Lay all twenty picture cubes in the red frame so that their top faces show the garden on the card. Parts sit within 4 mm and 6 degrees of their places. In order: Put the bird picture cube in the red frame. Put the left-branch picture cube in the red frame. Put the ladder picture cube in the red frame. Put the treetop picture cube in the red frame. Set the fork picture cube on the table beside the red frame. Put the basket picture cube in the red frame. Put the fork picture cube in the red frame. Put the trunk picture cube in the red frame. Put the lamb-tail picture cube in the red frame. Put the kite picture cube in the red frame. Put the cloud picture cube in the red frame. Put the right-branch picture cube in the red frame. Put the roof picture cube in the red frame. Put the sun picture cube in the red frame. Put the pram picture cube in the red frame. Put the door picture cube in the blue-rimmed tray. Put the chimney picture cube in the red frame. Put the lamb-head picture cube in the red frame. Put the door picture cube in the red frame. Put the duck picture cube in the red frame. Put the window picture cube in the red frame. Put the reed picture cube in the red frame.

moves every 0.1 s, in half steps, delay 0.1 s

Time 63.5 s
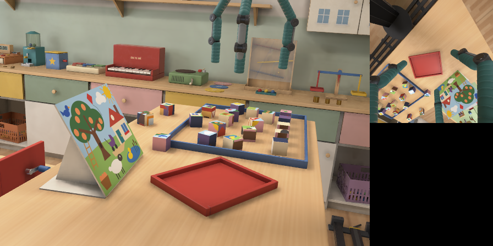C516 R534521414500600500471500404128e592437415

hold
R500506500
R500518500e500518500
R500534500e500536500
R500546500e500544500
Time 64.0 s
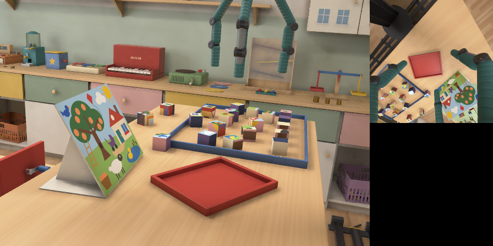C516 R534524414500600500471500404128e591438415

R500550500e498542499
R500548500e498542499
R500544500e500542500
R500540500e502542501
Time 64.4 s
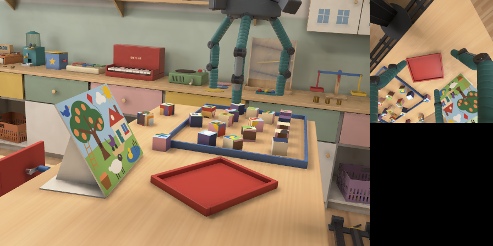C516 R534535414500600500471500404128e591448415

R500536500e502542501
R500524500e502538501
R500510500
hold
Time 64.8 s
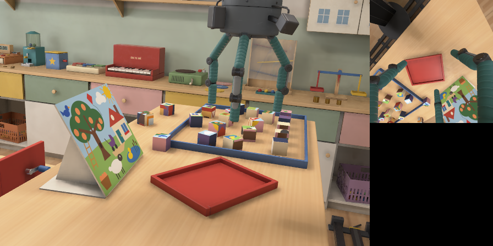C516 R534541414500600500471500404128e592457415

hold
hold
hold
E504499
E524496
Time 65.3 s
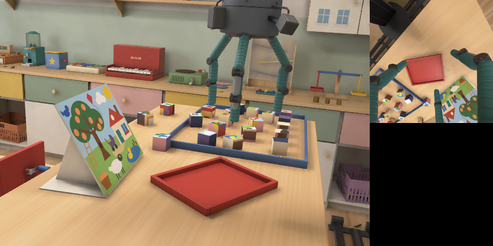C516 R534541414500600500471500404128e592457415

E554492
E585487
E603484
E602484
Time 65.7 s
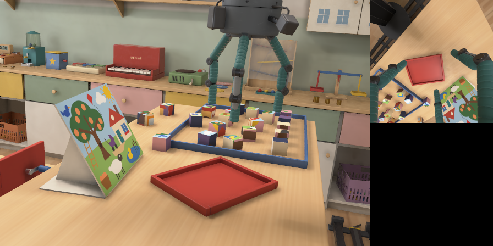C516 R534541414500600500471500404128e592457415

E580488
hold
hold
hold
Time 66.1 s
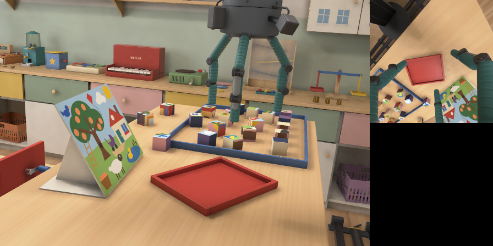C516 R534541414500600500471500404128e592457415

hold
hold
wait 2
R492500513501508502460
R484500529501516504460
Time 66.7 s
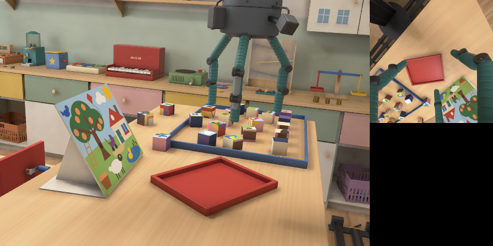C516 R534541414500600500471500404128e592457415

R469502555502530509460
R455504580501546514460
R445508600500556517460
R439510612500560520460
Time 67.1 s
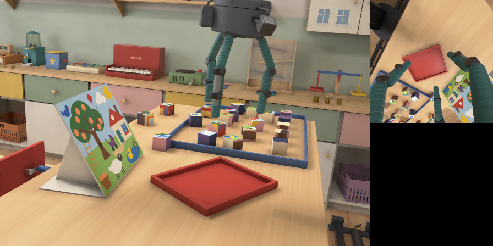C516 R527542425494600502451499413107e590458420

R438516615498562521461
R441520615497562522500
R441526613493562525500
R443532611493560525500
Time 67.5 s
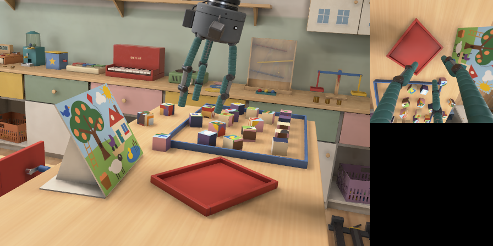C516 R514545450482598506418488444070e584463430

R445540610491558524500
R446546609491554524500
R449554607489552525500
R452562600488550524500
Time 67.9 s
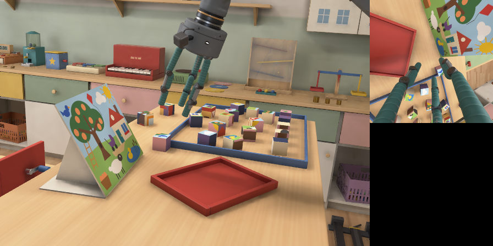C516 R503554473470595509405471485059e578470443

R458564588487544522500
R466560575490538520500
R476546552493526515500
R486528528495514511500
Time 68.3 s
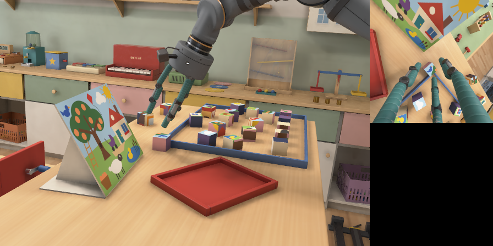C516 R494567493460591512411458520059e572482455

R493512510499506506500
R497504502
hold
R500500500500500500500
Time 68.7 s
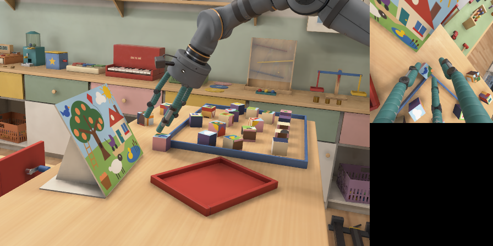C516 R492571496457589514415455527059e571485457

R500500500
hold
R500504500
R502518503
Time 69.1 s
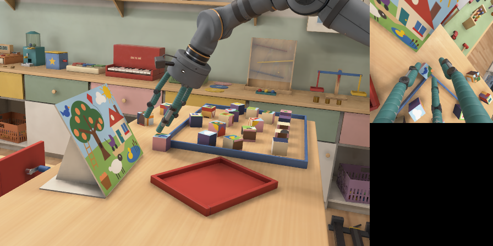C516 R492571497457589514415455527059e571485457

R504532509
R503534508499502498500
R501526504
R500514500
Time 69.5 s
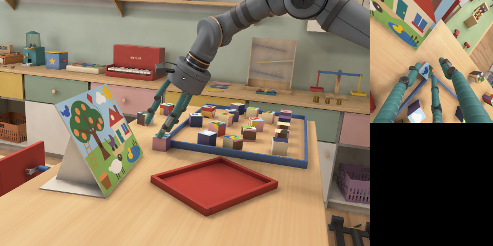C516 R493577498457589513415455527059e570488458

R502508499500500500478
hold
hold
hold
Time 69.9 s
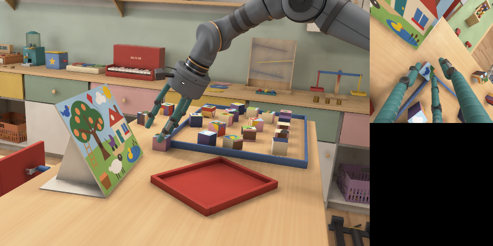C516 R493579498458590513415456527055e570489459

hold
hold
hold
hold
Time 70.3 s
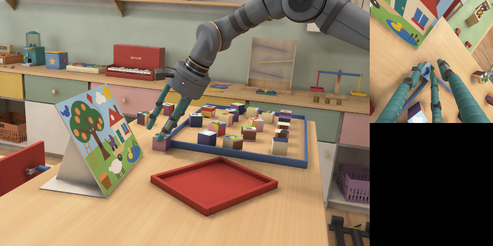C516 R493579498458590513415456527047e570489459

hold
hold
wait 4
R500486500
R503468498500498500500
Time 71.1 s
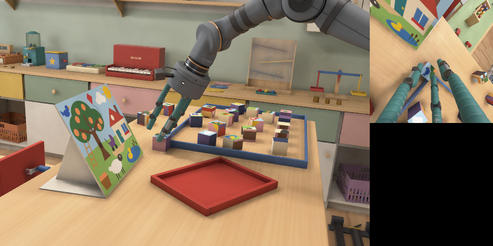C516 R493579498458590513415456527046e570489459

R523446491502490499500
R547434480500480497500
R577440466499468496500
R600458457498456494500
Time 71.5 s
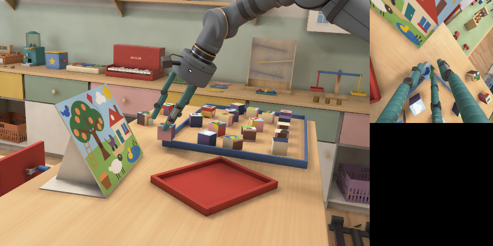C516 R497569496457590511413455521046e575480457

R612478453496450495500
R618492451496450495500
R619500450496450498500
R619502450496448498500
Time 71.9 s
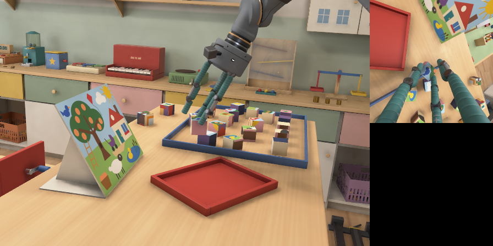C516 R520562486457590497410457490046e590465455

R619504450496448501500
R614512453497452502500
R582540467497464502500
R546568481496478501500
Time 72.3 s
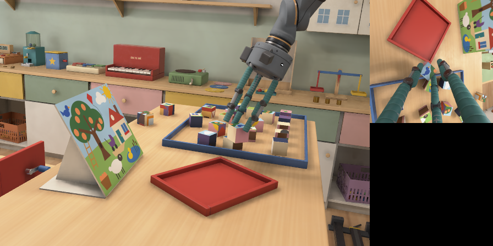C516 R545563475459589481420455459046e603458455

R518566491
R506544498e483522515
R503518498502500499500
hold
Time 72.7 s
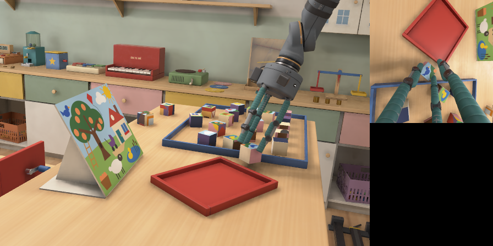C516 R551575473461588475425453453046e601463462

hold
hold
R501500502
R500502500
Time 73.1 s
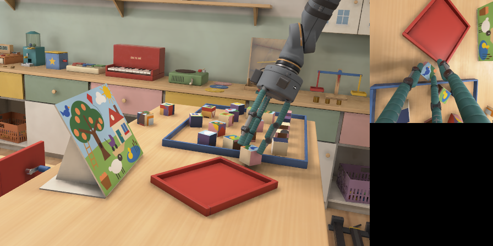C516 R551576473461589475425454453046e600463462

R500506500
R500510500
R500510500
R500508500
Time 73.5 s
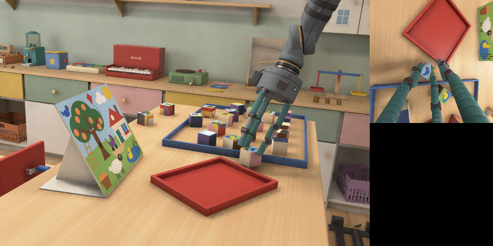C516 R551577473461589475425454453046e600464463

R500506500
R500506500
hold
R500500500
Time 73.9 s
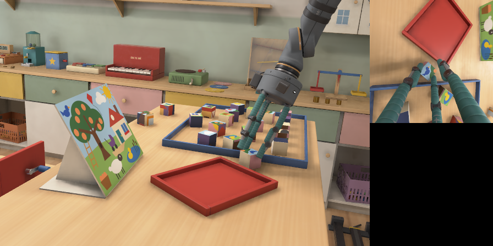C516 R551579473461589475425454453046e599464463

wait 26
R500500500500500500510
R500500500500500500506
hold
hold
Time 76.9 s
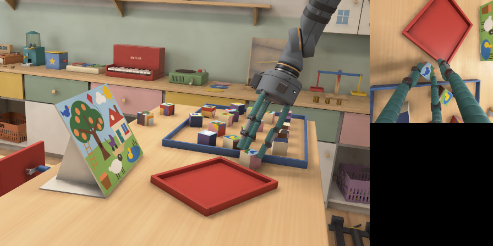C516 R551579473461589475425454453052e599464463

R500494500500500500507
R500482500502498499500
R500470497507488500500
R504464495518466501500
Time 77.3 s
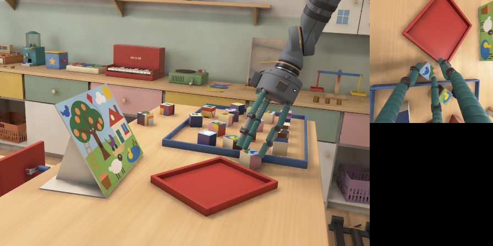C516 R551577473462589476425455452057e600463462

R504468492528442501500
R506484491536424501500
R506500491539414499500
R507504492538410497500
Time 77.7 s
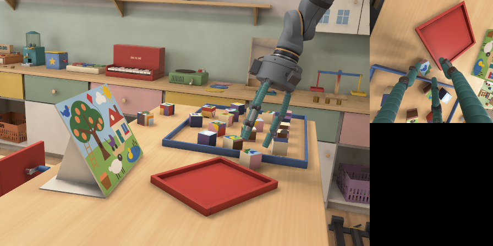C516 R552571471469593480451467419059e601459455

R509504496534410495500
R509504498531410495500
R508504501527408493500
R510502503523408488500
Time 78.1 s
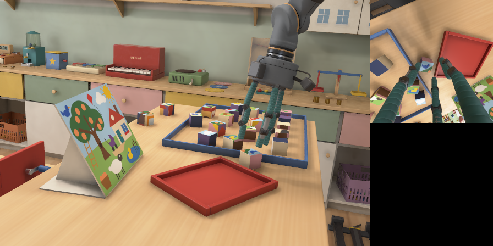C516 R554572470483598489515492402059e599458450

R509502506521408487500
R508500507517408485500
R506500508515406484500
R504500509511408482500
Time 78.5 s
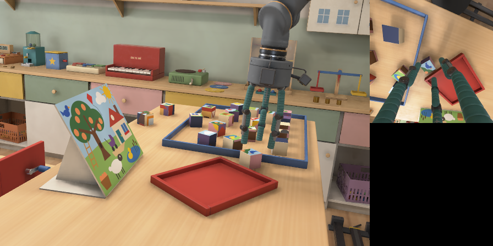C516 R556572471497600497576501435059e595459448

R502498509507408480500
R500498510505408476500
R497498510502410476500
R494498509499418476500
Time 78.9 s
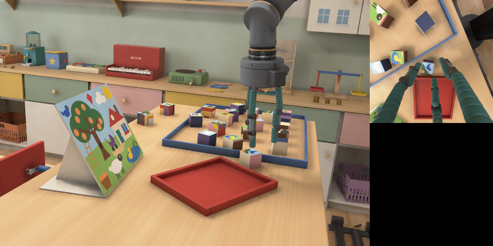C516 R557571474511599506599489499059e590461448

R494498509497432480500
R496496505497454485500
R498494501498474491500
hold
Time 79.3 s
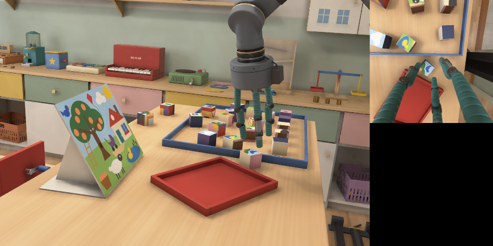C516 R556571475521597513584476548059e585464448

R500500500500498500500
hold
hold
R498522501500500500500
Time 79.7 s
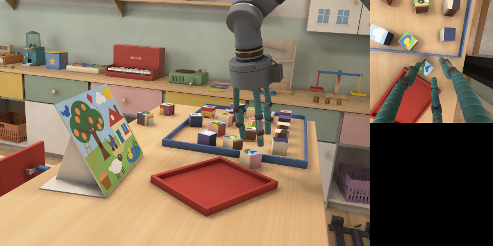C516 R555570475522597514582474552059e584464448

R498542501
R500542500
R500528500
R500514500
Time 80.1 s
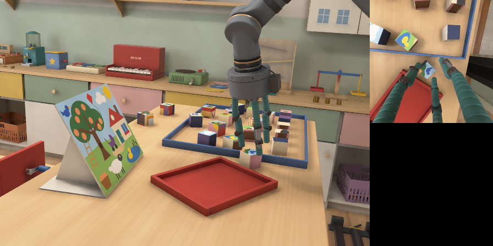C516 R555577475522597514581474552059e581467449

R500506500500502500478
R498502501500500500500
hold
R500500500
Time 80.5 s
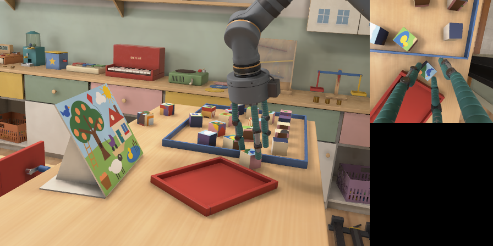C516 R555579475522597514582474552052e580468449

hold
hold
hold
hold
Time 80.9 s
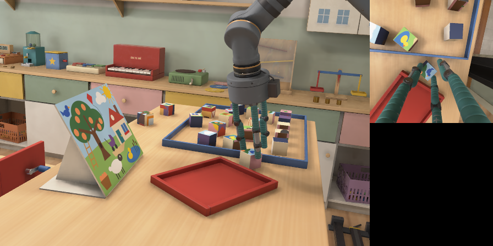C516 R555579475522597514581474552046e580468449

hold
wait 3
R500498500
R500486500
R498468497501504502500
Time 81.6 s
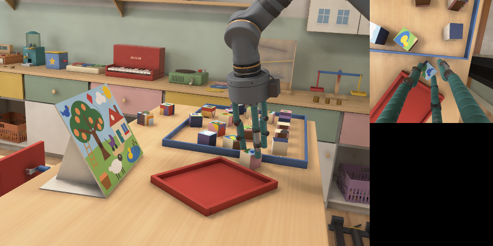C516 R555579475522597514581474552046e580468449

R492446489502520506500
R482436479503540510500
R469444468505562514500e514484472
R458464459506580518500
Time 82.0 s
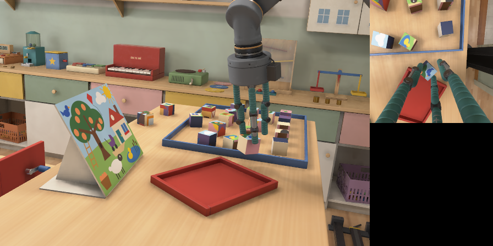C516 R552567472518598512592479533046e585464447

R450482452504588519500
R447492452501592519500
R447498455500592517500
R444500454499594518500
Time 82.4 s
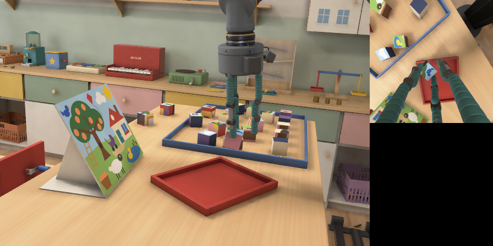C516 R542563463510599505594492467046e584463441

R441502454496594515500
R440500455493594515500
R438500459492592513500
R439498461488592511500
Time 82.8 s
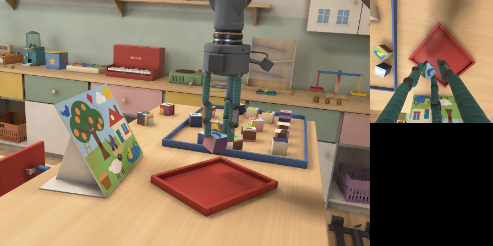C516 R529564453501600498551498414046e580466437

R437498462485594511500
R437498465484594509500
R436496467482592506500
R437496472481590504500
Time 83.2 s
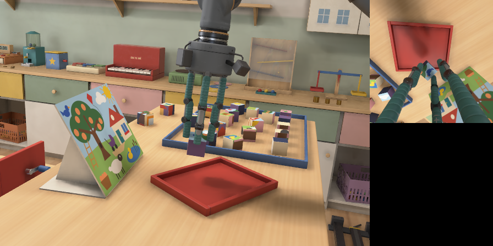C516 R515563445491599490483489402046e576470435

R442500475480584503500
R452506478481572501500
R465508486487552502500
R480510493492532503500
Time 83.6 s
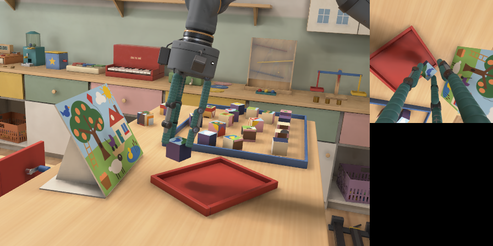C516 R504564439483597484432477430046e571476434

R490506497497514502500
hold
hold
hold
hold
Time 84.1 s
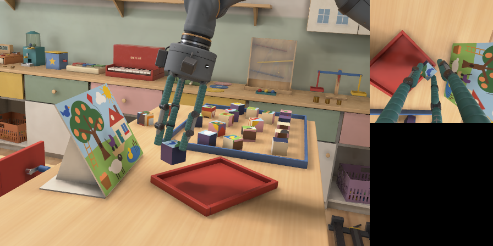C516 R502565439480597484426475437046e570477433

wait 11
R498518501497502500500
R497534502
R497540502e492522499
R498538501
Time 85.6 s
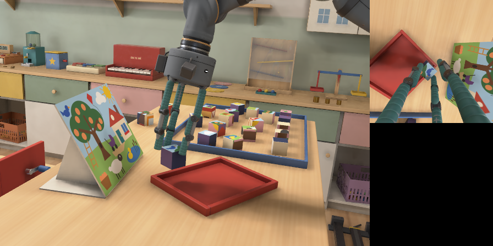C516 R501569439481597483426474438046e569479434

R499536498
R497532500
R494520502
R493508500
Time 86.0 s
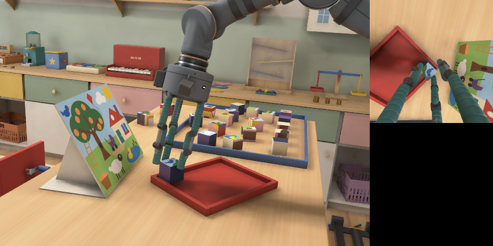C516 R501577439481597483426474438046e567483434

hold
hold
hold
hold
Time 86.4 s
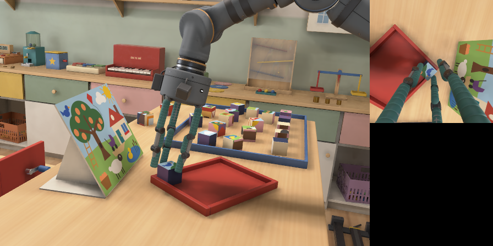C516 R500578439480597483426474438046e566484434

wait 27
R498500501500500500510
R498500501500500500506
R500500500
hold
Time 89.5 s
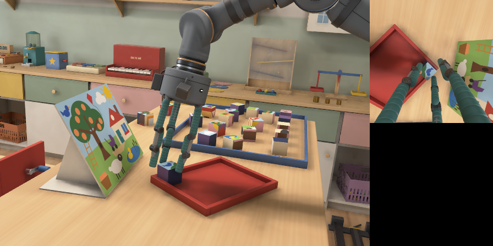C516 R500578439480597483426474438054e566484434

R502494499500500500507
R501480502
R515464511500504500500
R540450528498510501500
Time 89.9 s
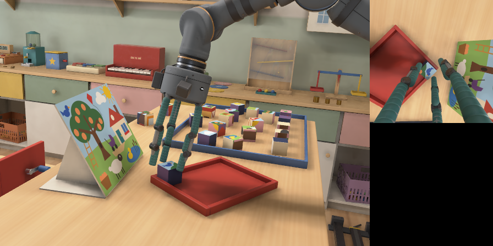C516 R500576439480597483426474438056e567483434

R566450543497516502500
R587466558496522505500
R600484565497526510500
R607494568496528515500
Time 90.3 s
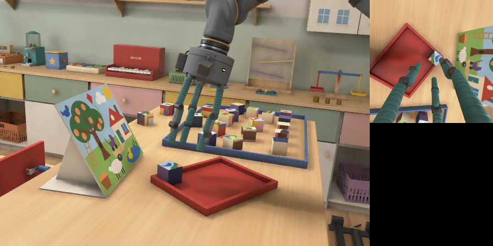C516 R513566448475596484420471448059e579471436

R607498568497528520500
R608498569498530524500
R610500568496530528500
R609500564495528534500e584494520
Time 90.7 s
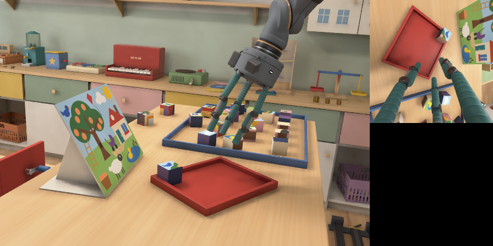C516 R536565463457590489417456467059e599461438

R603500563496528538500
R599500561496526542500
R597502561498524544500
R591502560496524545500
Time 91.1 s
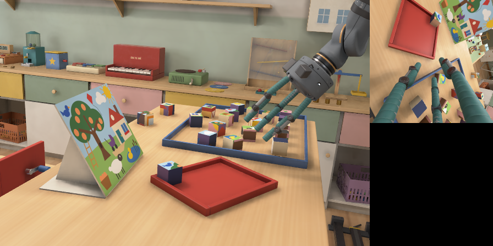C516 R559565476431573498428432486059e617462446

R586506553496520545500
R582512547496518545500e609580601
R572518541495516544500e613594606
R563526538495514541500e610604593
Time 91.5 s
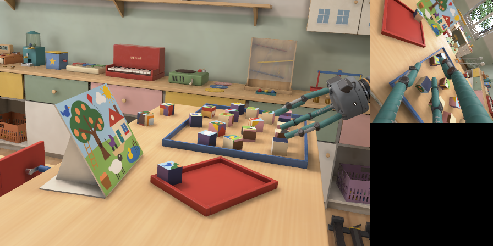C516 R577566487411545509455411498059e639476465

R547526527496508532500e589596571
R531522515498504521500e558570539
R516516508500502510500
R504508502500502503500
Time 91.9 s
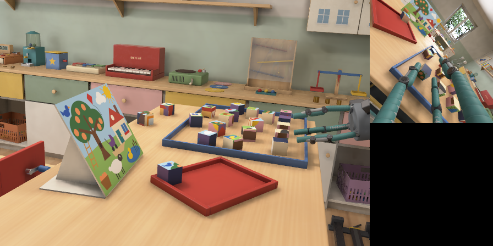C516 R588571493404522515478402503059e658496481

R500502500
hold
hold
hold
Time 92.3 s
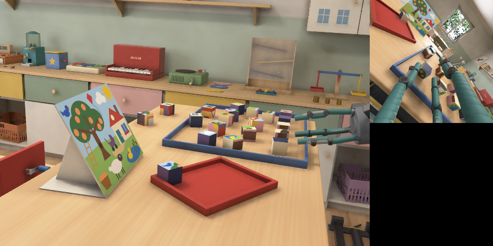C516 R589572494403521516480402503059e660498481

R486510508499500498500
R475520516
R472524513
R478520507
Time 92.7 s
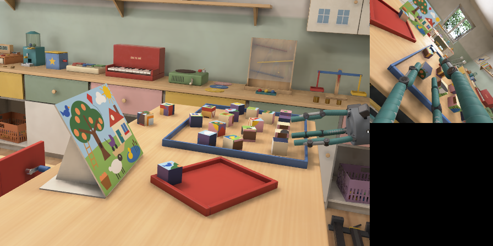C516 R586574495404521516479402504059e657499483

R487514502
R493508500497500500478
R496504501
R498502501500500500500
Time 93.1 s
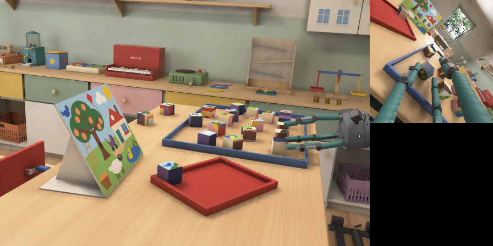C516 R583577496404521516479402504059e654502485

R500500500
hold
hold
hold
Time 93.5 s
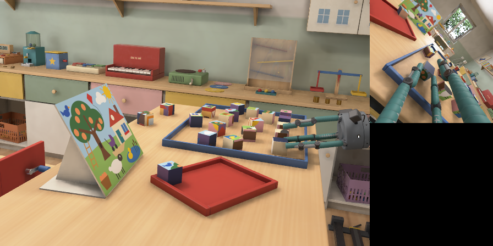C516 R582577496404521515479402504047e654503485

hold
hold
hold
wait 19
R500484500
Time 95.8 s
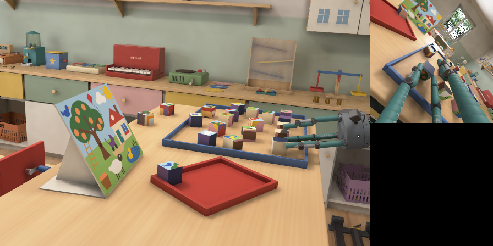C516 R582577496404521516479402504046e654503485

R496468495502498499500
R486448478500488497500
R473438460502476496500
R460446442502462493500
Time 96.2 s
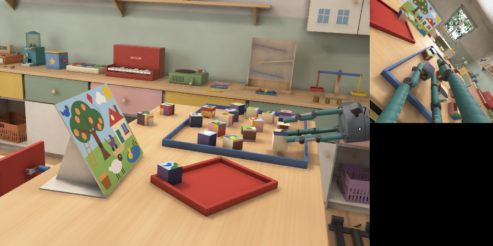C516 R581571495403523512477403503046e651495483

R453464426501452492500
R455482419503448490500
R463492416505448489500
R472496419507448485500
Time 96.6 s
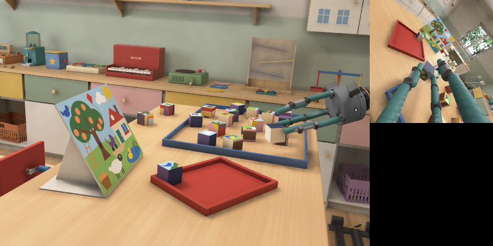C516 R572562480406530481471405493046e638483479

R480498423508448484500
R486500426510448483500
R490500433511450482500
R494498438514450482500
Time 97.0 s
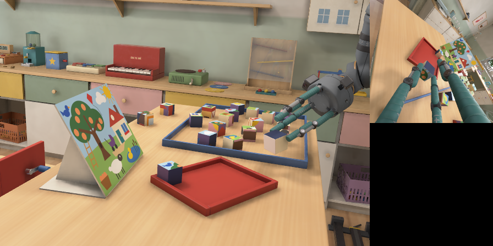C516 R568562463425543450466410475046e624477475

R499498444517450483500
R500498453519450481500
R500500460521450482500
R499500468525450484500
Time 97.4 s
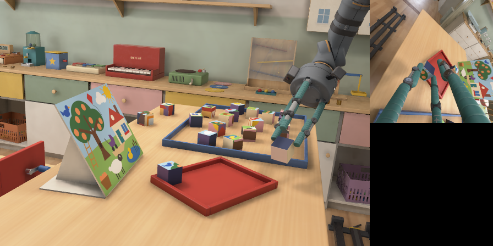C516 R567562451455559433467419451046e610471466

R495500476527450485500
R488500484531452487500
R478502491535452490500
R466502495540452493500
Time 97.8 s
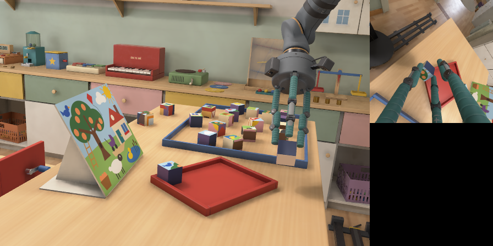C516 R566562445488576436482435426046e599467454

R454502499542450496500
R440504497543452501500
R426504494545454507500
R408504486545454514500
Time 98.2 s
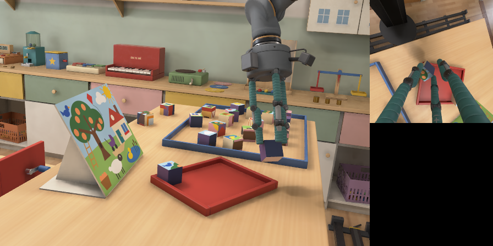C516 R556562445511592463511462408046e589466440

R394504474544454520500e468514409
R389506460541458522500
R390506449538462524500
R401508443530466527500
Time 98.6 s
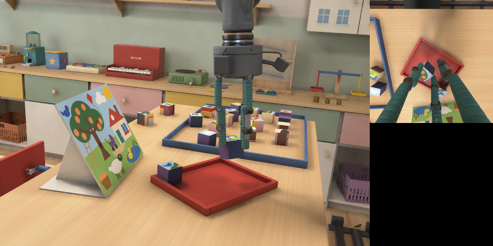C516 R535563440507600497545495411046e582469422

R417510444523472525500
R443514460513482518500
R465514476508490511500
R487510492
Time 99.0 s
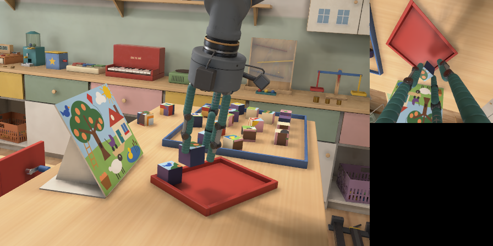C516 R517565428489598515561519423046e579472408

R499504498500498503500
hold
hold
hold
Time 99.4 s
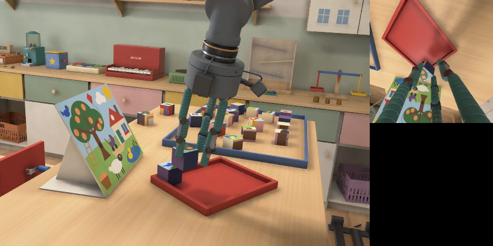C516 R515566427486598516563521425046e579472406

hold
R501500502
hold
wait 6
R499520498
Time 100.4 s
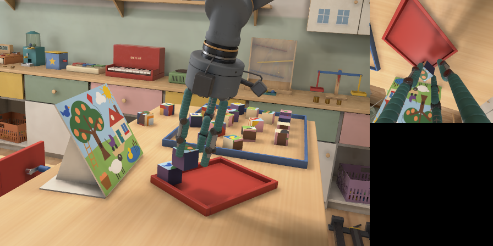C516 R515567427486598516563521425046e579472406

R497538500
R496544501501498502500
R497538502
R497534502
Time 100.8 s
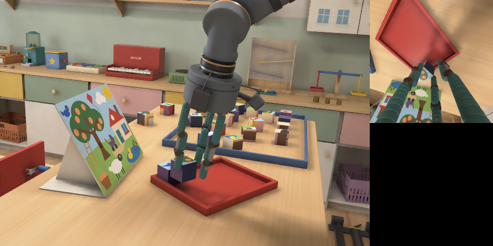C516 R514574427486598516563522426046e577475407

R497532502
R496522501
R496510498
R496502498500500500500
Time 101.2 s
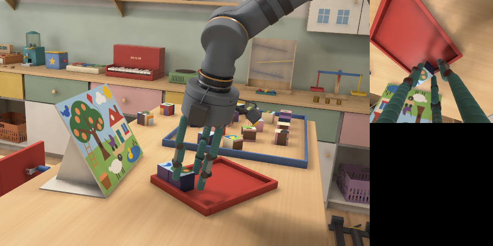C516 R514580427486598516563522426046e575478407

hold
hold
R499502498
hold
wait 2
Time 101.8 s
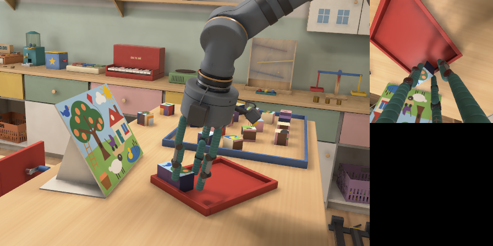C516 R513580427486598517563522425046e574479407

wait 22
R500502500500500500510
R500502500500500500506
hold
hold
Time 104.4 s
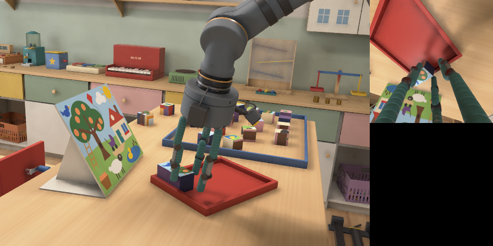C516 R513580427486598517563522425052e574479406

R498498501500500500507
R500486503500502500500
R503474508498506501500
R514466532495522504500
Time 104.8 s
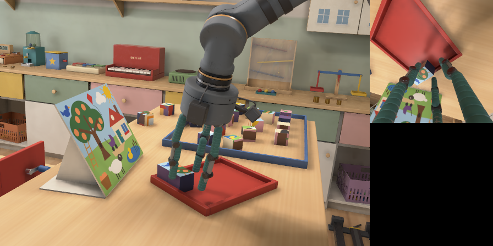C516 R513578427486598517562522425059e575478407

R527468564491544504500
R536478593486564505500
R540492605485574506500e516496563
R542498611486576505500e515506564
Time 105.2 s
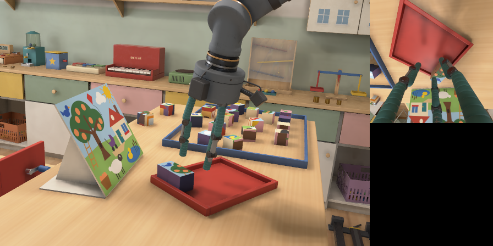C516 R520572443488598514529517406059e578474414

R543498612486576505500
R542498615488578504500
R543500620488580504500
R542500618490578503500
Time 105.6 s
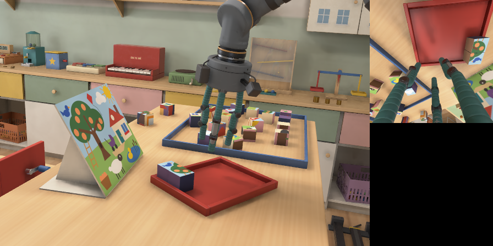C516 R529572467492599510471507404059e581475429

R545498618490578503500
R546498620491578502500
R547500624491578502500
R546500623491576502500
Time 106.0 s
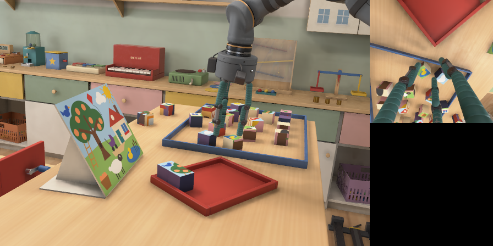C516 R539572493495600506422500437059e583478448

R548500623493578500500
R548500623494578499500e514544594
R551500624494578499500
R547500614494572499500
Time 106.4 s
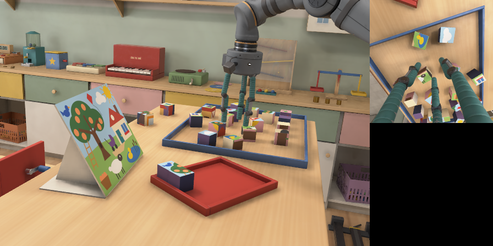C516 R549571520498600502400499492059e585486469

R544496604496564498500
R532492574499544498500
R520490545500526500500
R506492518501512502500
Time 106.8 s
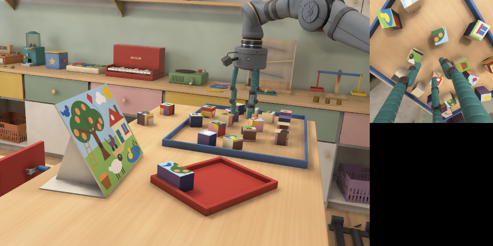C516 R558570539501600499405501533059e589494489

R502496506
hold
R500500500500500500500
hold
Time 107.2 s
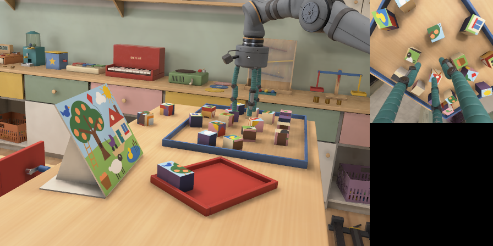C516 R558570541500600500407500536059e590495491

hold
hold
B500493500
B500481500
B500467500
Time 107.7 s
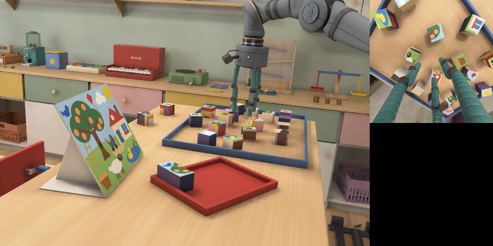C516 R559569541500600500407500536059e591495492

B500454500
B500445500
B500441500
B499441499
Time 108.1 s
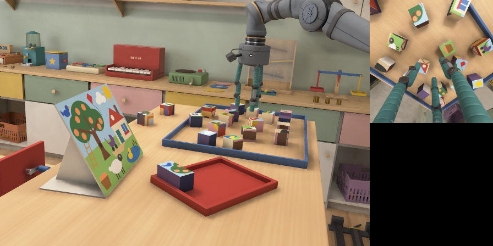C516 R564570559500600500407500536059e596495510

B499444499
B500451500
B500462500
B500475500
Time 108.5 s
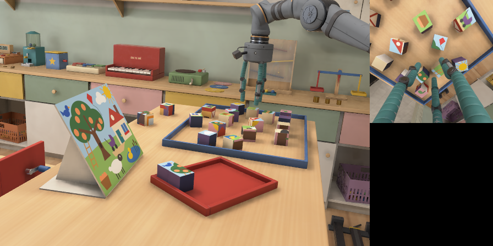C516 R572570583500600499407500536059e603495533

B500489500
hold
hold
hold
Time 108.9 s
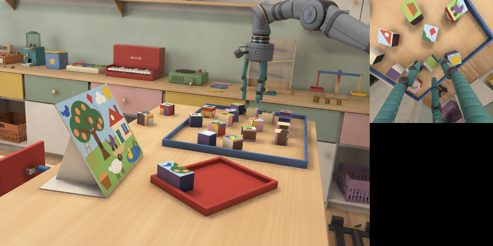C516 R573570589500600499407500536059e605495540

hold
hold
hold
hold
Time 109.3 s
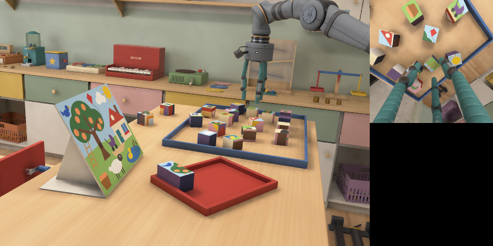C516 R573570589500600500407500536059e605495539

hold
hold
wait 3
R498522507
R496544511
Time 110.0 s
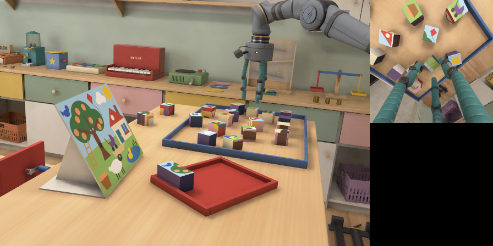C516 R573570589500600500407500536059e605495539

R494544509
R498528504
R500514500
R502506499500502500478
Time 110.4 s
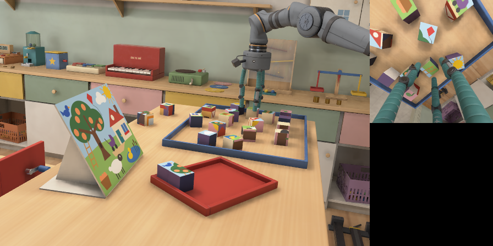C516 R572578590500600499407500536059e604500541

hold
hold
R500500500
hold
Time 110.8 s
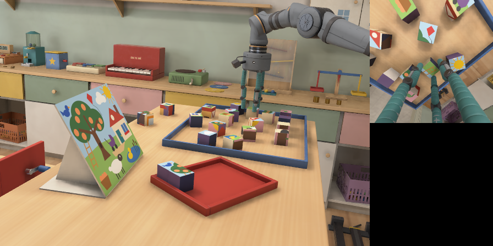C516 R572578590500600499407500537048e604500541

R500500500500498500500
hold
hold
hold
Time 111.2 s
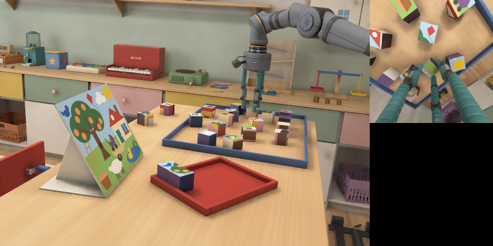C516 R572578590500600499407500536046e604500541

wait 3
R500486500
R498470494500498500500
R489450471500486500500
R478438444500470500500
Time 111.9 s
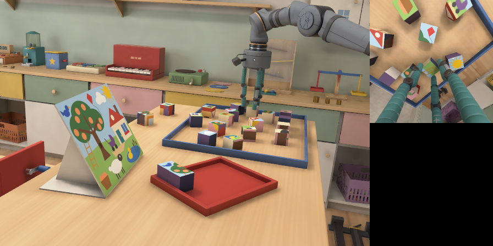C516 R572575590500600499407500536046e604498541

R465446409502454499500
R459464386500442497500
R455480374500436497500
R456492373499434498500
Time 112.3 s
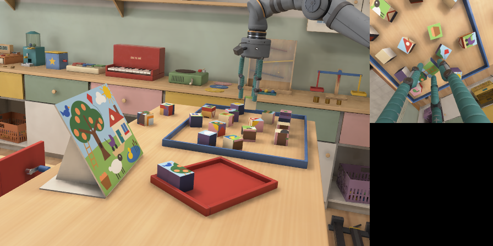C516 R566565573500600501400500505046e601485526

R456498373499434498500e481470407
R457498375499434498500e482478411
R457500375499434498500
R460500375499434498500
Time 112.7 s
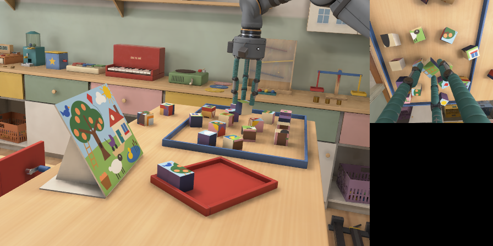C516 R556564546500600501410500456046e598478505

R461500377499434498500
R461500377499434498500
R461500380499436498500
R462500381497436500500
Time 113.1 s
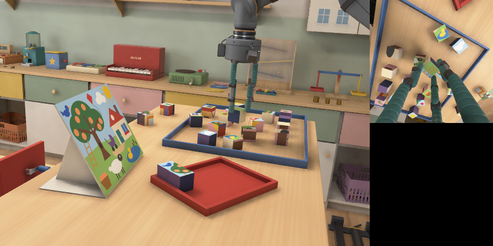C516 R547564519500600501443501418046e595473488

R462498381498434501500
R463498383498434501500
R463500383500436500500
R462500384500436500500
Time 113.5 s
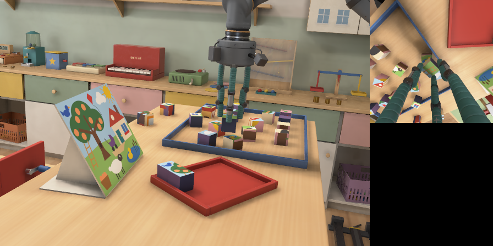C516 R539563493500600500489500401046e592472474

R463500386499434498500
R463500388497436500500e478522444
R465502399498442501500
R471506410498448501500
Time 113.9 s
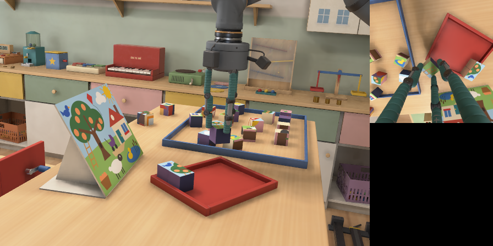C516 R531564468501600501537500407046e587475461

R478508437498462501500
R487510465498478501500
R493506488
hold
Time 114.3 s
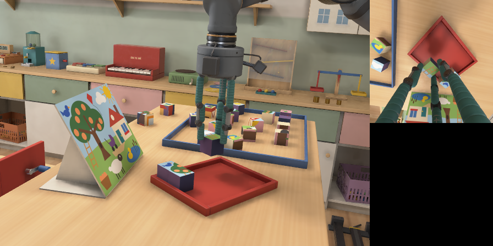C516 R526565453501600501563500422046e583479454

R500500500500500500500
hold
hold
hold
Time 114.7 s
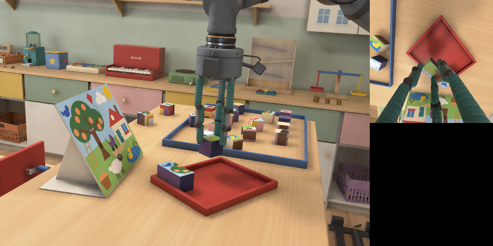C516 R526566453501600500564500423046e583479453

B500501500
B500502500
B500504500
B500505500
B500506500
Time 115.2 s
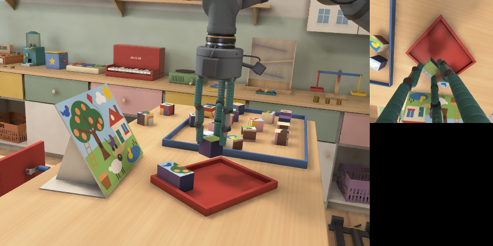C516 R525566452501600500563500423046e583479453

B500508500
B500509500
B500510500
B500510500
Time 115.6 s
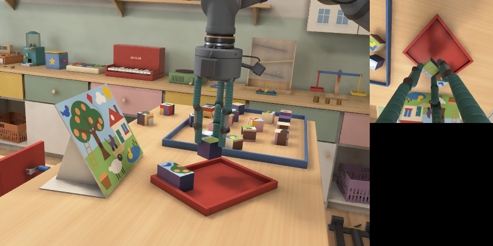C516 R525566449501600500563500423046e582479450

B500510500
B500510500
B500510500
B500509500
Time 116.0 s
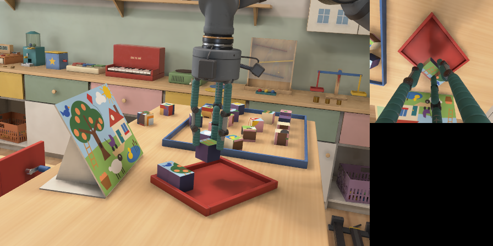C516 R523566445501600500563500423046e581479445

B500508500
B500507500
B501506500
B501504500
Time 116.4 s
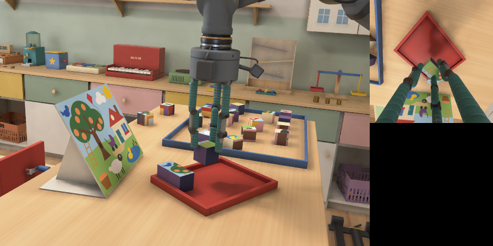C516 R522566441501600500563500423046e580479442

B499503500
hold
hold
B501502500
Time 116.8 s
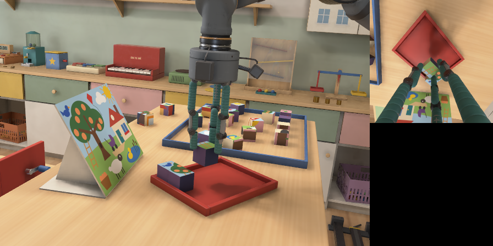C516 R522565440501600500563500423046e579479440

B500504500
B500506500
B500507500
B500508500
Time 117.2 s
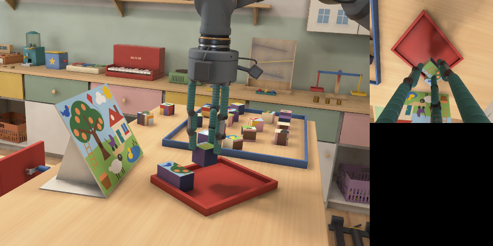C516 R521566439501600500563500423046e578479439

B500508500
B500509500
B500510500
B500510500
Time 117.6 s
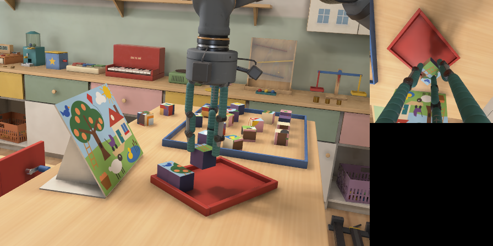C516 R520566435501600500563500423046e578479436

B500510500
B500510500
B500510500
B500509500
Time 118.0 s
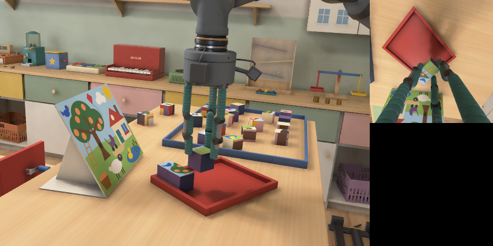C516 R519566431501600500563500423046e576479431

B500507500
B500506500
B500505500
B500503500
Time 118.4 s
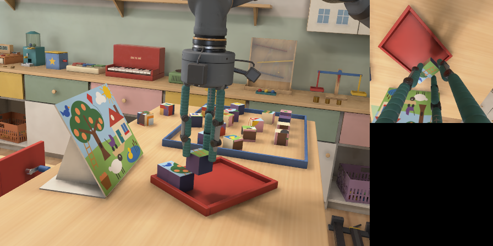C516 R518566428501600501563500423046e575479428

B500502500
hold
B500503500
B500506500
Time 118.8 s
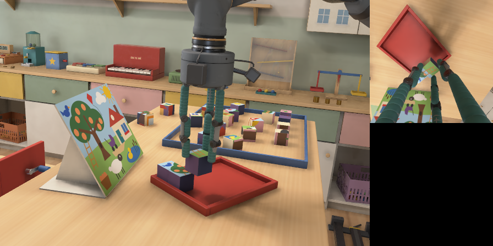C516 R518566427501600500563500423046e575479427

B500508500
B500506500
hold
hold
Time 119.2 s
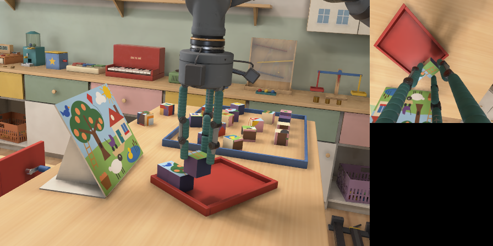C516 R517566424501600501563500423046e574479425

hold
hold
hold
hold
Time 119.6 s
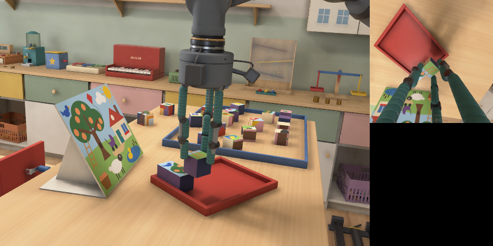C516 R517566424501600500563500423046e574479425

hold
hold
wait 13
R498518501
R498536501
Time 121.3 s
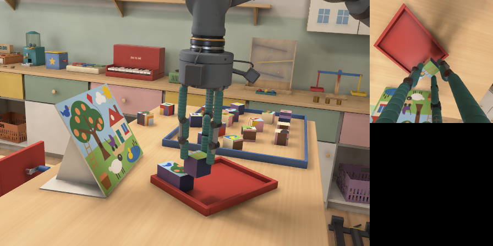C516 R517566424500600500563500423046e574479425

R497542502
R497536502
R497528502
R498520501
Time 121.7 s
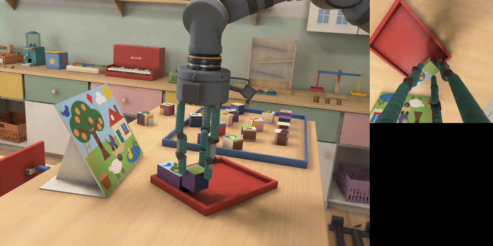C516 R516574425501600500563500423046e572482425

R496512498
R495506496
hold
hold
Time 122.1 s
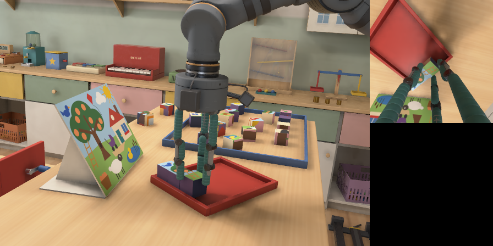C516 R516577424501600501563500423046e571484425

hold
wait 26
R500500500500500500510
R500500500500500500506
hold
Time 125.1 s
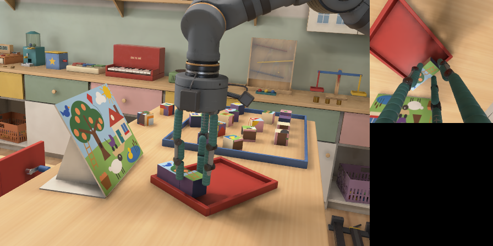C516 R516577425501600500564500423051e571484425

hold
R501492502500500500507
R502480506
R512474526500506500500
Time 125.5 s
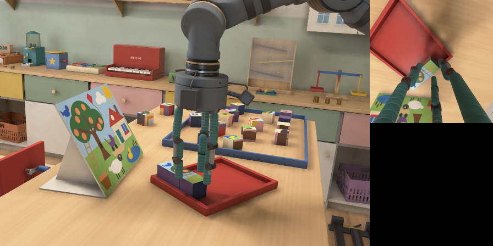C516 R516576425501600500564500423054e571484425

R527478560498512501500
R542488591498518501500
R551496609500524500500
R553500612502526499500
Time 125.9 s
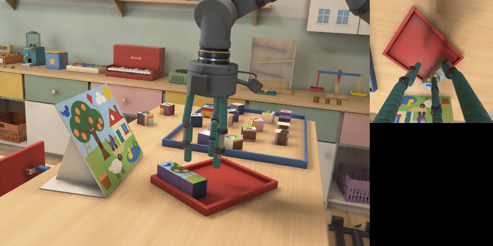C516 R522572439499600500555500417059e576477431

R553500615502524499500
R553500615500524497500
R554500617500526497500e526492558
R553500615500526500500
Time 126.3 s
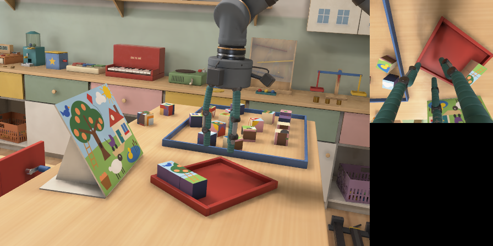C516 R534572464500600500538500408059e583471445

R554498614500524500500
R554500617502524499500
R552502618502526499500
R553500615502526499500
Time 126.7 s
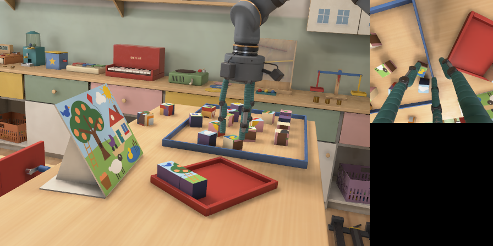C516 R546572490500600500520500402059e588470458

R553498615502524499500
R553500615500524500500
R552502618500526500500
R552500618500526500500
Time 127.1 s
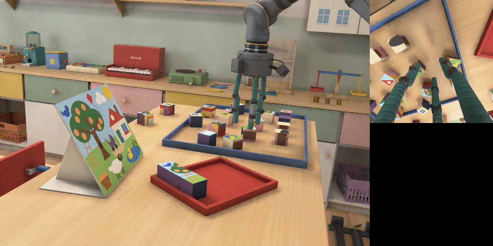C516 R557572515500600500501500400059e593471474

R552500618502524499500
R552500618502524499500e524530577
R552500618500526500500e527536580
R554500617501526502500
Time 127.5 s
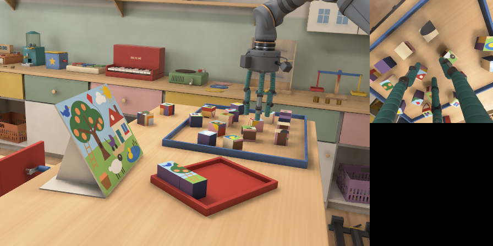C516 R569572540501600500482500402059e598476492

R552500618501524502500
R550500612501524502500
R546498603501522502500
R535492581503516500500
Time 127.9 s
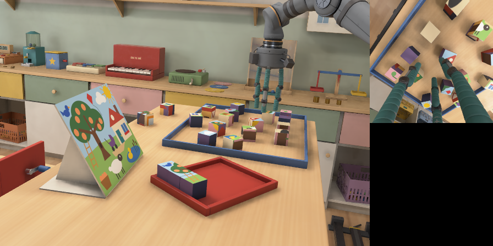C516 R580572565500600499464499407059e605485511

R522488553503510500500
R510490527501506502500
hold
hold
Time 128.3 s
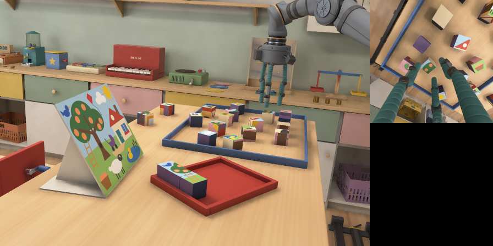C516 R585570575500600500457500410059e610490522

hold
hold
R500522500
R500544500502498499500
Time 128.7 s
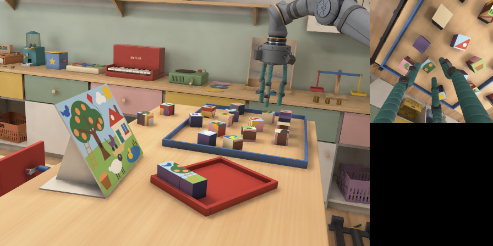C516 R584570575500600500457500409059e610490522

R499542498
R497528500
R500514500
R503508500500502500477
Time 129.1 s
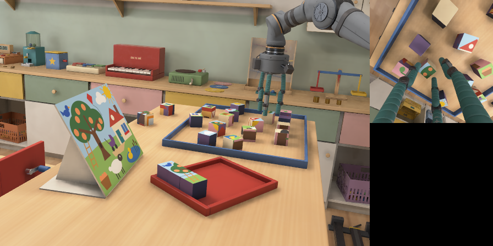C516 R584578575500600500458500409059e609493522

hold
R498502501500500500500
hold
R500500500
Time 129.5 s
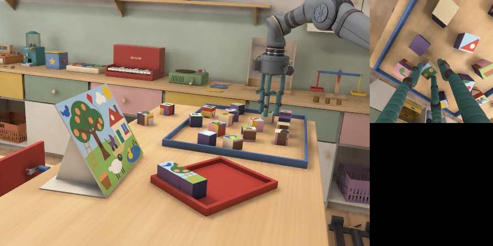C516 R584579575500600500458500409047e609494522

hold
hold
hold
hold
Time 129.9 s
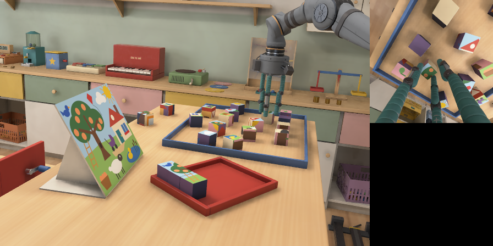C516 R584579575500600500458500409046e609494522

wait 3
R500498500
R499486498500498500500
R498470494500496500500
R489452476500486500500
R477440452500474500500
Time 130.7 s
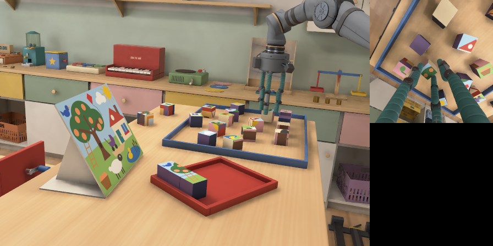C516 R584576575500600500459500409046e609492521

R463446423500458500500
R454462404499446498500
R450480395499440498500e469458421
R449492394499438498500
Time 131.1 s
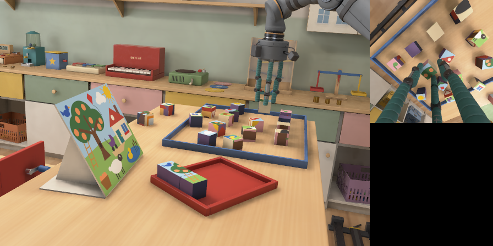C516 R577565560499600501487501401046e606479509

R449498394499438498500
R448498396499438498500
R447500398499438498500
R447500398499440498500
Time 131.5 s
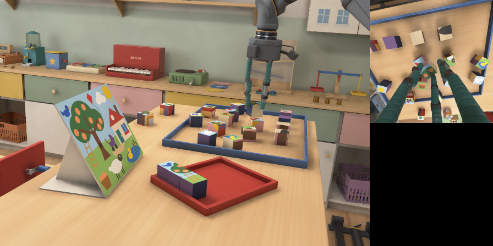C516 R566564537499600501534501406046e600472492

R447500398499440498500
R446500400499438498500
R446500403500438500500
R445498402498438501500
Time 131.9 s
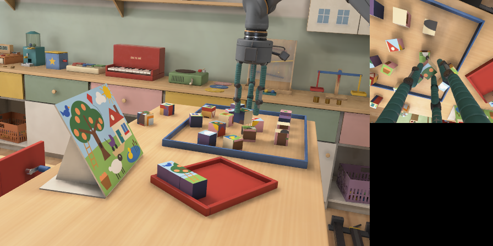C516 R554564515500600500573500431046e594468478

R445500402498440501500
R443500403500440500500
R442500404500438500500
R442500404500438500500
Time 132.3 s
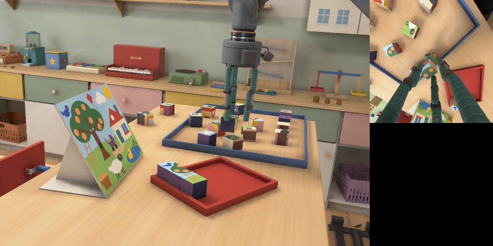C516 R542564494500600500596500471046e589467466

R440500402498438501500
R440500402498440501500
R439500404498440501500
R438500406498440501500
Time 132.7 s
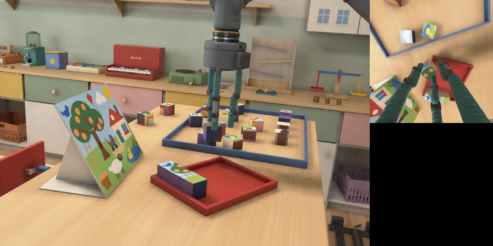C516 R529564473500600500598500518046e582470456

R440502412498444501500
R449506424498452501500
R464508445500466503500
R478508467500480503500
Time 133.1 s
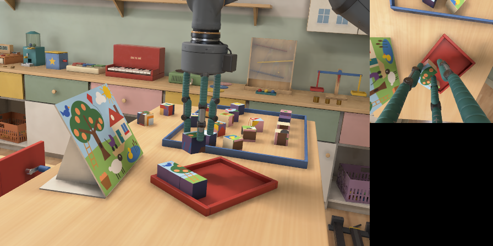C516 R517564454501600500582499557046e573477447

R491504487498490501500
R496502498
hold
hold
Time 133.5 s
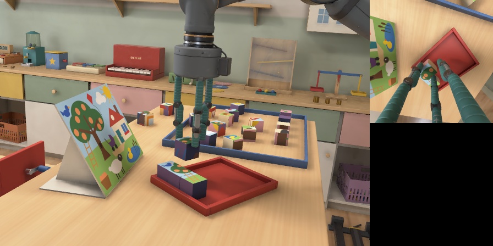C516 R514566449500600500576500565046e571480445

hold
hold
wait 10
R500520500
R500538500e495510494
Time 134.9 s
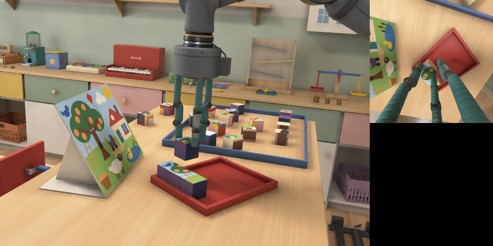C516 R513566450500600500577500564046e571480445

R499542498498500501500e494512492
R496538495e494512495
R496536498
R496532501
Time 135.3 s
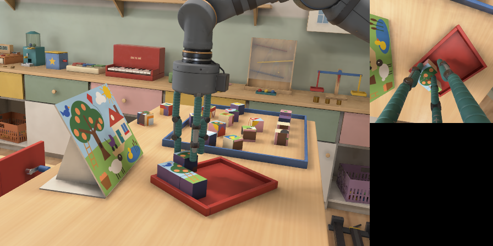C516 R513575449500600499577501564046e570483444

R496520501
R497508502
hold
R498502501
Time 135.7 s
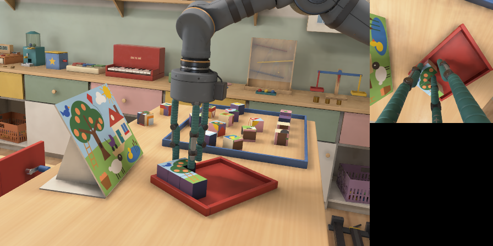C516 R512579449500600499577501564046e568485445

hold
hold
hold
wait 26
R498500501500500500510
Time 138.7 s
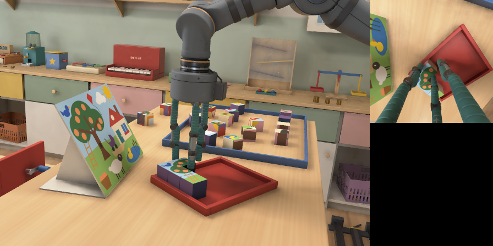C516 R512579449500600499577501564046e568485445

R498500501500500500506
hold
hold
R502498499500500500507
R500486500
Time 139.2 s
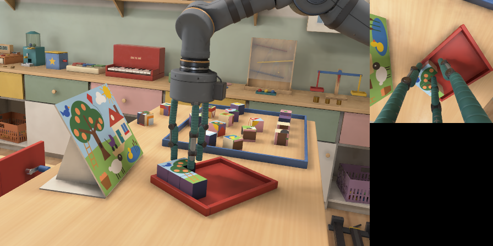C516 R512579450500600499577501564052e568486445

R499474506501500502500
R492468536509496508500
R482472570516490515500
R475484601524484519500
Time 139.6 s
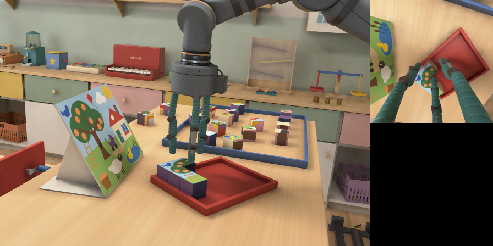C516 R511574452497600502576501565059e570483445

R469496617528478521500
R466500622533472521500
R465498625537466520500
R464496623539460516500
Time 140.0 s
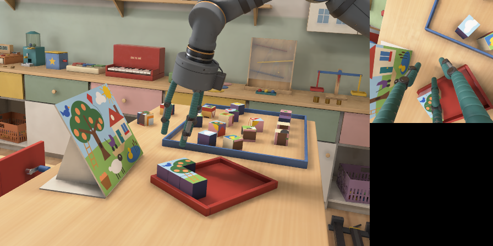C516 R505572476481596519564498577059e573478451

R466496622542456514500
R465498625547452510500
R463496622552450504500
R462494620559448499500e493544518
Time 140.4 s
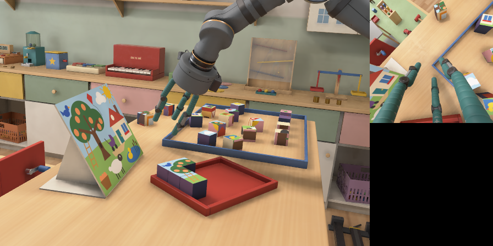C516 R498571503462584538538477590059e574479460

R458494618562446494500e493562515
R461494613568446487500
R461496613573446484500
R466502602572452479500
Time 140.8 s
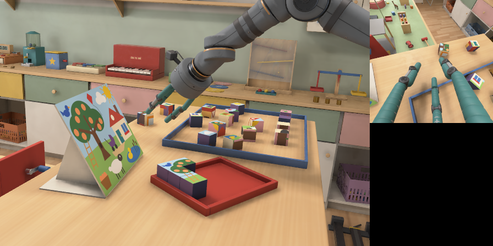C516 R490571528447566553500437578059e573491465

R471508586567462480500
R477510557549474486500
R487512532531484492500e503560508
R492506516e502532503
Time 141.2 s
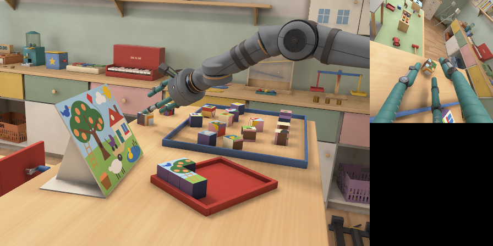C516 R484573547439549562470413539059e573512470

R496502505506498501500
hold
hold
hold
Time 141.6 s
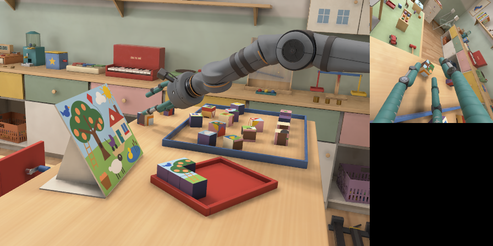C516 R483573549437546563468411532059e573516470

hold
R494512512
R489522523
R486528525
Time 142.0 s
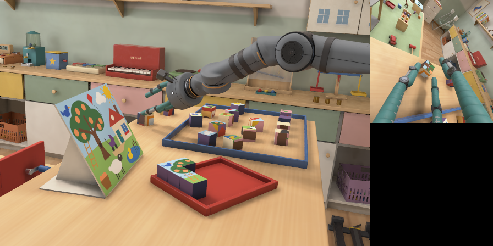C516 R482575550437545563468411532059e573517471

R484522519
R490514510
R494506505498498501478
hold
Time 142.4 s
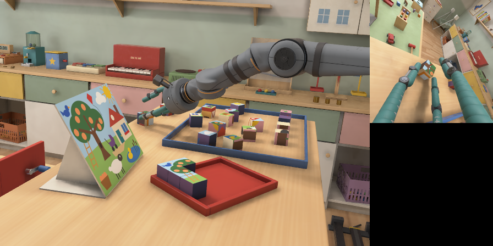C516 R480579554437545563468411532059e571521476

R498500501500500500500
R500500500502500499500
hold
hold
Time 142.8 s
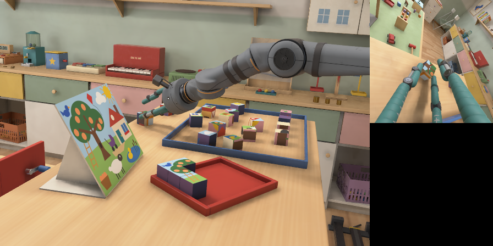C516 R479579554437546563468411532047e570521477

hold
hold
hold
hold
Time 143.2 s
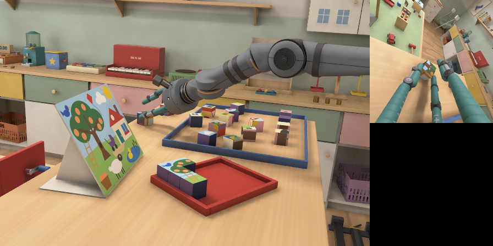C516 R479579554437546563468411532046e571521477

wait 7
R500488500
R503470498
R517448483500506500500
R533434463499512498500
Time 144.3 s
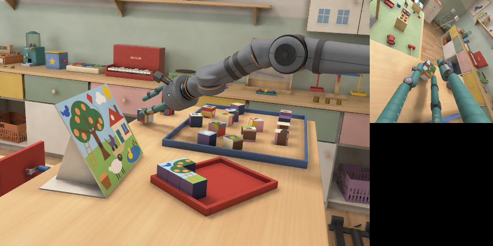C516 R480575554437545563468411532046e571519477

R551440438498518497500
R567456423496524498500
R576474414496528498500
R581486411498530497500
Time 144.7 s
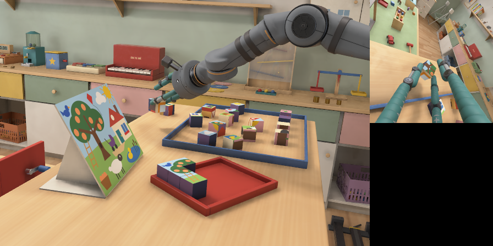C516 R491563540446547570473412538046e575502463

R582496409498530497500
R582500412498532497500
R582502412499532496500
R581504411499530496500
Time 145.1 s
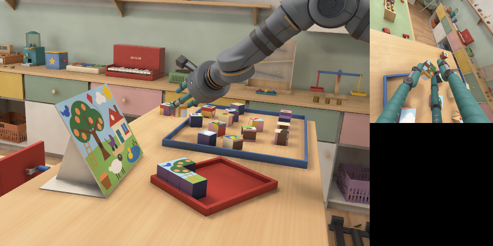C516 R508562521462548579480412544046e579491445

R580504409499530498500
R582502409500530500500e515486427
R582502409502530499500e515494427
R582502409503530498500
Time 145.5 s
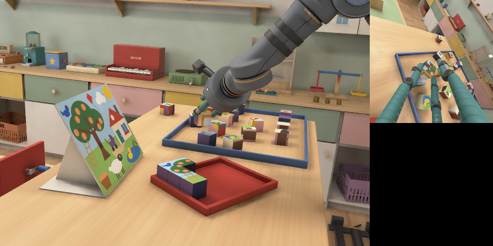C516 R525562501478549585489413547046e583486429

R580502409503530498500
R580502409502530499500
R581506408502530499500
R578516413504528499500
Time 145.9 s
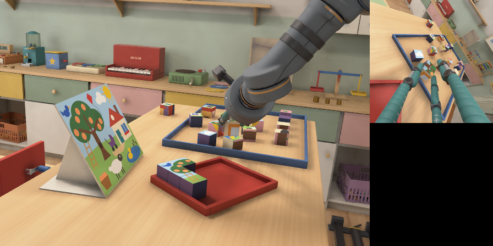C516 R542562482496547588499412547046e585484415

R555544440504520499500
R529568469502512499500e479554478
R510564490e480550493
R502542496e490530497
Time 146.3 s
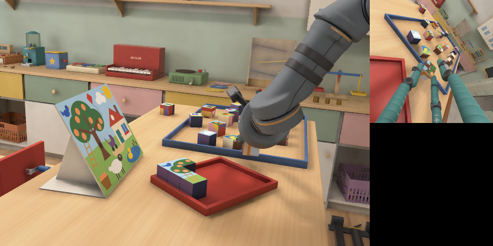C516 R552572471507545589504411544046e584491406

R500520497
hold
hold
hold
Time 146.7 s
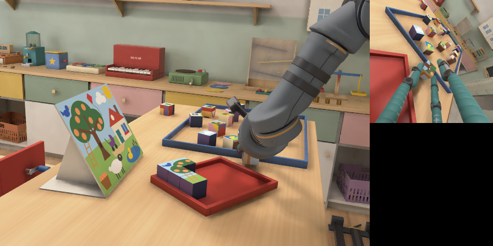C516 R552576471507545589505411545046e582495405

hold
R500504500
R500510500
R500512500
R500510500
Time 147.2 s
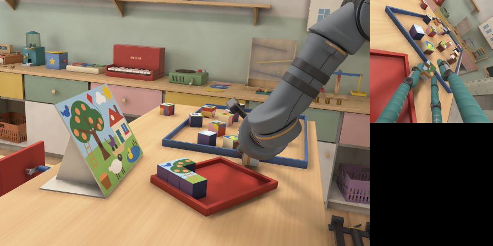C516 R552577471507545589505411545046e582496405

R500506500
R500504500
R500504500
R500504500
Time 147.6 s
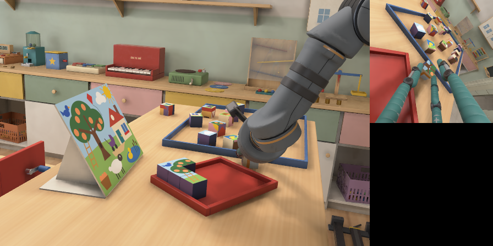C516 R552579471507545589505411545046e581497405

R500504500
R500506500
R500500500
hold
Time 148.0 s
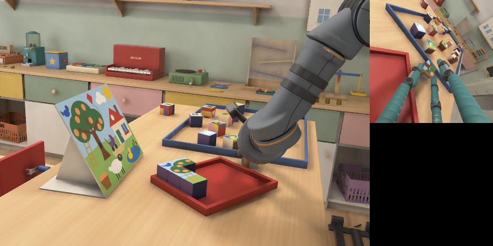C516 R552579471507545589504411545046e581497405

hold
hold
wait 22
R500500500500500500510
R500500500500500500506
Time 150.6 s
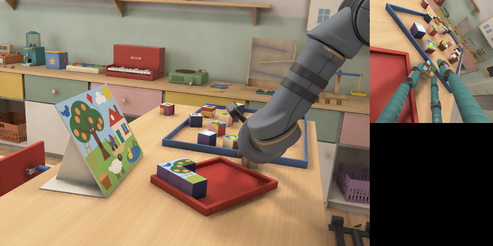C516 R552579471507545589504411545046e581497405

hold
hold
R500500500500500500507
R500488500
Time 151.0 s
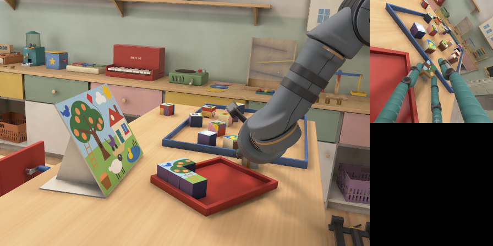C516 R552579471507545589504411545052e581497405

R498474501500502503500
R501456512497508517500
R505444524496518535500
R507450537493528555500
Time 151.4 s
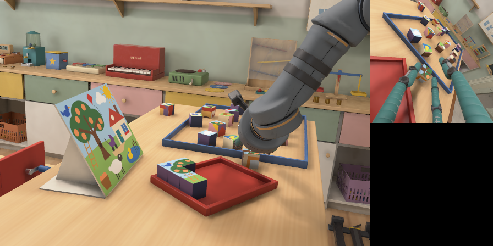C516 R552572472507547588514412546059e583492406

R508470548489536570500
R508488551488542578500e538472539
R508500551488546578500e537486537
R504504549487548577500e530492537
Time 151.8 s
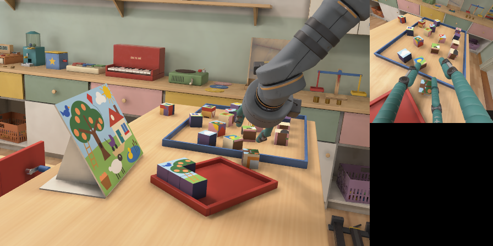C516 R554566482503556583568438540059e591483413

R502506550486550575500e530496537
R501506549486554575500
R500508547485554573500
R496508545482556570500
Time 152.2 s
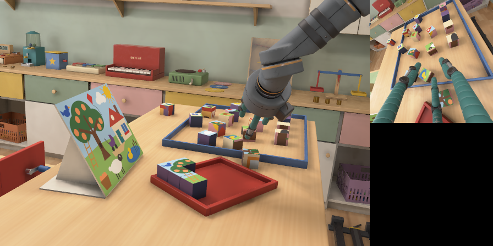C516 R555568493500566575599490509059e598482422

R496508545481558569500
R493506548481560566500
R492504546480560564500
R489504546479562563500
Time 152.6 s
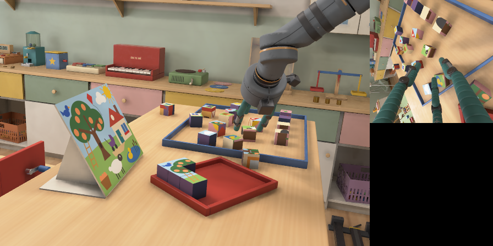C516 R553569503496574567586537464059e601482430

R490504547478564561500
R488502548478566558500e502514543
R486500548477568557500e498514544
R485496551476570555500e492512550
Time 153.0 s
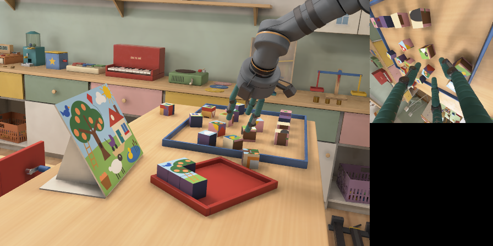C516 R551570513492582557534556425059e601484439

R484496552475570551500e492512550
R485494553474570549500e490512554
R488498554473572547500
R486494558473574545500
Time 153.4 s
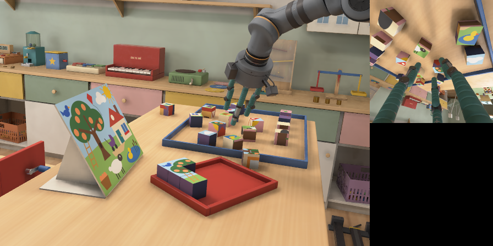C516 R548569525488588547469541414059e599487450

R485492561474576542500
R489496563471576539500
R491496562470576537500
R493496565469578535500
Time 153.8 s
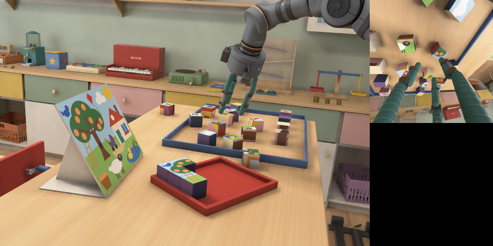C516 R545568538485592536417508444059e595491465

R493494565469580533500
R495496568470580530500
R497496567469580528500
R499502563469576523500
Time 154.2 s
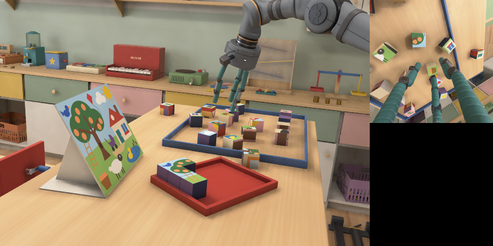C516 R544566552482595524402480503059e592495484

R502508556473568517500
R500514540481550514500
R501514524487530509500
R500508510495514506500
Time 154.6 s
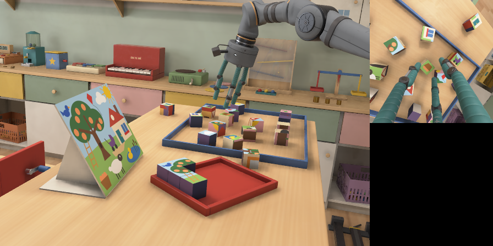C516 R544568562479597515417475549059e592500501

hold
hold
hold
hold
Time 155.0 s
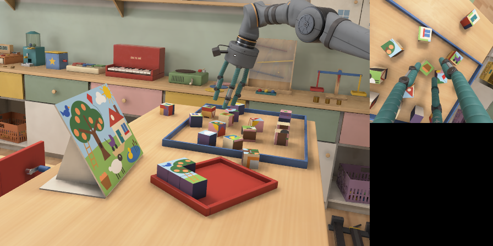C516 R544569563478597514419474553059e592502503

R498522501
R497542500
R497540500499500498500
R500526500
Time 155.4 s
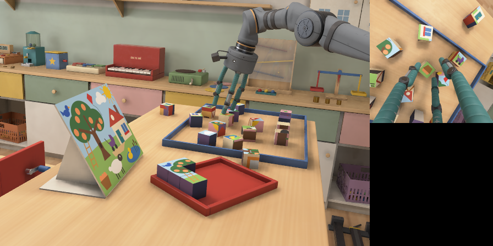C516 R544575563478597514419474553059e592504503

R502514503
R501508502500500500478
hold
hold
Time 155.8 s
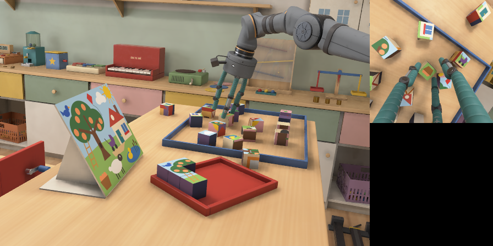C516 R544578563479597514419475553056e592506504

hold
hold
hold
hold
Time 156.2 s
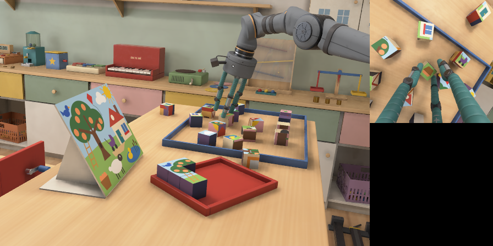C516 R544578563479597514419475553047e592506504

hold
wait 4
R500498500
R500486497502498499500
R498470491502496499500
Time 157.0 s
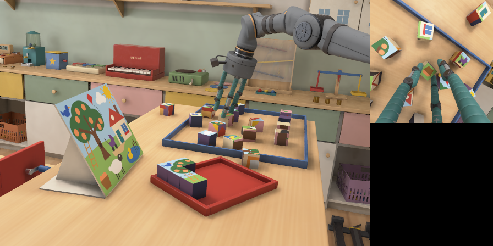C516 R544577563479597514419475553046e592506504

R493450468502484496500
R488440439501468492500
R482448404502452486500
R477466378504438482500
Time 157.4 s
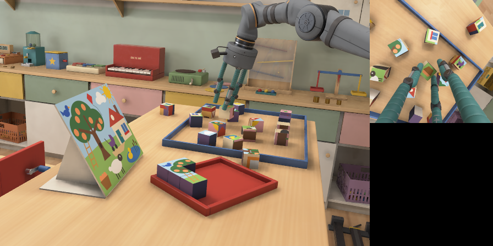C516 R542568557480597513412476542046e591499499

R477484365504430482500e479458414
R478494362501428482500e481468414
R482500364498430484500e485474419
R481502363497428485500e486470423
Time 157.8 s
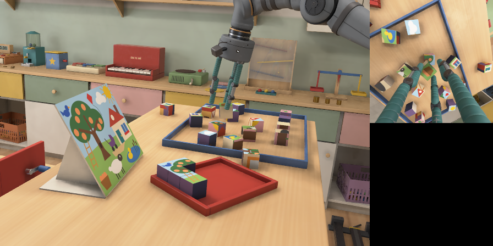C516 R537563530486599508401486494046e588489480

R482504361498428487500e484474425
R482504361496428488500
R485502365494428489500
R486500366494428489500
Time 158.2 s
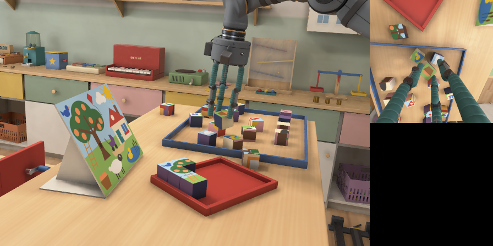C516 R533563501493600501417495444046e585483464

R487500368493428490500
R487500368490428493500
R488500372488428494500
R489498374489430496500
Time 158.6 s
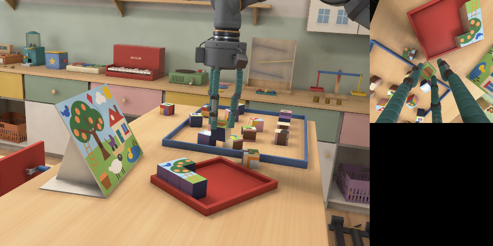C516 R530564472501600494458495409046e582479450

R489498374488430497500
R489498374486430498500e479512448
R487498375484430499500
R487500378483430500500
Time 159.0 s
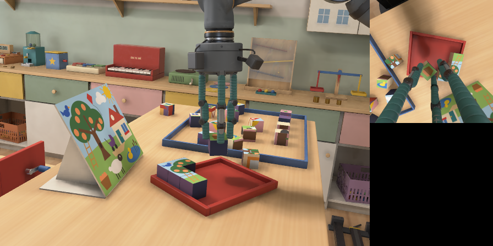C516 R528563445508599488510487401046e578480438

R488502392481436501500
R488504407484446502500
R493506433487462502500
R496510458491476502500
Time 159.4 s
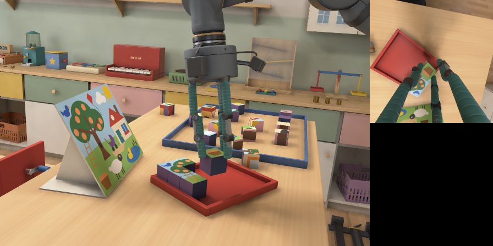C516 R525563421515597482554477419046e572484430

R497506485
R498502497498498501500
hold
hold
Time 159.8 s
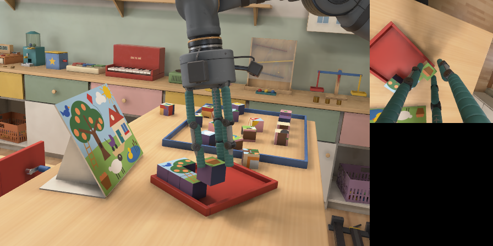C516 R525565415517597480563474427046e571486428

hold
hold
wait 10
R500502500
R498518501
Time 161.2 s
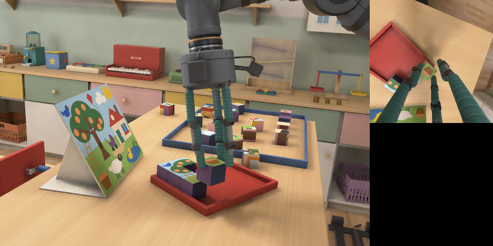C516 R525565415516597480563474427046e571485428

R497534502
R497540502
R497538502
R497534502
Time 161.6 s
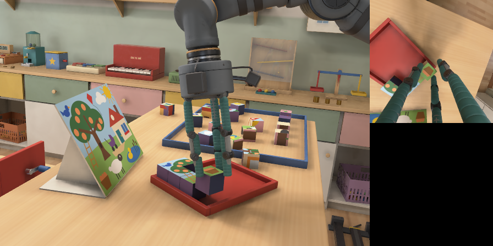C516 R524571415517597480563474427046e570488428

R498532501
R496522498
R496510495
hold
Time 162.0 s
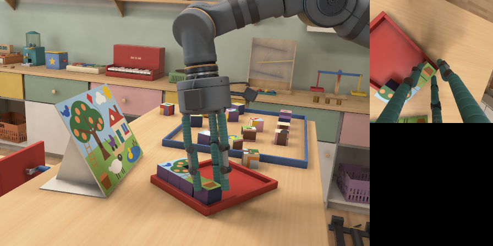C516 R524577415517597480563474427046e568491428

R499500498500500500500
hold
hold
hold
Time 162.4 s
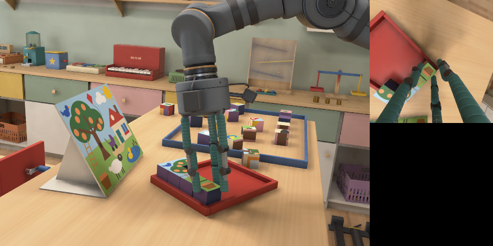C516 R523578415517597481563474426046e568491427

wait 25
R497500500500500500510
R497500500500500500506
hold
hold
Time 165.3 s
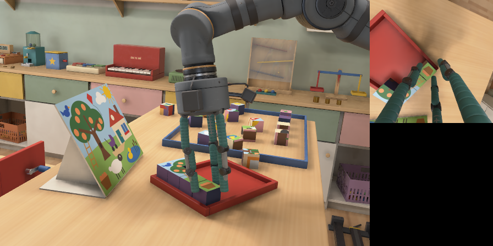C516 R523577415517597481563474426053e568492427

R503498500
R501488502
R502474503500502500506
R515470527506510501500
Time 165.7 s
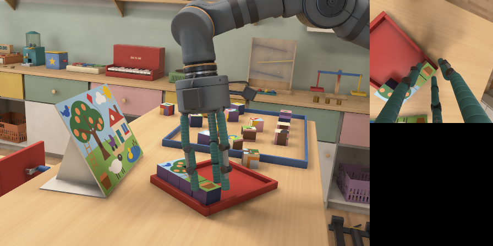C516 R523576415517597481563474426052e568491427

R531474559510522500500e537458510
R546484586513534501500
R555494598514542502500
R557500604517544503500
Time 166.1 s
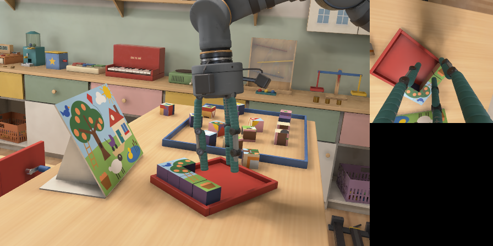C516 R531571429512598485547481414059e575483430

R557502607517544503500
R557502607515544504500
R555502608515544504500
R552502601514540505500
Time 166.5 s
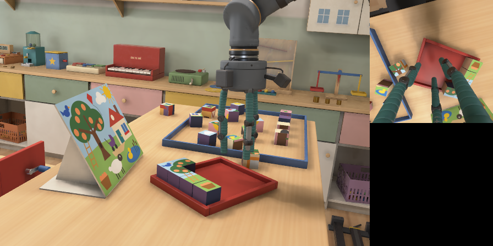C516 R543572452505600492517492402059e588473436

R545502588512536506500
R533498565510526503500e526492515
R521496542506516501500e516500508
R509498518
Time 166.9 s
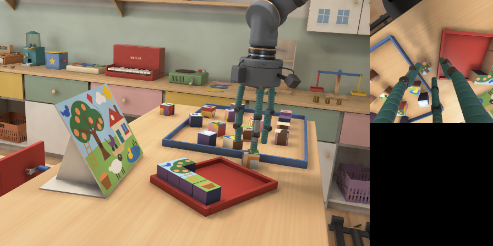C516 R552571469500600499493499400059e596470442

hold
R500500500502500499500
hold
hold
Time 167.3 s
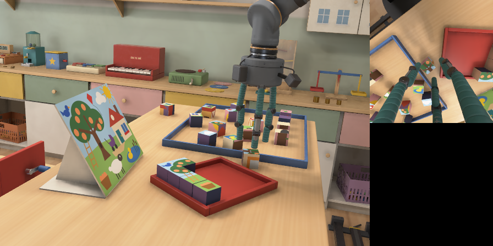C516 R552571470500600500491500400059e597470442

hold
R498520501
R500540503502500499500
R500540503
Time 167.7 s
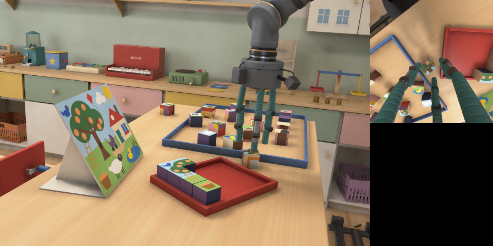C516 R552574470500600500492500400059e596470443

R500526500
R500514500
R500506500500502500478
hold
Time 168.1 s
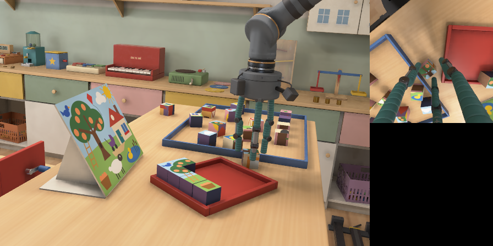C516 R552579471500600501491501400059e594473444

R500502500500500500500
hold
hold
hold
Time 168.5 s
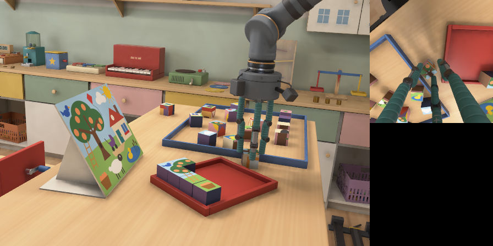C516 R552579471500600501491501400047e594474444

hold
hold
hold
hold
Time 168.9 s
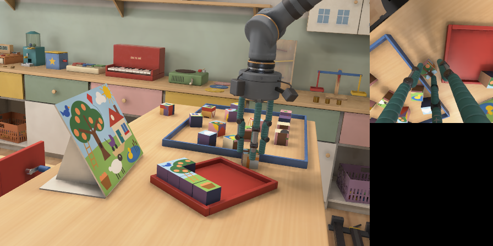C516 R552579471500600501491501400046e594474444

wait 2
R499486498500498500500
R498468497500494500500
R492446489500478500500
R483434477500458500500
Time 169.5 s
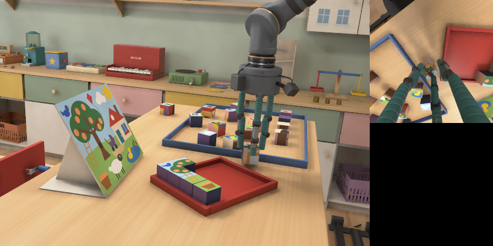C516 R552575470500600501495501400046e595472443

R473444467500436500500
R468464459499418498500
R462480458499408498500
R460492460498406501500
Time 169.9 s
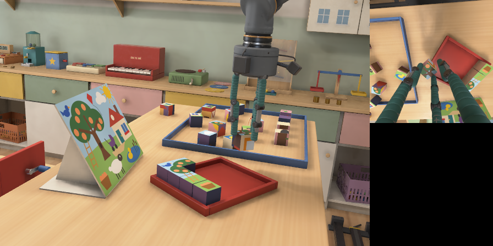C516 R546564462500600501546500411046e595467439

R459498458498404501500
R458500459498406501500e476514488
R454500462500406500500
R454500462500404500500
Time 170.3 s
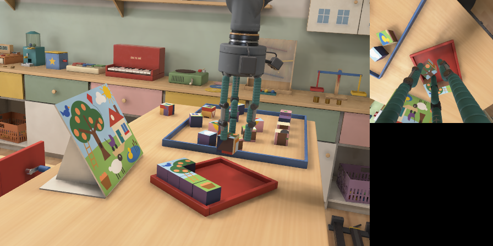C516 R537564454500600500593500463046e590469436

R451500464498404501500
R449500465498406501500
R451500467500414503500
R457504469500424503500
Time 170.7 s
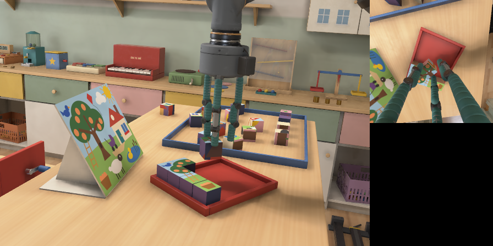C516 R526564446501600500594499533046e582473435

R469506478498446501500
R482508489498468501500
R492506496500486503500
R496502498500496503500
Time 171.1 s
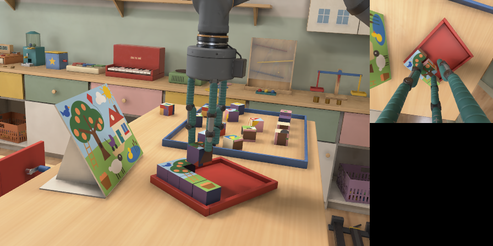C516 R520565442500600500577500564046e577476435

R499498498
hold
hold
hold
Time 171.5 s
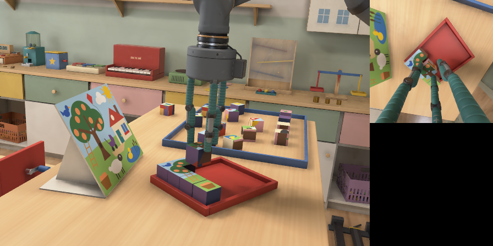C516 R520565442499600500577501564046e577476435

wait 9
R499518498e492500499
R499536498
R496544498
R494538502
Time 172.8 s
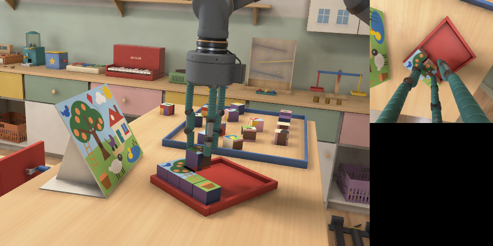C516 R520569441500600500577500564046e576477435

R496530501
R496524501
R497516500
R497506500
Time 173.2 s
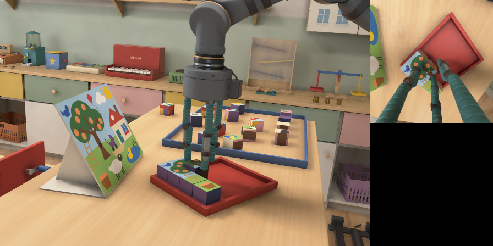C516 R519576441500600500577500564046e574480435

hold
R498500501500500500500
hold
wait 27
R499500498500500500510
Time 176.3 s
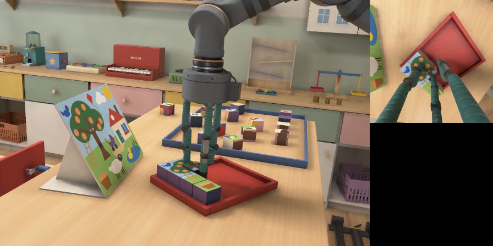C516 R519577442500600500577500564046e573481435

R499500498500500500506
hold
hold
hold
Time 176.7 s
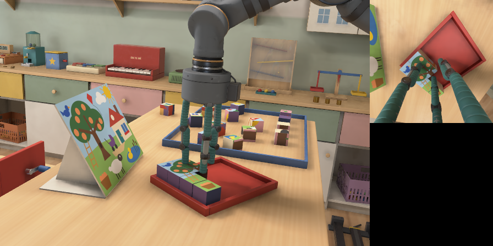C516 R519577441500600500577500564052e573481435

hold
R501498502500500500507
R501488502
R504476505500504500500
R519462523500522500500
R540454548500546503500
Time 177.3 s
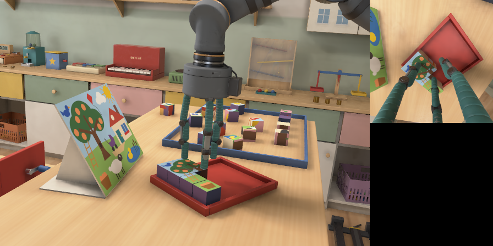C516 R519573442500600500579500562059e574479435

R561464572499566506500
R572482588499580506500
R576496593498588507500
R573500593497590510500e561472525
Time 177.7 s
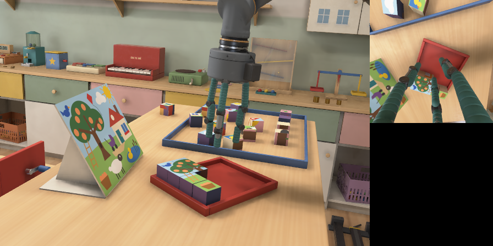C516 R533567459495600500599505514059e585469440

R573502593498588514500
R572502594497588517500
R568502596493588520500
R567502597491588524500
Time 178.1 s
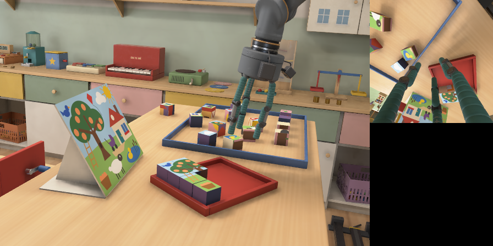C516 R548567479483599504584516449059e599463446

R567502597487586527500
R565500599484584532500
R565500601480584537500
R564500604477582539500
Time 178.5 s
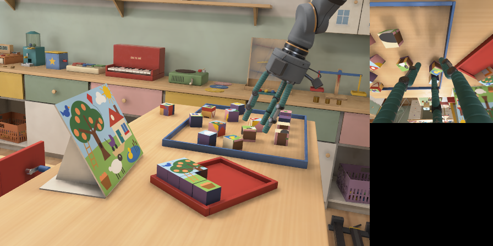C516 R562568500465593509531521407059e611460455

R564498604472578543500e560524555
R566498606468578548500
R568496609465574553500
R567494612461568558500
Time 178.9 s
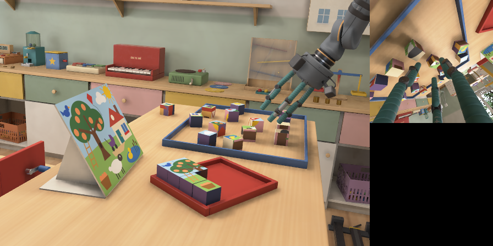C516 R577568522443581517469498405059e624465467

R570494615455564563500
R573494613451558566500
R574494610448550568500
R574496607446542572500
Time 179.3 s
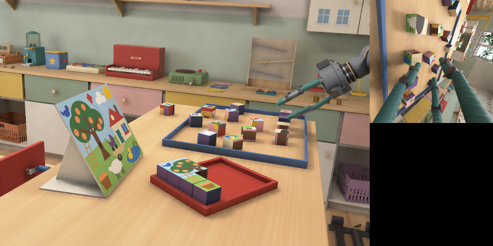C516 R592566547421556525443447437059e641477489

R570502602446534572500
R570508598446526572500
R563516585451516566500
R555526574457510556500
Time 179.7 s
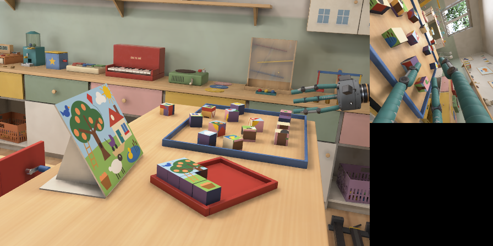C516 R608567569407520530473406479059e660500513

R536526553469506543500
R520520530480504527500
R507512512489502513500
hold
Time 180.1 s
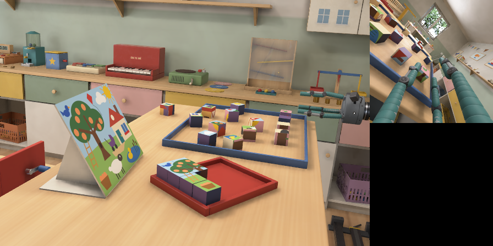C516 R616572579405500531500400500059e670522526

hold
hold
hold
hold
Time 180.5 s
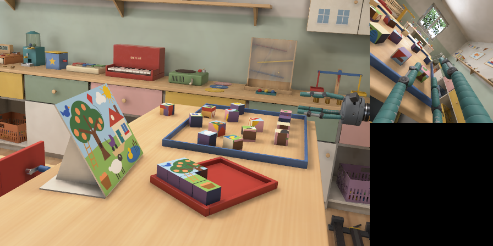C516 R616572579405500531500400500059e670523526

R490512510
R481522519500498500500
R476526518
R479522513
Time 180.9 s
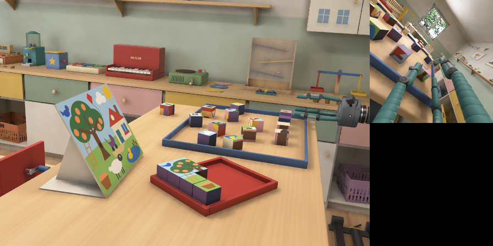C516 R613575582405500530500400500059e669526528

R485514503499502498500
R493508500497502500477
hold
R498502501502500499500
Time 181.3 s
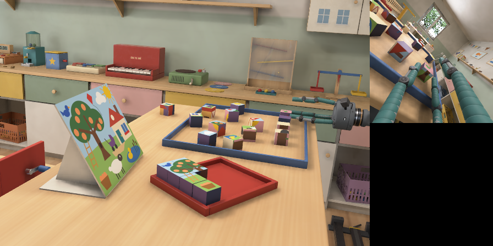C516 R610578583405500531500400501057e667529529

R500500500
hold
hold
hold
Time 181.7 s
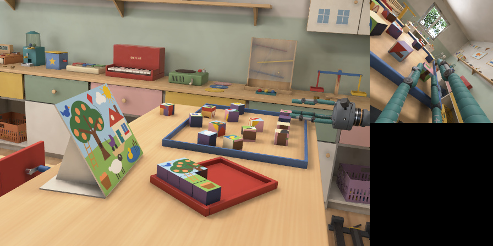C516 R610578583405501531500400500047e667529529

hold
hold
hold
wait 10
R500486500
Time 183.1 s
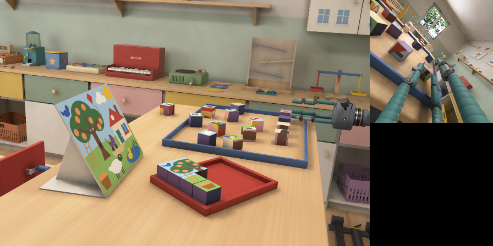C516 R610578583405501531500400500046e667529529

R498468497499500498500
R489444486494500492500
R479428468491500484500
R464430447485498473500
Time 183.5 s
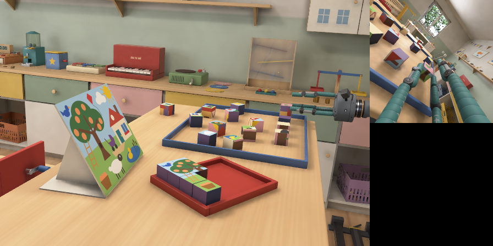C516 R609569581405506532495400503046e666521527

R451442430482498466500
R442460418479500461500
R439476411476500458500
R437486405475502456500
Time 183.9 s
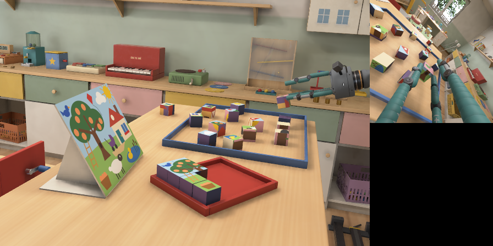C516 R598558565411534530470406517046e655490512

R435494401475502456500
R432498398475504456500
R430500398475506456500
R430500395478508459500
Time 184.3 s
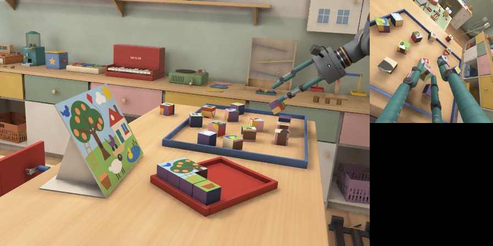C516 R584557544428565524443425534046e637467490

R431502397479508461500
R434502400479508465500
R437502405482508469500
R439502403484510472500
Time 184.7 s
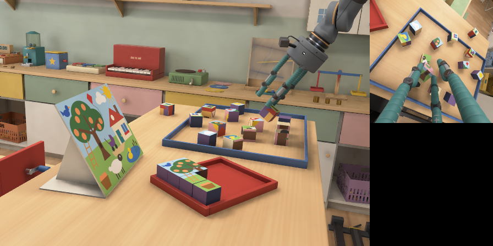C516 R570557522451585516428450548046e622457469

R437500397484512472500
R434500394487512472500
R436502396488512474500
R438504396488512477500
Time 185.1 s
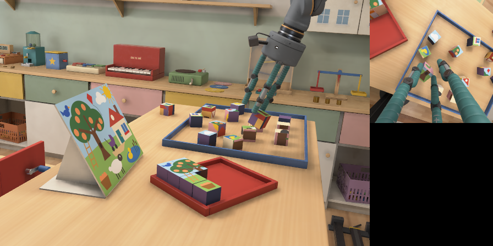C516 R556557500471595510424471557046e612455457

R438504396489512478500
R437504395490512480500
R437502395493512483500
R437502395493512488500
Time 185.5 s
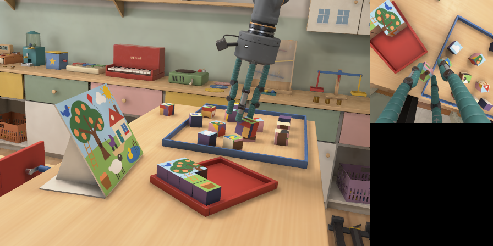C516 R542558477488599504426488566046e600459449

R440504395493512488500
R440508395494512489500
R440514395495510494500
R446520403496510495500
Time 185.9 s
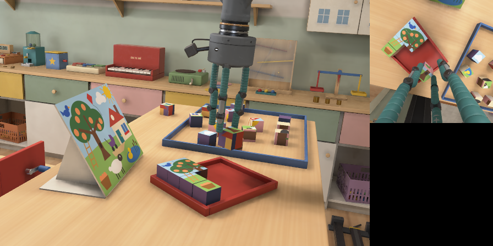C516 R529559454498600501431497573046e587466441

R451524414498510497500
R462524438
R477520462498504501500
R491510484
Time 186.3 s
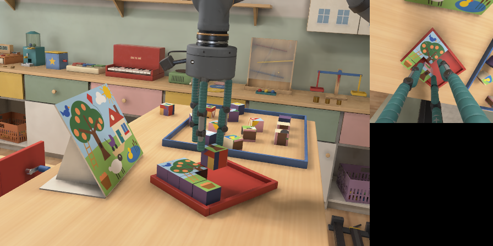C516 R520564438501600501436500576046e577476432

R496502495
hold
hold
hold
hold
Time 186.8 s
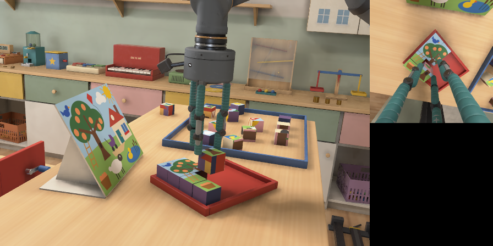C516 R519565437500600500436500577046e576477431

hold
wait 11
R500518503500498500500
R498536504
R497542502499498498500
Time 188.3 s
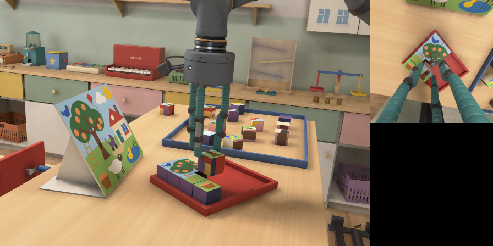C516 R519568437500600500436500576046e576477432

R496538501
R496532501
R496524501
R497514500
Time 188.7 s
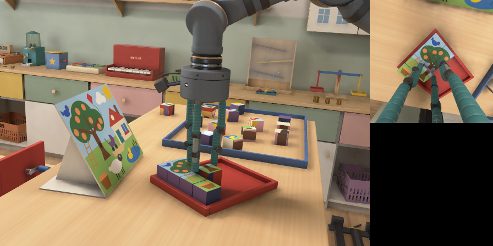C516 R518576438501600500435501576046e573481432

R497506500
hold
hold
hold
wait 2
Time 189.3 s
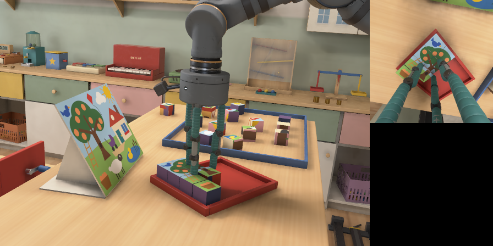C516 R518577437501600500435500576046e572482432

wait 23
R500500500500500500510
R500500500500500500506
hold
hold
hold
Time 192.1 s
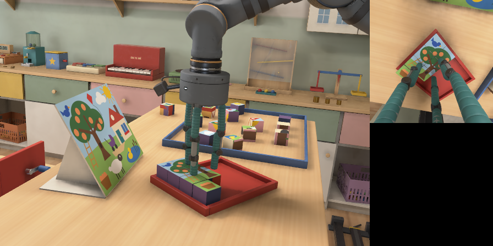C516 R518577437501600500435500576052e572482432

hold
R500492500500500500507
R501480502
R515466517495496496500
R538458539487488489500
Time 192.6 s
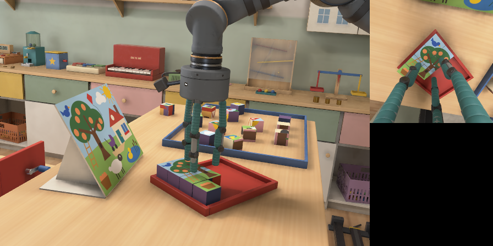C516 R518574438501600500435501576059e573481432

R563464563481482484500
R585482574473478483500
R599496574464474485500
R607504568456474490500
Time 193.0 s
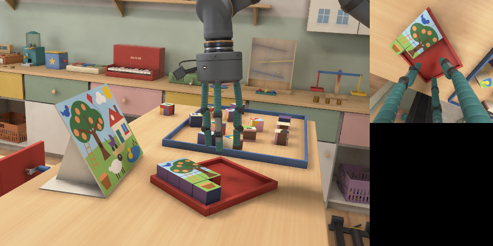C516 R533568451512598485426519564059e577476445

R608506559450474500500
R607506548446476510500e542498604
R597502533445482520500
R584500523448486531500
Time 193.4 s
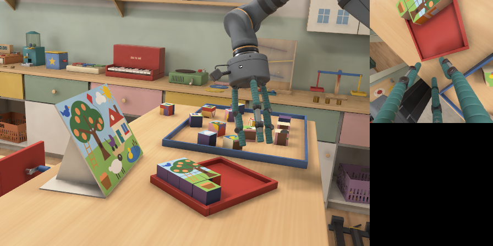C516 R556569463514587452415535539059e585473467

R567500517454492539500
R556500516460496544500
R545498514467500549500
R535496517473506555500
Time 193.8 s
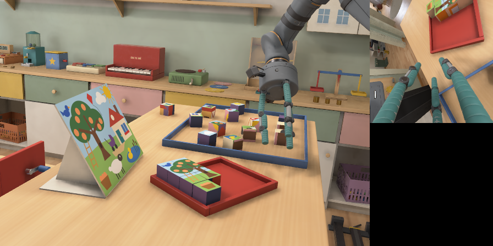C516 R569569466493569428405516525059e596473486

R527496520482510556500
R519496523490514557500
R515496527496518558500
R512496533503520558500
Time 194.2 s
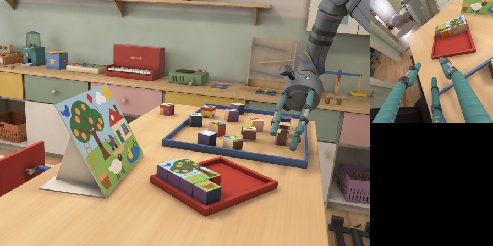C516 R575568470460549423408478533059e610477502

R511496539509524556500
R509496543515528554500
R510496547521530552500
R514498552526532548500
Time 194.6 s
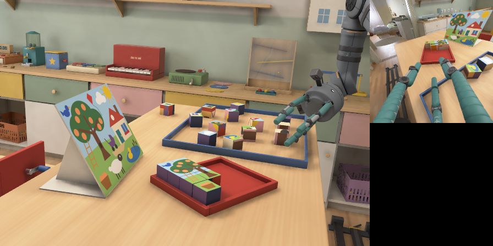C516 R577567479429531437433441546059e627485514

R517498557529534543500
R522498561533536538500
R525498561537538533500
R530500565539542529500
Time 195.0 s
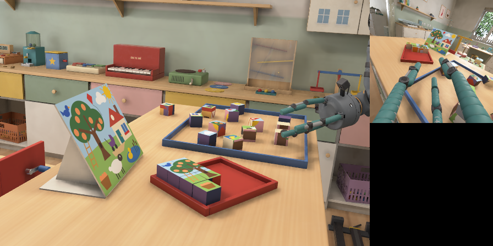C516 R581566492408516464469415542059e647494519

R534502567541544525500
R540506568541544519500
R545512564541542512500
R546520558538540507500
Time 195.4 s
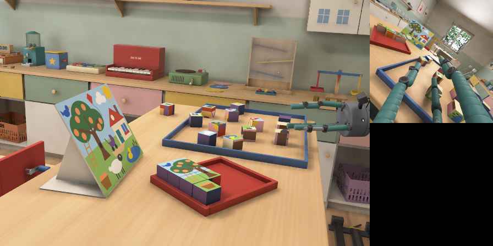C516 R589567506400505500495402519059e666505516

R538522544530532503500
R524522529518522501500
R511514514510512500500
R504506505
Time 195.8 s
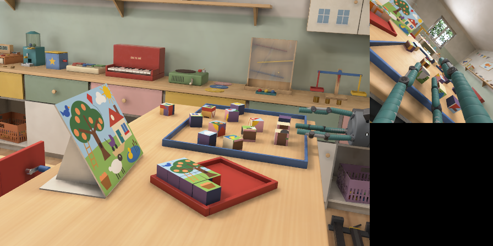C516 R596572514402500522501400501059e678515511

hold
hold
R490510510
R480520517499500498500
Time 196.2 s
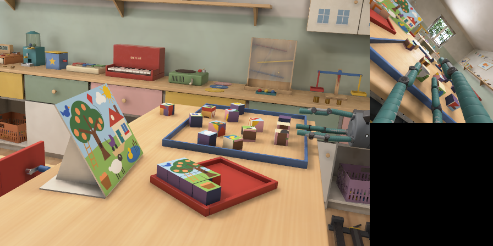C516 R596572515403500523500400500059e679516511

R476524515
R479522508
R485514503
R491508502498500501478
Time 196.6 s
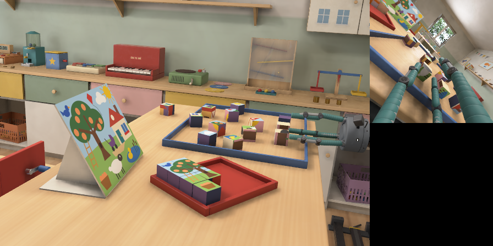C516 R591577518403500522500400500059e672520514

hold
hold
R500500500502502499500
hold
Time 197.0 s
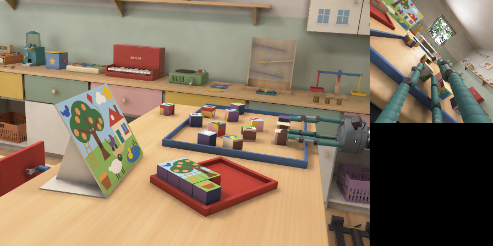C516 R591578518403500522500400501047e671521515

hold
hold
hold
hold
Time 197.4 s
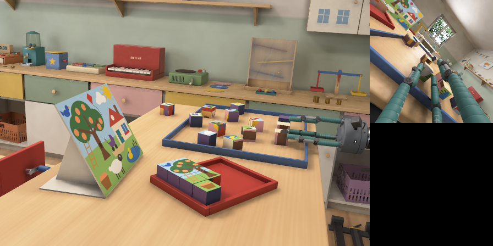C516 R590578518403500523500400500046e671521515

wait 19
R500486500
R496468495502496499500
R487448479506486498500
R474438462512476496500
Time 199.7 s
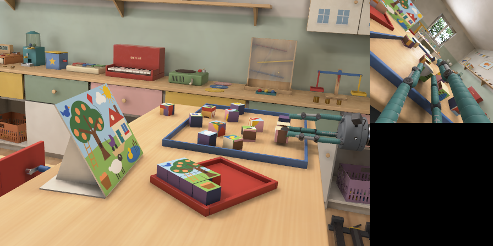C516 R590574518402501522499400500046e671517515

R462448441521464495500
R454466424526454495500
R455482419526448495500
R461492417528448494500
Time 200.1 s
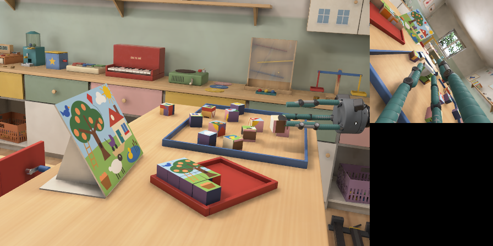C516 R583564506400504497496401485046e659502515

R469498418529448496500
R474500417529446496500
R482500421530446497500
R487500425532448499500
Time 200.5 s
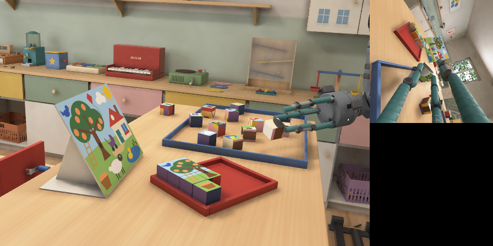C516 R576563488409513460503407464046e642494514

R492498429530448500500
R496498431530446500500
R500500436531444502500
R502502442532444503500
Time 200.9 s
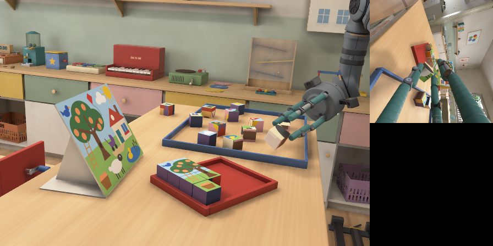C516 R574563472432527432520417447046e625486507

R504500448534444505500
R504498455532444506500
R502500462533442508500
R499500466534440509500
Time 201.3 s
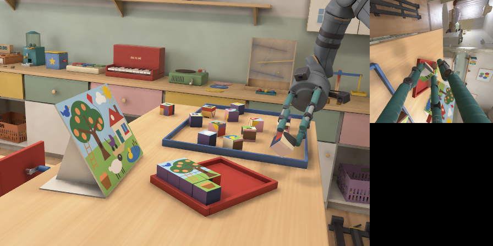C516 R575563461464545418547433443046e611478495

R495500469534440512500
R488500474534440512500
R482500479533438515500
R474500482536436518500
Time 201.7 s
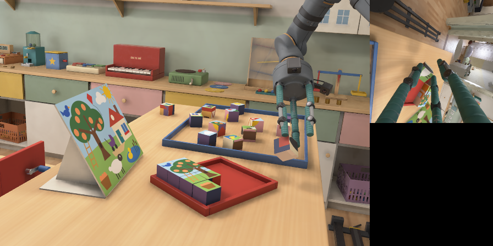C516 R574563454496564423576452456046e599471479

R463502480535434521500
R453502477537432523500e470490405
R441502471536430525500e475492399
R428500463537428530500e481490397
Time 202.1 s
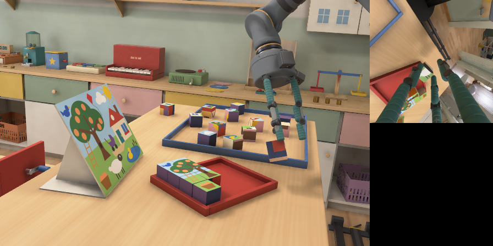C516 R566563450519583448595472490046e592468460

R417500452537428533500e487490395
R410502442533430535500e494496395
R414504434529436536500
R425506431524446532500
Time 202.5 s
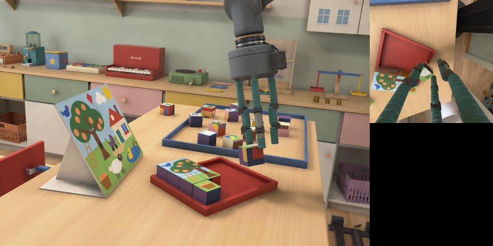C516 R549563440517597483592491538046e588467438

R448508449517462523500
R469510471508478514500
R487508489
R498502497500498503500
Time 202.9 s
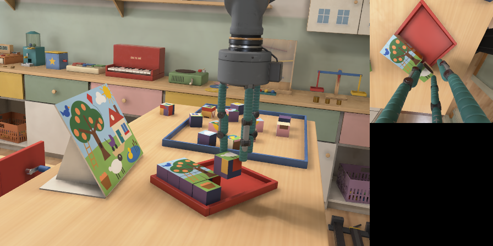C516 R536565429503600499577498564046e588467425

hold
hold
hold
hold
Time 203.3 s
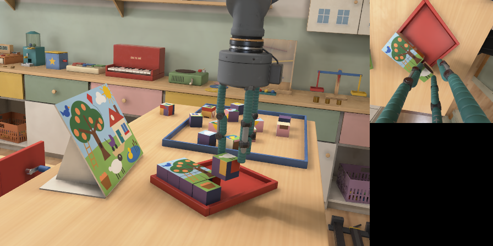C516 R536565428501600499577499564046e589467424

hold
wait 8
R498518501
R497536502
R494542502
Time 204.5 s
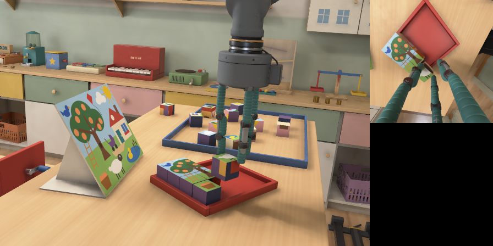C516 R536566428501600499577499564046e588467424

R493538500
R494530499
R496522498
R499512498
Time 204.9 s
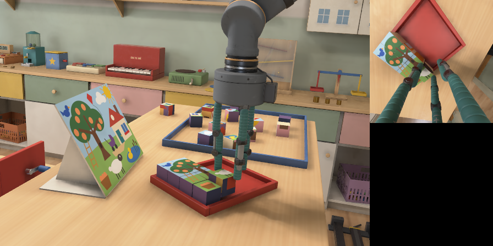C516 R535575429502600499577499564046e584471425

R499506498
hold
hold
hold
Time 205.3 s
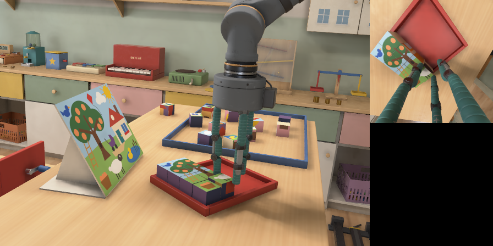C516 R535577428501600499577499564046e583472424

hold
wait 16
R500500500500500500510
R500498500500500500506
hold
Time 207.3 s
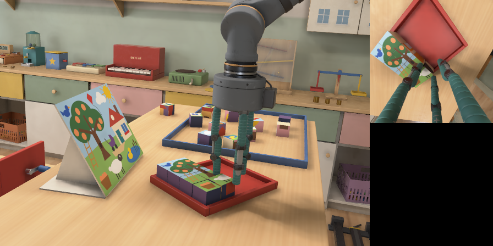C516 R534577428502600499577499564051e583472424

hold
hold
hold
R500496500500502500506
R500484503500504500500
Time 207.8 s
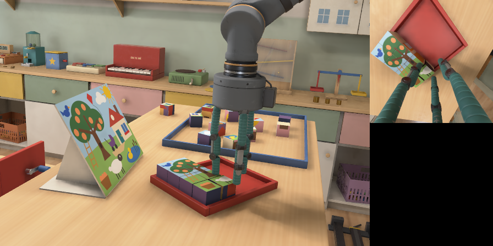C516 R534576428502600499577499564052e584472424

R502476516500514500500
R507478540500540503500
R512486563498564504500
R513494575496578505500
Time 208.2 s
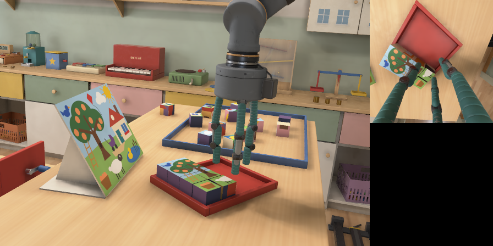C516 R535572434500600499588501547058e586469427

R512500583496586505500
R510502584496588505500e514502539
R509500586495588504500e511506542
R505500584494586505500e508508544
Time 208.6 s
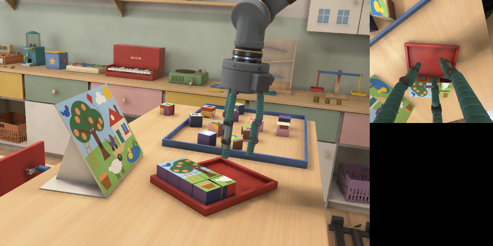C516 R538572452495600497599505484058e589468435

R502500588494586505500
R502500588492586503500
R501500589492586503500
R501500589490588503500
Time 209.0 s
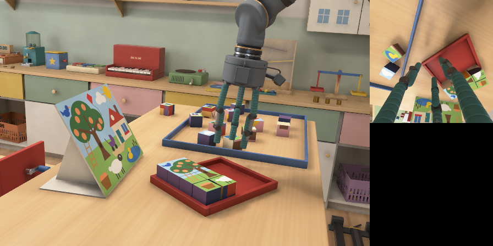C516 R539572471490599497568504427058e591470446

R499498590488588504500
R497498594488586504500
R497498597488586504500
R497500597486586505500
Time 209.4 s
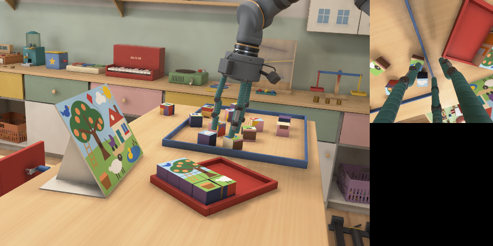C516 R538571491486599496509497400058e591473459

R497498597484586505500
R499498600484586505500
R499498603482586503500e504536566
R499498603482586503500
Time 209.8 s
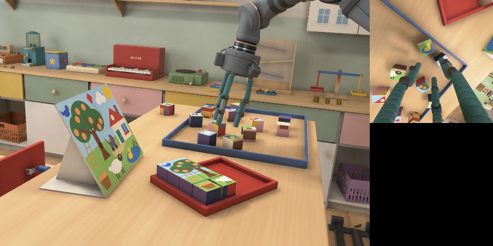C516 R538571512480598495446485417058e591478474

R500498602482582503500
R501496596482576503500
R502492580485562503500
R502488553490542503500
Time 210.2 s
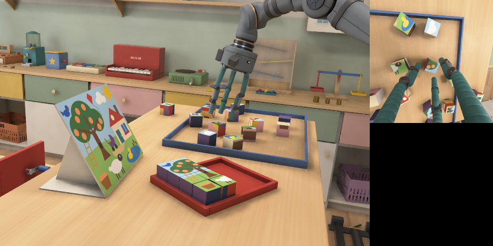C516 R538570534477597494410476464058e591486490

R500488527495524504500
R500494510
hold
R500500500
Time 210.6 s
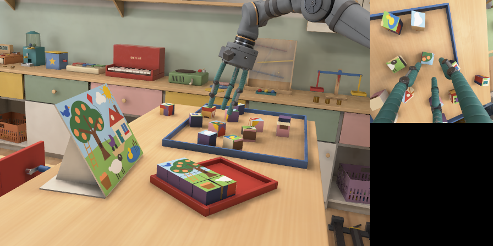C516 R539569539474596495406474480058e592489496

R500500500500500500500
R500500500
hold
B500498500
B500488500
B500473500
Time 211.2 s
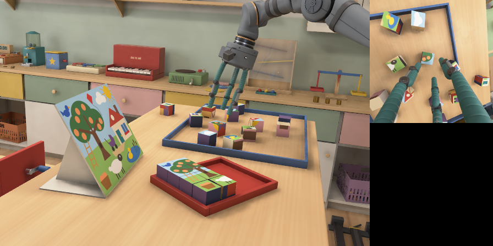C516 R539569539474596495406474480058e592488496

B500458500
B500448499
B500444499
B500445500
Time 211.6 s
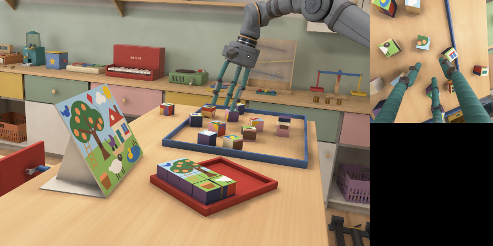C516 R544569555474596495406474480058e597488511

B500451500
B500461500
B500475500
hold
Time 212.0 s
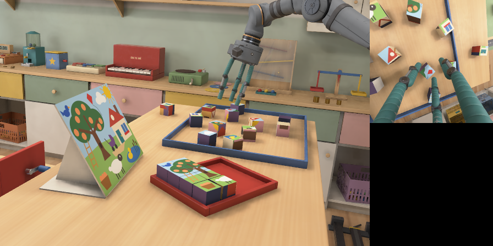C516 R550569576474596494406473480058e603488532

R498498494502500499500
hold
hold
hold
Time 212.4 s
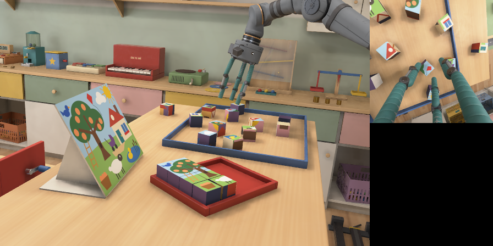C516 R550568577474597495406474479058e604488534

hold
hold
hold
hold
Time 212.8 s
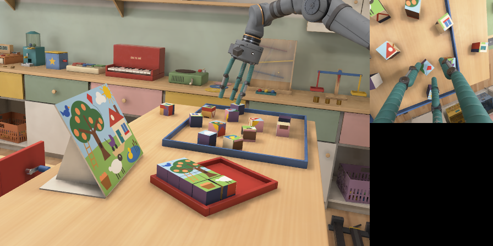C516 R550569578474597495406474480058e604488534

hold
hold
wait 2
R498524501
R498544501499500498500
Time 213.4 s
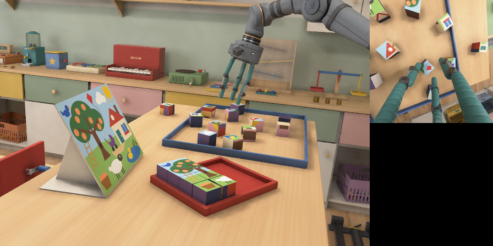C516 R550569578474597495406474480058e604488534

R498544501
R498528501
R500514500
R502506499500502500478
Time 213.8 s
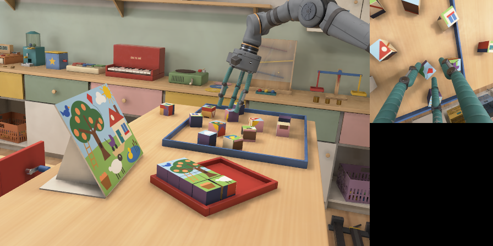C516 R550577578475597494405475480058e603493536

R500504500
R500502500500500500500
R500500500501498502500
hold
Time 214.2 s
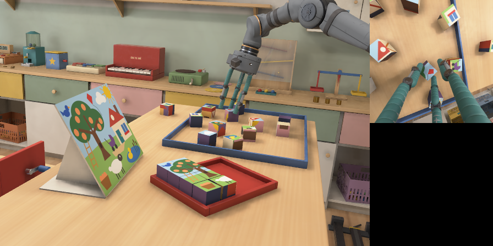C516 R550578578475597494405475480048e602493535

hold
hold
hold
hold
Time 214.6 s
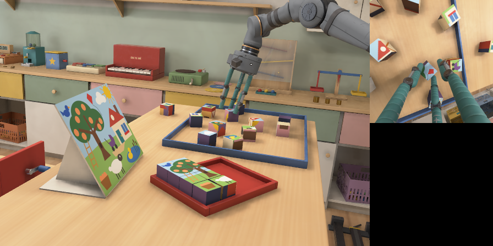C516 R550578578475597495406474480046e603493535

hold
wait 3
R499486498
R498470494500502500500
R494450475499506498500
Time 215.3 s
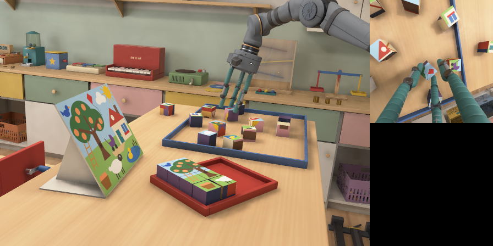C516 R550576578475597495406474480046e603492535

R488440450499512498500
R479448418499520496500
R474464397499526496500
R471480387499530496500
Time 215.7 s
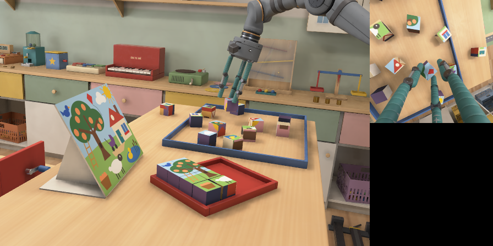C516 R547565565475597497404475491046e603484525

R473490386499530496500
R473498386499530496500e493488400
R473500386500530497500
R472500384500530497500
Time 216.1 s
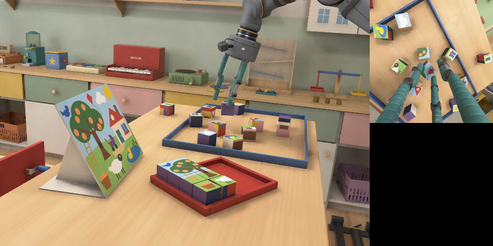C516 R540563540477597502404477514046e601478503

R473500386500530497500
R473500386499530498500
R472500384500530500500
R472500384500530500500
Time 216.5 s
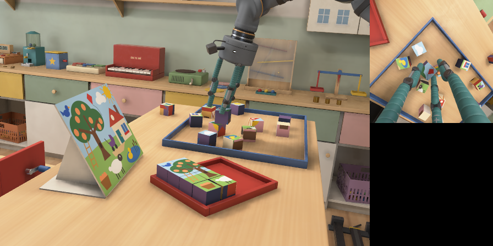C516 R534563515479598508409478535046e600476484

R473500383500532500500
R473500386501532502500
R473498386501530502500
R474500385501530502500
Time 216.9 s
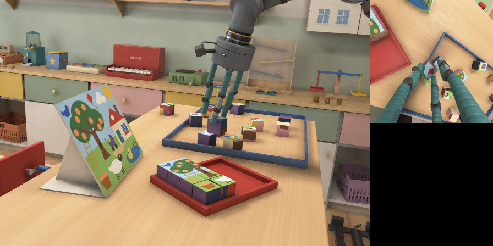C516 R528563490481597513420477555046e598477467

R474500387501530502500
R477502395501528502500
R479506408501524502500e484532445
R484508435500516503500e486530461
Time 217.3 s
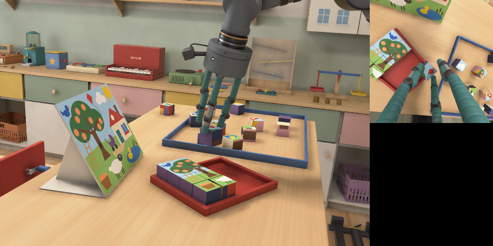C516 R523563467484597518433475570046e594481453

R490510460500510503500
R496506485
hold
hold
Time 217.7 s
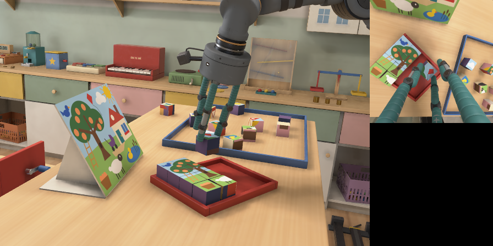C516 R521565459483597520439474575046e592486446

R500500500
hold
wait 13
R496506498
R492514496
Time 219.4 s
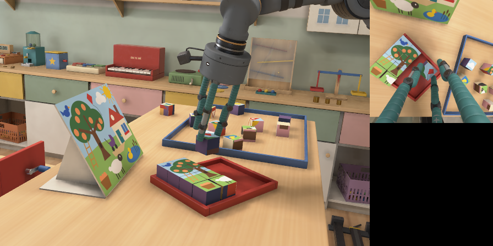C516 R521565459483597519439474575046e592486447

R493522498
R497528500
R502532499500500500500
R502534499
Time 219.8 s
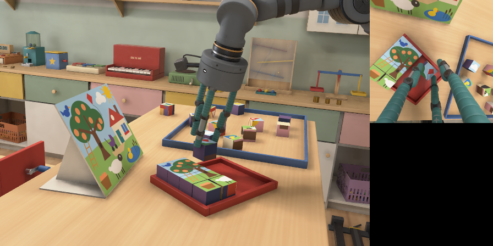C516 R520569459484597519439475575046e591489446

R500536500
R498534501
R497522502
R496506505
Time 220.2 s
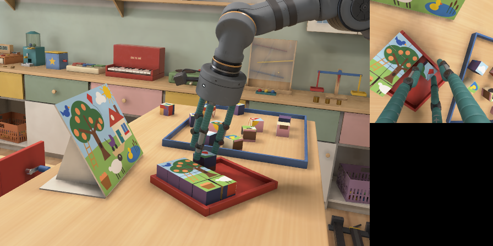C516 R520577459484597520438475575046e590492446

R498500504
hold
hold
hold
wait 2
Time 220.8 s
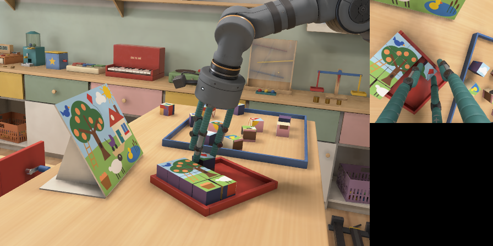C516 R520578459484597520438474575046e589493446

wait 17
R500500500500500500510
R500500500500500500506
hold
hold
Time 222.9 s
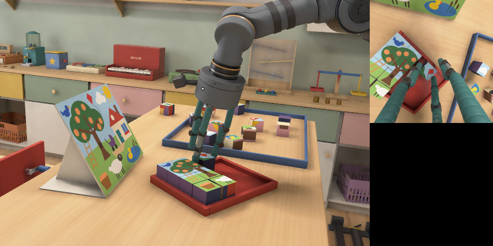C516 R520578459484597520438474575052e589493446

R500500500500500500507
R500490500
R500478503502496499500
R500470520501478494500
R500470540498456491500
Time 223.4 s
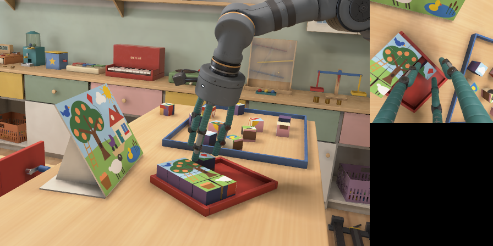C516 R520575459484597520437474574059e590492446

R500480557498436487500
R502494566496424485500
R503502568498418487500
R504502566497416490500
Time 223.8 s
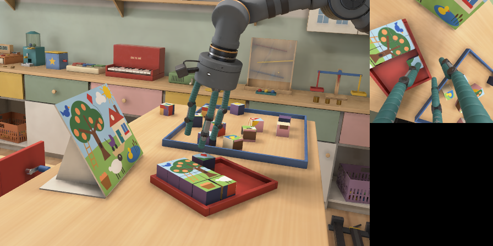C516 R520571470485598512410482540059e588486457

R507498567495416494500
R508500568495416494500
R508500568495416496500
R512502566494416499500
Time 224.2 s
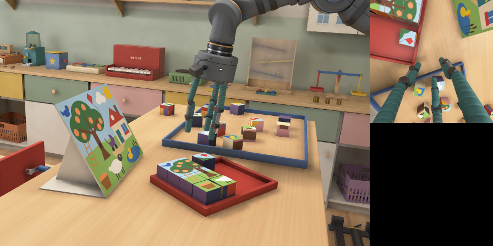C516 R521571485487599501403488479059e586483472

R512498563494422502500
R513492558494430502500e496506562
R509490543496448501500
R506490525497468502500
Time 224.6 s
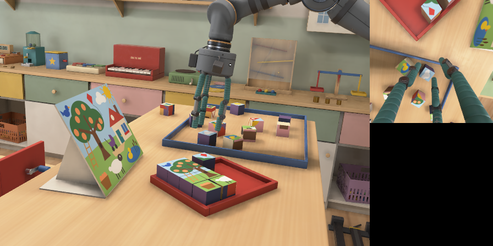C516 R524571499490599490430486430059e585483487

R503492510498486501500
R501496504500496500500
hold
hold
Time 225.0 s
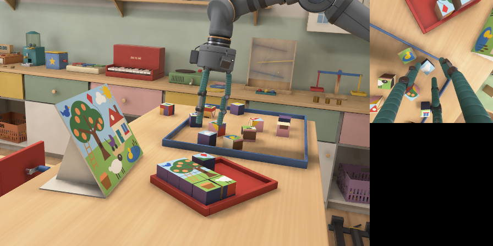C516 R525569502491599487442484420059e585483491

hold
R500520500
R498540501
R497540502
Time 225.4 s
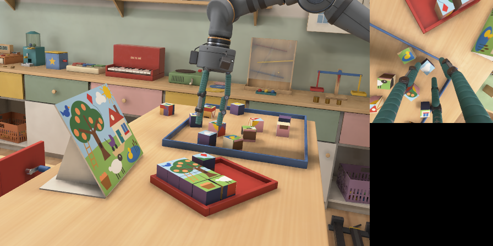C516 R525571502491599487442484420059e585484491

R498528501
R500514500
R500506500500502500478
R500504500
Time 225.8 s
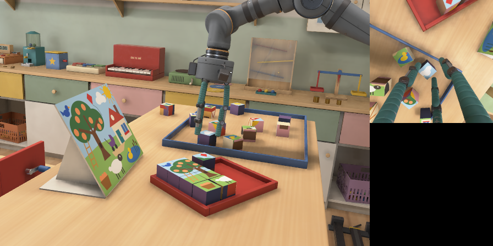C516 R524577502491599487442484420059e584487492

R500502500500498500500
hold
hold
hold
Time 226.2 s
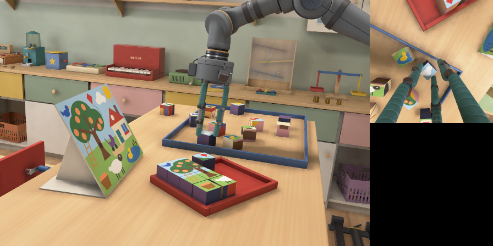C516 R524578502491599487442484420047e583487492

hold
hold
hold
hold
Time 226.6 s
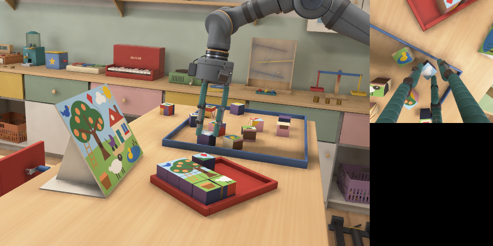C516 R524578502491599487442484420046e583487492

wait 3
R500486500
R501470494500502500500
R501448477500504500500
R500436453500508500500
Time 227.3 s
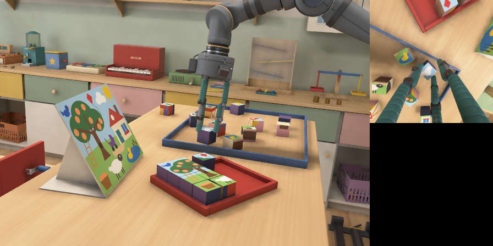C516 R524573502491599487441484421046e584485491

R501446420502512499500
R500468396502516499500
R499486384500518500500
R500496386499518498500
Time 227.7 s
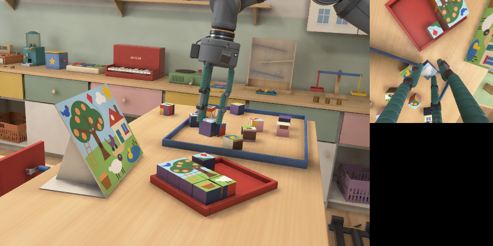C516 R524563483489599489433485427046e588478480

R499500394500516500500
R498504407498514501500
R500506433498510501500
R501508462500506500500
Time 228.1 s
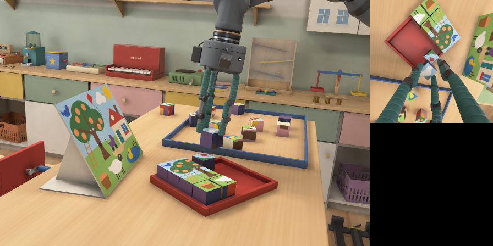C516 R524564461488599490425484436046e590477465

R499506486
R499502496
hold
hold
hold
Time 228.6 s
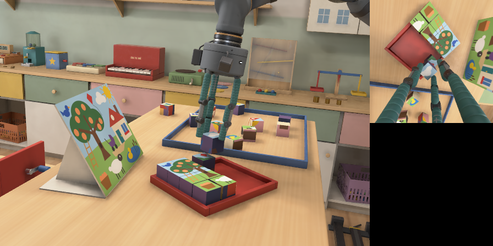C516 R524565458488599490424484437046e590477462

hold
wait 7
R508502507e507498500
R516506515498502501500e514496502
R520506517
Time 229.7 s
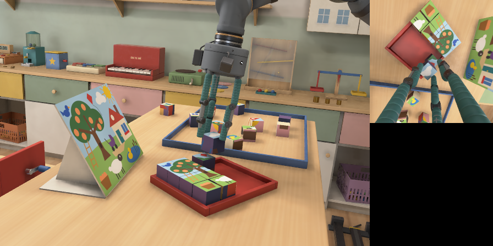C516 R525565459488599490424484437046e590477462

R519508516
R510516510
R504526505500500497500
R500530500
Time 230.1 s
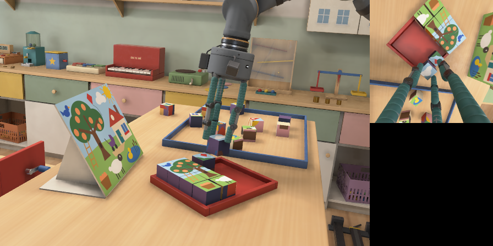C516 R528568462487599489424484438046e593476463

R497528500
R495520496
R492508493
R490500490
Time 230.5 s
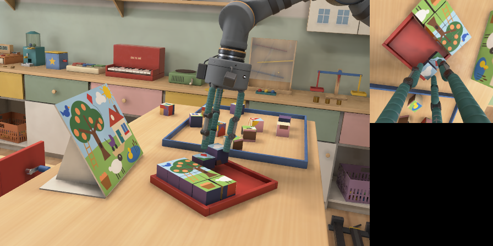C516 R527573461488599489424484437046e591479463

R488500491
R488500491
R488500491
R487500490
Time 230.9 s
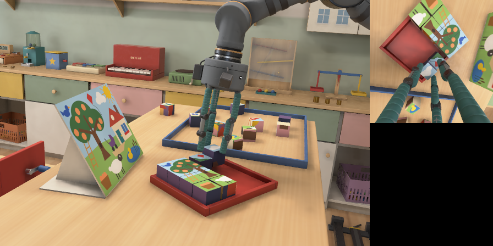C516 R525573459488599490423484438046e589480462

R490502490
R492516493
R496526501
R497522502
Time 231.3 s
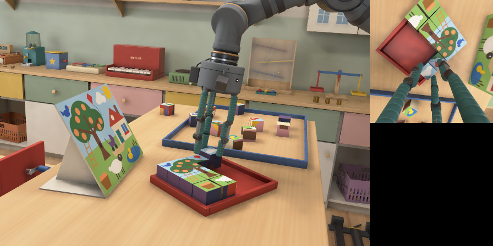C516 R523576458488599490424484437046e587483461

R495510504
hold
hold
hold
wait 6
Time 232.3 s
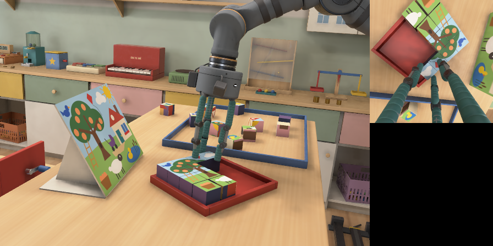C516 R522578458488599489424484437046e586484462

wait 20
R500500503500500500510
R500500503500500500506
R500500500
hold
R502498499501500502506
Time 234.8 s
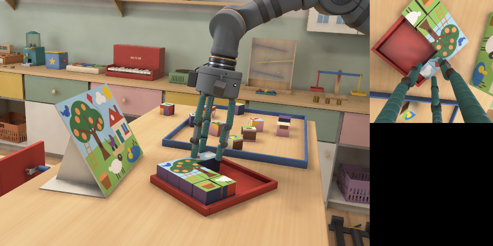C516 R522578458488599489424484438052e586484462

R500486500
R501474504500500500500
R505472534500498500500
R511476569500496500500
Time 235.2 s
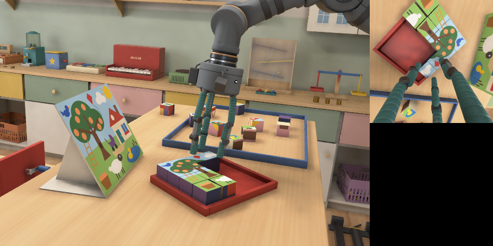C516 R522575459488599490424484437058e587483462

R515486598499494498500
R518496611499494498500
R517500617500494500500
R517500617500494500500
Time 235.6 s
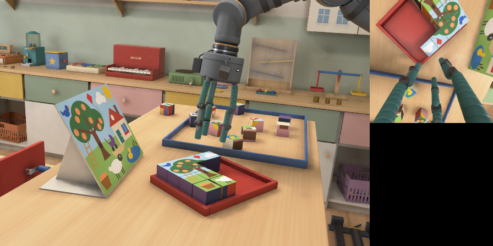C516 R525571478488599489426484435058e589479473

R518500616502494499500
R517502617502492499500
R517502617500492500500
R518500616500494500500e502518573
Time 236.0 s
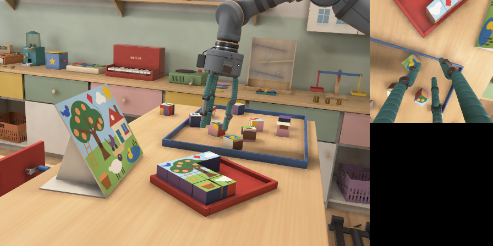C516 R529571503489599489430484431058e589479490

R517496607500494500500
R513494592
R509492566500498500500
R507490540502498499500
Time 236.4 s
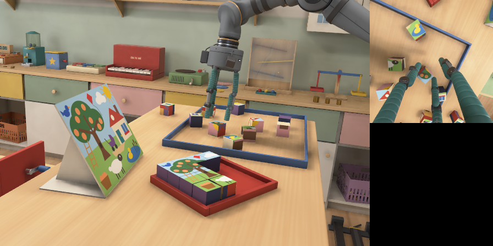C516 R533571526489599488433484428058e589483505

R502492516
R500496503501500502500
hold
hold
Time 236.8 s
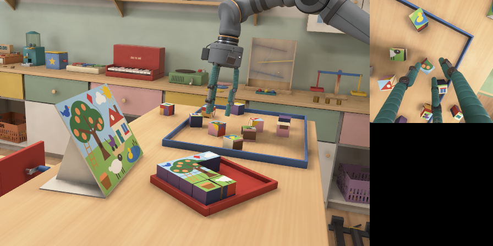C516 R534569531490599488434484427058e590483509

hold
R499520498
R499538498502500499500
R500538500
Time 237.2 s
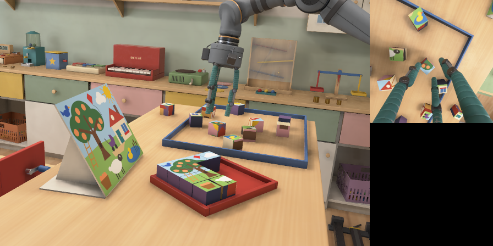C516 R534571531489599489434484427058e590484509

R500526500
R501514502500500500500
R500508500500500500478
hold
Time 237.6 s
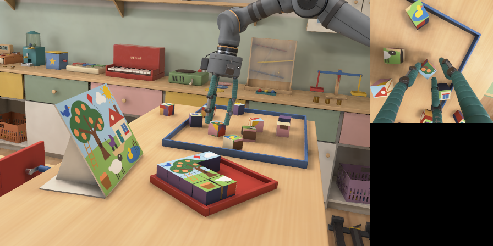C516 R534577531490599489433485427058e588486509

hold
hold
hold
hold
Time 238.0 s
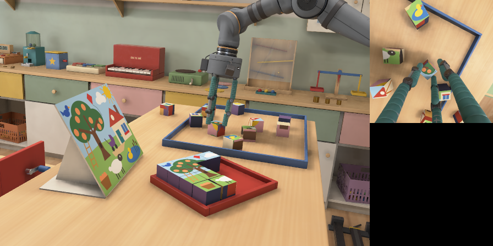C516 R533577531490599489433485427047e588487509

hold
hold
hold
hold
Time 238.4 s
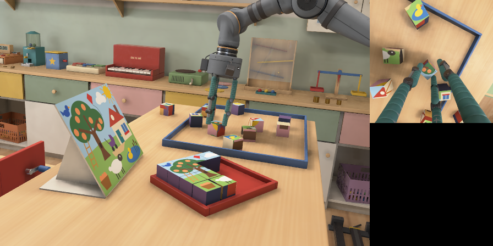C516 R533577531490599489433485427046e588487509

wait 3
R502486499
R501470494500502500500
R495450474500516497500
R490440446500532497500
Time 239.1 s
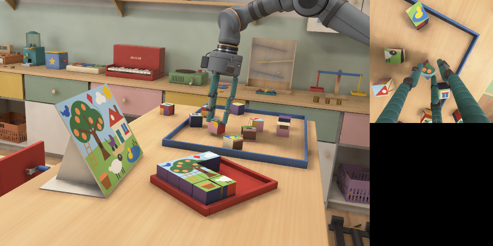C516 R533574531490599489433485427046e589485508

R486450414502548496500
R483468393502560493500
R482484384502566493500
R482494384502568496500
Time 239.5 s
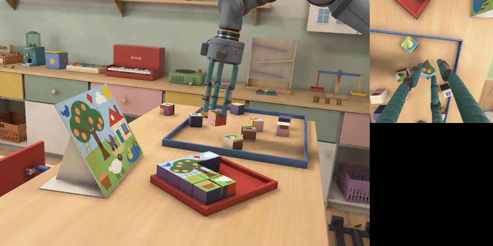C516 R531564514489599494412488454046e590478494

R484498385502568499500
R484498385503568500500e501510407
R486500384503568500500
R486500384503568500500
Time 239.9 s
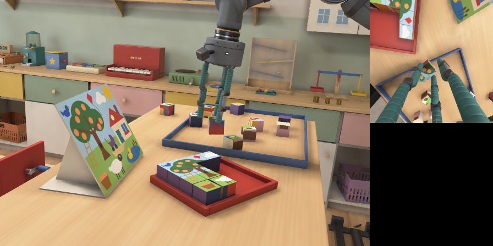C516 R527563489490599500401490503046e591478474

R487500385502570503500
R488500387502568503500
R492500392501562504500
R494502405502556506500
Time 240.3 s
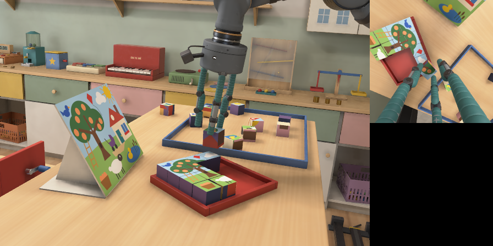C516 R524563464490599508415488551046e590482456

R496506434501540504500
R497506460500524503500
R496504485
R499502496
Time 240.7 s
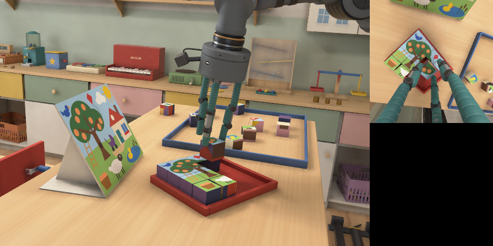C516 R523564449490599512435484574046e589487446

R500500500500500500500
hold
hold
hold
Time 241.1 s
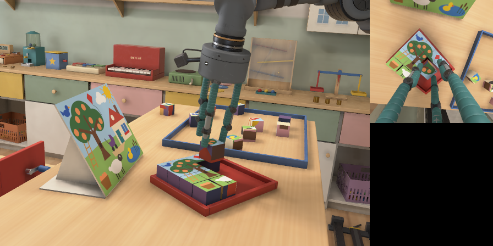C516 R523564448490599512436484575046e589487445

hold
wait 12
R501520502
R501538502499500498500
R497542500
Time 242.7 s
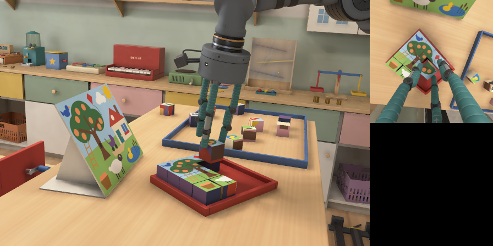C516 R523566448490599512436484575046e589488445

R494536499
R493530500
R494522499
R496512501
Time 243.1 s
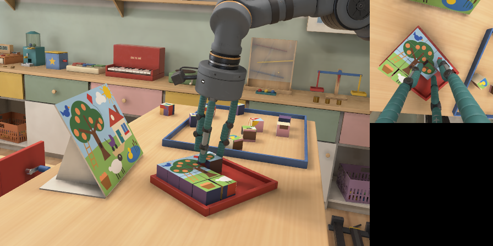C516 R522574448491599512436485575046e587492445

R497506500
hold
hold
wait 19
R498500501500500500510
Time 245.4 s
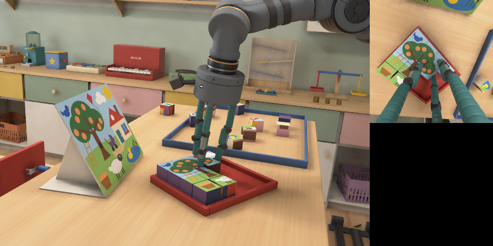C516 R521576448491599512436485575046e586493445

R498498501500500500506
hold
R502500499
hold
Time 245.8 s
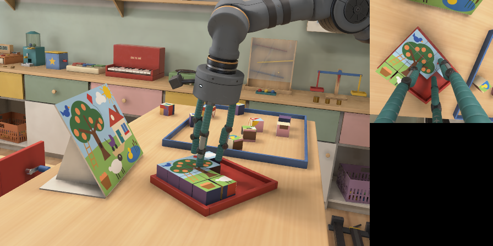C516 R521576448491599512436485575052e586493445

hold
R500498500500500500507
R501490502
R503480508
R514478532498504501500
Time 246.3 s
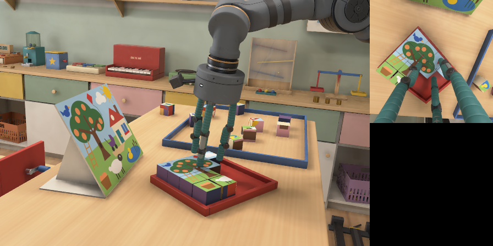C516 R521575448491599512436485575058e586492445

R528484564497510500500e527472530
R542490591496516498500e529472543
R547496604496518498500
R548500612496516498500
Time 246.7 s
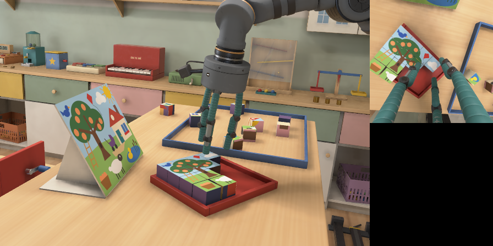C516 R527571461492599510441487580059e591487451

R549500610496516498500
R549500610496518498500
R549500610496518498500
R549502610496518498500
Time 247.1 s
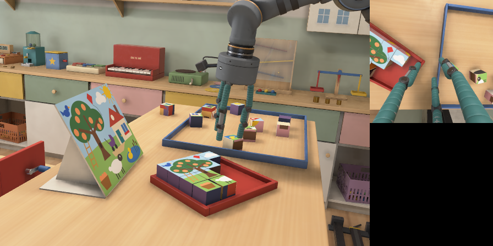C516 R538571485493599508452490587059e597481464

R549502610495518496500
R549500610496518495500
R549500610498518497500e513506565
R551500609496518498500
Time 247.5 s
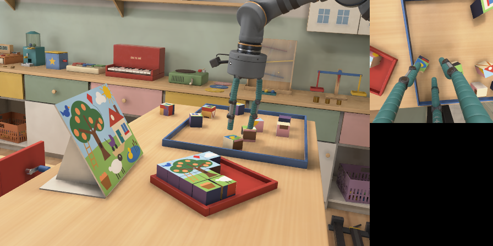C516 R548572509496600505464494593059e601479479

R551500609496516498500
R549502610498516497500
R548502609498518497500
R545498601498518497500
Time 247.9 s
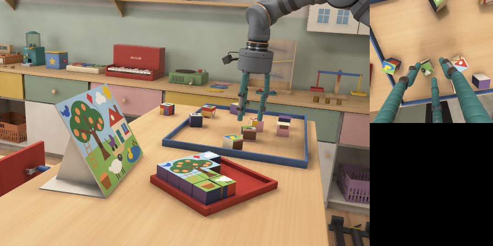C516 R559572532498600502476497597059e604480494

R542494593498514497500
R532492571499510498500
R519490543499508498500
R509492518500504500500
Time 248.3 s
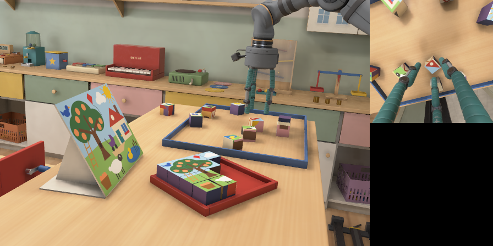C516 R568571552500600500487500599059e606481509

R502498506
hold
hold
hold
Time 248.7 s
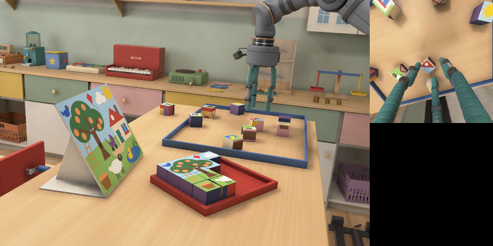C516 R569570555500600500488500599059e606481511

R500520500
R501538502
R500540500
R500526500
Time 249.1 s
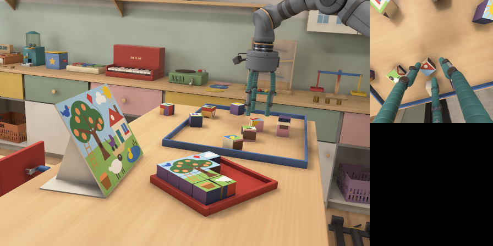C516 R570575555500600500488500599059e605483511

R500514500
R500508500500500500478
hold
hold
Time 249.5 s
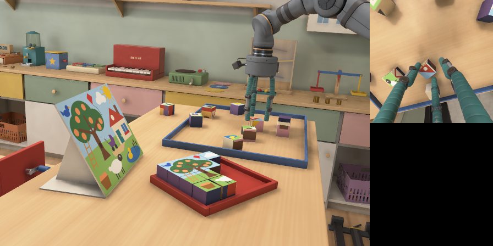C516 R569578555500600500488500599058e605485512

hold
hold
hold
hold
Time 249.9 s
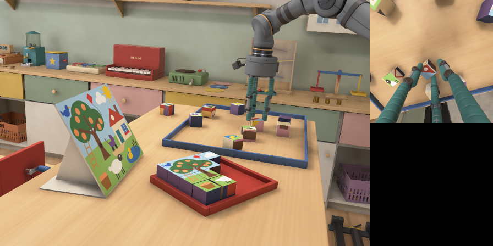C516 R569578555500600500488500599047e605485512

hold
hold
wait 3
R500498500
R500486500500498500500
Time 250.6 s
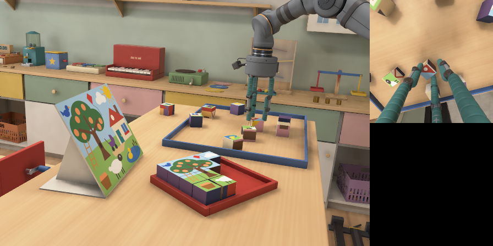C516 R569578555500600500488500599046e605485512

R499468496500494500500
R491450477500478500500
R478440457500458500500
R467450432500434500500
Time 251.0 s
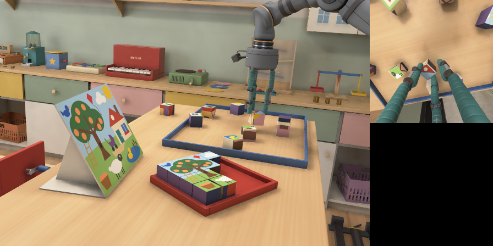C516 R568570552500600500476500597046e606481510

R461468417500418500500
R459484408499410498500e487486442
R460492405499408498500
R461498404500406500500
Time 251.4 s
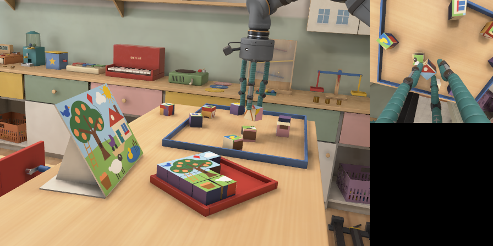C516 R560564534500600500424500565046e604475498

R464500405500408500500
R466500403500408500500
R466500401500408500500
R467500402500408500500
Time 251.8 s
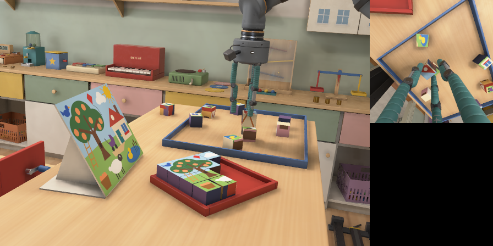C516 R552564513500600501400500501046e601473486

R472500401499408498500
R474500405497408500500
R474500405498408501500
R478500407498408501500e493502453
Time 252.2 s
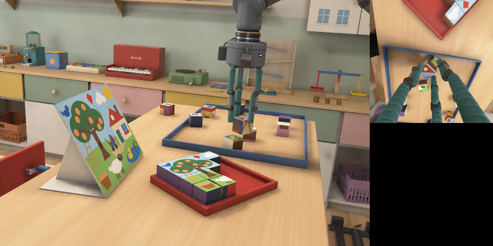C516 R545564492500600500423500436046e599471475

R478500407500408500500e492506452
R481498410500408500500
R480500413500408500500
R480500415500408500500
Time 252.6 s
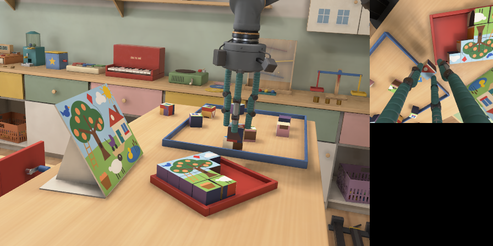C516 R541564471500600501483501402046e597472464

R481500417498410501500
R481502424497416500500
R482502436500426500500
R488506457500446500500
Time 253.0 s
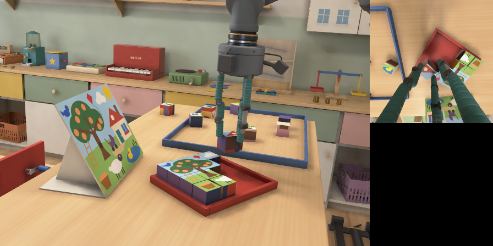C516 R537564454500600500546500411046e594473457

R494508475498468501500
R497506490498486501500
hold
R499500498
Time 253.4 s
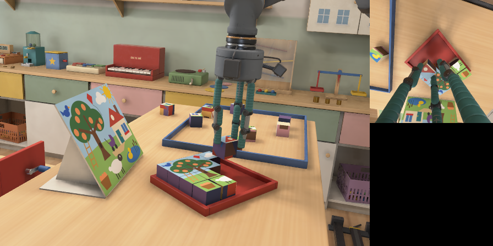C516 R535565449500600500564500423046e592475454

hold
hold
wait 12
R500502500
R500518500
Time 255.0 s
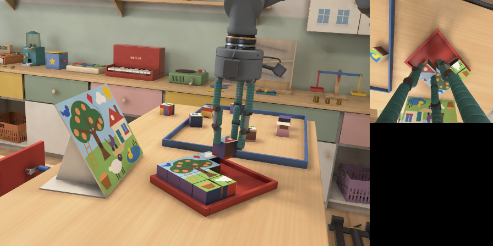C516 R535565449500600500564500423046e592475454

R497534500
R496540501
R494538502
R496530501
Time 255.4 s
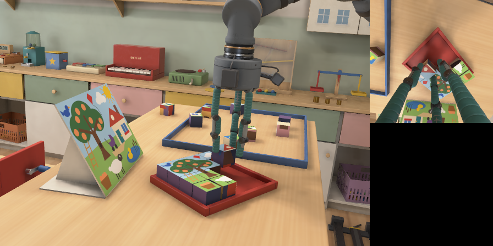C516 R535571449500600500564500423046e590477453

R496524501
R496514501
hold
R498500501
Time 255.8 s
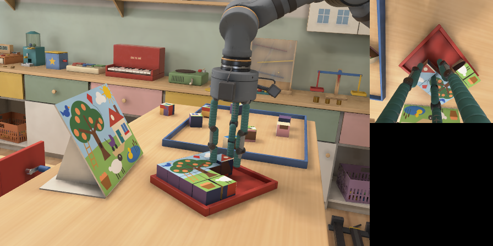C516 R534577449500600500564500423046e588480453

hold
hold
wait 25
R500500500501500502510
R500500500501500502506
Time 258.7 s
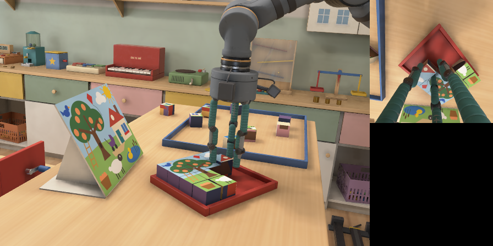C516 R534577449500600500564500423046e588480454

R500500500500500500500
hold
R499500498500500500507
R501490502
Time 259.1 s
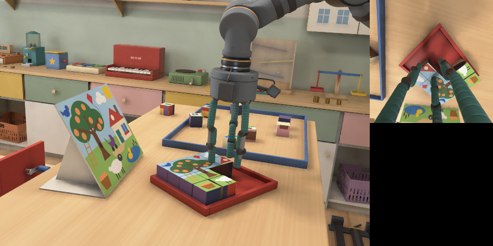C516 R534577449499600500564500423052e588480453

R503478508
R509476538
R514482576501498502500e516480535
R520490607
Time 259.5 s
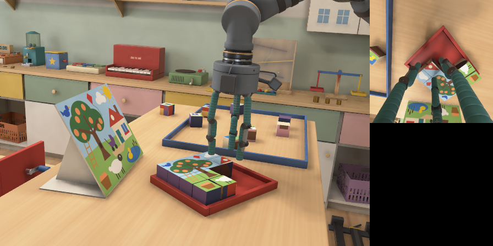C516 R535573455499600500564501423059e590477455

R526496620503498500500
R527500627504498502500
R525502628504498502500
R526500630504500502500
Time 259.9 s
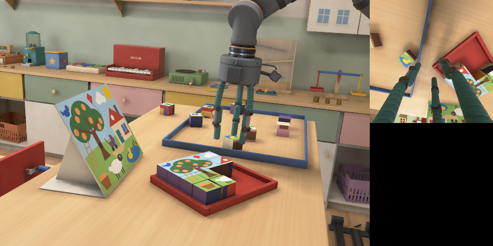C516 R540572481497600502566504425059e594472468

R526500630504500502500
R526500630504498502500
R525502628
R525500628504498502500e508510568
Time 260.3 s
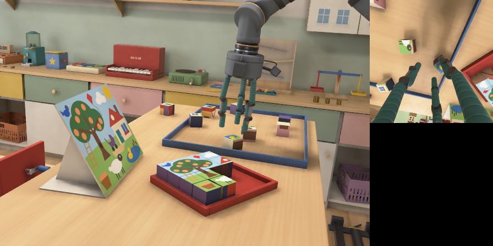C516 R546572509495600504566506425059e597470484

R525500628e511510569
R527500627504498502500
R526500630505498504500
R526502630
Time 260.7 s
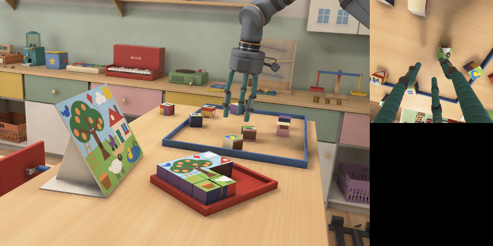C516 R552572537493600506567509427059e599472500

R525502628504500502500
R525500628504498502500
R525500628505498504500
R525500628
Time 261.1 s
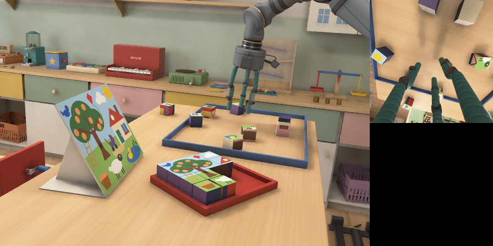C516 R557572565492599508568511428059e601476518

R525500628505500504500
R523500622505498504500
R521496609
R515492581
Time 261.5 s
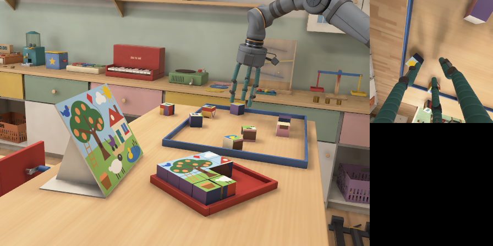C516 R563572592491599510569514429059e605483537

R509488553502500503500
R503490525
hold
hold
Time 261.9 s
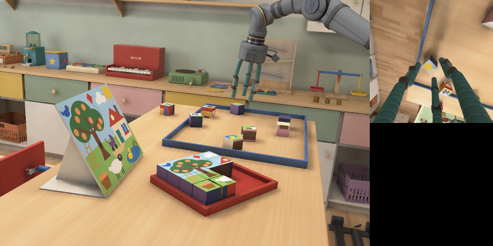C516 R565570602489599511569515429059e607488547

hold
R497520500e495514494
R496538498501498502500
R496538498
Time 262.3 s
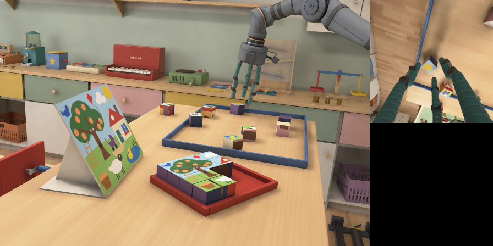C516 R565573602489599511569516429059e607488546

R500524500
R501514502500502500500
R501508502500502500478
R500504500
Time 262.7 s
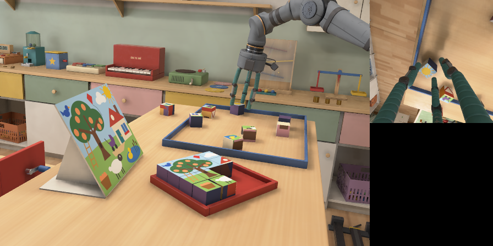C516 R564578601488599511569516429059e606491547

hold
hold
hold
hold
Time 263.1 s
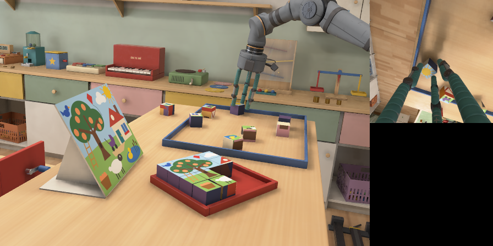C516 R564579601488599511568516429047e606491546

hold
hold
hold
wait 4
R500486500
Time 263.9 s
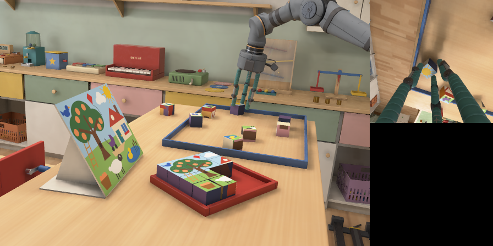C516 R564579601488599511568516429046e606491546

R498470494
R494450472
R488440444
R483448413
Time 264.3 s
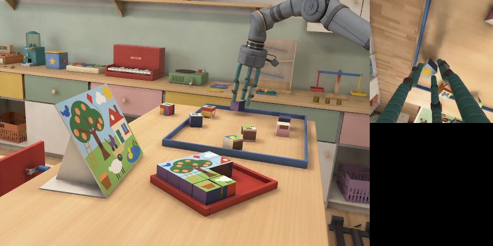C516 R564573599488599511568516429046e607487544

R479466391500502497500
R476482381
R477492378499502498500
R477498378
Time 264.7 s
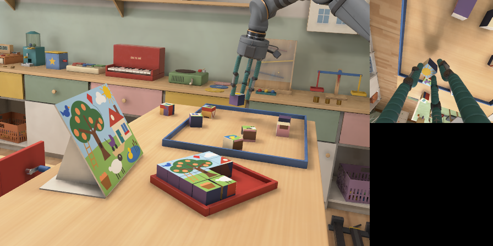C516 R559564578488599512568517429046e605475526

R477500378499502498500
R477500378
R477500378499502498500e493486416
R478500379e494490418
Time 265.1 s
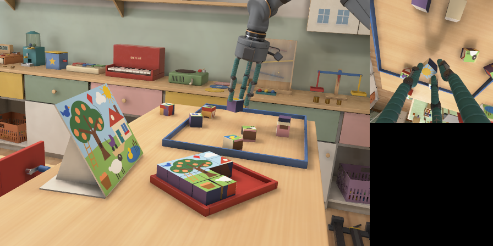C516 R554564551488599513567517428046e604468507

R478500379499502498500e495490422
R476500381e495490426
R475500379497502500500e496494428
R475500379
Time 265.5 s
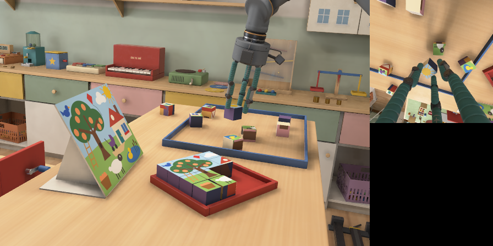C516 R549564525489599512566517427046e604466489

R476500381500502500500
R476500381500502500500
R475500379
R475500379498502501500
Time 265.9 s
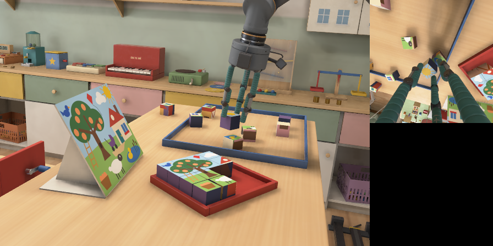C516 R544564499489599512565516425046e602466474

R476500381
R481502390
R481502404
R486506434
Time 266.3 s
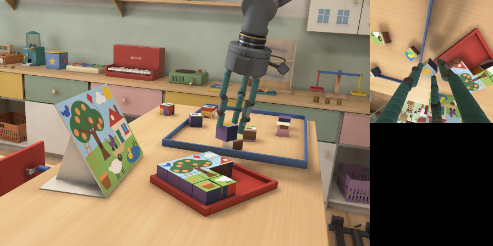C516 R539564474489599512564517425046e601467460

R490508460497502500500
R497506482
R499502496500500500500
hold
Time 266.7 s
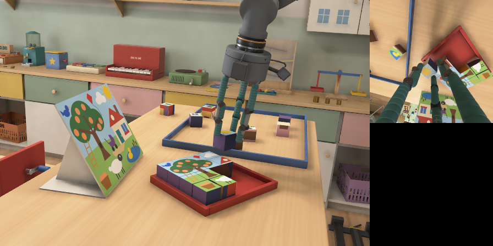C516 R537566463490599512563516424046e599470455

hold
hold
hold
hold
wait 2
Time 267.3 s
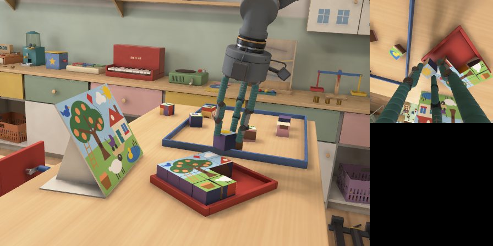C516 R537566463490599512563516424046e599470455

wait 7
R497518500
R497536500
R496542498
R496536498e492520493
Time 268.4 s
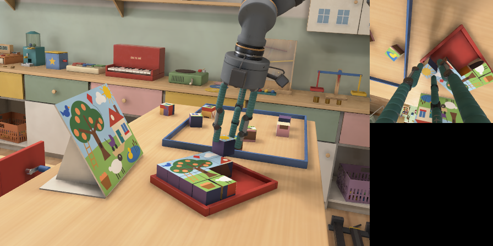C516 R536571463490599512563516424046e597471455

R499530498
R500522500
R498514504
R496506505
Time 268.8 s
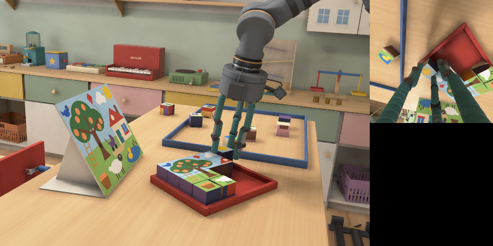C516 R536577463490599512563516424046e595475454

hold
hold
hold
hold
hold
hold
hold
R498500501
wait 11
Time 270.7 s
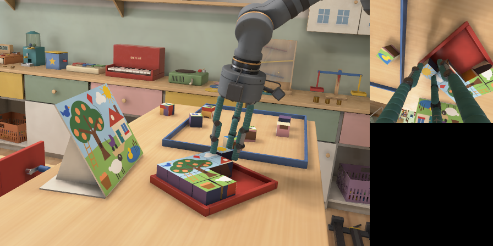C516 R535577464490599512563516424046e595475454

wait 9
R500500500501500502510
R500500500501500502506
hold
hold
R500498500500500500507
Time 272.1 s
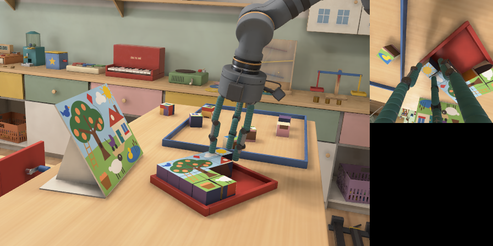C516 R535577464489599512563516424052e595475454

R500486500
R500472507
R500460537500496500500
R502456573500492500500
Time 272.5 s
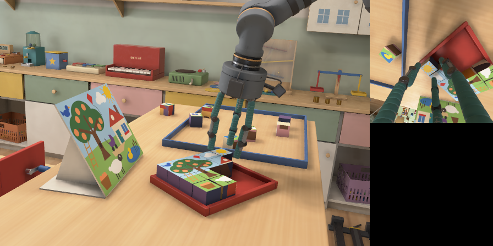C516 R535574464489599512563517424059e596474455

R501470606501490502500
R500488622501488502500
R501496629501488502500
R502500628501488502500
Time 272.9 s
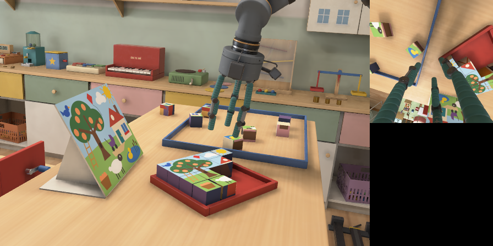C516 R535568485487598512568518429059e598469467

R502500628501488502500
R501500629502488503500
R501500629502488503500e499512576
R502500628502488503500
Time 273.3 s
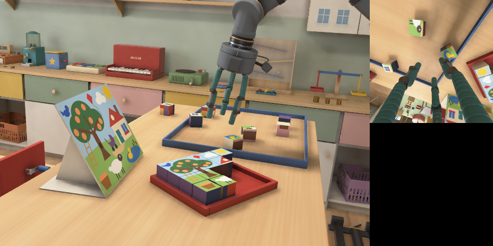C516 R536567513484598512575519436059e597470484

R502500628502488503500
R501502629502488503500
R501502629502486503500
R500500627502488503500
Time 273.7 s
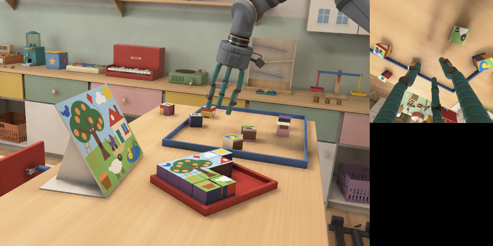C516 R536568541482598511580521444059e596474503

R501500629504488505500
R501500626504488505500
R501506619504488505500
R499510603502490503500
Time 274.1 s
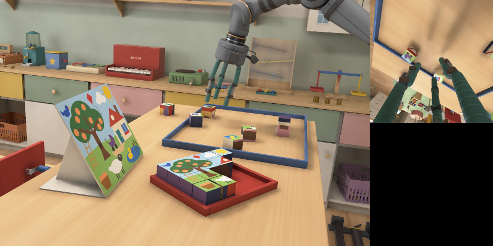C516 R537568568479597511585524452059e596481523

R499514573502494503500
R499512543502496503500
R497506517
hold
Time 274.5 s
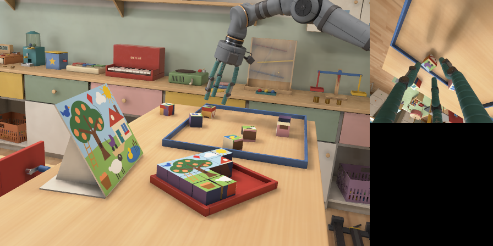C516 R537571585477597511587525457059e597490537

hold
hold
R499524498
R496544498501500502500
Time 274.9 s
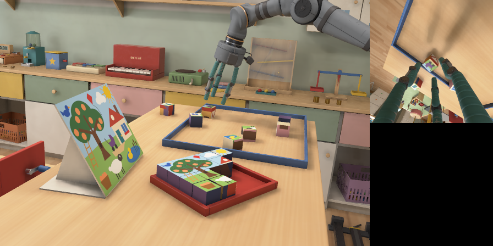C516 R537571585477597511587526457059e597491537

R496544498e492520493
R497526500
R500514500
R501506502500502500478
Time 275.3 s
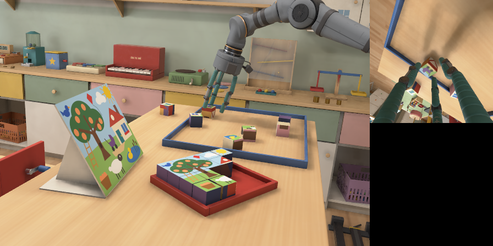C516 R536579585476596511587526458059e595494537

hold
hold
R500500500500498500500
hold
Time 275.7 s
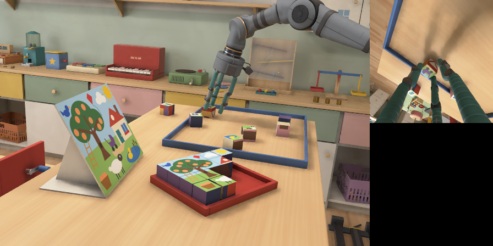C516 R536579585476596511586526457048e595495537

hold
hold
hold
hold
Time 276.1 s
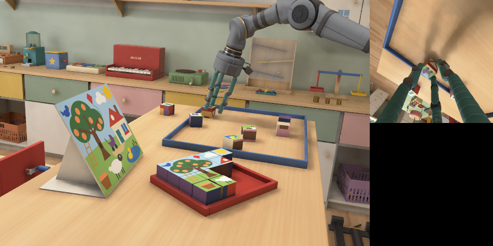C516 R536579585476596511587526458046e595495537

hold
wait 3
R499486498
R500470493
R500448470502502499500
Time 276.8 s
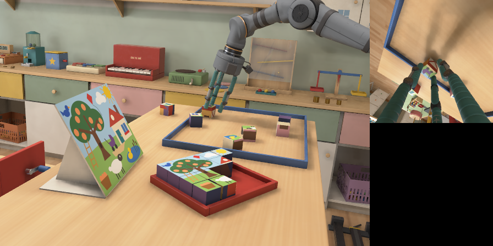C516 R536578585476596511587526458046e595494537

R502438442500506500500
R501446407500508500500
R503464383500510497500
R502480372499510496500
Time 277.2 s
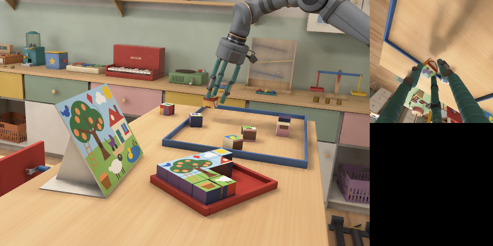C516 R536566571475596513584528454046e597482526

R502492369498510497500
R504498370499510498500
R504500370499510498500
R502500369498510497500e507482405
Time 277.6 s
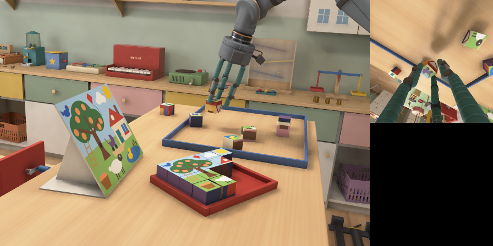C516 R537564543477596514581527447046e599472504

R502500369498512497500
R504500370500512497500
R503500373502510499500
R502500372499510498500
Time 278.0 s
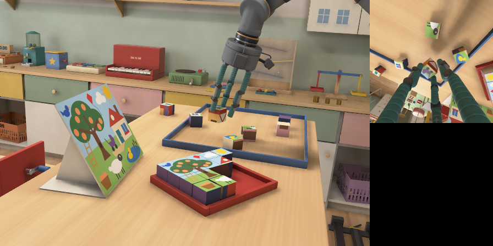C516 R537564515479596516576526441046e601467484

R502500372499510498500
R502500372499510498500
R502502372500510500500
R502500372500510500500
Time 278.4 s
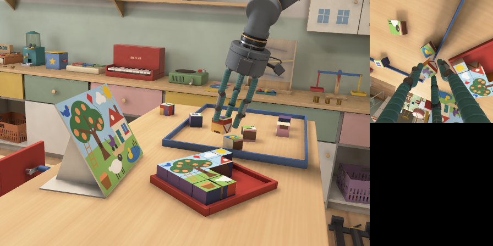C516 R538564487481597517571526435046e603466466

R502500374500510500500
R502500374498512501500
R502500374498510501500e505518426
R502502382500508500500
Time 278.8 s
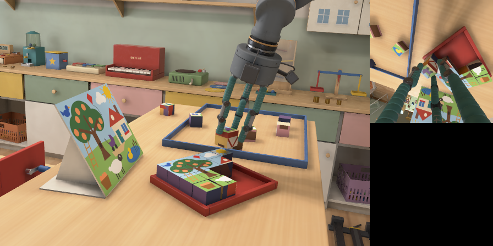C516 R538564459482597519565526429046e604467450

R501506397500508500500
R500510430498506501500
R500510460
R501506482498502501500
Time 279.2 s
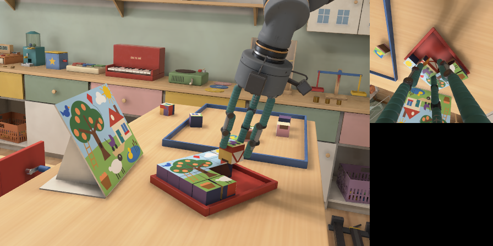C516 R538566440483596520562527426046e604472437

hold
hold
hold
hold
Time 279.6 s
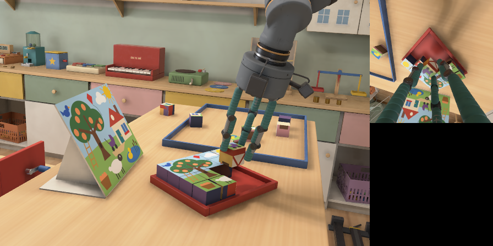C516 R538567439483596520561526425046e604472436

hold
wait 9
R496504498
R493512498
R496520498
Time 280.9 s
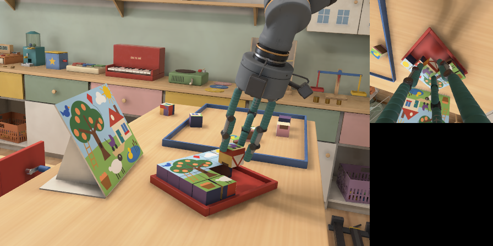C516 R538567439483596520561526425046e604473436

R499526498
R500532500
R497534502
R497536502
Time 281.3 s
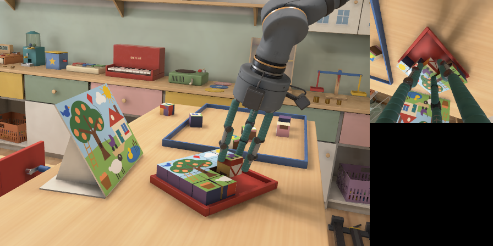C516 R537573438483596520561526425046e602475435

R498534504
R500520503
R500508503
hold
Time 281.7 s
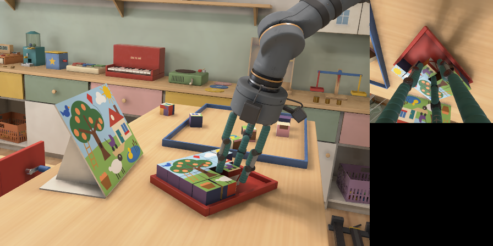C516 R537579439483596520561526425046e600478435

R498500501
R498500501502500499500
hold
hold
hold
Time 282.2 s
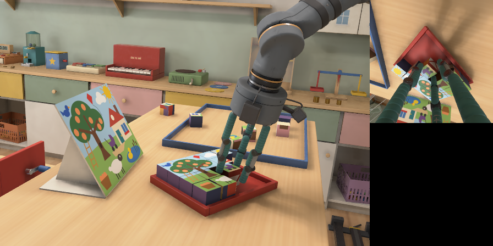C516 R537579439483596521561526425046e599479435

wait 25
R498500501500500500510
R498500501500500500506
hold
hold
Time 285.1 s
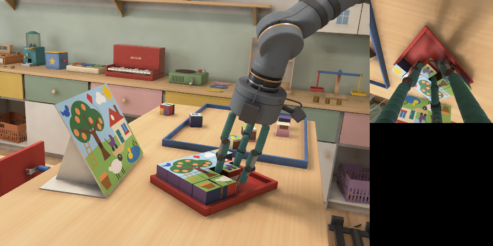C516 R537579439483596520561526425052e599479435

R502498499500500500507
R500486500
R498472507500504503500
R491456532499518508500
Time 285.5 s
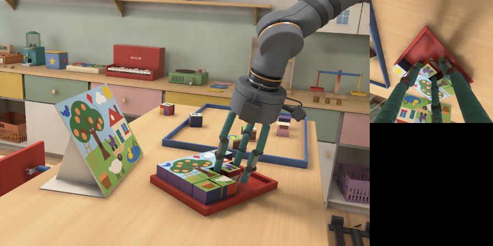C516 R537578439483596520561526425058e599478435

R484450562496534515500
R472462593495550524500
R466480612491562529500e509498543
R464494619491566532500
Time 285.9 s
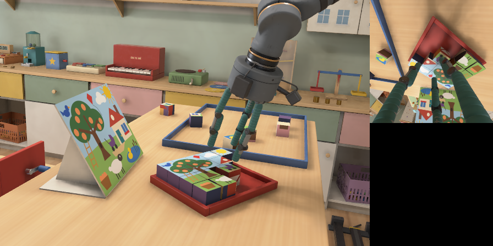C516 R533569451477595523539530413059e602473441

R463496622489564533500
R463498625486562535500
R462498627485564536500
R462498627485562536500
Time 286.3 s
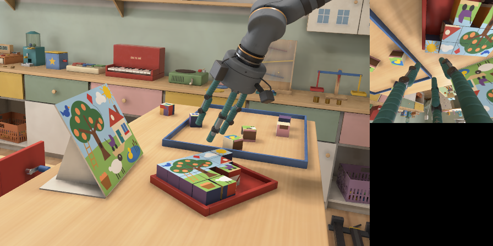C516 R525568478467590528486524404059e602475452

R462496627483560537500
R465496628480558540500
R466494629478558541500
R466494629477558542500
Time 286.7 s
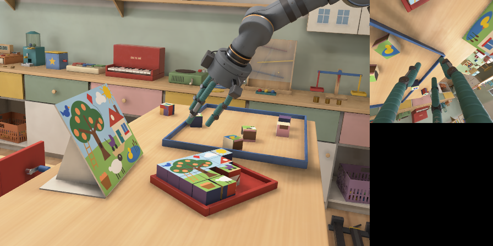C516 R517567505457584533441501420059e600480465

R465494631474556542500
R468496631472554543500
R469494633472552543500e491540572
R472496633471550544500e489548576
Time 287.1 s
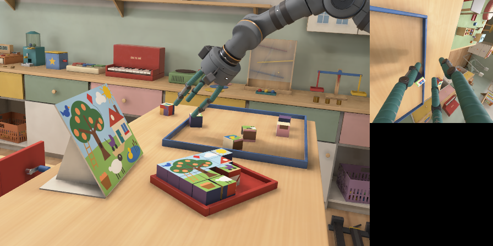C516 R511566534448577537417467454059e597487480

R472500633469548545500e489548580
R473508632467546547500
R474516629466544545500
R474520616468538544500
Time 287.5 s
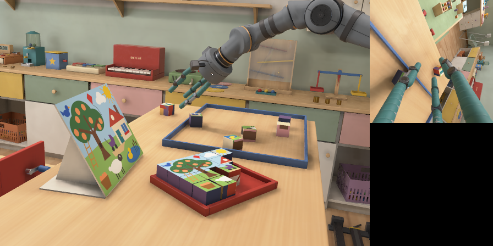C516 R505567562440568541424435497059e594497498

R480528597471532539500
R486524568481522529500
R489516538489514518500
R491508514
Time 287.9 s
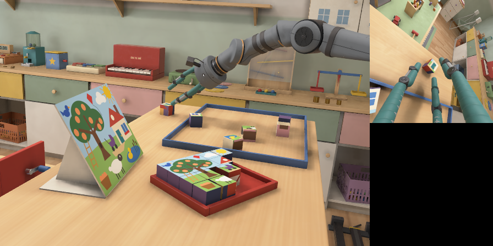C516 R502572584434561544447420529059e592511513

hold
hold
hold
hold
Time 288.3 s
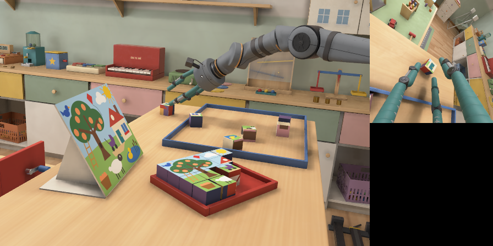C516 R501573586433559544451419532059e592513514

hold
R494512515
R484522529
R481528529
R482522516
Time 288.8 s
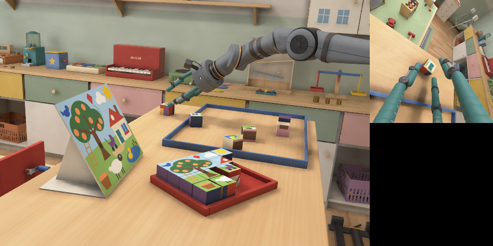C516 R499575589433559545451419532059e590516517

R486512505500500503500
R492508503500500503478
hold
hold
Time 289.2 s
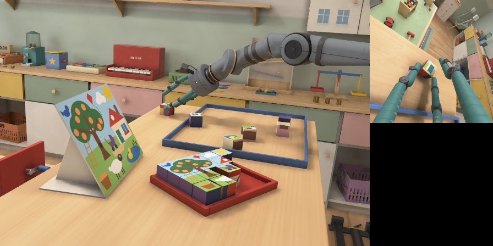C516 R496579591432559544451419532058e588519521

hold
hold
hold
hold
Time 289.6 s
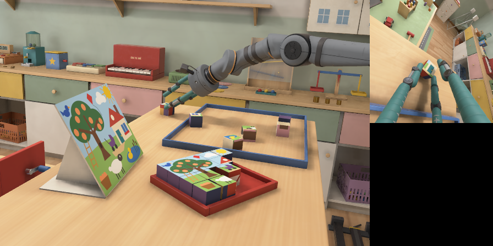C516 R496579592432558544451419532047e589519521

hold
hold
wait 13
R500486500
R503470498499498498500
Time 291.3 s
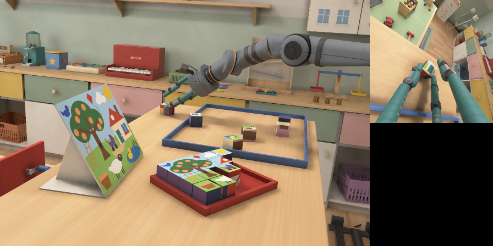C516 R496579592432558544451419532046e589519521

R519448486500492497500
R540432473500484497500
R563438454498474497500
R579454442496466495500
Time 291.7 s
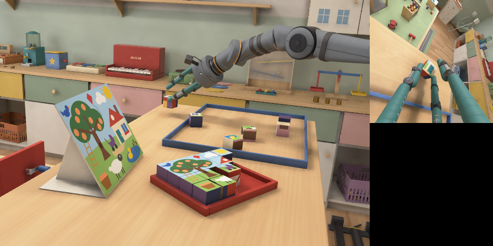C516 R500569589430559540449419529046e593513518

R587474436496462495500
R593486431496460495500e578488485
R596494429498458497500
R596498429499456498500
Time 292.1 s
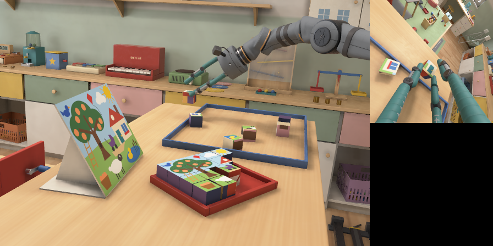C516 R519562575424561521441421516046e609509512

R595500427497456500500
R598502427496456501500
R598504427497456502500
R595508430498458504500e554502510
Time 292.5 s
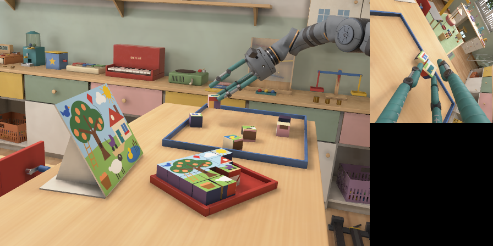C516 R540562560421561497439421497046e625506511

R571532445498466504500
R545560464497478502500
R520564483
R506546495497496500500
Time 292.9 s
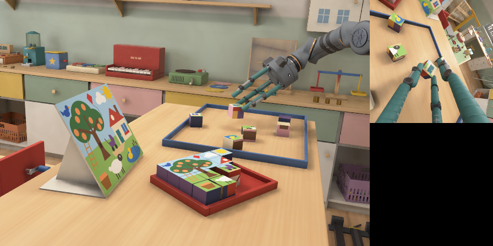C516 R555568548422558478444419484046e634509512

R502522499
hold
hold
hold
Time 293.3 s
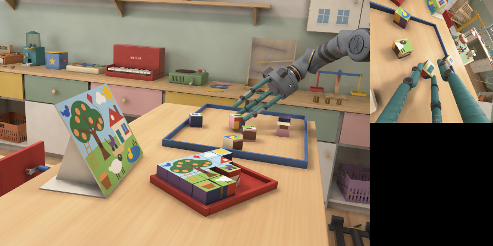C516 R556574548422558476444419484046e633513513

hold
R500504500
R500508500
R500510500
R500510500
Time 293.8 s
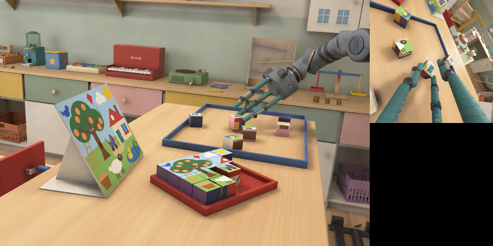C516 R556575548422558476444419484046e633513513

R500508500
R500506500
hold
R500502500
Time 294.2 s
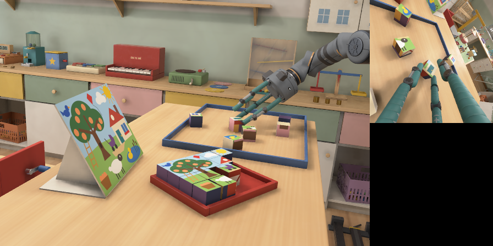C516 R556577548422558476444419484046e633514513

R500504500
R500504500
R500504500
R500506500
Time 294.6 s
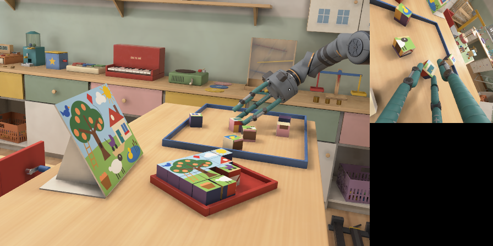C516 R556577548422558476444419484046e633515514

R500500500
hold
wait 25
R500500500500500500510
R499500498500500500506
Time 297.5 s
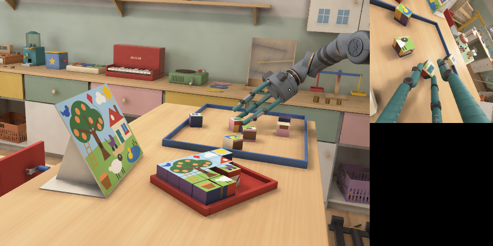C516 R556577548422558476444419484046e633515514

hold
R500500500
R501496502500500500507
R500484500
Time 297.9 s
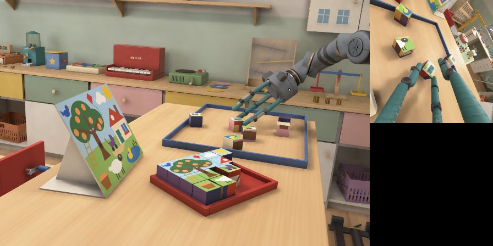C516 R556577548422558476444419484052e633515513

R496468488502496499500
R489452461501486494500
R479448431502476489500
R469462404502466486500
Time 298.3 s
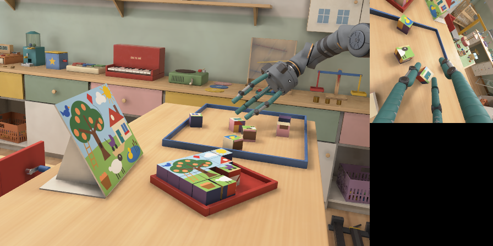C516 R554569542426560472443420480059e632510512

R466478383503458483500
R474492375501454482500e443484467
R486500371501452482500
R496502371501450482500
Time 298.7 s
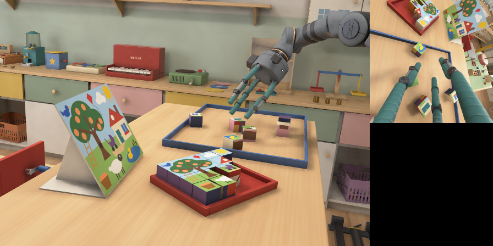C516 R548565518445569453443428461059e622503505

R504500370503446480500
R516502374503444480500
R531502380503442480500
R543500386503440480500e449488448
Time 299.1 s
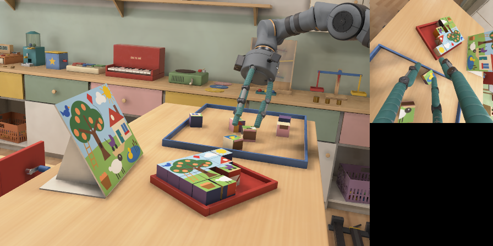C516 R550565490477576440453437438059e611498496

R550500396503440480500
R556502404501440482500
R561502415503440483500
R568502427504440482500
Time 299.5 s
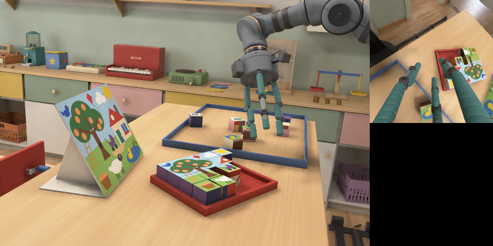C516 R561565469514579440477443421059e601495484

R572500439504438482500
R573502454501438482500
R571502465501440482500e478498444
R571502475504440482500
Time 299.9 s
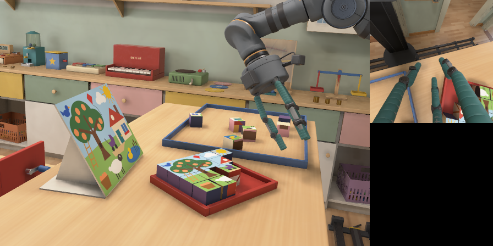C516 R576566457547576456508447416059e595491472

R571502482504438482500
R565502494503438480500
R559502506503438480500
R551502515504440482500
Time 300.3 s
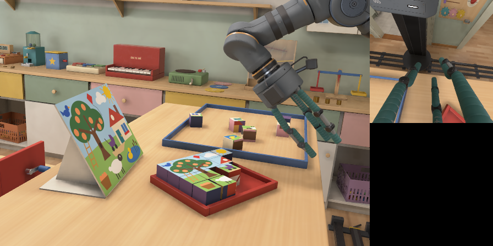C516 R591566454570570485537446424059e592490459

R546500518504440482500
R539500523504440482500
R533502528507440482500e512508436
R524502532507440482500e518512437
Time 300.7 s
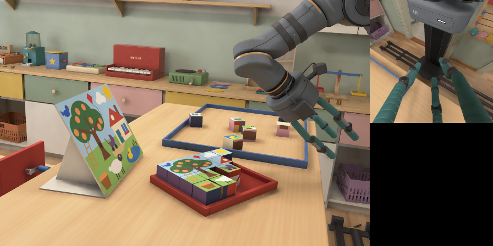C516 R600566459577560520560442445059e592489447

R515500531507442482500
R505500534507442482500
R498502534509442481500
R494502532509444481500
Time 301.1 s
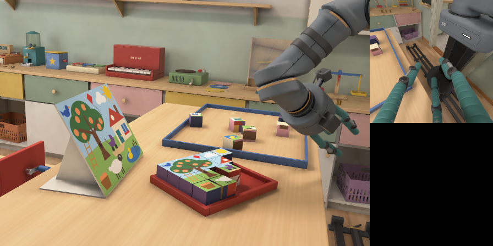C516 R603566466568549555570435471059e596491434

R487500527509444481500
R478500524509444481500
R470500520510444483500
R468500514510446483500e531512455
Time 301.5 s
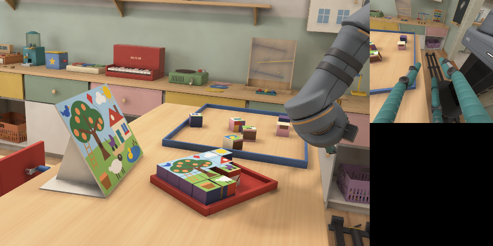C516 R599566472545536582568426495059e600493424

R464500509510446483500
R462500503513446483500
R458500497514446485500
R454500489514448485500
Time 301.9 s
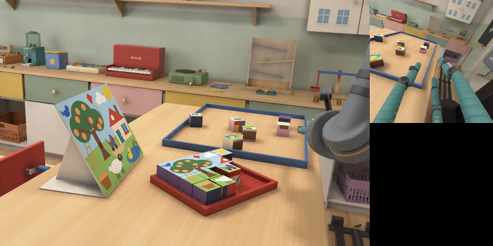C516 R591566473512525596555418514059e606495414

R457500482515448484500
R458500477515448484500
R456500471515448484500e527514470
R459500461516448485500e530516470
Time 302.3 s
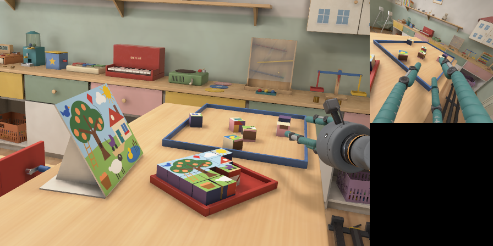C516 R582566469476515596537410523059e611498406

R469500458514456489500
R484500475509476496500
R495502494503492498500
hold
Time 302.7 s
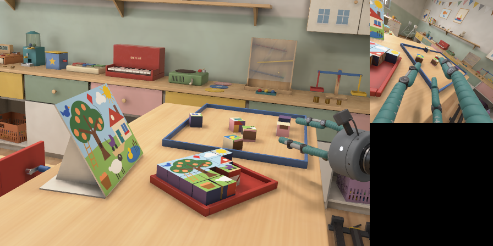C516 R576567463453509588525406523059e616501401

hold
hold
R488498477509480496500
R476498453516458491500
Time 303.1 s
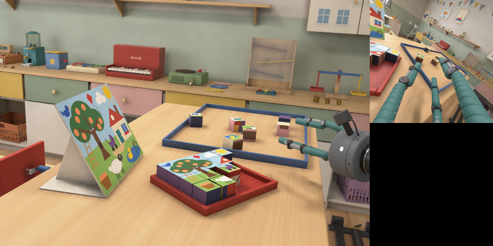C516 R576566462452509587524406523059e616501401

R476500438519450489500
R482500431522448489500
R489504428523450491500
R498510427521452492500
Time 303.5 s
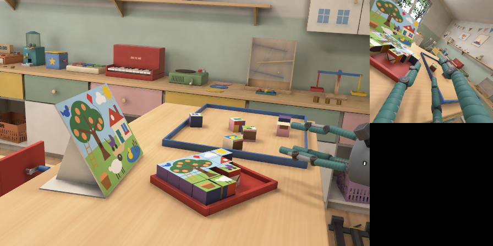C516 R571566449423503564508401514059e619505395

R503518430520454493500e512558459
R505524439518460494500e512564456
R502524459512472496500
R501518474507484500500
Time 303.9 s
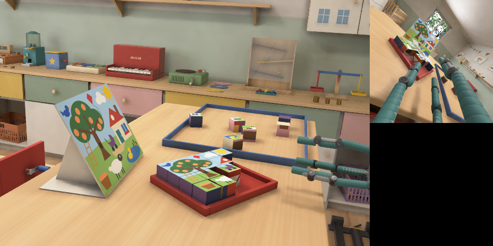C516 R572571434407501537500400502059e623517386

hold
R500502497502498499500
hold
R500500500
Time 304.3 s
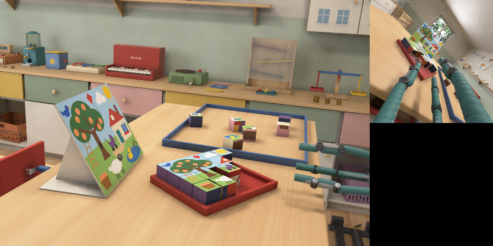C516 R572572432405500532499400499059e624521384

hold
B500496500
B500488500
B500479500
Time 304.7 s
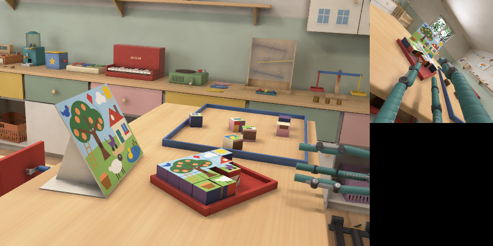C516 R572572433405500532499400499059e624521385

B500472500
B500464500
B500457500
B500450500
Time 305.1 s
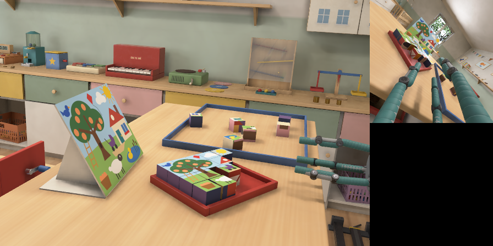C516 R576572446405500532499400499059e627521396

B500445500
B500440500
B500436500
B500432500
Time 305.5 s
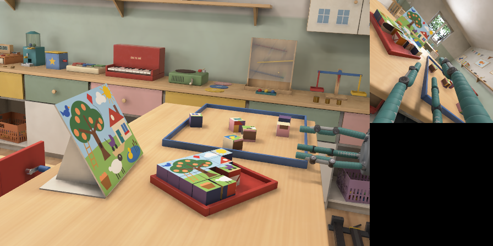C516 R583572470405500532499400499059e634521418

B500430500
B500430500
B500430500
B500430500
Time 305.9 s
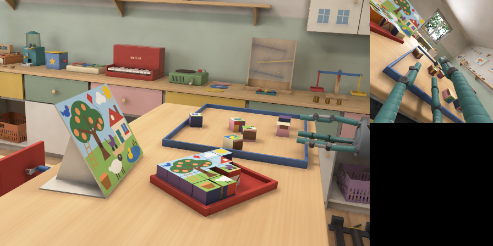C516 R592572499405500532499400500059e643521447

B500432500
B500435500
B500439500
B500443500
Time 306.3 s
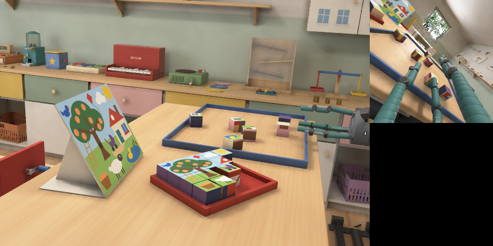C516 R600572527405500532499400500059e651521476

B500449500
B500455500
B500462499
B500470499
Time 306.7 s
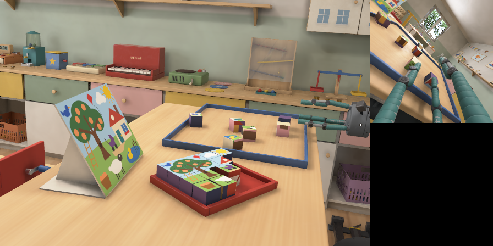C516 R607572548405500532499400500059e658521497

B500478500
B500486501
B500494500
hold
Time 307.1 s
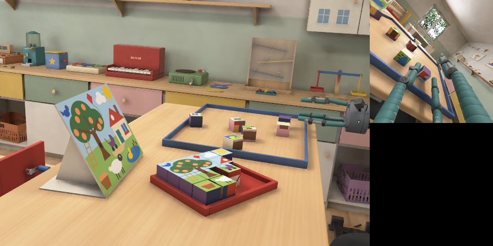C516 R609572556405500532499400500059e661521507

hold
hold
hold
hold
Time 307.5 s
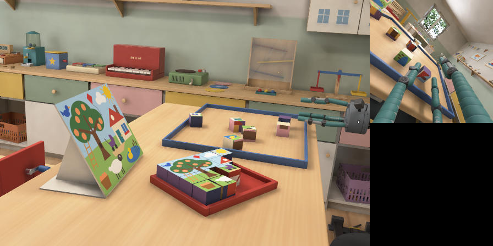C516 R609572556405500533499400499059e661521507

hold
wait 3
R490510517
R481520534
R475524531e469536515
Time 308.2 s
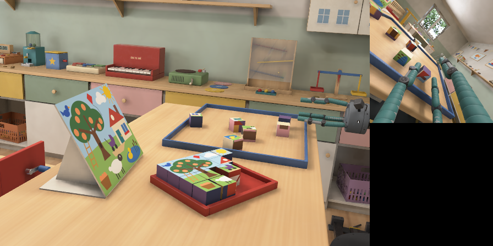C516 R608573557405500533499400499059e659522508

R478522514e482526509
R488514504498498501500e491516504
R494508502498500501478e497506500
R497504502500500500500e502502496
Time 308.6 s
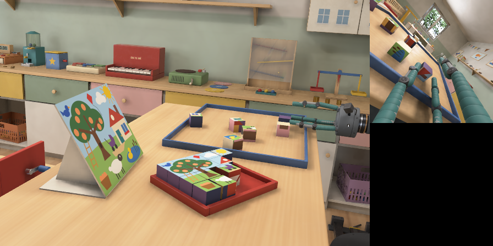C516 R604577561405500532500400500059e654528511

hold
hold
hold
hold
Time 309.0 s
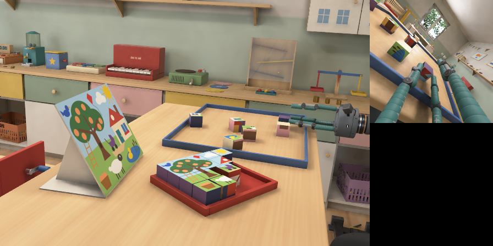C516 R604578561405500532500400500047e654529511

hold
hold
hold
hold
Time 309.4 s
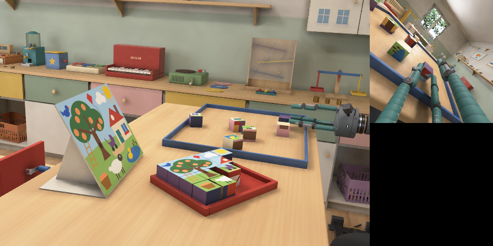C516 R604578561405500532500400500046e654529511

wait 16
R500486500
R498470504498502501500
R491450522489510508500
R484440542479520518500
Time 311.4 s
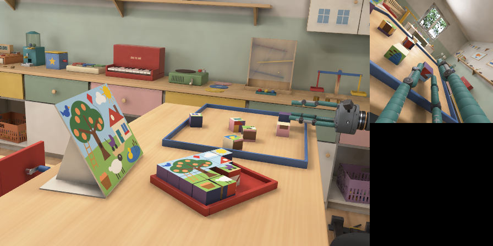C516 R603573562406500533500400502046e654526511

R480450564467530529500
R480470580458538541500
R486486588453540545500
R494496589453542545500
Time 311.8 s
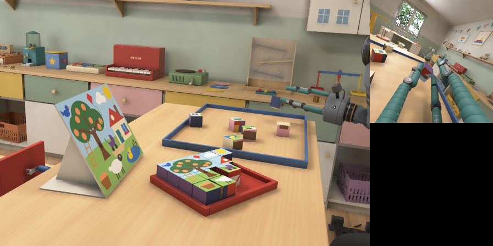C516 R599564577418490556528407525046e646517518

R502502586455540546500
R509506583456540548500
R516506578456540548500
R521506572457542549500
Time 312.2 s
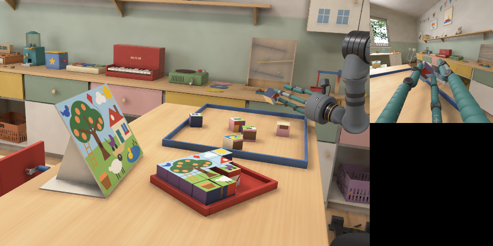C516 R600565596444489582567436537046e636515529

R524504567458542551500
R527506560461542551500
R528506551462544553500
R528504541462544553500
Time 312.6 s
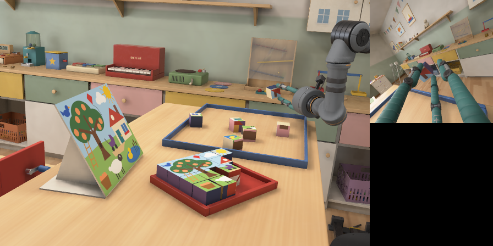C516 R606566609475500597594478524046e631508539

R527504533463544555500
R525504527466546555500
R520502517469548555500
R516502508469548555500
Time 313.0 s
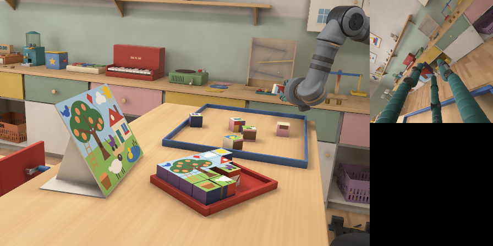C516 R611567616505522597597521490046e629498549

R510500500469550555500
R502500493472552556500
R492498486473554555500
R486498481474554552500
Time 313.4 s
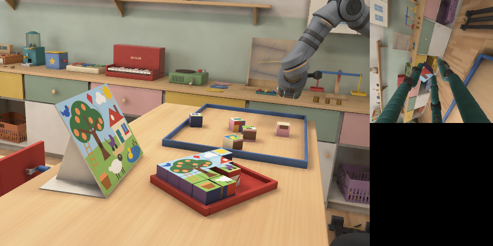C516 R613567615525549583569551449046e631487559

R478496474474554552500
R470496470474556552500
R461496467473558550500e513478538
R451494467473558547500e509486536
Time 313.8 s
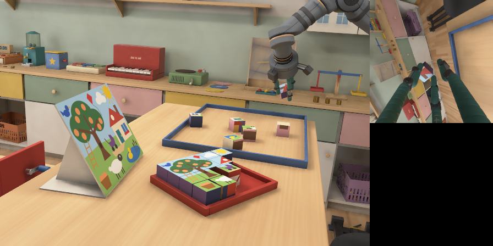C516 R607566609531575559518556419046e633479568

R442494466473558547500
R438494466472560546500
R432494468469560543500
R427492472470558540500
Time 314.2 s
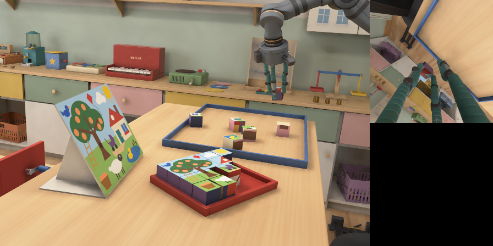C516 R594565602522593529463535414046e634477576

R429494475472554536500
R436498480474546532500
R453504487481532524500
R472508493488520514500
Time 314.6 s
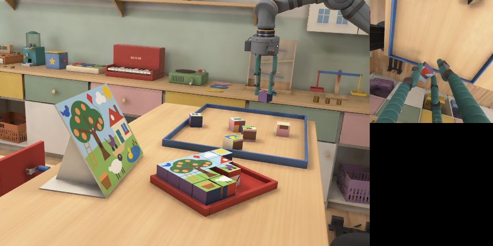C516 R579564597503600504427505432046e634477584

R489508496495510506500
hold
hold
R503500500
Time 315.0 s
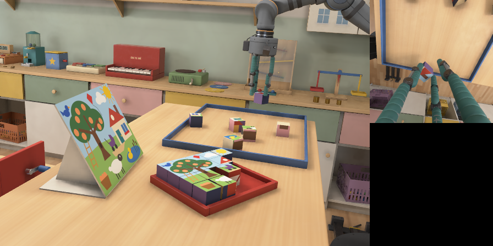C516 R577565596499600500423499437046e634477585

hold
B500502500
B500506500
B500512500
B500520500
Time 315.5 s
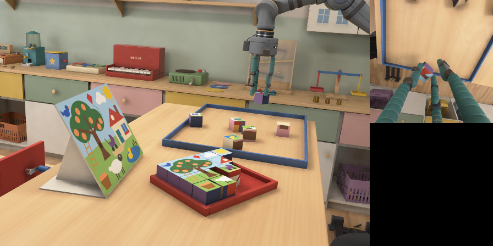C516 R577565596499600500423499436046e634477584

B500528500
B500535501
B500541501
B500547500
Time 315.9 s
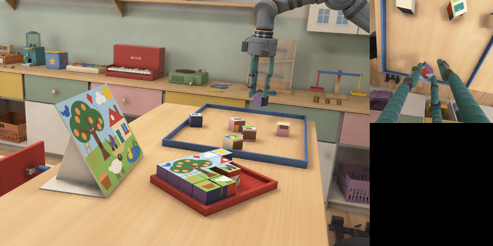C516 R574565585499600500423499436046e631477573

B500553500
B500557501
B500561501
B500565500
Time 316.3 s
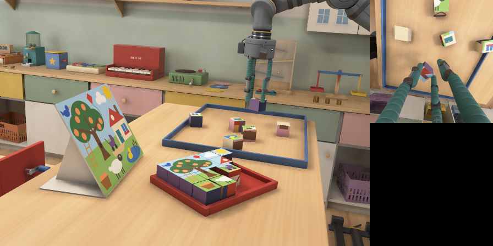C516 R567565563499600500423499436046e625477551

B500568500
B500570501
B500572501
B500572501
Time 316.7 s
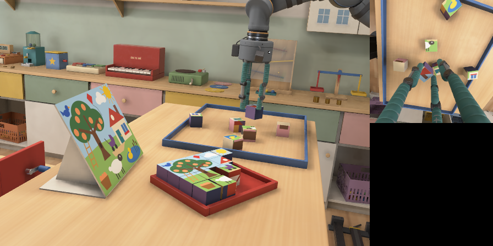C516 R559565535499600500423499436046e616477523

B500571501
B501571501
B501569500
B500567500
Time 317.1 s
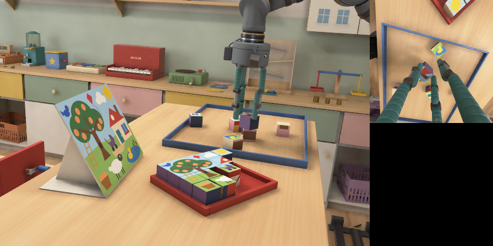C516 R550565504499600500423499436046e607477493

B500563500
B500559501
B500554501
B501548501
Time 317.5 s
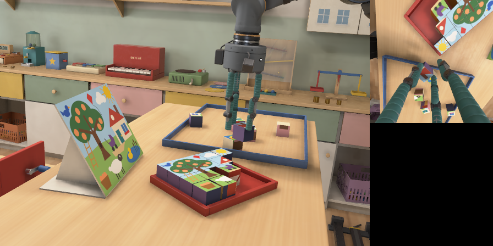C516 R542565477499600501423499436046e599477466

B501543500
B500537500
B500530500
B500523500
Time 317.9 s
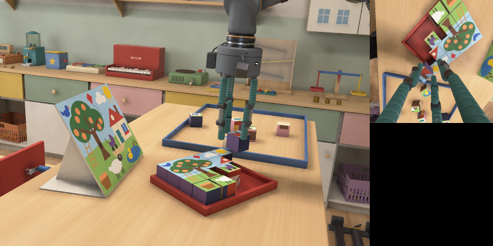C516 R536565459499600501423500436046e593477448

B500516500
B500508500
hold
hold
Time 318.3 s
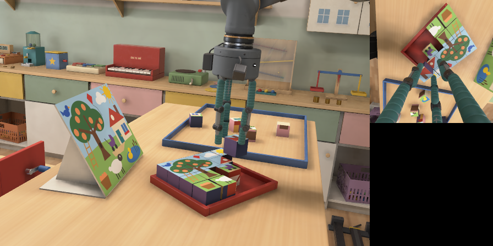C516 R534565451499600501424500436046e591477441

hold
hold
hold
hold
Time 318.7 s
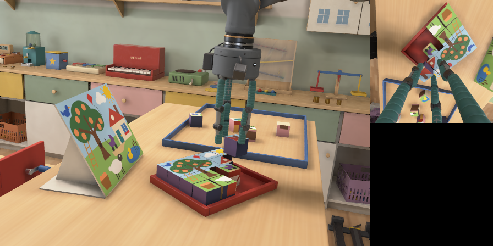C516 R534565452499600500423499436046e592477441

hold
hold
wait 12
R501506509
R503512515
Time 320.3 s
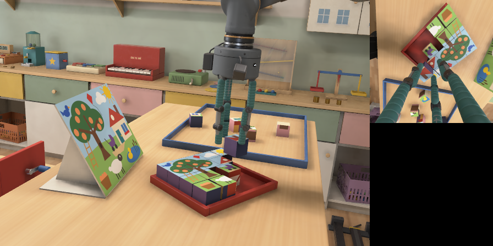C516 R534565452499600500424499436046e591477441

R501520512
R500526503
R497532500
R496534498
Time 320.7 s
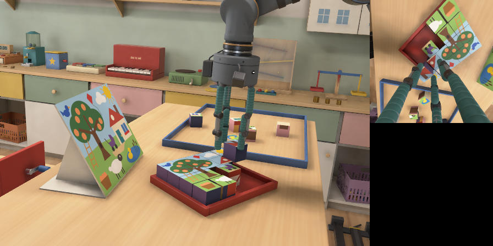C516 R534570454499600500423499436046e591479442

R496530501
R497524502
R498514504
R500506503
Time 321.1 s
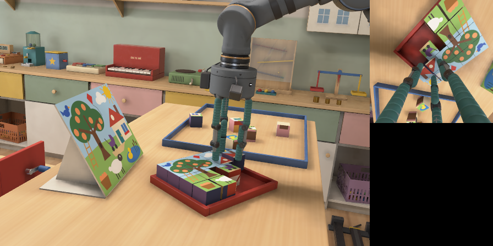C516 R534576454499600500424500436046e589482442

hold
hold
R498500501
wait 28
R498500501500500500510
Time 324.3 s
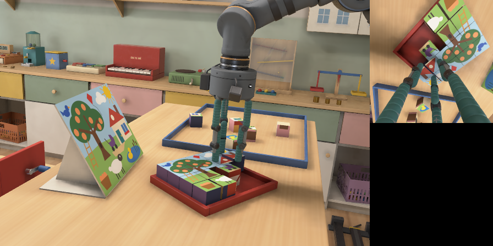C516 R534577454499600500423499436046e589483443

R498500501500500500506
hold
hold
R502498499500500500506
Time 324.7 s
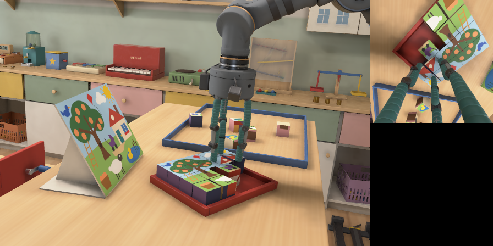C516 R533577455499600500423499436052e588483443

R502490503
R504478509500496500500
R515474538502484499500
R529480573502472499500
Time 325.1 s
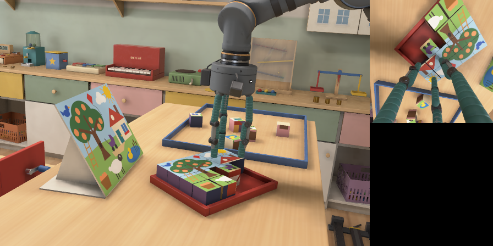C516 R534573456499600500425499434058e589481443

R539490605500464500500
R546498617499458498500
R548500623499454498500e519492570
R547500622500454500500
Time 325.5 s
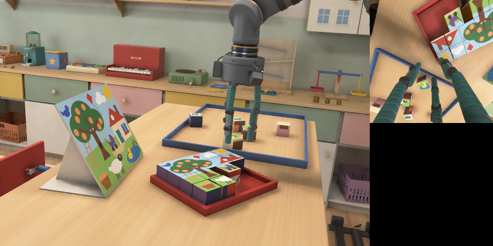C516 R543572479499600500447500415058e593476454

R549500622502454499500
R548500623502454499500
R544498619500458497500
R541496604500462497500
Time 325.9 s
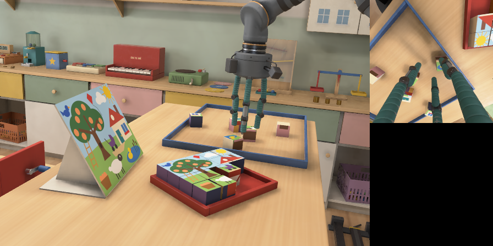C516 R553571505499600500479500402058e597475470

R531492576502472499500
R519488546500482500500
R508490521
R501498509502498499500
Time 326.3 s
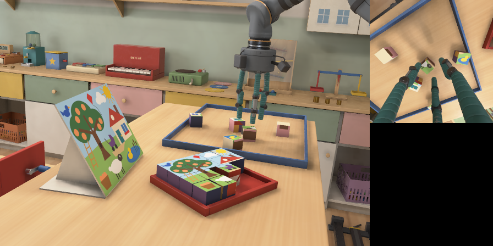C516 R559569520500600499497499400058e599474482

hold
R499500498
hold
hold
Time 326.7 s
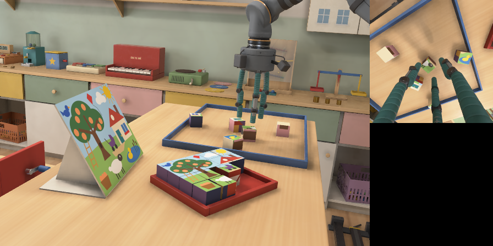C516 R559569521500600500497500400058e599474482

R500520497500498500500
R500540497
R499540498
R500526500
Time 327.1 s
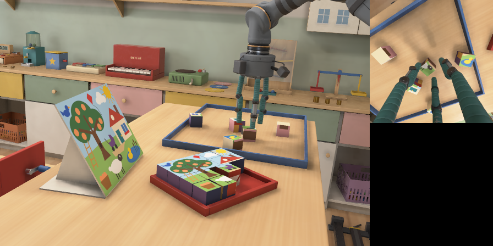C516 R559575520501600500498500400058e598476483

R500514500
R500508500501500502478
R500504500
hold
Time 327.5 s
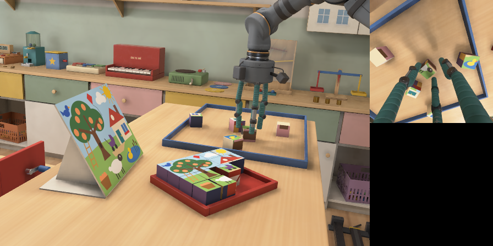C516 R559578520500600500498500400057e597478483

hold
hold
hold
hold
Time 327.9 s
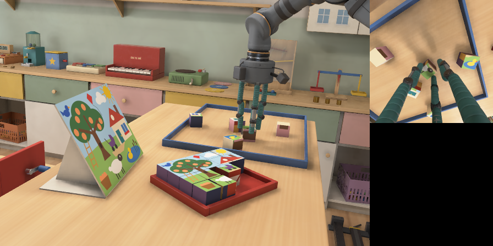C516 R559578520500600500498500400047e597478483

hold
hold
hold
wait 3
R500486500
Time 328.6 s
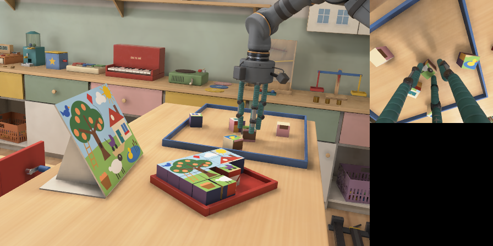C516 R559578520500600500498500400046e597478483

R498470494500504500500e506492488
R491452474500518500500
R485440449499538498500
R475448422499558498500
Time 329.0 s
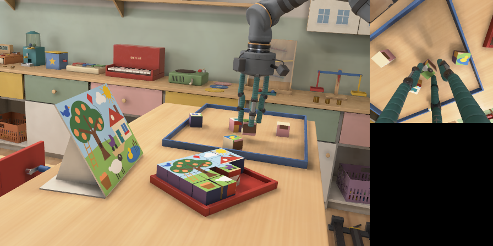C516 R558570517499600500488500401046e599476480

R467466403500574500500
R464482393500582500500
R464492390500584500500
R467498393500584500500
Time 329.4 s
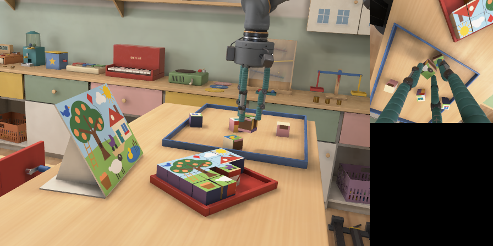C516 R551563495500600501437501422046e599472466

R466500396498586501500
R469500396498586501500e491518440
R472500397500586500500
R473500398500584500500
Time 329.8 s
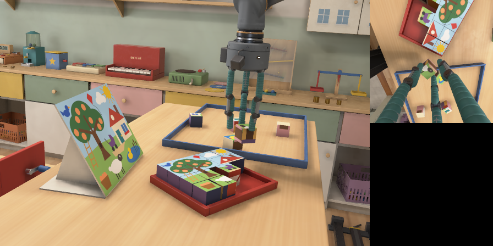C516 R544563473501600500403501475046e597474453

R472500397500584500500
R475500397500586500500
R477500398501586502500
R482502404501578502500
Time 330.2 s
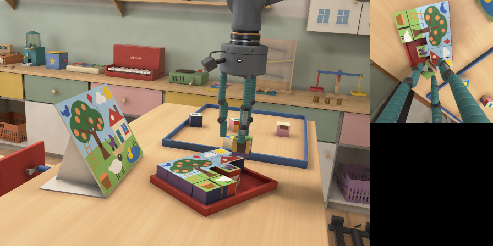C516 R538563450501600501408501538046e595477440

R486502416498568501500
R489506441498550501500
R494508465498530501500
R498506484500514500500
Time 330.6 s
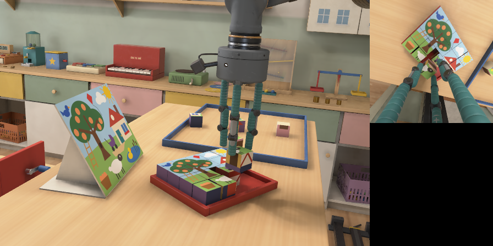C516 R535564434501600501433500574046e593481430

hold
hold
hold
hold
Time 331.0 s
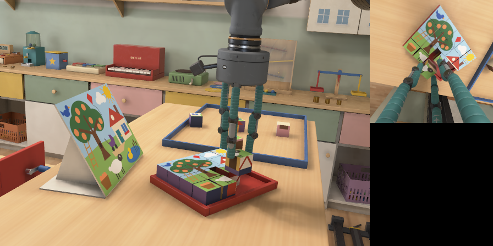C516 R535565433501600501436500577046e593482429

hold
R500498503
hold
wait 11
R503520500
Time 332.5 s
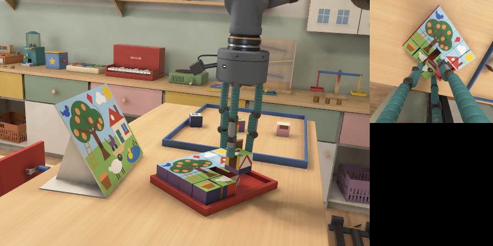C516 R535565434501600501436500577046e593481429

R505538504
R504542502e499524498
R500532500500498500500
R493518498
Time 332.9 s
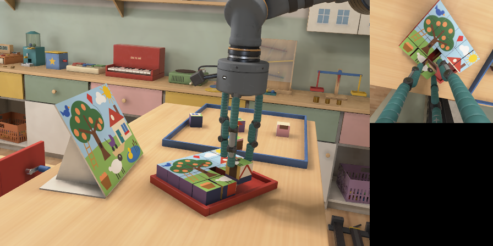C516 R536571434501600500436500577046e593484429

R489510495
R490514497
R496520498
R500516500
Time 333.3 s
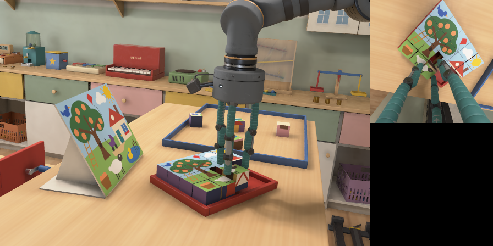C516 R534575433501600501435500576046e591487429

R500506500
hold
hold
hold
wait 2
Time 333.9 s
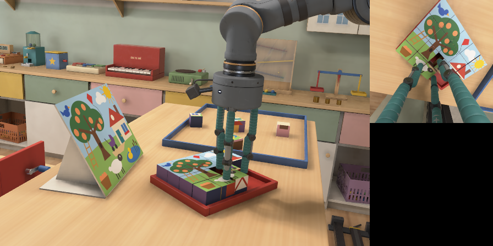C516 R534577433501600501435500576046e591488429

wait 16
R500500500500500500510
R500500500500500500506
hold
hold
R500496500500500500507
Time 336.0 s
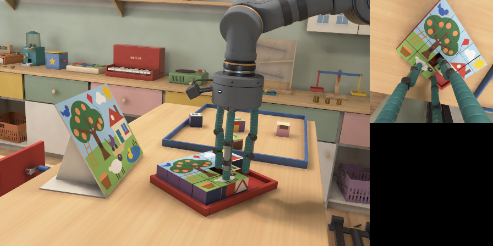C516 R534577433501600501435500576052e591488429

R501484504
R503474520500494500500
R506476555500484500500
R509484587500476500500
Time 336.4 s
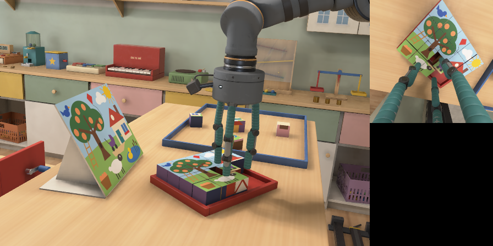C516 R534574435501600501434500575059e591486430

R512492608498470501500
R515498615499466498500
R514500618499466498500
R514502618500466500500e499502567
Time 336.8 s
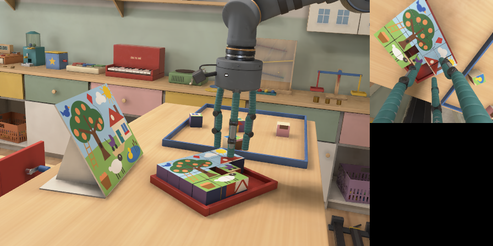C516 R537571456500600500419500559059e592483442

R514500618500466500500
R516500617500464500500
R516500617501464502500
R516500617501466502500
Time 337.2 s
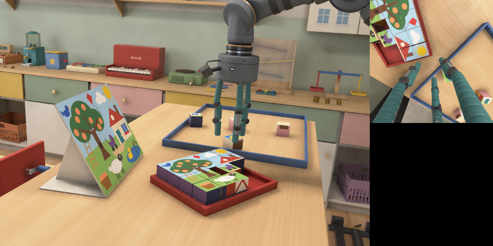C516 R540571482501600500407501536059e591483458

R516498617500466500500
R516500617500466500500
R516502617500466500500
R516500614501466502500
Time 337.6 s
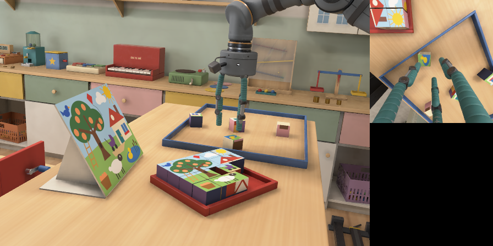C516 R544571508500600500401500511059e590483475

R518500616501466502500e502520580
R516500614501466502500
R515498605501468502500
R512494585500474500500
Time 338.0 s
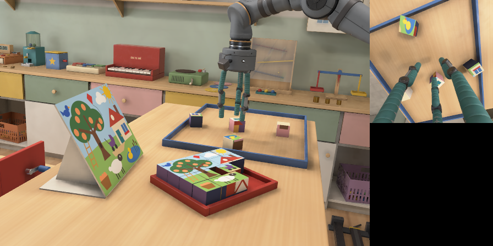C516 R548571532500600500401500485059e590487493

R508488556500484500500
R505490531501492502500
R501494512
hold
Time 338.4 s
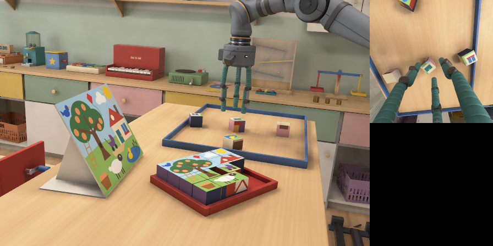C516 R550570546500600500404500471059e591489504

hold
R500500500500500500500
hold
hold
R501522502
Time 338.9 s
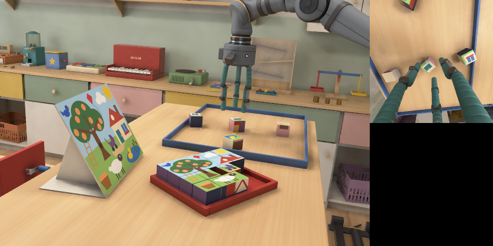C516 R550569546500600500404500471059e591489504

R503542500
R500542500
R499526498
R500514500502500499500
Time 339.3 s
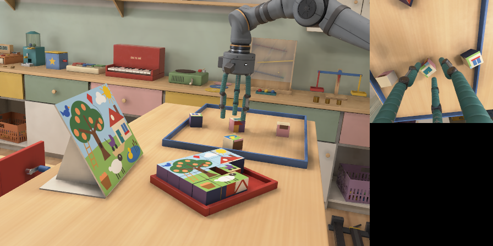C516 R550577546500600500404500471059e590492505

R500506500502500499478
hold
R500502500
hold
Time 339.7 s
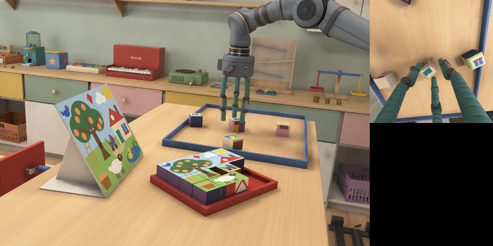C516 R550578546501600500404501471050e590493504

hold
hold
hold
hold
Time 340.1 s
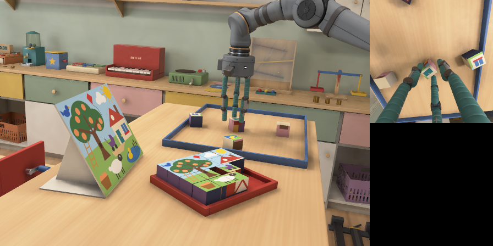C516 R550578546501600500404501471046e590493504

hold
hold
hold
hold
R499502498
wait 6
R499488498
R498472494498502501500
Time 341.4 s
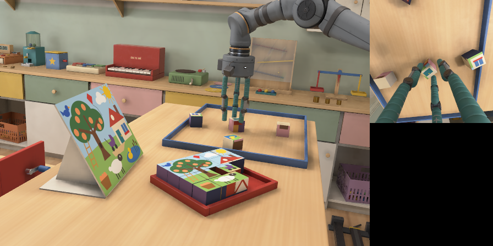C516 R550578546501600501404501471046e590493504

R496450474500510500500
R493438446500518500500
R488446412500528500500e504464428
R486466392502536499500
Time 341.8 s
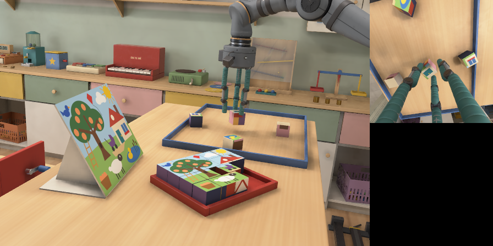C516 R549569540500600500403500478046e591486499

R483484381500538497500
R483492381499540498500
R486498382500540500500
R486500379500540500500
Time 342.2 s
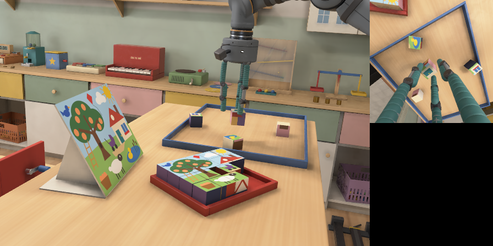C516 R545564516500600501400500506046e592481480

R483500379500540500500
R484500380500540500500e506502419
R486500382500540500500e507504421
R487498381500540500500
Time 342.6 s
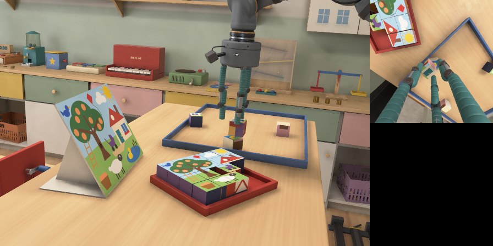C516 R542564490499600501407499536046e593479461

R487500381500540500500
R486500382498540501500
R487500391498536501500
R489502404500532500500
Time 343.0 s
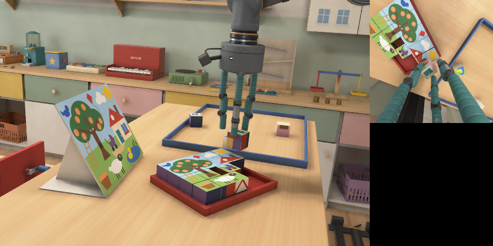C516 R539564464499600502421498562046e595479445

R494506430500524500500
R494508458498514501500
R497504482498506501500
hold
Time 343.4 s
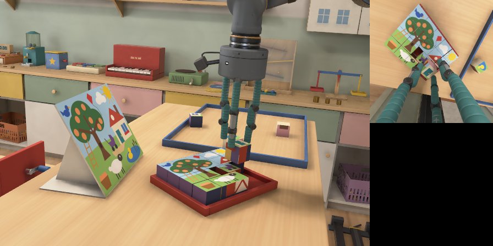C516 R537565448499600502434498575046e595480436

hold
hold
R500500500
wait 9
R509504506
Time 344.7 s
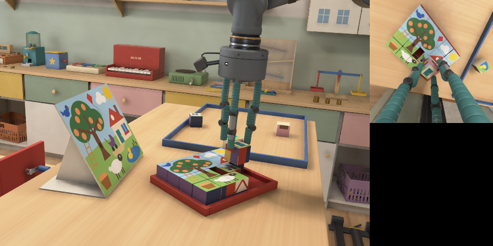C516 R537565448499600502435498576046e595480436

R517506513499500498500
R520506517496502498500
R519508516
R511516512
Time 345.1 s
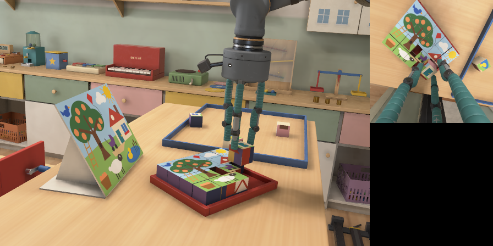C516 R540566450500600501435499576046e596480437

R504524502
R500530500
R497530500
R495520496
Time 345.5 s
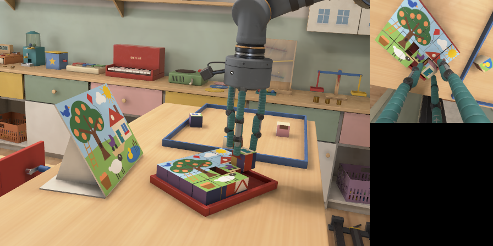C516 R541571451500600500435500576046e596481438

R490508493500500500500
R489502491
R489500491
R487500492
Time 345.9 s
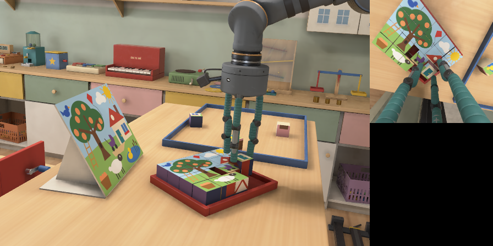C516 R539574450501600500435500576046e594483438

R487500492
R487500492
R489502491
R492510496
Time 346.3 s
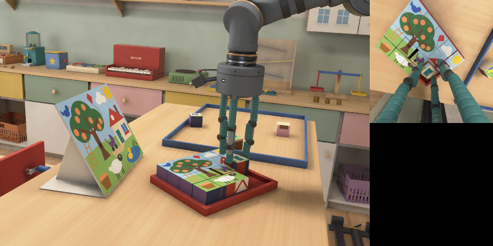C516 R537574448501600500435500576046e592484437

R496520501
R498516501
R498506501
hold
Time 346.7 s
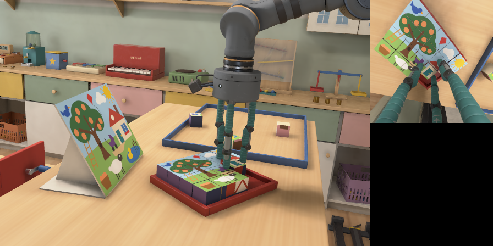C516 R535577448501600500435500576046e591486437

hold
hold
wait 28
R498502501500500500510
R498502501500500500506
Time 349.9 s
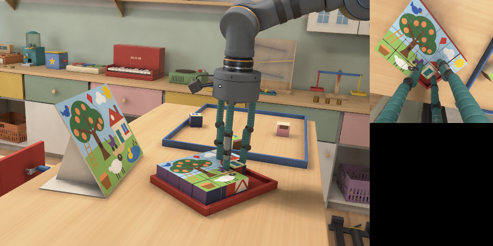C516 R535577448501600500435500576046e591486437

hold
hold
R500498497500500500507
R501490502e504504499
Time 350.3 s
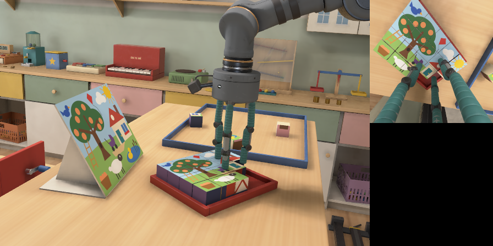C516 R535577448501600500435500576052e591487437

R502478506e508494501
R506476535
R509482573500502500500
R510490606500504500500
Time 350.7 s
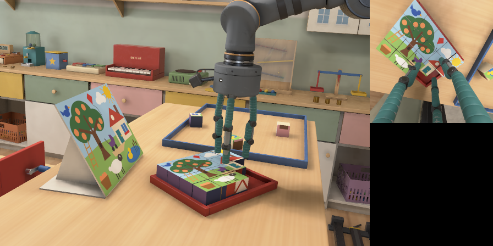C516 R536573450500600500435500576059e592485439

R513496619
R515500625500502500500
R513500627500504500500
R513498619500504500500e494512574
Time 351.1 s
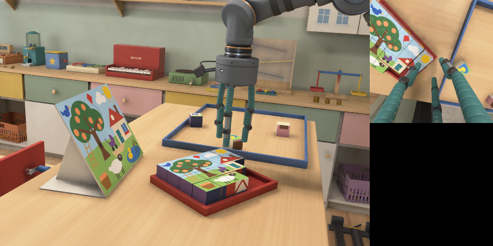C516 R538572475500600500437500577059e591484453

R512496605
R509492580501502502500
R505488551
R502490523
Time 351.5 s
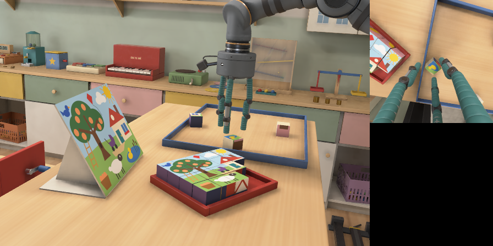C516 R541571498500600500438500579059e590486467

R500496507
hold
hold
R502520499
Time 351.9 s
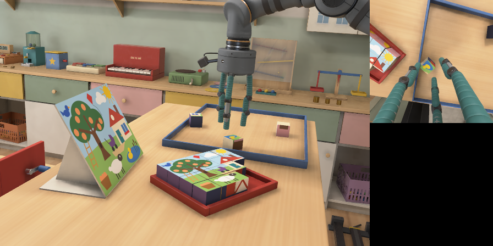C516 R541570501500600500439500579059e590485469

R503538500
R501538502499500498500
R501528502
R500516500
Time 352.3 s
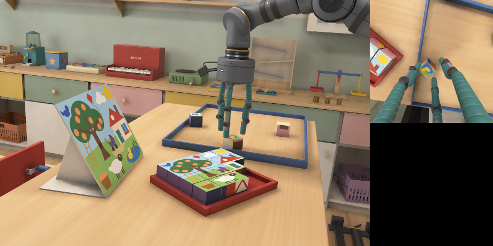C516 R542576501501600500438501579059e590488470

R502508499501502502477
hold
R500500500500498500500
hold
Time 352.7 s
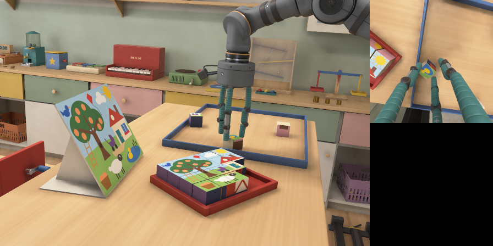C516 R542578501500600500439500579050e590489470

hold
hold
hold
hold
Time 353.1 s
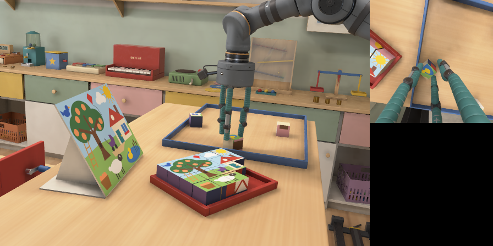C516 R542578501500600500438500579046e589489470

hold
hold
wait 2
R499486498
R499470496500496500500
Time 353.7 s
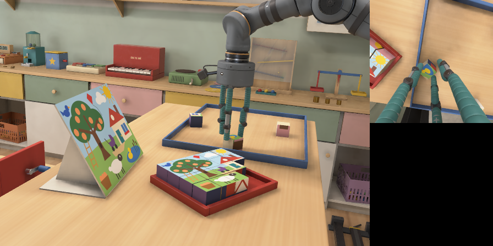C516 R542578501500600500438500579046e589489470

R498452484500480500500
R498442470500460500500
R497448452500440500500
R497466438499424498500
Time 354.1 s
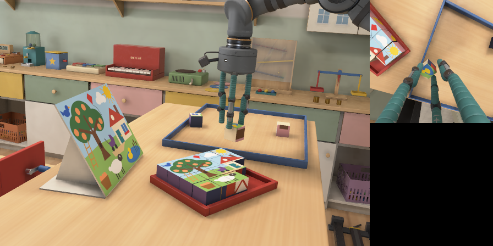C516 R541567496499600500423499564046e591483467

R496482434500416497500
R497492431500412497500e505486456
R501498430500412500500e510490456
R504500430498412501500
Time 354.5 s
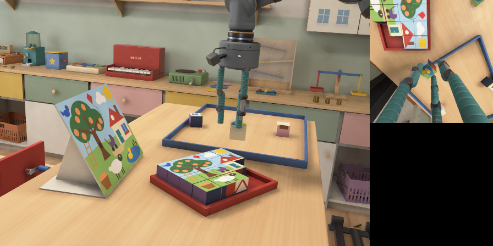C516 R540564482501600501400501505046e592478458

R505500429497412500500
R507500431499414498500
R508500433500414500500
R509498431500412500500
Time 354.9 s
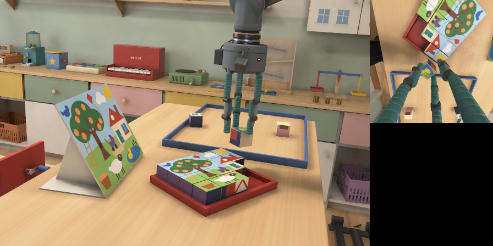C516 R542564467500600500418500443046e595474449

R512498432499412498500
R511500437499414498500
R512500439500412500500
R514500441500412500500
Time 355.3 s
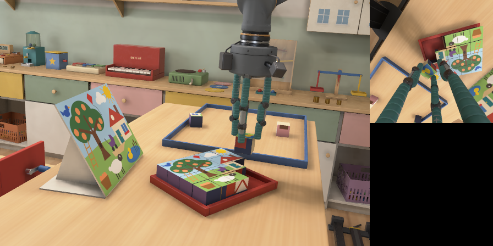C516 R544564453500600500471500404046e598470441

R514500441500414500500e512496466
R513500443499414498500
R514500451499420498500
R511502457500430500500
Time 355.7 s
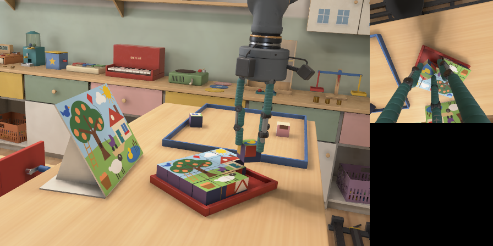C516 R547564440500600500535500406046e601468434

R506506471500450500500
R504508482500470500500
R502506493499486498500
hold
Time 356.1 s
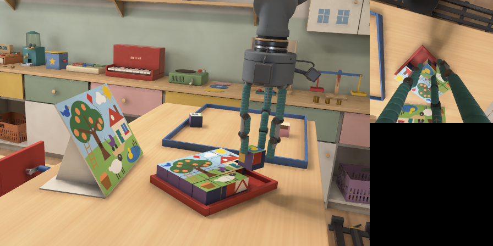C516 R548565434500600500564500423046e602467431

hold
hold
hold
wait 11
R497518500
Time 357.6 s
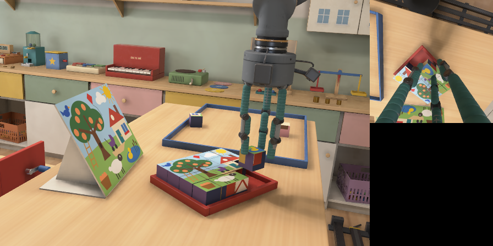C516 R548565434501600500564499423046e602467431

R496536501501500502500
R494542499
R494536499
R494530499
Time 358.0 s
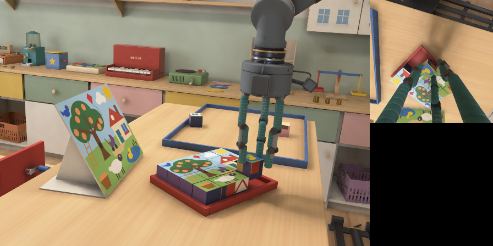C516 R548571434500600500564500423046e600470431

R496526498
R498514497
R499506498
hold
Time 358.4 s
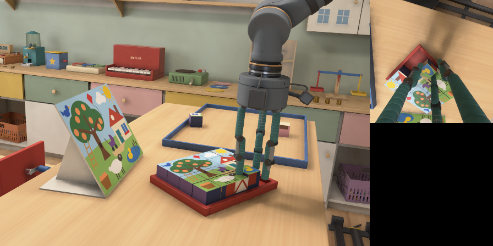C516 R547577434500600500564500423046e597472431

hold
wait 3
R500498500
hold
hold
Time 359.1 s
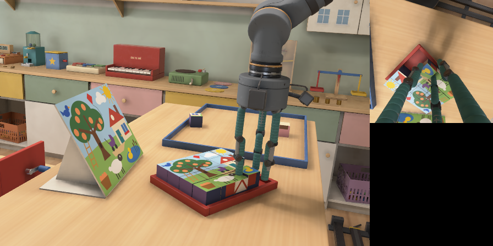C516 R547577434500600500564500423046e597472431

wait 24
R500500500500500500510
R500500500500500500506
hold
hold
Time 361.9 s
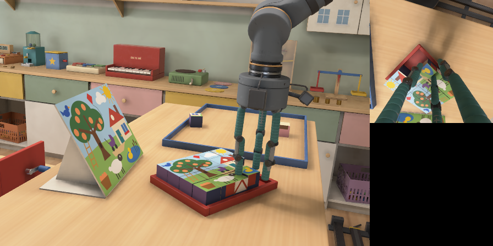C516 R547577434500600500564500423051e597472431

R501496502500500500507
R501486504500502500500
R496476515498508501500
R487478547499526506500
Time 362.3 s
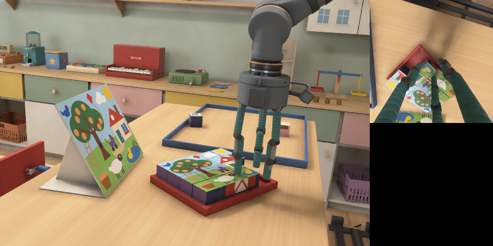C516 R547575434500600500563500423056e598472431

R478484583497544510500
R473494606495556511500
R469498617494562512500
R467500621492564513500e494518566
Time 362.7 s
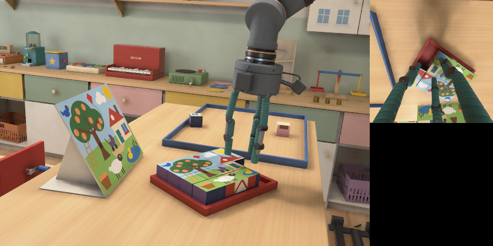C516 R543572450494600499539502408059e598470440

R467498621491562514500
R469498621491562514500
R467498625491564514500
R467498625488564514500
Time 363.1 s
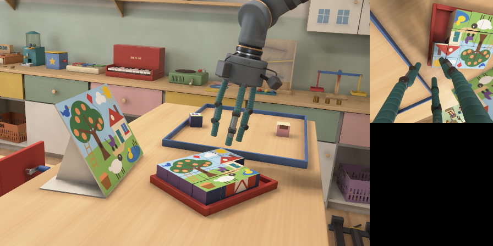C516 R536571476484599498492496400059e596474455

R467498625485562513500
R469498627482560513500
R469498627481560514500
R470496628481562514500
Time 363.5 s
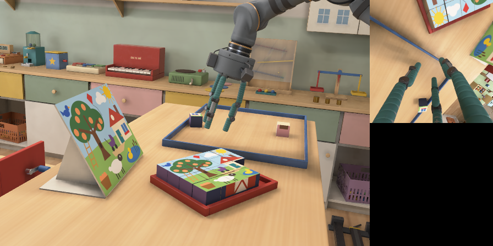C516 R529571503474596497448483416059e593479473

R470496628481560514500
R470498628478560514500
R471498627475558513500
R475494619475554513500
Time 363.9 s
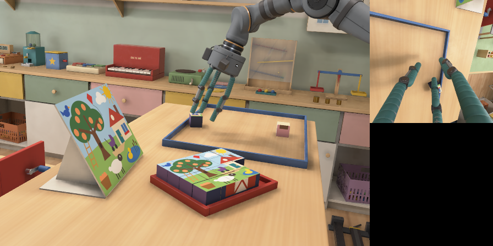C516 R523571531464593496419467452059e591488494

R478490602479546513500
R483488569487530509500
R488488538492518506500
R492492516
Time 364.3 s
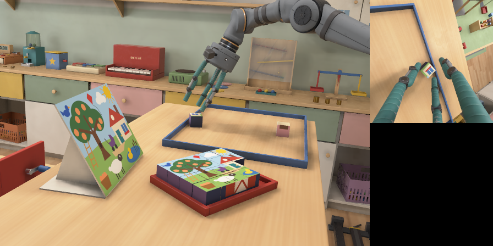C516 R519569553457590495411456487059e590496513

hold
R499500498
hold
hold
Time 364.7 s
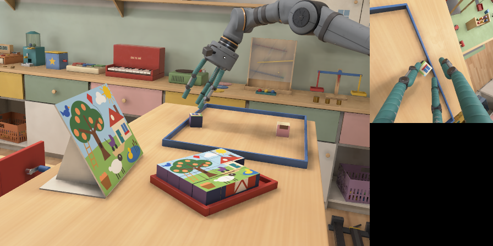C516 R518568555455589495411455491059e590497515

hold
R499522498e496518498
R498542497498498501500
R496542495
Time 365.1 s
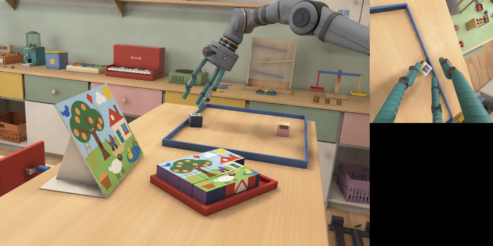C516 R518570555455589495411455491059e590498515

R500528500
R500514500
R500508500500502500478
hold
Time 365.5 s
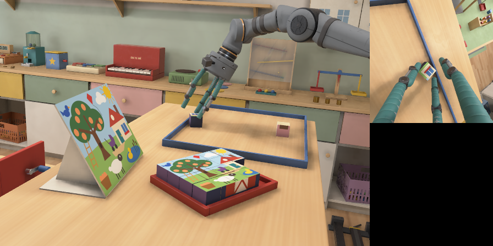C516 R518576555455589494411454491059e590502515

R500502500502500499500
hold
R500500500500498500500
hold
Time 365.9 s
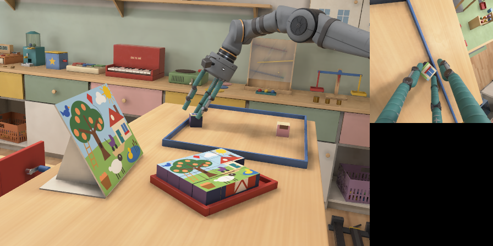C516 R518577555455589495411455491047e590502514

hold
hold
hold
hold
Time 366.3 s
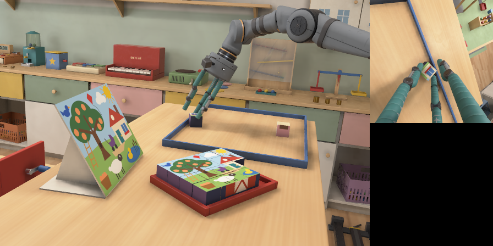C516 R518577555455589495411455490046e590503515

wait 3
R502484499
R506468498
R525448490502492499500
R549438479502484499500
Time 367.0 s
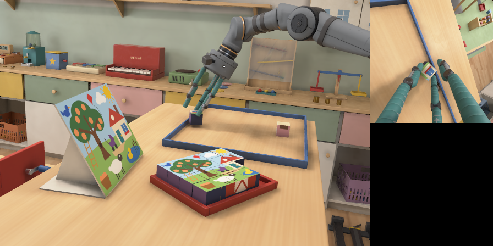C516 R518574555455589495411455490046e590500514

R580446467499476498500
R604464456498470497500
R616482455499466496500
R618494451499464496500
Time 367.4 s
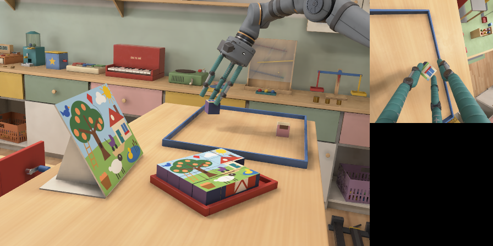C516 R534563548456589489414455476046e600486509

R618500451498464497500e553466481
R616500452496464498500
R609502456496466498500
R596506462496470498500
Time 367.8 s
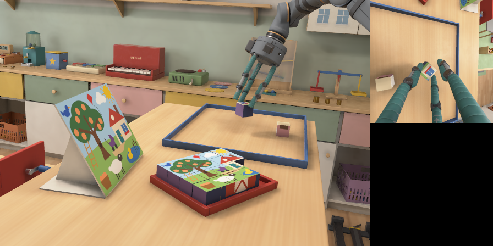C516 R559562538460589479423455455046e612477503

R569510472496480498500
R543512484497488500500
R520508490499492498500
hold
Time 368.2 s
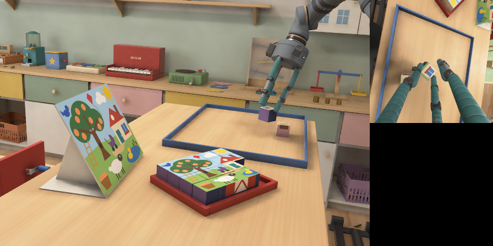C516 R574563532464589472431454444046e619474502

R500500500
hold
hold
hold
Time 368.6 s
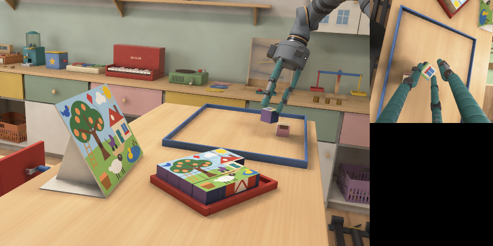C516 R575564532465589471432454443046e619474502

hold
B500502500
B500504500
B500506500
B500507500
B500508500
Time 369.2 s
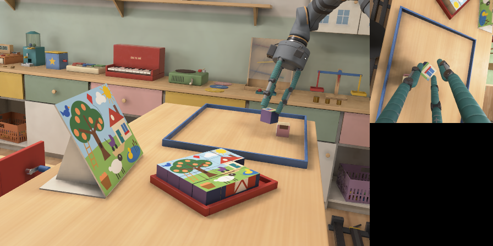C516 R574564531465589471432454443046e618474501

B500509500
B500510500
B500510500
B501510500
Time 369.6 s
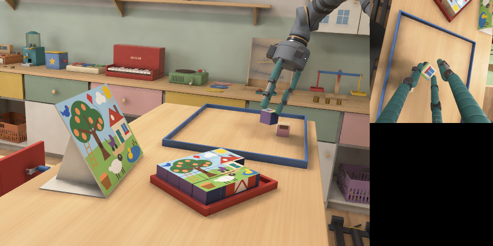C516 R573564527465589471432454443046e617474497

B501510500
B499510500
B499510500
B501509500
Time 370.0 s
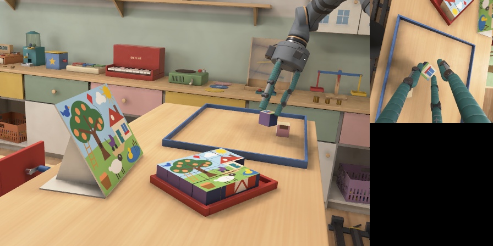C516 R572564523465589471432454443046e616474493

B501508499
B500507500
B500506500
B500504500
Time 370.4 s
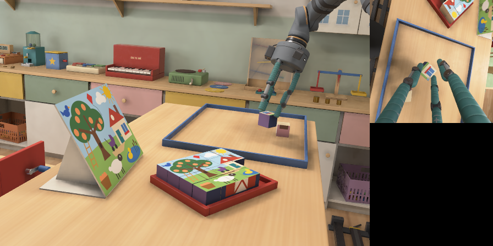C516 R571564519465589471432454443046e615474490

B500503500
hold
hold
B500501500
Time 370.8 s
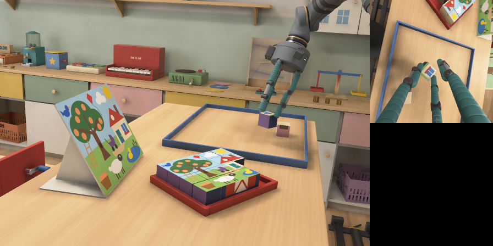C516 R570564518465589471432454443046e614474488

B500503500
B500505500
B500507500
B500508500
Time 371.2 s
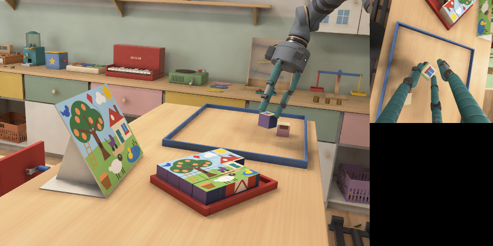C516 R570564517465589471432454443046e614474487

B500509500
B500509500
B500510499
B500510499
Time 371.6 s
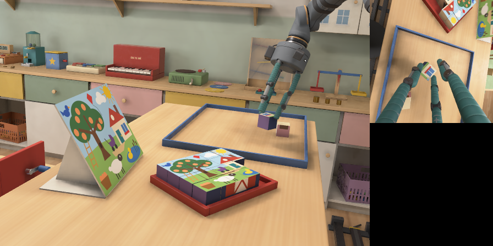C516 R569564513465589471432454443046e613474484

B500510500
B500510500
B500510500
B500509500
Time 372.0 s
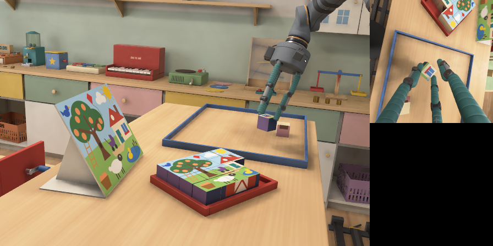C516 R568564509465589471432454443046e612474480

B500508500
B500507500
B500505500
B500503500
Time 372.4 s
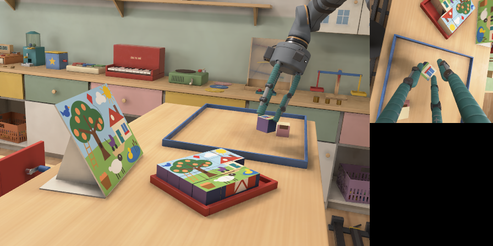C516 R567564506465589471432454443046e611474476

B500502500
hold
B500501500
B500503500
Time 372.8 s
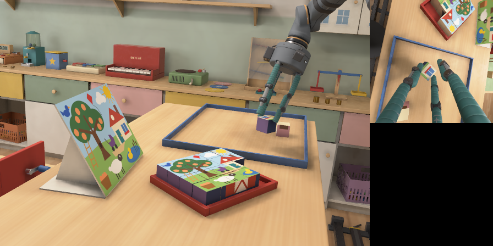C516 R567564505465589471432454443046e610474475

B500504500
B500506500
B500507500
B500508500
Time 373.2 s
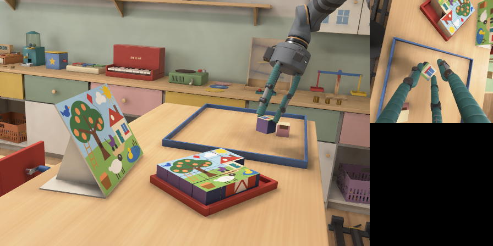C516 R566564503465589471432454443046e610474474

B500509500
B500510500
B500510500
B500510500
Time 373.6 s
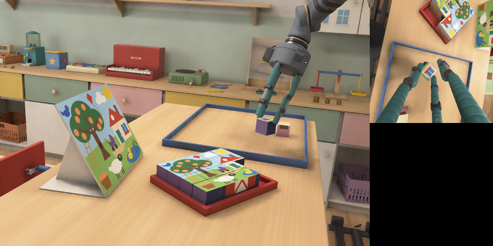C516 R565564500465589471432454443046e609474470

B500510500
B500510500
B500509500
B500508500
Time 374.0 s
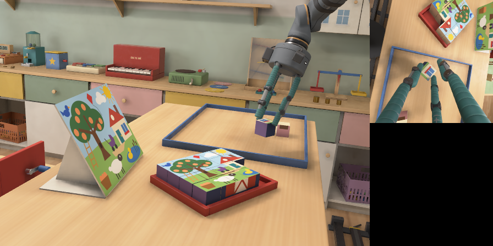C516 R564564495465589471432454443046e608474466

B500507500
B500506500
B500505500
B500503500
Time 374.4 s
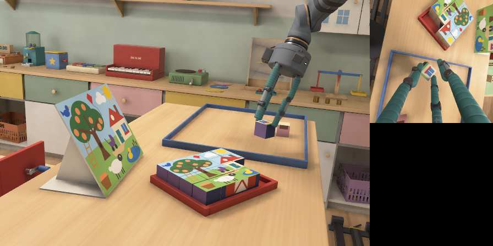C516 R563564492465589471432454443046e607474463

hold
B500501500
B500502500
B500503500
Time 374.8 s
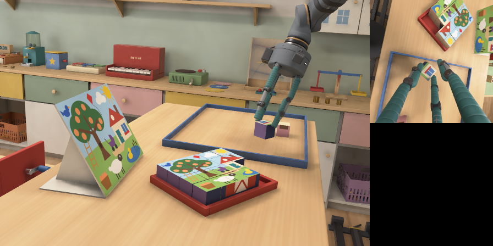C516 R563564492465589471432454443046e606474462

B501505500
B501507500
B499508500
B499508500
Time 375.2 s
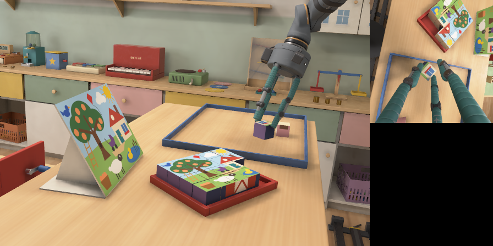C516 R562564490465589471432454443046e606474460

B501509499
B501510499
B500510500
B500510500
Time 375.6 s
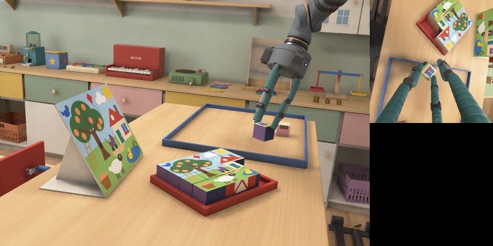C516 R561564486465589471431454443046e605474456

B500510500
B500510500
B500509500
B500508500
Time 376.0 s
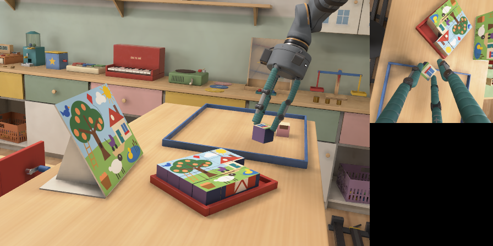C516 R560564482465589471432454443046e603474452

B500507500
B500506500
B500505500
hold
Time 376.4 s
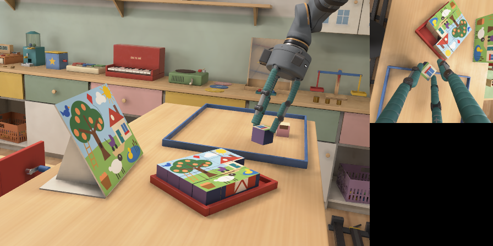C516 R559564479465589471432454443046e602474449

hold
B500501500
B500502500
B500504500
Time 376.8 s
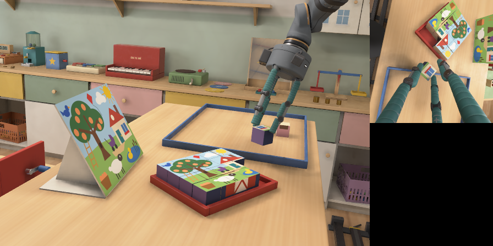C516 R559564478465589471432454443046e602474448

B500505500
B500506500
B500507500
B500509500
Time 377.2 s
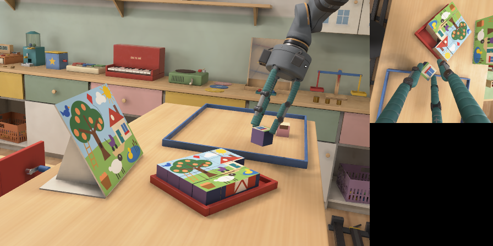C516 R558564476465589471432454443046e602474446

B500510500
B500510500
B500510500
B500510500
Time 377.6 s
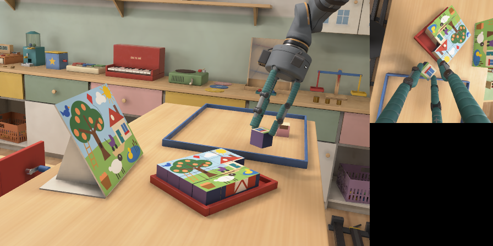C516 R557564472465589471432454443046e601474443

B500510500
B500509500
B500509500
B500508500
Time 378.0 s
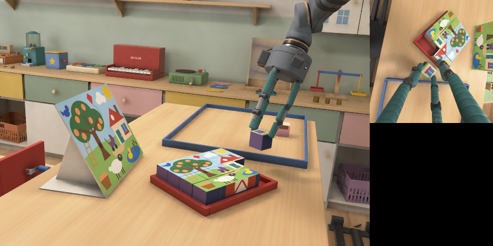C516 R556564468465589471432454443046e599474438

B500507500
B500506500
B500504500
B500503500
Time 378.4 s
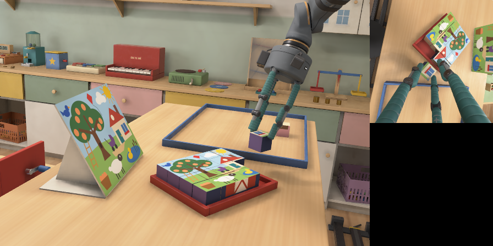C516 R555564465465589471431454443046e598474435

hold
hold
B500502500
B500504499
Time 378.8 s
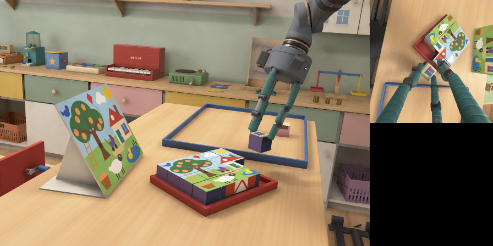C516 R555564464465589471432454443046e598474435

B500505499
B500506500
B500508500
B500509500
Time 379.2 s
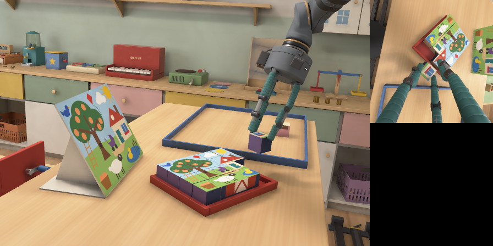C516 R554564463465589471431454443046e598474433

B500510500
B500510500
B500510500
B500510500
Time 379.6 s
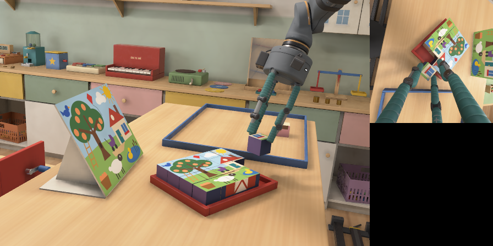C516 R553564459465589471431454443046e596474429

B500510500
B500509500
B500508500
B500508500
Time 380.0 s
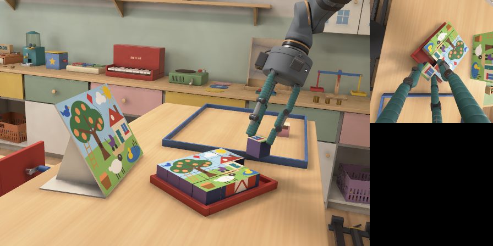C516 R552564454465589471431454443046e595474425

B500507500
B500505500
B500503500
hold
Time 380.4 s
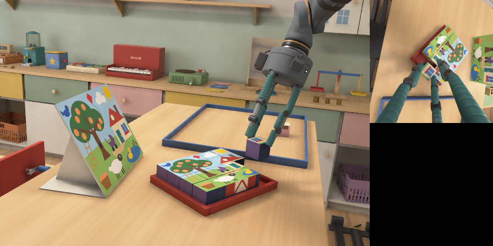C516 R551564451465589471431454443046e594474422

B500501500
B500503500
B500506500
B500508500
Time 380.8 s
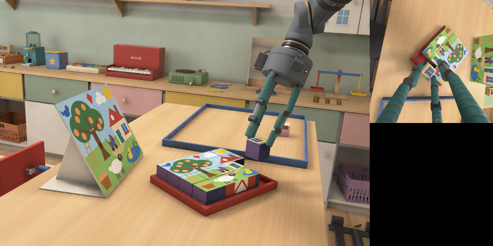C516 R551564451465589471431454443046e594474421

B500508500
B500508500
B500506500
hold
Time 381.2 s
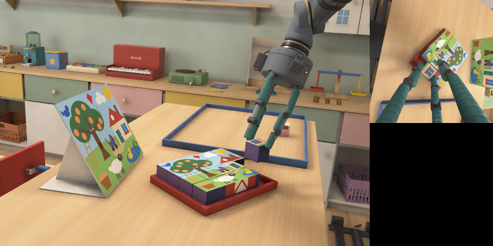C516 R550564448465589471431454443046e593474418

hold
hold
hold
hold
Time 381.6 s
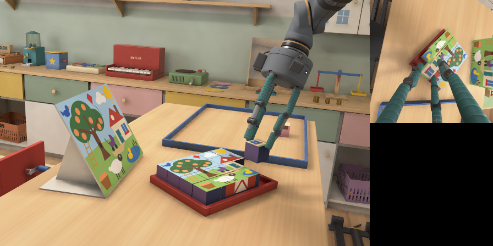C516 R550564447465589471431454443046e593474417

hold
hold
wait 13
R495508496
R492516493499498498500
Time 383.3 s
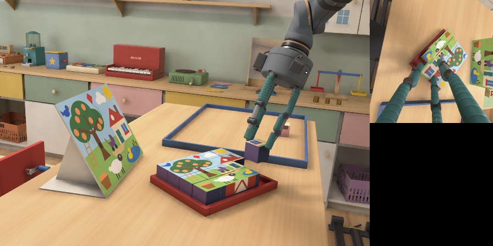C516 R549564447465589471431454443046e593474417

R494522495
R497526500500500500500
R500530500
R502530499
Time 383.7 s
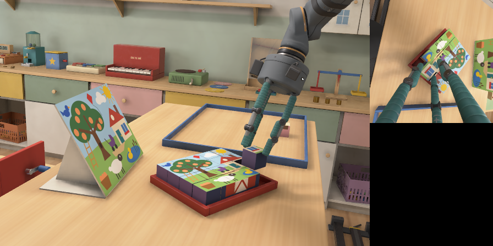C516 R548568446466589470432454443046e592476418

R498520497
R494508495
hold
hold
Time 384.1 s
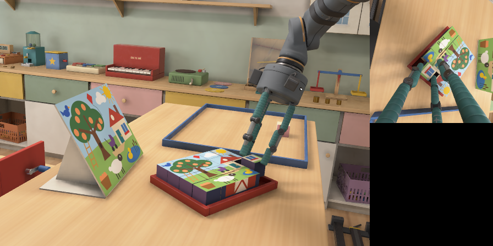C516 R548573446465589470432454443046e591478419

R500500500
R501504502
R501516502
R501526502
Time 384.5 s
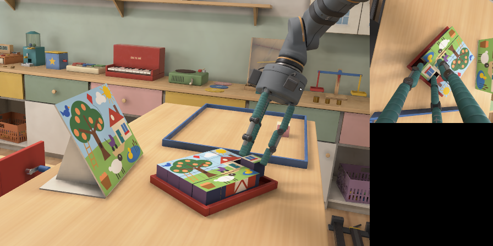C516 R548573445465589470432454443046e591478419

R500522500
hold
hold
hold
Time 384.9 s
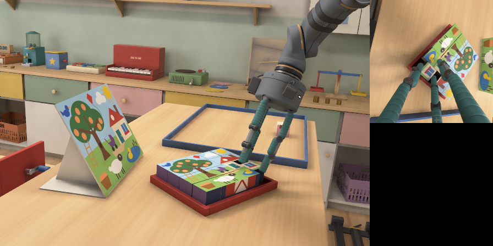C516 R548577445465589470432454443046e591480420

hold
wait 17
R500500500500500500510
R500500500500500500506
hold
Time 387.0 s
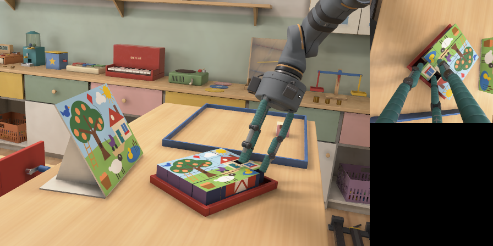C516 R548577445465589470432454443047e591480420

hold
R500500500500500500507
R501490502
R505476506
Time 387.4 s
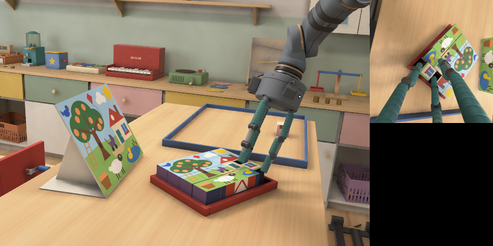C516 R548577445465589470432454443053e591480420

R516470533497506500500
R533472565496514501500
R550482595494520502500
R560492612495524506500
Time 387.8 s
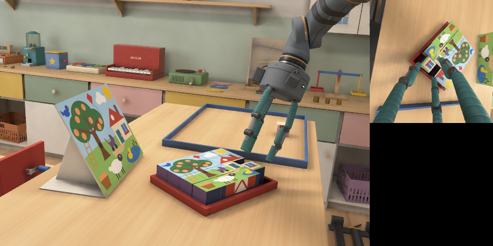C516 R551571452464589471429454447059e593478424

R565500616496526511500
R567500617496530515500
R567500617497532520500e571540569
R568500619499534526500e580546568
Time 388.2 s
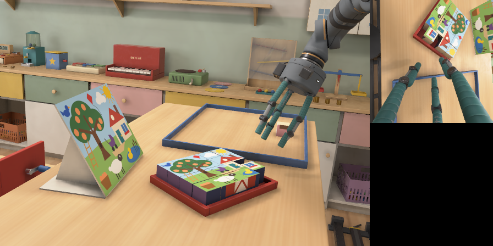C516 R565570477453585476423447464059e605484441

R569500618499536533500e590550568
R569498618500536537500e594556567
R570498615500536540500e595568562
R567500607500536544500e596576556
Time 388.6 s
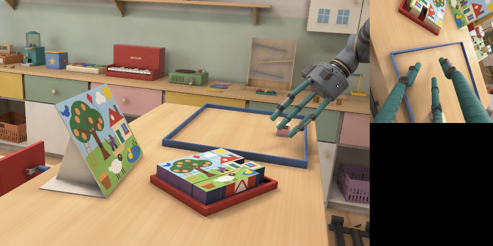C516 R580570503431571489430430484059e623495457

R561502599500536547500
R560502595500534547500
R553500585500530544500
R545504571501526542500
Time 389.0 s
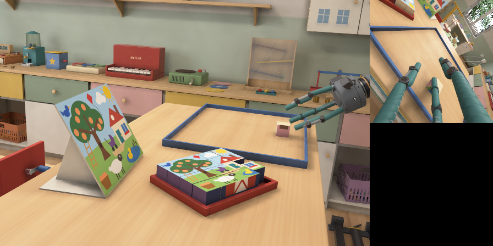C516 R594570525411545507455411500059e643512468

R531506552502520533500
R519508533501514522500
R506506515501508512500
hold
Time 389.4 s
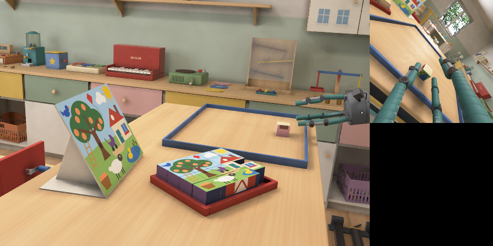C516 R602571536405522520478403505059e653526473

hold
R498500501
hold
hold
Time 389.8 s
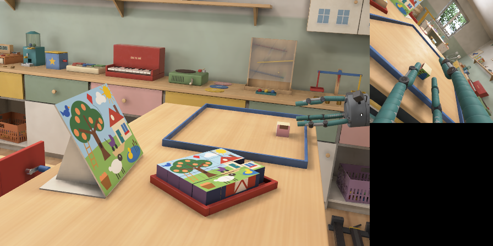C516 R602572537405520522480402504059e654527473

hold
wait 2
R499500498
hold
R499500498
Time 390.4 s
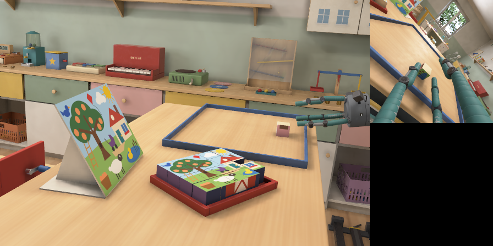C516 R602572537405521522480402504059e653527473

hold
hold
R493512508
R483522515497500500500
R478526514
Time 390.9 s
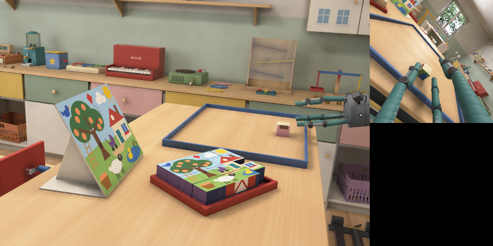C516 R601572537405521522480402504059e653528473

R480522510
R485514503
R492508503500502500478
hold
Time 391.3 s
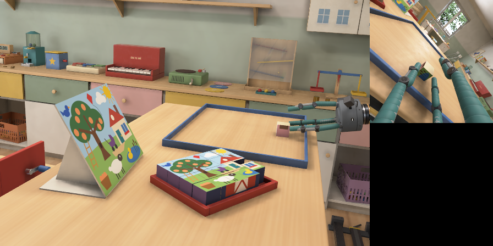C516 R597577539405521521480402506059e651532475

hold
R500500500502500499500
hold
hold
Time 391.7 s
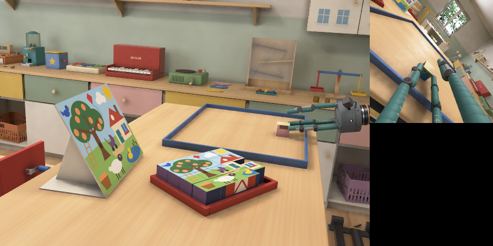C516 R596578540405521522480402505047e651532475

hold
hold
hold
hold
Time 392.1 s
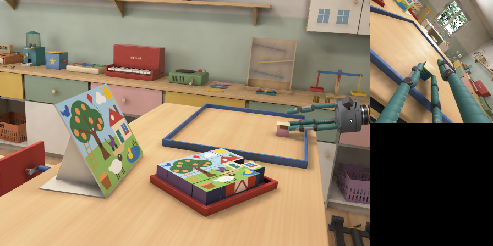C516 R596578540405521522479402505046e651532475

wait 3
R499486498
R498468494494500499500
R488448477479502495500
R476438453460506490500
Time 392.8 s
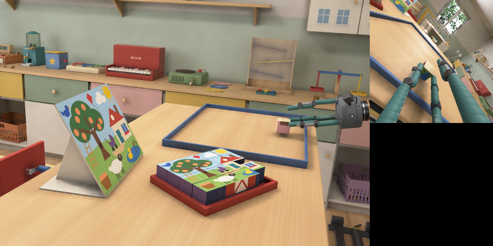C516 R596573539405522522479403509046e650529474

R462446424440512482500
R453464403423518477500
R450482395418524473500
R450494395417530472500
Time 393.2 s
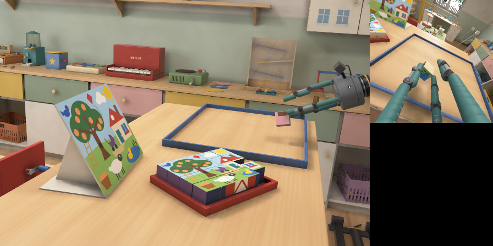C516 R588563522412544518472421554046e640503463

R451502392419536470500
R453506388424542467500
R453508386427548465500
R456508386431552464500
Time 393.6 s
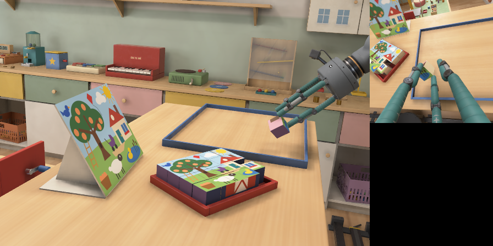C516 R578563499429570509483471594046e624481446

R456506386436556460500
R457506385442560458500
R457504385449562458500
R460502388455562459500
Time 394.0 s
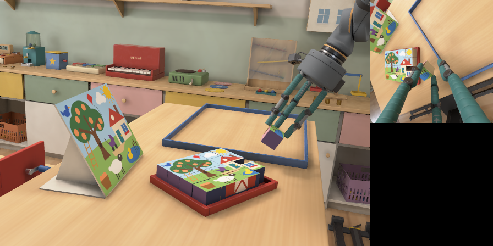C516 R568565474453588499525515596046e609467428

R463502396462560458500
R465504402470556460500
R473506423479544468500
R482508451487528479500
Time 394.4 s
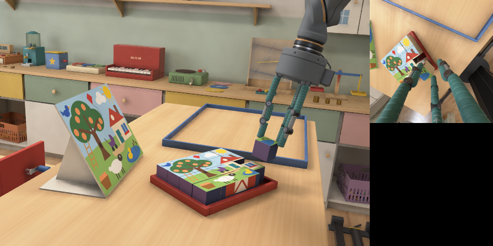C516 R561565452478597490567522571046e596462414

R492508479493514490500
R498504494
R499500498
hold
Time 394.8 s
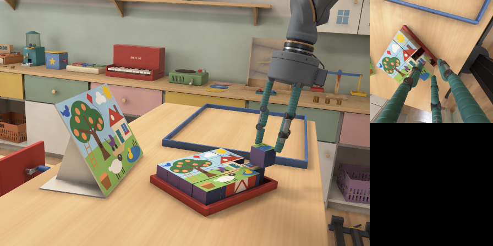C516 R559566448484598488575520563046e592462411

hold
hold
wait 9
R507502492
R514506485497500500500
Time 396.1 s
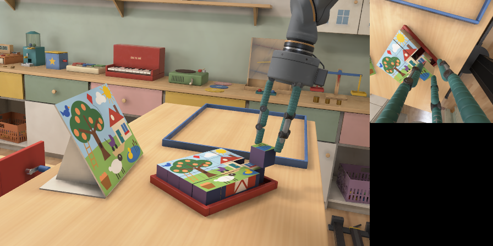C516 R559566448483598488575520563046e592462411

R516506481
R514508482
R509516488
R502524496
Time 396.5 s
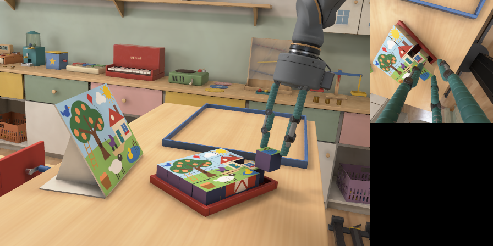C516 R562568444483598487575521563046e594462409

R500530500e493518508
R500530503
R498520504
R492508509
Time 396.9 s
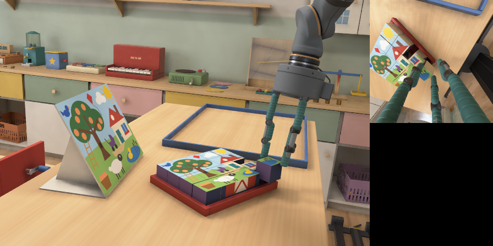C516 R562574444484598487575521563046e593465411

R488502511
R490500510
R490500510
R490500510
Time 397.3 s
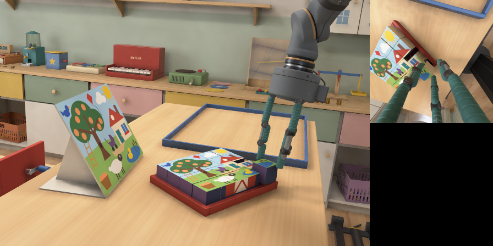C516 R560575446484598487575521563046e591466413

R490500510
R490498510
R493498508
hold
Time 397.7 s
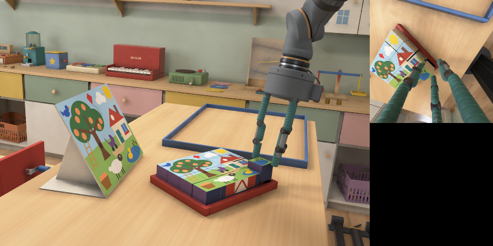C516 R558575448484598487575521563046e590467414

R500500500
R502502499
R502510499
R502516499
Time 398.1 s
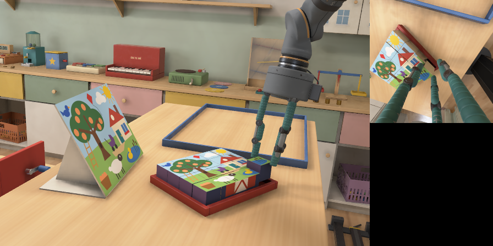C516 R558575448484598487575521563046e590467415

R500512500
hold
R500500500
hold
hold
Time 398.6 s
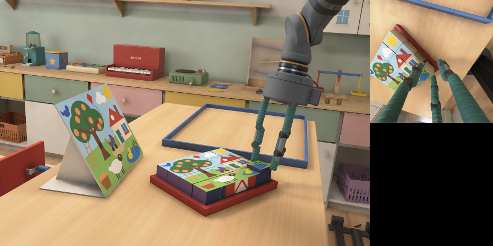C516 R558577448484598487575521563046e590468415

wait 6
R500500500500500500510
R500500500500500500506
hold
hold
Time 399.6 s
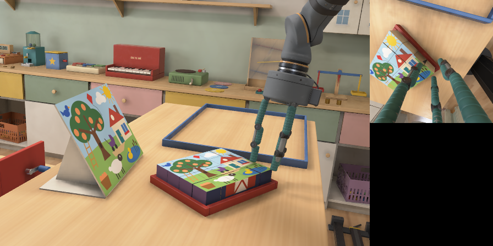C516 R558577448484598487575521563052e590468416

R500496500500500500507
R500482500
R496464498500500500540
R489442495500500500540
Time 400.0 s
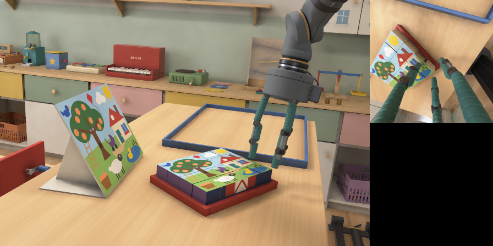C516 R558574448484598487575521563062e590467415

R478424494500500500540
R464410492499500498540
R453404490499500498540
R447410489500500500537
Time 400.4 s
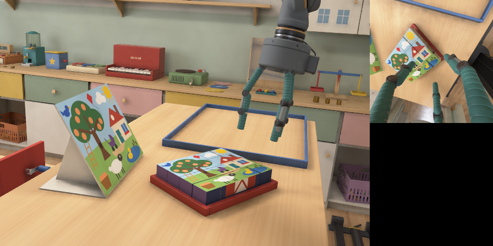C516 R552557447484598487575520563095e591462409

R452422488498500501500
R463444490
R475464496
R487484499
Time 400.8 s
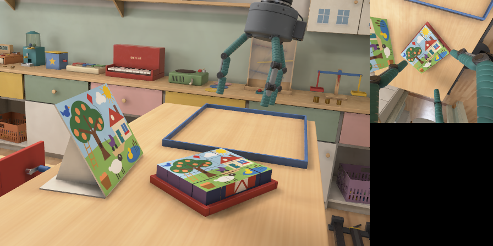C516 R543542445484598487575520563128e589460406

hold
hold
hold
hold
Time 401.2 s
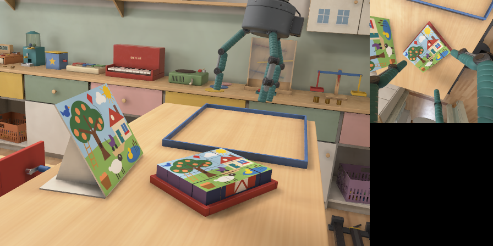C516 R542541445484598487575521563128e588460407

hold
hold
hold
hold
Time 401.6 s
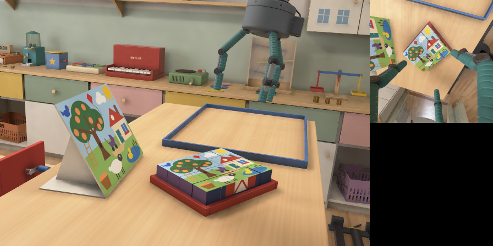C516 R542541445484598487575521563128e588460407

hold
hold
hold
hold
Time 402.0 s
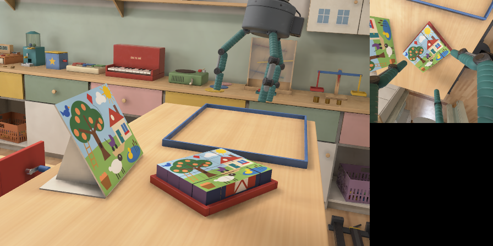C516 R542541445484598487575521563128e588460407

done
